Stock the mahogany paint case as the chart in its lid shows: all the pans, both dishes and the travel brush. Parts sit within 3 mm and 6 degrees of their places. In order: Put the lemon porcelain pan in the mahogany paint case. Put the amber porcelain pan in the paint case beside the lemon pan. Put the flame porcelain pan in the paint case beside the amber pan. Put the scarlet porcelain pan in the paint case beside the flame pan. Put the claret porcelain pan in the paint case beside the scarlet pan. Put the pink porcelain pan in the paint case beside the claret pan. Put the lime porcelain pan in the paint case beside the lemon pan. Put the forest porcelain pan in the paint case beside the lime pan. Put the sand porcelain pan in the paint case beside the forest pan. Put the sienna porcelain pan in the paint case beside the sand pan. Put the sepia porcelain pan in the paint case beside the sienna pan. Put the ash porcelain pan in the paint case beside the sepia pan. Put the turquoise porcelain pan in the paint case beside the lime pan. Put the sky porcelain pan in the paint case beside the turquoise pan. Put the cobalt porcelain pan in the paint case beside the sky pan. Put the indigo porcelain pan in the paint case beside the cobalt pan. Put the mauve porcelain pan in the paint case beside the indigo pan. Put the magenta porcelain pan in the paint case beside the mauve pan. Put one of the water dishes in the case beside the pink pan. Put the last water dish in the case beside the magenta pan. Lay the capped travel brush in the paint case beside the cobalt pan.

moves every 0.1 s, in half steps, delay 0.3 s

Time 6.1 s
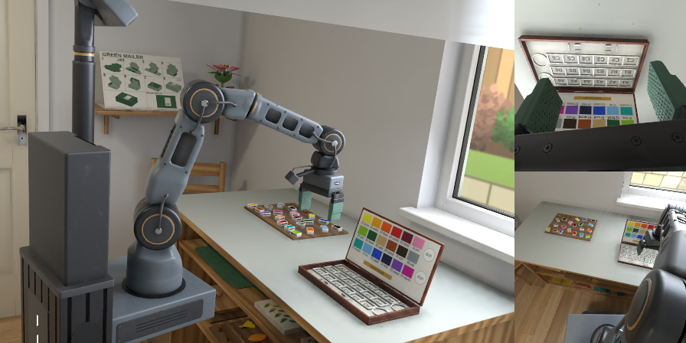C513 R548599562500600500435500576094e469529544

hold
B500500502
B500500506
B500500512
B500500518
B500500525
B500500531
R499500502 B500500536
B500500541
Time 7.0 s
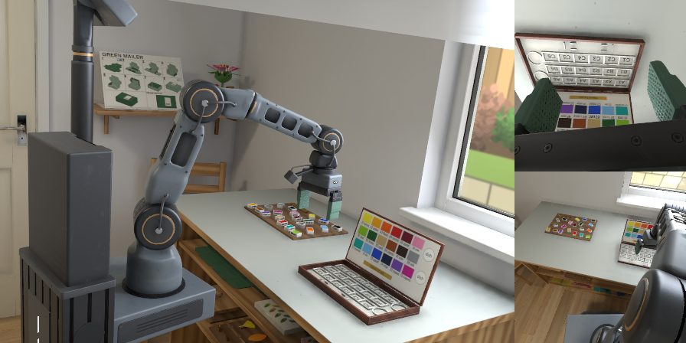C513 R547599565500600500433500574094e468529545

B500500546
B500500551
B500500556
B500500561
B500500565
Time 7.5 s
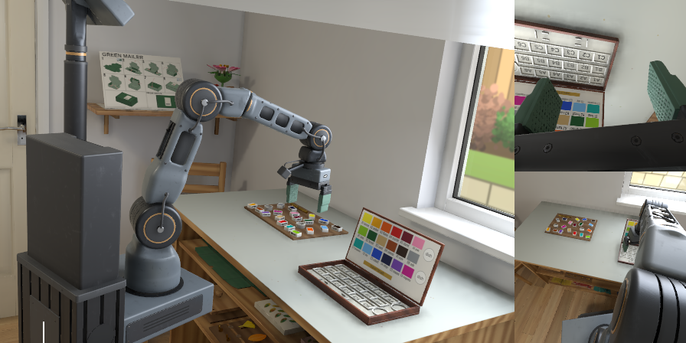C513 R541599580500600500423500564094e466529549

B500500569
R498500501 B500500573
B500500577
B500500580
B500500583
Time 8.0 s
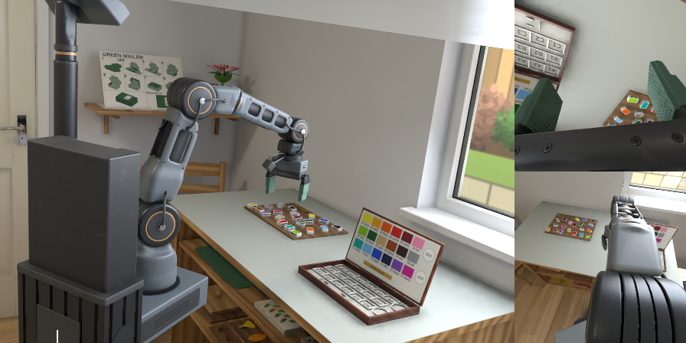C513 R527599602500600500411500546094e460529555

B500500585
B500500587
B500500588
B500500589
B500500590
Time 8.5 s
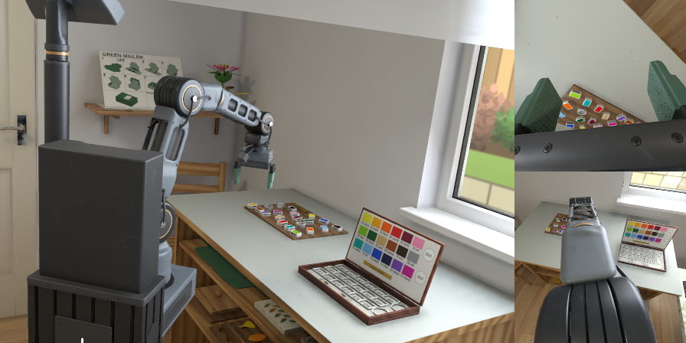C513 R502599626500600499402500518094e452529561

B500500590
R500500502 B500500592
B500500591
B500500590
B500500587
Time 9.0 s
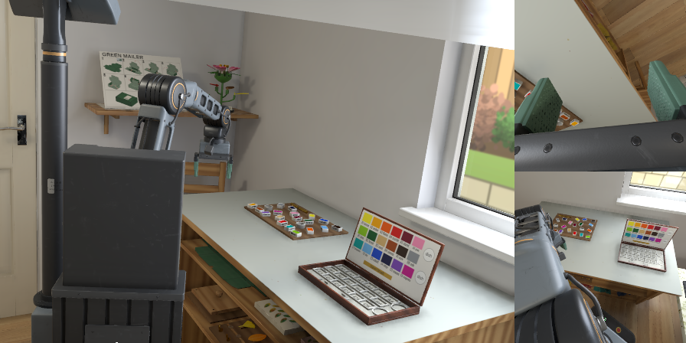C513 R468599642500600499401500486094e441529565

B500500586
B500500584
B500500581
B500500577
B500500575
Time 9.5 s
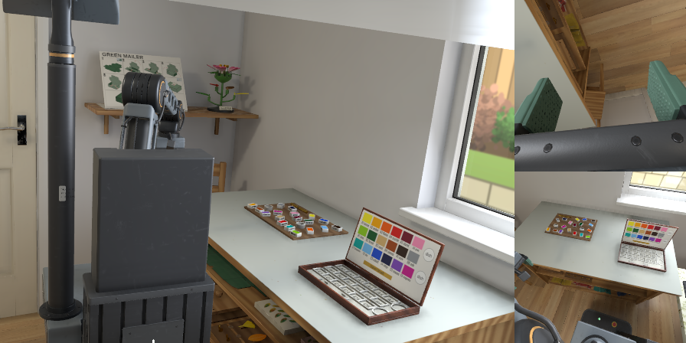C513 R431599647500600500410500456094e429529565

B500500572
B500500568
B500500562
R503500500 B500500558
B500500554
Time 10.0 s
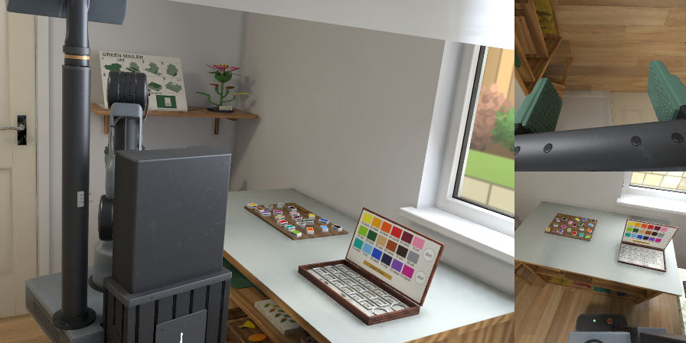C513 R398599641500600500426500433094e419529562

B500500549
B500500543
B500500538
B500500532
B500500526
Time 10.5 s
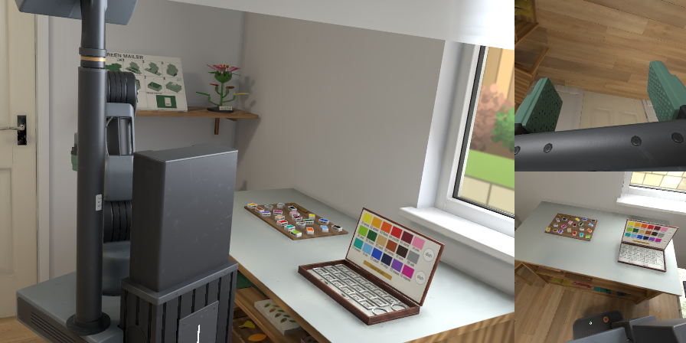C513 R376599631500600500441500419094e413529558

R501500502 B500500520
B500500515
B500500509
hold
hold
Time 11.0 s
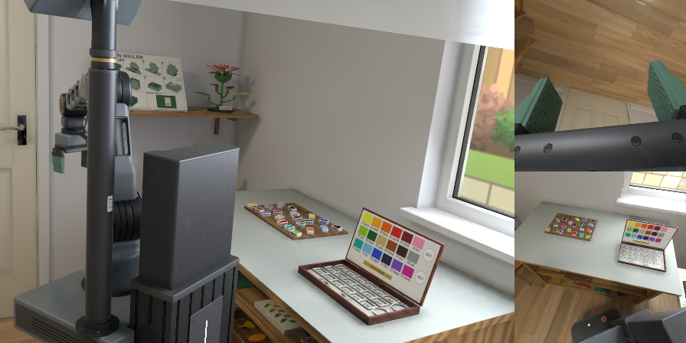C513 R365599623500600500451500413094e410529555

hold
hold
B501500497
B503500492
B505500485
B508500479
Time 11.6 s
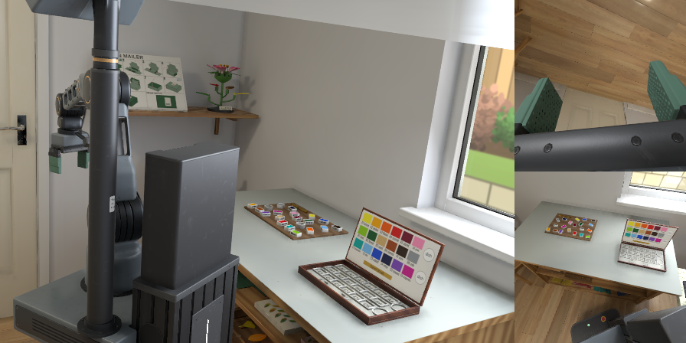C513 R364599622500600500452500412094e409529555

R501500502 B509500474
B511500469
B513500464
B515499459
B517499454
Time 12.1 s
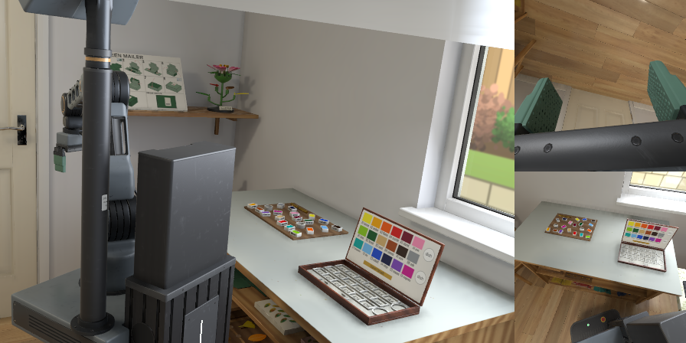C513 R367599628500600500448500415094e408529558

B519499450
B520499447
R500500500 B522499441
B523499436
R502500501 B525498433
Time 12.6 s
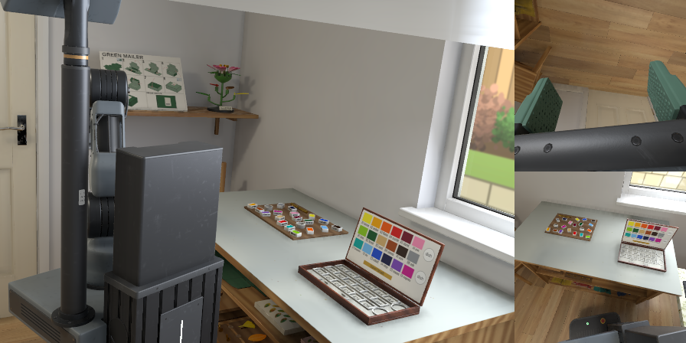C513 R376599641500600500435500424094e406529566

B526498429
B527498426
B528498425
B529498421
B530497418
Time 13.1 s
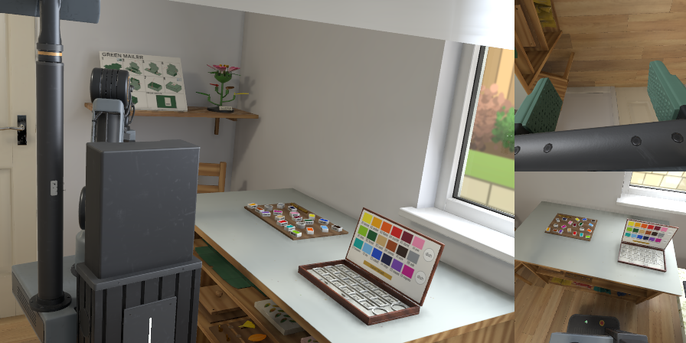C513 R394599659500600500419500441094e405529579

B531497416
B532497415
B533497414
B532497413
B533497411
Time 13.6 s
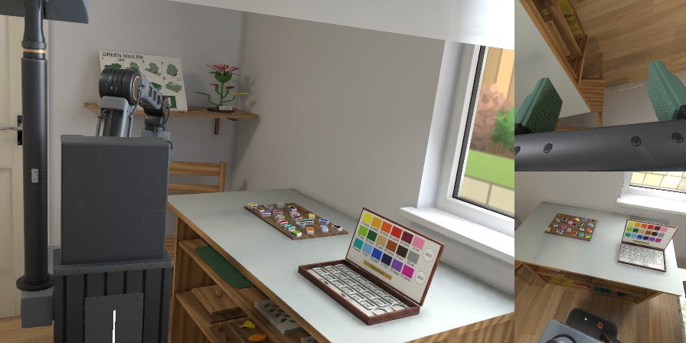C513 R421599675500600500406500467094e409529594

B533497412
B533497411
B533497411
B533497411
B533497412
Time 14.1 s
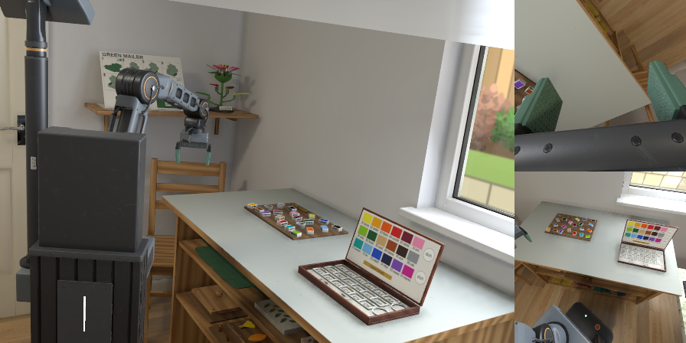C513 R454599682500600500400500498094e417529610

B532497414
B531497414
B530497417
B530497419
B529497423
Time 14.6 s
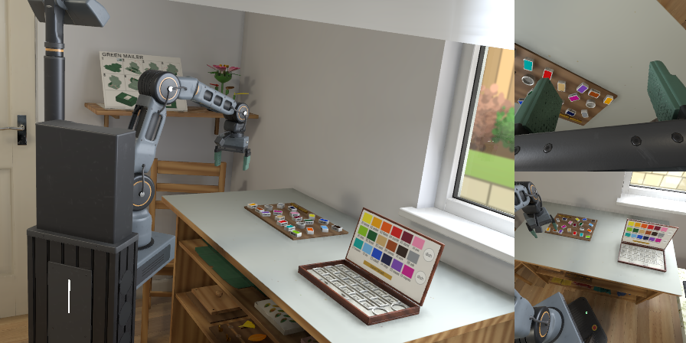C513 R489599679500600500405500530094e430529622

B528497425
B527497428
B526497432
B525497435
B523498439
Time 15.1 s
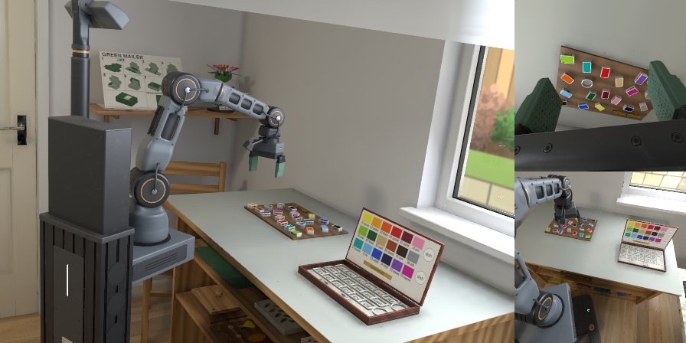C513 R518599666500600500418500557094e445529628

B521498445
B519498448
B518498452
B516498457
B515498461
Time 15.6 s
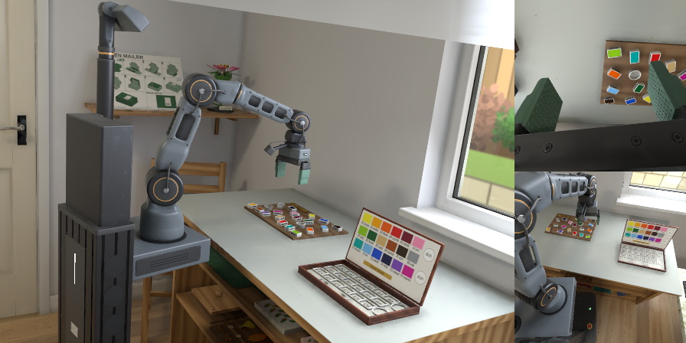C513 R538599650500600500434500575094e458529631

R499500502 B512498467
B511498471
B509498477
R500500500 B507499481
B504499487
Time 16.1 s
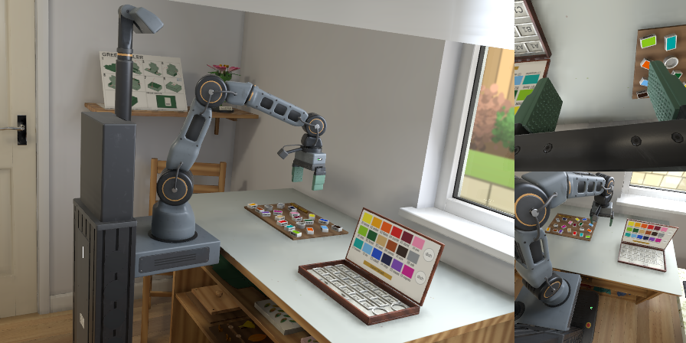C513 R548599637500600500447500585094e467529630

R499500502 B502499491
hold
hold
hold
R502500512500496500460 B500500500
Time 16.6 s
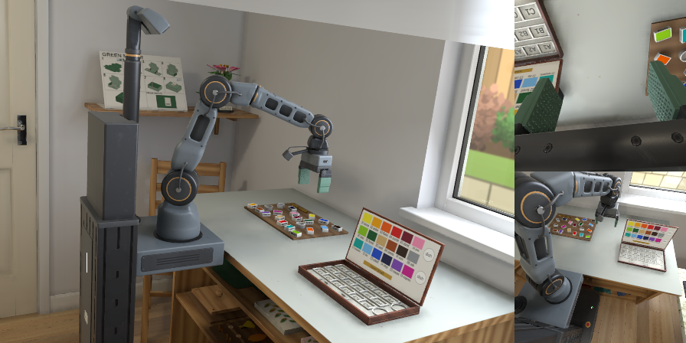C513 R552599632500600500451500587094e470529630

R505504528500492500460
R511510561500482500460
R517518589500474500500
R521530615500466500460
R523540627500462500460
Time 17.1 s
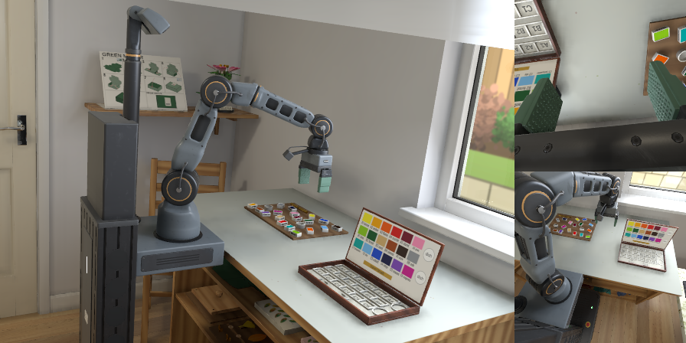C513 R552599635500600500449500586094e471529631

R523548631501460498500
R523554631503460499500
R523560631502460501500
R526566635502460501500
R524570634501460498500
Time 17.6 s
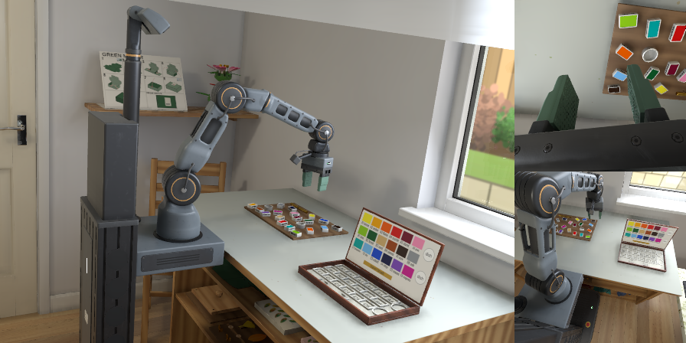C513 R558608663500600499426501567050e481534640

R523574631501460498500
R523578631503462499500
R523580627503462499500
R520570608503468499500
R515560589501472498500
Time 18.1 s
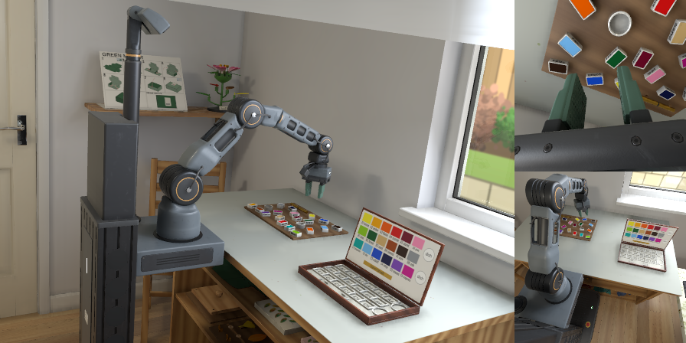C513 R564624697500600499407500537037e495548657

R512540559500482500500
R508524534502490501500
R503508512503496499500
R501502503
hold
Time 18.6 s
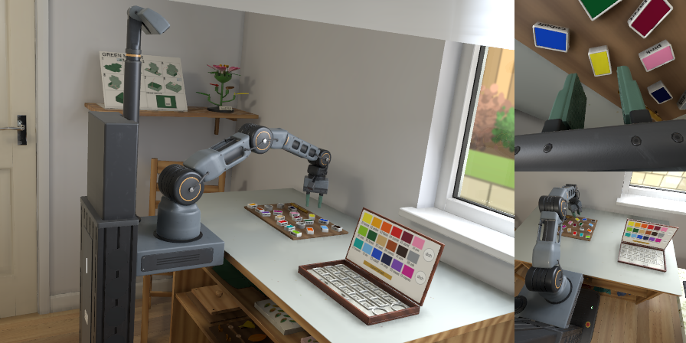C513 R569641723500600499401500511037e504571673

hold
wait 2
R499508491
R497514481499502502500
R498514484
R499512493500502500500
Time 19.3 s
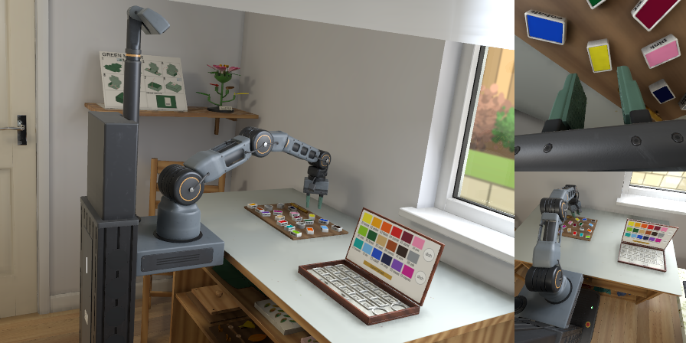C513 R569642725500600500400500510037e504572674

R500522500
R499530502
R499532502
R500524500
R500516500
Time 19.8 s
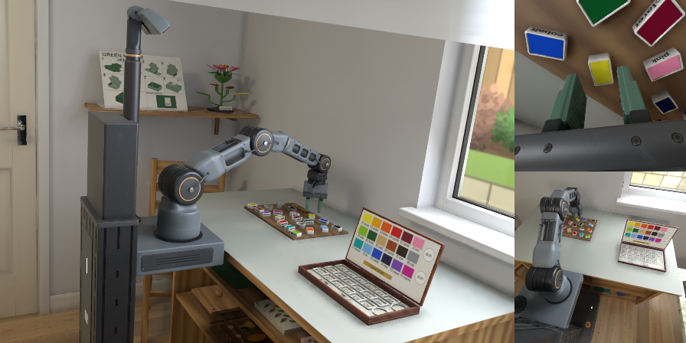C513 R569646722500600500401500511037e504571673

R500508500500500500480
hold
hold
hold
hold
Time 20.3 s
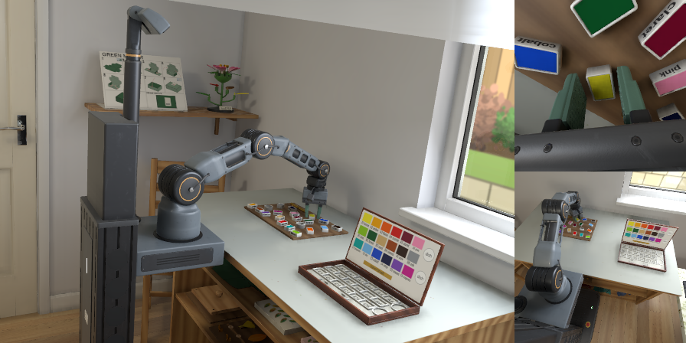C513 R569652722500600500401500511037e505574674

hold
hold
R500488500
R499476497500500500490
R499462487500498500500
R499456471500496500500
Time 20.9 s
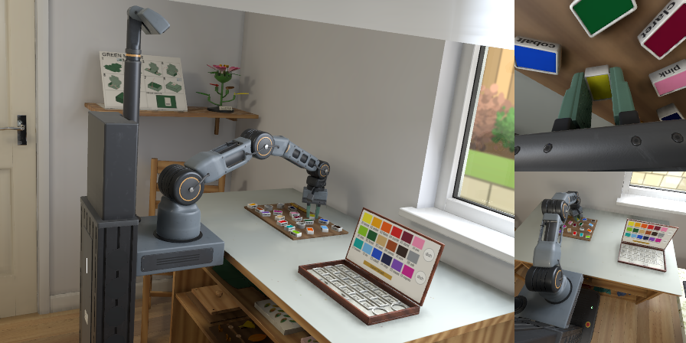C513 R569652722500600500401500511023e505574674

R496460442498492499500
R492472412498490499500
R492482386499486497500
R492488371499484497500
R490492368496482498500
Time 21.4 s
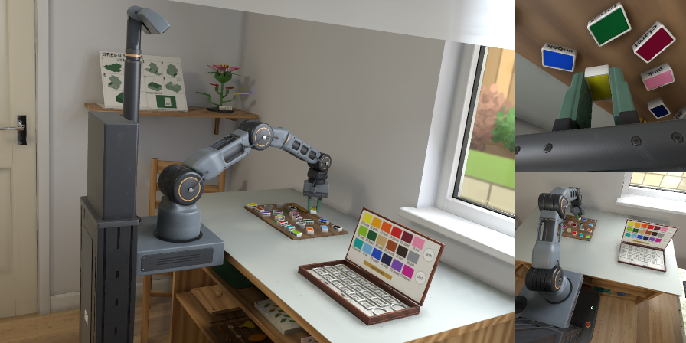C513 R568642714500600499400500507023e503565670

R493496367496482498500
R496498366496482498500
R498498365497482497500
R502498366497482497500
R505500365497482497500
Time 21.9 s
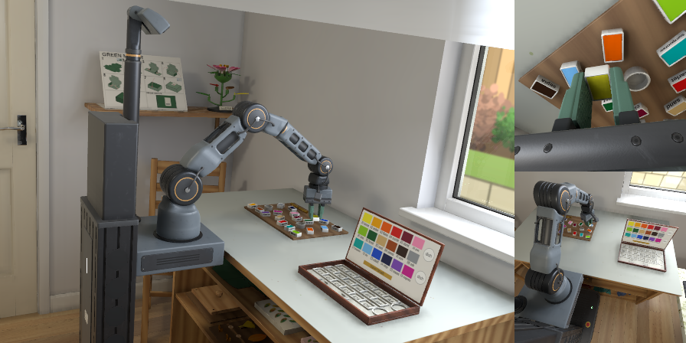C513 R565640680502600499400502492023e498548653

R509502365496482498500
R515502367497482497500
R522504370497482497500
R528506371497480497500
R536508372499480497500
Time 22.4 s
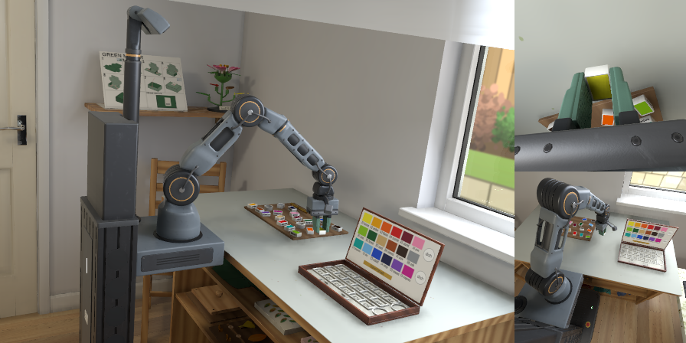C513 R566640646505600498403504475023e495542638

R542510379499482497500
R543512399497484497500
R539516419497486497500
R529522447499490497500
R519524471
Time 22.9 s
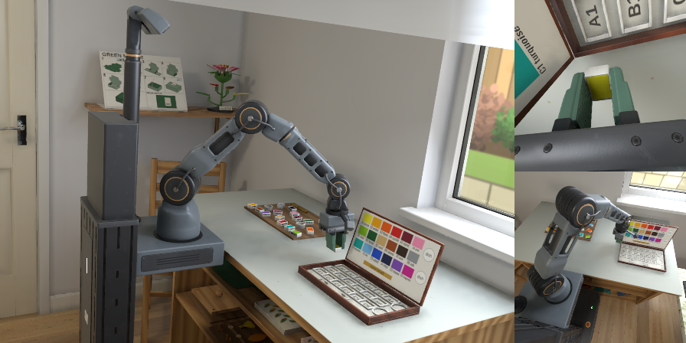C513 R574642613508600498409507459023e499545624

R509516489
hold
hold
hold
R501500503500498500500
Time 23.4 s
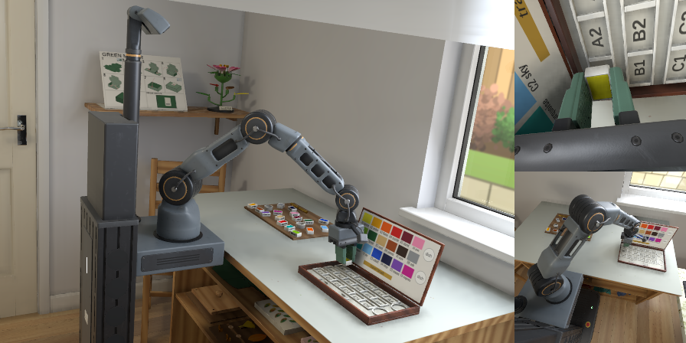C513 R579647603509600498411507454023e505551618

R499502502
R498512504
R498520506500498500500
R498520506
R497514503
R495510502
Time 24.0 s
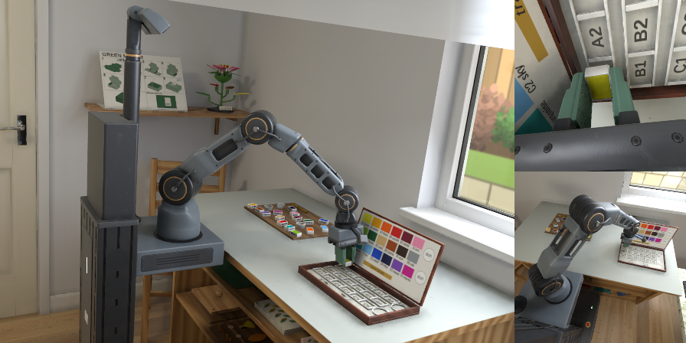C513 R579648604509600498412508453023e505552618

R493506501
R496508500505500504500
R500510500510498508500
R502508501508498506500
R500504500504500502500
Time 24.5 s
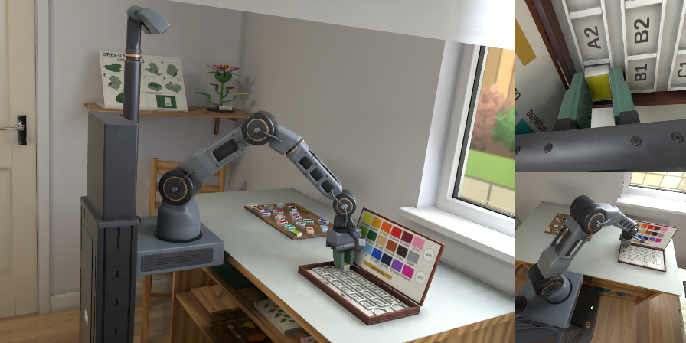C513 R578651604510600498412508453023e506552619

hold
hold
R500500500
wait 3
R500500500500500500510
R500500500500500500506
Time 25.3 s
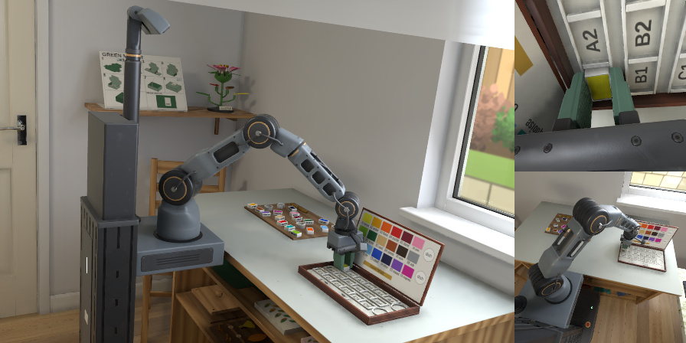C513 R578652604506600503412507453023e507554617

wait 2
R502496501
R502486501
R498476506
R493464517500504500500
R483462534499510502507
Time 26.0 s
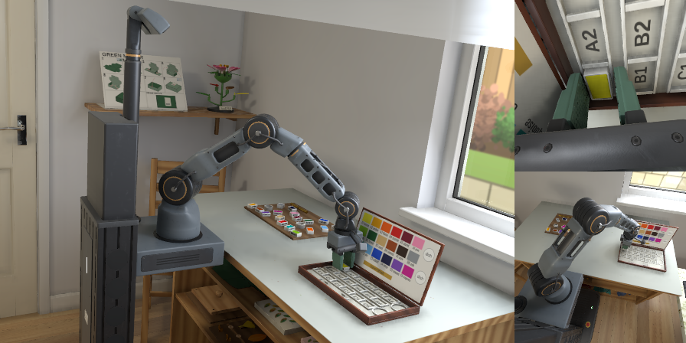C513 R578652604506600503412507453029e507554617

R469470563499518502500
R453480591499526502500
R445488609499532502500
R439492620501536503500
R437496623501536503500
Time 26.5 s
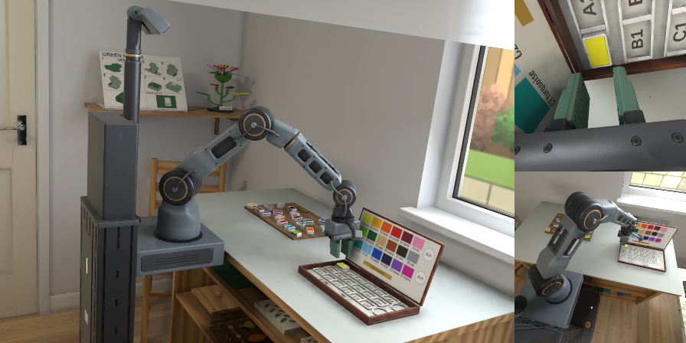C513 R575644612506600502409506459029e502548621

R435496624501536503500
R436498625501536503500
R437500623501536503500
R436502625501536503500
R435500623501536503500
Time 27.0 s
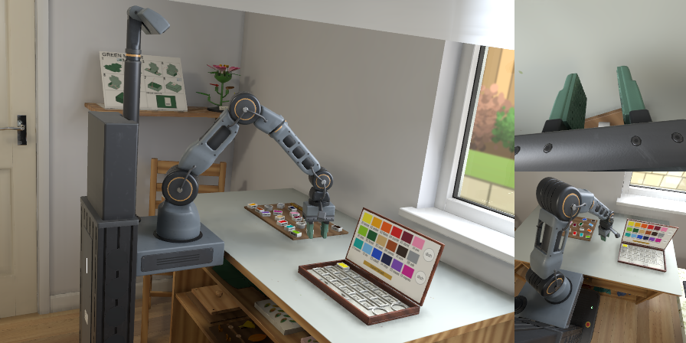C513 R559642642505600500401505489036e492539635

R436500625501536503500
R436502625503536503500
R436502627503536503500
R436502627503536503500
R436504625501534503500
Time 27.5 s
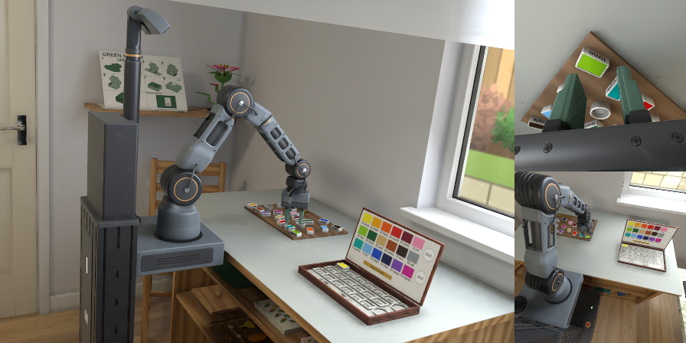C513 R543642673503600499402504521036e484537647

R438504626502534501500
R438504626504534502500
R438504626503536503500
R439506624503536503500
R442510617501532503500
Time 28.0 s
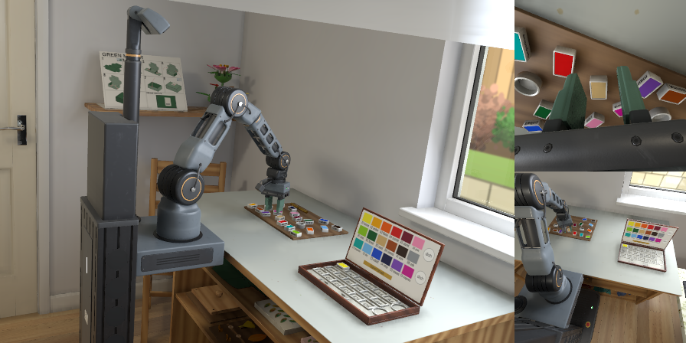C513 R527642706502600499414502550036e479539661

R451510601502526501500
R463512578502520501500
R477516549502514501500
R489516526502508501500
R498510510
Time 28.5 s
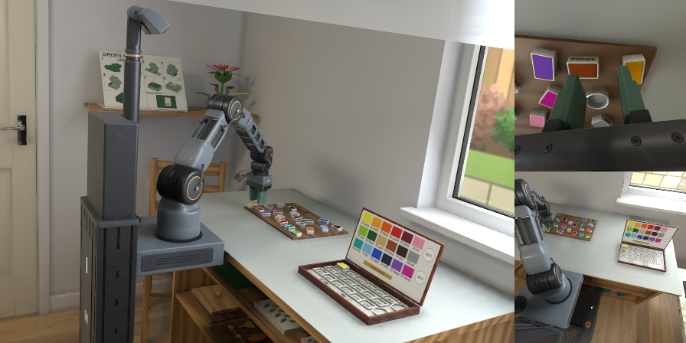C513 R512644736501600499432501573036e475547676

hold
R500500500
hold
R500504500
R501512498502498501500
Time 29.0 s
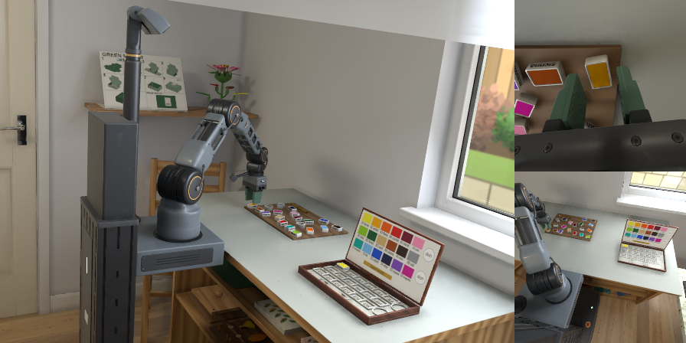C513 R509647743500600500437500578036e475551681

R501520498
R501522498
R502518501
R502512501
R500504500500500500480
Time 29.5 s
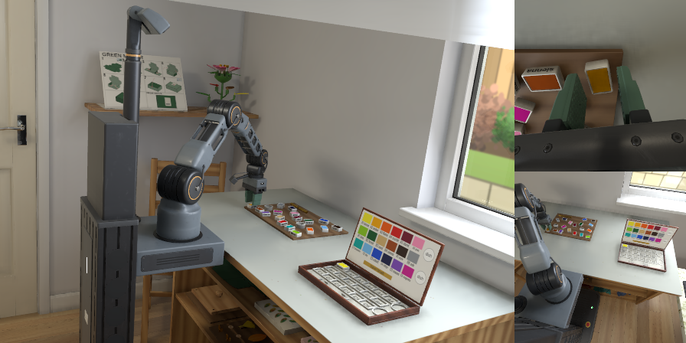C513 R509650742500600501436499577036e475552681

hold
hold
hold
hold
hold
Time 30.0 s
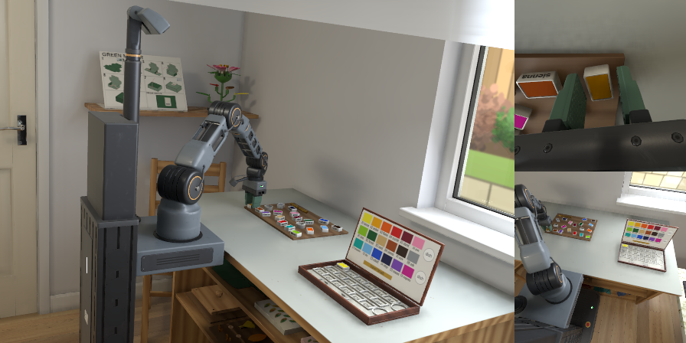C513 R509652743500600501437499577036e476553682

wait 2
R501496498
R501486498500500500490
R502472494
R505460487498496499500
R516456468498490499500
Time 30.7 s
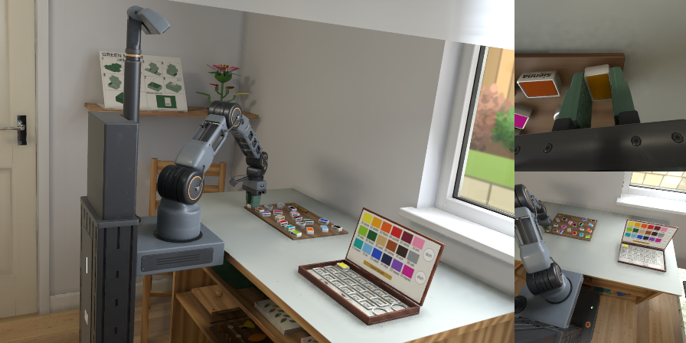C513 R509651742500600501436499577023e476553682

R531464437498484499500
R544474410499476502500
R552484392497472501500
R559490381496470498500
R561494376496468498500
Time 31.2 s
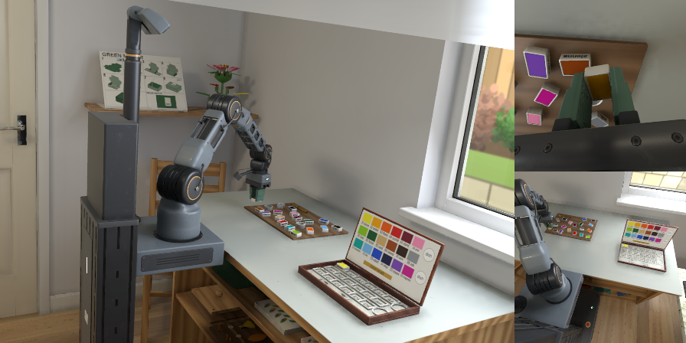C513 R513642733500600500430500571023e475546675

R561496376496468498500
R562498379496468498500
R562498379496468498500
R563498377496468498500
R562498379496468498500
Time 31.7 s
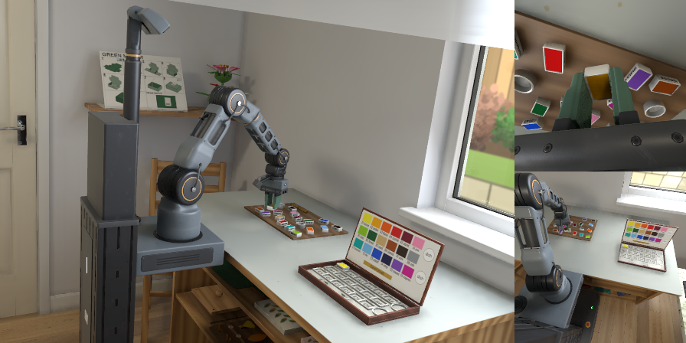C513 R528640702500600498413501550023e478538660

R564500379496468498500
R565502377497468497500
R565502377497468497500
R564500379497468497500
R566500380496468498500
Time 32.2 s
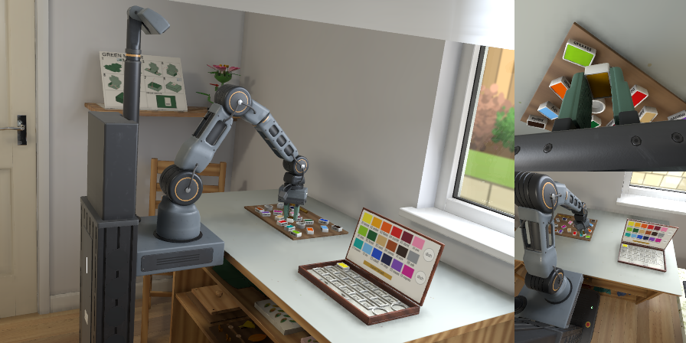C513 R543640671502600497403502523023e483536647

R566502378496466498500
R566504378497466497500
R566504378497468497500
R566506380497468497500
R566508378499468497500
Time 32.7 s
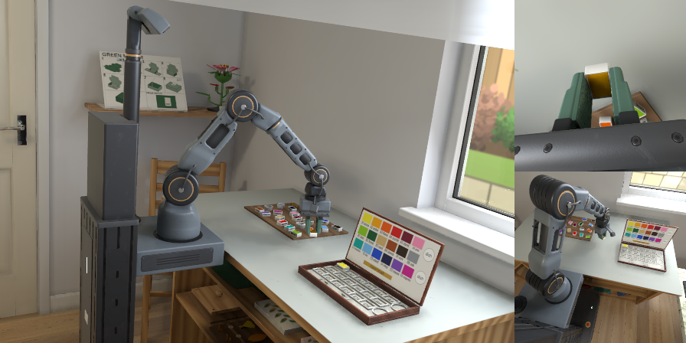C513 R560640640504600496400504493023e490538636

R565508382499468497500
R561510391497470497500
R553514405497474497500
R541520428499480497500
R526524454499486497500
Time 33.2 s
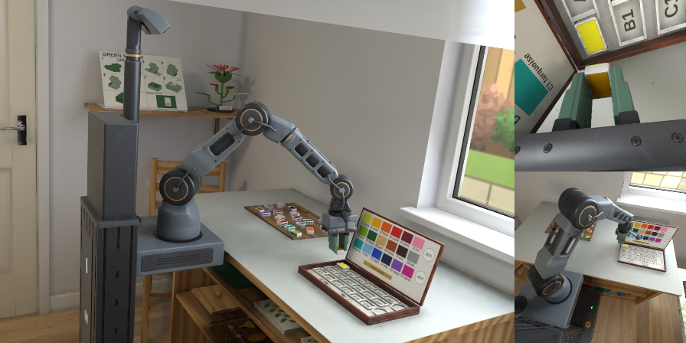C513 R576641609507600497406506465023e500546623

R514524478
R506514492
R503506497500500500500
hold
hold
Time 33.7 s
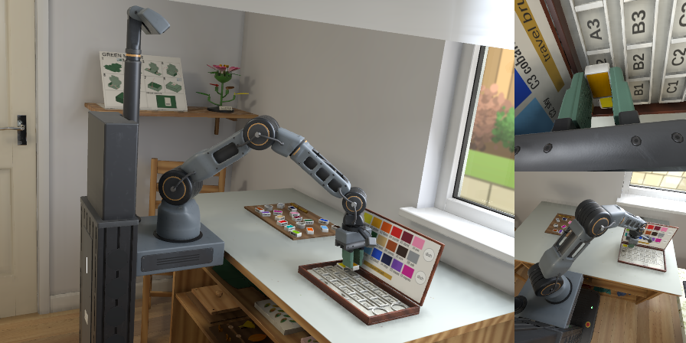C513 R583647595509600498412507453023e507555615

R500506500
R500514500503500499500
R500516500
R500514500
R497508503
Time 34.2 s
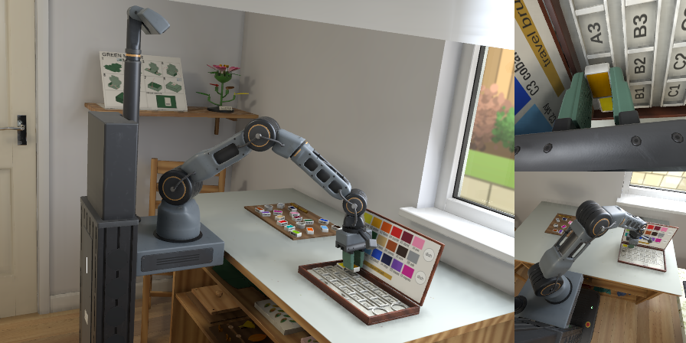C513 R583648595509600498412507453023e508556615

R495506502
R496508500505498504500
R500510500510498508500
R502508501508500508500
R500504500503500503500
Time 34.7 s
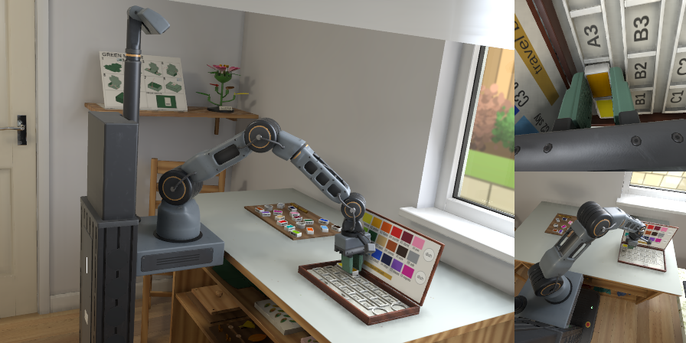C513 R583650595510600499412508453023e509557614

R499502502
hold
R499502502500500500510
R499502502500500500506
hold
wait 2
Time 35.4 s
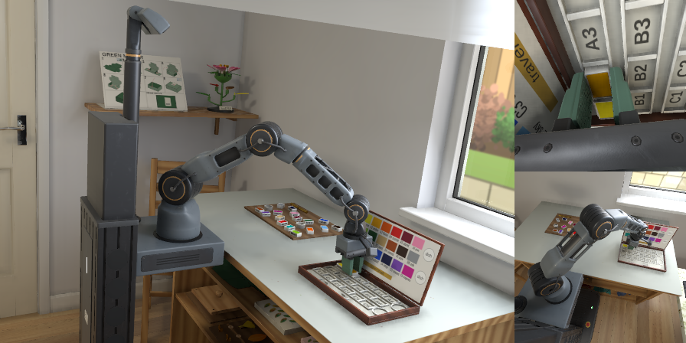C513 R583651595505600503412506453023e510559613

hold
R502498501
R503486499
R500474500
R491466507500502500500
R481466520500504500507
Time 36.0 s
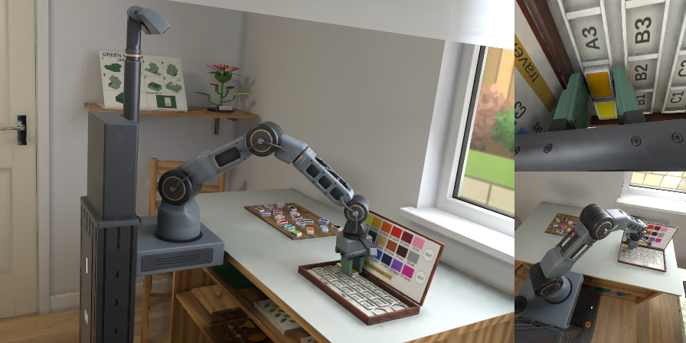C513 R583651595505600503412506453029e510559613

R464470544500510500500
R450478568499514502500
R446486592498518504500
R452492610498520504500
R461498618501522503500
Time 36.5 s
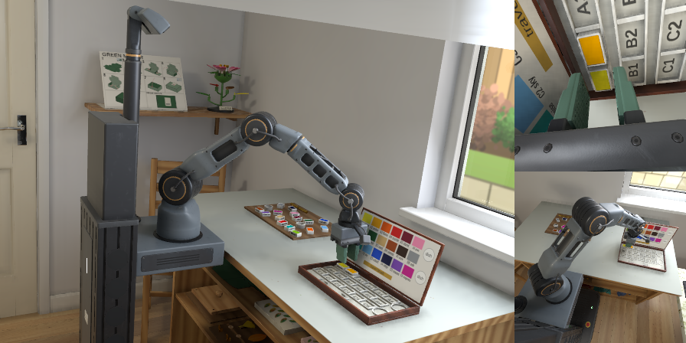C513 R578644602506600503410506457031e505552616

R470500622501520503500
R480500626501520503500
R486500626498520504500
R488502625500520504500
R490504626501520503500
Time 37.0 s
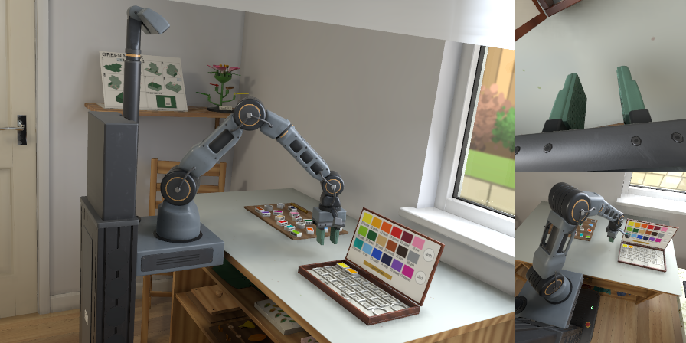C513 R567642631504600501404504474036e497543629

R488506625501520503500
R488508621501518503500
R486510605501516503500
R487510581501514503500
R490514554
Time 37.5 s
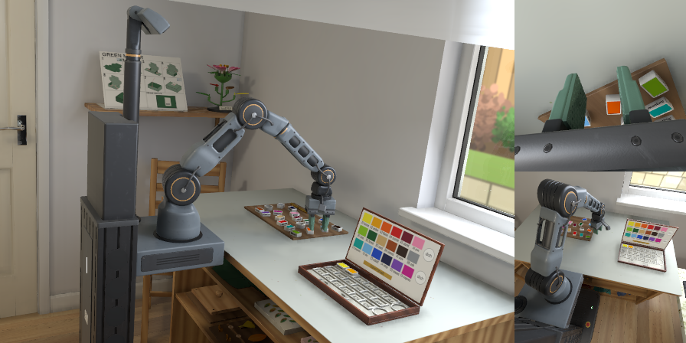C513 R564643663501600500400501492036e497544643

R494516530502504501500
R497512512
hold
R500500500
hold
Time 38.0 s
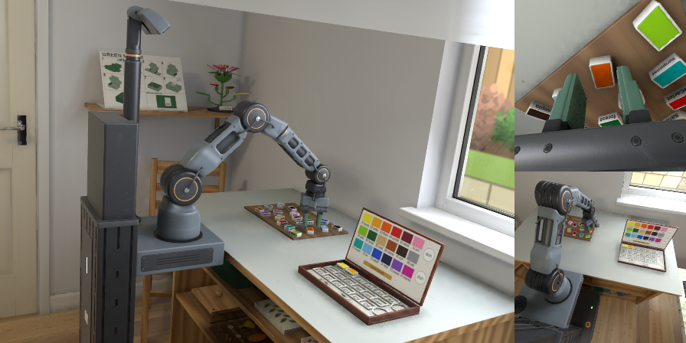C513 R562646679500600500400500500036e498548652

R500502500
R498510499498500499500
R497518501
R497522501
R500522500
R500514500
R500506500500500500480
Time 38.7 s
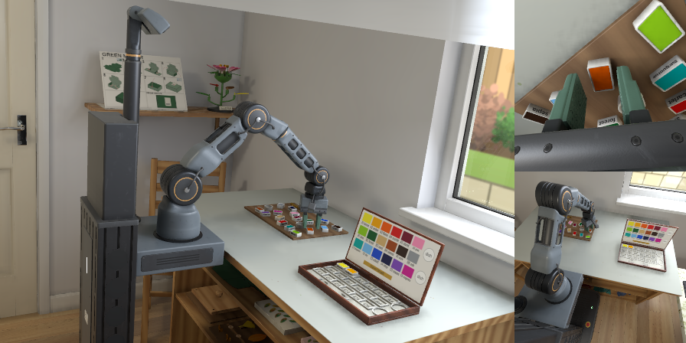C513 R562648680500600500400500500036e499549652

hold
hold
hold
R500500500
hold
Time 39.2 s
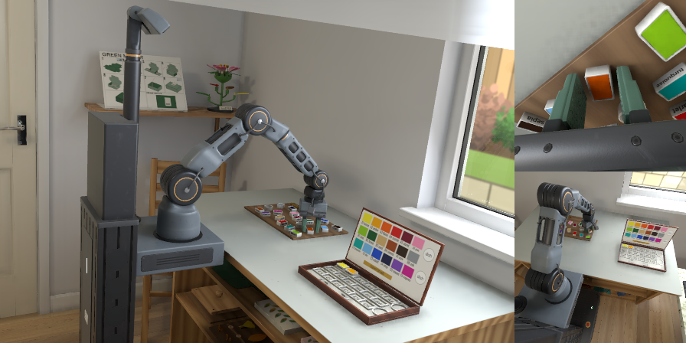C513 R561652680500600500400500500036e500550653

R500498500
R500488500
R501476498500500500490
R502462490500498500500
R506456474500496500500
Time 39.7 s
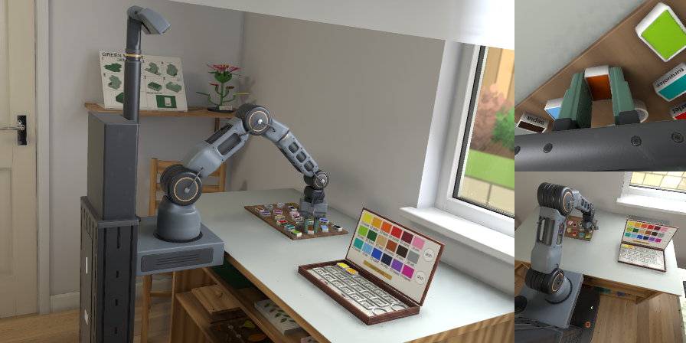C513 R561652680500600500400500500023e500550653

R512462446498492499500
R517474418499490497500
R520484396499486497500
R519488382497484497500
R517494377497484497500
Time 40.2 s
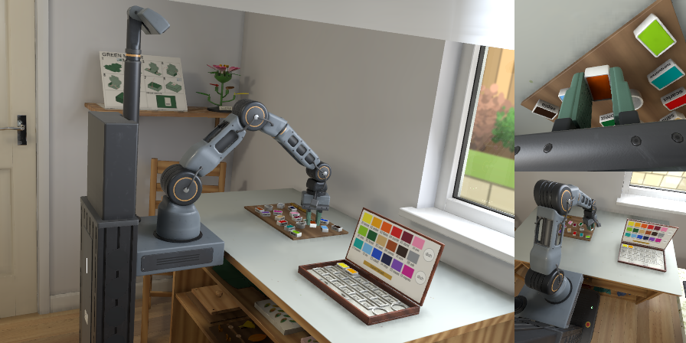C513 R563643674501600499400501497023e497546649

R515496376497484497500
R515498376496482498500
R516498379497482497500
R521502379497484497500
R525502378497484497500
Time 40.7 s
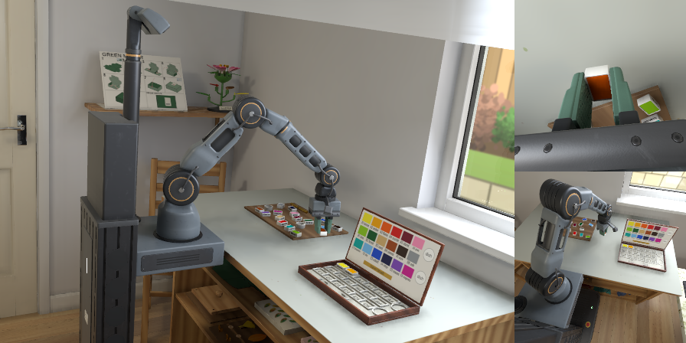C513 R567640644503600499401503484023e496543636

R532504379497482497500
R537506381497482497500
R547508389497482497500
R554510397497482497500
R555512415500486496500
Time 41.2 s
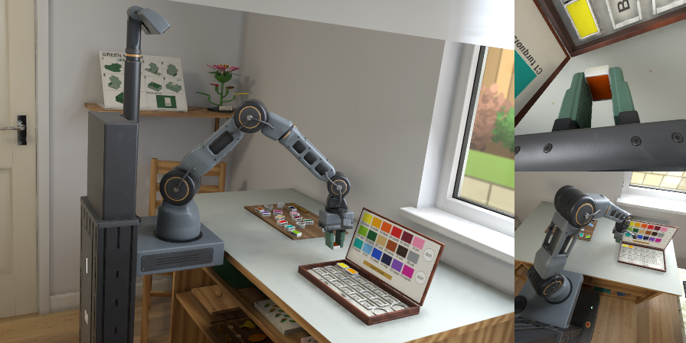C513 R573641613506600498405505468023e499545623

R551516437500488496500
R538522462499492497500
R524526480
R509516493
hold
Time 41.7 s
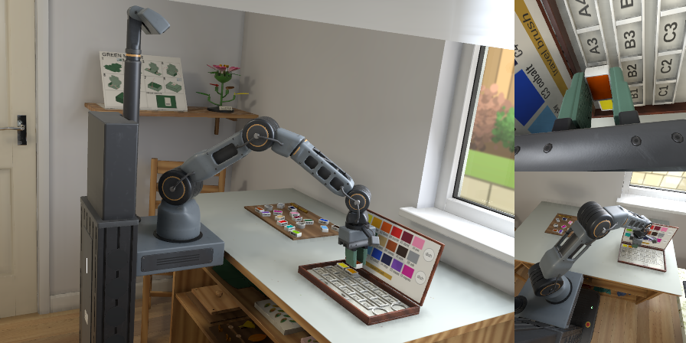C513 R585643589509600498411507455023e508557612

R500500500
hold
R500502500500498500500
R502510501
R503518499
R503518499
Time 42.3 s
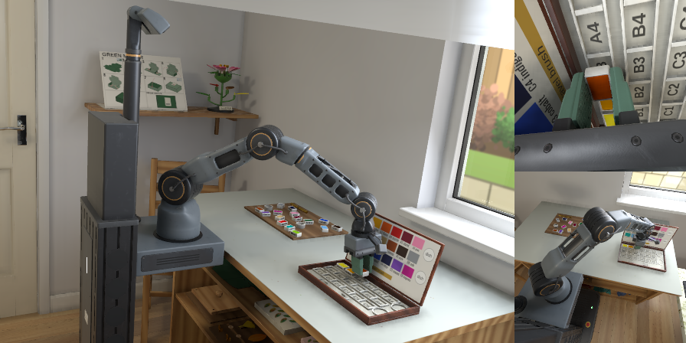C513 R588647586510600498412508454023e511561610

R498514499
R496508500
R493506501
R497506501505500504500
R500510500510498506500
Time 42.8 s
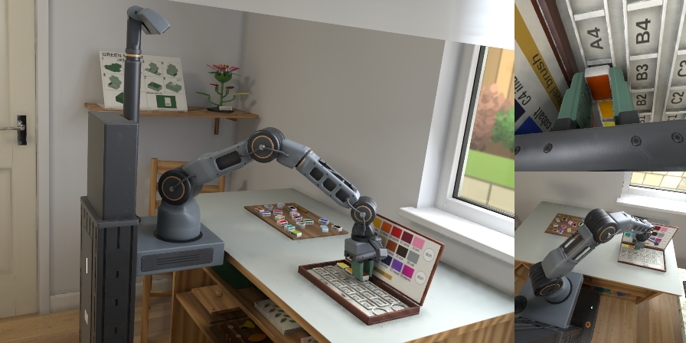C513 R589650586510600498412508453023e512563610

R500508500508498506500
R500502500
hold
hold
R500502500500500500510
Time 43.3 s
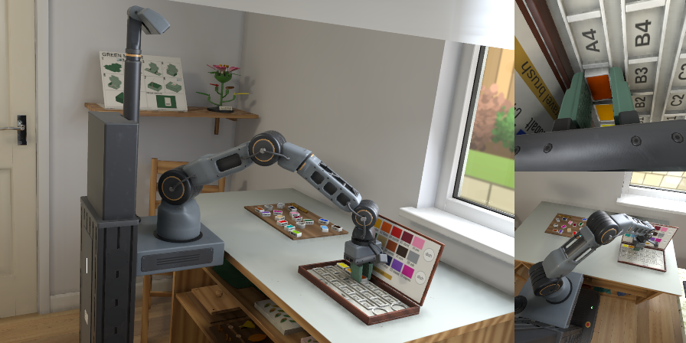C513 R588652586507600503412507453023e513565608

R500502500500500500506
hold
hold
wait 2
R502492501
R502480501
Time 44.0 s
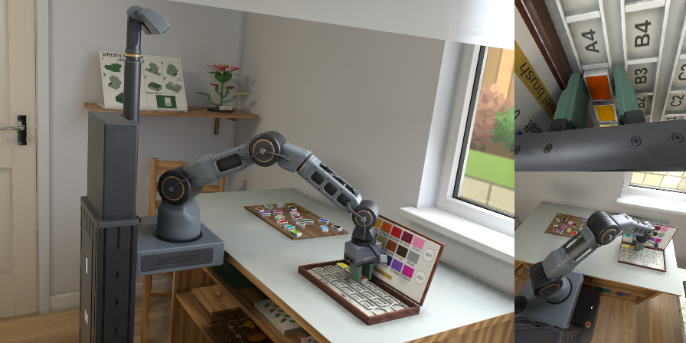C513 R588652586506600503412507453029e513565608

R498468506500502500500
R487460514500506500500
R474462535499516502507
R457472560501526503500
R445482585501536503500
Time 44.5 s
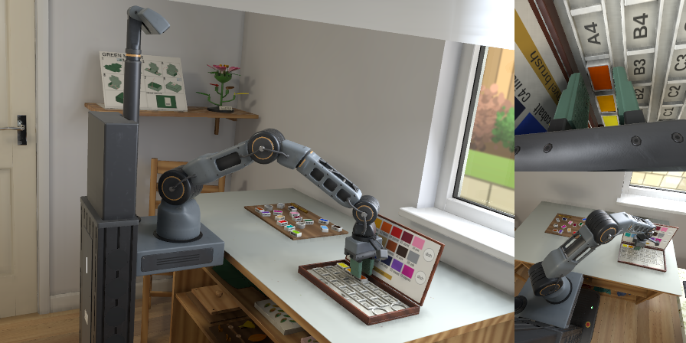C513 R588648586506600503412507454029e512564609

R436488601499542502500
R436492612499544502500
R434496620501546503500
R438498621502546505500
R442500621502546505500
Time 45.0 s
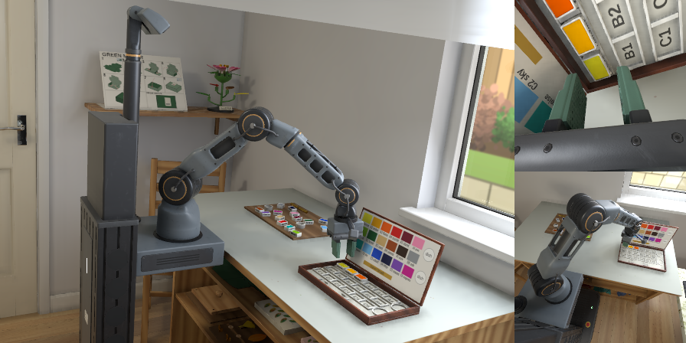C513 R575642606506600500402506480036e503549618

R449502622501546503500
R447502625501546503500
R449502626503546503500
R451502627503546503500
R451502627503546503500
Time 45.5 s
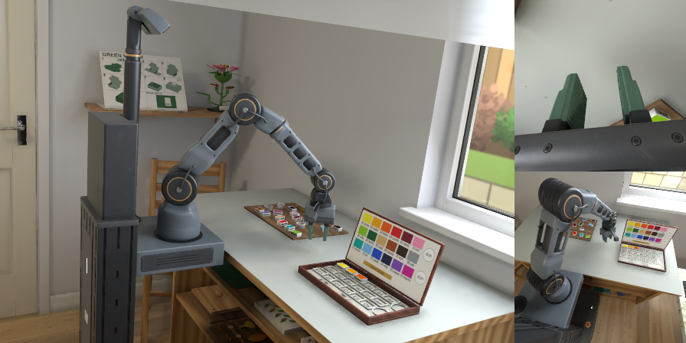C513 R560642637504600499402504521036e493540632

R451504627503544503500
R452506625503544503500
R452506623504542502500
R456508614502540501500
R462510597502534501500
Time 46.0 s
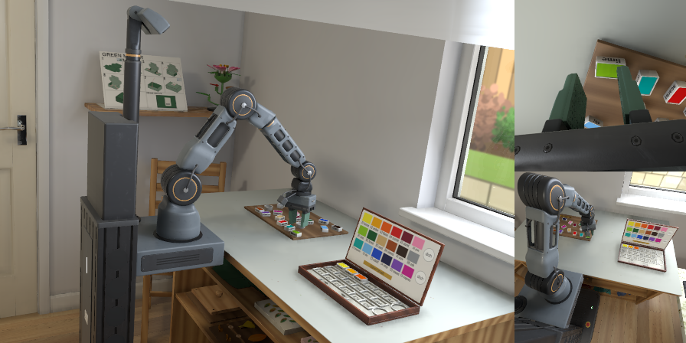C513 R547642670501600499419501559036e487538644

R472514571503524503500
R483518545504516502500
R493514523502508501500
hold
R500502500
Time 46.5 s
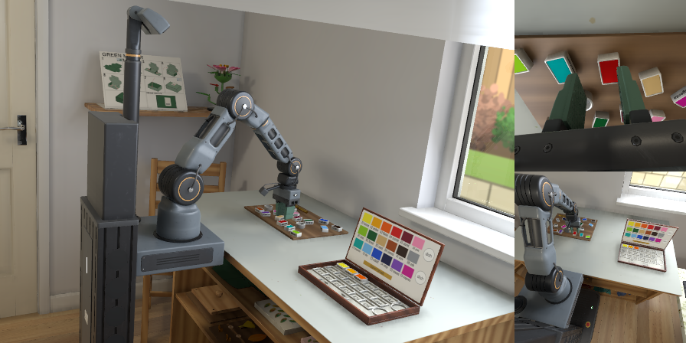C513 R537645694500600500440500580036e485540656

hold
hold
hold
R500510500
R502520501
R502524501
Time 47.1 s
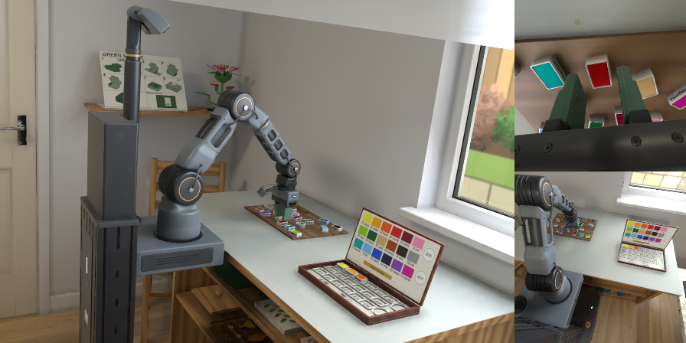C513 R537647695500600501441500581036e485541657

R502520501
R499514497
R500508500498500499480
hold
hold
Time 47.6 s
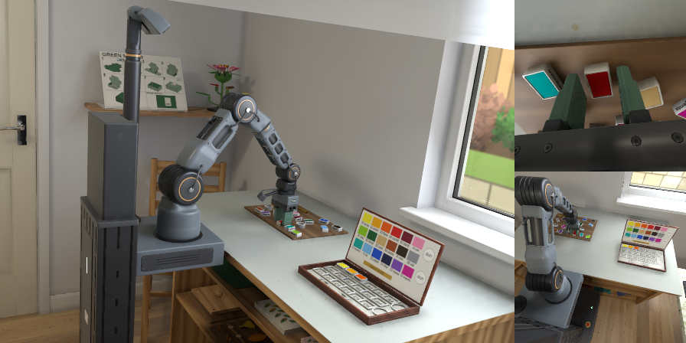C513 R537651695500600500441500581036e487543659

hold
hold
hold
R500498500
R501488498
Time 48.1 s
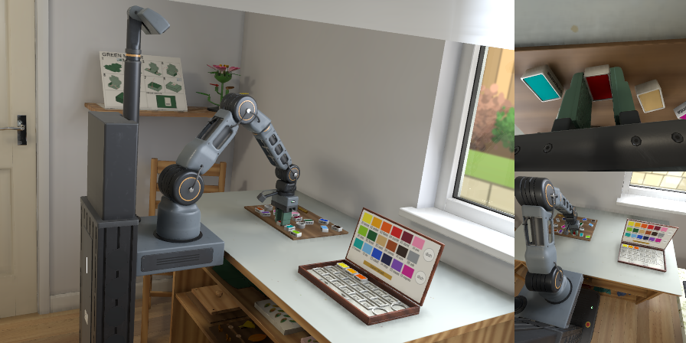C513 R537652695500600500441501581024e488543659

R501476498500498500490
R503462488500496500500
R509456473499492502500
R523460445499482502500
R534472419497474501500
R544482395498466499500
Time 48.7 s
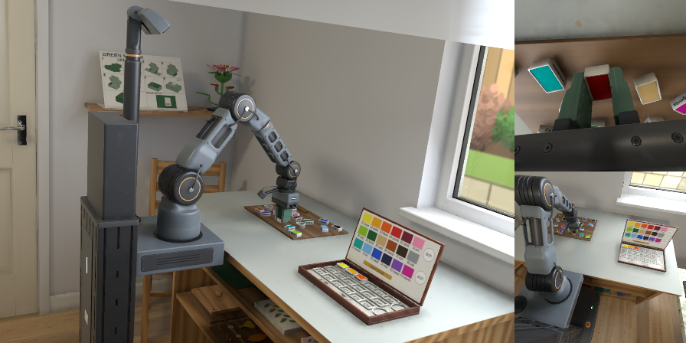C513 R537648695500600500440501580023e486541658

R547488383496462498500
R547494379496460498500
R548496377496460498500
R548498377496460498500
R549498379494460498500
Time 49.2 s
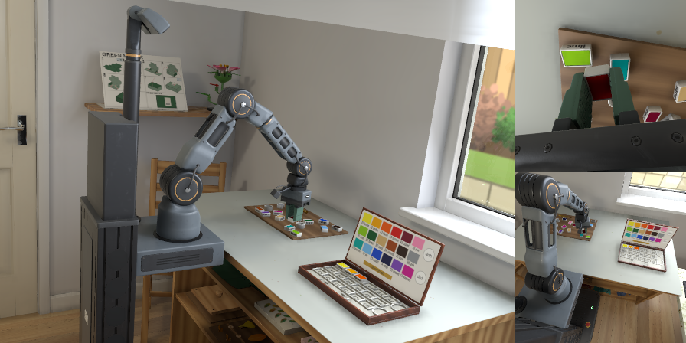C513 R546641673500600499423501563023e486538647

R549500378494460498500
R551500378496460498500
R554502377497460497500
R555502380497460497500
R554504382497460497500
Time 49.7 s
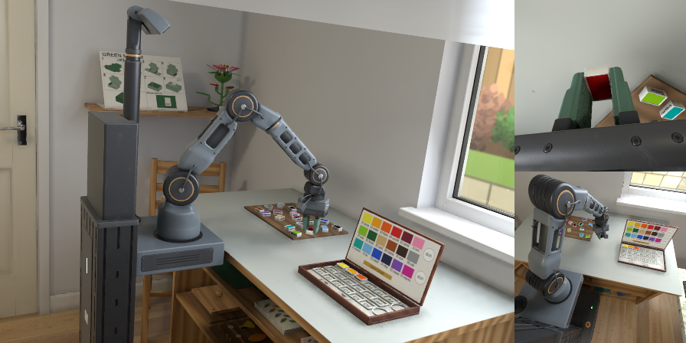C513 R558640642502600497405503532023e490538635

R558504383496460498500
R561504385497458497500
R565506386497458497500
R568508390497460497500
R568512396497462497500
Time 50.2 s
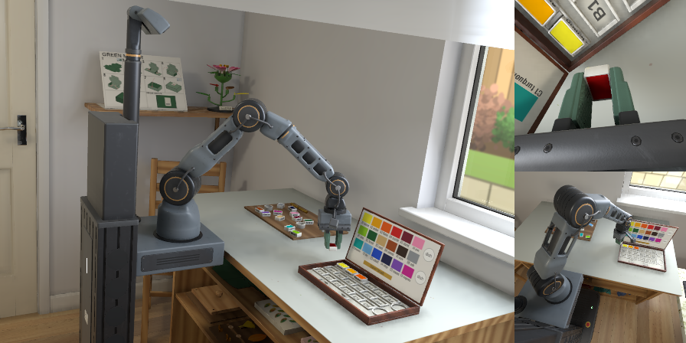C513 R571640611505600496400505496023e499545623

R561514411497466497500
R552518428499472497500
R536524455499480497500
R523526475499488497500
R510518491
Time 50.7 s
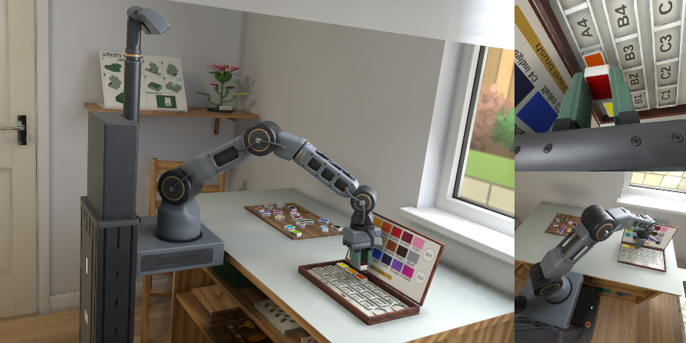C513 R588642583508600497408506462023e510560609

hold
hold
hold
R502510501
R504518500502500501500
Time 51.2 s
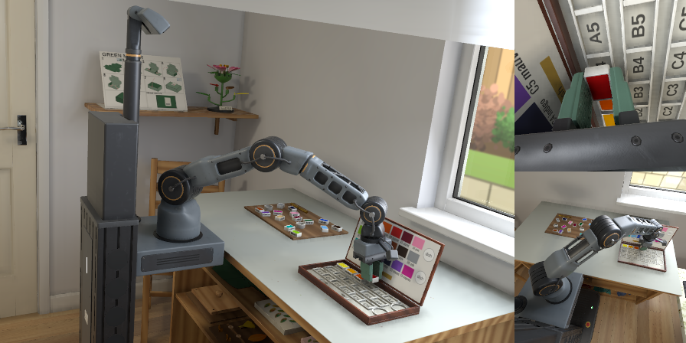C513 R593647576509600498412507453023e514569605

R503520499
R500514500
R495508502
R495506502
R497506501505500504500
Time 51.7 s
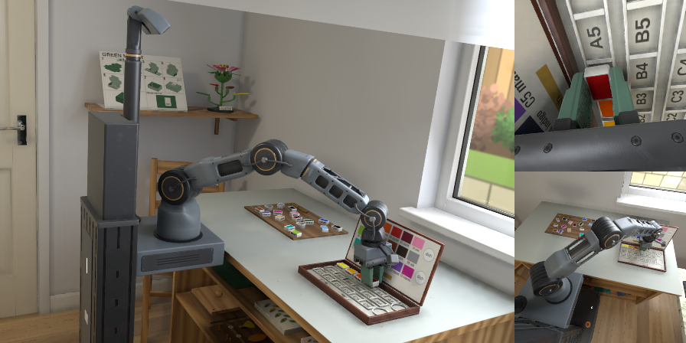C513 R594650576509600498412507453023e515571605

R500508500510500506500
R503508499508500506500
hold
R500500500
hold
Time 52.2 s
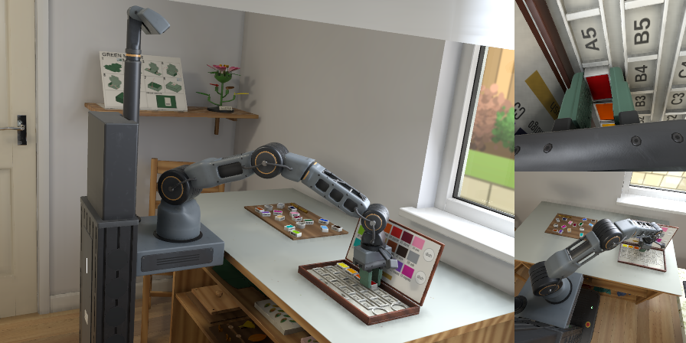C513 R593652577506600503412507453023e516573604

R500500500500500500510
R500500500500500500506
hold
hold
hold
hold
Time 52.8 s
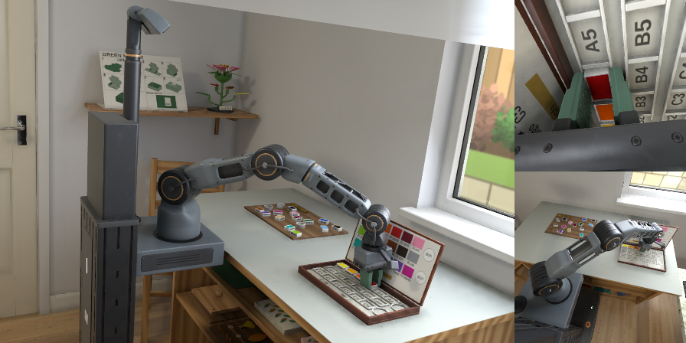C513 R593652577506600503412506453023e516574604

R500498500
R500488500
R499476502
R494464510500502500500
R484462522500508500503
R468466545500516500500
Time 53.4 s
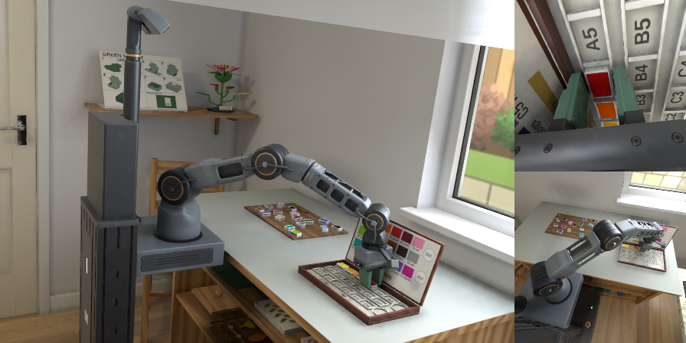C513 R593651577506600503412507453029e516574604

R451476570501526503500
R441484594501532503500
R440490607499536502500
R441494614499538502500
R444496617501538503500
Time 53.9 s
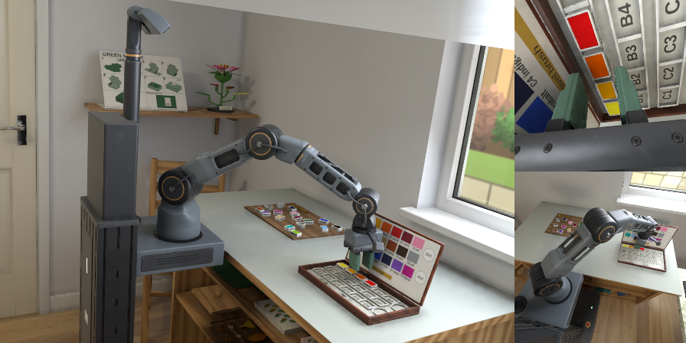C513 R585643588506600503406506466032e510561609

R450498618501538503500
R455500622501538503500
R459500624501538503500
R461500624501536503500
R465500624501536503500
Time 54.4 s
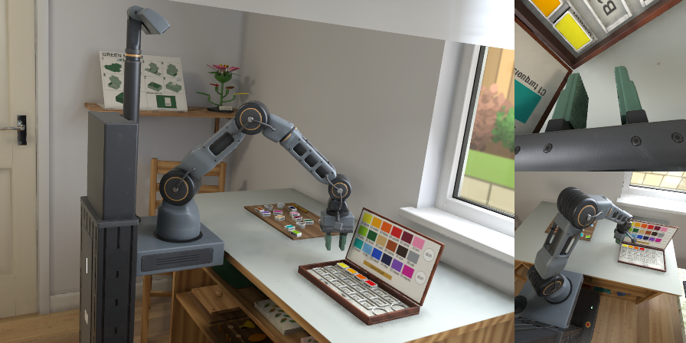C513 R571642618505600500400505499032e500545623

R469500626501536503500
R472500627501536503500
R474502628503536503500
R478504630503536503500
R480504630502536501500
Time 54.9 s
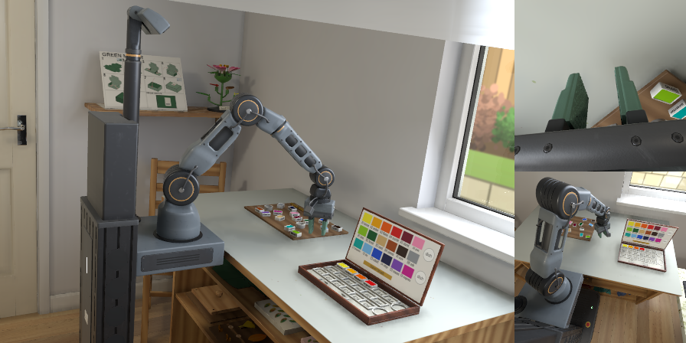C513 R562642650503600499405504532032e494541637

R480504630502536501500
R480504630504534502500
R483506627503534503500
R486508622502532501500
R488510606502528501500
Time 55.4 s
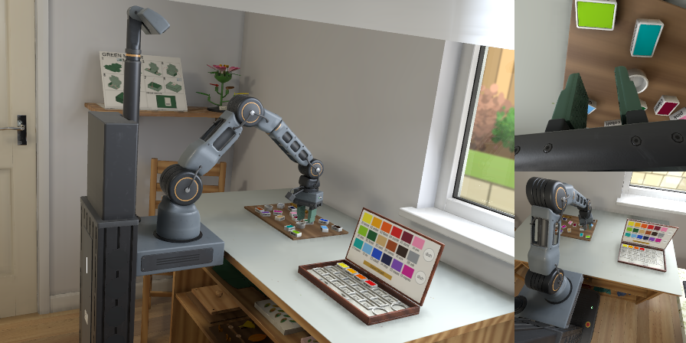C513 R556642683502600499420502560032e493544651

R490510585502522501500
R495514559502516501500
R497518533502510501500
R499512513
hold
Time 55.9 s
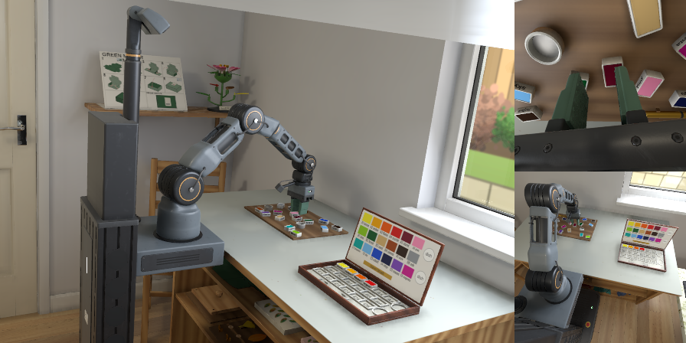C513 R553645710501600499437501578032e494552665

hold
hold
R501510498
R503520499
R503524499
R502520501
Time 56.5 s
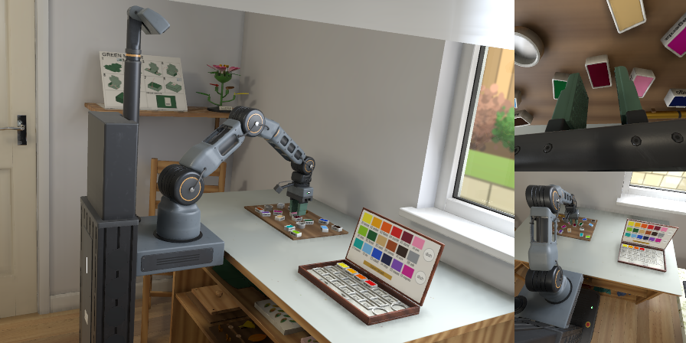C513 R553647713500600500440500580032e495554668

R500514500
R500508500500500500484
hold
hold
hold
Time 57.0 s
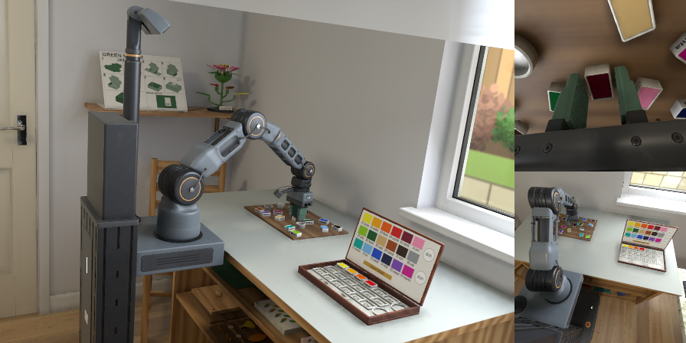C513 R553652713500600500440500580032e497557669

hold
hold
hold
R498488499
R499476497500500500490
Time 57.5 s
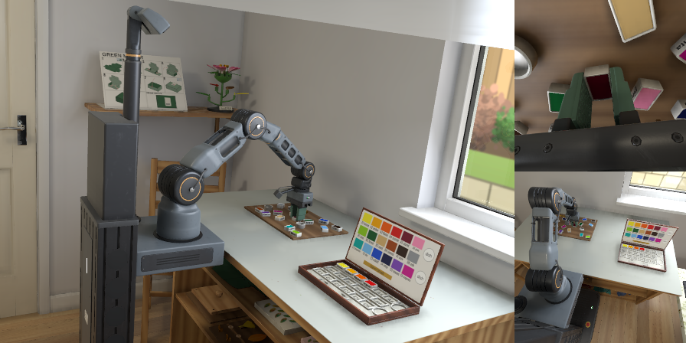C513 R553652713500600500440500580023e497557669

R501462487500496500500
R503456471499492502500
R509460438499486502500
R513472408498478499500
R517482381498470499500
R519488367496466500500
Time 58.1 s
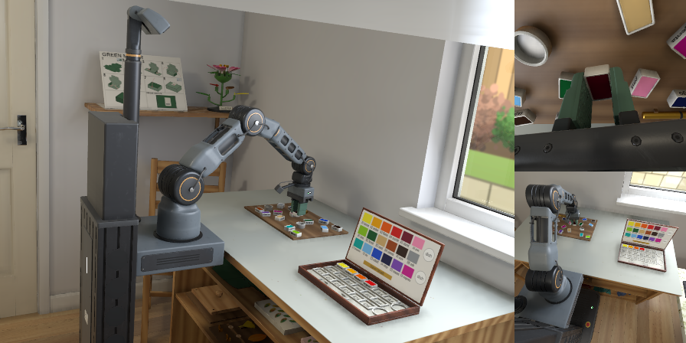C513 R553645710500600500437500578023e495553666

R519494363496466500500
R521496361496466498500
R523496362496466498500
R526498361496464498500
R528500362496464498500
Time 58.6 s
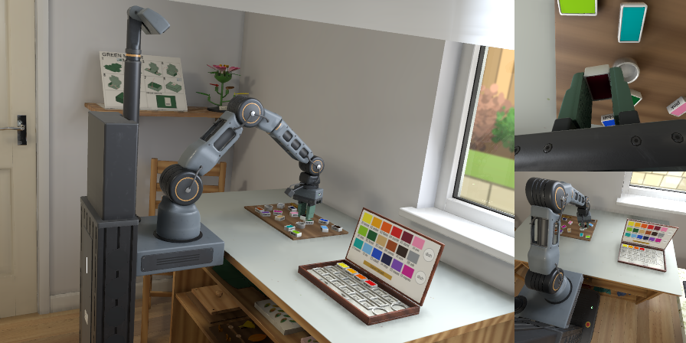C513 R557640681500600498420501559023e493544651

R531500363496464498500
R534500362496464498500
R537500366496464498500
R541502366496464498500
R545502367497464497500
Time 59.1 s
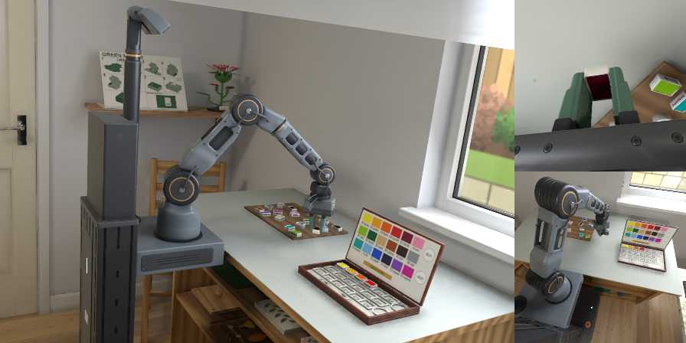C513 R563640645502600497405503531023e494541637

R549504369497464497500
R552502370497462497500
R560504373497462497500
R564506375497462497500
R568510379497462497500
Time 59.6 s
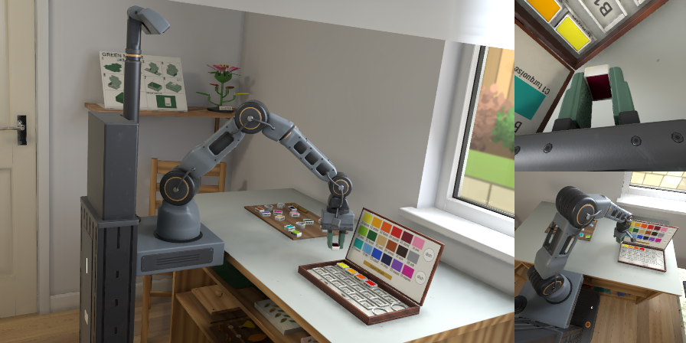C513 R573640611505600497400505499023e500546623

R569510388497464497500
R564514405499470497500
R556518424499474497500
R540524452499482497500
R523526475499490497500
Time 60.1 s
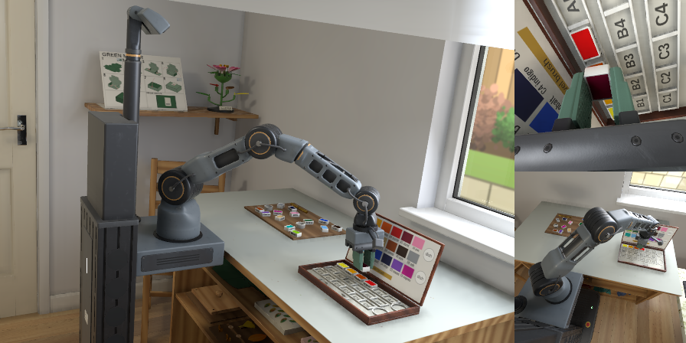C513 R589642579508600497406506466023e511563607

R510516491
hold
hold
hold
R502512501
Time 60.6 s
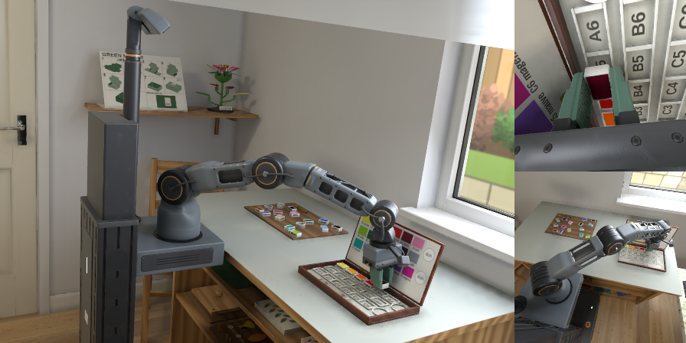C513 R598647567510600498412508453023e517580601

R503520499
R503522499501500503500
R500512500
R495508502
R493504501
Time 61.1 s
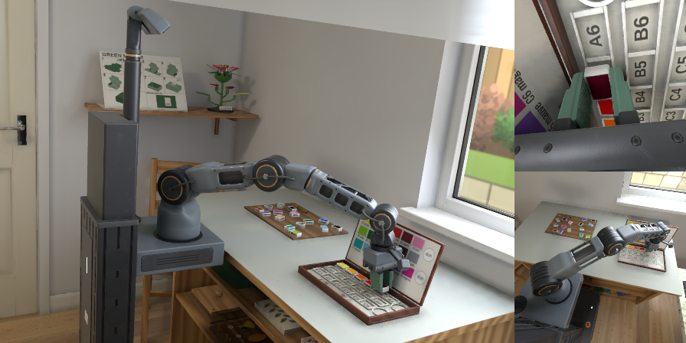C513 R599649567509600498412507453023e518582601

R497506501506500502500
R500510500510500506500
hold
R500504500503500503500
hold
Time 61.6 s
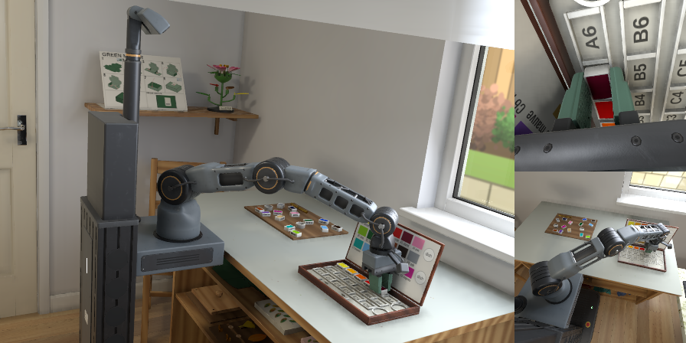C513 R598651567508600501412507453023e518583600

hold
R500500500500500500510
R500500500500500500506
hold
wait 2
R500500500
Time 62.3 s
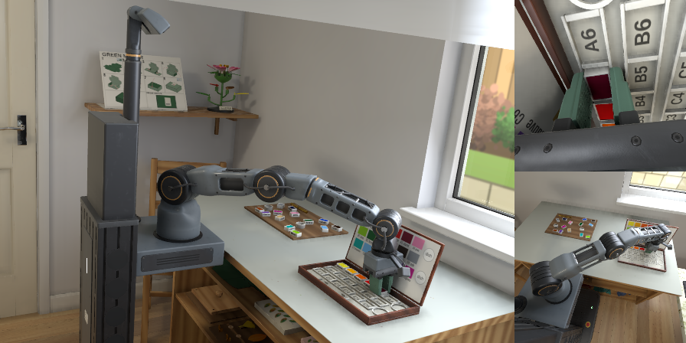C513 R598652567505600504412506453023e519589599

R500498500
R500488500
R499476502
R492464508498496499500
R480460517498494499507
R464466535498488499500
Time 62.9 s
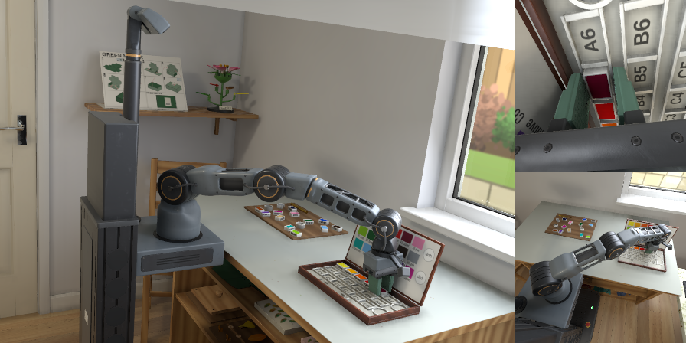C513 R598652567505600504412506453029e519589599

R447476549496482498500
R434486570496476498500
R423490591494472498500
R420492607494468500500
R424494618494466500500
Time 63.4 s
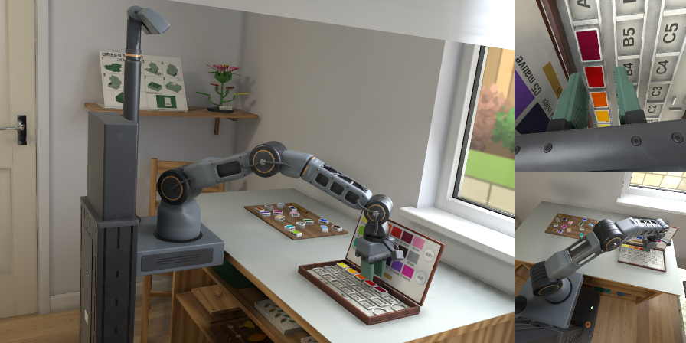C513 R591643574506600502416506446035e513569603

R435498623494466498500
R444500628494466498500
R451500631496466498500
R459500634497466497500
R465500635497468497500
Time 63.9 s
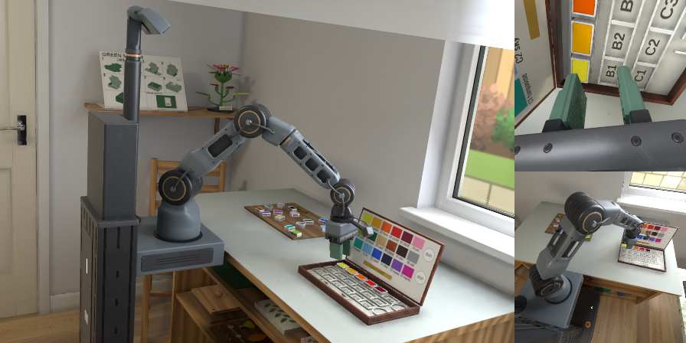C513 R572641601509600498435505424036e499545618

R470500637497468497500
R476502640497468497500
R480502639497468497500
R484502641498470495500
R486502642498470495500
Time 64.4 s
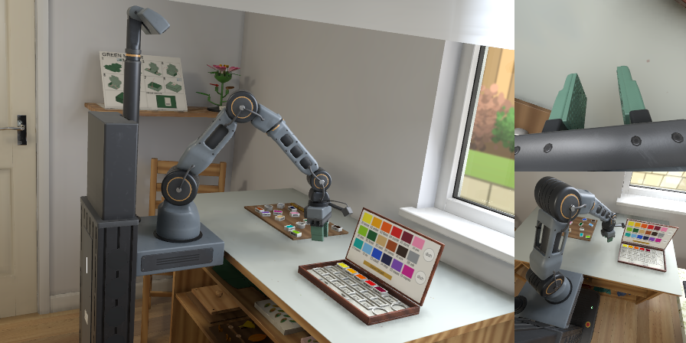C513 R562641636513599498460503408036e490538633

R487502640498470495500
R489502641500470496500
R490504641500470496500
R490504641500470496500
R490506641500472494500
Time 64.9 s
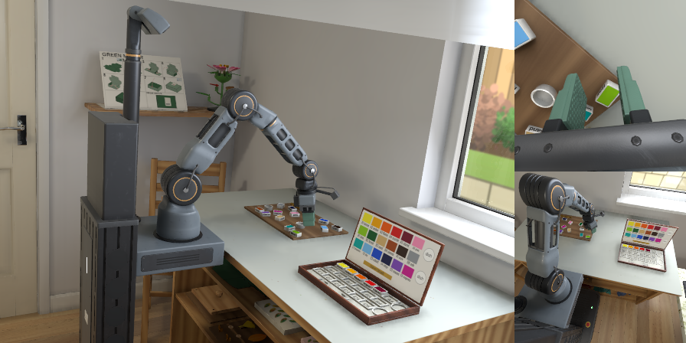C513 R558641672519598499487501401036e488539647

R489506639500472494500
R488508625500474496500
R490510606502478496500
R493514579502484496500
R495518548501490498500
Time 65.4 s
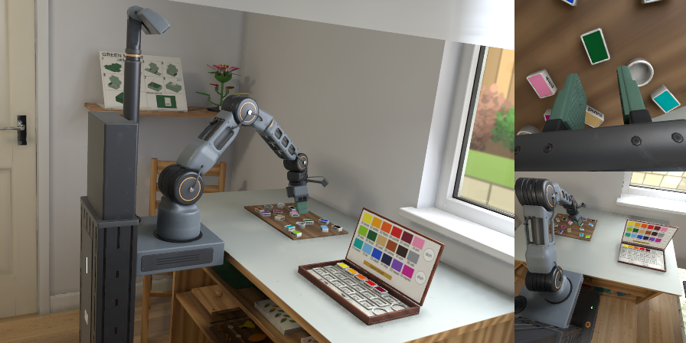C513 R555642708523597503514500401036e489546663

R499516523
R501508509
hold
hold
hold
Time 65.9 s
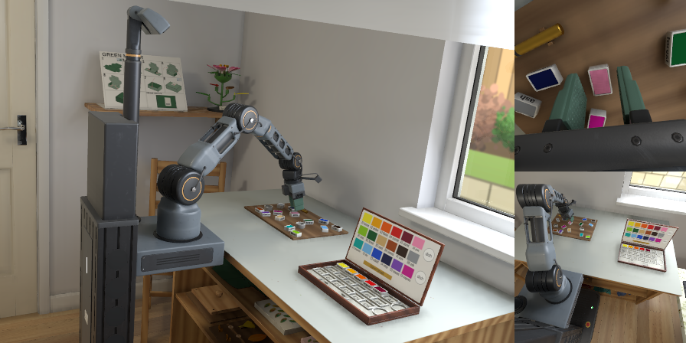C513 R553645726525597506526500404036e490553672

hold
hold
R503500499
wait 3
R499510502500498500500
R499520502
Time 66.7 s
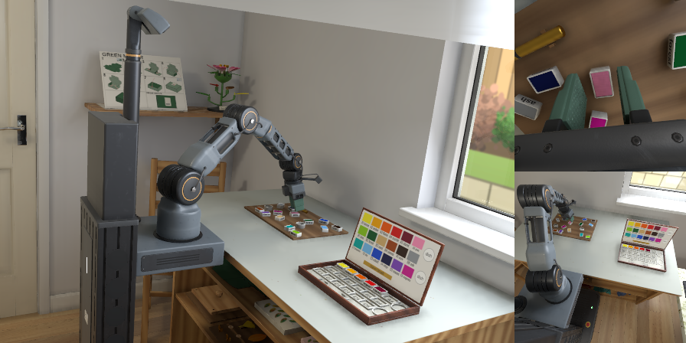C513 R554646726525597507526500403036e490553672

R499524502
R498522499
R500514500
R500508500501500498480
hold
hold
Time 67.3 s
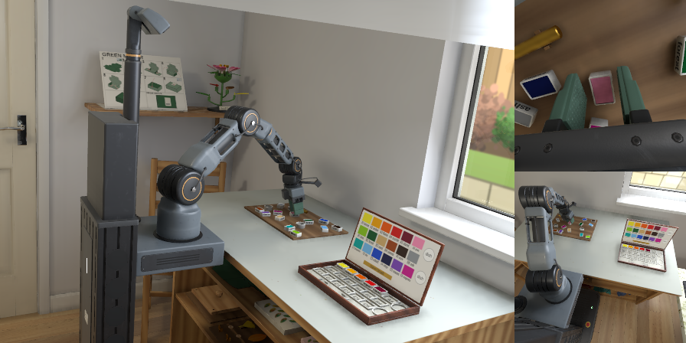C513 R553650726525597507527500404036e491555673

hold
hold
hold
R501498498
R501488498500500500490
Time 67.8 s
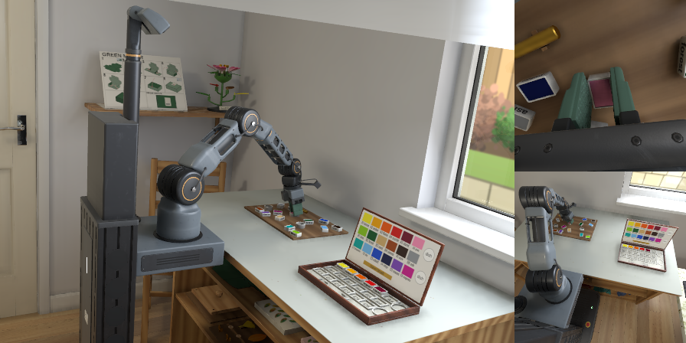C513 R553651726525596507527500404024e491556673

R501476498
R498462488500502500500
R497456471500506500500
R497460440500512500500
R497470410500518500500
R500482383502522501500
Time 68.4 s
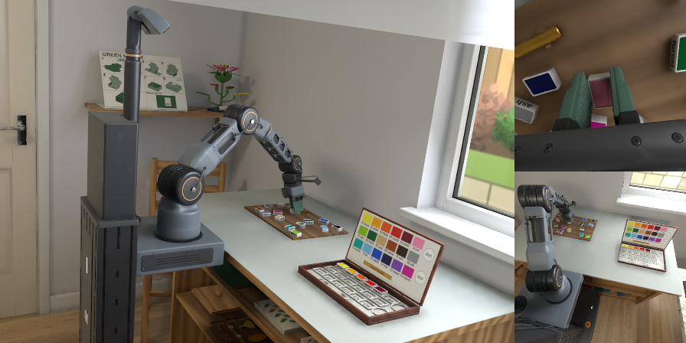C513 R553646725526596507527500404023e490553672

R500488370502524501500
R505494363501526498500
R510496363501528498500
R516496364501528498500
R521498363500530500500
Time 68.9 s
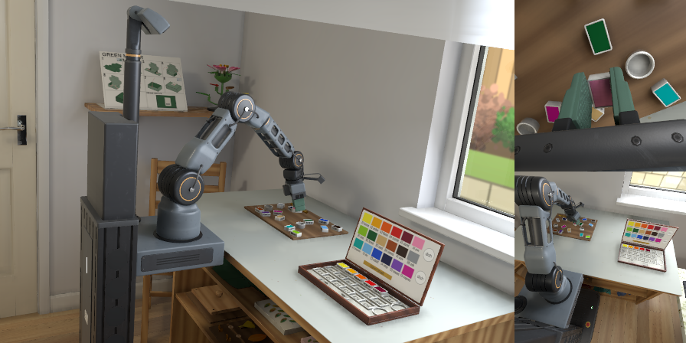C513 R553639701526596505511502401023e485541658

R525498363500530500500
R531498365501530498500
R534500367499528497500
R539500367499530497500
R543500366501530498500
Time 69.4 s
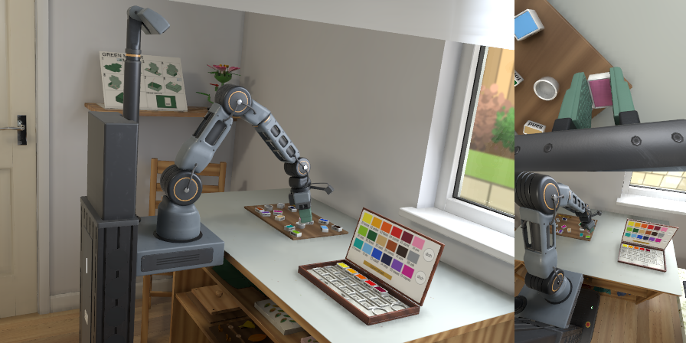C513 R556639666528596499485503401023e483535643

R547500368501530498500
R550500371499530497500
R554500371499530497500
R557502370499530497500
R560502373499530497500
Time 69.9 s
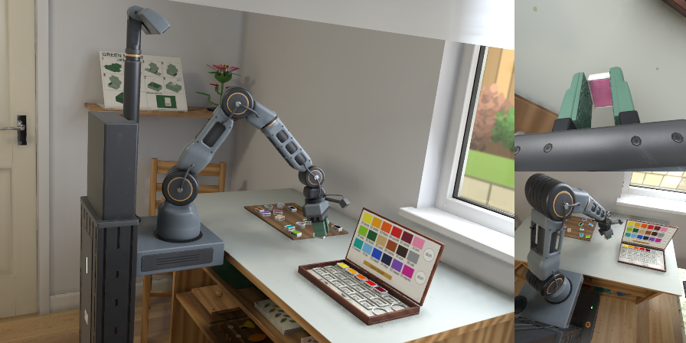C513 R566639632528596493460505408023e488536632

R561502376499532497500
R565504377500532496500
R566506378500532496500
R568506379499530497500
R568508381499530497500
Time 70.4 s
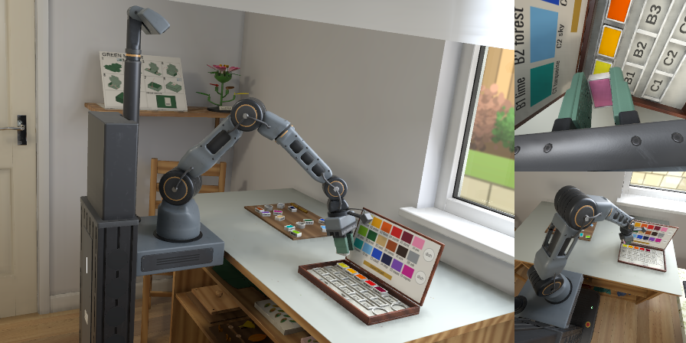C513 R580639599527595485437506423023e498544620

R566510385499530497500
R558514403499526497500
R548516422499520497500
R532522449499514497500
R519526469499508497500
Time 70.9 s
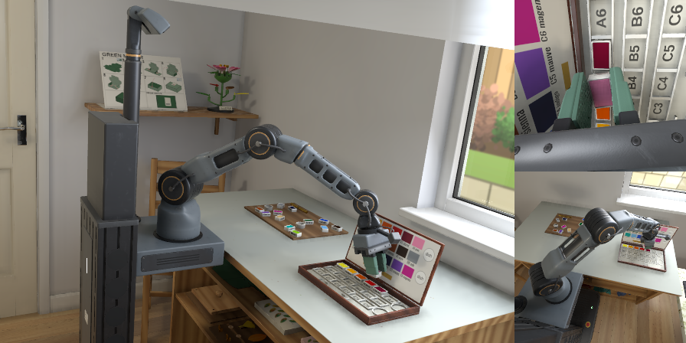C513 R596640568523595478418507443023e511563607

R509518489
hold
hold
hold
hold
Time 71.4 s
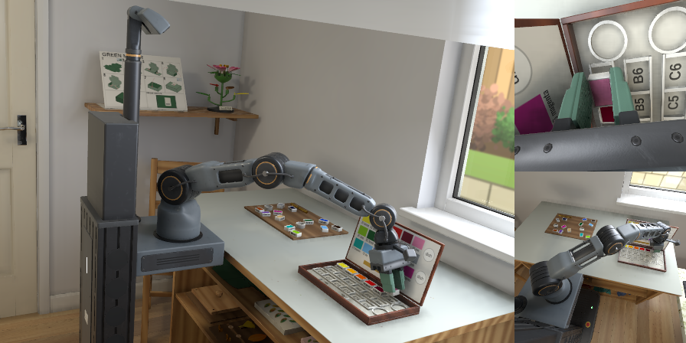C513 R604645556522594475412508453023e517580601

hold
R503512499
R503520497499502502500
R503522499
R500514500
R497508501
R493506501
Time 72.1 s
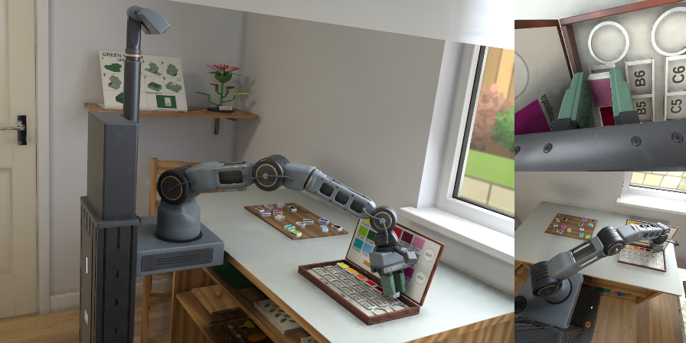C513 R604648555522594475412508453023e518582600

R496510500506500502500
R501510498511500505500
R503508499508500506500
hold
hold
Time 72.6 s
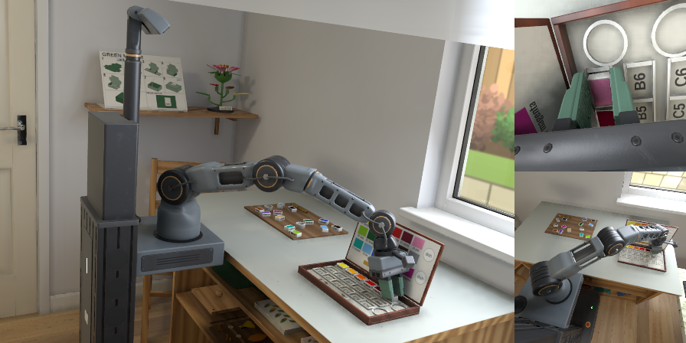C513 R604650556521595476412508453023e518583600

hold
R500504500500500500510
R500504500500500500506
hold
hold
R501494498
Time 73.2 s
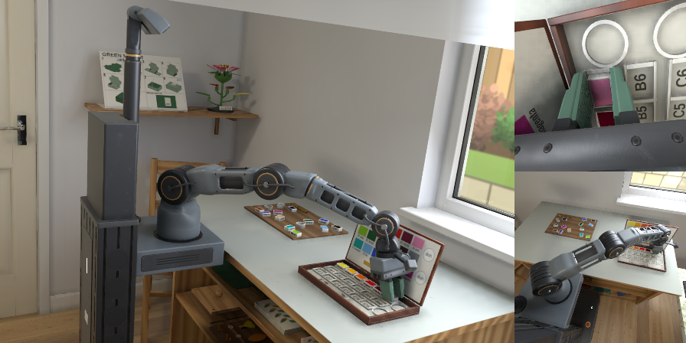C513 R604651556519596480412507454023e519587599

R502480501
R500466506
R493462517500498500500
R481464540502496501507
R466472570503496503500
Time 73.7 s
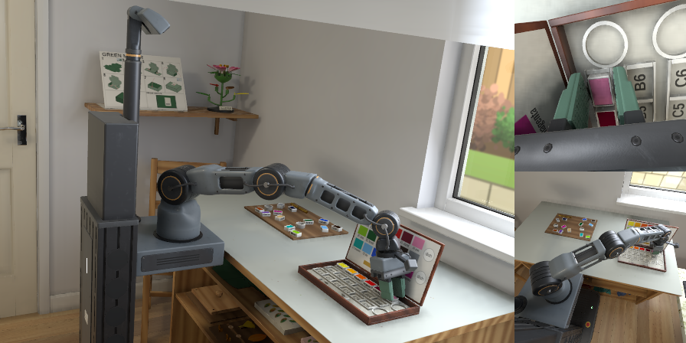C513 R604650555519596480412507454029e519587599

R451480596505494504500
R441488614506494507500
R434494620508492508500
R432498621508492508500
R430500620508494508500
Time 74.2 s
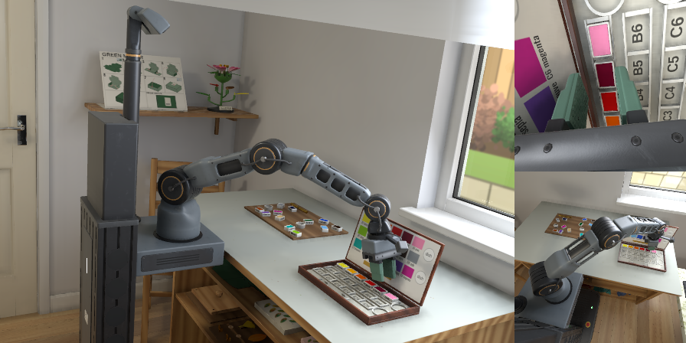C513 R598642569518597482413507451036e513568606

R431502623506494507500
R430504625506492507500
R431504623507492509500
R431504623507494509500
R435504624507494509500
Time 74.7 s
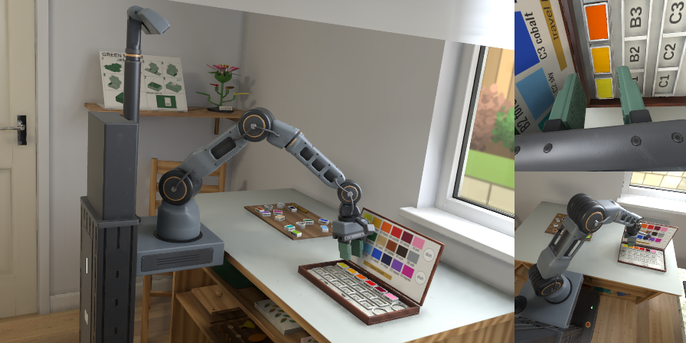C513 R580641600514598488416505446036e502548620

R436504627508492508500
R439506629508492508500
R442506627508492508500
R446508627505494509500
R454510620505494509500
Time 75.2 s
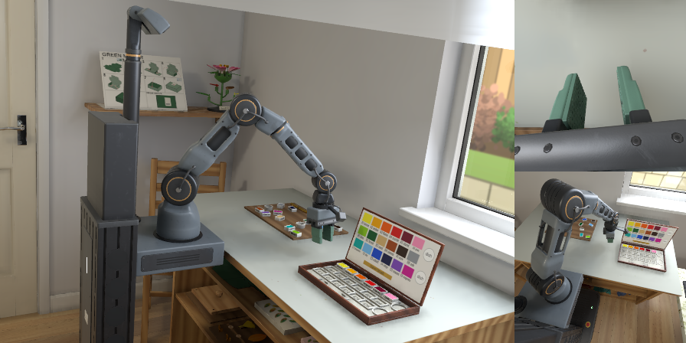C513 R563642632508600494419503441036e493540632

R464512602506494507500
R477516575505496504500
R486518548503498503500
R494514526
R498508510
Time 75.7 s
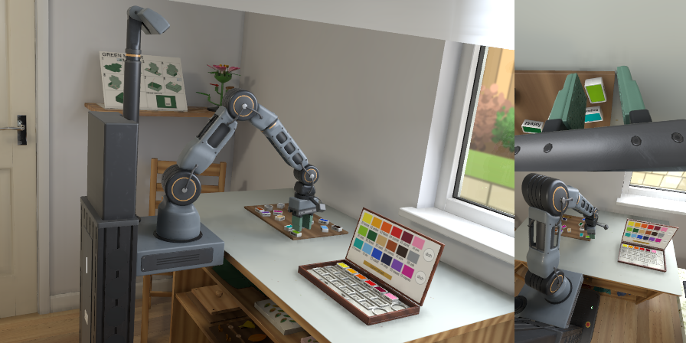C513 R550644662502600499423501436036e489538643

hold
hold
hold
R499508502
R497518503
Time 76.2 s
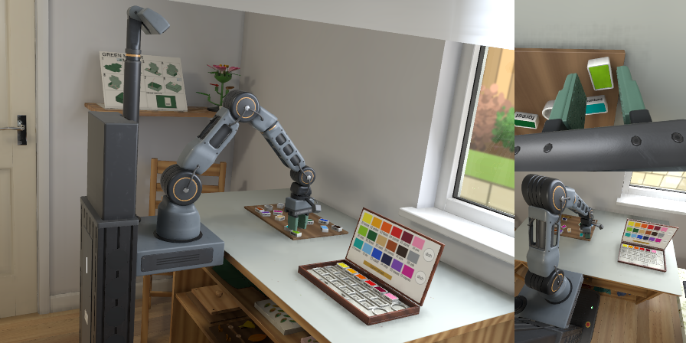C513 R548647669501600500424500436036e490540646

R497524501501498503500
R500520500
R500514500500500500500
R500506500498500499480
R500502500500500500500
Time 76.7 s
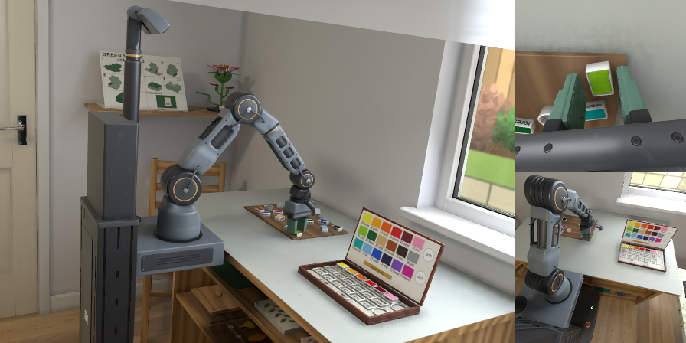C513 R547650669500600500424500435036e491541647

hold
hold
hold
hold
R500498500
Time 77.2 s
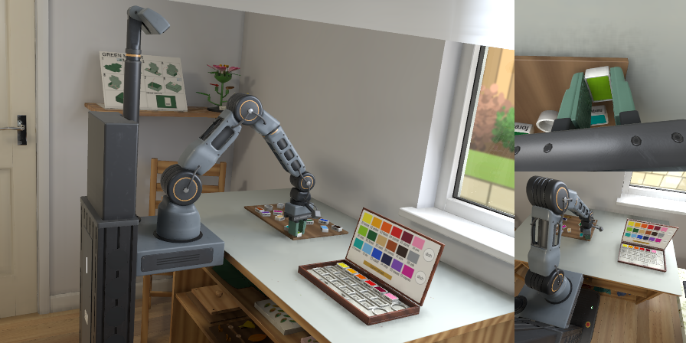C513 R547652669500600500424500435024e492542647

R500488500500500500490
R501476498
R502464490
R508460475499502497500
R517464449499506497500
R524474421499508497500
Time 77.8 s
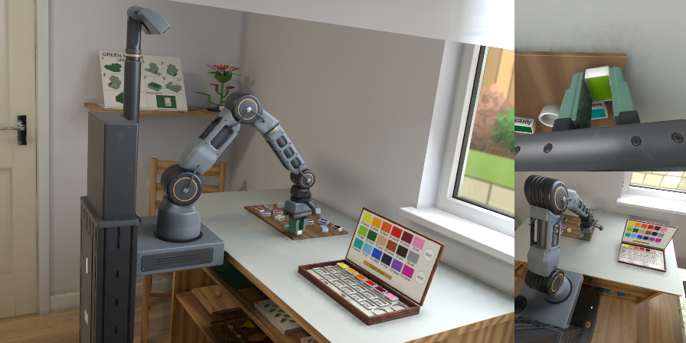C513 R548649669500600500424500435023e491541647

R532486398499508497500
R537492386500510496500
R539496382500510496500
R539498382498510495500
R538500384498510495500
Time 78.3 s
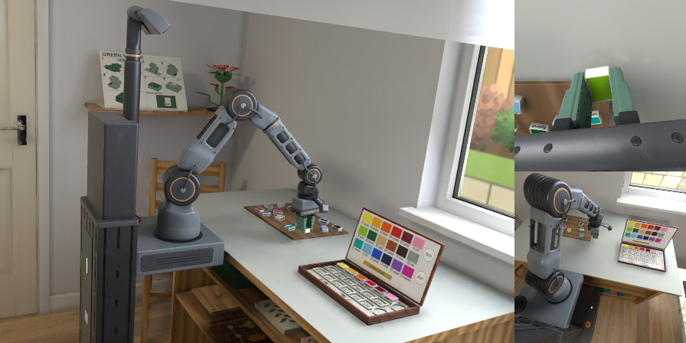C513 R553642651502600500420502439023e489538639

R536504383498512495500
R536506383498512495500
R535510387498510495500
R532512403498508495500
R525516419497506497500
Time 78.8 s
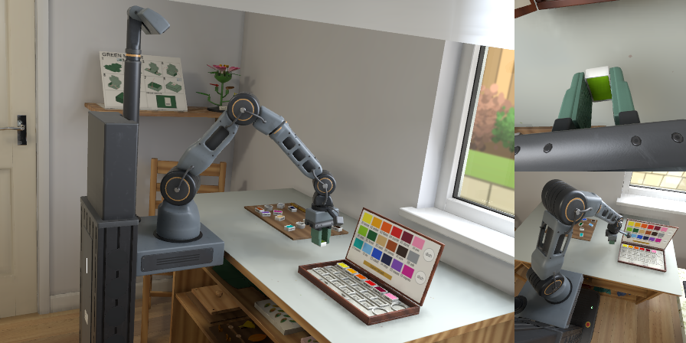C513 R563642620506600499415505448023e493540627

R518522447499504497500
R510524472
R505518489498502499500
hold
hold
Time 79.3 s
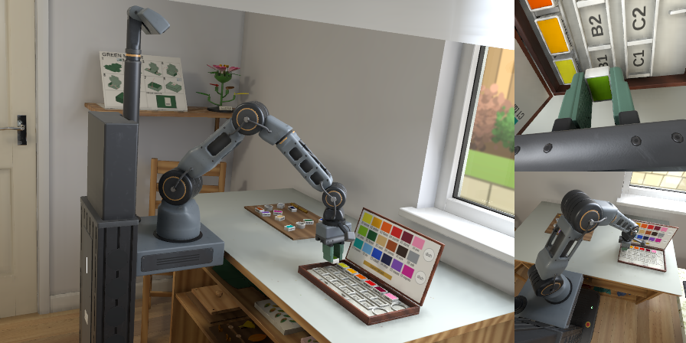C513 R569646600509600498412507452023e499545618

hold
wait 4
R500508500503500499500
R501516498
R501518498503500499500
R500514500
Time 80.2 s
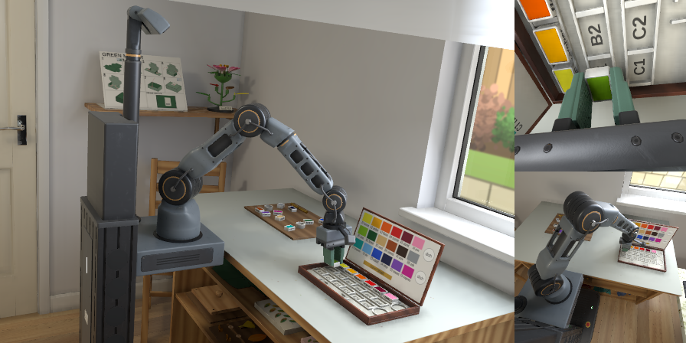C513 R569647599509600497412507453023e500546617

R495508502
R493506501501500503500
R497506501502498512500
R500510500503498519500
R500510500502500516500
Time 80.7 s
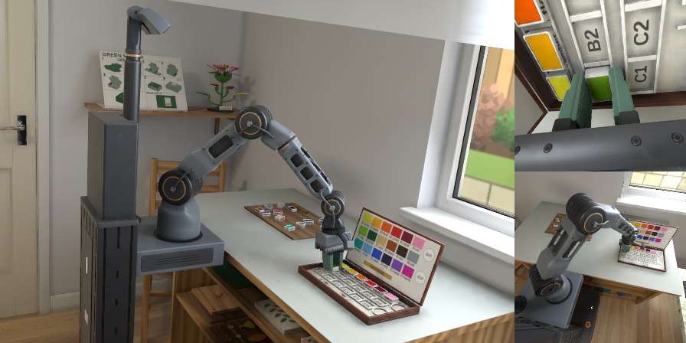C513 R569651599510600499412508453023e501548616

hold
hold
R500502500500500500510
R500502500500500500506
hold
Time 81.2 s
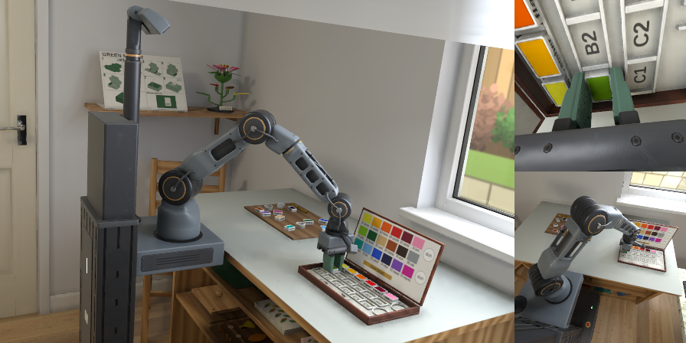C513 R569652599500600500412500453023e504551616

hold
R500498500
R500488500
R499476502
R495464511500494500500
R487460525500488500507
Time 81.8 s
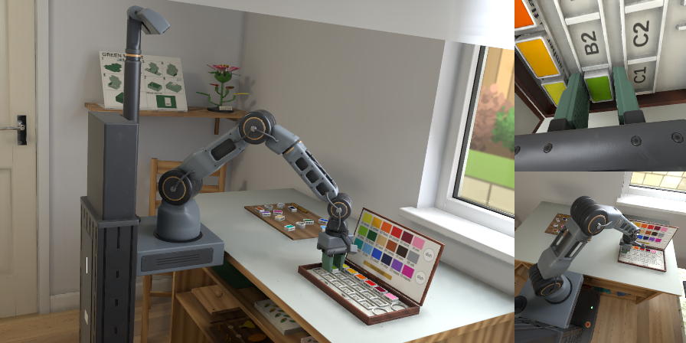C513 R569652599500600500412500453029e504551616

R476468553500476500500
R465478583500466500500
R464486611500456500500
R471490625500450500500
R481496633500450500500
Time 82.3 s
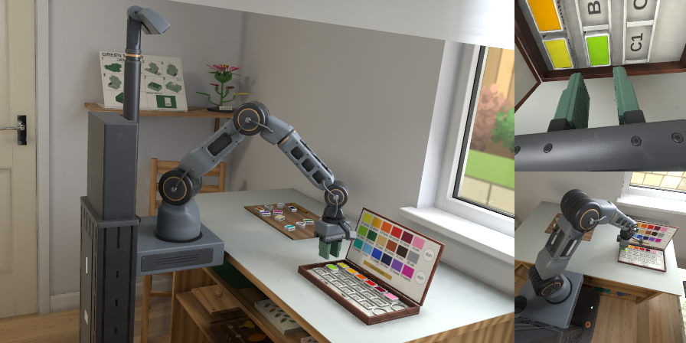C513 R565644607500600500418500442030e499545619

R489498634502452501500
R496498637502452501500
R501500637500452500500
R505502637500454500500
R508502636502456501500
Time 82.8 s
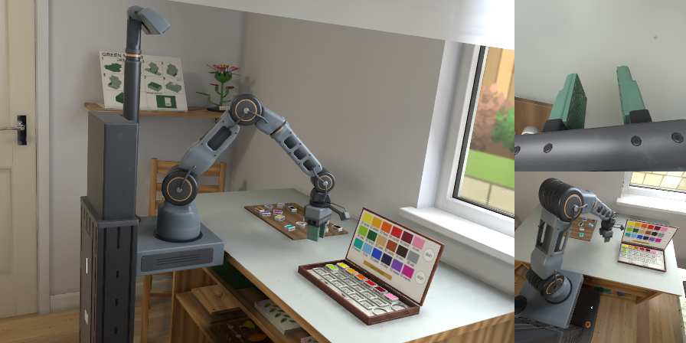C513 R560642640500600500450500414036e494540632

R510502636502454501500
R510504636500454500500
R508506636500456500500
R505508628502458501500
R503510612502462501500
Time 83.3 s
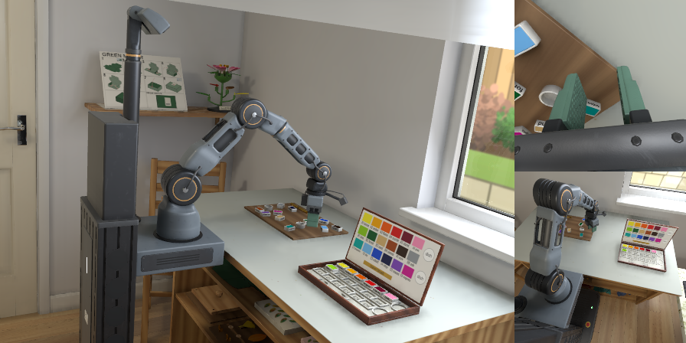C513 R561642674500600500489500401036e496545647

R501512590503468499500
R499514560501478498500
R499516534501488498500
R501510513
hold
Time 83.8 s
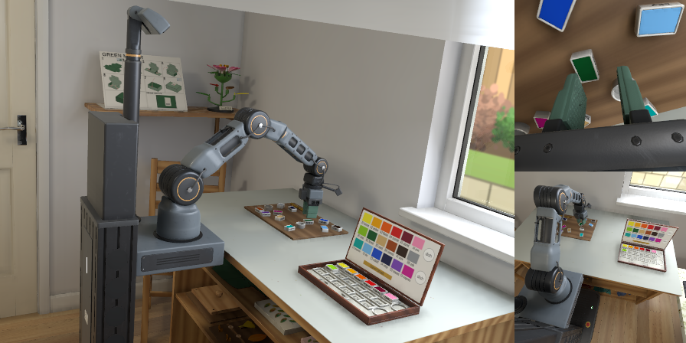C513 R562645703500600500523500403036e500555662

R500500500
R500500500
R500502500
R503510499
R503520497
R503522497
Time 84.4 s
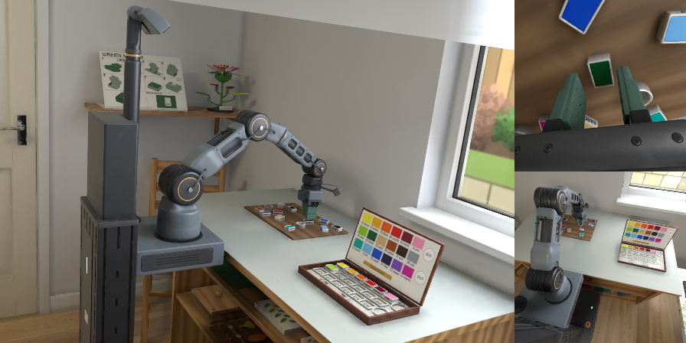C513 R562647706500600500526500403036e500557665

R501520498
R500514500
R500508500501498503480
hold
R500500500500500500500
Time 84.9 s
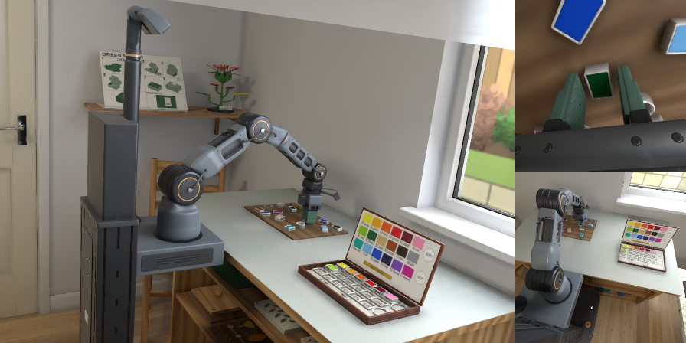C513 R563651705500600500526500403036e501559665

hold
hold
hold
hold
hold
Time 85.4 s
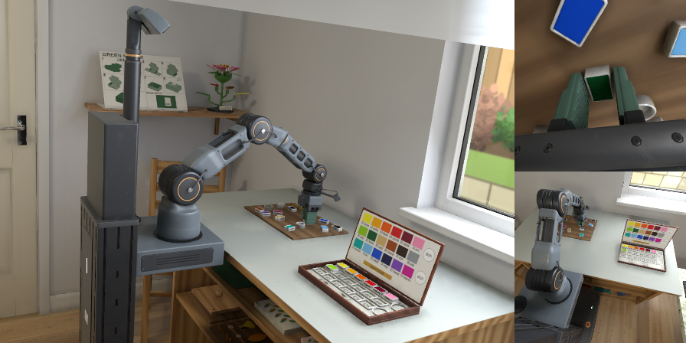C513 R563652706500600500526500404025e502560665

R500498500
R500488500500500500490
R499476497
R498462488500504500500
R494456474500508500500
R487462444500516500500
R482472414503524499500
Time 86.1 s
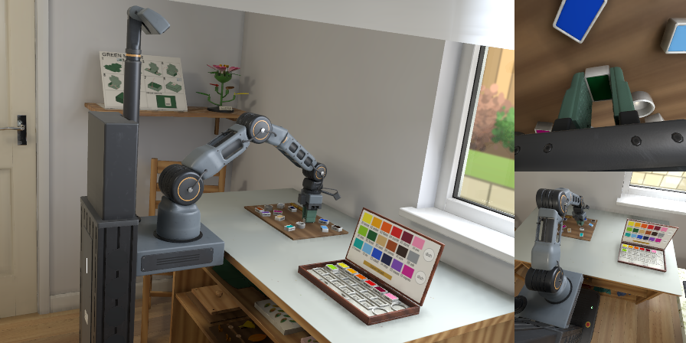C513 R563650705500600500526500404023e501559665

R483482391503532499500
R485488376503538499500
R489494372500540500500
R496496370501542498500
R503498369501542498500
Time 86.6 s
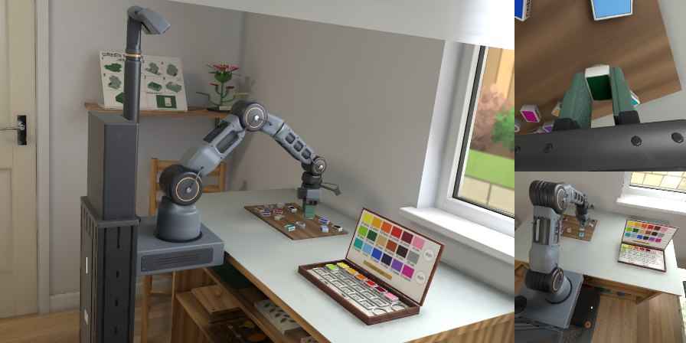C513 R559641689501600502510502400023e495547655

R509498371501542498500
R514500369501544498500
R519502371501544498500
R526502372501544498500
R530502372500544496500
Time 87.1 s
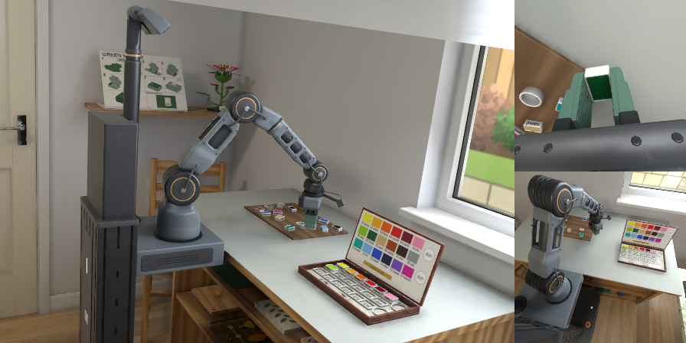C513 R558640656503600503473504404023e491539639

R533504371500546496500
R536506372499546497500
R538508375499544497500
R537510381499542497500
R533512395499536497500
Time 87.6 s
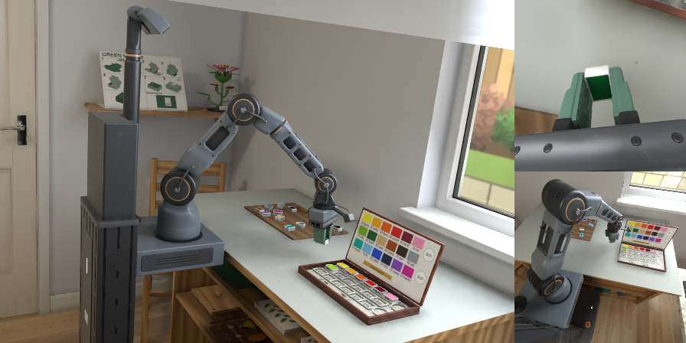C513 R564641623507600502437506422023e493540626

R529518415499530497500
R521522446499520497500
R511524470499512497500
R505516487
hold
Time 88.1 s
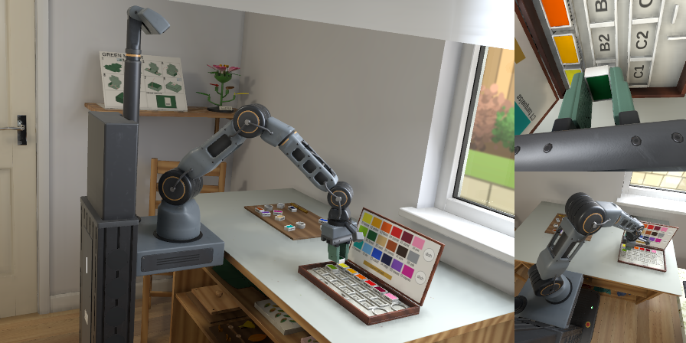C513 R572643594509600500415508448023e500547615

hold
hold
R502510501
R503520499497500501500
R503522499
R500514500
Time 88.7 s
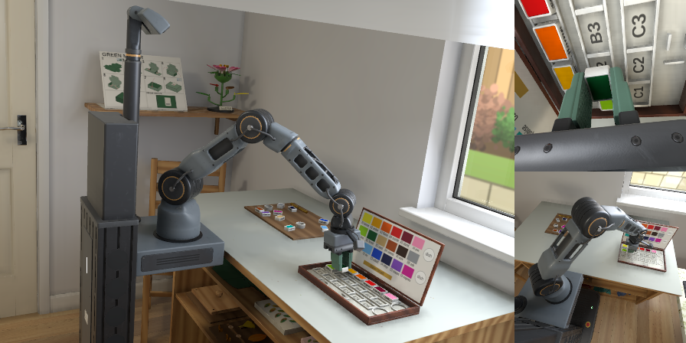C513 R574647590510599499412508453023e502550612

R496508500
R493506501
R497506501502500510500
R500510500504500521500
hold
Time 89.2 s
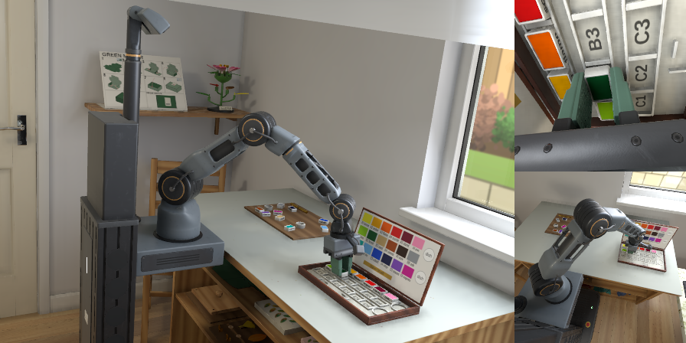C513 R574651590510600498412507453023e504552612

R500504500
R500500500500500500500
hold
hold
R500500500500500500510
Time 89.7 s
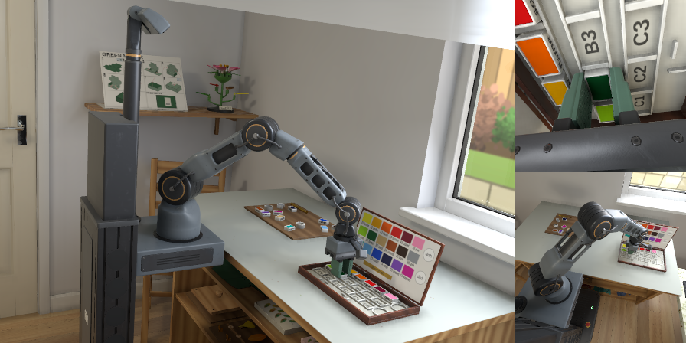C513 R574652590501600499412500453023e507555612

R500500500500500500506
hold
hold
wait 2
R500498500
R500488500
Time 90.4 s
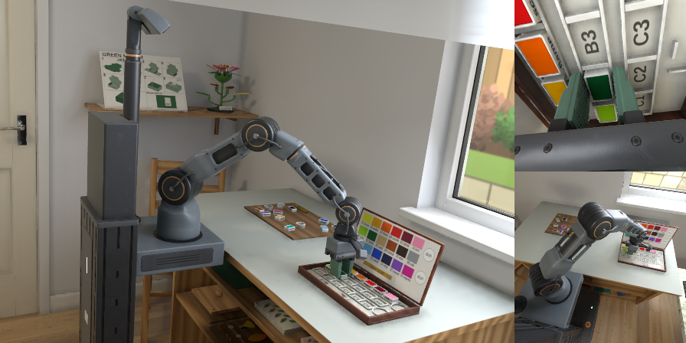C513 R574652590500600500412500453029e507555611

R499476502
R497466512500502500500
R492462529500508500507
R481466559500516500500
R472476588500524500500
R463486613500532500500
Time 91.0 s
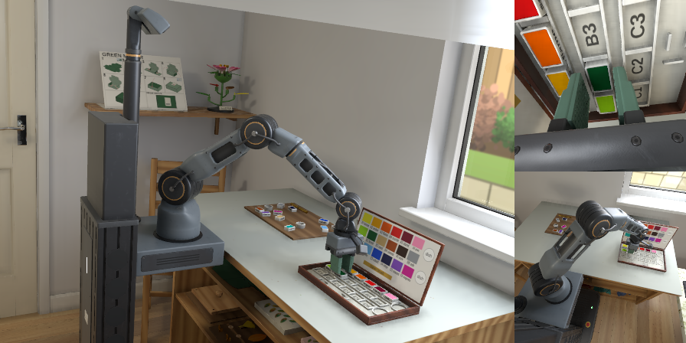C513 R573648591500600500412500453029e505553612

R460492626500536500500
R458494632502536501500
R457496634502536501500
R457498634502536501500
R458500632502536501500
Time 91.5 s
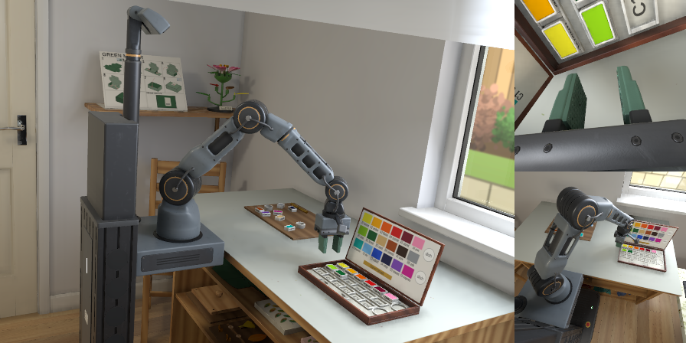C513 R566643614500600499403500475036e498544624

R458500632502536501500
R457502634502538501500
R457502634502538501500
R458502632502536501500
R458502632502536501500
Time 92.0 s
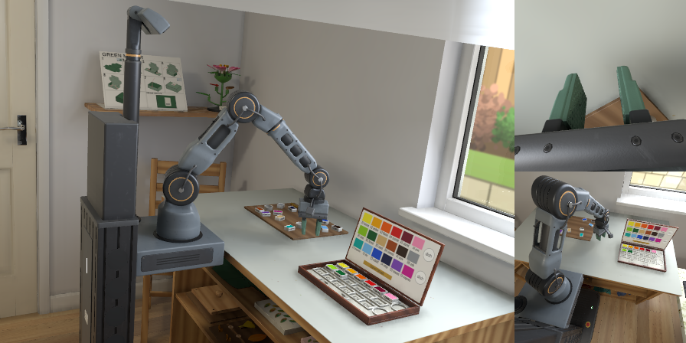C513 R555642648500600499400500507036e491539637

R457504634502538501500
R458506632502536501500
R459508628502534501500
R464510611502530501500
R474512589502526501500
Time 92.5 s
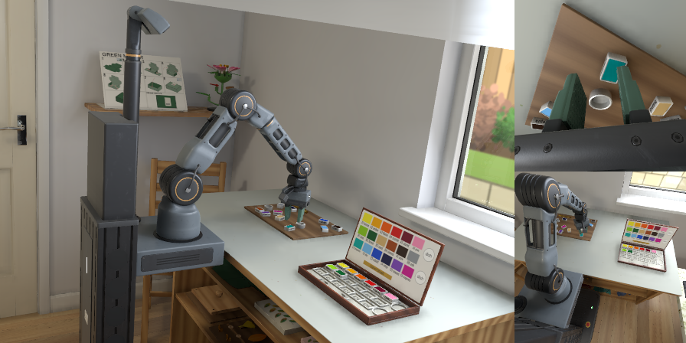C513 R544643683500600500408500540036e487539651

R483514560502516501500
R490516535500510500500
R496512514
hold
hold
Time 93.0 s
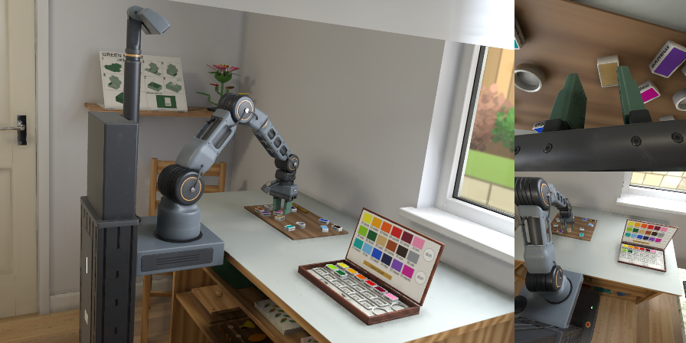C513 R536645708500600500421500561036e486544664

hold
hold
R500510500
R498520499501500503500
R498524499
R501520498
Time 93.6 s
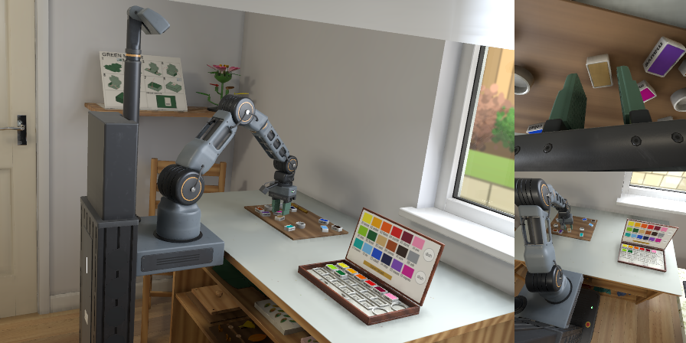C513 R535647710500600500422500562036e486545665

R501514498
R500508500500500500480
hold
hold
hold
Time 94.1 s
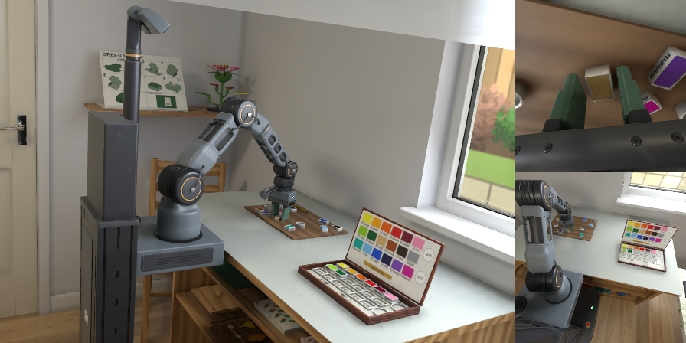C513 R535652710499600500422499562036e488547666

hold
hold
R500498500
R500488500
R501476498
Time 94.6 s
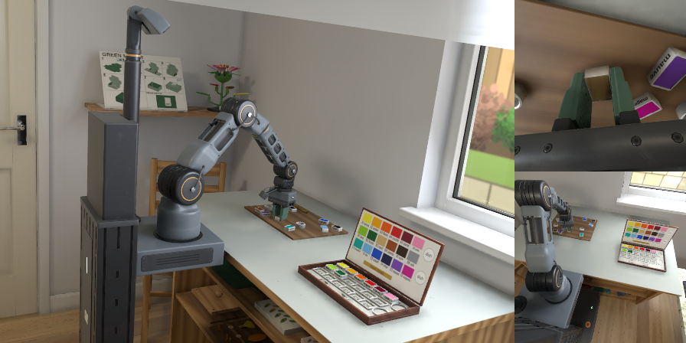C513 R535652710499600500422499562023e488548666

R505462489500496500490
R509456473498492499500
R518460442498486499500
R528472412498480499500
R536482389498474499500
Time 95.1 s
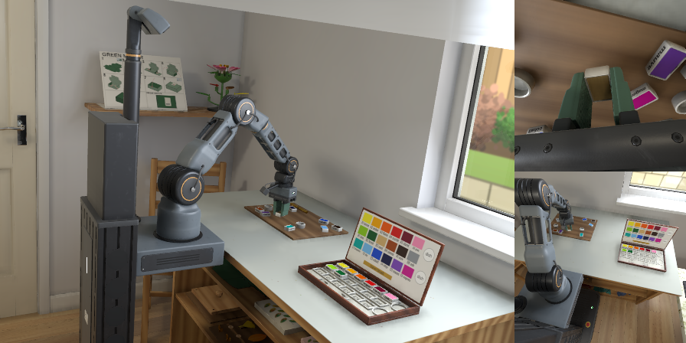C513 R536646709499600500421499561023e486545665

R540490378496470498500
R541494372496468498500
R542496370496468498500
R544496369496466498500
R544498371496466498500
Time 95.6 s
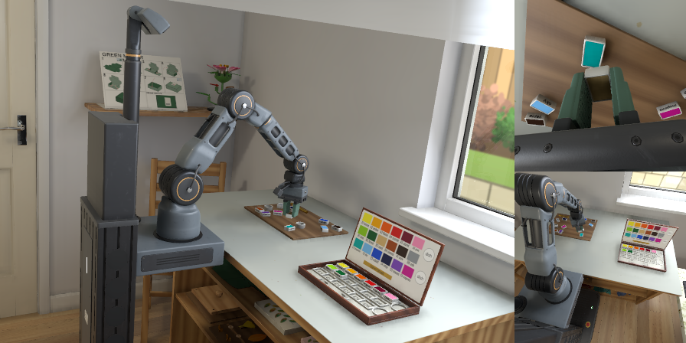C513 R544640683500600499410501543023e485539652

R545500373497468497500
R545500373497468497500
R545500373495468496500
R545502372494468498500
R546504370496466498500
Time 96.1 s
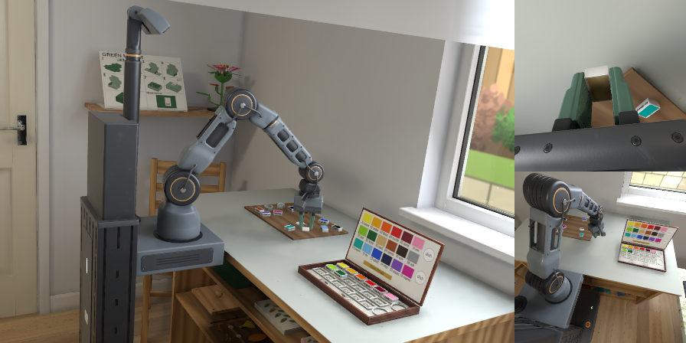C513 R554640650502600497401503514023e488537639

R547504372497466497500
R546504374497466497500
R547506372497468497500
R546508374497468497500
R545510378499468497500
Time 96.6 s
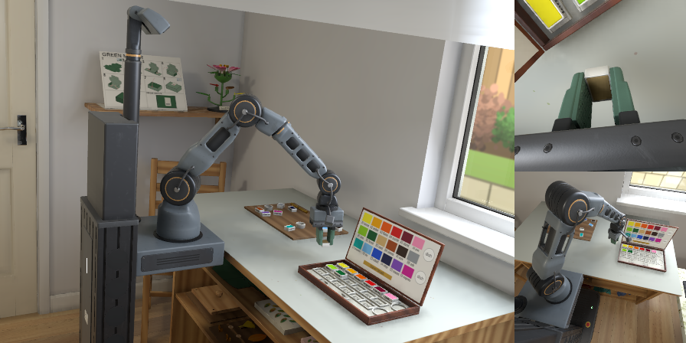C513 R566640617506600496401505484023e494541627

R540514395499472497500
R534518414499476497500
R521522444499484497500
R513524469499492497500
R505518487
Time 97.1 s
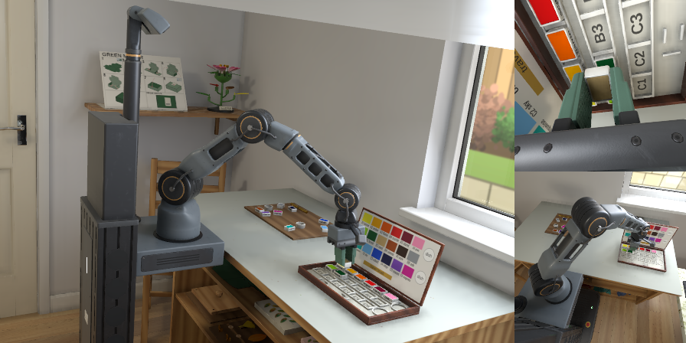C513 R576643587508600498409506458023e502550613

hold
hold
hold
R502510501
R504518500
R504520500
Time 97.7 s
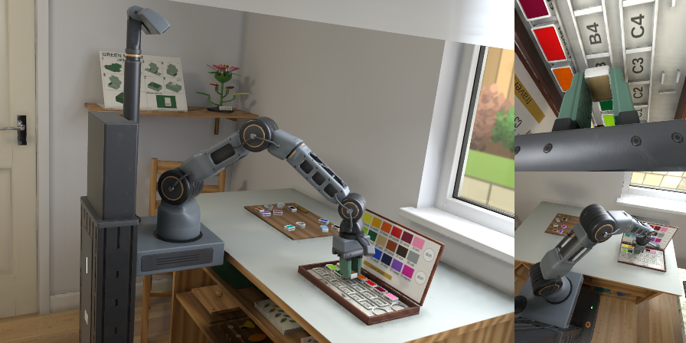C513 R579647581509600498412507453023e506555608

R500514500
R496508500
R493506501
R497508501502500512500
R500510500504500521500
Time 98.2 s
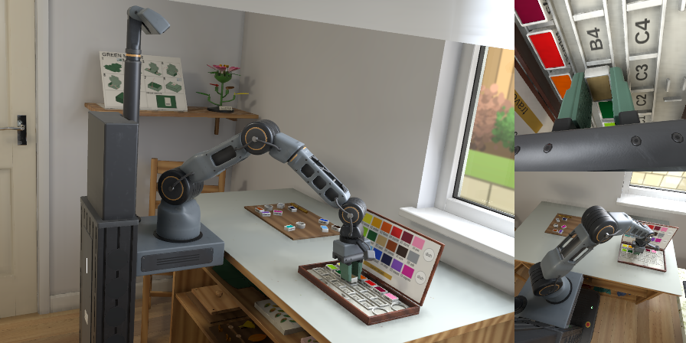C513 R579650581509600498412507453023e507557608

R502510501
R500504500500500504500
hold
hold
R500500500500500500510
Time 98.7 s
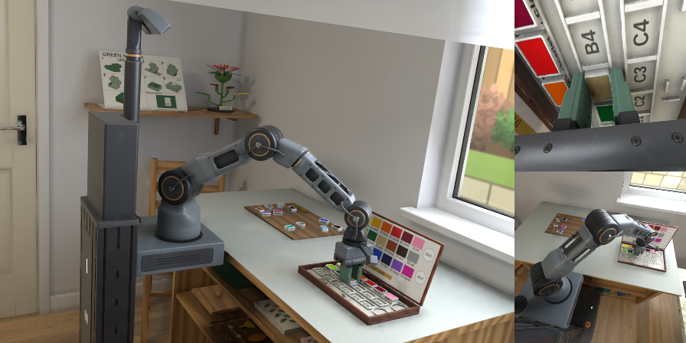C513 R579652581500600500412499453023e510561607

R500500500500500500506
hold
hold
R500498500
R500488500
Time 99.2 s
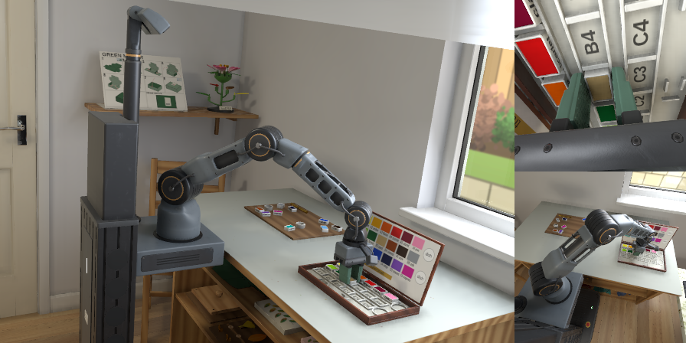C513 R579652581500600499412499453030e510561607

R499476502
R495464511
R489462526500500500507
R479466554500498500500
R466478581
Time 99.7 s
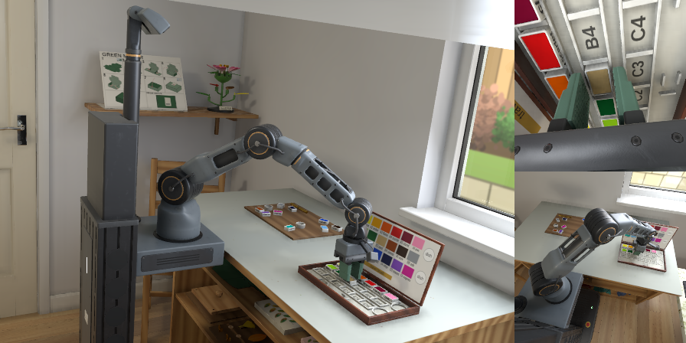C513 R579649581500600499412499453029e509560607

R456486605
R451490616502498501500
R448494624
R449496622
R446498623500498500500
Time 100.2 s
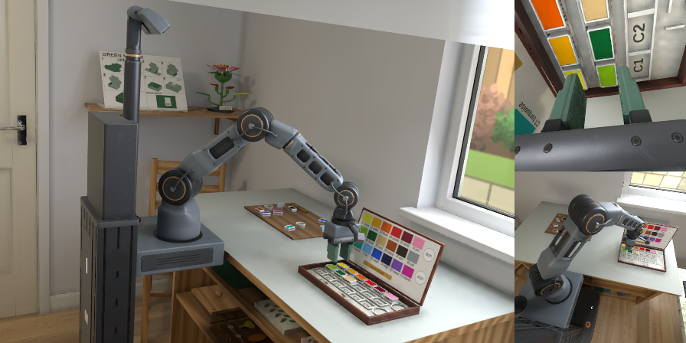C513 R571643600500600499412499452036e502549616

R449498622
R449500622502498501500
R448500624502498501500
R448500624502498501500
R448500624502498501500
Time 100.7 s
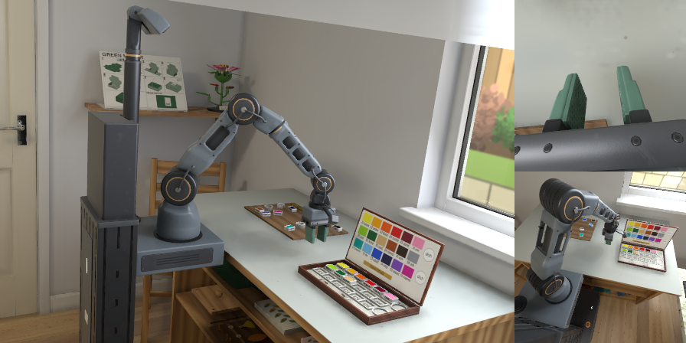C513 R557642632500600499413500451036e493539629

R448500624
R448500624502498501500
R448500624
R449502622502498501500
R448502624
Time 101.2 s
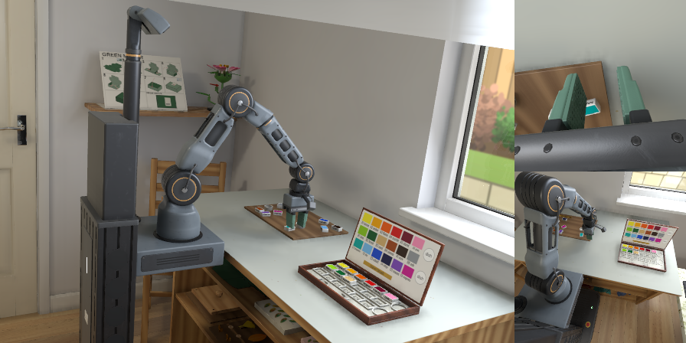C513 R544642663500600499414500449036e485536641

R447502625502498501500
R448504624
R449506622502498501500
R449506622502498501500
R450506620502498501500
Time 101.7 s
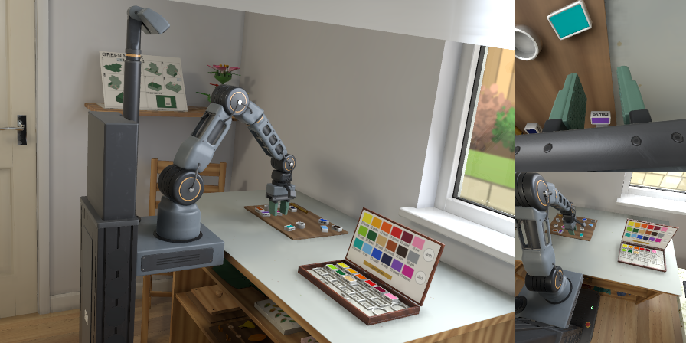C513 R530642695500600500415500448036e480537654

R457508603
R467512584502498501500
R479516556
R487516531
R495510513
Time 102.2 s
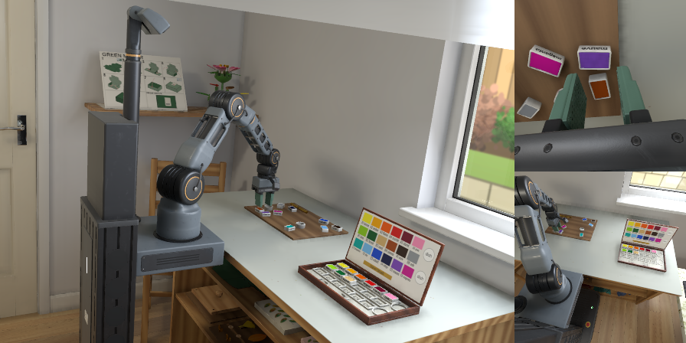C513 R518644723500600500415500447036e478543668

hold
hold
hold
hold
R503510499
R503520499498498499500
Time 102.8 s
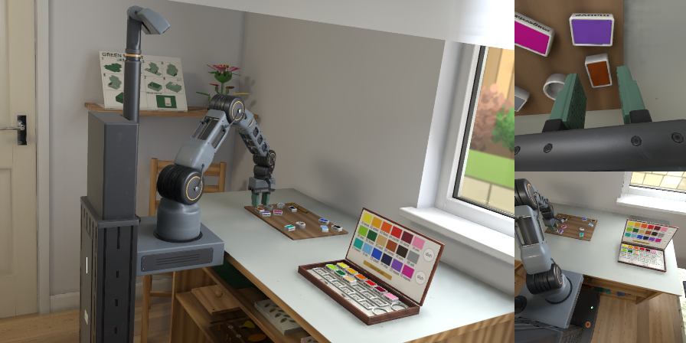C513 R516647730500600501416500446036e477546674

R503524499
R500522500
R500514500
R500508500500500500480
hold
hold
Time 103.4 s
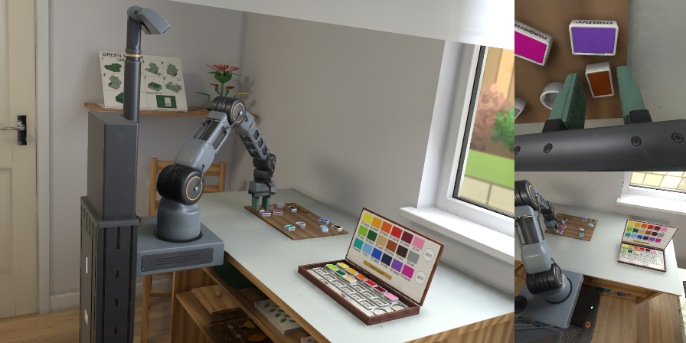C513 R516651729500600500416500445036e479548675

hold
hold
hold
R500498500
R500488500
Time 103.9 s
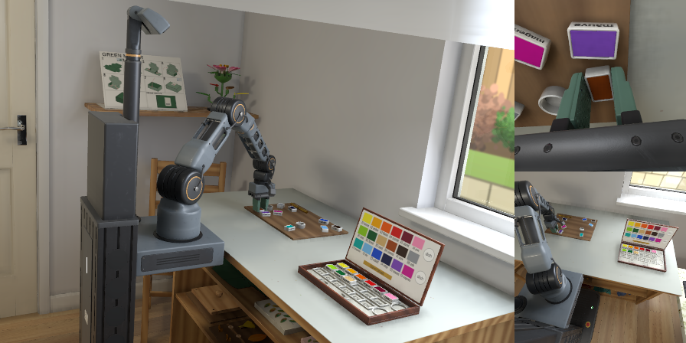C513 R516652729500600500416500445024e479549676

R501476498500500500490
R505462489
R513456475
R524460447500502500500
R536472420
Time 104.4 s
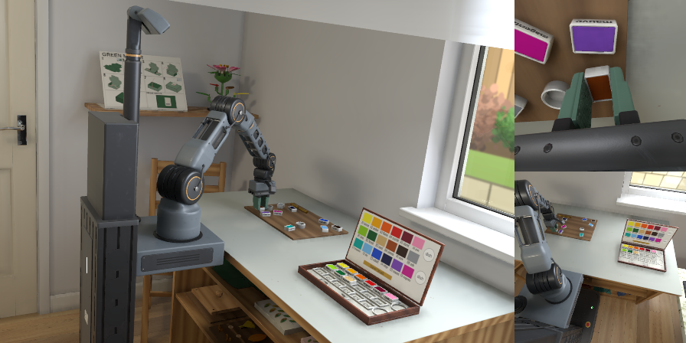C513 R516649729500600500416500445023e478548675

R545482398499502497500
R550488386
R551492383499502497500
R553496379
R553498379499502497500
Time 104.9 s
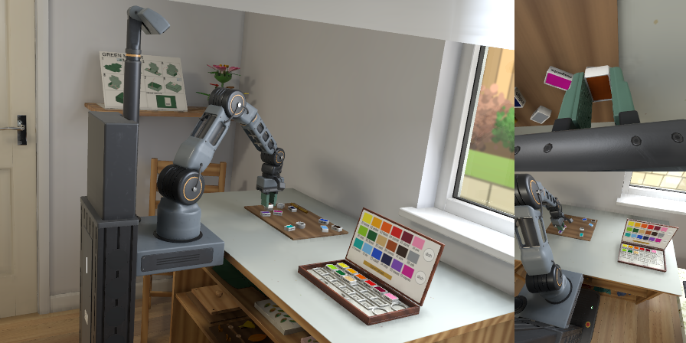C513 R524641711501600500416501447023e478540664

R552498381497502497500
R555498380497502497500
R553500379
R554500382499502497500
R552500381
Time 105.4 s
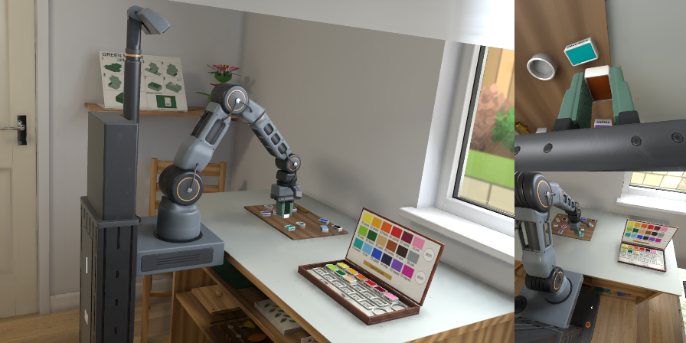C513 R537640680503600500415502448023e480535649

R553500379499502497500
R554500377497502497500
R554500382497502497500
R554502382
R555502380499502497500
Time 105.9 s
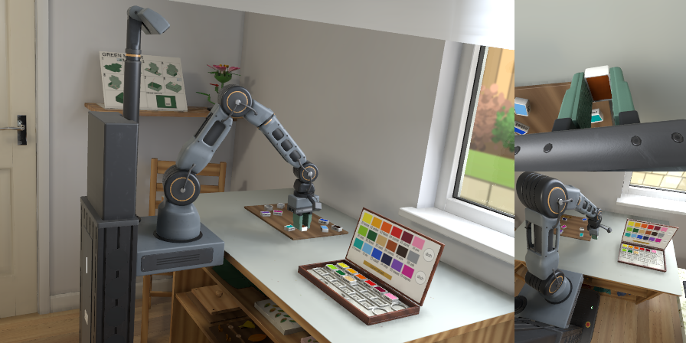C513 R551640649504600500414504449023e485535638

R553502379499502497500
R552502381499502497500
R553504379497502497500
R553506379497502497500
R552506381499502497500
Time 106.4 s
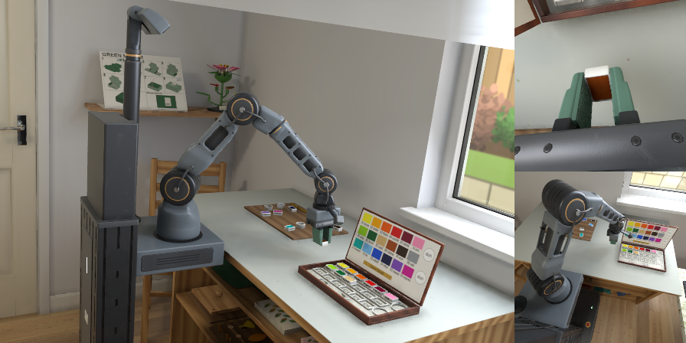C513 R564640618506600499413505451023e492539627

R551508383499502497500
R550510386499502497500
R544514401499502497500
R535518422
R524522449
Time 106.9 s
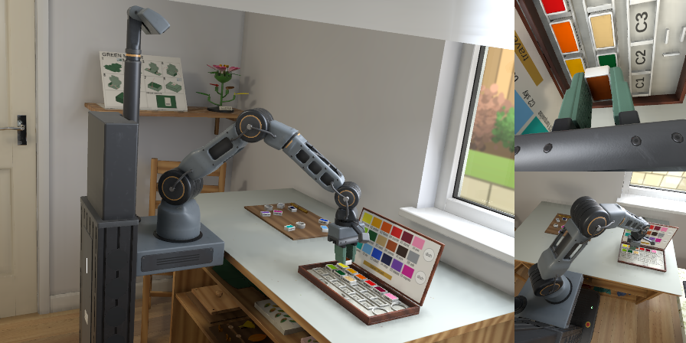C513 R577641587508600498412506452023e502549613

R514524471
R507516488
hold
hold
R499500502
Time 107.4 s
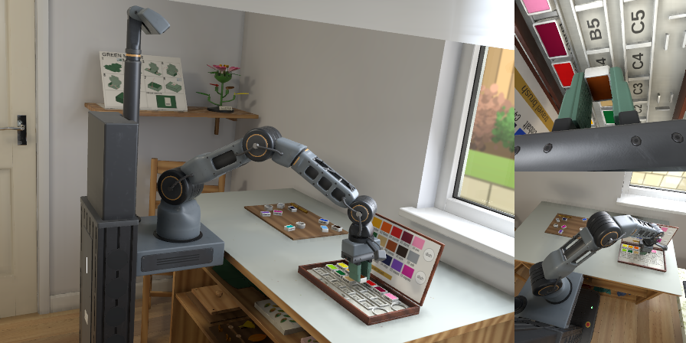C513 R584647572509600498412507453023e509561604

R500502500
R503510499499502497500
R503520499
R502520501
R500514500
R496508500
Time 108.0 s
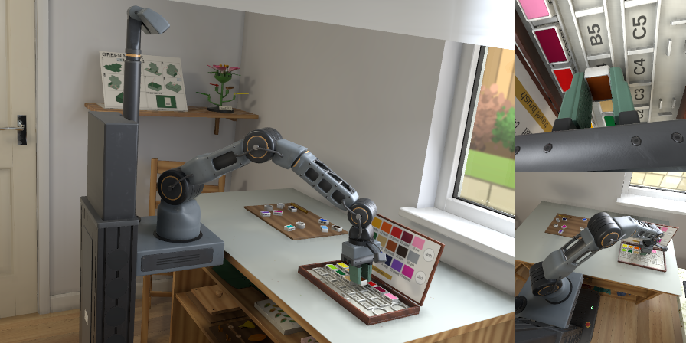C513 R584648571510599498412508453023e509562603

R493506501
R497508501502500510500
R500510500502500520500
R500510500501500518500
R500504500501500507500
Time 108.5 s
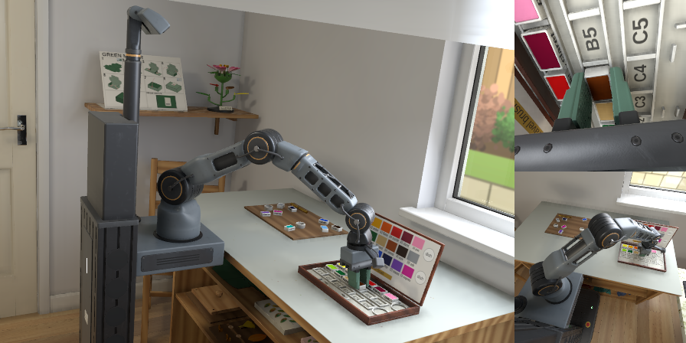C513 R584651572510599497412508453023e510563603

hold
hold
R500502500500500500510
R500502500500500500506
hold
hold
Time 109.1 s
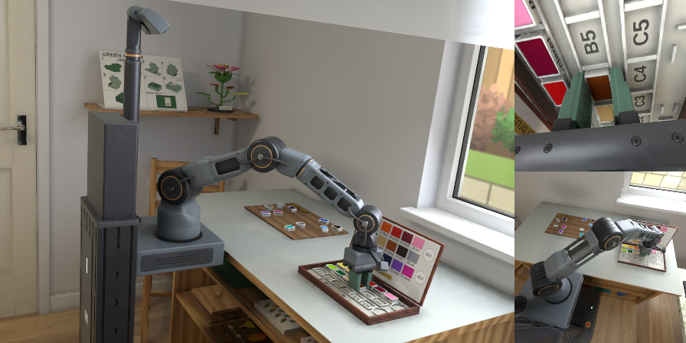C513 R584652572500600499411500454023e513569602

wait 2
R500498500
R500488500
R501476503
R497464512500498500500
R495460526500498500507
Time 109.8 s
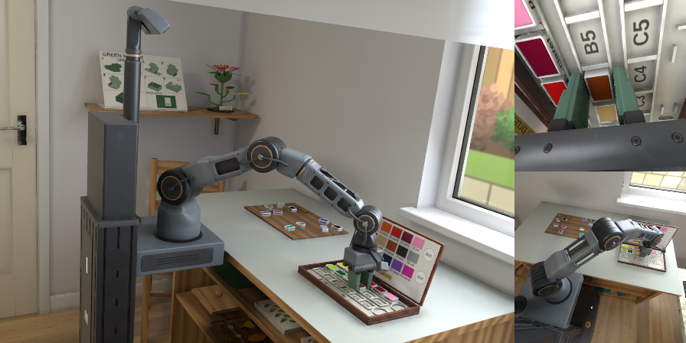C513 R584652572500600499411500454029e513569602

R487466555500496500500
R478478582500494500500
R467486603500492500500
R460490616500490500500
R456494620500490500500
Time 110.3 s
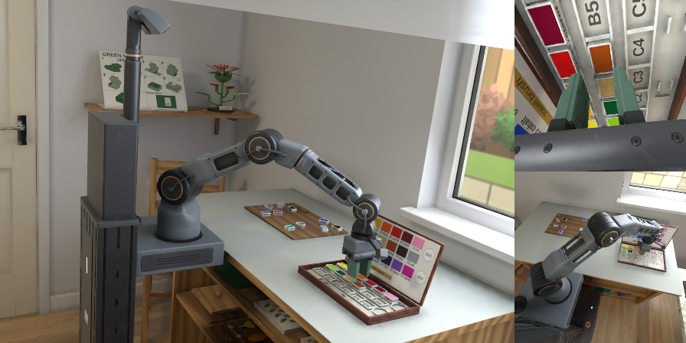C513 R582644577500600499412500452029e510562606

R456496620502492501500
R460498620502492501500
R465498624502490501500
R475498626500490500500
R485500624502492501500
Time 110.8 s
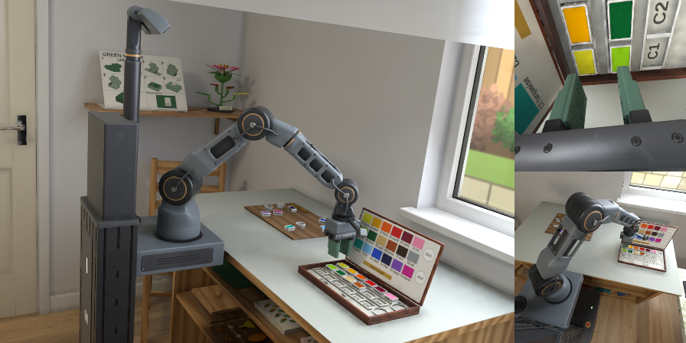C513 R573642606501600499416500445036e502548620

R497502627502492501500
R509502628502492501500
R522502629502492501500
R532502626502494501500
R540504621500494500500
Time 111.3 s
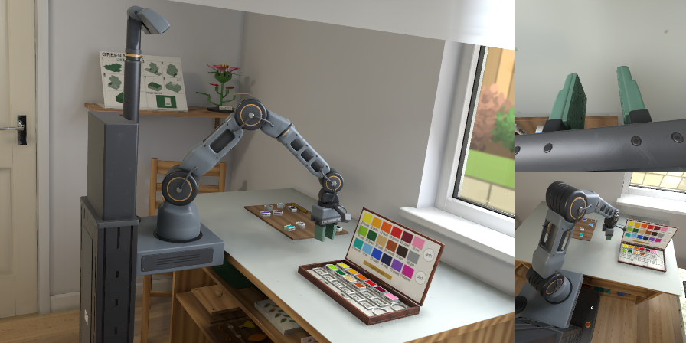C513 R567642639501600499421500439036e498544634

R548504618500494500500
R553506611502494501500
R556508608
R552510589501496498500
R546512571501496498500
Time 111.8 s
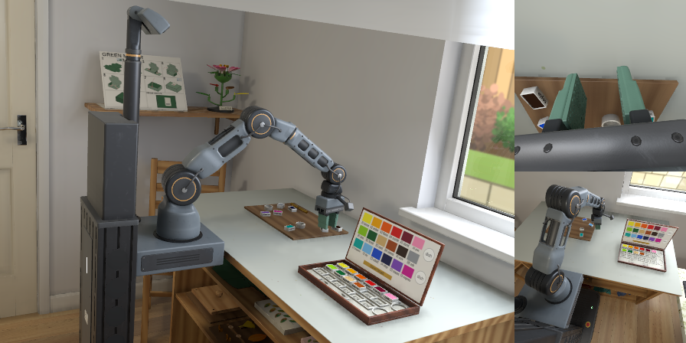C513 R576643671500600499425500434036e505553648

R533514546
R518516525
R507510509
hold
hold
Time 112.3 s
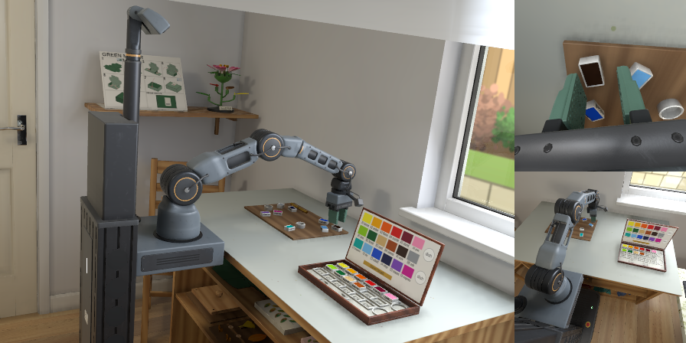C513 R588645692500600500427500432036e513573659

hold
hold
hold
R503500499
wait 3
R499510502499500502500
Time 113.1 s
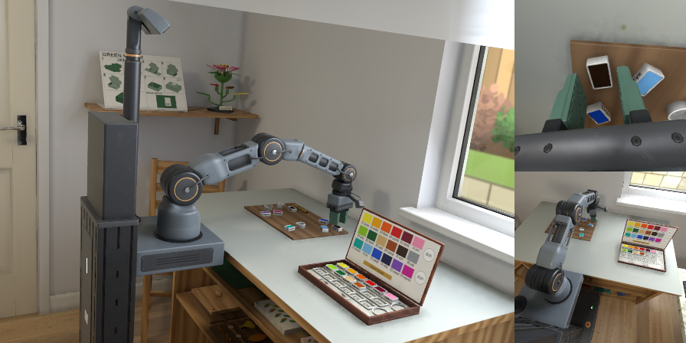C513 R589647693501600500427500432036e514575660

R497520503
R497526503
R499520502
R500514500
R500508500500500500480
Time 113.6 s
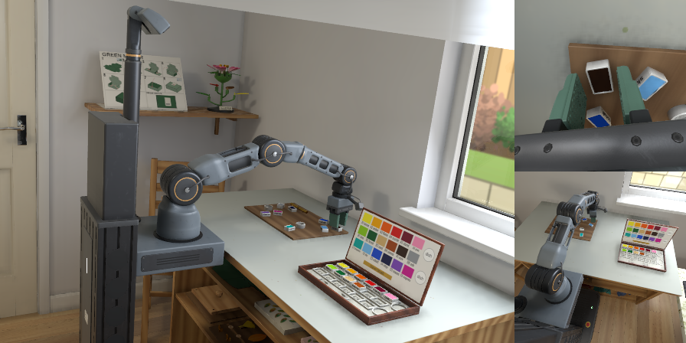C513 R589649694500600500427499432036e515577660

hold
hold
hold
hold
hold
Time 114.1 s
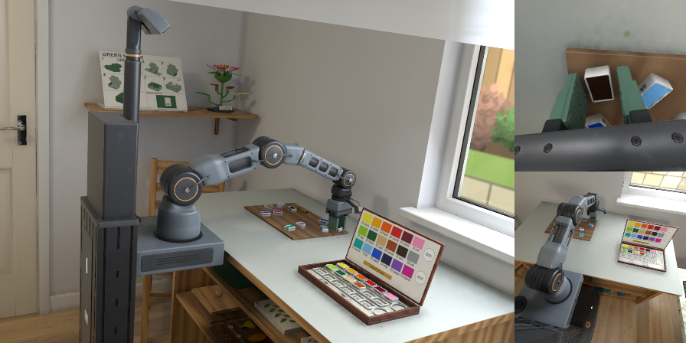C513 R589652694500600500427500432034e515578661

R500498500
R500488500
R499474497500500500490
R494462489
R487456475
R470460448500502500500
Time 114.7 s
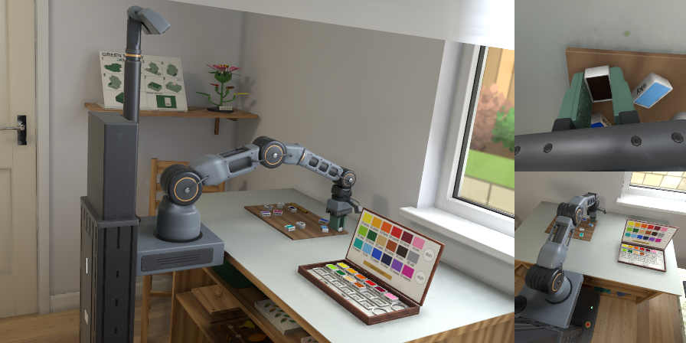C513 R589651694500600500427500432023e515578661

R456470419500504500500
R447482395501504498500
R444488381501506498500
R444492375498506499500
R452496371498506499500
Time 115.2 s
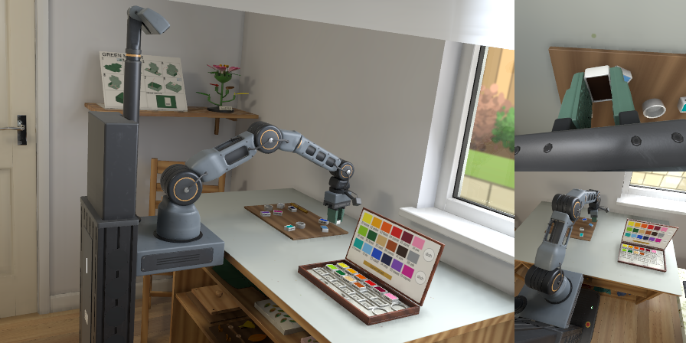C513 R583642684500600500426500433023e510562655

R461498366498506499500
R470498364499506497500
R480500361499506497500
R491500362499508497500
R505502363499508497500
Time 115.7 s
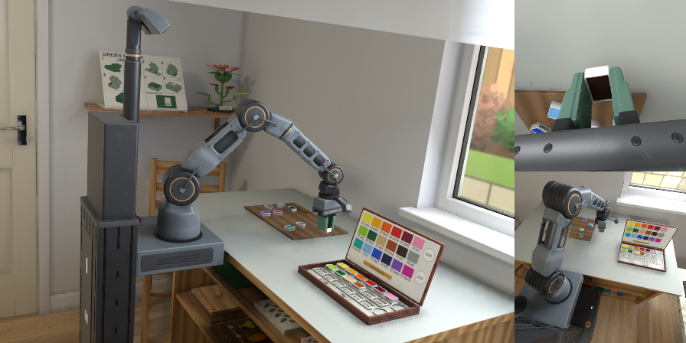C513 R570640651502600500423502437023e499545639

R517502362499508497500
R528502360499508497500
R538504364499510497500
R547504368497510497500
R554506371497510497500
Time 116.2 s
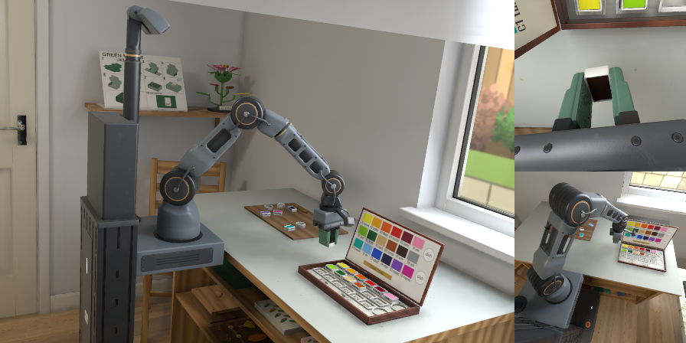C513 R568640616505600500419504442023e496542624

R558508373497508497500
R558512379499508497500
R551514394499508497500
R542518416499506497500
R529522443497504497500
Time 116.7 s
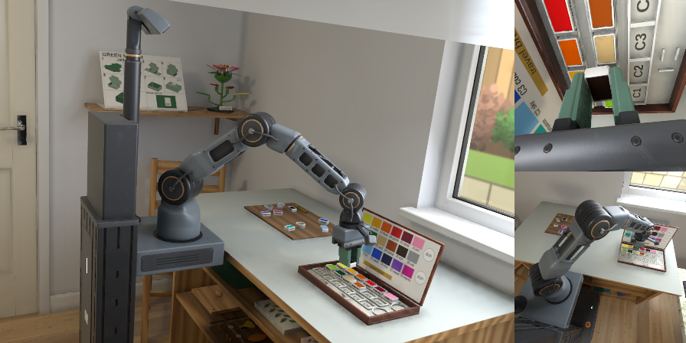C513 R579641582507600499414506449023e505554609

R518526467499502497500
R508518486
hold
hold
hold
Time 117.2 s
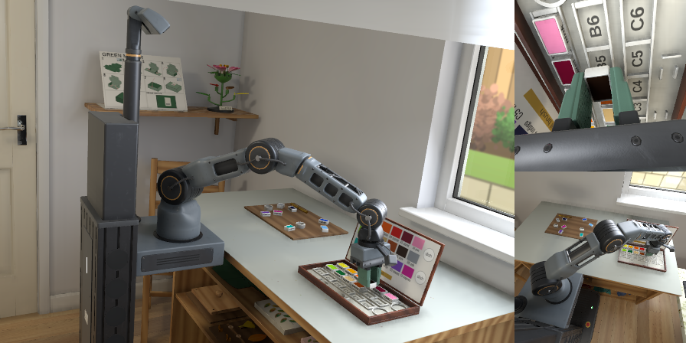C513 R588646563509600498412507453023e512570599

hold
hold
R499500502
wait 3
R503510499
R503520497501502498500
R503522497
R501514498
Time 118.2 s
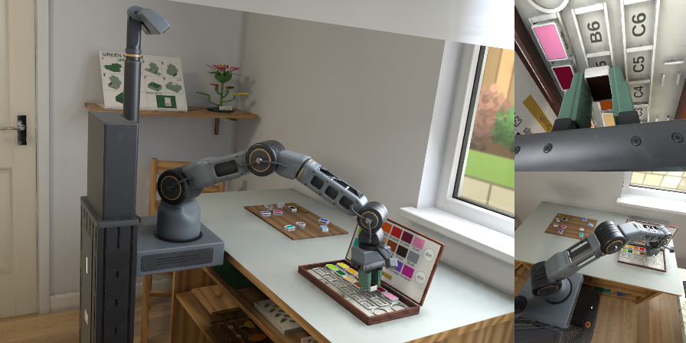C513 R589647563509600498412507453023e512571599

R496508500
R493506501499500502500
R497506501500500511500
R500510500502500520500
hold
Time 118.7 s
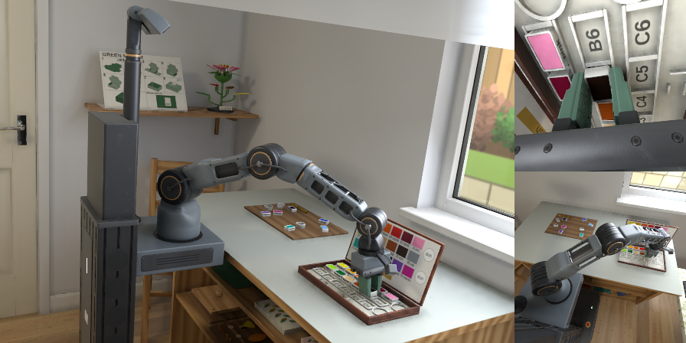C513 R589651562510599498412508454023e513573598

R500504500502500505500
hold
hold
R500502500500500500510
R500502500500500500506
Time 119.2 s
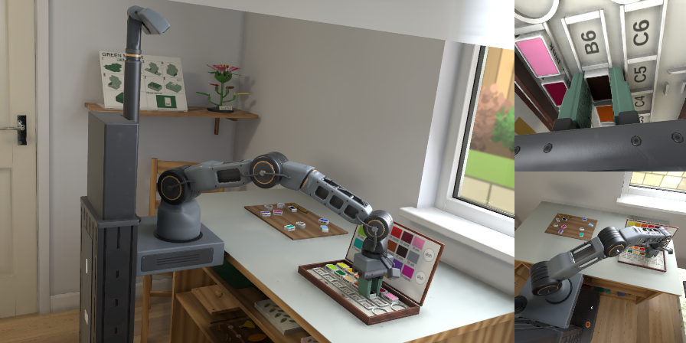C513 R589652562501600499412500453023e515579598

hold
hold
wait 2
R500500500
R500490500
R499476502
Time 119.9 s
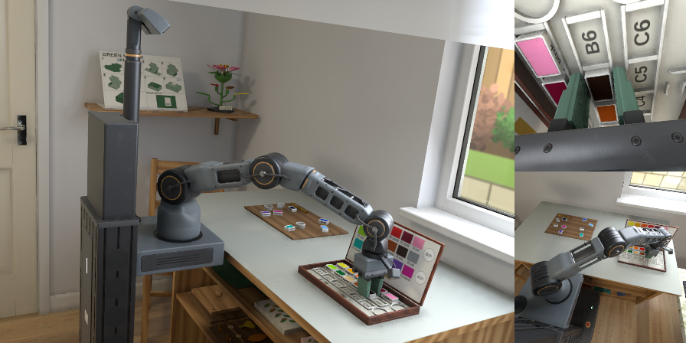C513 R589652562500600500412500453029e516579598

R495464511
R488460528500502500507
R479466556500508500500
R469476585500512500500
R460484611500514500500
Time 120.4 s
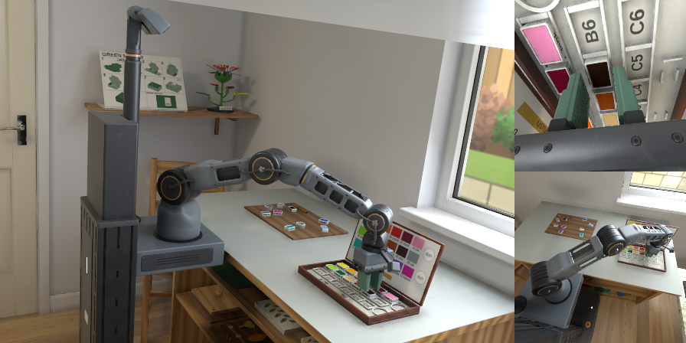C513 R588647564500600500411500454029e515576598

R456490625500516500500
R456494631501518503500
R458496632501518503500
R458498630502518501500
R459498633500518500500
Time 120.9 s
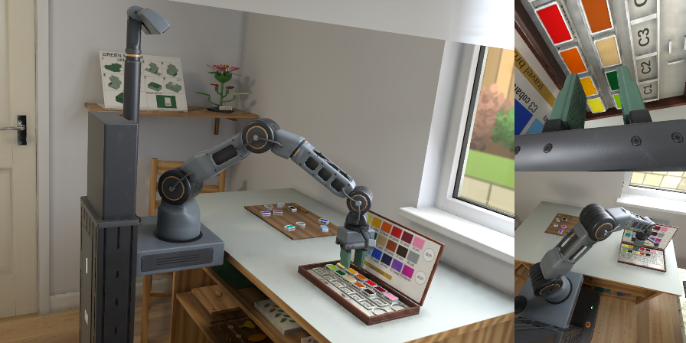C513 R579642589501600499407500464036e507556610

R464498632500516500500
R466500633502516501500
R466500633502516501500
R466500633502516501500
R468500634502518501500
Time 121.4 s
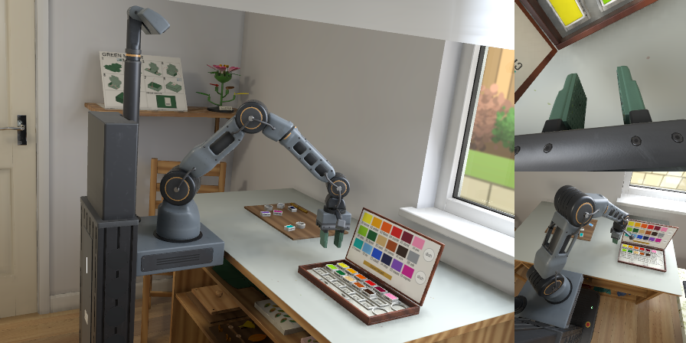C513 R569642623500600499402500479036e500545626

R469500635502518501500
R469500635502516501500
R469500637502516501500
R469502635502516501500
R471502635502518501500
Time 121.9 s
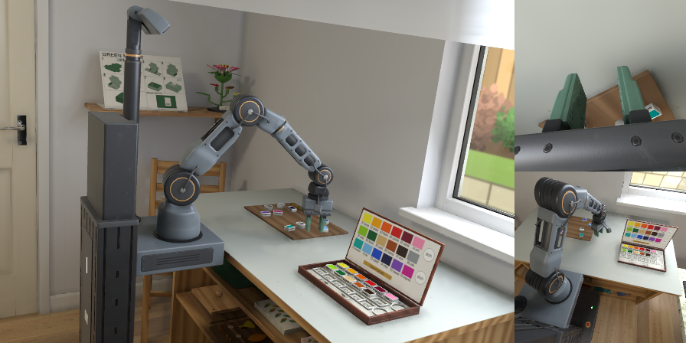C513 R560642658500600499400500495036e495542640

R472502634500516500500
R471502635500516500500
R469502637502516501500
R469502635502518501500
R469502635502518501500
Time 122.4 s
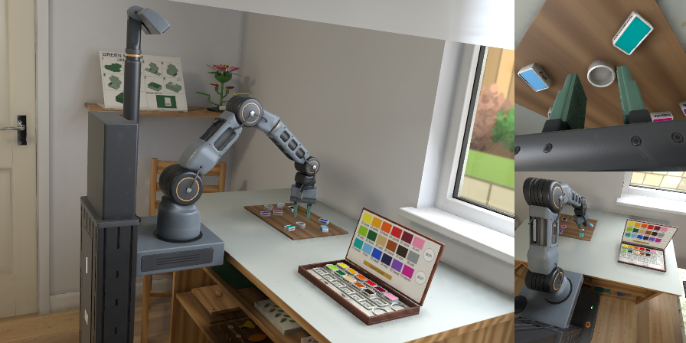C513 R552642693500600499400500510036e492545655

R469506635502516501500
R468506634502516501500
R468508628502516501500
R471510609502514501500
R479512587500510500500
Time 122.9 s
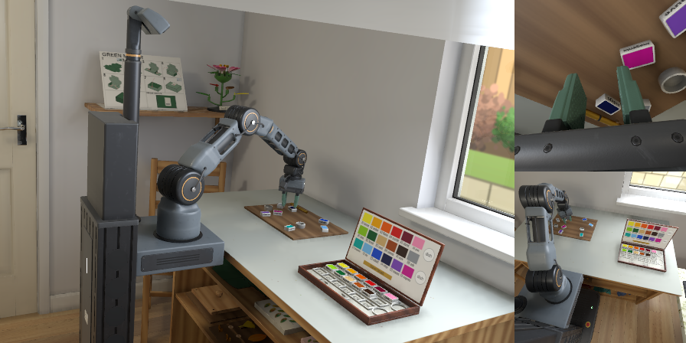C513 R544643728500600500403500525036e491554672

R487514557500506500500
R492516534502504501500
R497510512
R500504504
hold
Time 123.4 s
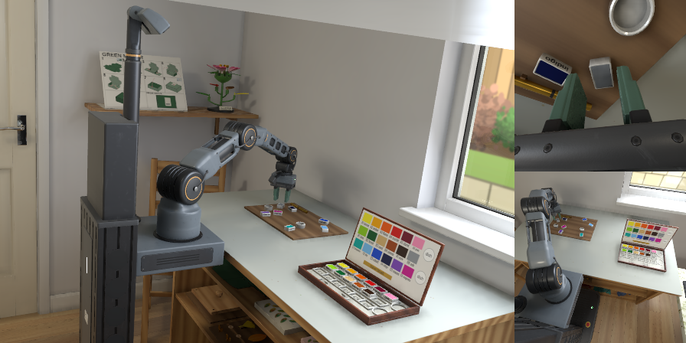C513 R538646751500600499406500534036e490570686

hold
hold
hold
R501498498
hold
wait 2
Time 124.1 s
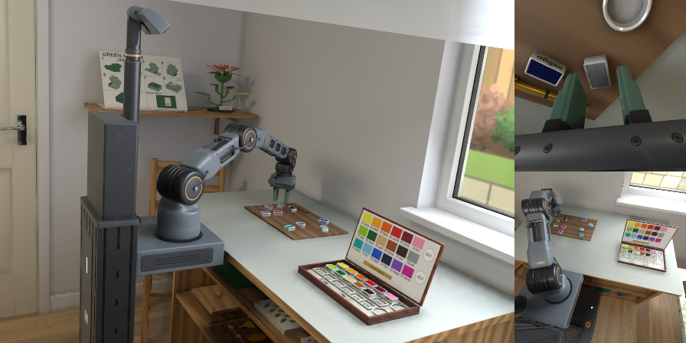C513 R538647752499600500406499535036e490572687

R503510499498502499500
R503520497499502497500
R503524499
R500520500
R500514500
R500508500500500500480
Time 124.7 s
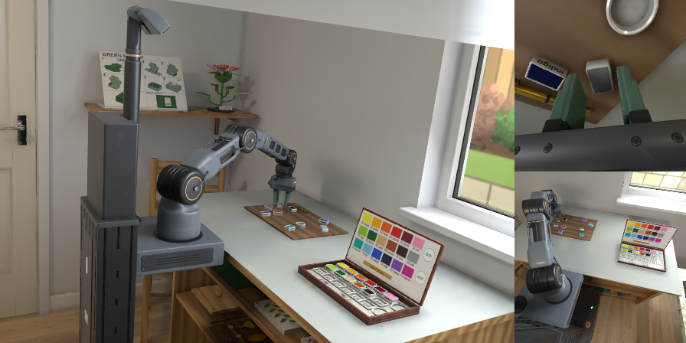C513 R539649751500600500407500536036e491573687

hold
hold
hold
hold
hold
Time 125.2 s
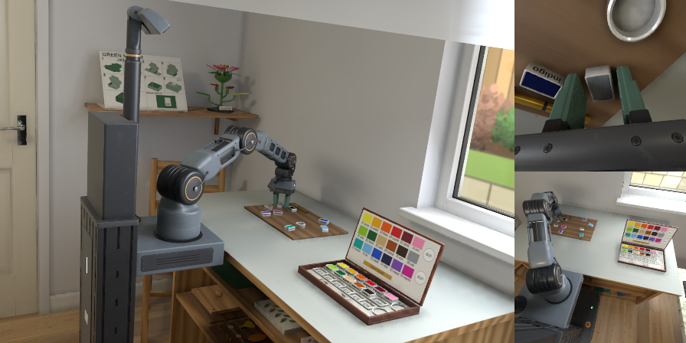C513 R539652751501600500407501536036e491574688

R500498500
R500488500
R501476498500500500490
R503462488500498500500
R507456473500496500500
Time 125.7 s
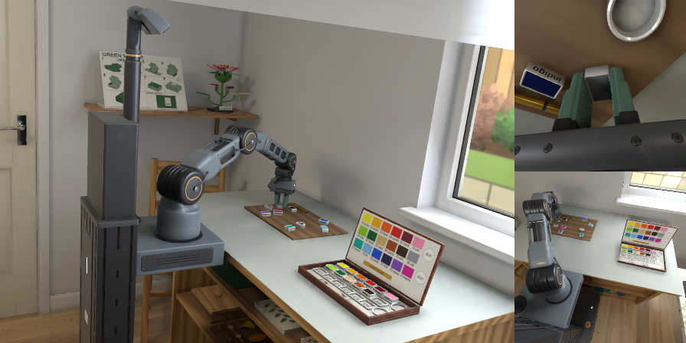C513 R539651751501600500407501536023e491574688

R516460442498492499500
R524472412498490499500
R529482389498488499500
R533488375498486499500
R534492369496484498500
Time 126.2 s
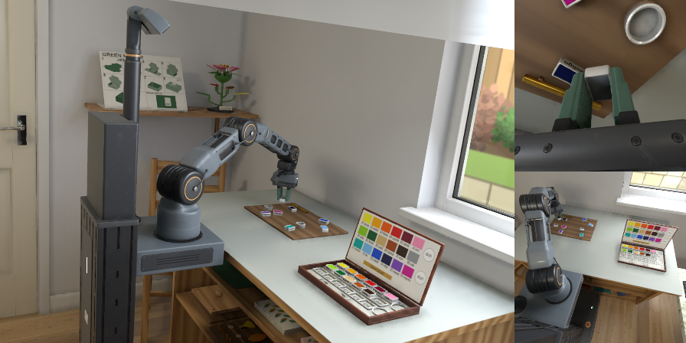C513 R541642743501600499405501532023e490566683

R534494369496484498500
R531496370497484497500
R531498370497486497500
R531498370496486498500
R534498369496484498500
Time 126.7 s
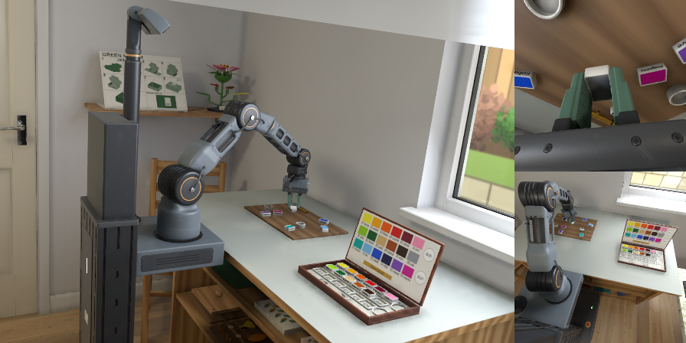C513 R549640710502600498402502519023e491550666

R534498369499484497500
R534498369499484497500
R533500371497486497500
R534500369497484497500
R532500366496484498500
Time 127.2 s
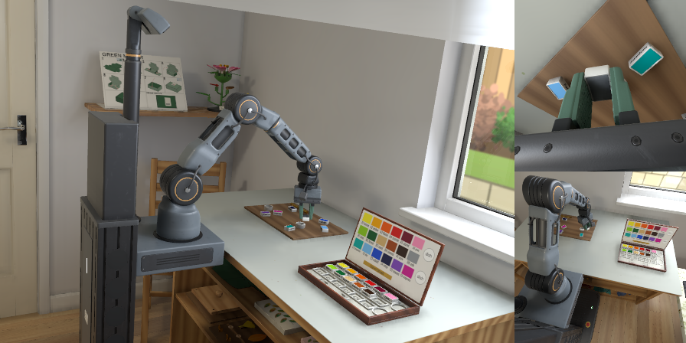C513 R557639676505600498400505505023e491542651

R534498369497484497500
R535500370497486497500
R535500370499486497500
R538502368499484497500
R537502370499484497500
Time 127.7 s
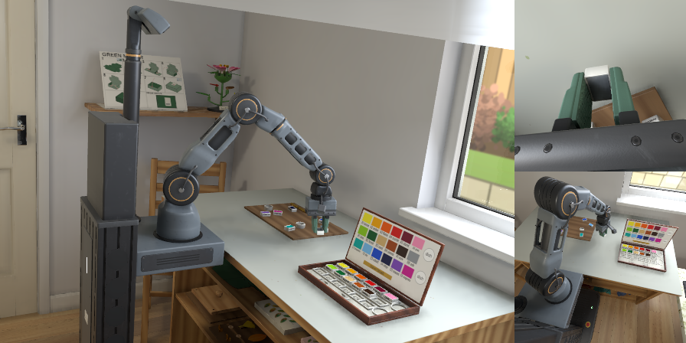C513 R565639642507600497401507491023e493540637

R538500373497484497500
R538500373497484497500
R542502370499484497500
R544504371499484497500
R545506373499484497500
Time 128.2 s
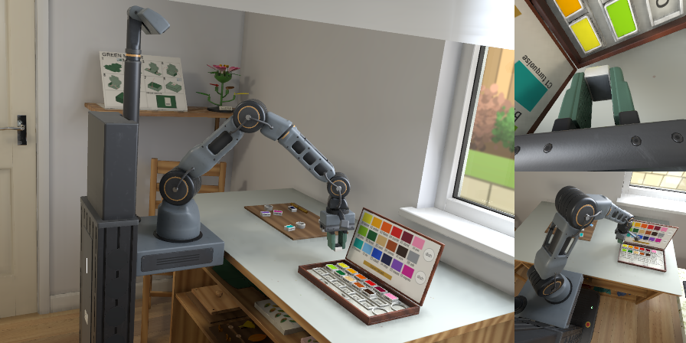C513 R574640609510600498403509477023e498544623

R544506375497484497500
R545508378498484495500
R545510382500486496500
R541514398499488497500
R535516417499490497500
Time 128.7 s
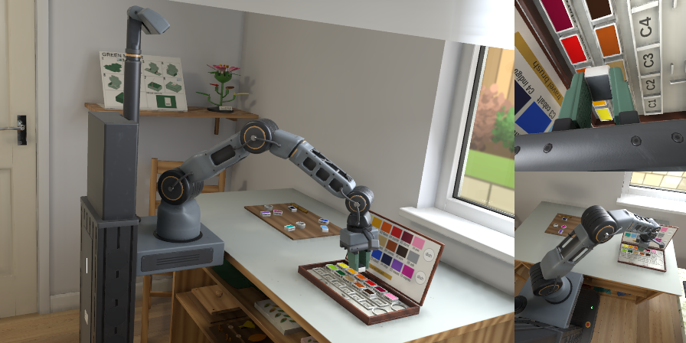C513 R585641576512599499408510463023e506556607

R524522447499492497500
R514526471
R506518490
hold
hold
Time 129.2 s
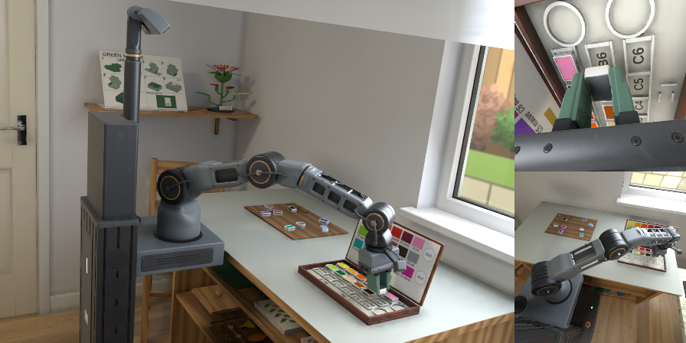C513 R593645554514599500412512454023e513578594

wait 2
R503510499500498500500
R505518498
R503520499501498503500
R500514500
R497508501500500500500
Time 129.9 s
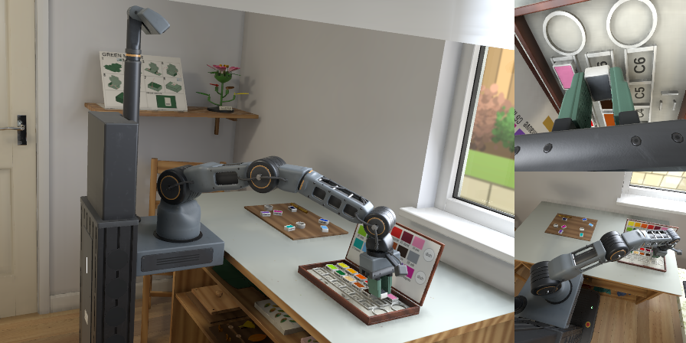C513 R594647553514599500412512454023e514582593

R495506502
R497506501506500502500
R500508500510498506500
R500508500508498506500
R500502500504500502500
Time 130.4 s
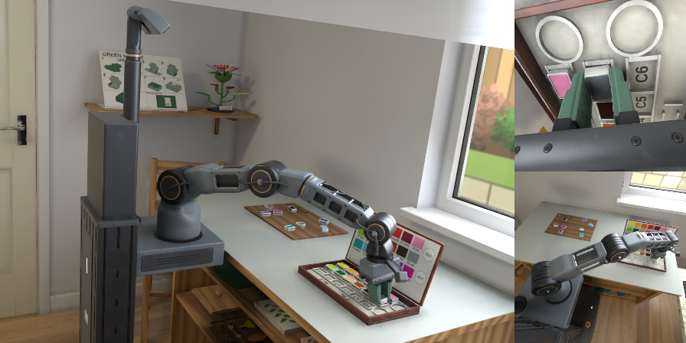C513 R594651553513599500413512453023e515584593

hold
hold
hold
hold
hold
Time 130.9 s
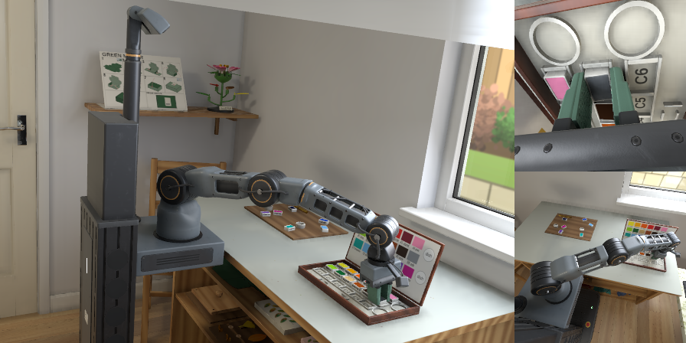C513 R594652553510599506412512453023e516591592

R500502500
hold
hold
R500502500500500500510
R500502500500500500506
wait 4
R500494500
R500484500
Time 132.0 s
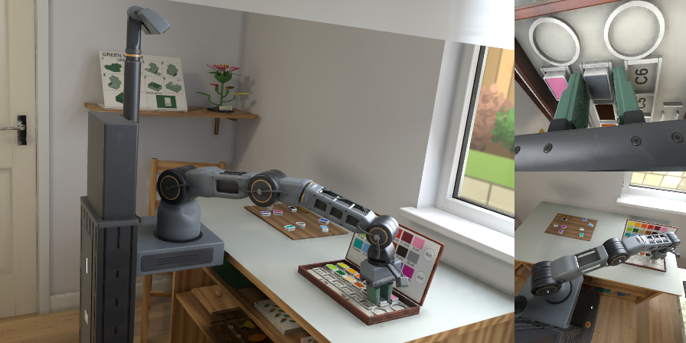C513 R594652553511599506412512453029e516591592

R498470506500502500500
R496460516500504500500
R489460537499512502507
R477470564499520502500
R465480587499526502500
R457488608499532502500
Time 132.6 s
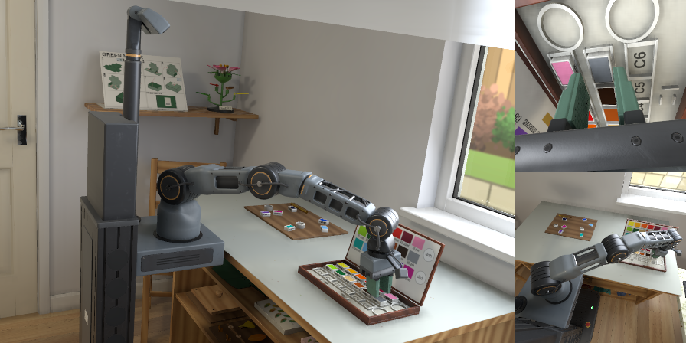C513 R593646555511599505411512455029e515586593

R452494619500538504500
R449496626500540504500
R446498627500538504500
R446500629502538505500
R448502628502538505500
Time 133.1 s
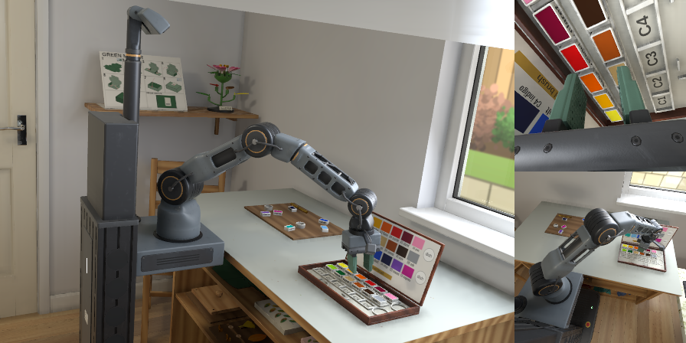C513 R583642581510600501402510481036e508559606

R448502628502538505500
R448502628502538505500
R448502630502538505500
R449504631502538505500
R450504629502538505500
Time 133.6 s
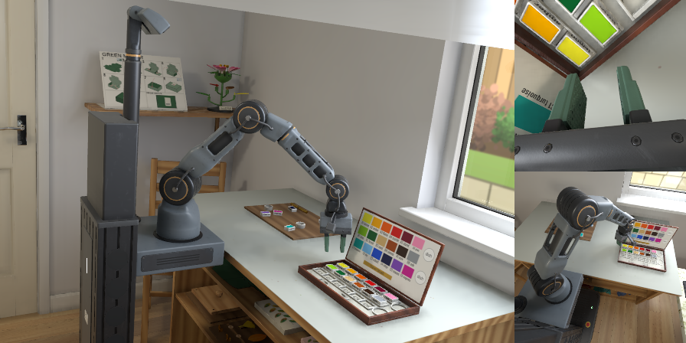C513 R570641614507600499401507515036e498544622

R451504627502538505500
R449504631502538505500
R449506631503536503500
R451508627503536503500
R455508622505534504500
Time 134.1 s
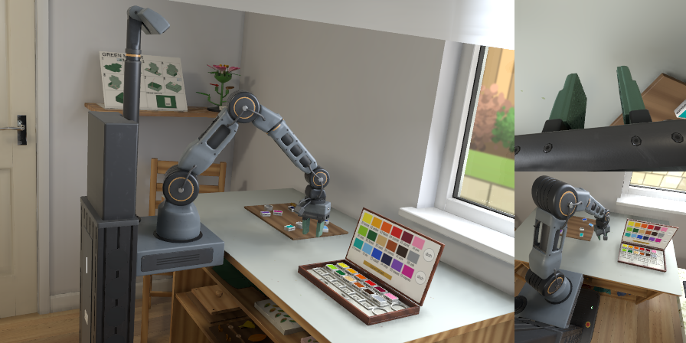C513 R557642647503600498412504548036e491539636

R462510606505530504500
R470514581503522503500
R482516553501514503500
R491516531501508503500
R497510512
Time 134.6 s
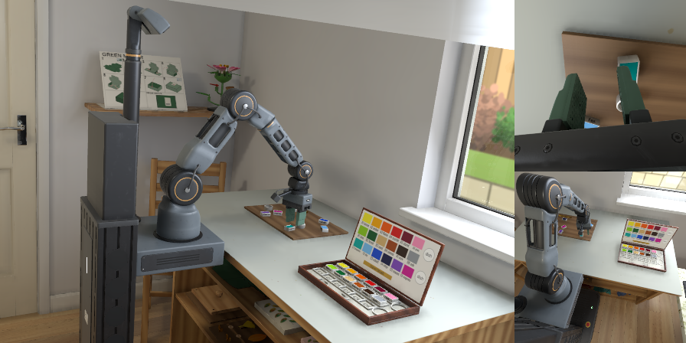C513 R545644677501600500430501571036e487539648

hold
hold
R498512499
R496522500501502498500
R496526500
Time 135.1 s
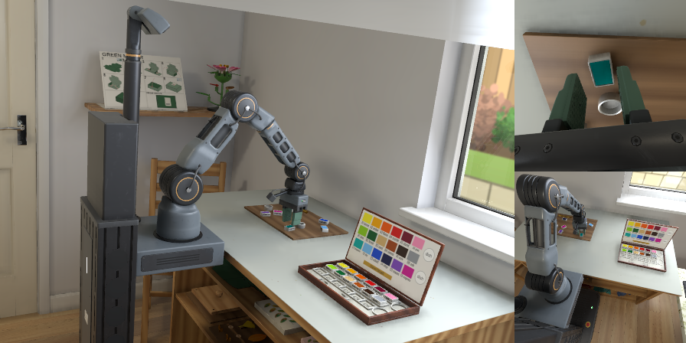C513 R543647682500600500434500575036e488541652

R497520501
R500514500
R500508500500500500480
hold
hold
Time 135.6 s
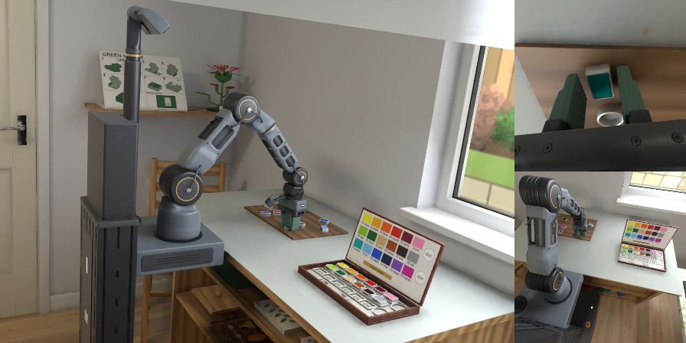C513 R543651683500600500434500575036e490542653

hold
hold
hold
R500498500
R500488500
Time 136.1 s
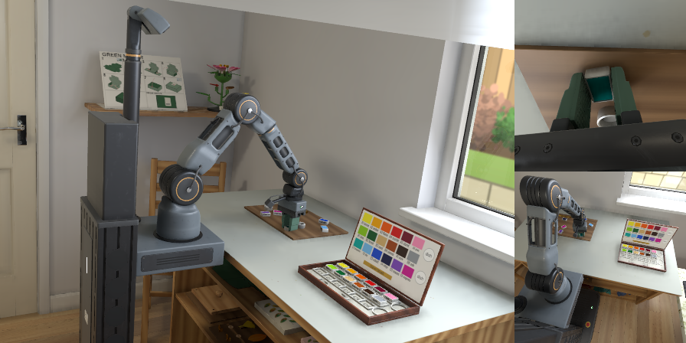C513 R543652683500600500434500575024e490543653

R501476498500498500500
R503462488500494500490
R505456474500490500500
R509462443497478501500
R514474415496464500500
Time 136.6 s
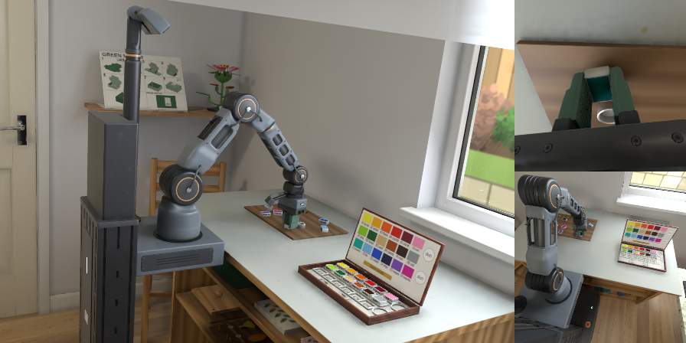C513 R543649682500600500434500575023e489541653

R518484390496454500500
R521490379496450498500
R523494373494448498500
R524496371494446498500
R525500374494446498500
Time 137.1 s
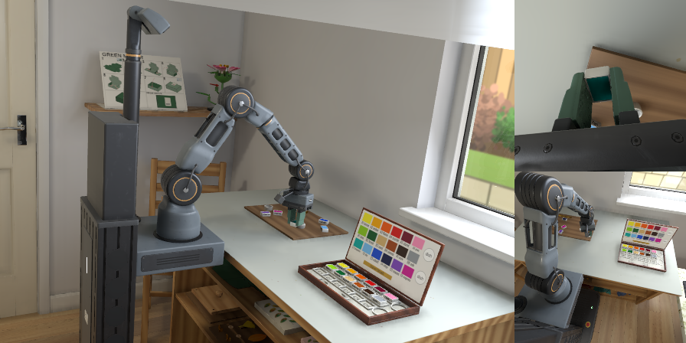C513 R546641663500600499415501553023e485537644

R526502372495444496500
R528504371495444496500
R529504373495444496500
R530508376495444496500
R529510380497446497500
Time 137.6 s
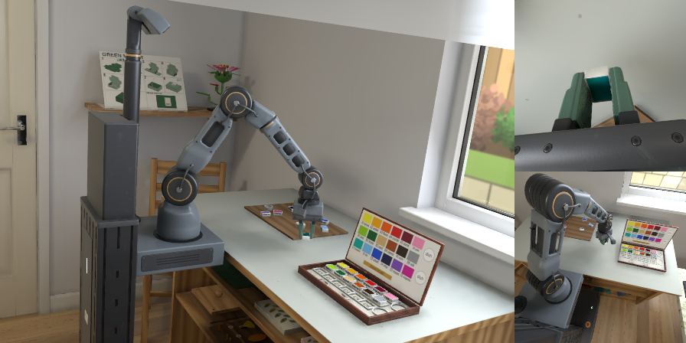C513 R552641630504600497400504507023e486535632

R525514395497454497500
R520516415497462497500
R514522445497474497500
R509526469499484497500
R503518488
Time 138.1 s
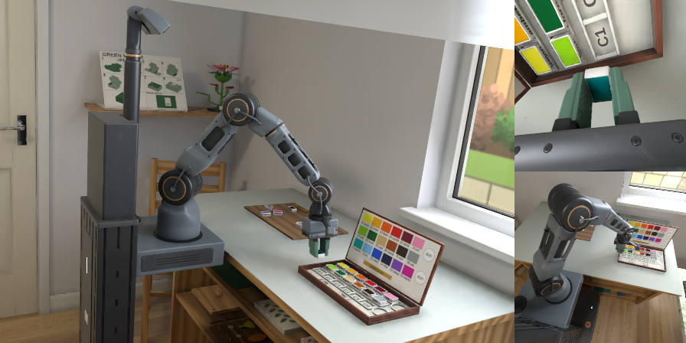C513 R558643600508600498408507462023e491539619

R502506496
hold
hold
R500510500
R500518500
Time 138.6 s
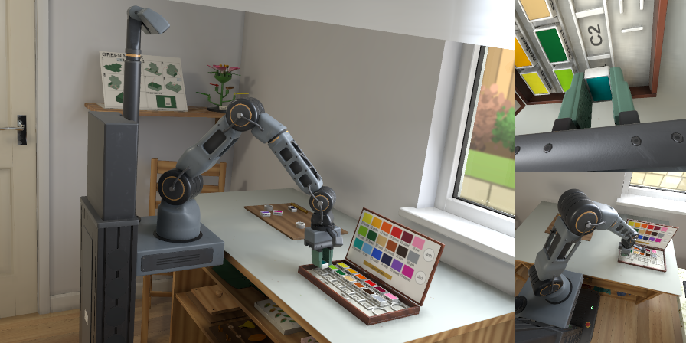C513 R560647594510599498412508453023e494542615

R500520500
R500514500
R496508500
R493506501499500502500
R497508501502500512500
R500512500503500519500
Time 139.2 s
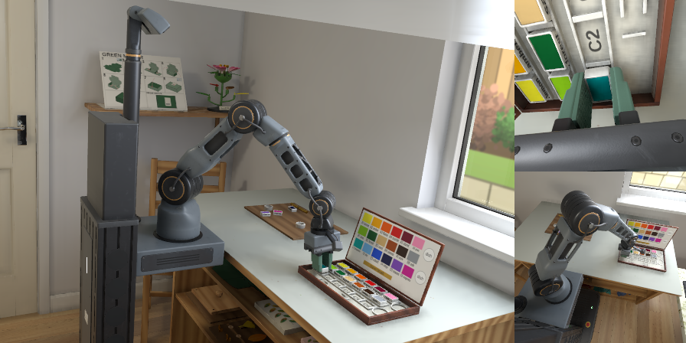C513 R560651594510599498412508453023e496544614

R501508498502500516500
R500504500
R500502500500500500500
hold
R500500500
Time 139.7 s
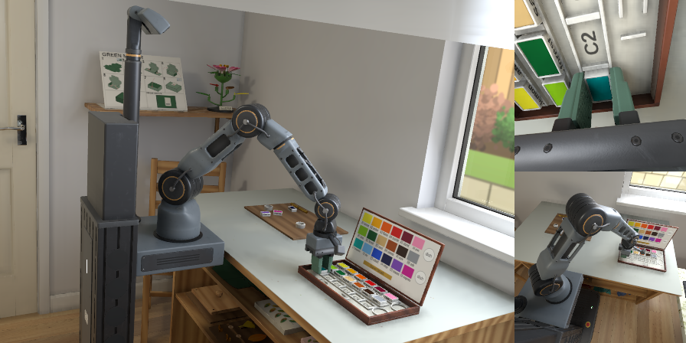C513 R560652594500600499412500453023e499547614

hold
hold
hold
R500500500500500500510
R500500500500500500506
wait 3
R500490500
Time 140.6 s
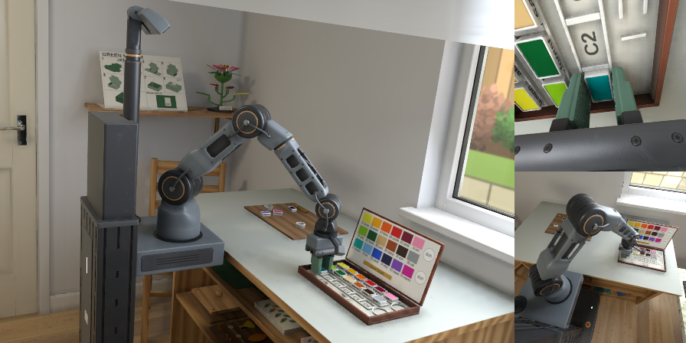C513 R560652594500600499412500453031e499547614

R500480500
R502468510500502500500
R505462524500502500507
R510466554500506500500
R514474586500510500500
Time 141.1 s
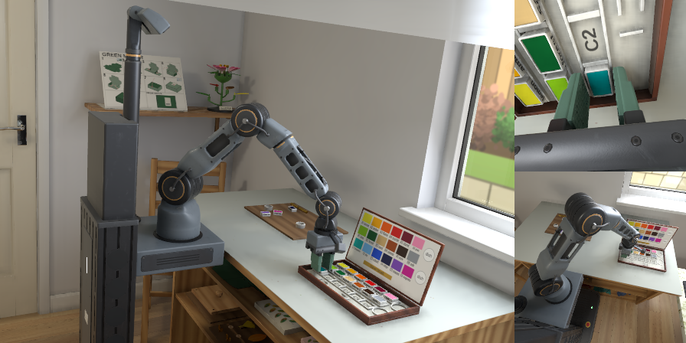C513 R559650594500600499412500453029e498546614

R518484612500514500500
R521490626502514501500
R521496635502516501500
R522498637502516501500
R521500635501516498500
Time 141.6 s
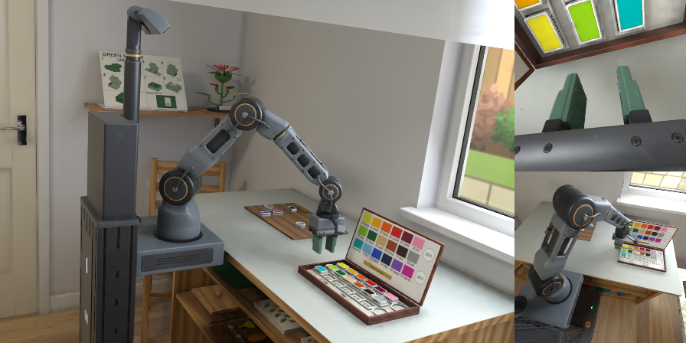C513 R563643614500600499408500461036e496542622

R521500635501516498500
R521502635502516501500
R523504636502516501500
R522506633502516501500
R521506630503516499500
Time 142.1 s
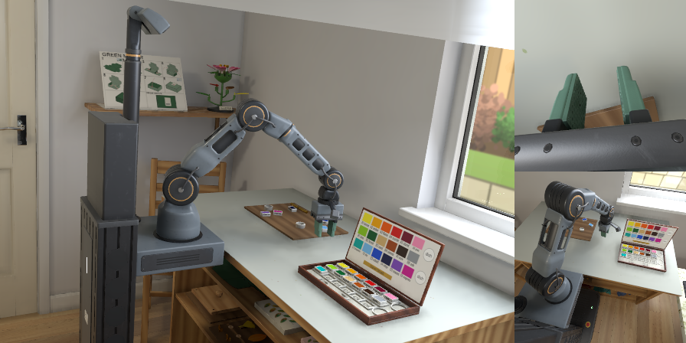C513 R569642649500600499403500474036e499545637

R518508616503514499500
R515512593501512498500
R512514564500508500500
R508518538502504501500
R504512517
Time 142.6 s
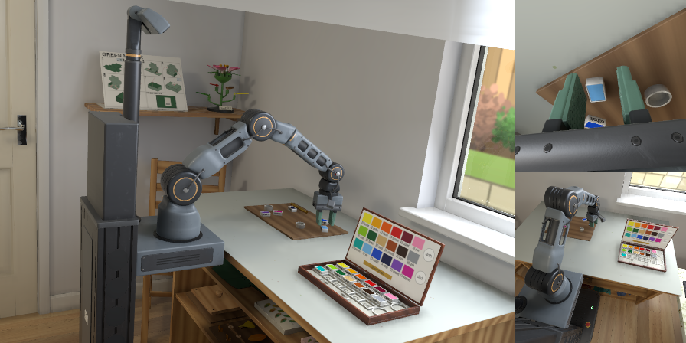C513 R574644681500600500401500488036e504554652

hold
R500500500
hold
hold
R501508498
R501518498
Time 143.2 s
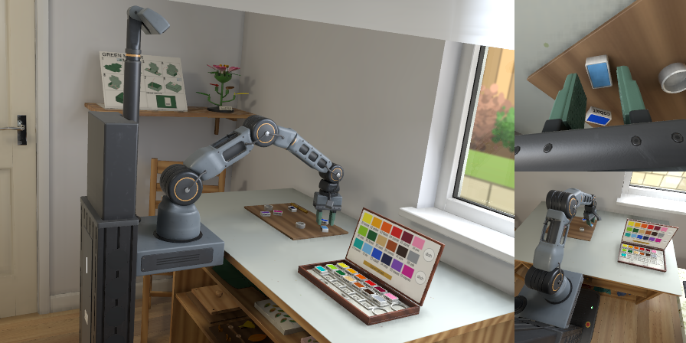C513 R576647689500600500400500491036e507560657

R501524498498498499500
R500522500
R501514503500500500500
R502508501500500500480
R500502500500500500500
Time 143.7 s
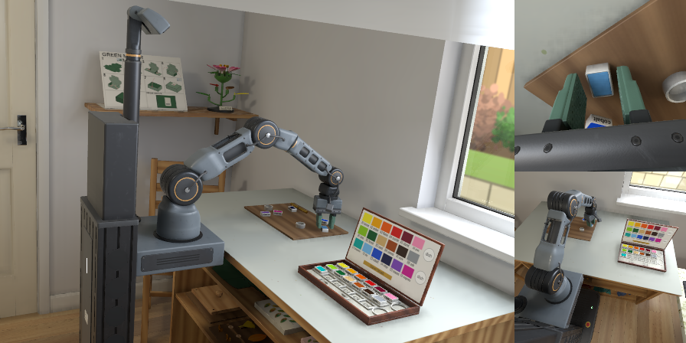C513 R576650688500600500401500490036e508561657

hold
hold
hold
hold
hold
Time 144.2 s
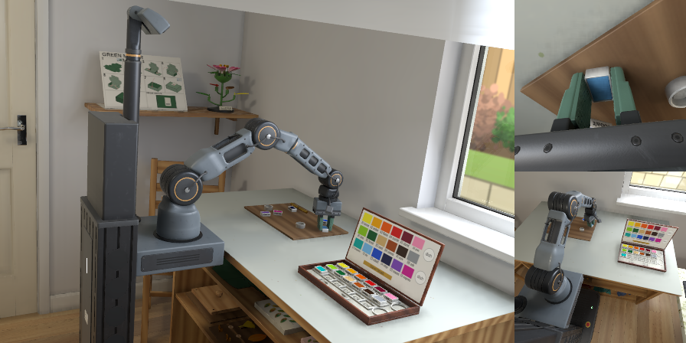C513 R576652689500600500401500490024e508562658

R500490500
R501478498500500500490
R499464491
R499456478500498500500
R495460450498494499500
R491470418499492497500
R489482391499490497500
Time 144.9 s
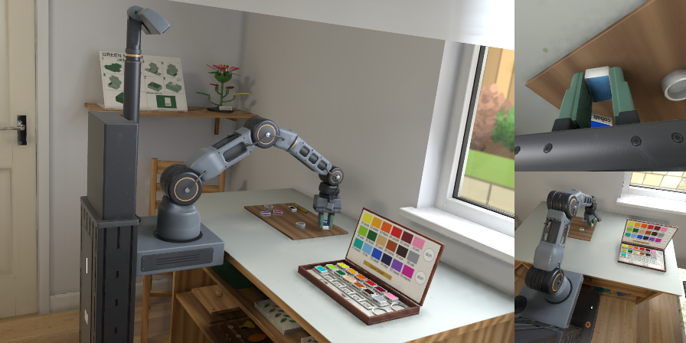C513 R576648688500600500401500490023e507560657

R488488378499488497500
R488492373497486497500
R487494371497486497500
R486498373497486497500
R487500371497486497500
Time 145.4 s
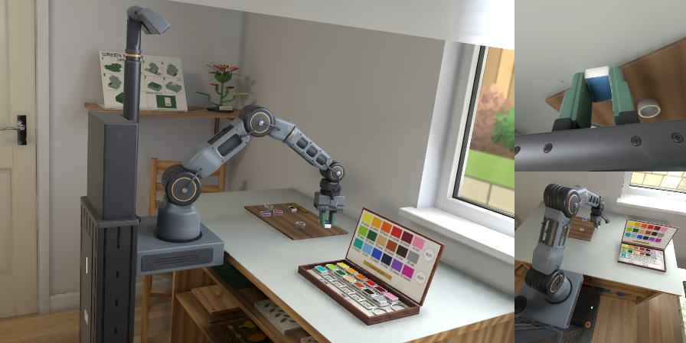C513 R574641666502600500402502482023e502550646

R487500371497486497500
R487502371497486497500
R486504373497486497500
R489504372497486497500
R488506373497488497500
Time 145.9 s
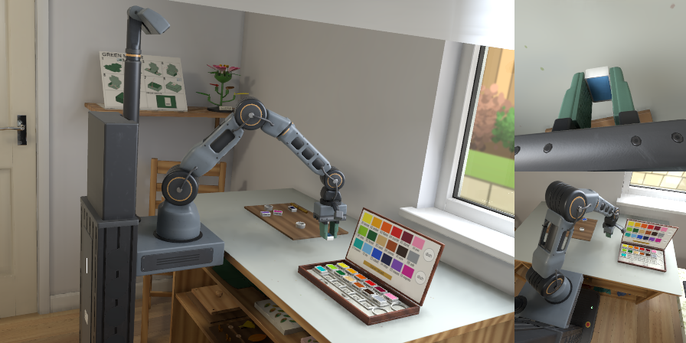C513 R570640633506600499405505470023e497543631

R489508376497488497500
R489512391497488497500
R491516407499490497500
R493522439498494499500
R496526464498496499500
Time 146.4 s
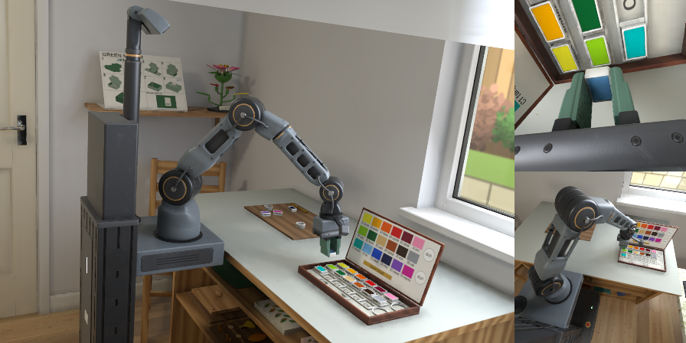C513 R566642600509600498409507458023e495543618

R500518485
hold
R500500500
hold
hold
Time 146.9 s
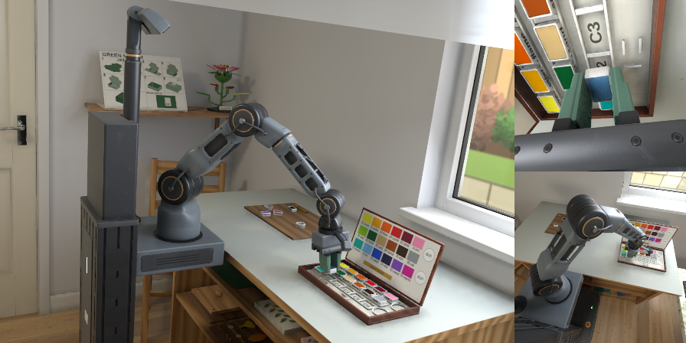C513 R564647585510599498412508453023e497546611

hold
R503510499
R503520497502500501500
R503522497
R500514500
R495508502
R493506501
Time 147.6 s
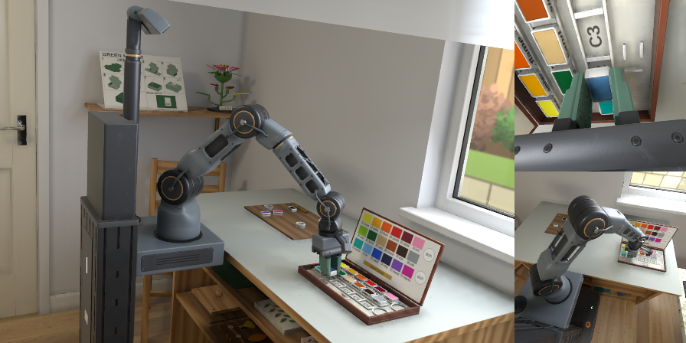C513 R565649585510599498412508453023e498547610

R497508501502500510500
R500510500502500520500
R501510498501500518500
R500504500
hold
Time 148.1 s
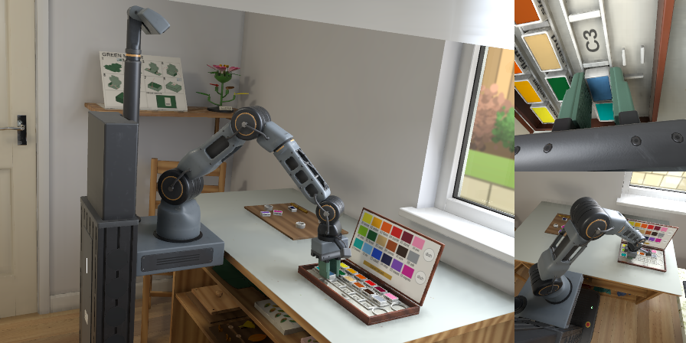C513 R564651585508600499412507453023e500548610

R500502500500500500500
hold
R500502500500500500510
R500502500500500500506
hold
hold
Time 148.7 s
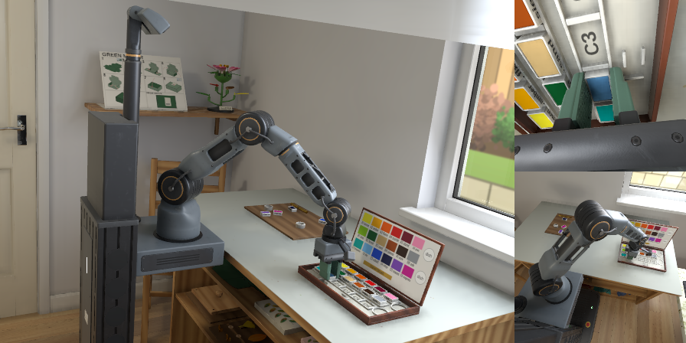C513 R565652585500600500412500453023e502551609

R500500500
R500490500
R499476502
R499464513500498500500
R498460530500496500507
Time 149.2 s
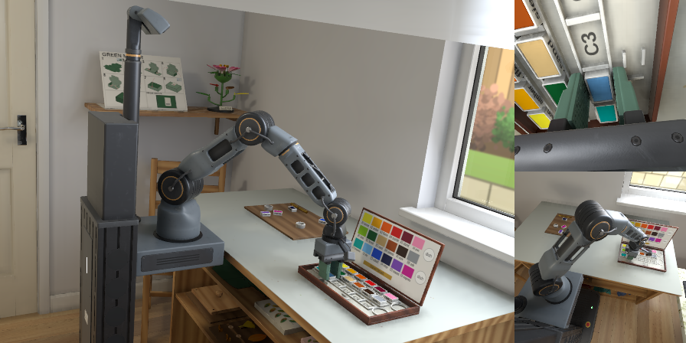C513 R565652585500600500412500453029e502551609

R498466562500492500500
R495476594500486500500
R497486620500482500500
R498492634500482500500
R501496642500482500500
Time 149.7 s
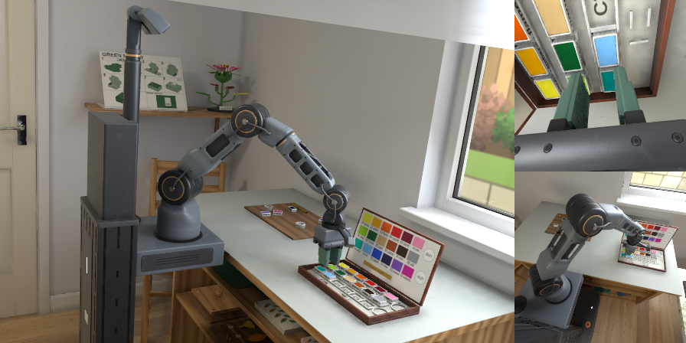C513 R564644594500600500414500449034e499546613

R506496641502482501500
R508498640502482501500
R510500641502482501500
R513502640502482501500
R517502640502482501500
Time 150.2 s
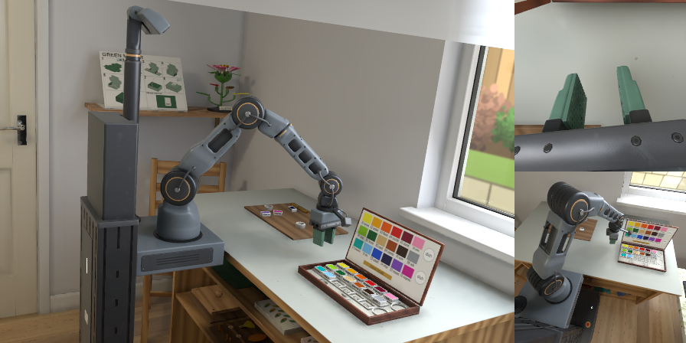C513 R565642629500600500423500436036e496542628

R520502639501482498500
R520502639501482498500
R524504640502484501500
R527504637502484501500
R528506633502484501500
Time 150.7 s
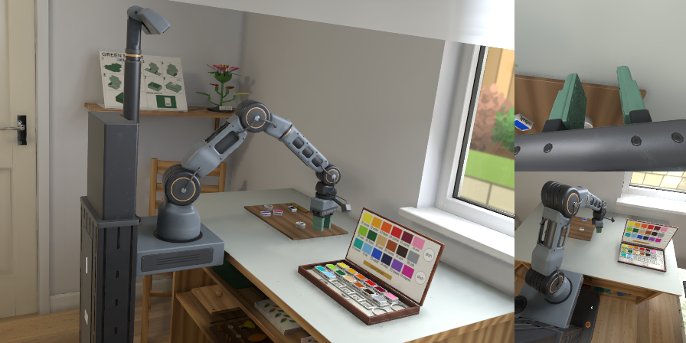C513 R569642665500600500435500424036e500547643

R528506629500484500500
R526510613500486500500
R521512589503490499500
R515516558503494499500
R510516532
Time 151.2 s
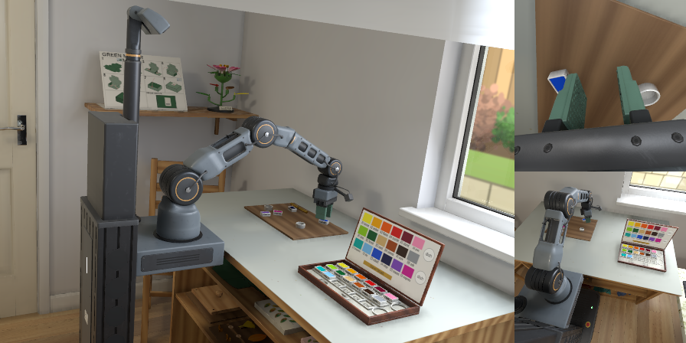C513 R576643699500600499446499416036e506561660

R505512513500498500500
hold
hold
hold
R503510499
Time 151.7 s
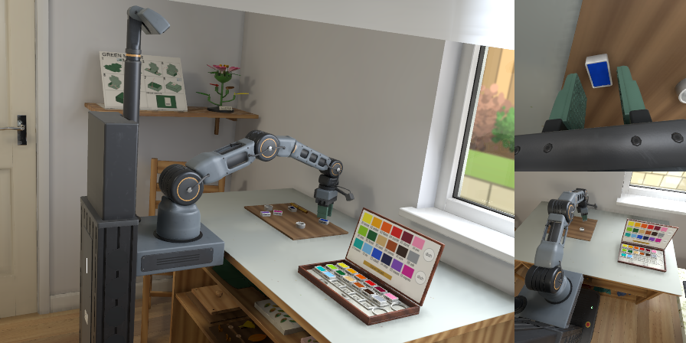C513 R579647711500600500450500413036e509574668

R503520497501500498500
R503524499
R501520498
R500514500
R500508500500500500480
hold
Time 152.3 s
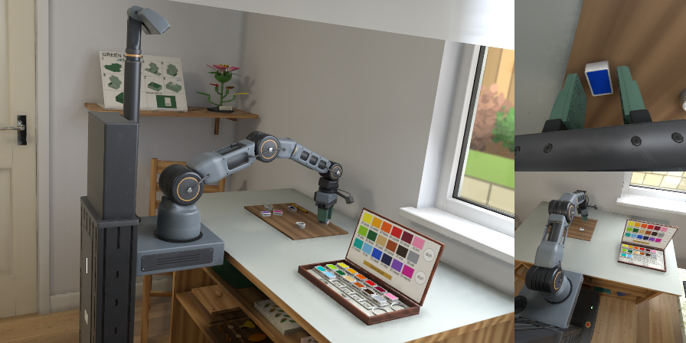C513 R579650710500600500450500413036e510575668

hold
hold
hold
hold
hold
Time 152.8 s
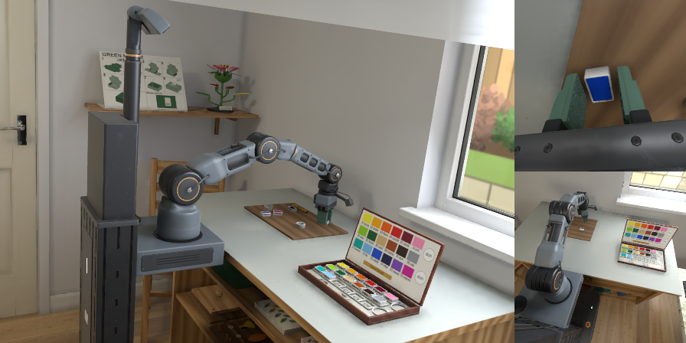C513 R579652710501600500450500413036e510576668

hold
R500498500
R500488500500500500490
R501476498
R497462488500502500500
R492456473
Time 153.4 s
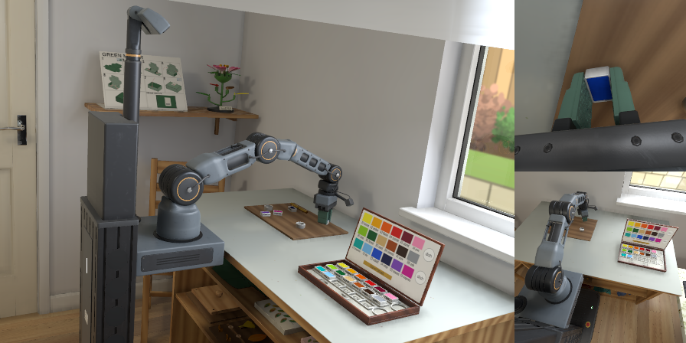C513 R579652710501600500450500413023e510576668

R483460443500506500500
R474472413500510500500
R470482390501512498500
R470486377501514498500
R470492370501514498500
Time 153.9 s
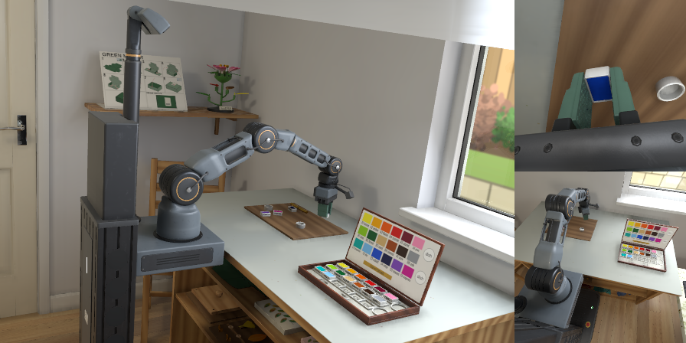C513 R576643702501600500448501415023e507567664

R473496367501514498500
R480498368499514497500
R484498367499516497500
R488498365499516497500
R490500364499516497500
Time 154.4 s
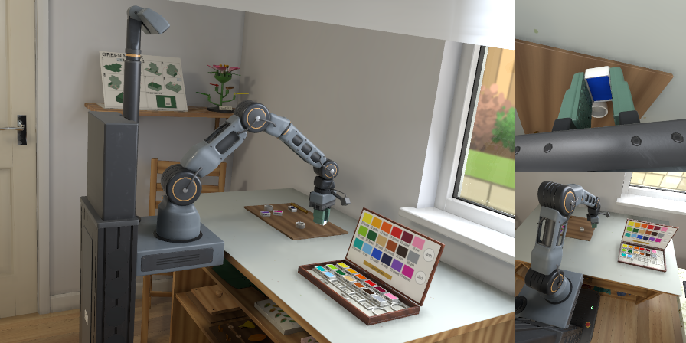C513 R569640670503600502438504422023e499548648

R496502366499516497500
R499502363499516497500
R504502363499518497500
R506502362499518497500
R509504365499516497500
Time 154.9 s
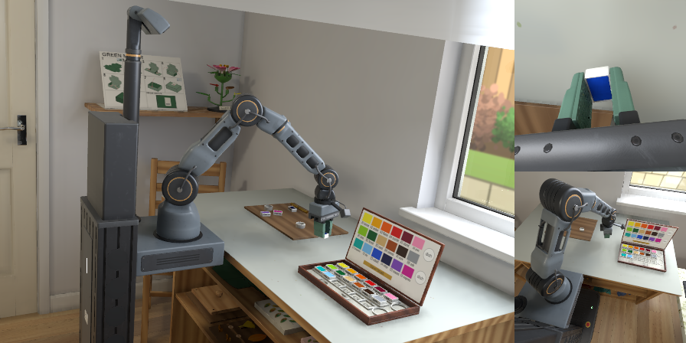C513 R566640635506600501427505432023e494541633

R512506364499516497500
R512508368499518497500
R513510371497518497500
R512512388497514497500
R512516410499512497500
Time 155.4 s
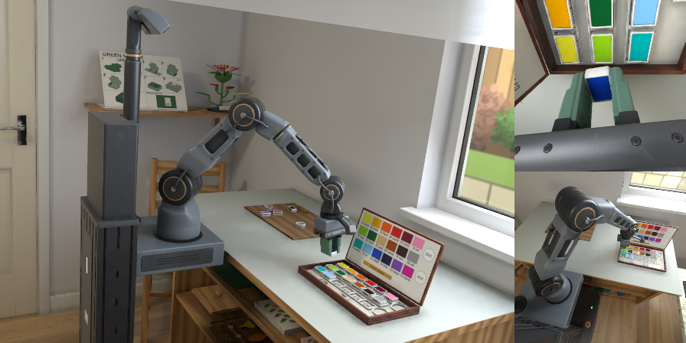C513 R567641600509600500418507444023e495542619

R510522441
R506526466498504499500
R502518486
hold
hold
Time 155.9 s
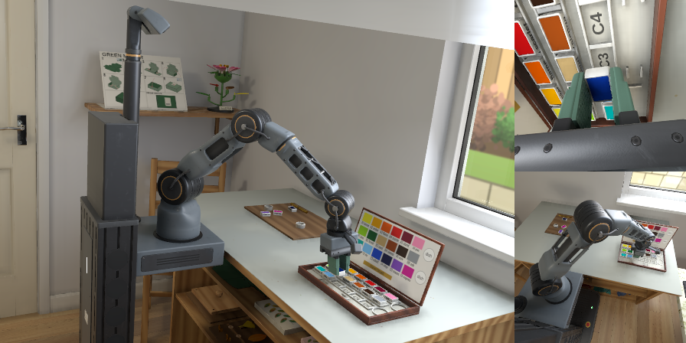C513 R569645577510599499412509453023e499549607

hold
hold
hold
R501500503
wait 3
R501510498
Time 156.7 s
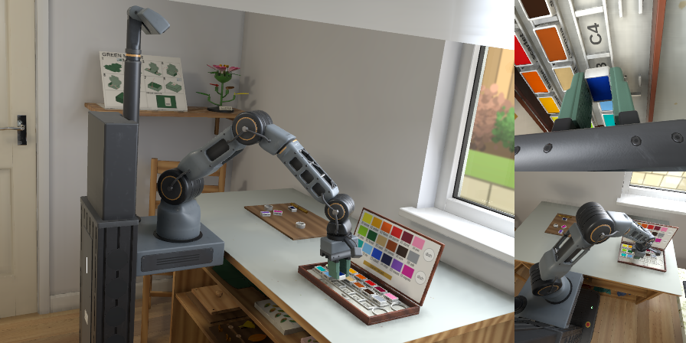C513 R569647576511599498412508453023e500550606

R503520497
R503520497
R500514500
R495508502
R493506501501500503500
R496508500502500512500
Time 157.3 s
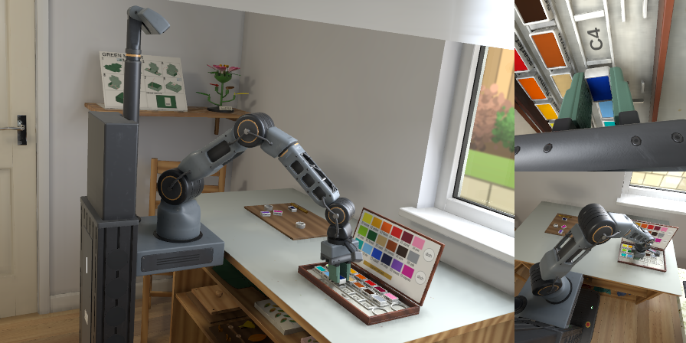C513 R570650576510599498412508453023e502552606

R500510500503500519500
R500510500502500516500
R500504500501500507500
hold
hold
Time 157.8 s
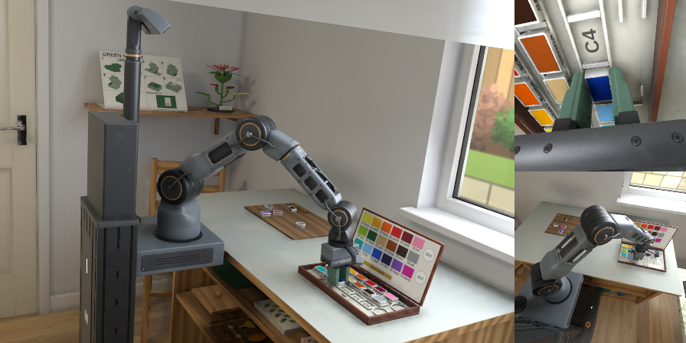C513 R569652576503600499412503453023e504555605

R500502500500500500510
R500502500500500500506
hold
hold
hold
hold
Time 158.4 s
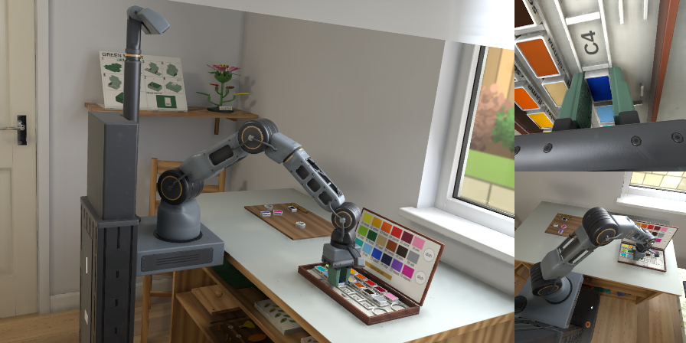C513 R569652576500600500412500453023e505556605

R500500500
R500490500
R499476502
R499462513
R498460530500500500507
R494466560500502500500
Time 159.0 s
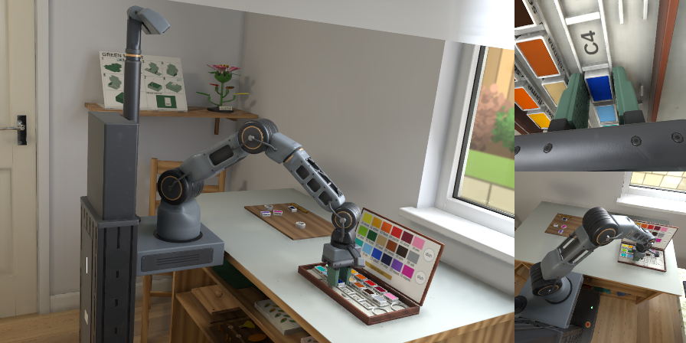C513 R569652576500600500412500453029e505556605

R490476591
R487484618
R484492630
R483494638502502501500
R483496638
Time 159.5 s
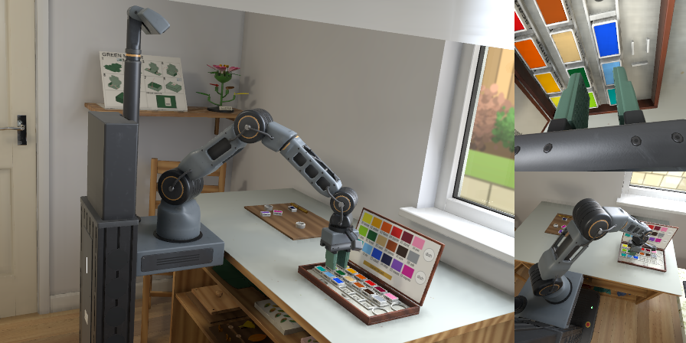C513 R568643588501600500411500454030e501549611

R485498639500502500500
R485498639500502500500
R483500638
R484500636502502501500
R485500639
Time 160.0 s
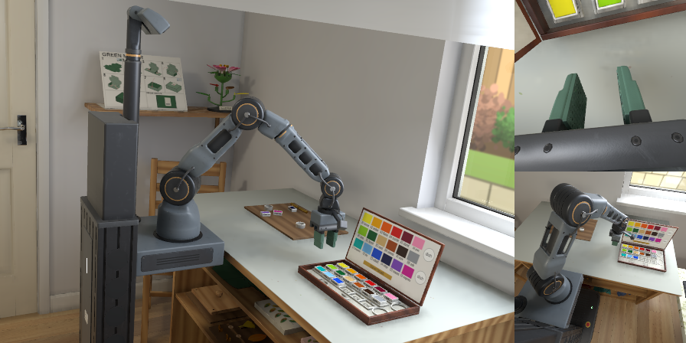C513 R564642622500600499411500455036e496542627

R485500639502502501500
R483500638
R483500638502502501500
R484502636
R484502636502502501500
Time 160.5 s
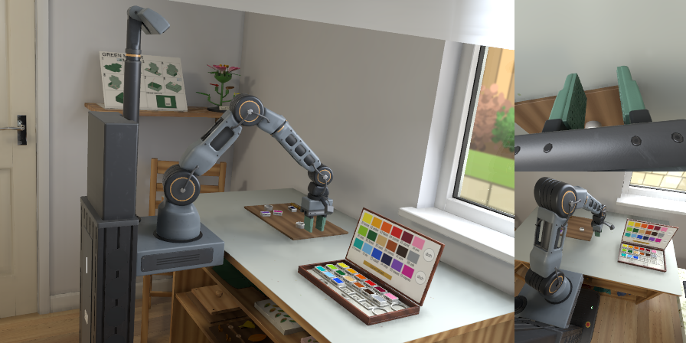C513 R560642658500600499410500456036e494542642

R485502639
R483504638501502498500
R484504636
R484504636502502501500
R485506633
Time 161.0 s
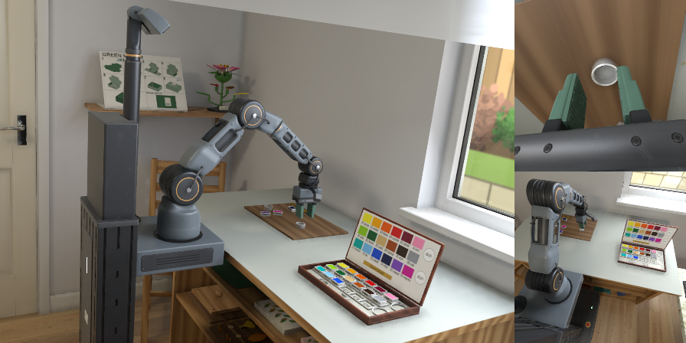C513 R556642694500600500409500458036e494547657

R484508630502502501500
R485510613
R488510590
R494514560
R497516533
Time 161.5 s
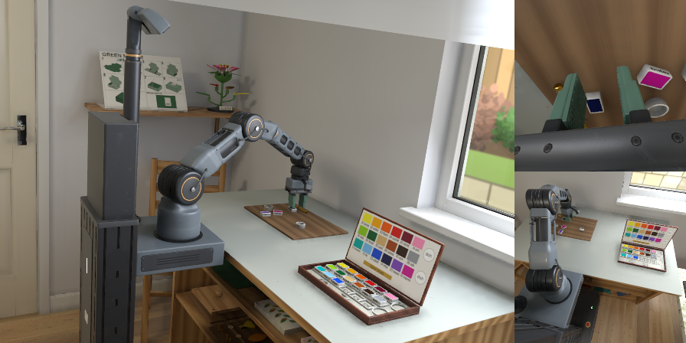C513 R552643729500600500409500459036e495561675

R501512513
hold
hold
hold
hold
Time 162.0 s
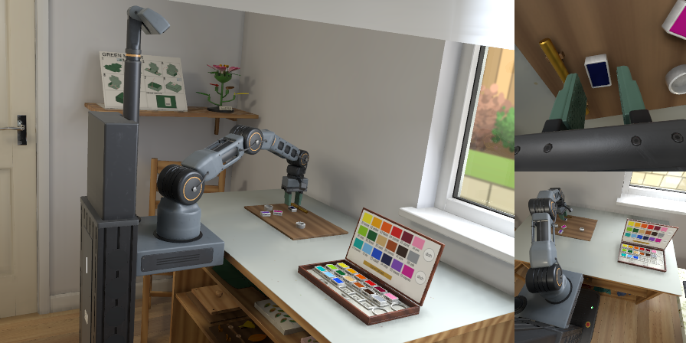C513 R550647743500600500409500459036e496573683

R501510498
R503520499
R503524499
R500520500
R500514500
R500508500500502500480
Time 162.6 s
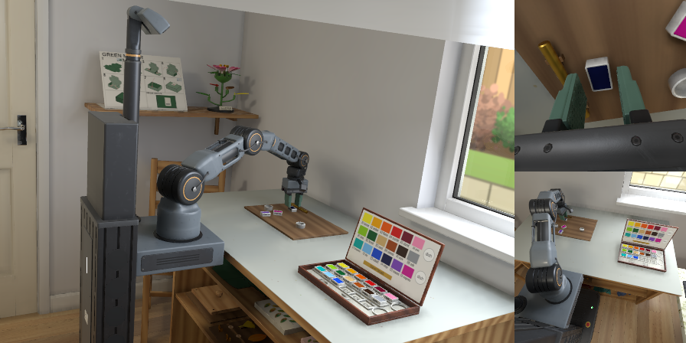C513 R550649743500600500409500459036e496574683

hold
hold
hold
hold
hold
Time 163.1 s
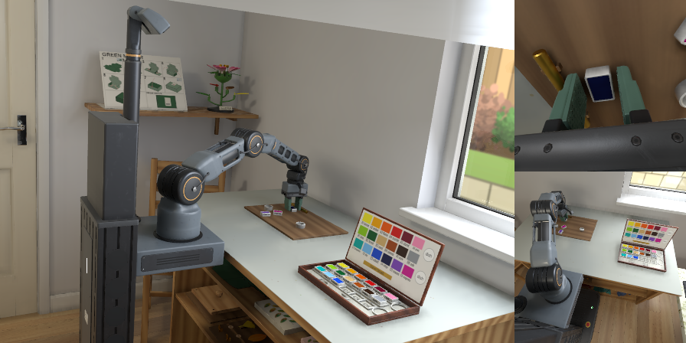C513 R551652743500600500408500460036e497575684

R500498500
R500488500
R501474498500500500490
R501462487
R503456471
R510462441498498499500
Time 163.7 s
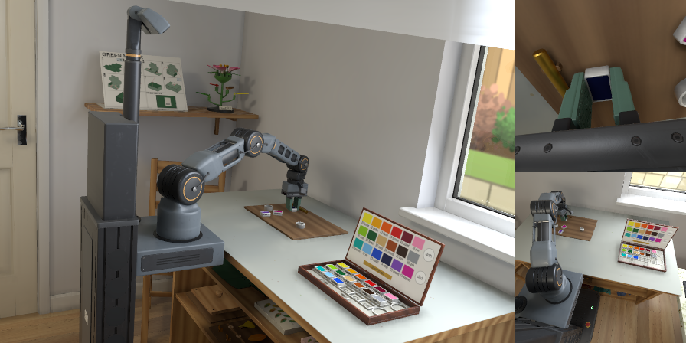C513 R551651743500600500408500460023e496575684

R516472411
R517482388499498497500
R519486373
R519492367
R521496368498498499500
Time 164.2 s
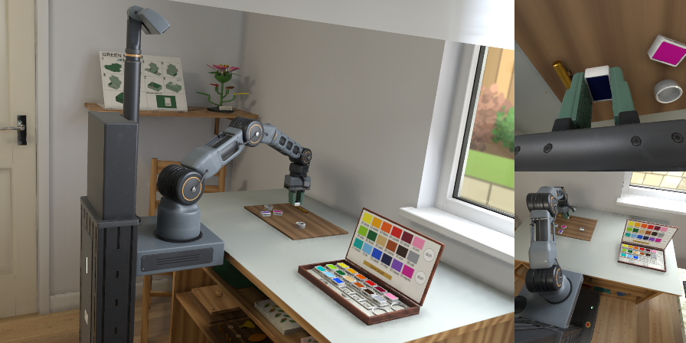C513 R552642732501600500409500459023e495563677

R519496367499498497500
R519496367
R520498365497498497500
R522500366
R520500365
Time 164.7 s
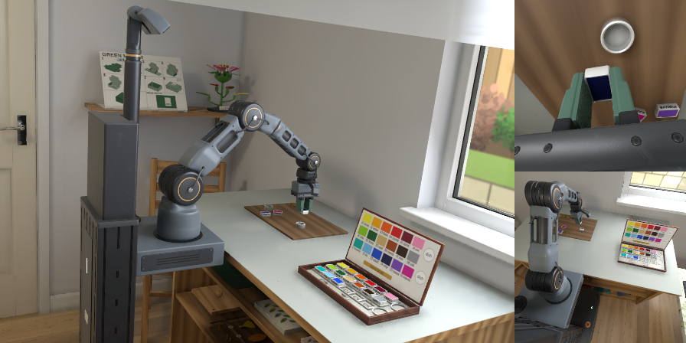C513 R557640698502600500409502458023e494548659

R520498365499498497500
R522500366
R521500368
R519500367499500497500
R519500367497498497500
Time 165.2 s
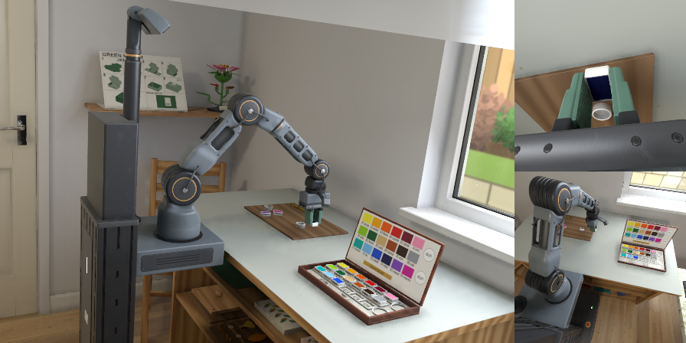C513 R561640663504600499410504457023e493541644

R520500365497498497500
R522502366
R521502368499498497500
R519504367
R520504365
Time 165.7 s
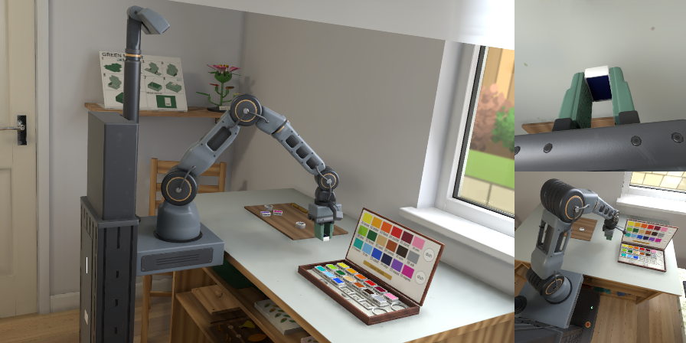C513 R566640629507600499411505456023e494541630

R522506366499500497500
R521508368497498497500
R519510371497498497500
R516512390
R513516412
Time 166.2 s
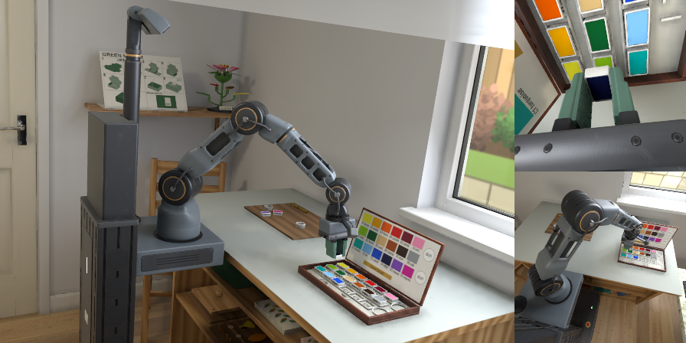C513 R571641594508600499411507455023e498546615

R509522443
R507526468
R504518486
hold
hold
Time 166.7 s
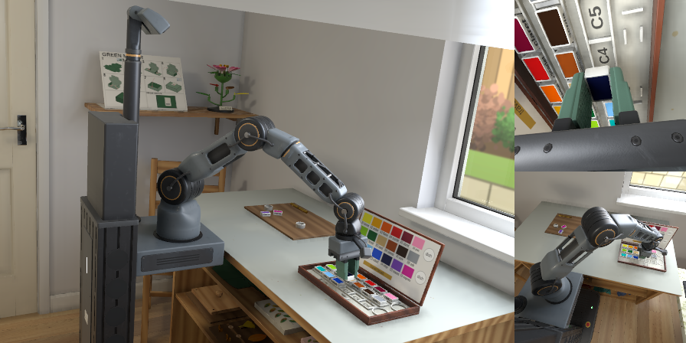C513 R574645569509600498412507454023e503555603

hold
R502510501501498498500
R503518499
R503520499
R503514499
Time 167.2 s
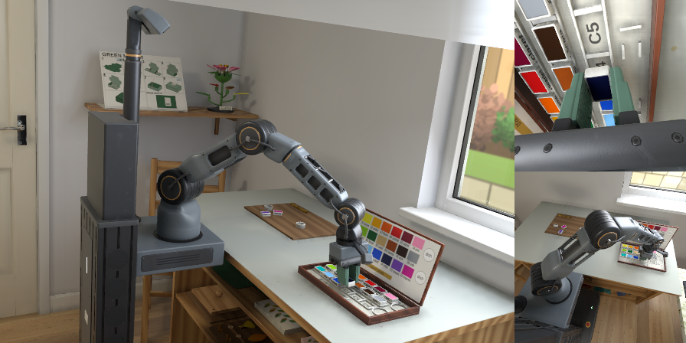C513 R574647567510600498412508454023e504556602

R497508501
R493506501499500502500
R496508500502498512500
R502510501503498519500
R502510501504500517500
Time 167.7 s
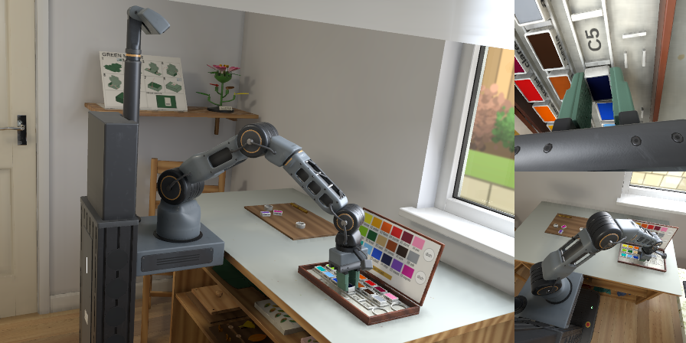C513 R574651567510599498412508453023e505558601

hold
hold
hold
R500500500500500500510
R500500500500500500506
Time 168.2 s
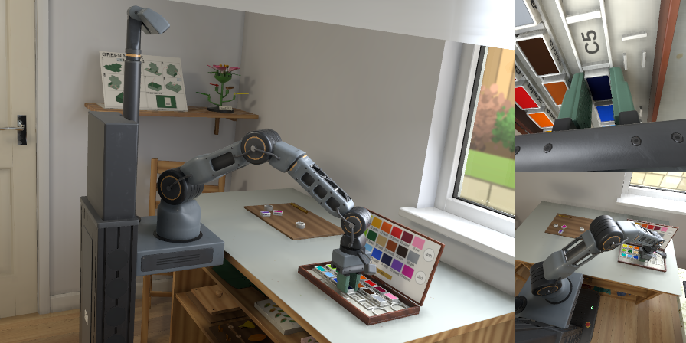C513 R574652567500600500412500453023e508563600

hold
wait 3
R500494500
R500482500
R498470506500498500500
R495462517500496500500
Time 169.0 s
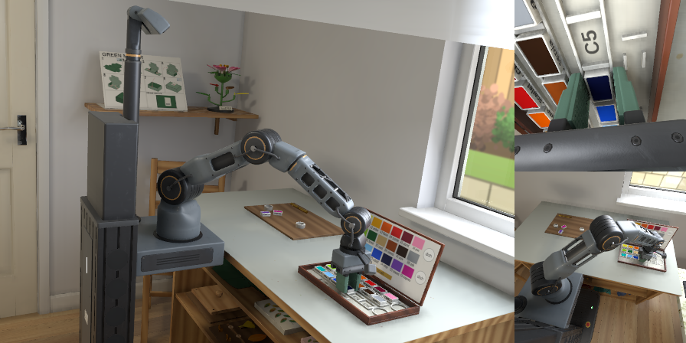C513 R574652567500600500412500453029e508563600

R487464540500490500507
R477472571500480500500
R466480596500474500500
R461486614500470500500
R457492623500466500500
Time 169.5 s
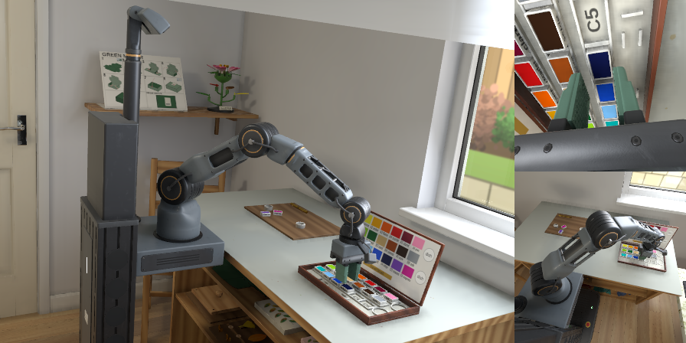C513 R573645571500600500414500450029e505557603

R458496626500466500500
R457498627500466500500
R456498625502466501500
R456498625502466501500
R456498625502466501500
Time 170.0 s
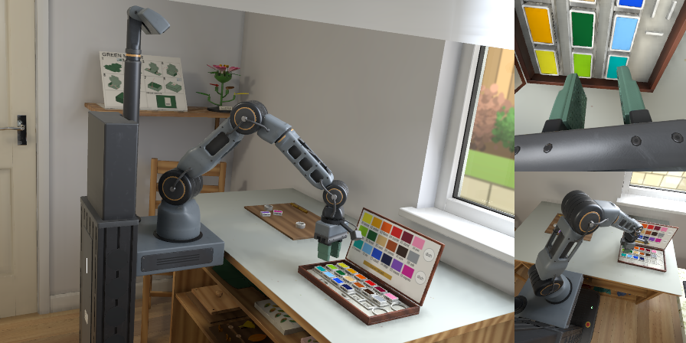C513 R563642600501600500431500428036e496543617

R458500626500466500500
R457502627500466500500
R456502629502466501500
R458500626502466501500
R455500627502466501500
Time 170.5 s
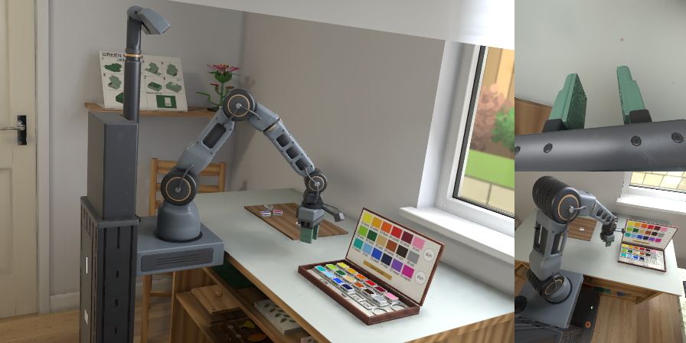C513 R552642632501600500456500410036e488537631

R457500627502466501500
R457502627502466501500
R457502627502466501500
R456502629500466500500
R456504629500466500500
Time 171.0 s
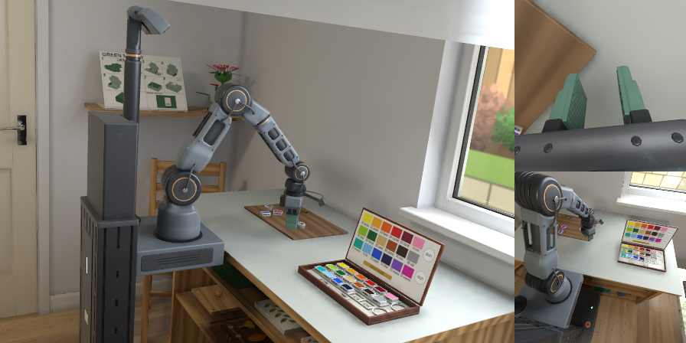C513 R541642664501600500485500401036e482535643

R457506627502466501500
R457506623502468501500
R460508616502470501500
R467510599502474501500
R476514572502480501500
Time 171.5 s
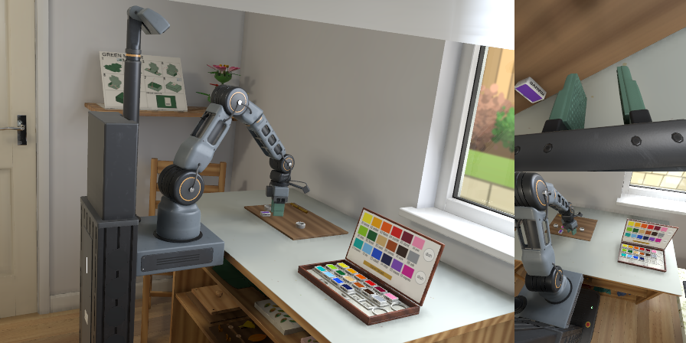C513 R530643696501600500515500401036e480538656

R486516544500488500500
R494514524
R498508510502498501500
hold
R501500498
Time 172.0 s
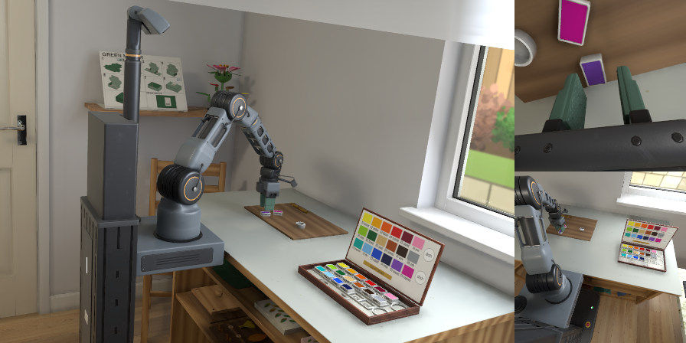C513 R522646718500600500535500406036e479543668

hold
hold
R498510499
R498520499497502501500
R498526499
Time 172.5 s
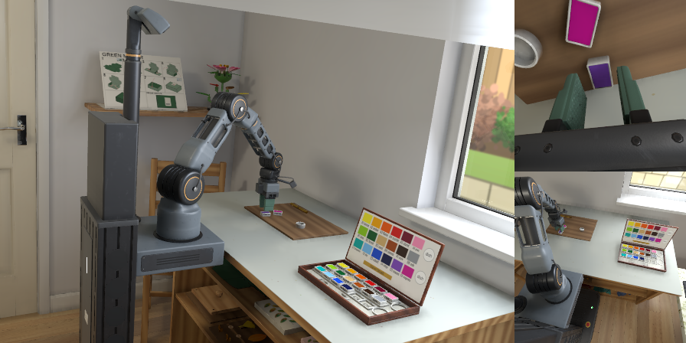C513 R522647719500600501536501407036e480544668

R500522500
R500514500
R500508500500500500480
hold
hold
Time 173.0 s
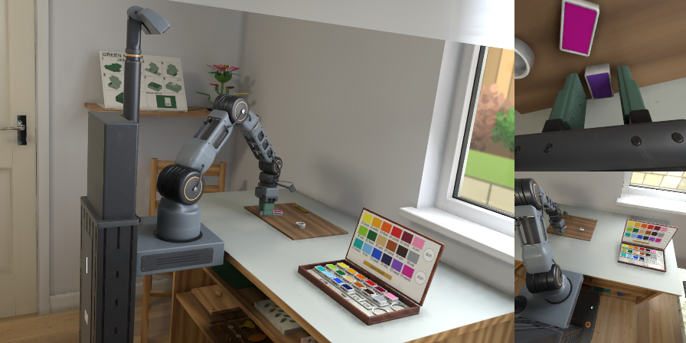C513 R521651719500600500535500406036e481546670

hold
hold
hold
R500496500
R500488500
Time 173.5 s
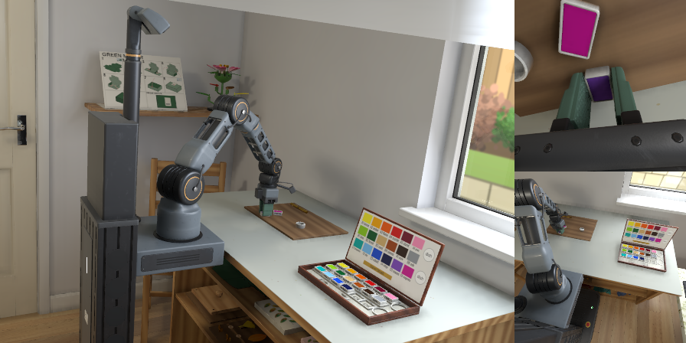C513 R521652719500600500535500406024e481546671

R501476498
R505462489500502500490
R509456473500506500500
R521460446501514498500
R530472419503522499500
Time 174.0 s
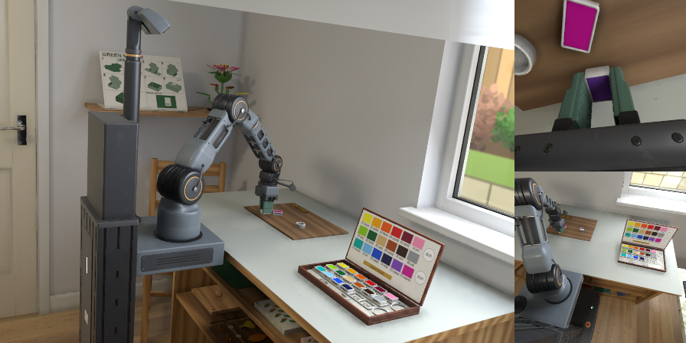C513 R521649719500600500535500406023e481545670

R539482397503528499500
R544488384500530500500
R544494380500532500500
R545496378501532498500
R546496376501532498500
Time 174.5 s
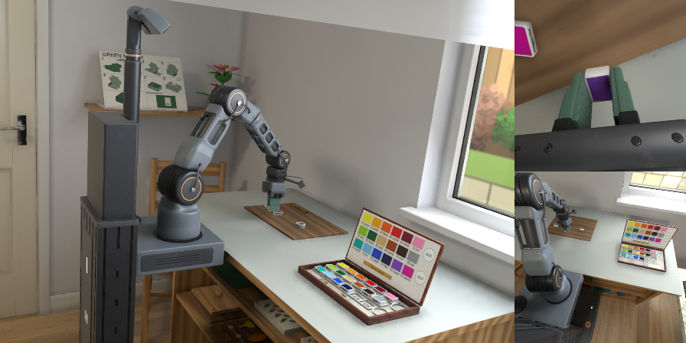C513 R528641700501600502518501402023e479538658

R548498377501532498500
R548500377499532497500
R548500377499532497500
R547500379501530498500
R547500379501532498500
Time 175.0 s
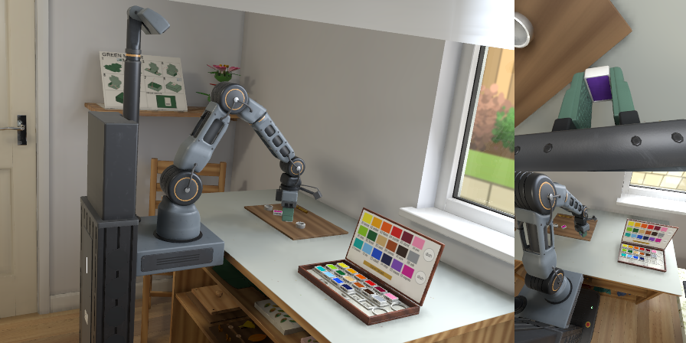C513 R540640669502600503489503401023e480534644

R546500376499532497500
R546500376499532497500
R548502377499530497500
R548502377499530497500
R546502374499532497500
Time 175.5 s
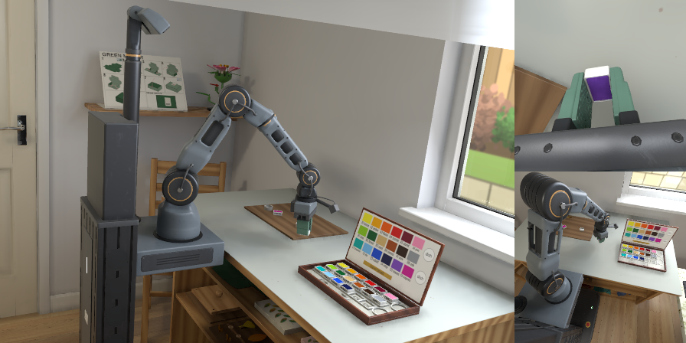C513 R551640637504600503462504408023e484535633

R546502376499532497500
R546502376499530497500
R548504377499530497500
R546506376499530497500
R546506376499532497500
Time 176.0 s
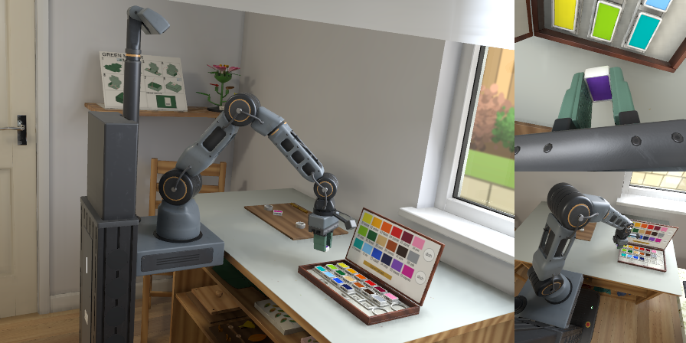C513 R562640605507600502438505422023e492540621

R544508380499530497500
R541510383499528497500
R536514398499526497500
R529518417499522497500
R521524446498514499500
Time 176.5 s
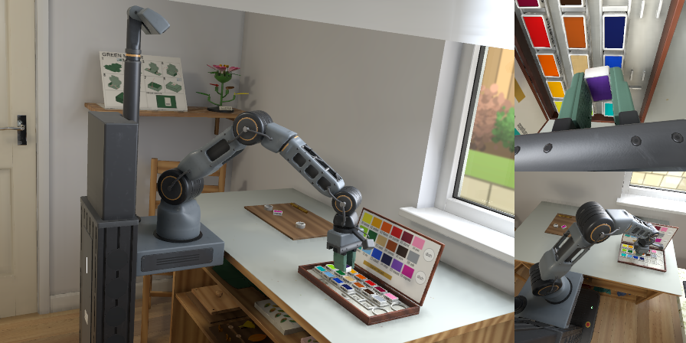C513 R574641574509600500419507441023e501551607

R512526471498506499500
R505518487
R502506496500502500500
hold
hold
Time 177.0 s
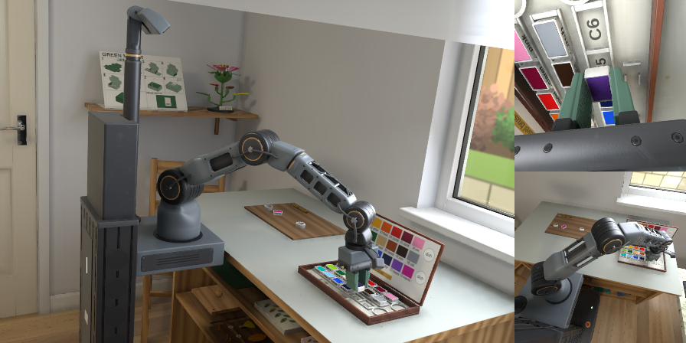C513 R579647558510600498412507453023e507563597

R504510500500498500500
R504520500501498498500
R504522500
R500514500
R496508500
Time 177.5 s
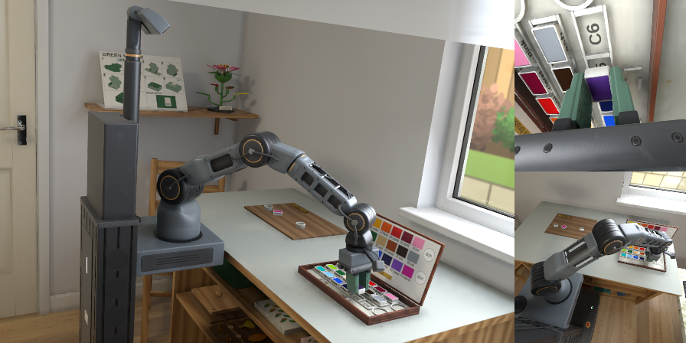C513 R580648557510600498412507453023e507564597

R493506501499500502500
R497508501502500512500
R502510501503500519500
R502510501502500516500
hold
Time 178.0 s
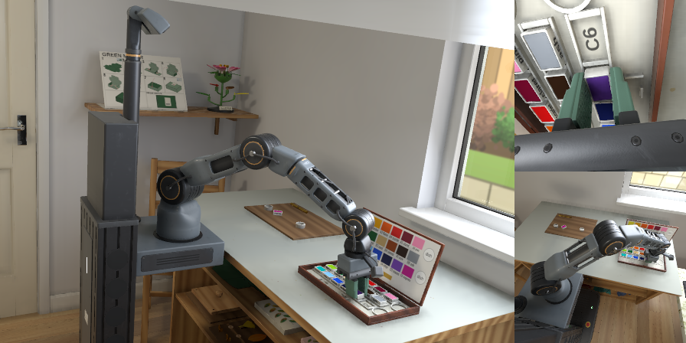C513 R579651558509600498412507453023e508566596

R500502500500500500500
hold
R500502500500500500510
R500502500500500500506
hold
hold
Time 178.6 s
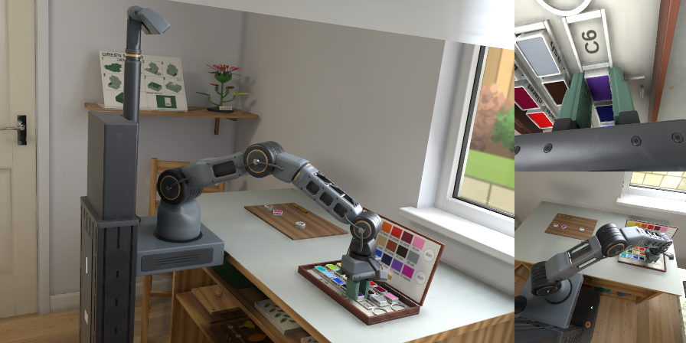C513 R579652558500600499412500453023e511571596

R498500499
R498488499
R501476503
R497464512500498500500
R494460526500496500507
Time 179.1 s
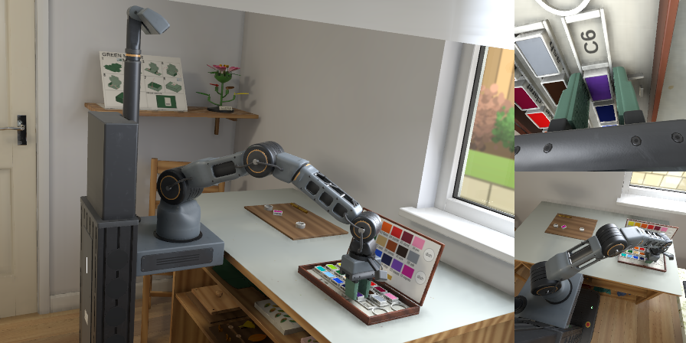C513 R579652558500600500412500453029e511571596

R486466555500490500500
R477476586500486500500
R471484611500482500500
R469490621502480501500
R467494625502478501500
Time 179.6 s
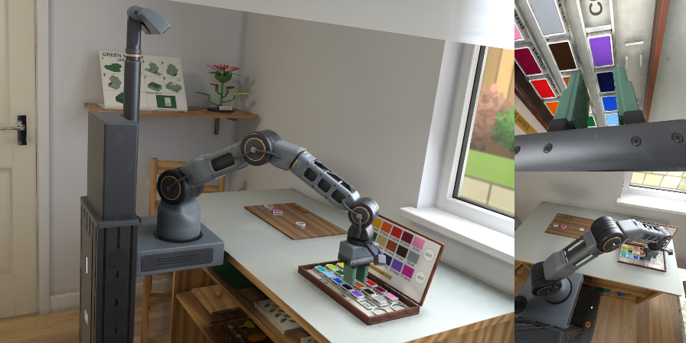C513 R577644566500600499414500449029e508563599

R467496625500478500500
R465496629500478500500
R466498627502478501500
R466500627502478501500
R466500627502480501500
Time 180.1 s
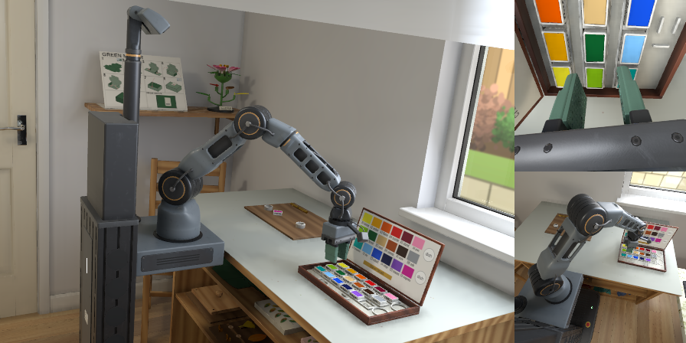C513 R569642597501600499425500433036e501548615

R465500629502480501500
R466500627502478501500
R465500629500478500500
R467500629500478500500
R465500629502478501500
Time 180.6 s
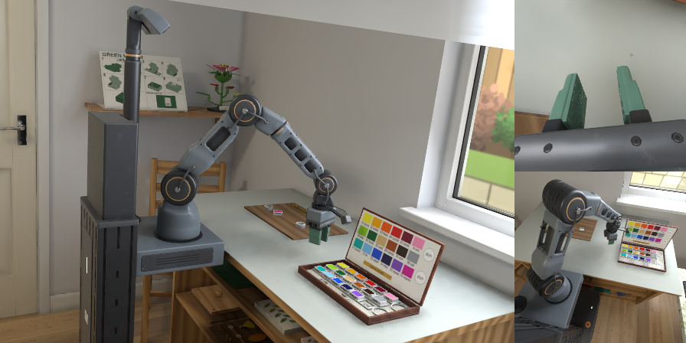C513 R560642630500600500439500421036e494540629

R466500627502480501500
R465500629502480501500
R467502629502478501500
R465502629502478501500
R465502629502478501500
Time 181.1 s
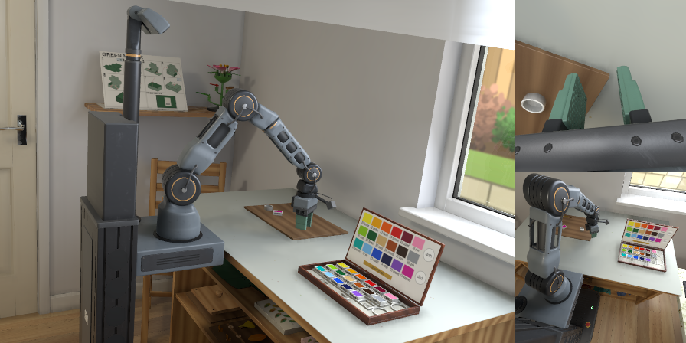C513 R551642663501600500456500410036e489538642

R465504629501478503500
R466504627500478500500
R467506625500480500500
R466506622502480501500
R472510608502482501500
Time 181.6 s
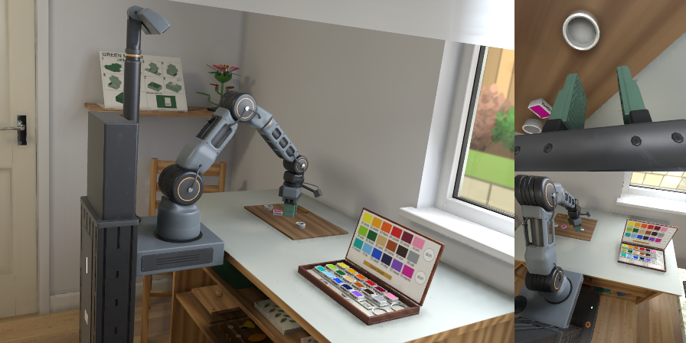C513 R542643696500600500474500403036e487541656

R477512586502486501500
R485514557502490501500
R493516532
R497512512
hold
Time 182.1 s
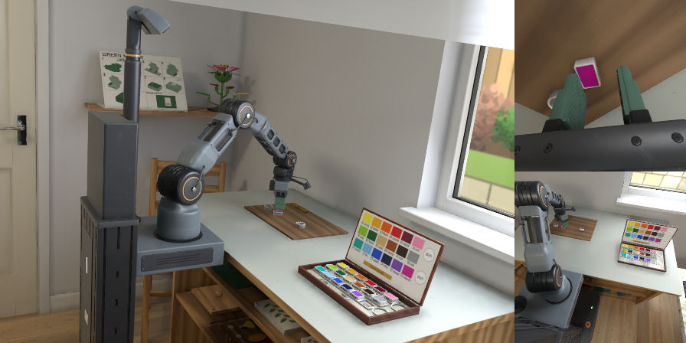C513 R534645723500600500490500401036e486549670

R500500500
hold
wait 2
R503508499498498499500
R503518499
R500524500
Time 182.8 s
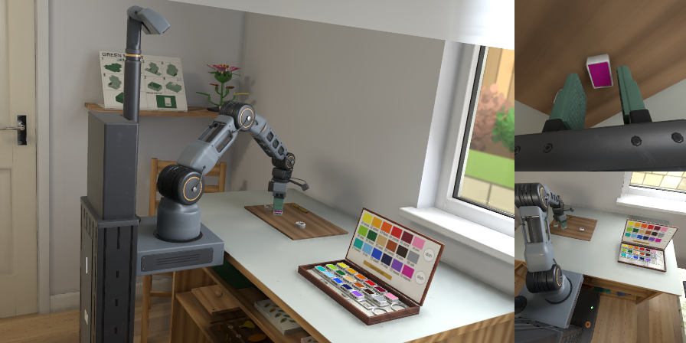C513 R534647726499600501491501400036e487551673

R500522500
R500514500
R500506500501500498480
hold
R500500500500500500500
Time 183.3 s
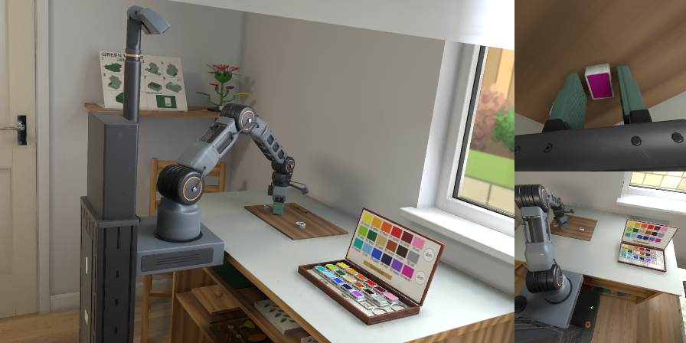C513 R534651726500600500492500400036e488553674

hold
hold
hold
hold
hold
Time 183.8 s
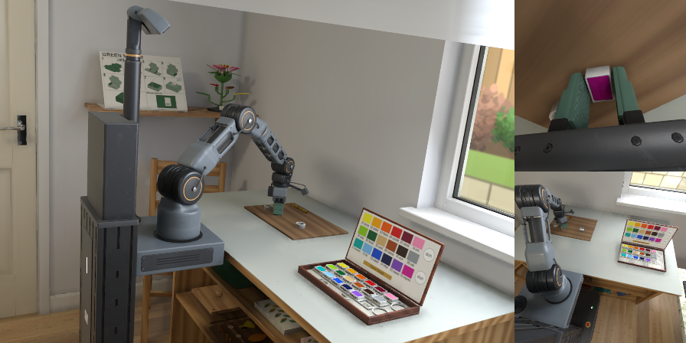C513 R534652726500600500492500400024e488554675

R500498500
R500488500500500500490
R501476498
R503462488500502500500
R508456471500504500500
R519460441501510498500
R527474409501516498500
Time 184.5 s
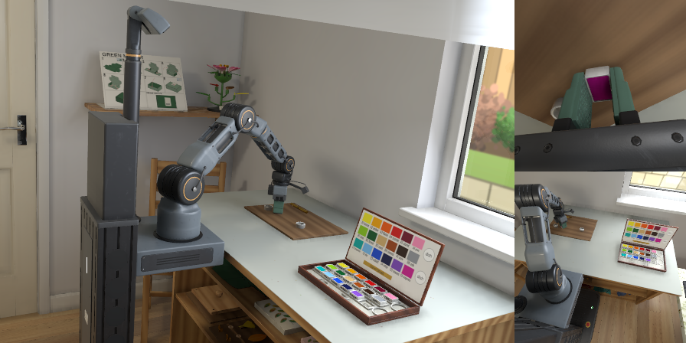C513 R534649726500600500492500400023e487553674

R533484386500520500500
R537488370500520500500
R541492366501522498500
R541494366501522498500
R540496365501522498500
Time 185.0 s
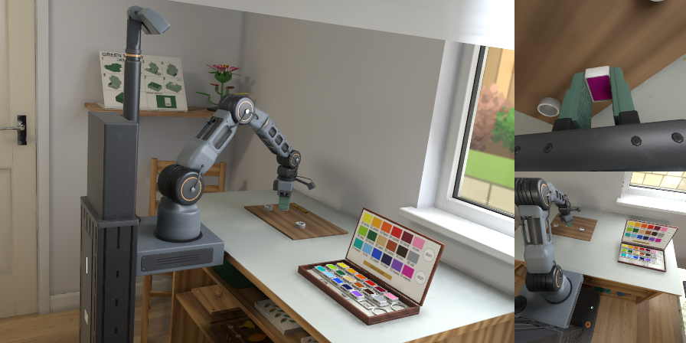C513 R539641708501600501481501402023e486544662

R539498367499522497500
R541500366499522497500
R542500364499522497500
R540500365499520497500
R540498363499522497500
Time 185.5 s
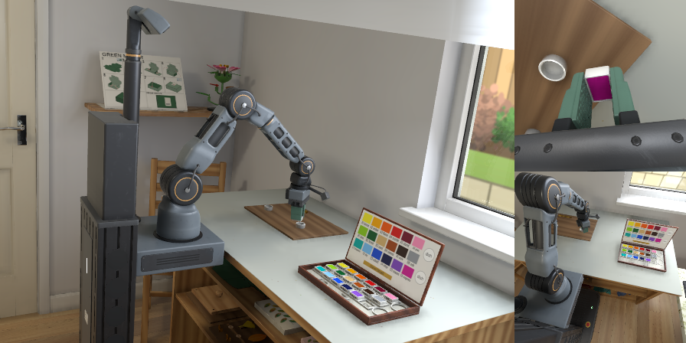C513 R549640674503600502462503407023e487538646

R542500364499522497500
R542500364499522497500
R539502367499520497500
R539502367499520497500
R540502365499522497500
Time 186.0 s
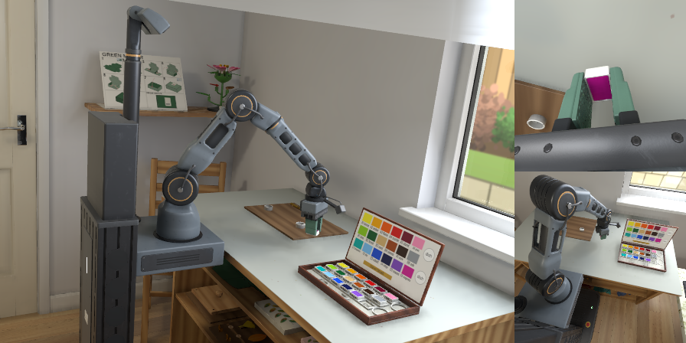C513 R559640639505600502445504417023e490538633

R540502365499522497500
R540502363499522497500
R540504365499522497500
R540506365499522497500
R539506367499520497500
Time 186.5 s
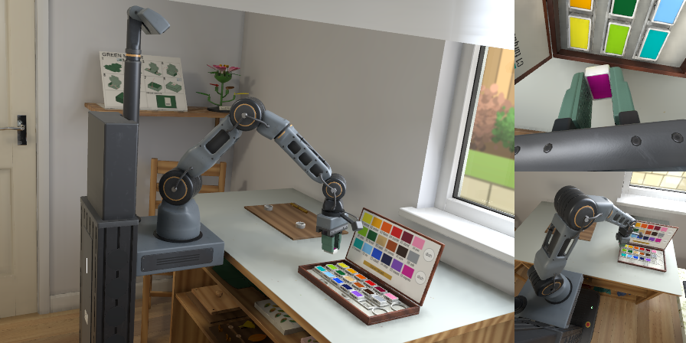C513 R569640604507600501430505429023e497543619

R538508368499520497500
R538510373499520497500
R531514389499518497500
R525518409499514497500
R519522441499510497500
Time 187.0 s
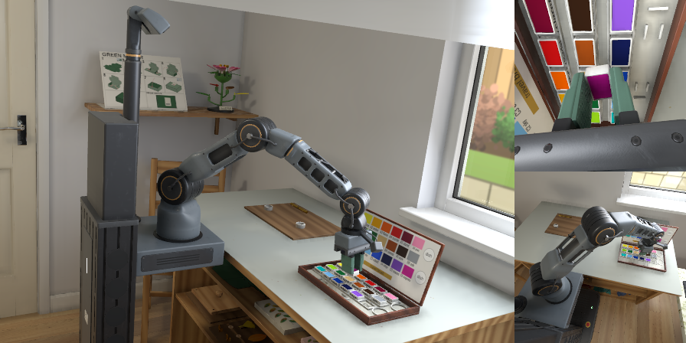C513 R578641569509600499418507443023e505557603

R511526468
R505518487
hold
hold
hold
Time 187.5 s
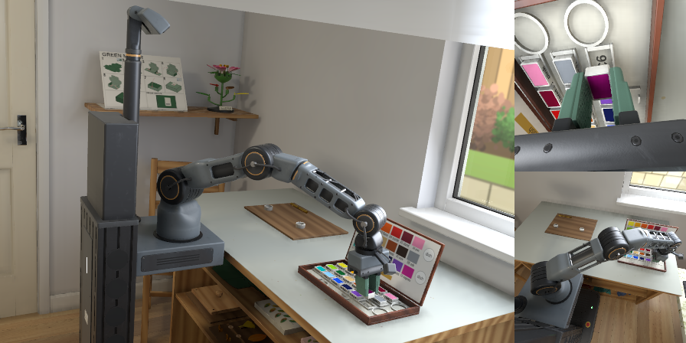C513 R584646549510599498412508453023e510573592

R503510499500502500500
R504518500
R503520499
R500512500
R496508500
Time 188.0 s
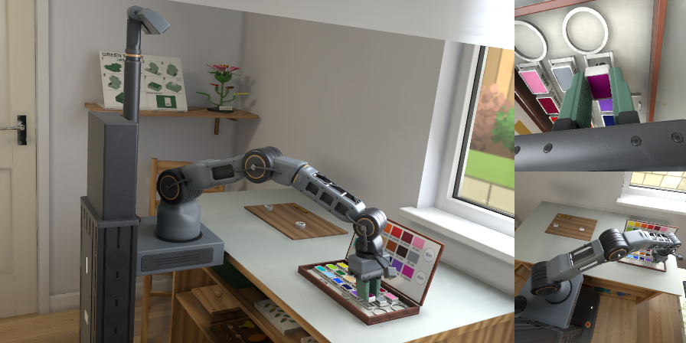C513 R584648548510599498412508453023e510574592

R495506502501500503500
R497508501503500512500
R502512501504500521500
hold
R499504502
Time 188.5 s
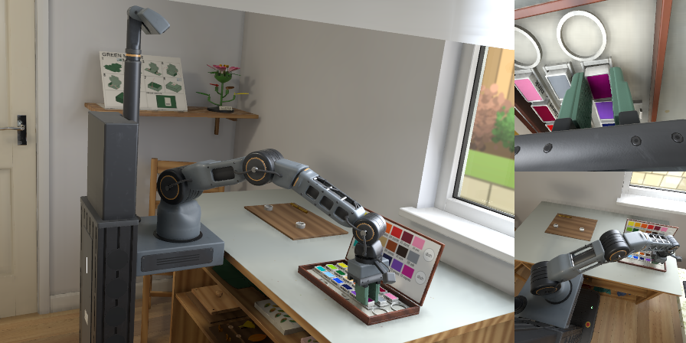C513 R584651548509600498412507453023e511576592

R499502502500500500500
hold
hold
R499504502500500500510
R499504502500500500506
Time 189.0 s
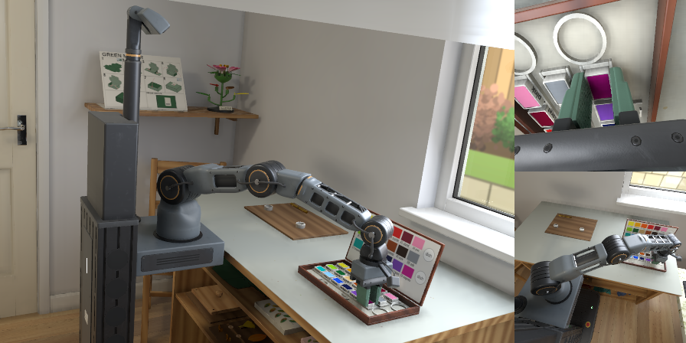C513 R584652548500600500412500453023e514584591

hold
hold
hold
hold
R500496500
R501486498
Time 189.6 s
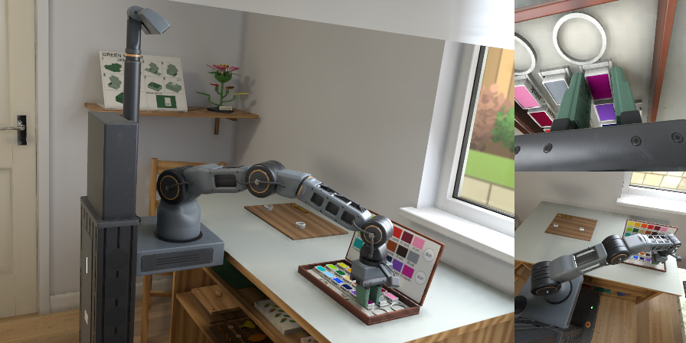C513 R584652548500600500412500453029e514584591

R500474500
R498464510
R495462526498500499519
R491468557494500498500
R484476584493502497500
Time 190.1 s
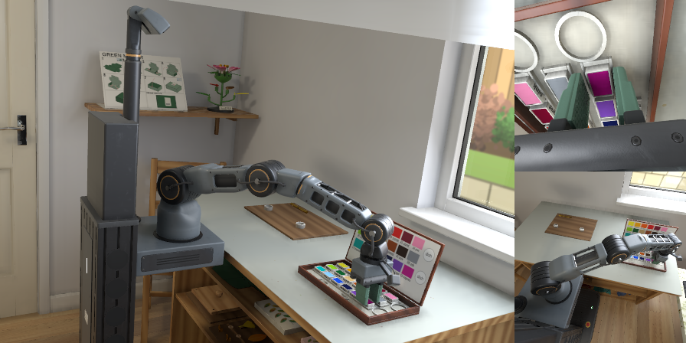C513 R584650548500600500412500453029e513583591

R478484610491502496500
R476490620489500495500
R475494626489500495500
R474494630491502496500
R472496627491502496500
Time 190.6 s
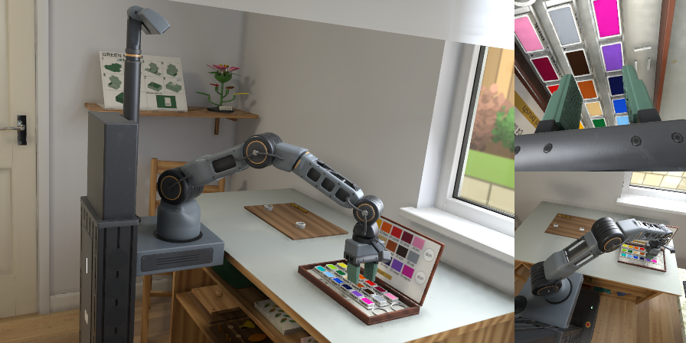C513 R581643565503600494411500454048e509563601

R473498625490500494500
R475498626490500494500
R475498626491502496500
R474498628491502496500
R473500625489500495500
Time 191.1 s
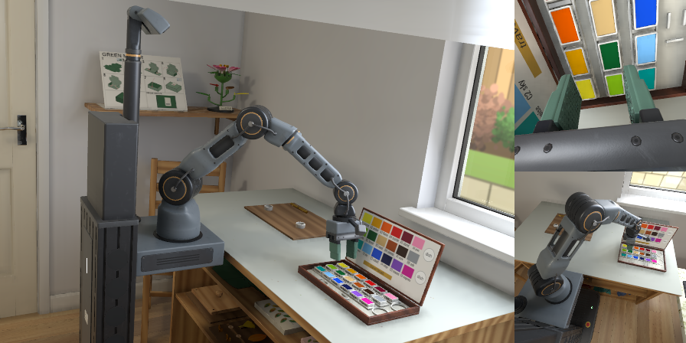C513 R575641598508598484411500455048e501547620

R473500625489500495500
R472500627489502495500
R474500628492502494500
R472500627492502494500
R473502625489502495500
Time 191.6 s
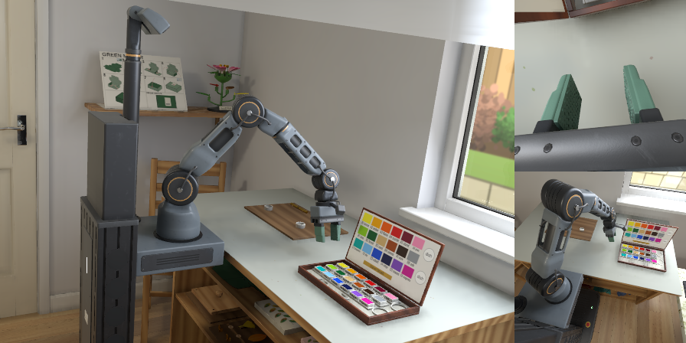C513 R568641631512596474411499455048e495542636

R472502627489502495500
R474504624491500496500
R475506617492500494500
R476510603493500497500
R480512585493500497500
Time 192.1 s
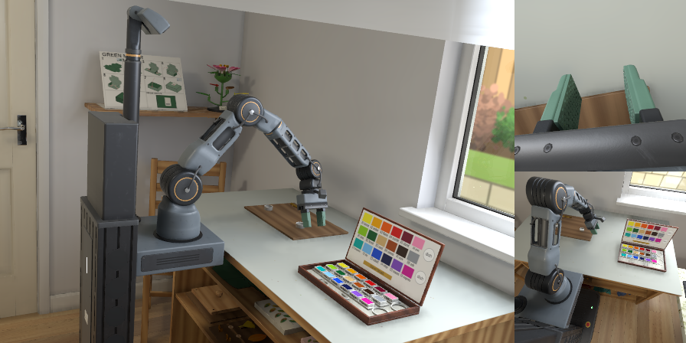C513 R561641664517592464410500457048e493544652

R487514555
R494516530498500499500
R499510513
hold
R500500500
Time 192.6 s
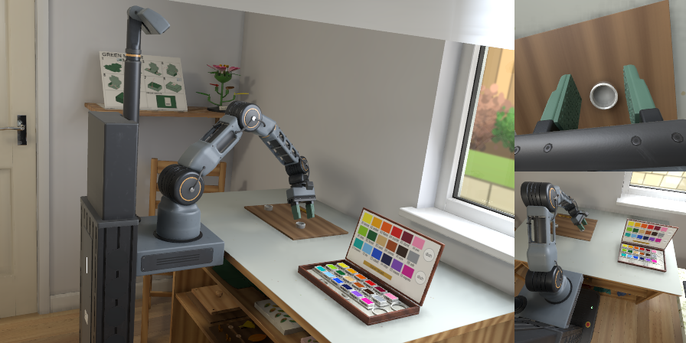C513 R556643688520589458410500456048e492551666

hold
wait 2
R501510498
R499518497499500497500
R498524499
R498520499
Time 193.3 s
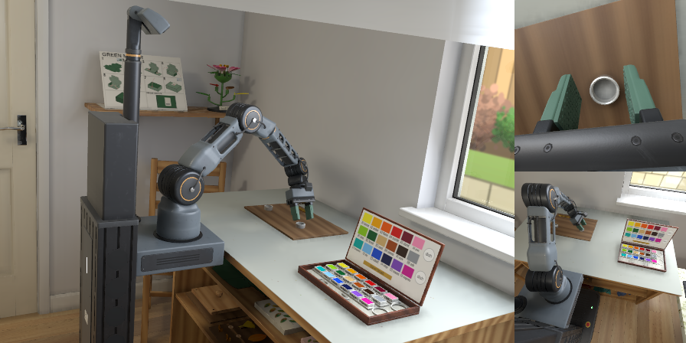C513 R556645690520589458410500457048e493552667

R500514500
R500506500500502500480
R500502500
hold
hold
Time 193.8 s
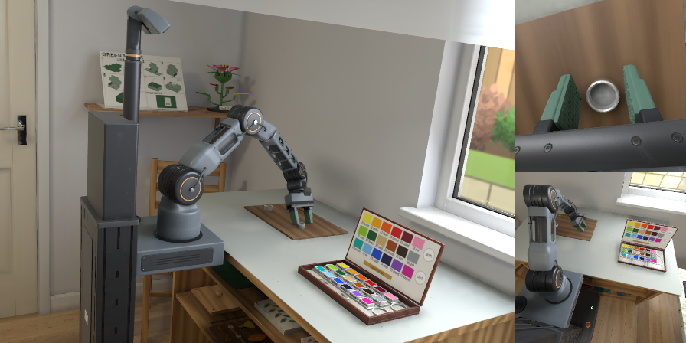C513 R555649690521588457410500457048e494554668

hold
hold
R500498500
R500488500
R501476498500500500490
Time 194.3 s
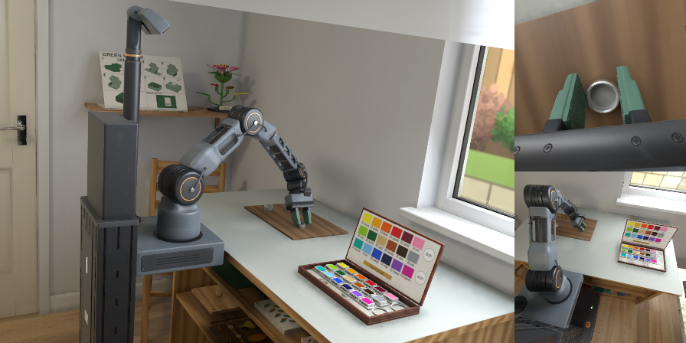C513 R555650690521588457410500457035e494554668

R501462487
R502456470
R505460437500498500500
R509472406
R514482380501500498500
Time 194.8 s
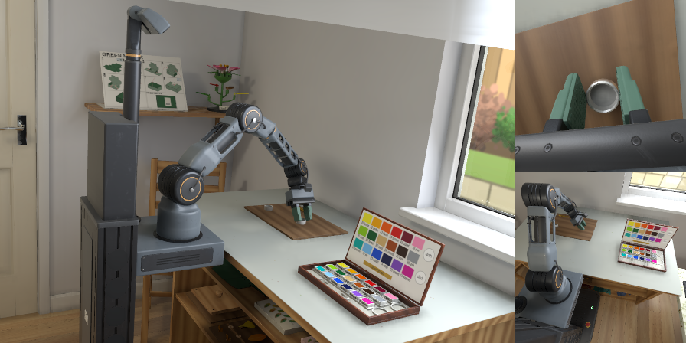C513 R556644688521588457410500457035e493552667

R519488367499500497500
R525492363499500497500
R530494363499498497500
R533496364
R537496366499500497500
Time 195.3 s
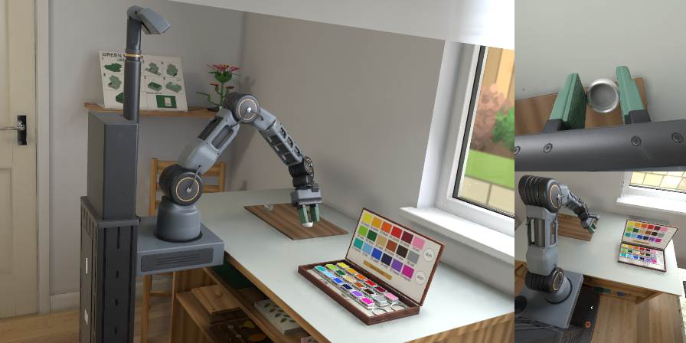C513 R559638660522588458410502456035e490542653

R541498366499500497500
R546500365499498497500
R550500367499498497500
R553500368
R557500370499500497500
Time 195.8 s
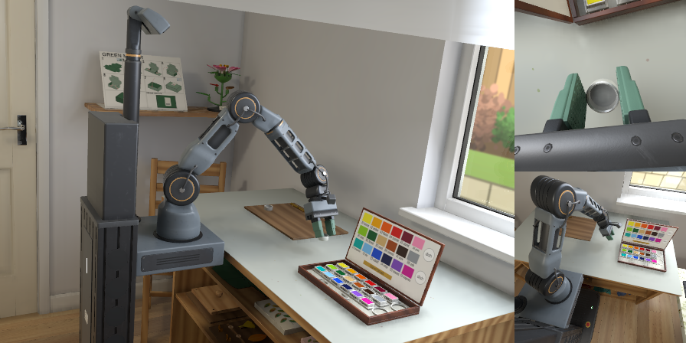C513 R568638625524588458410503456035e491539638

R561502371498498495500
R562502374
R564502373
R566504374499500497500
R567506376
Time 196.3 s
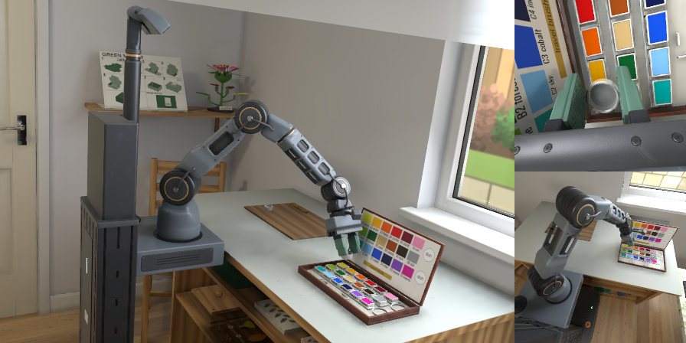C513 R581638592526587459411505454035e499545624

R566508378500498496500
R567510383
R559514401
R549518421499498497500
R533524447
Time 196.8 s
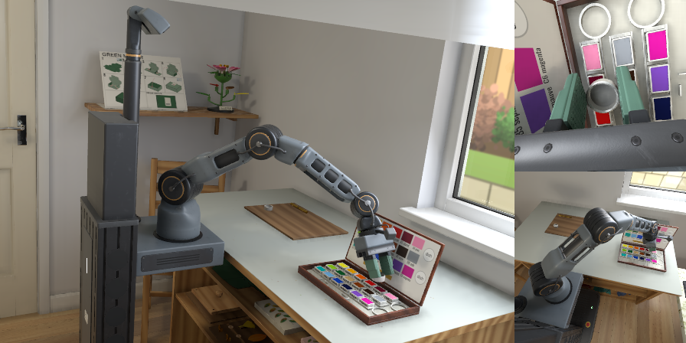C513 R598639560528587459411507454035e510561609

R519526469
R508518490
R503506499
hold
hold
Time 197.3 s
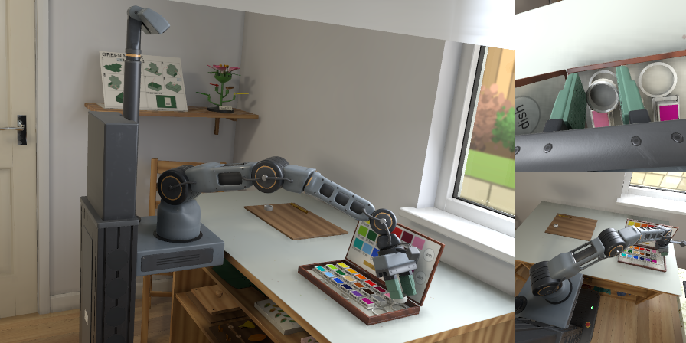C513 R607644544529586459412508453035e517582599

hold
hold
R503510497
R506520496
R503522497
R500514500
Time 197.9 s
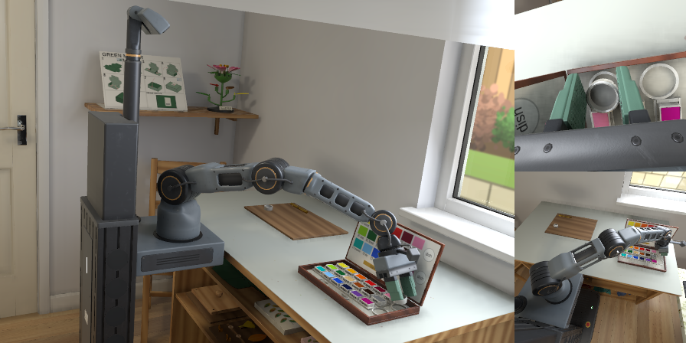C513 R607645544530586459412508453035e517583599

R496506500
R493506501
R498506499502500505500
R502508501502500510500
R504508502502500510500
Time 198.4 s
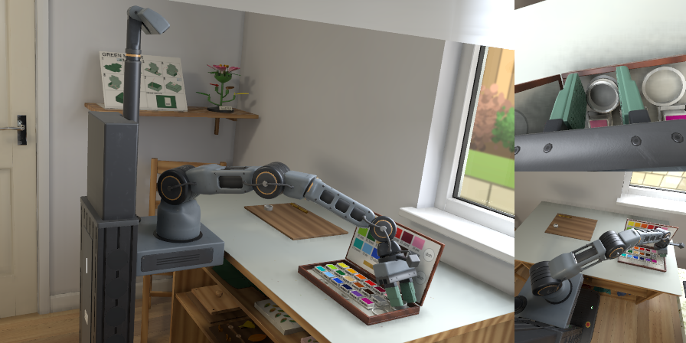C513 R607649543529586459412508453035e518586598

hold
R500500500500500500500
hold
hold
R500500500500500500510
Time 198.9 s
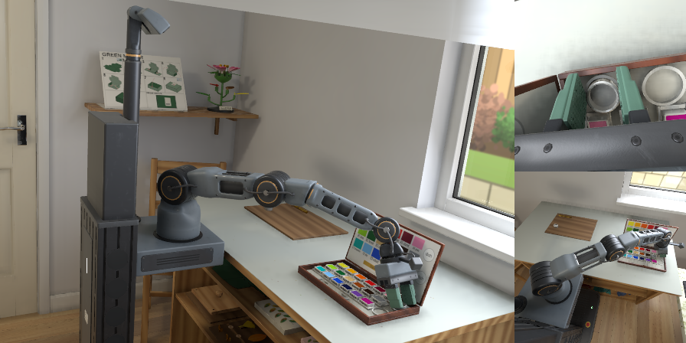C513 R608650543525588460412503453035e519593598

R500500500500500500506
hold
hold
hold
hold
R500498500
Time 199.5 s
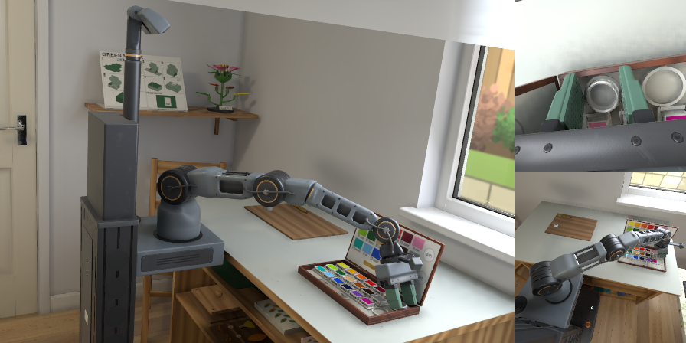C513 R608650543525588460412504453041e519592598

R500488500
R499476502
R495464511
R487460525500500500507
R473464549
R459476572501500503500
R447484595
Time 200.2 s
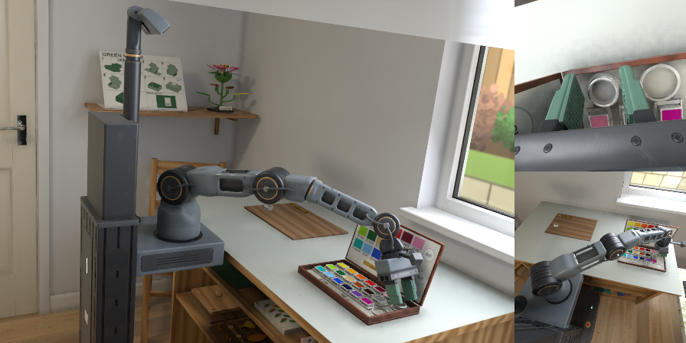C513 R607646544525588460412504453041e519589598

R440492611
R434496620501502503500
R435498623503502503500
R438500621
R438500621503500503500
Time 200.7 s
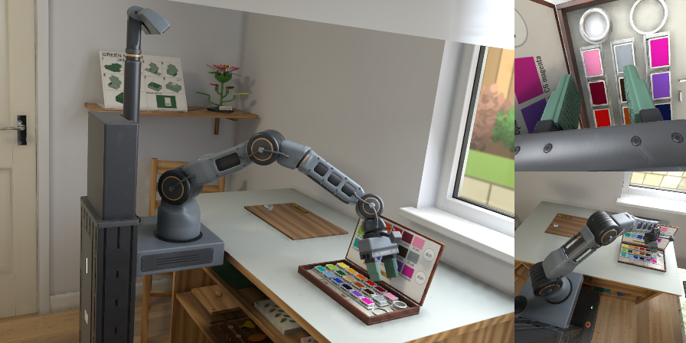C513 R596640564525588460412503453048e511562609

R439500624
R438502626503502503500
R440502627
R444502624503502503500
R445502625
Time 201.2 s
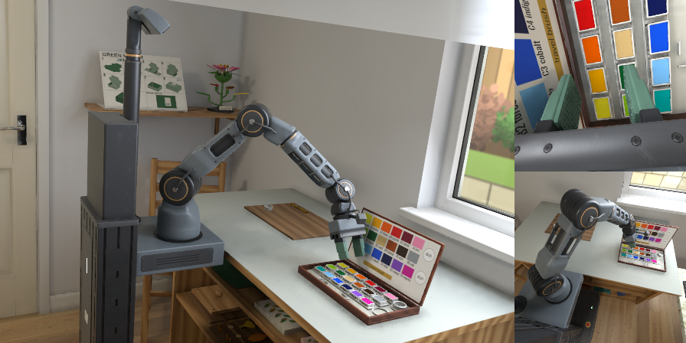C513 R580639595523589461411503454048e500546623

R446502627
R446502627503500503500
R446502629
R448502628503502503500
R449504631
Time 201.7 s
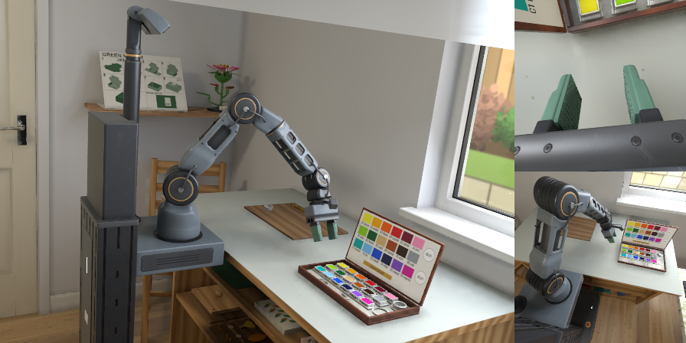C513 R565639628522590462411502455048e491539637

R449504632
R449504631503500503500
R450502633
R453504632503502503500
R455504633
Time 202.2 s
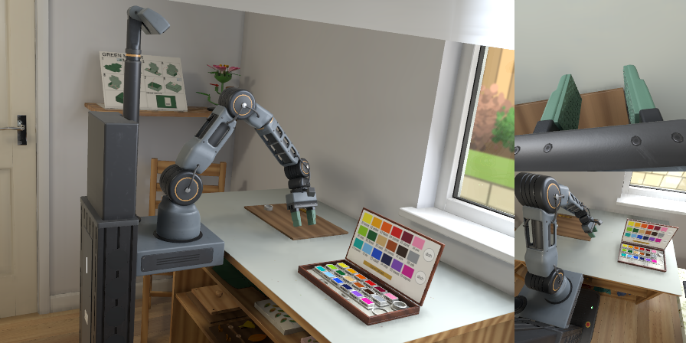C513 R552640661520591463411502455048e486538650

R454504635503500503500
R455506633503500503500
R457506634
R460508631
R459510628503500503500
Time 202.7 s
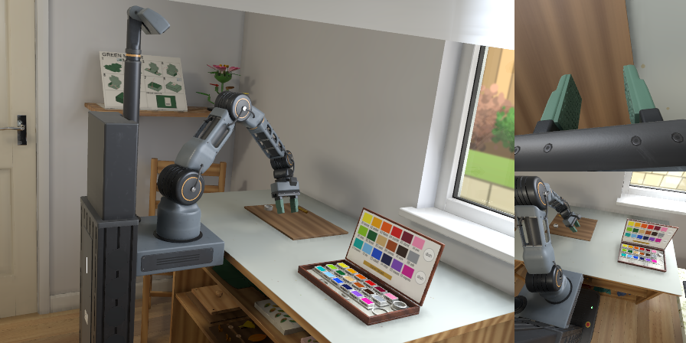C513 R540640694518592464410501456048e483543665

R463512614
R471512594
R481516566
R490518539502502501500
R497514518
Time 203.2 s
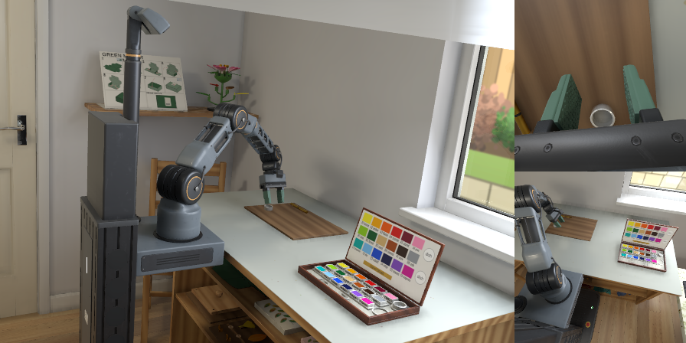C513 R529642727517592466410500456048e481556682

hold
hold
hold
R503510499500498500500
R504520500
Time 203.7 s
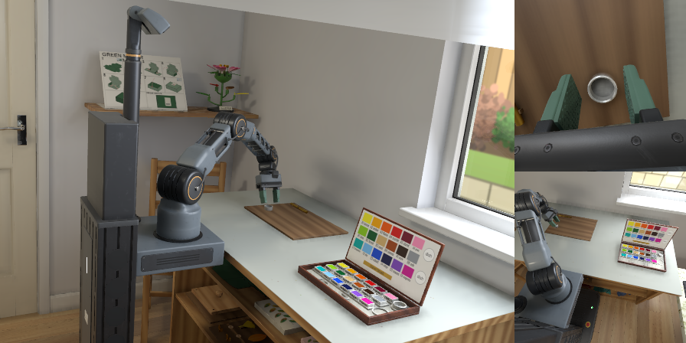C513 R527645737516593466410500457048e481563688

R503526499
R502520501
R500514500
R500508500502500501480
hold
hold
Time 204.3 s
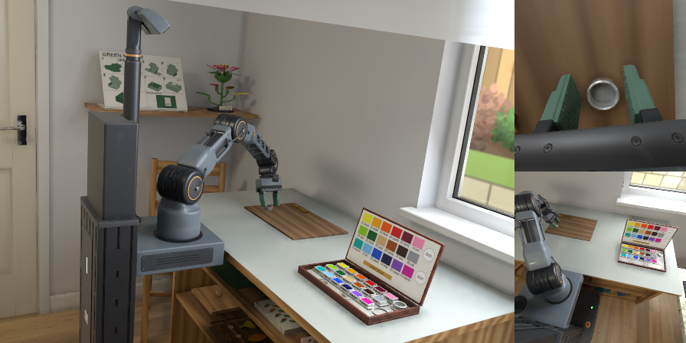C513 R527649737516593466410500456048e481565689

hold
hold
hold
R500498500
R500488500
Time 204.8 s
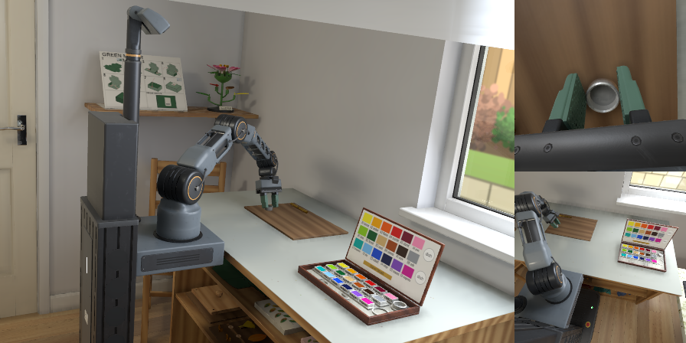C513 R527650737516593467410500456036e482565689

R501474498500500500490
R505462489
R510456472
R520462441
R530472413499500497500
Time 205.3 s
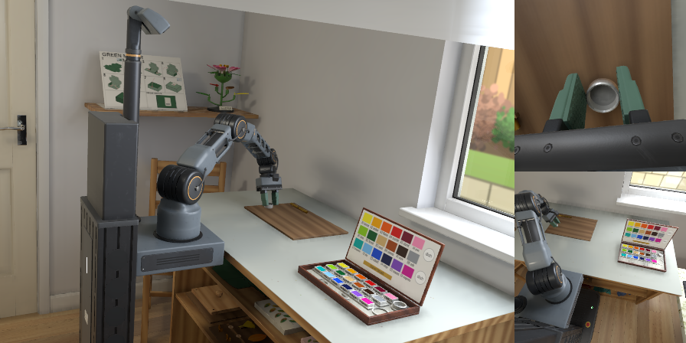C513 R527647737516593467410500456035e481564688

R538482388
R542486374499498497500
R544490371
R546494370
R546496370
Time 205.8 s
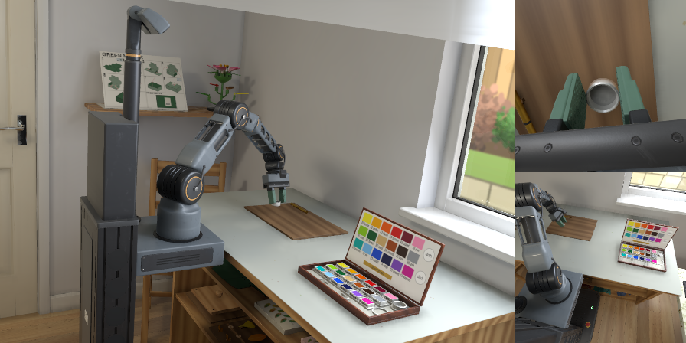C513 R534639716517593467410501456035e482551677

R545498367499500497500
R544498369
R545498367499500497500
R546498370
R544498369499498497500
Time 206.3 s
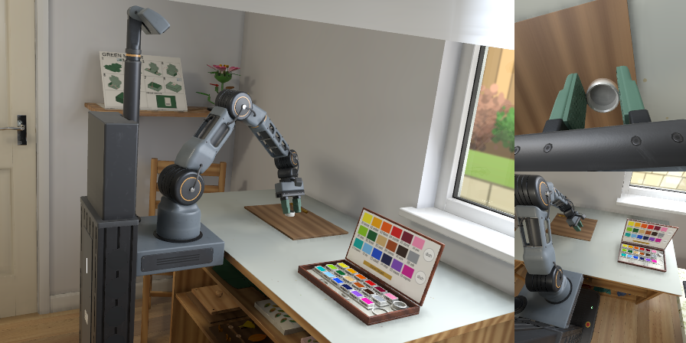C513 R545638682519593467411502455035e483541659

R545498367
R546498370
R547500368499500497500
R547500368
R544500369
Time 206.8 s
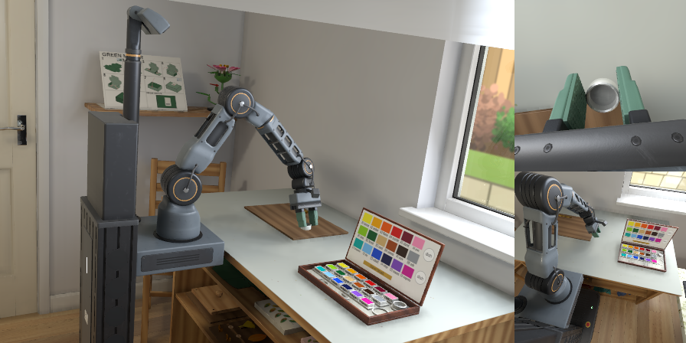C513 R556638648520592467411503455035e485537644

R544500369499500497500
R548500366
R547500368499498497500
R546500370
R544502369
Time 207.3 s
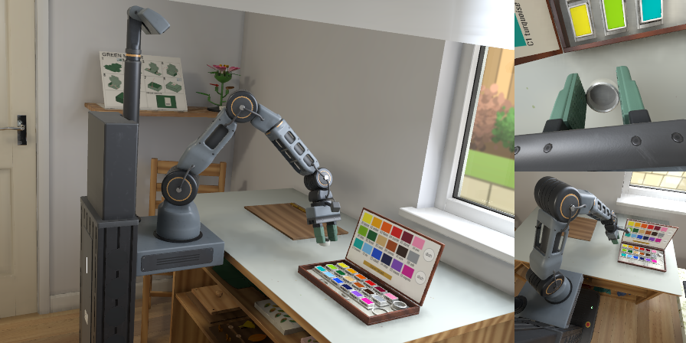C513 R567638614521592468411504454035e491538631

R544502369499500497500
R547502368
R547504368499500497500
R547506368499498497500
R544508369
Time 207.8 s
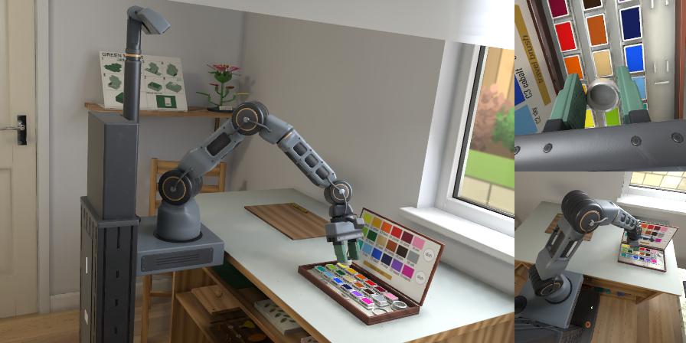C513 R578638580523592468412505454035e498545617

R542510374499500497500
R539514391499500497500
R532518414
R522522442499498497500
R513524469
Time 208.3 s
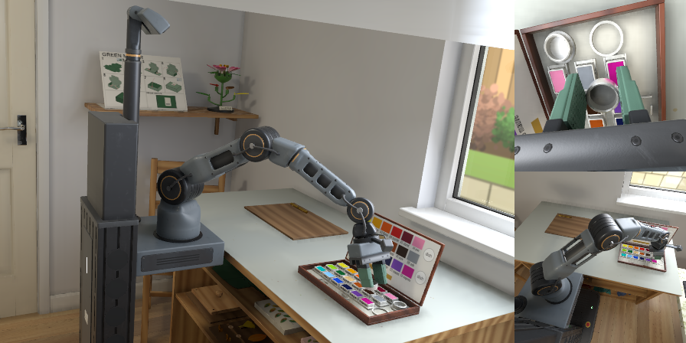C513 R589640547524592468412507453035e507561601

R507516488
hold
hold
hold
R502510501500502500500
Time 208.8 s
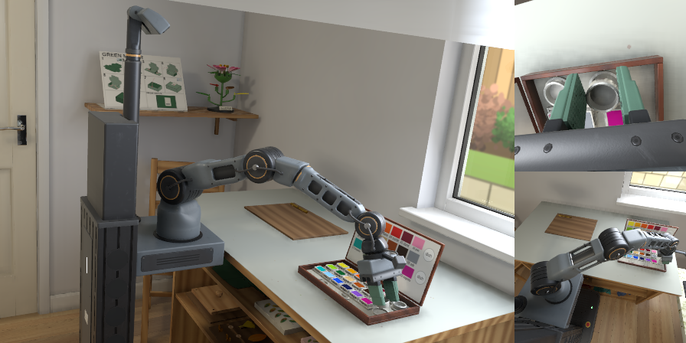C513 R593645535525591467412507452035e511574593

R502522501
R502522501
R500514500
R497508501
R495506502
R497506501499500508500
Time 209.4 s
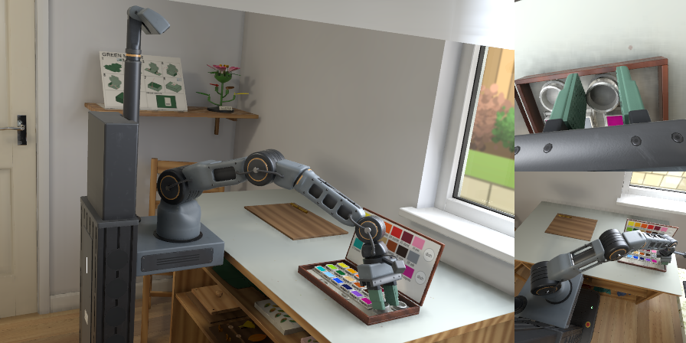C513 R593648536525591467412507453035e512576593

R502510501499500517500
hold
R502504501500500506500
hold
hold
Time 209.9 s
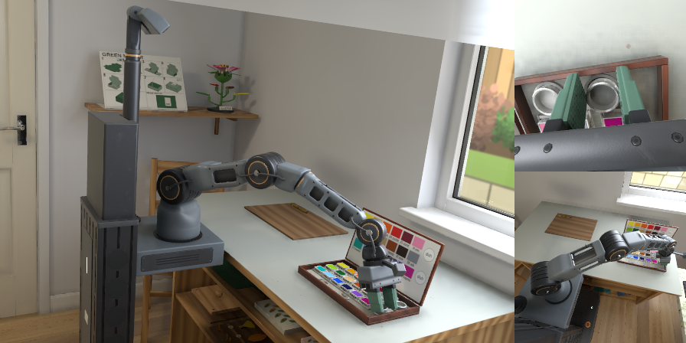C513 R593650536520592467412502453035e513580593

R500500500500500500510
R500500500500500500506
hold
hold
R500498500
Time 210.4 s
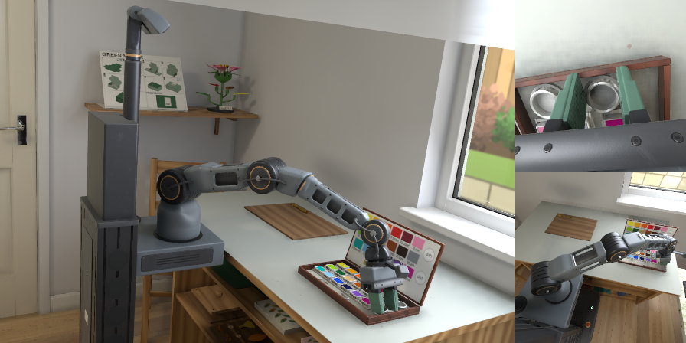C513 R593651536517593467412500453035e514582593

R500488500
R499476502
R497464512
R493460527503500499479
R483466556
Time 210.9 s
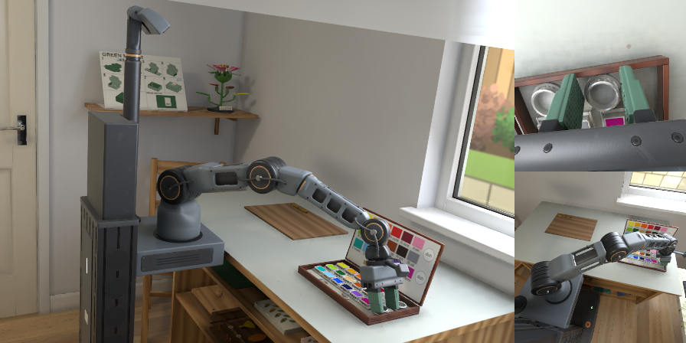C513 R593649536517593467412500453041e514582593

R475476585504500502500
R469486611506500502500
R466492622507500503500
R464496628509500504500
R463496630509500504500
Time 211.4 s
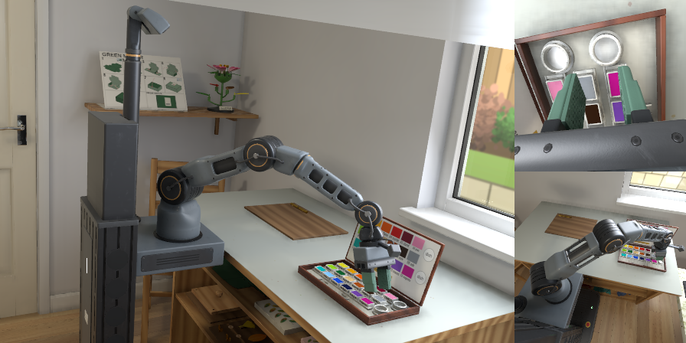C513 R589641550517593468412501453033e510567599

R465498629507500503500
R465500629507500503500
R467500629507500503500
R467500629507500503500
R468502632507500503500
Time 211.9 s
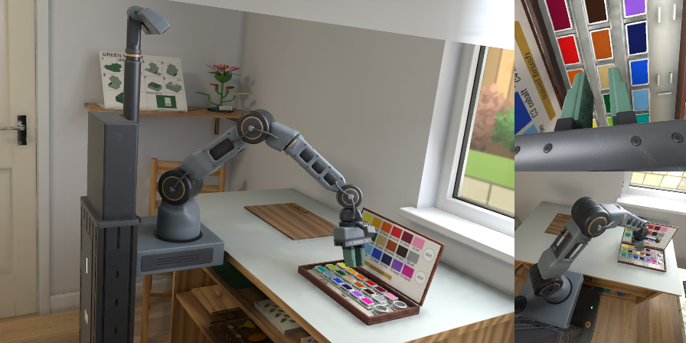C513 R580640583516595474412502453020e503550613

R468502632509500504500
R470502633509500504500
R472500629507500503500
R472502634507500503500
R475502633508500501500
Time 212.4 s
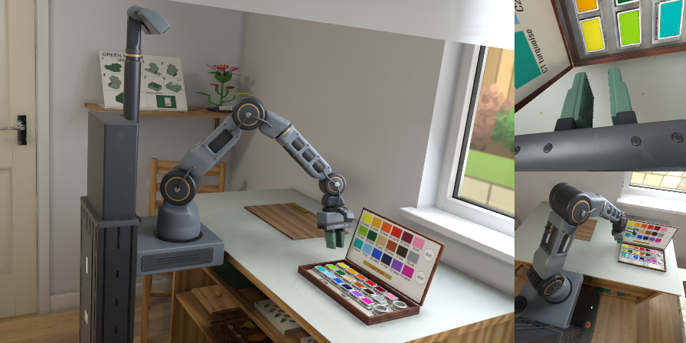C513 R571640616514597480412503453020e497543627

R476502633507500503500
R476502633507500503500
R478502634509498504500
R481502633510498502500
R483502634508500501500
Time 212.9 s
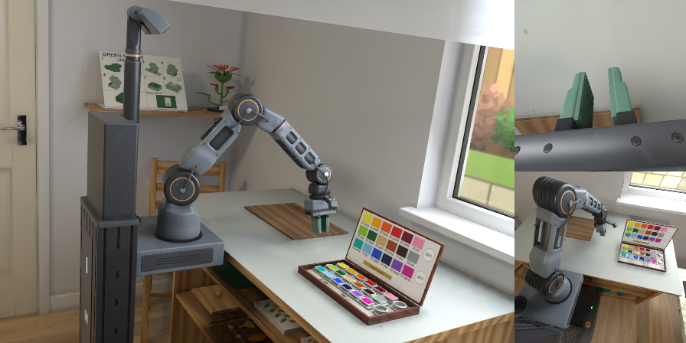C513 R565641650512598486412504453020e493541640

R484502636507500503500
R486502635507500503500
R487504633507500503500
R490504632507498503500
R492504633508498501500
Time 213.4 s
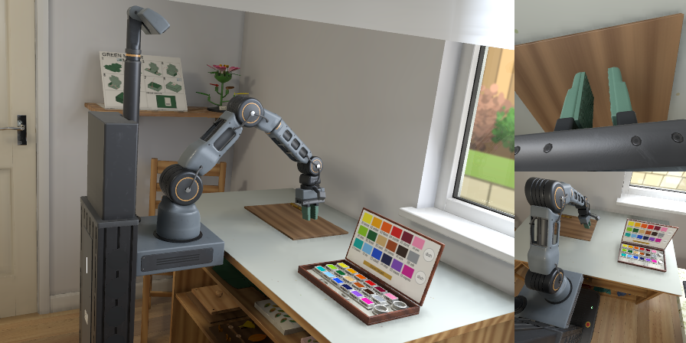C513 R560641685510599492412505453020e493544653

R494506634508500501500
R494506632507500503500
R497508631507498503500
R499510626506498500500
R501514611506500500500
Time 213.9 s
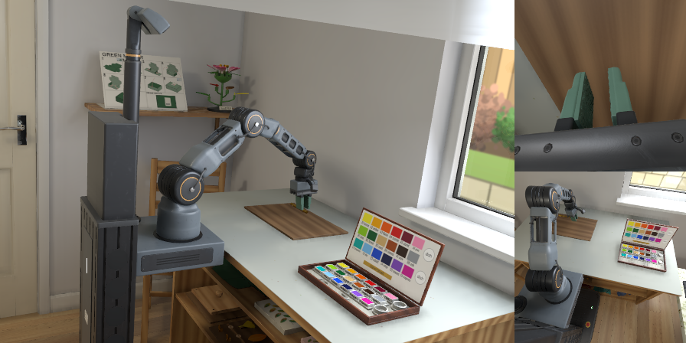C513 R558642719508600498412506453020e495555669

R502516588506500500500
R502520557
R501522533
R503514514502500501500
R503504503
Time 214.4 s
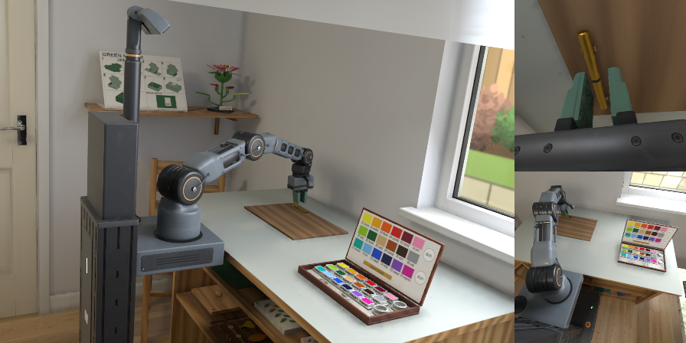C513 R558645748507600503412507453020e498578684

hold
hold
R500510500500498500500
R502520501500496500500
R502526501500496500500
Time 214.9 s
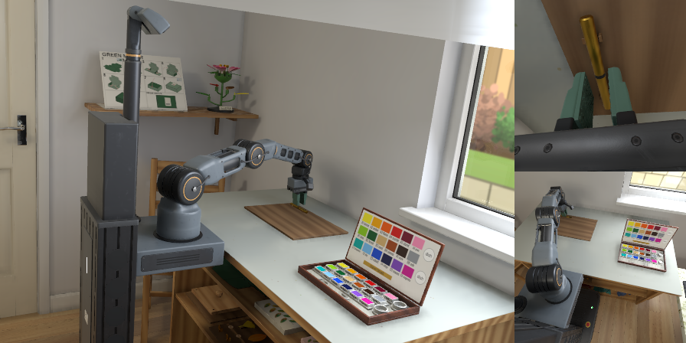C513 R558648750506600503412507453020e499586687

R502522501
R502514501
R502506501500500500487
hold
hold
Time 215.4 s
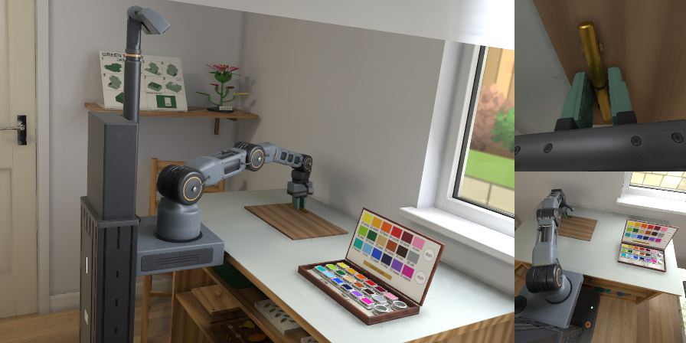C513 R558652750506600503413507451020e499588687

hold
hold
hold
hold
hold
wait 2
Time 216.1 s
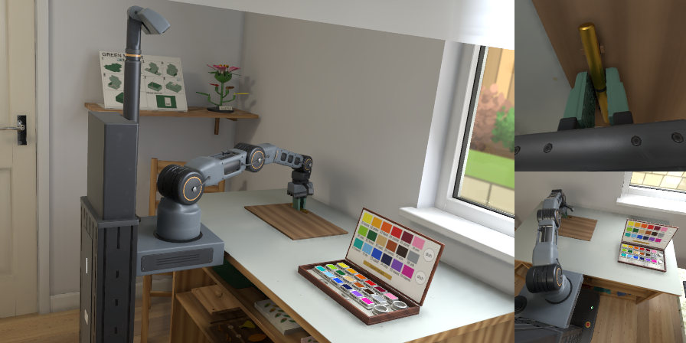C513 R558653750506600503413507451012e499589687

hold
R500490500
R501476498
R501460487
R502454470
R504460439
R505472406
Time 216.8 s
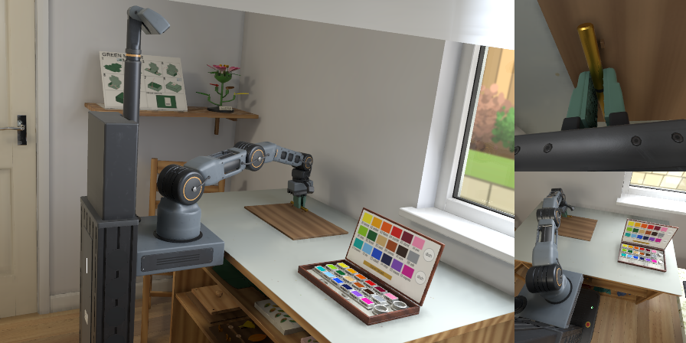C513 R558650750506600504413507451011e499588687

R506482379497500501500
R506488368
R506494362497500503500
R505496359
R505498359497502501500
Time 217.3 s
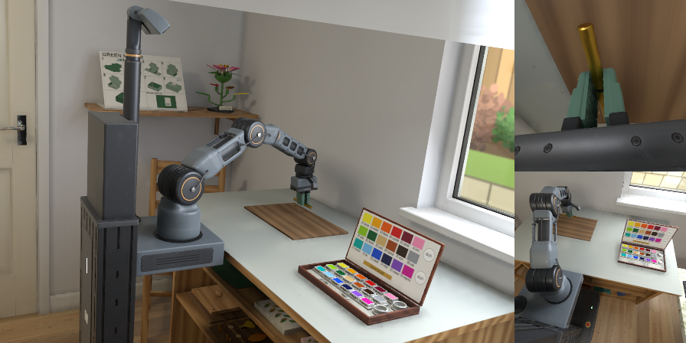C513 R559642729506600503413507451011e497565676

R507498360497502501500
R507498360
R506500362497500503500
R506500362
R507500360
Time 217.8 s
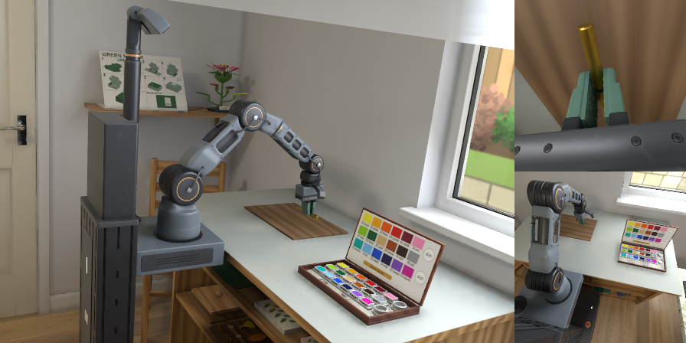C513 R560641693505600502413506451011e495548658

R507500360497502501500
R507502360
R506502362
R507502360497500501500
R507502360
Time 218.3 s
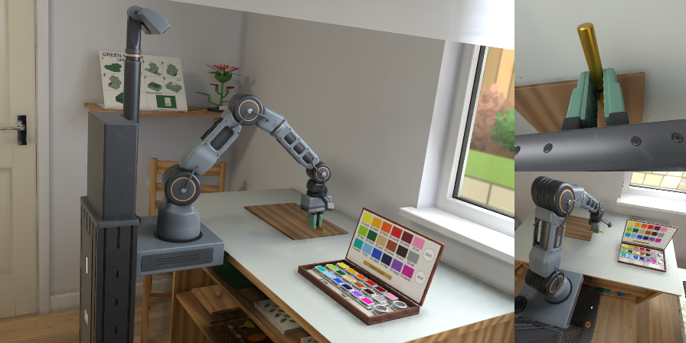C513 R561641657504600501412504452011e493541642

R507502360497500503500
R506502362
R507504360497502501500
R507506360497502501500
R507506360
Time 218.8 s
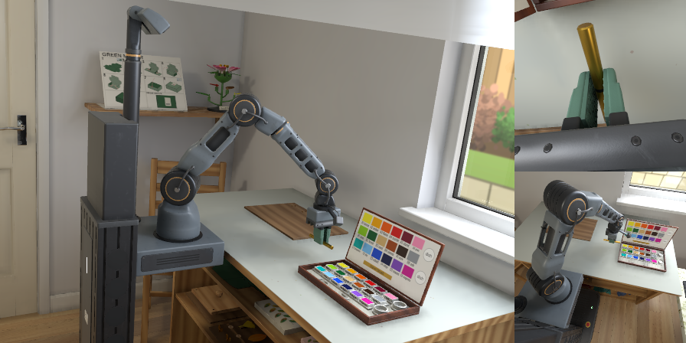C513 R562641621503600500412502452011e494540628

R508508362497500501500
R508512367
R505516385497500501500
R505518406
R504522439
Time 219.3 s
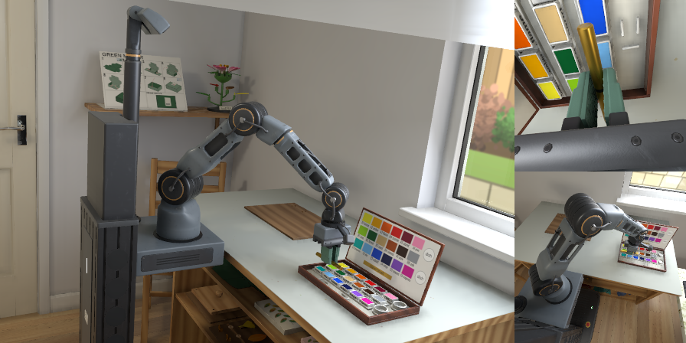C513 R564643585502600499412501453011e497545612

R504526465
R502518486
hold
hold
hold
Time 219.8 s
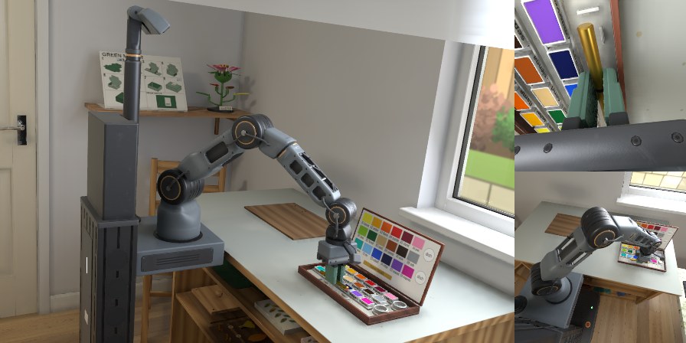C513 R565648567501600498412500453011e501553602

R499508502499502502500
R500516500
R502520501
R502516501
R498510504
R498506504502500501500
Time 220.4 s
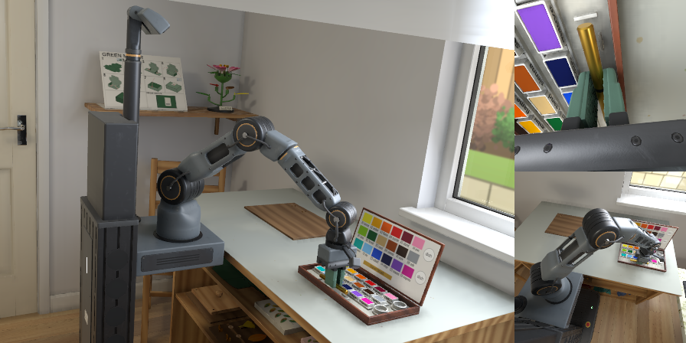C513 R565650567501600498412500453011e502554601

R499506502504500502500
R500508500504500502500
hold
hold
R500502500500500500510
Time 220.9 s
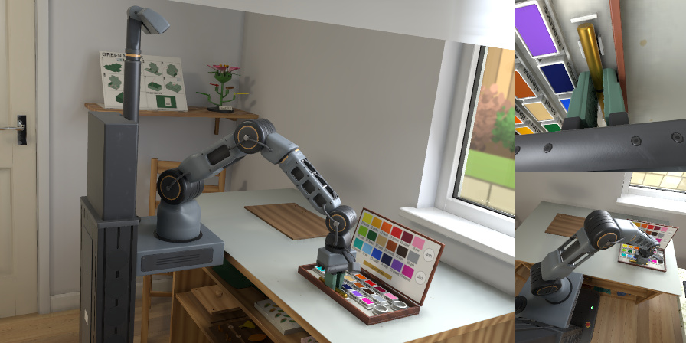C513 R564653567500600499412500453011e503556601

R500502500500500500503
hold
hold
hold
hold
hold
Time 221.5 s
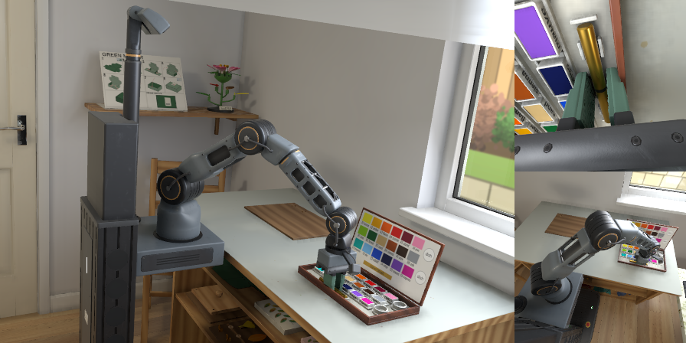C513 R564653567500600500412500453017e503556600

hold
R500486500
R500472500
R497456501
R496446500500500500540
R486434503500500500540
R478426506500500500540
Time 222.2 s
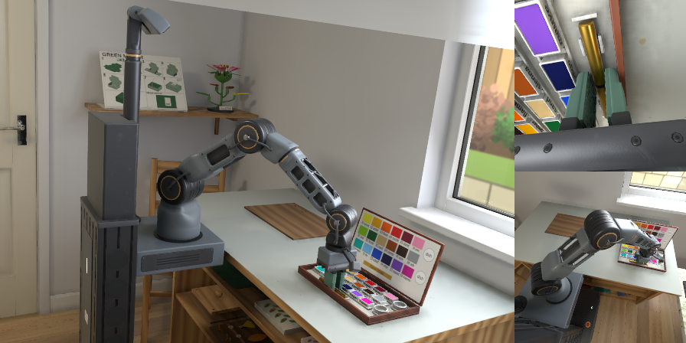C513 R564651567500600500412500453014e502555601

R466426508500500500540
R458432508500500500540
R448442511
R444454513
R444464513
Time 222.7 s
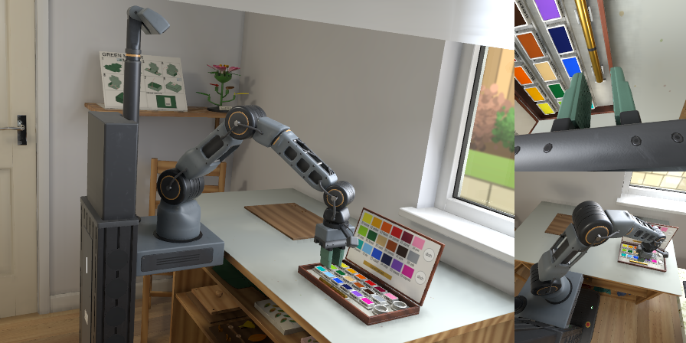C513 R560634568500600500412500453029e494546605

R447474512
R455480509
R465486507
R476492505
R485496505
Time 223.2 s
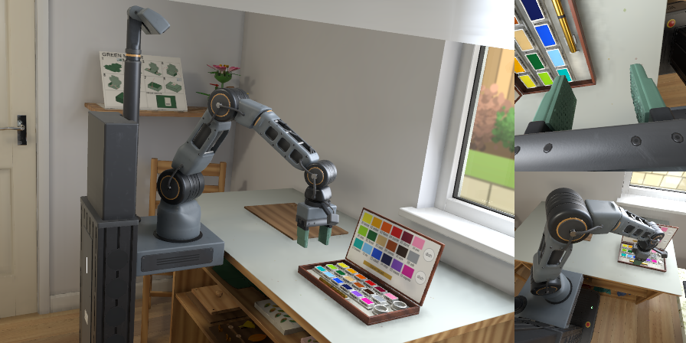C513 R546623572500600500412500453060e481535610

hold
hold
R500500500
hold
hold
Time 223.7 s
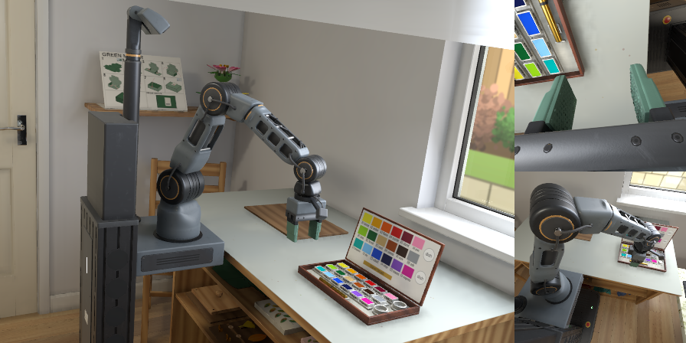C513 R540620573500600500412500453060e476533613

hold
hold
hold
hold
hold
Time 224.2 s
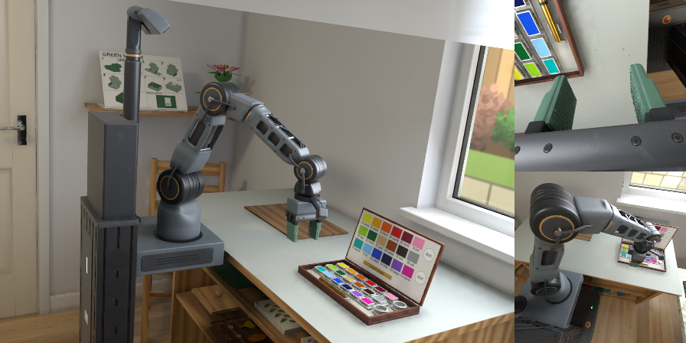C513 R540621573500600500412500453060e476533613

hold
hold
hold
hold
hold
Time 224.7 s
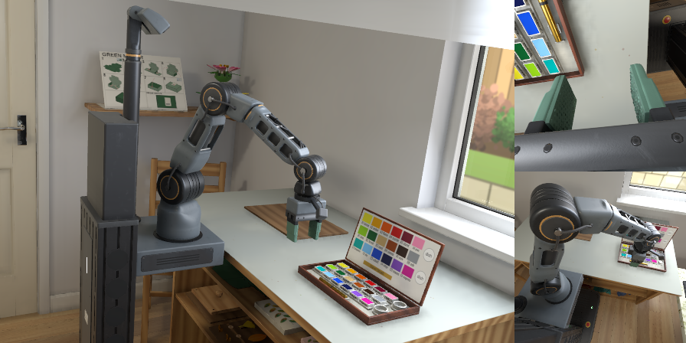C513 R540620573500600500412500453060e476533613

done
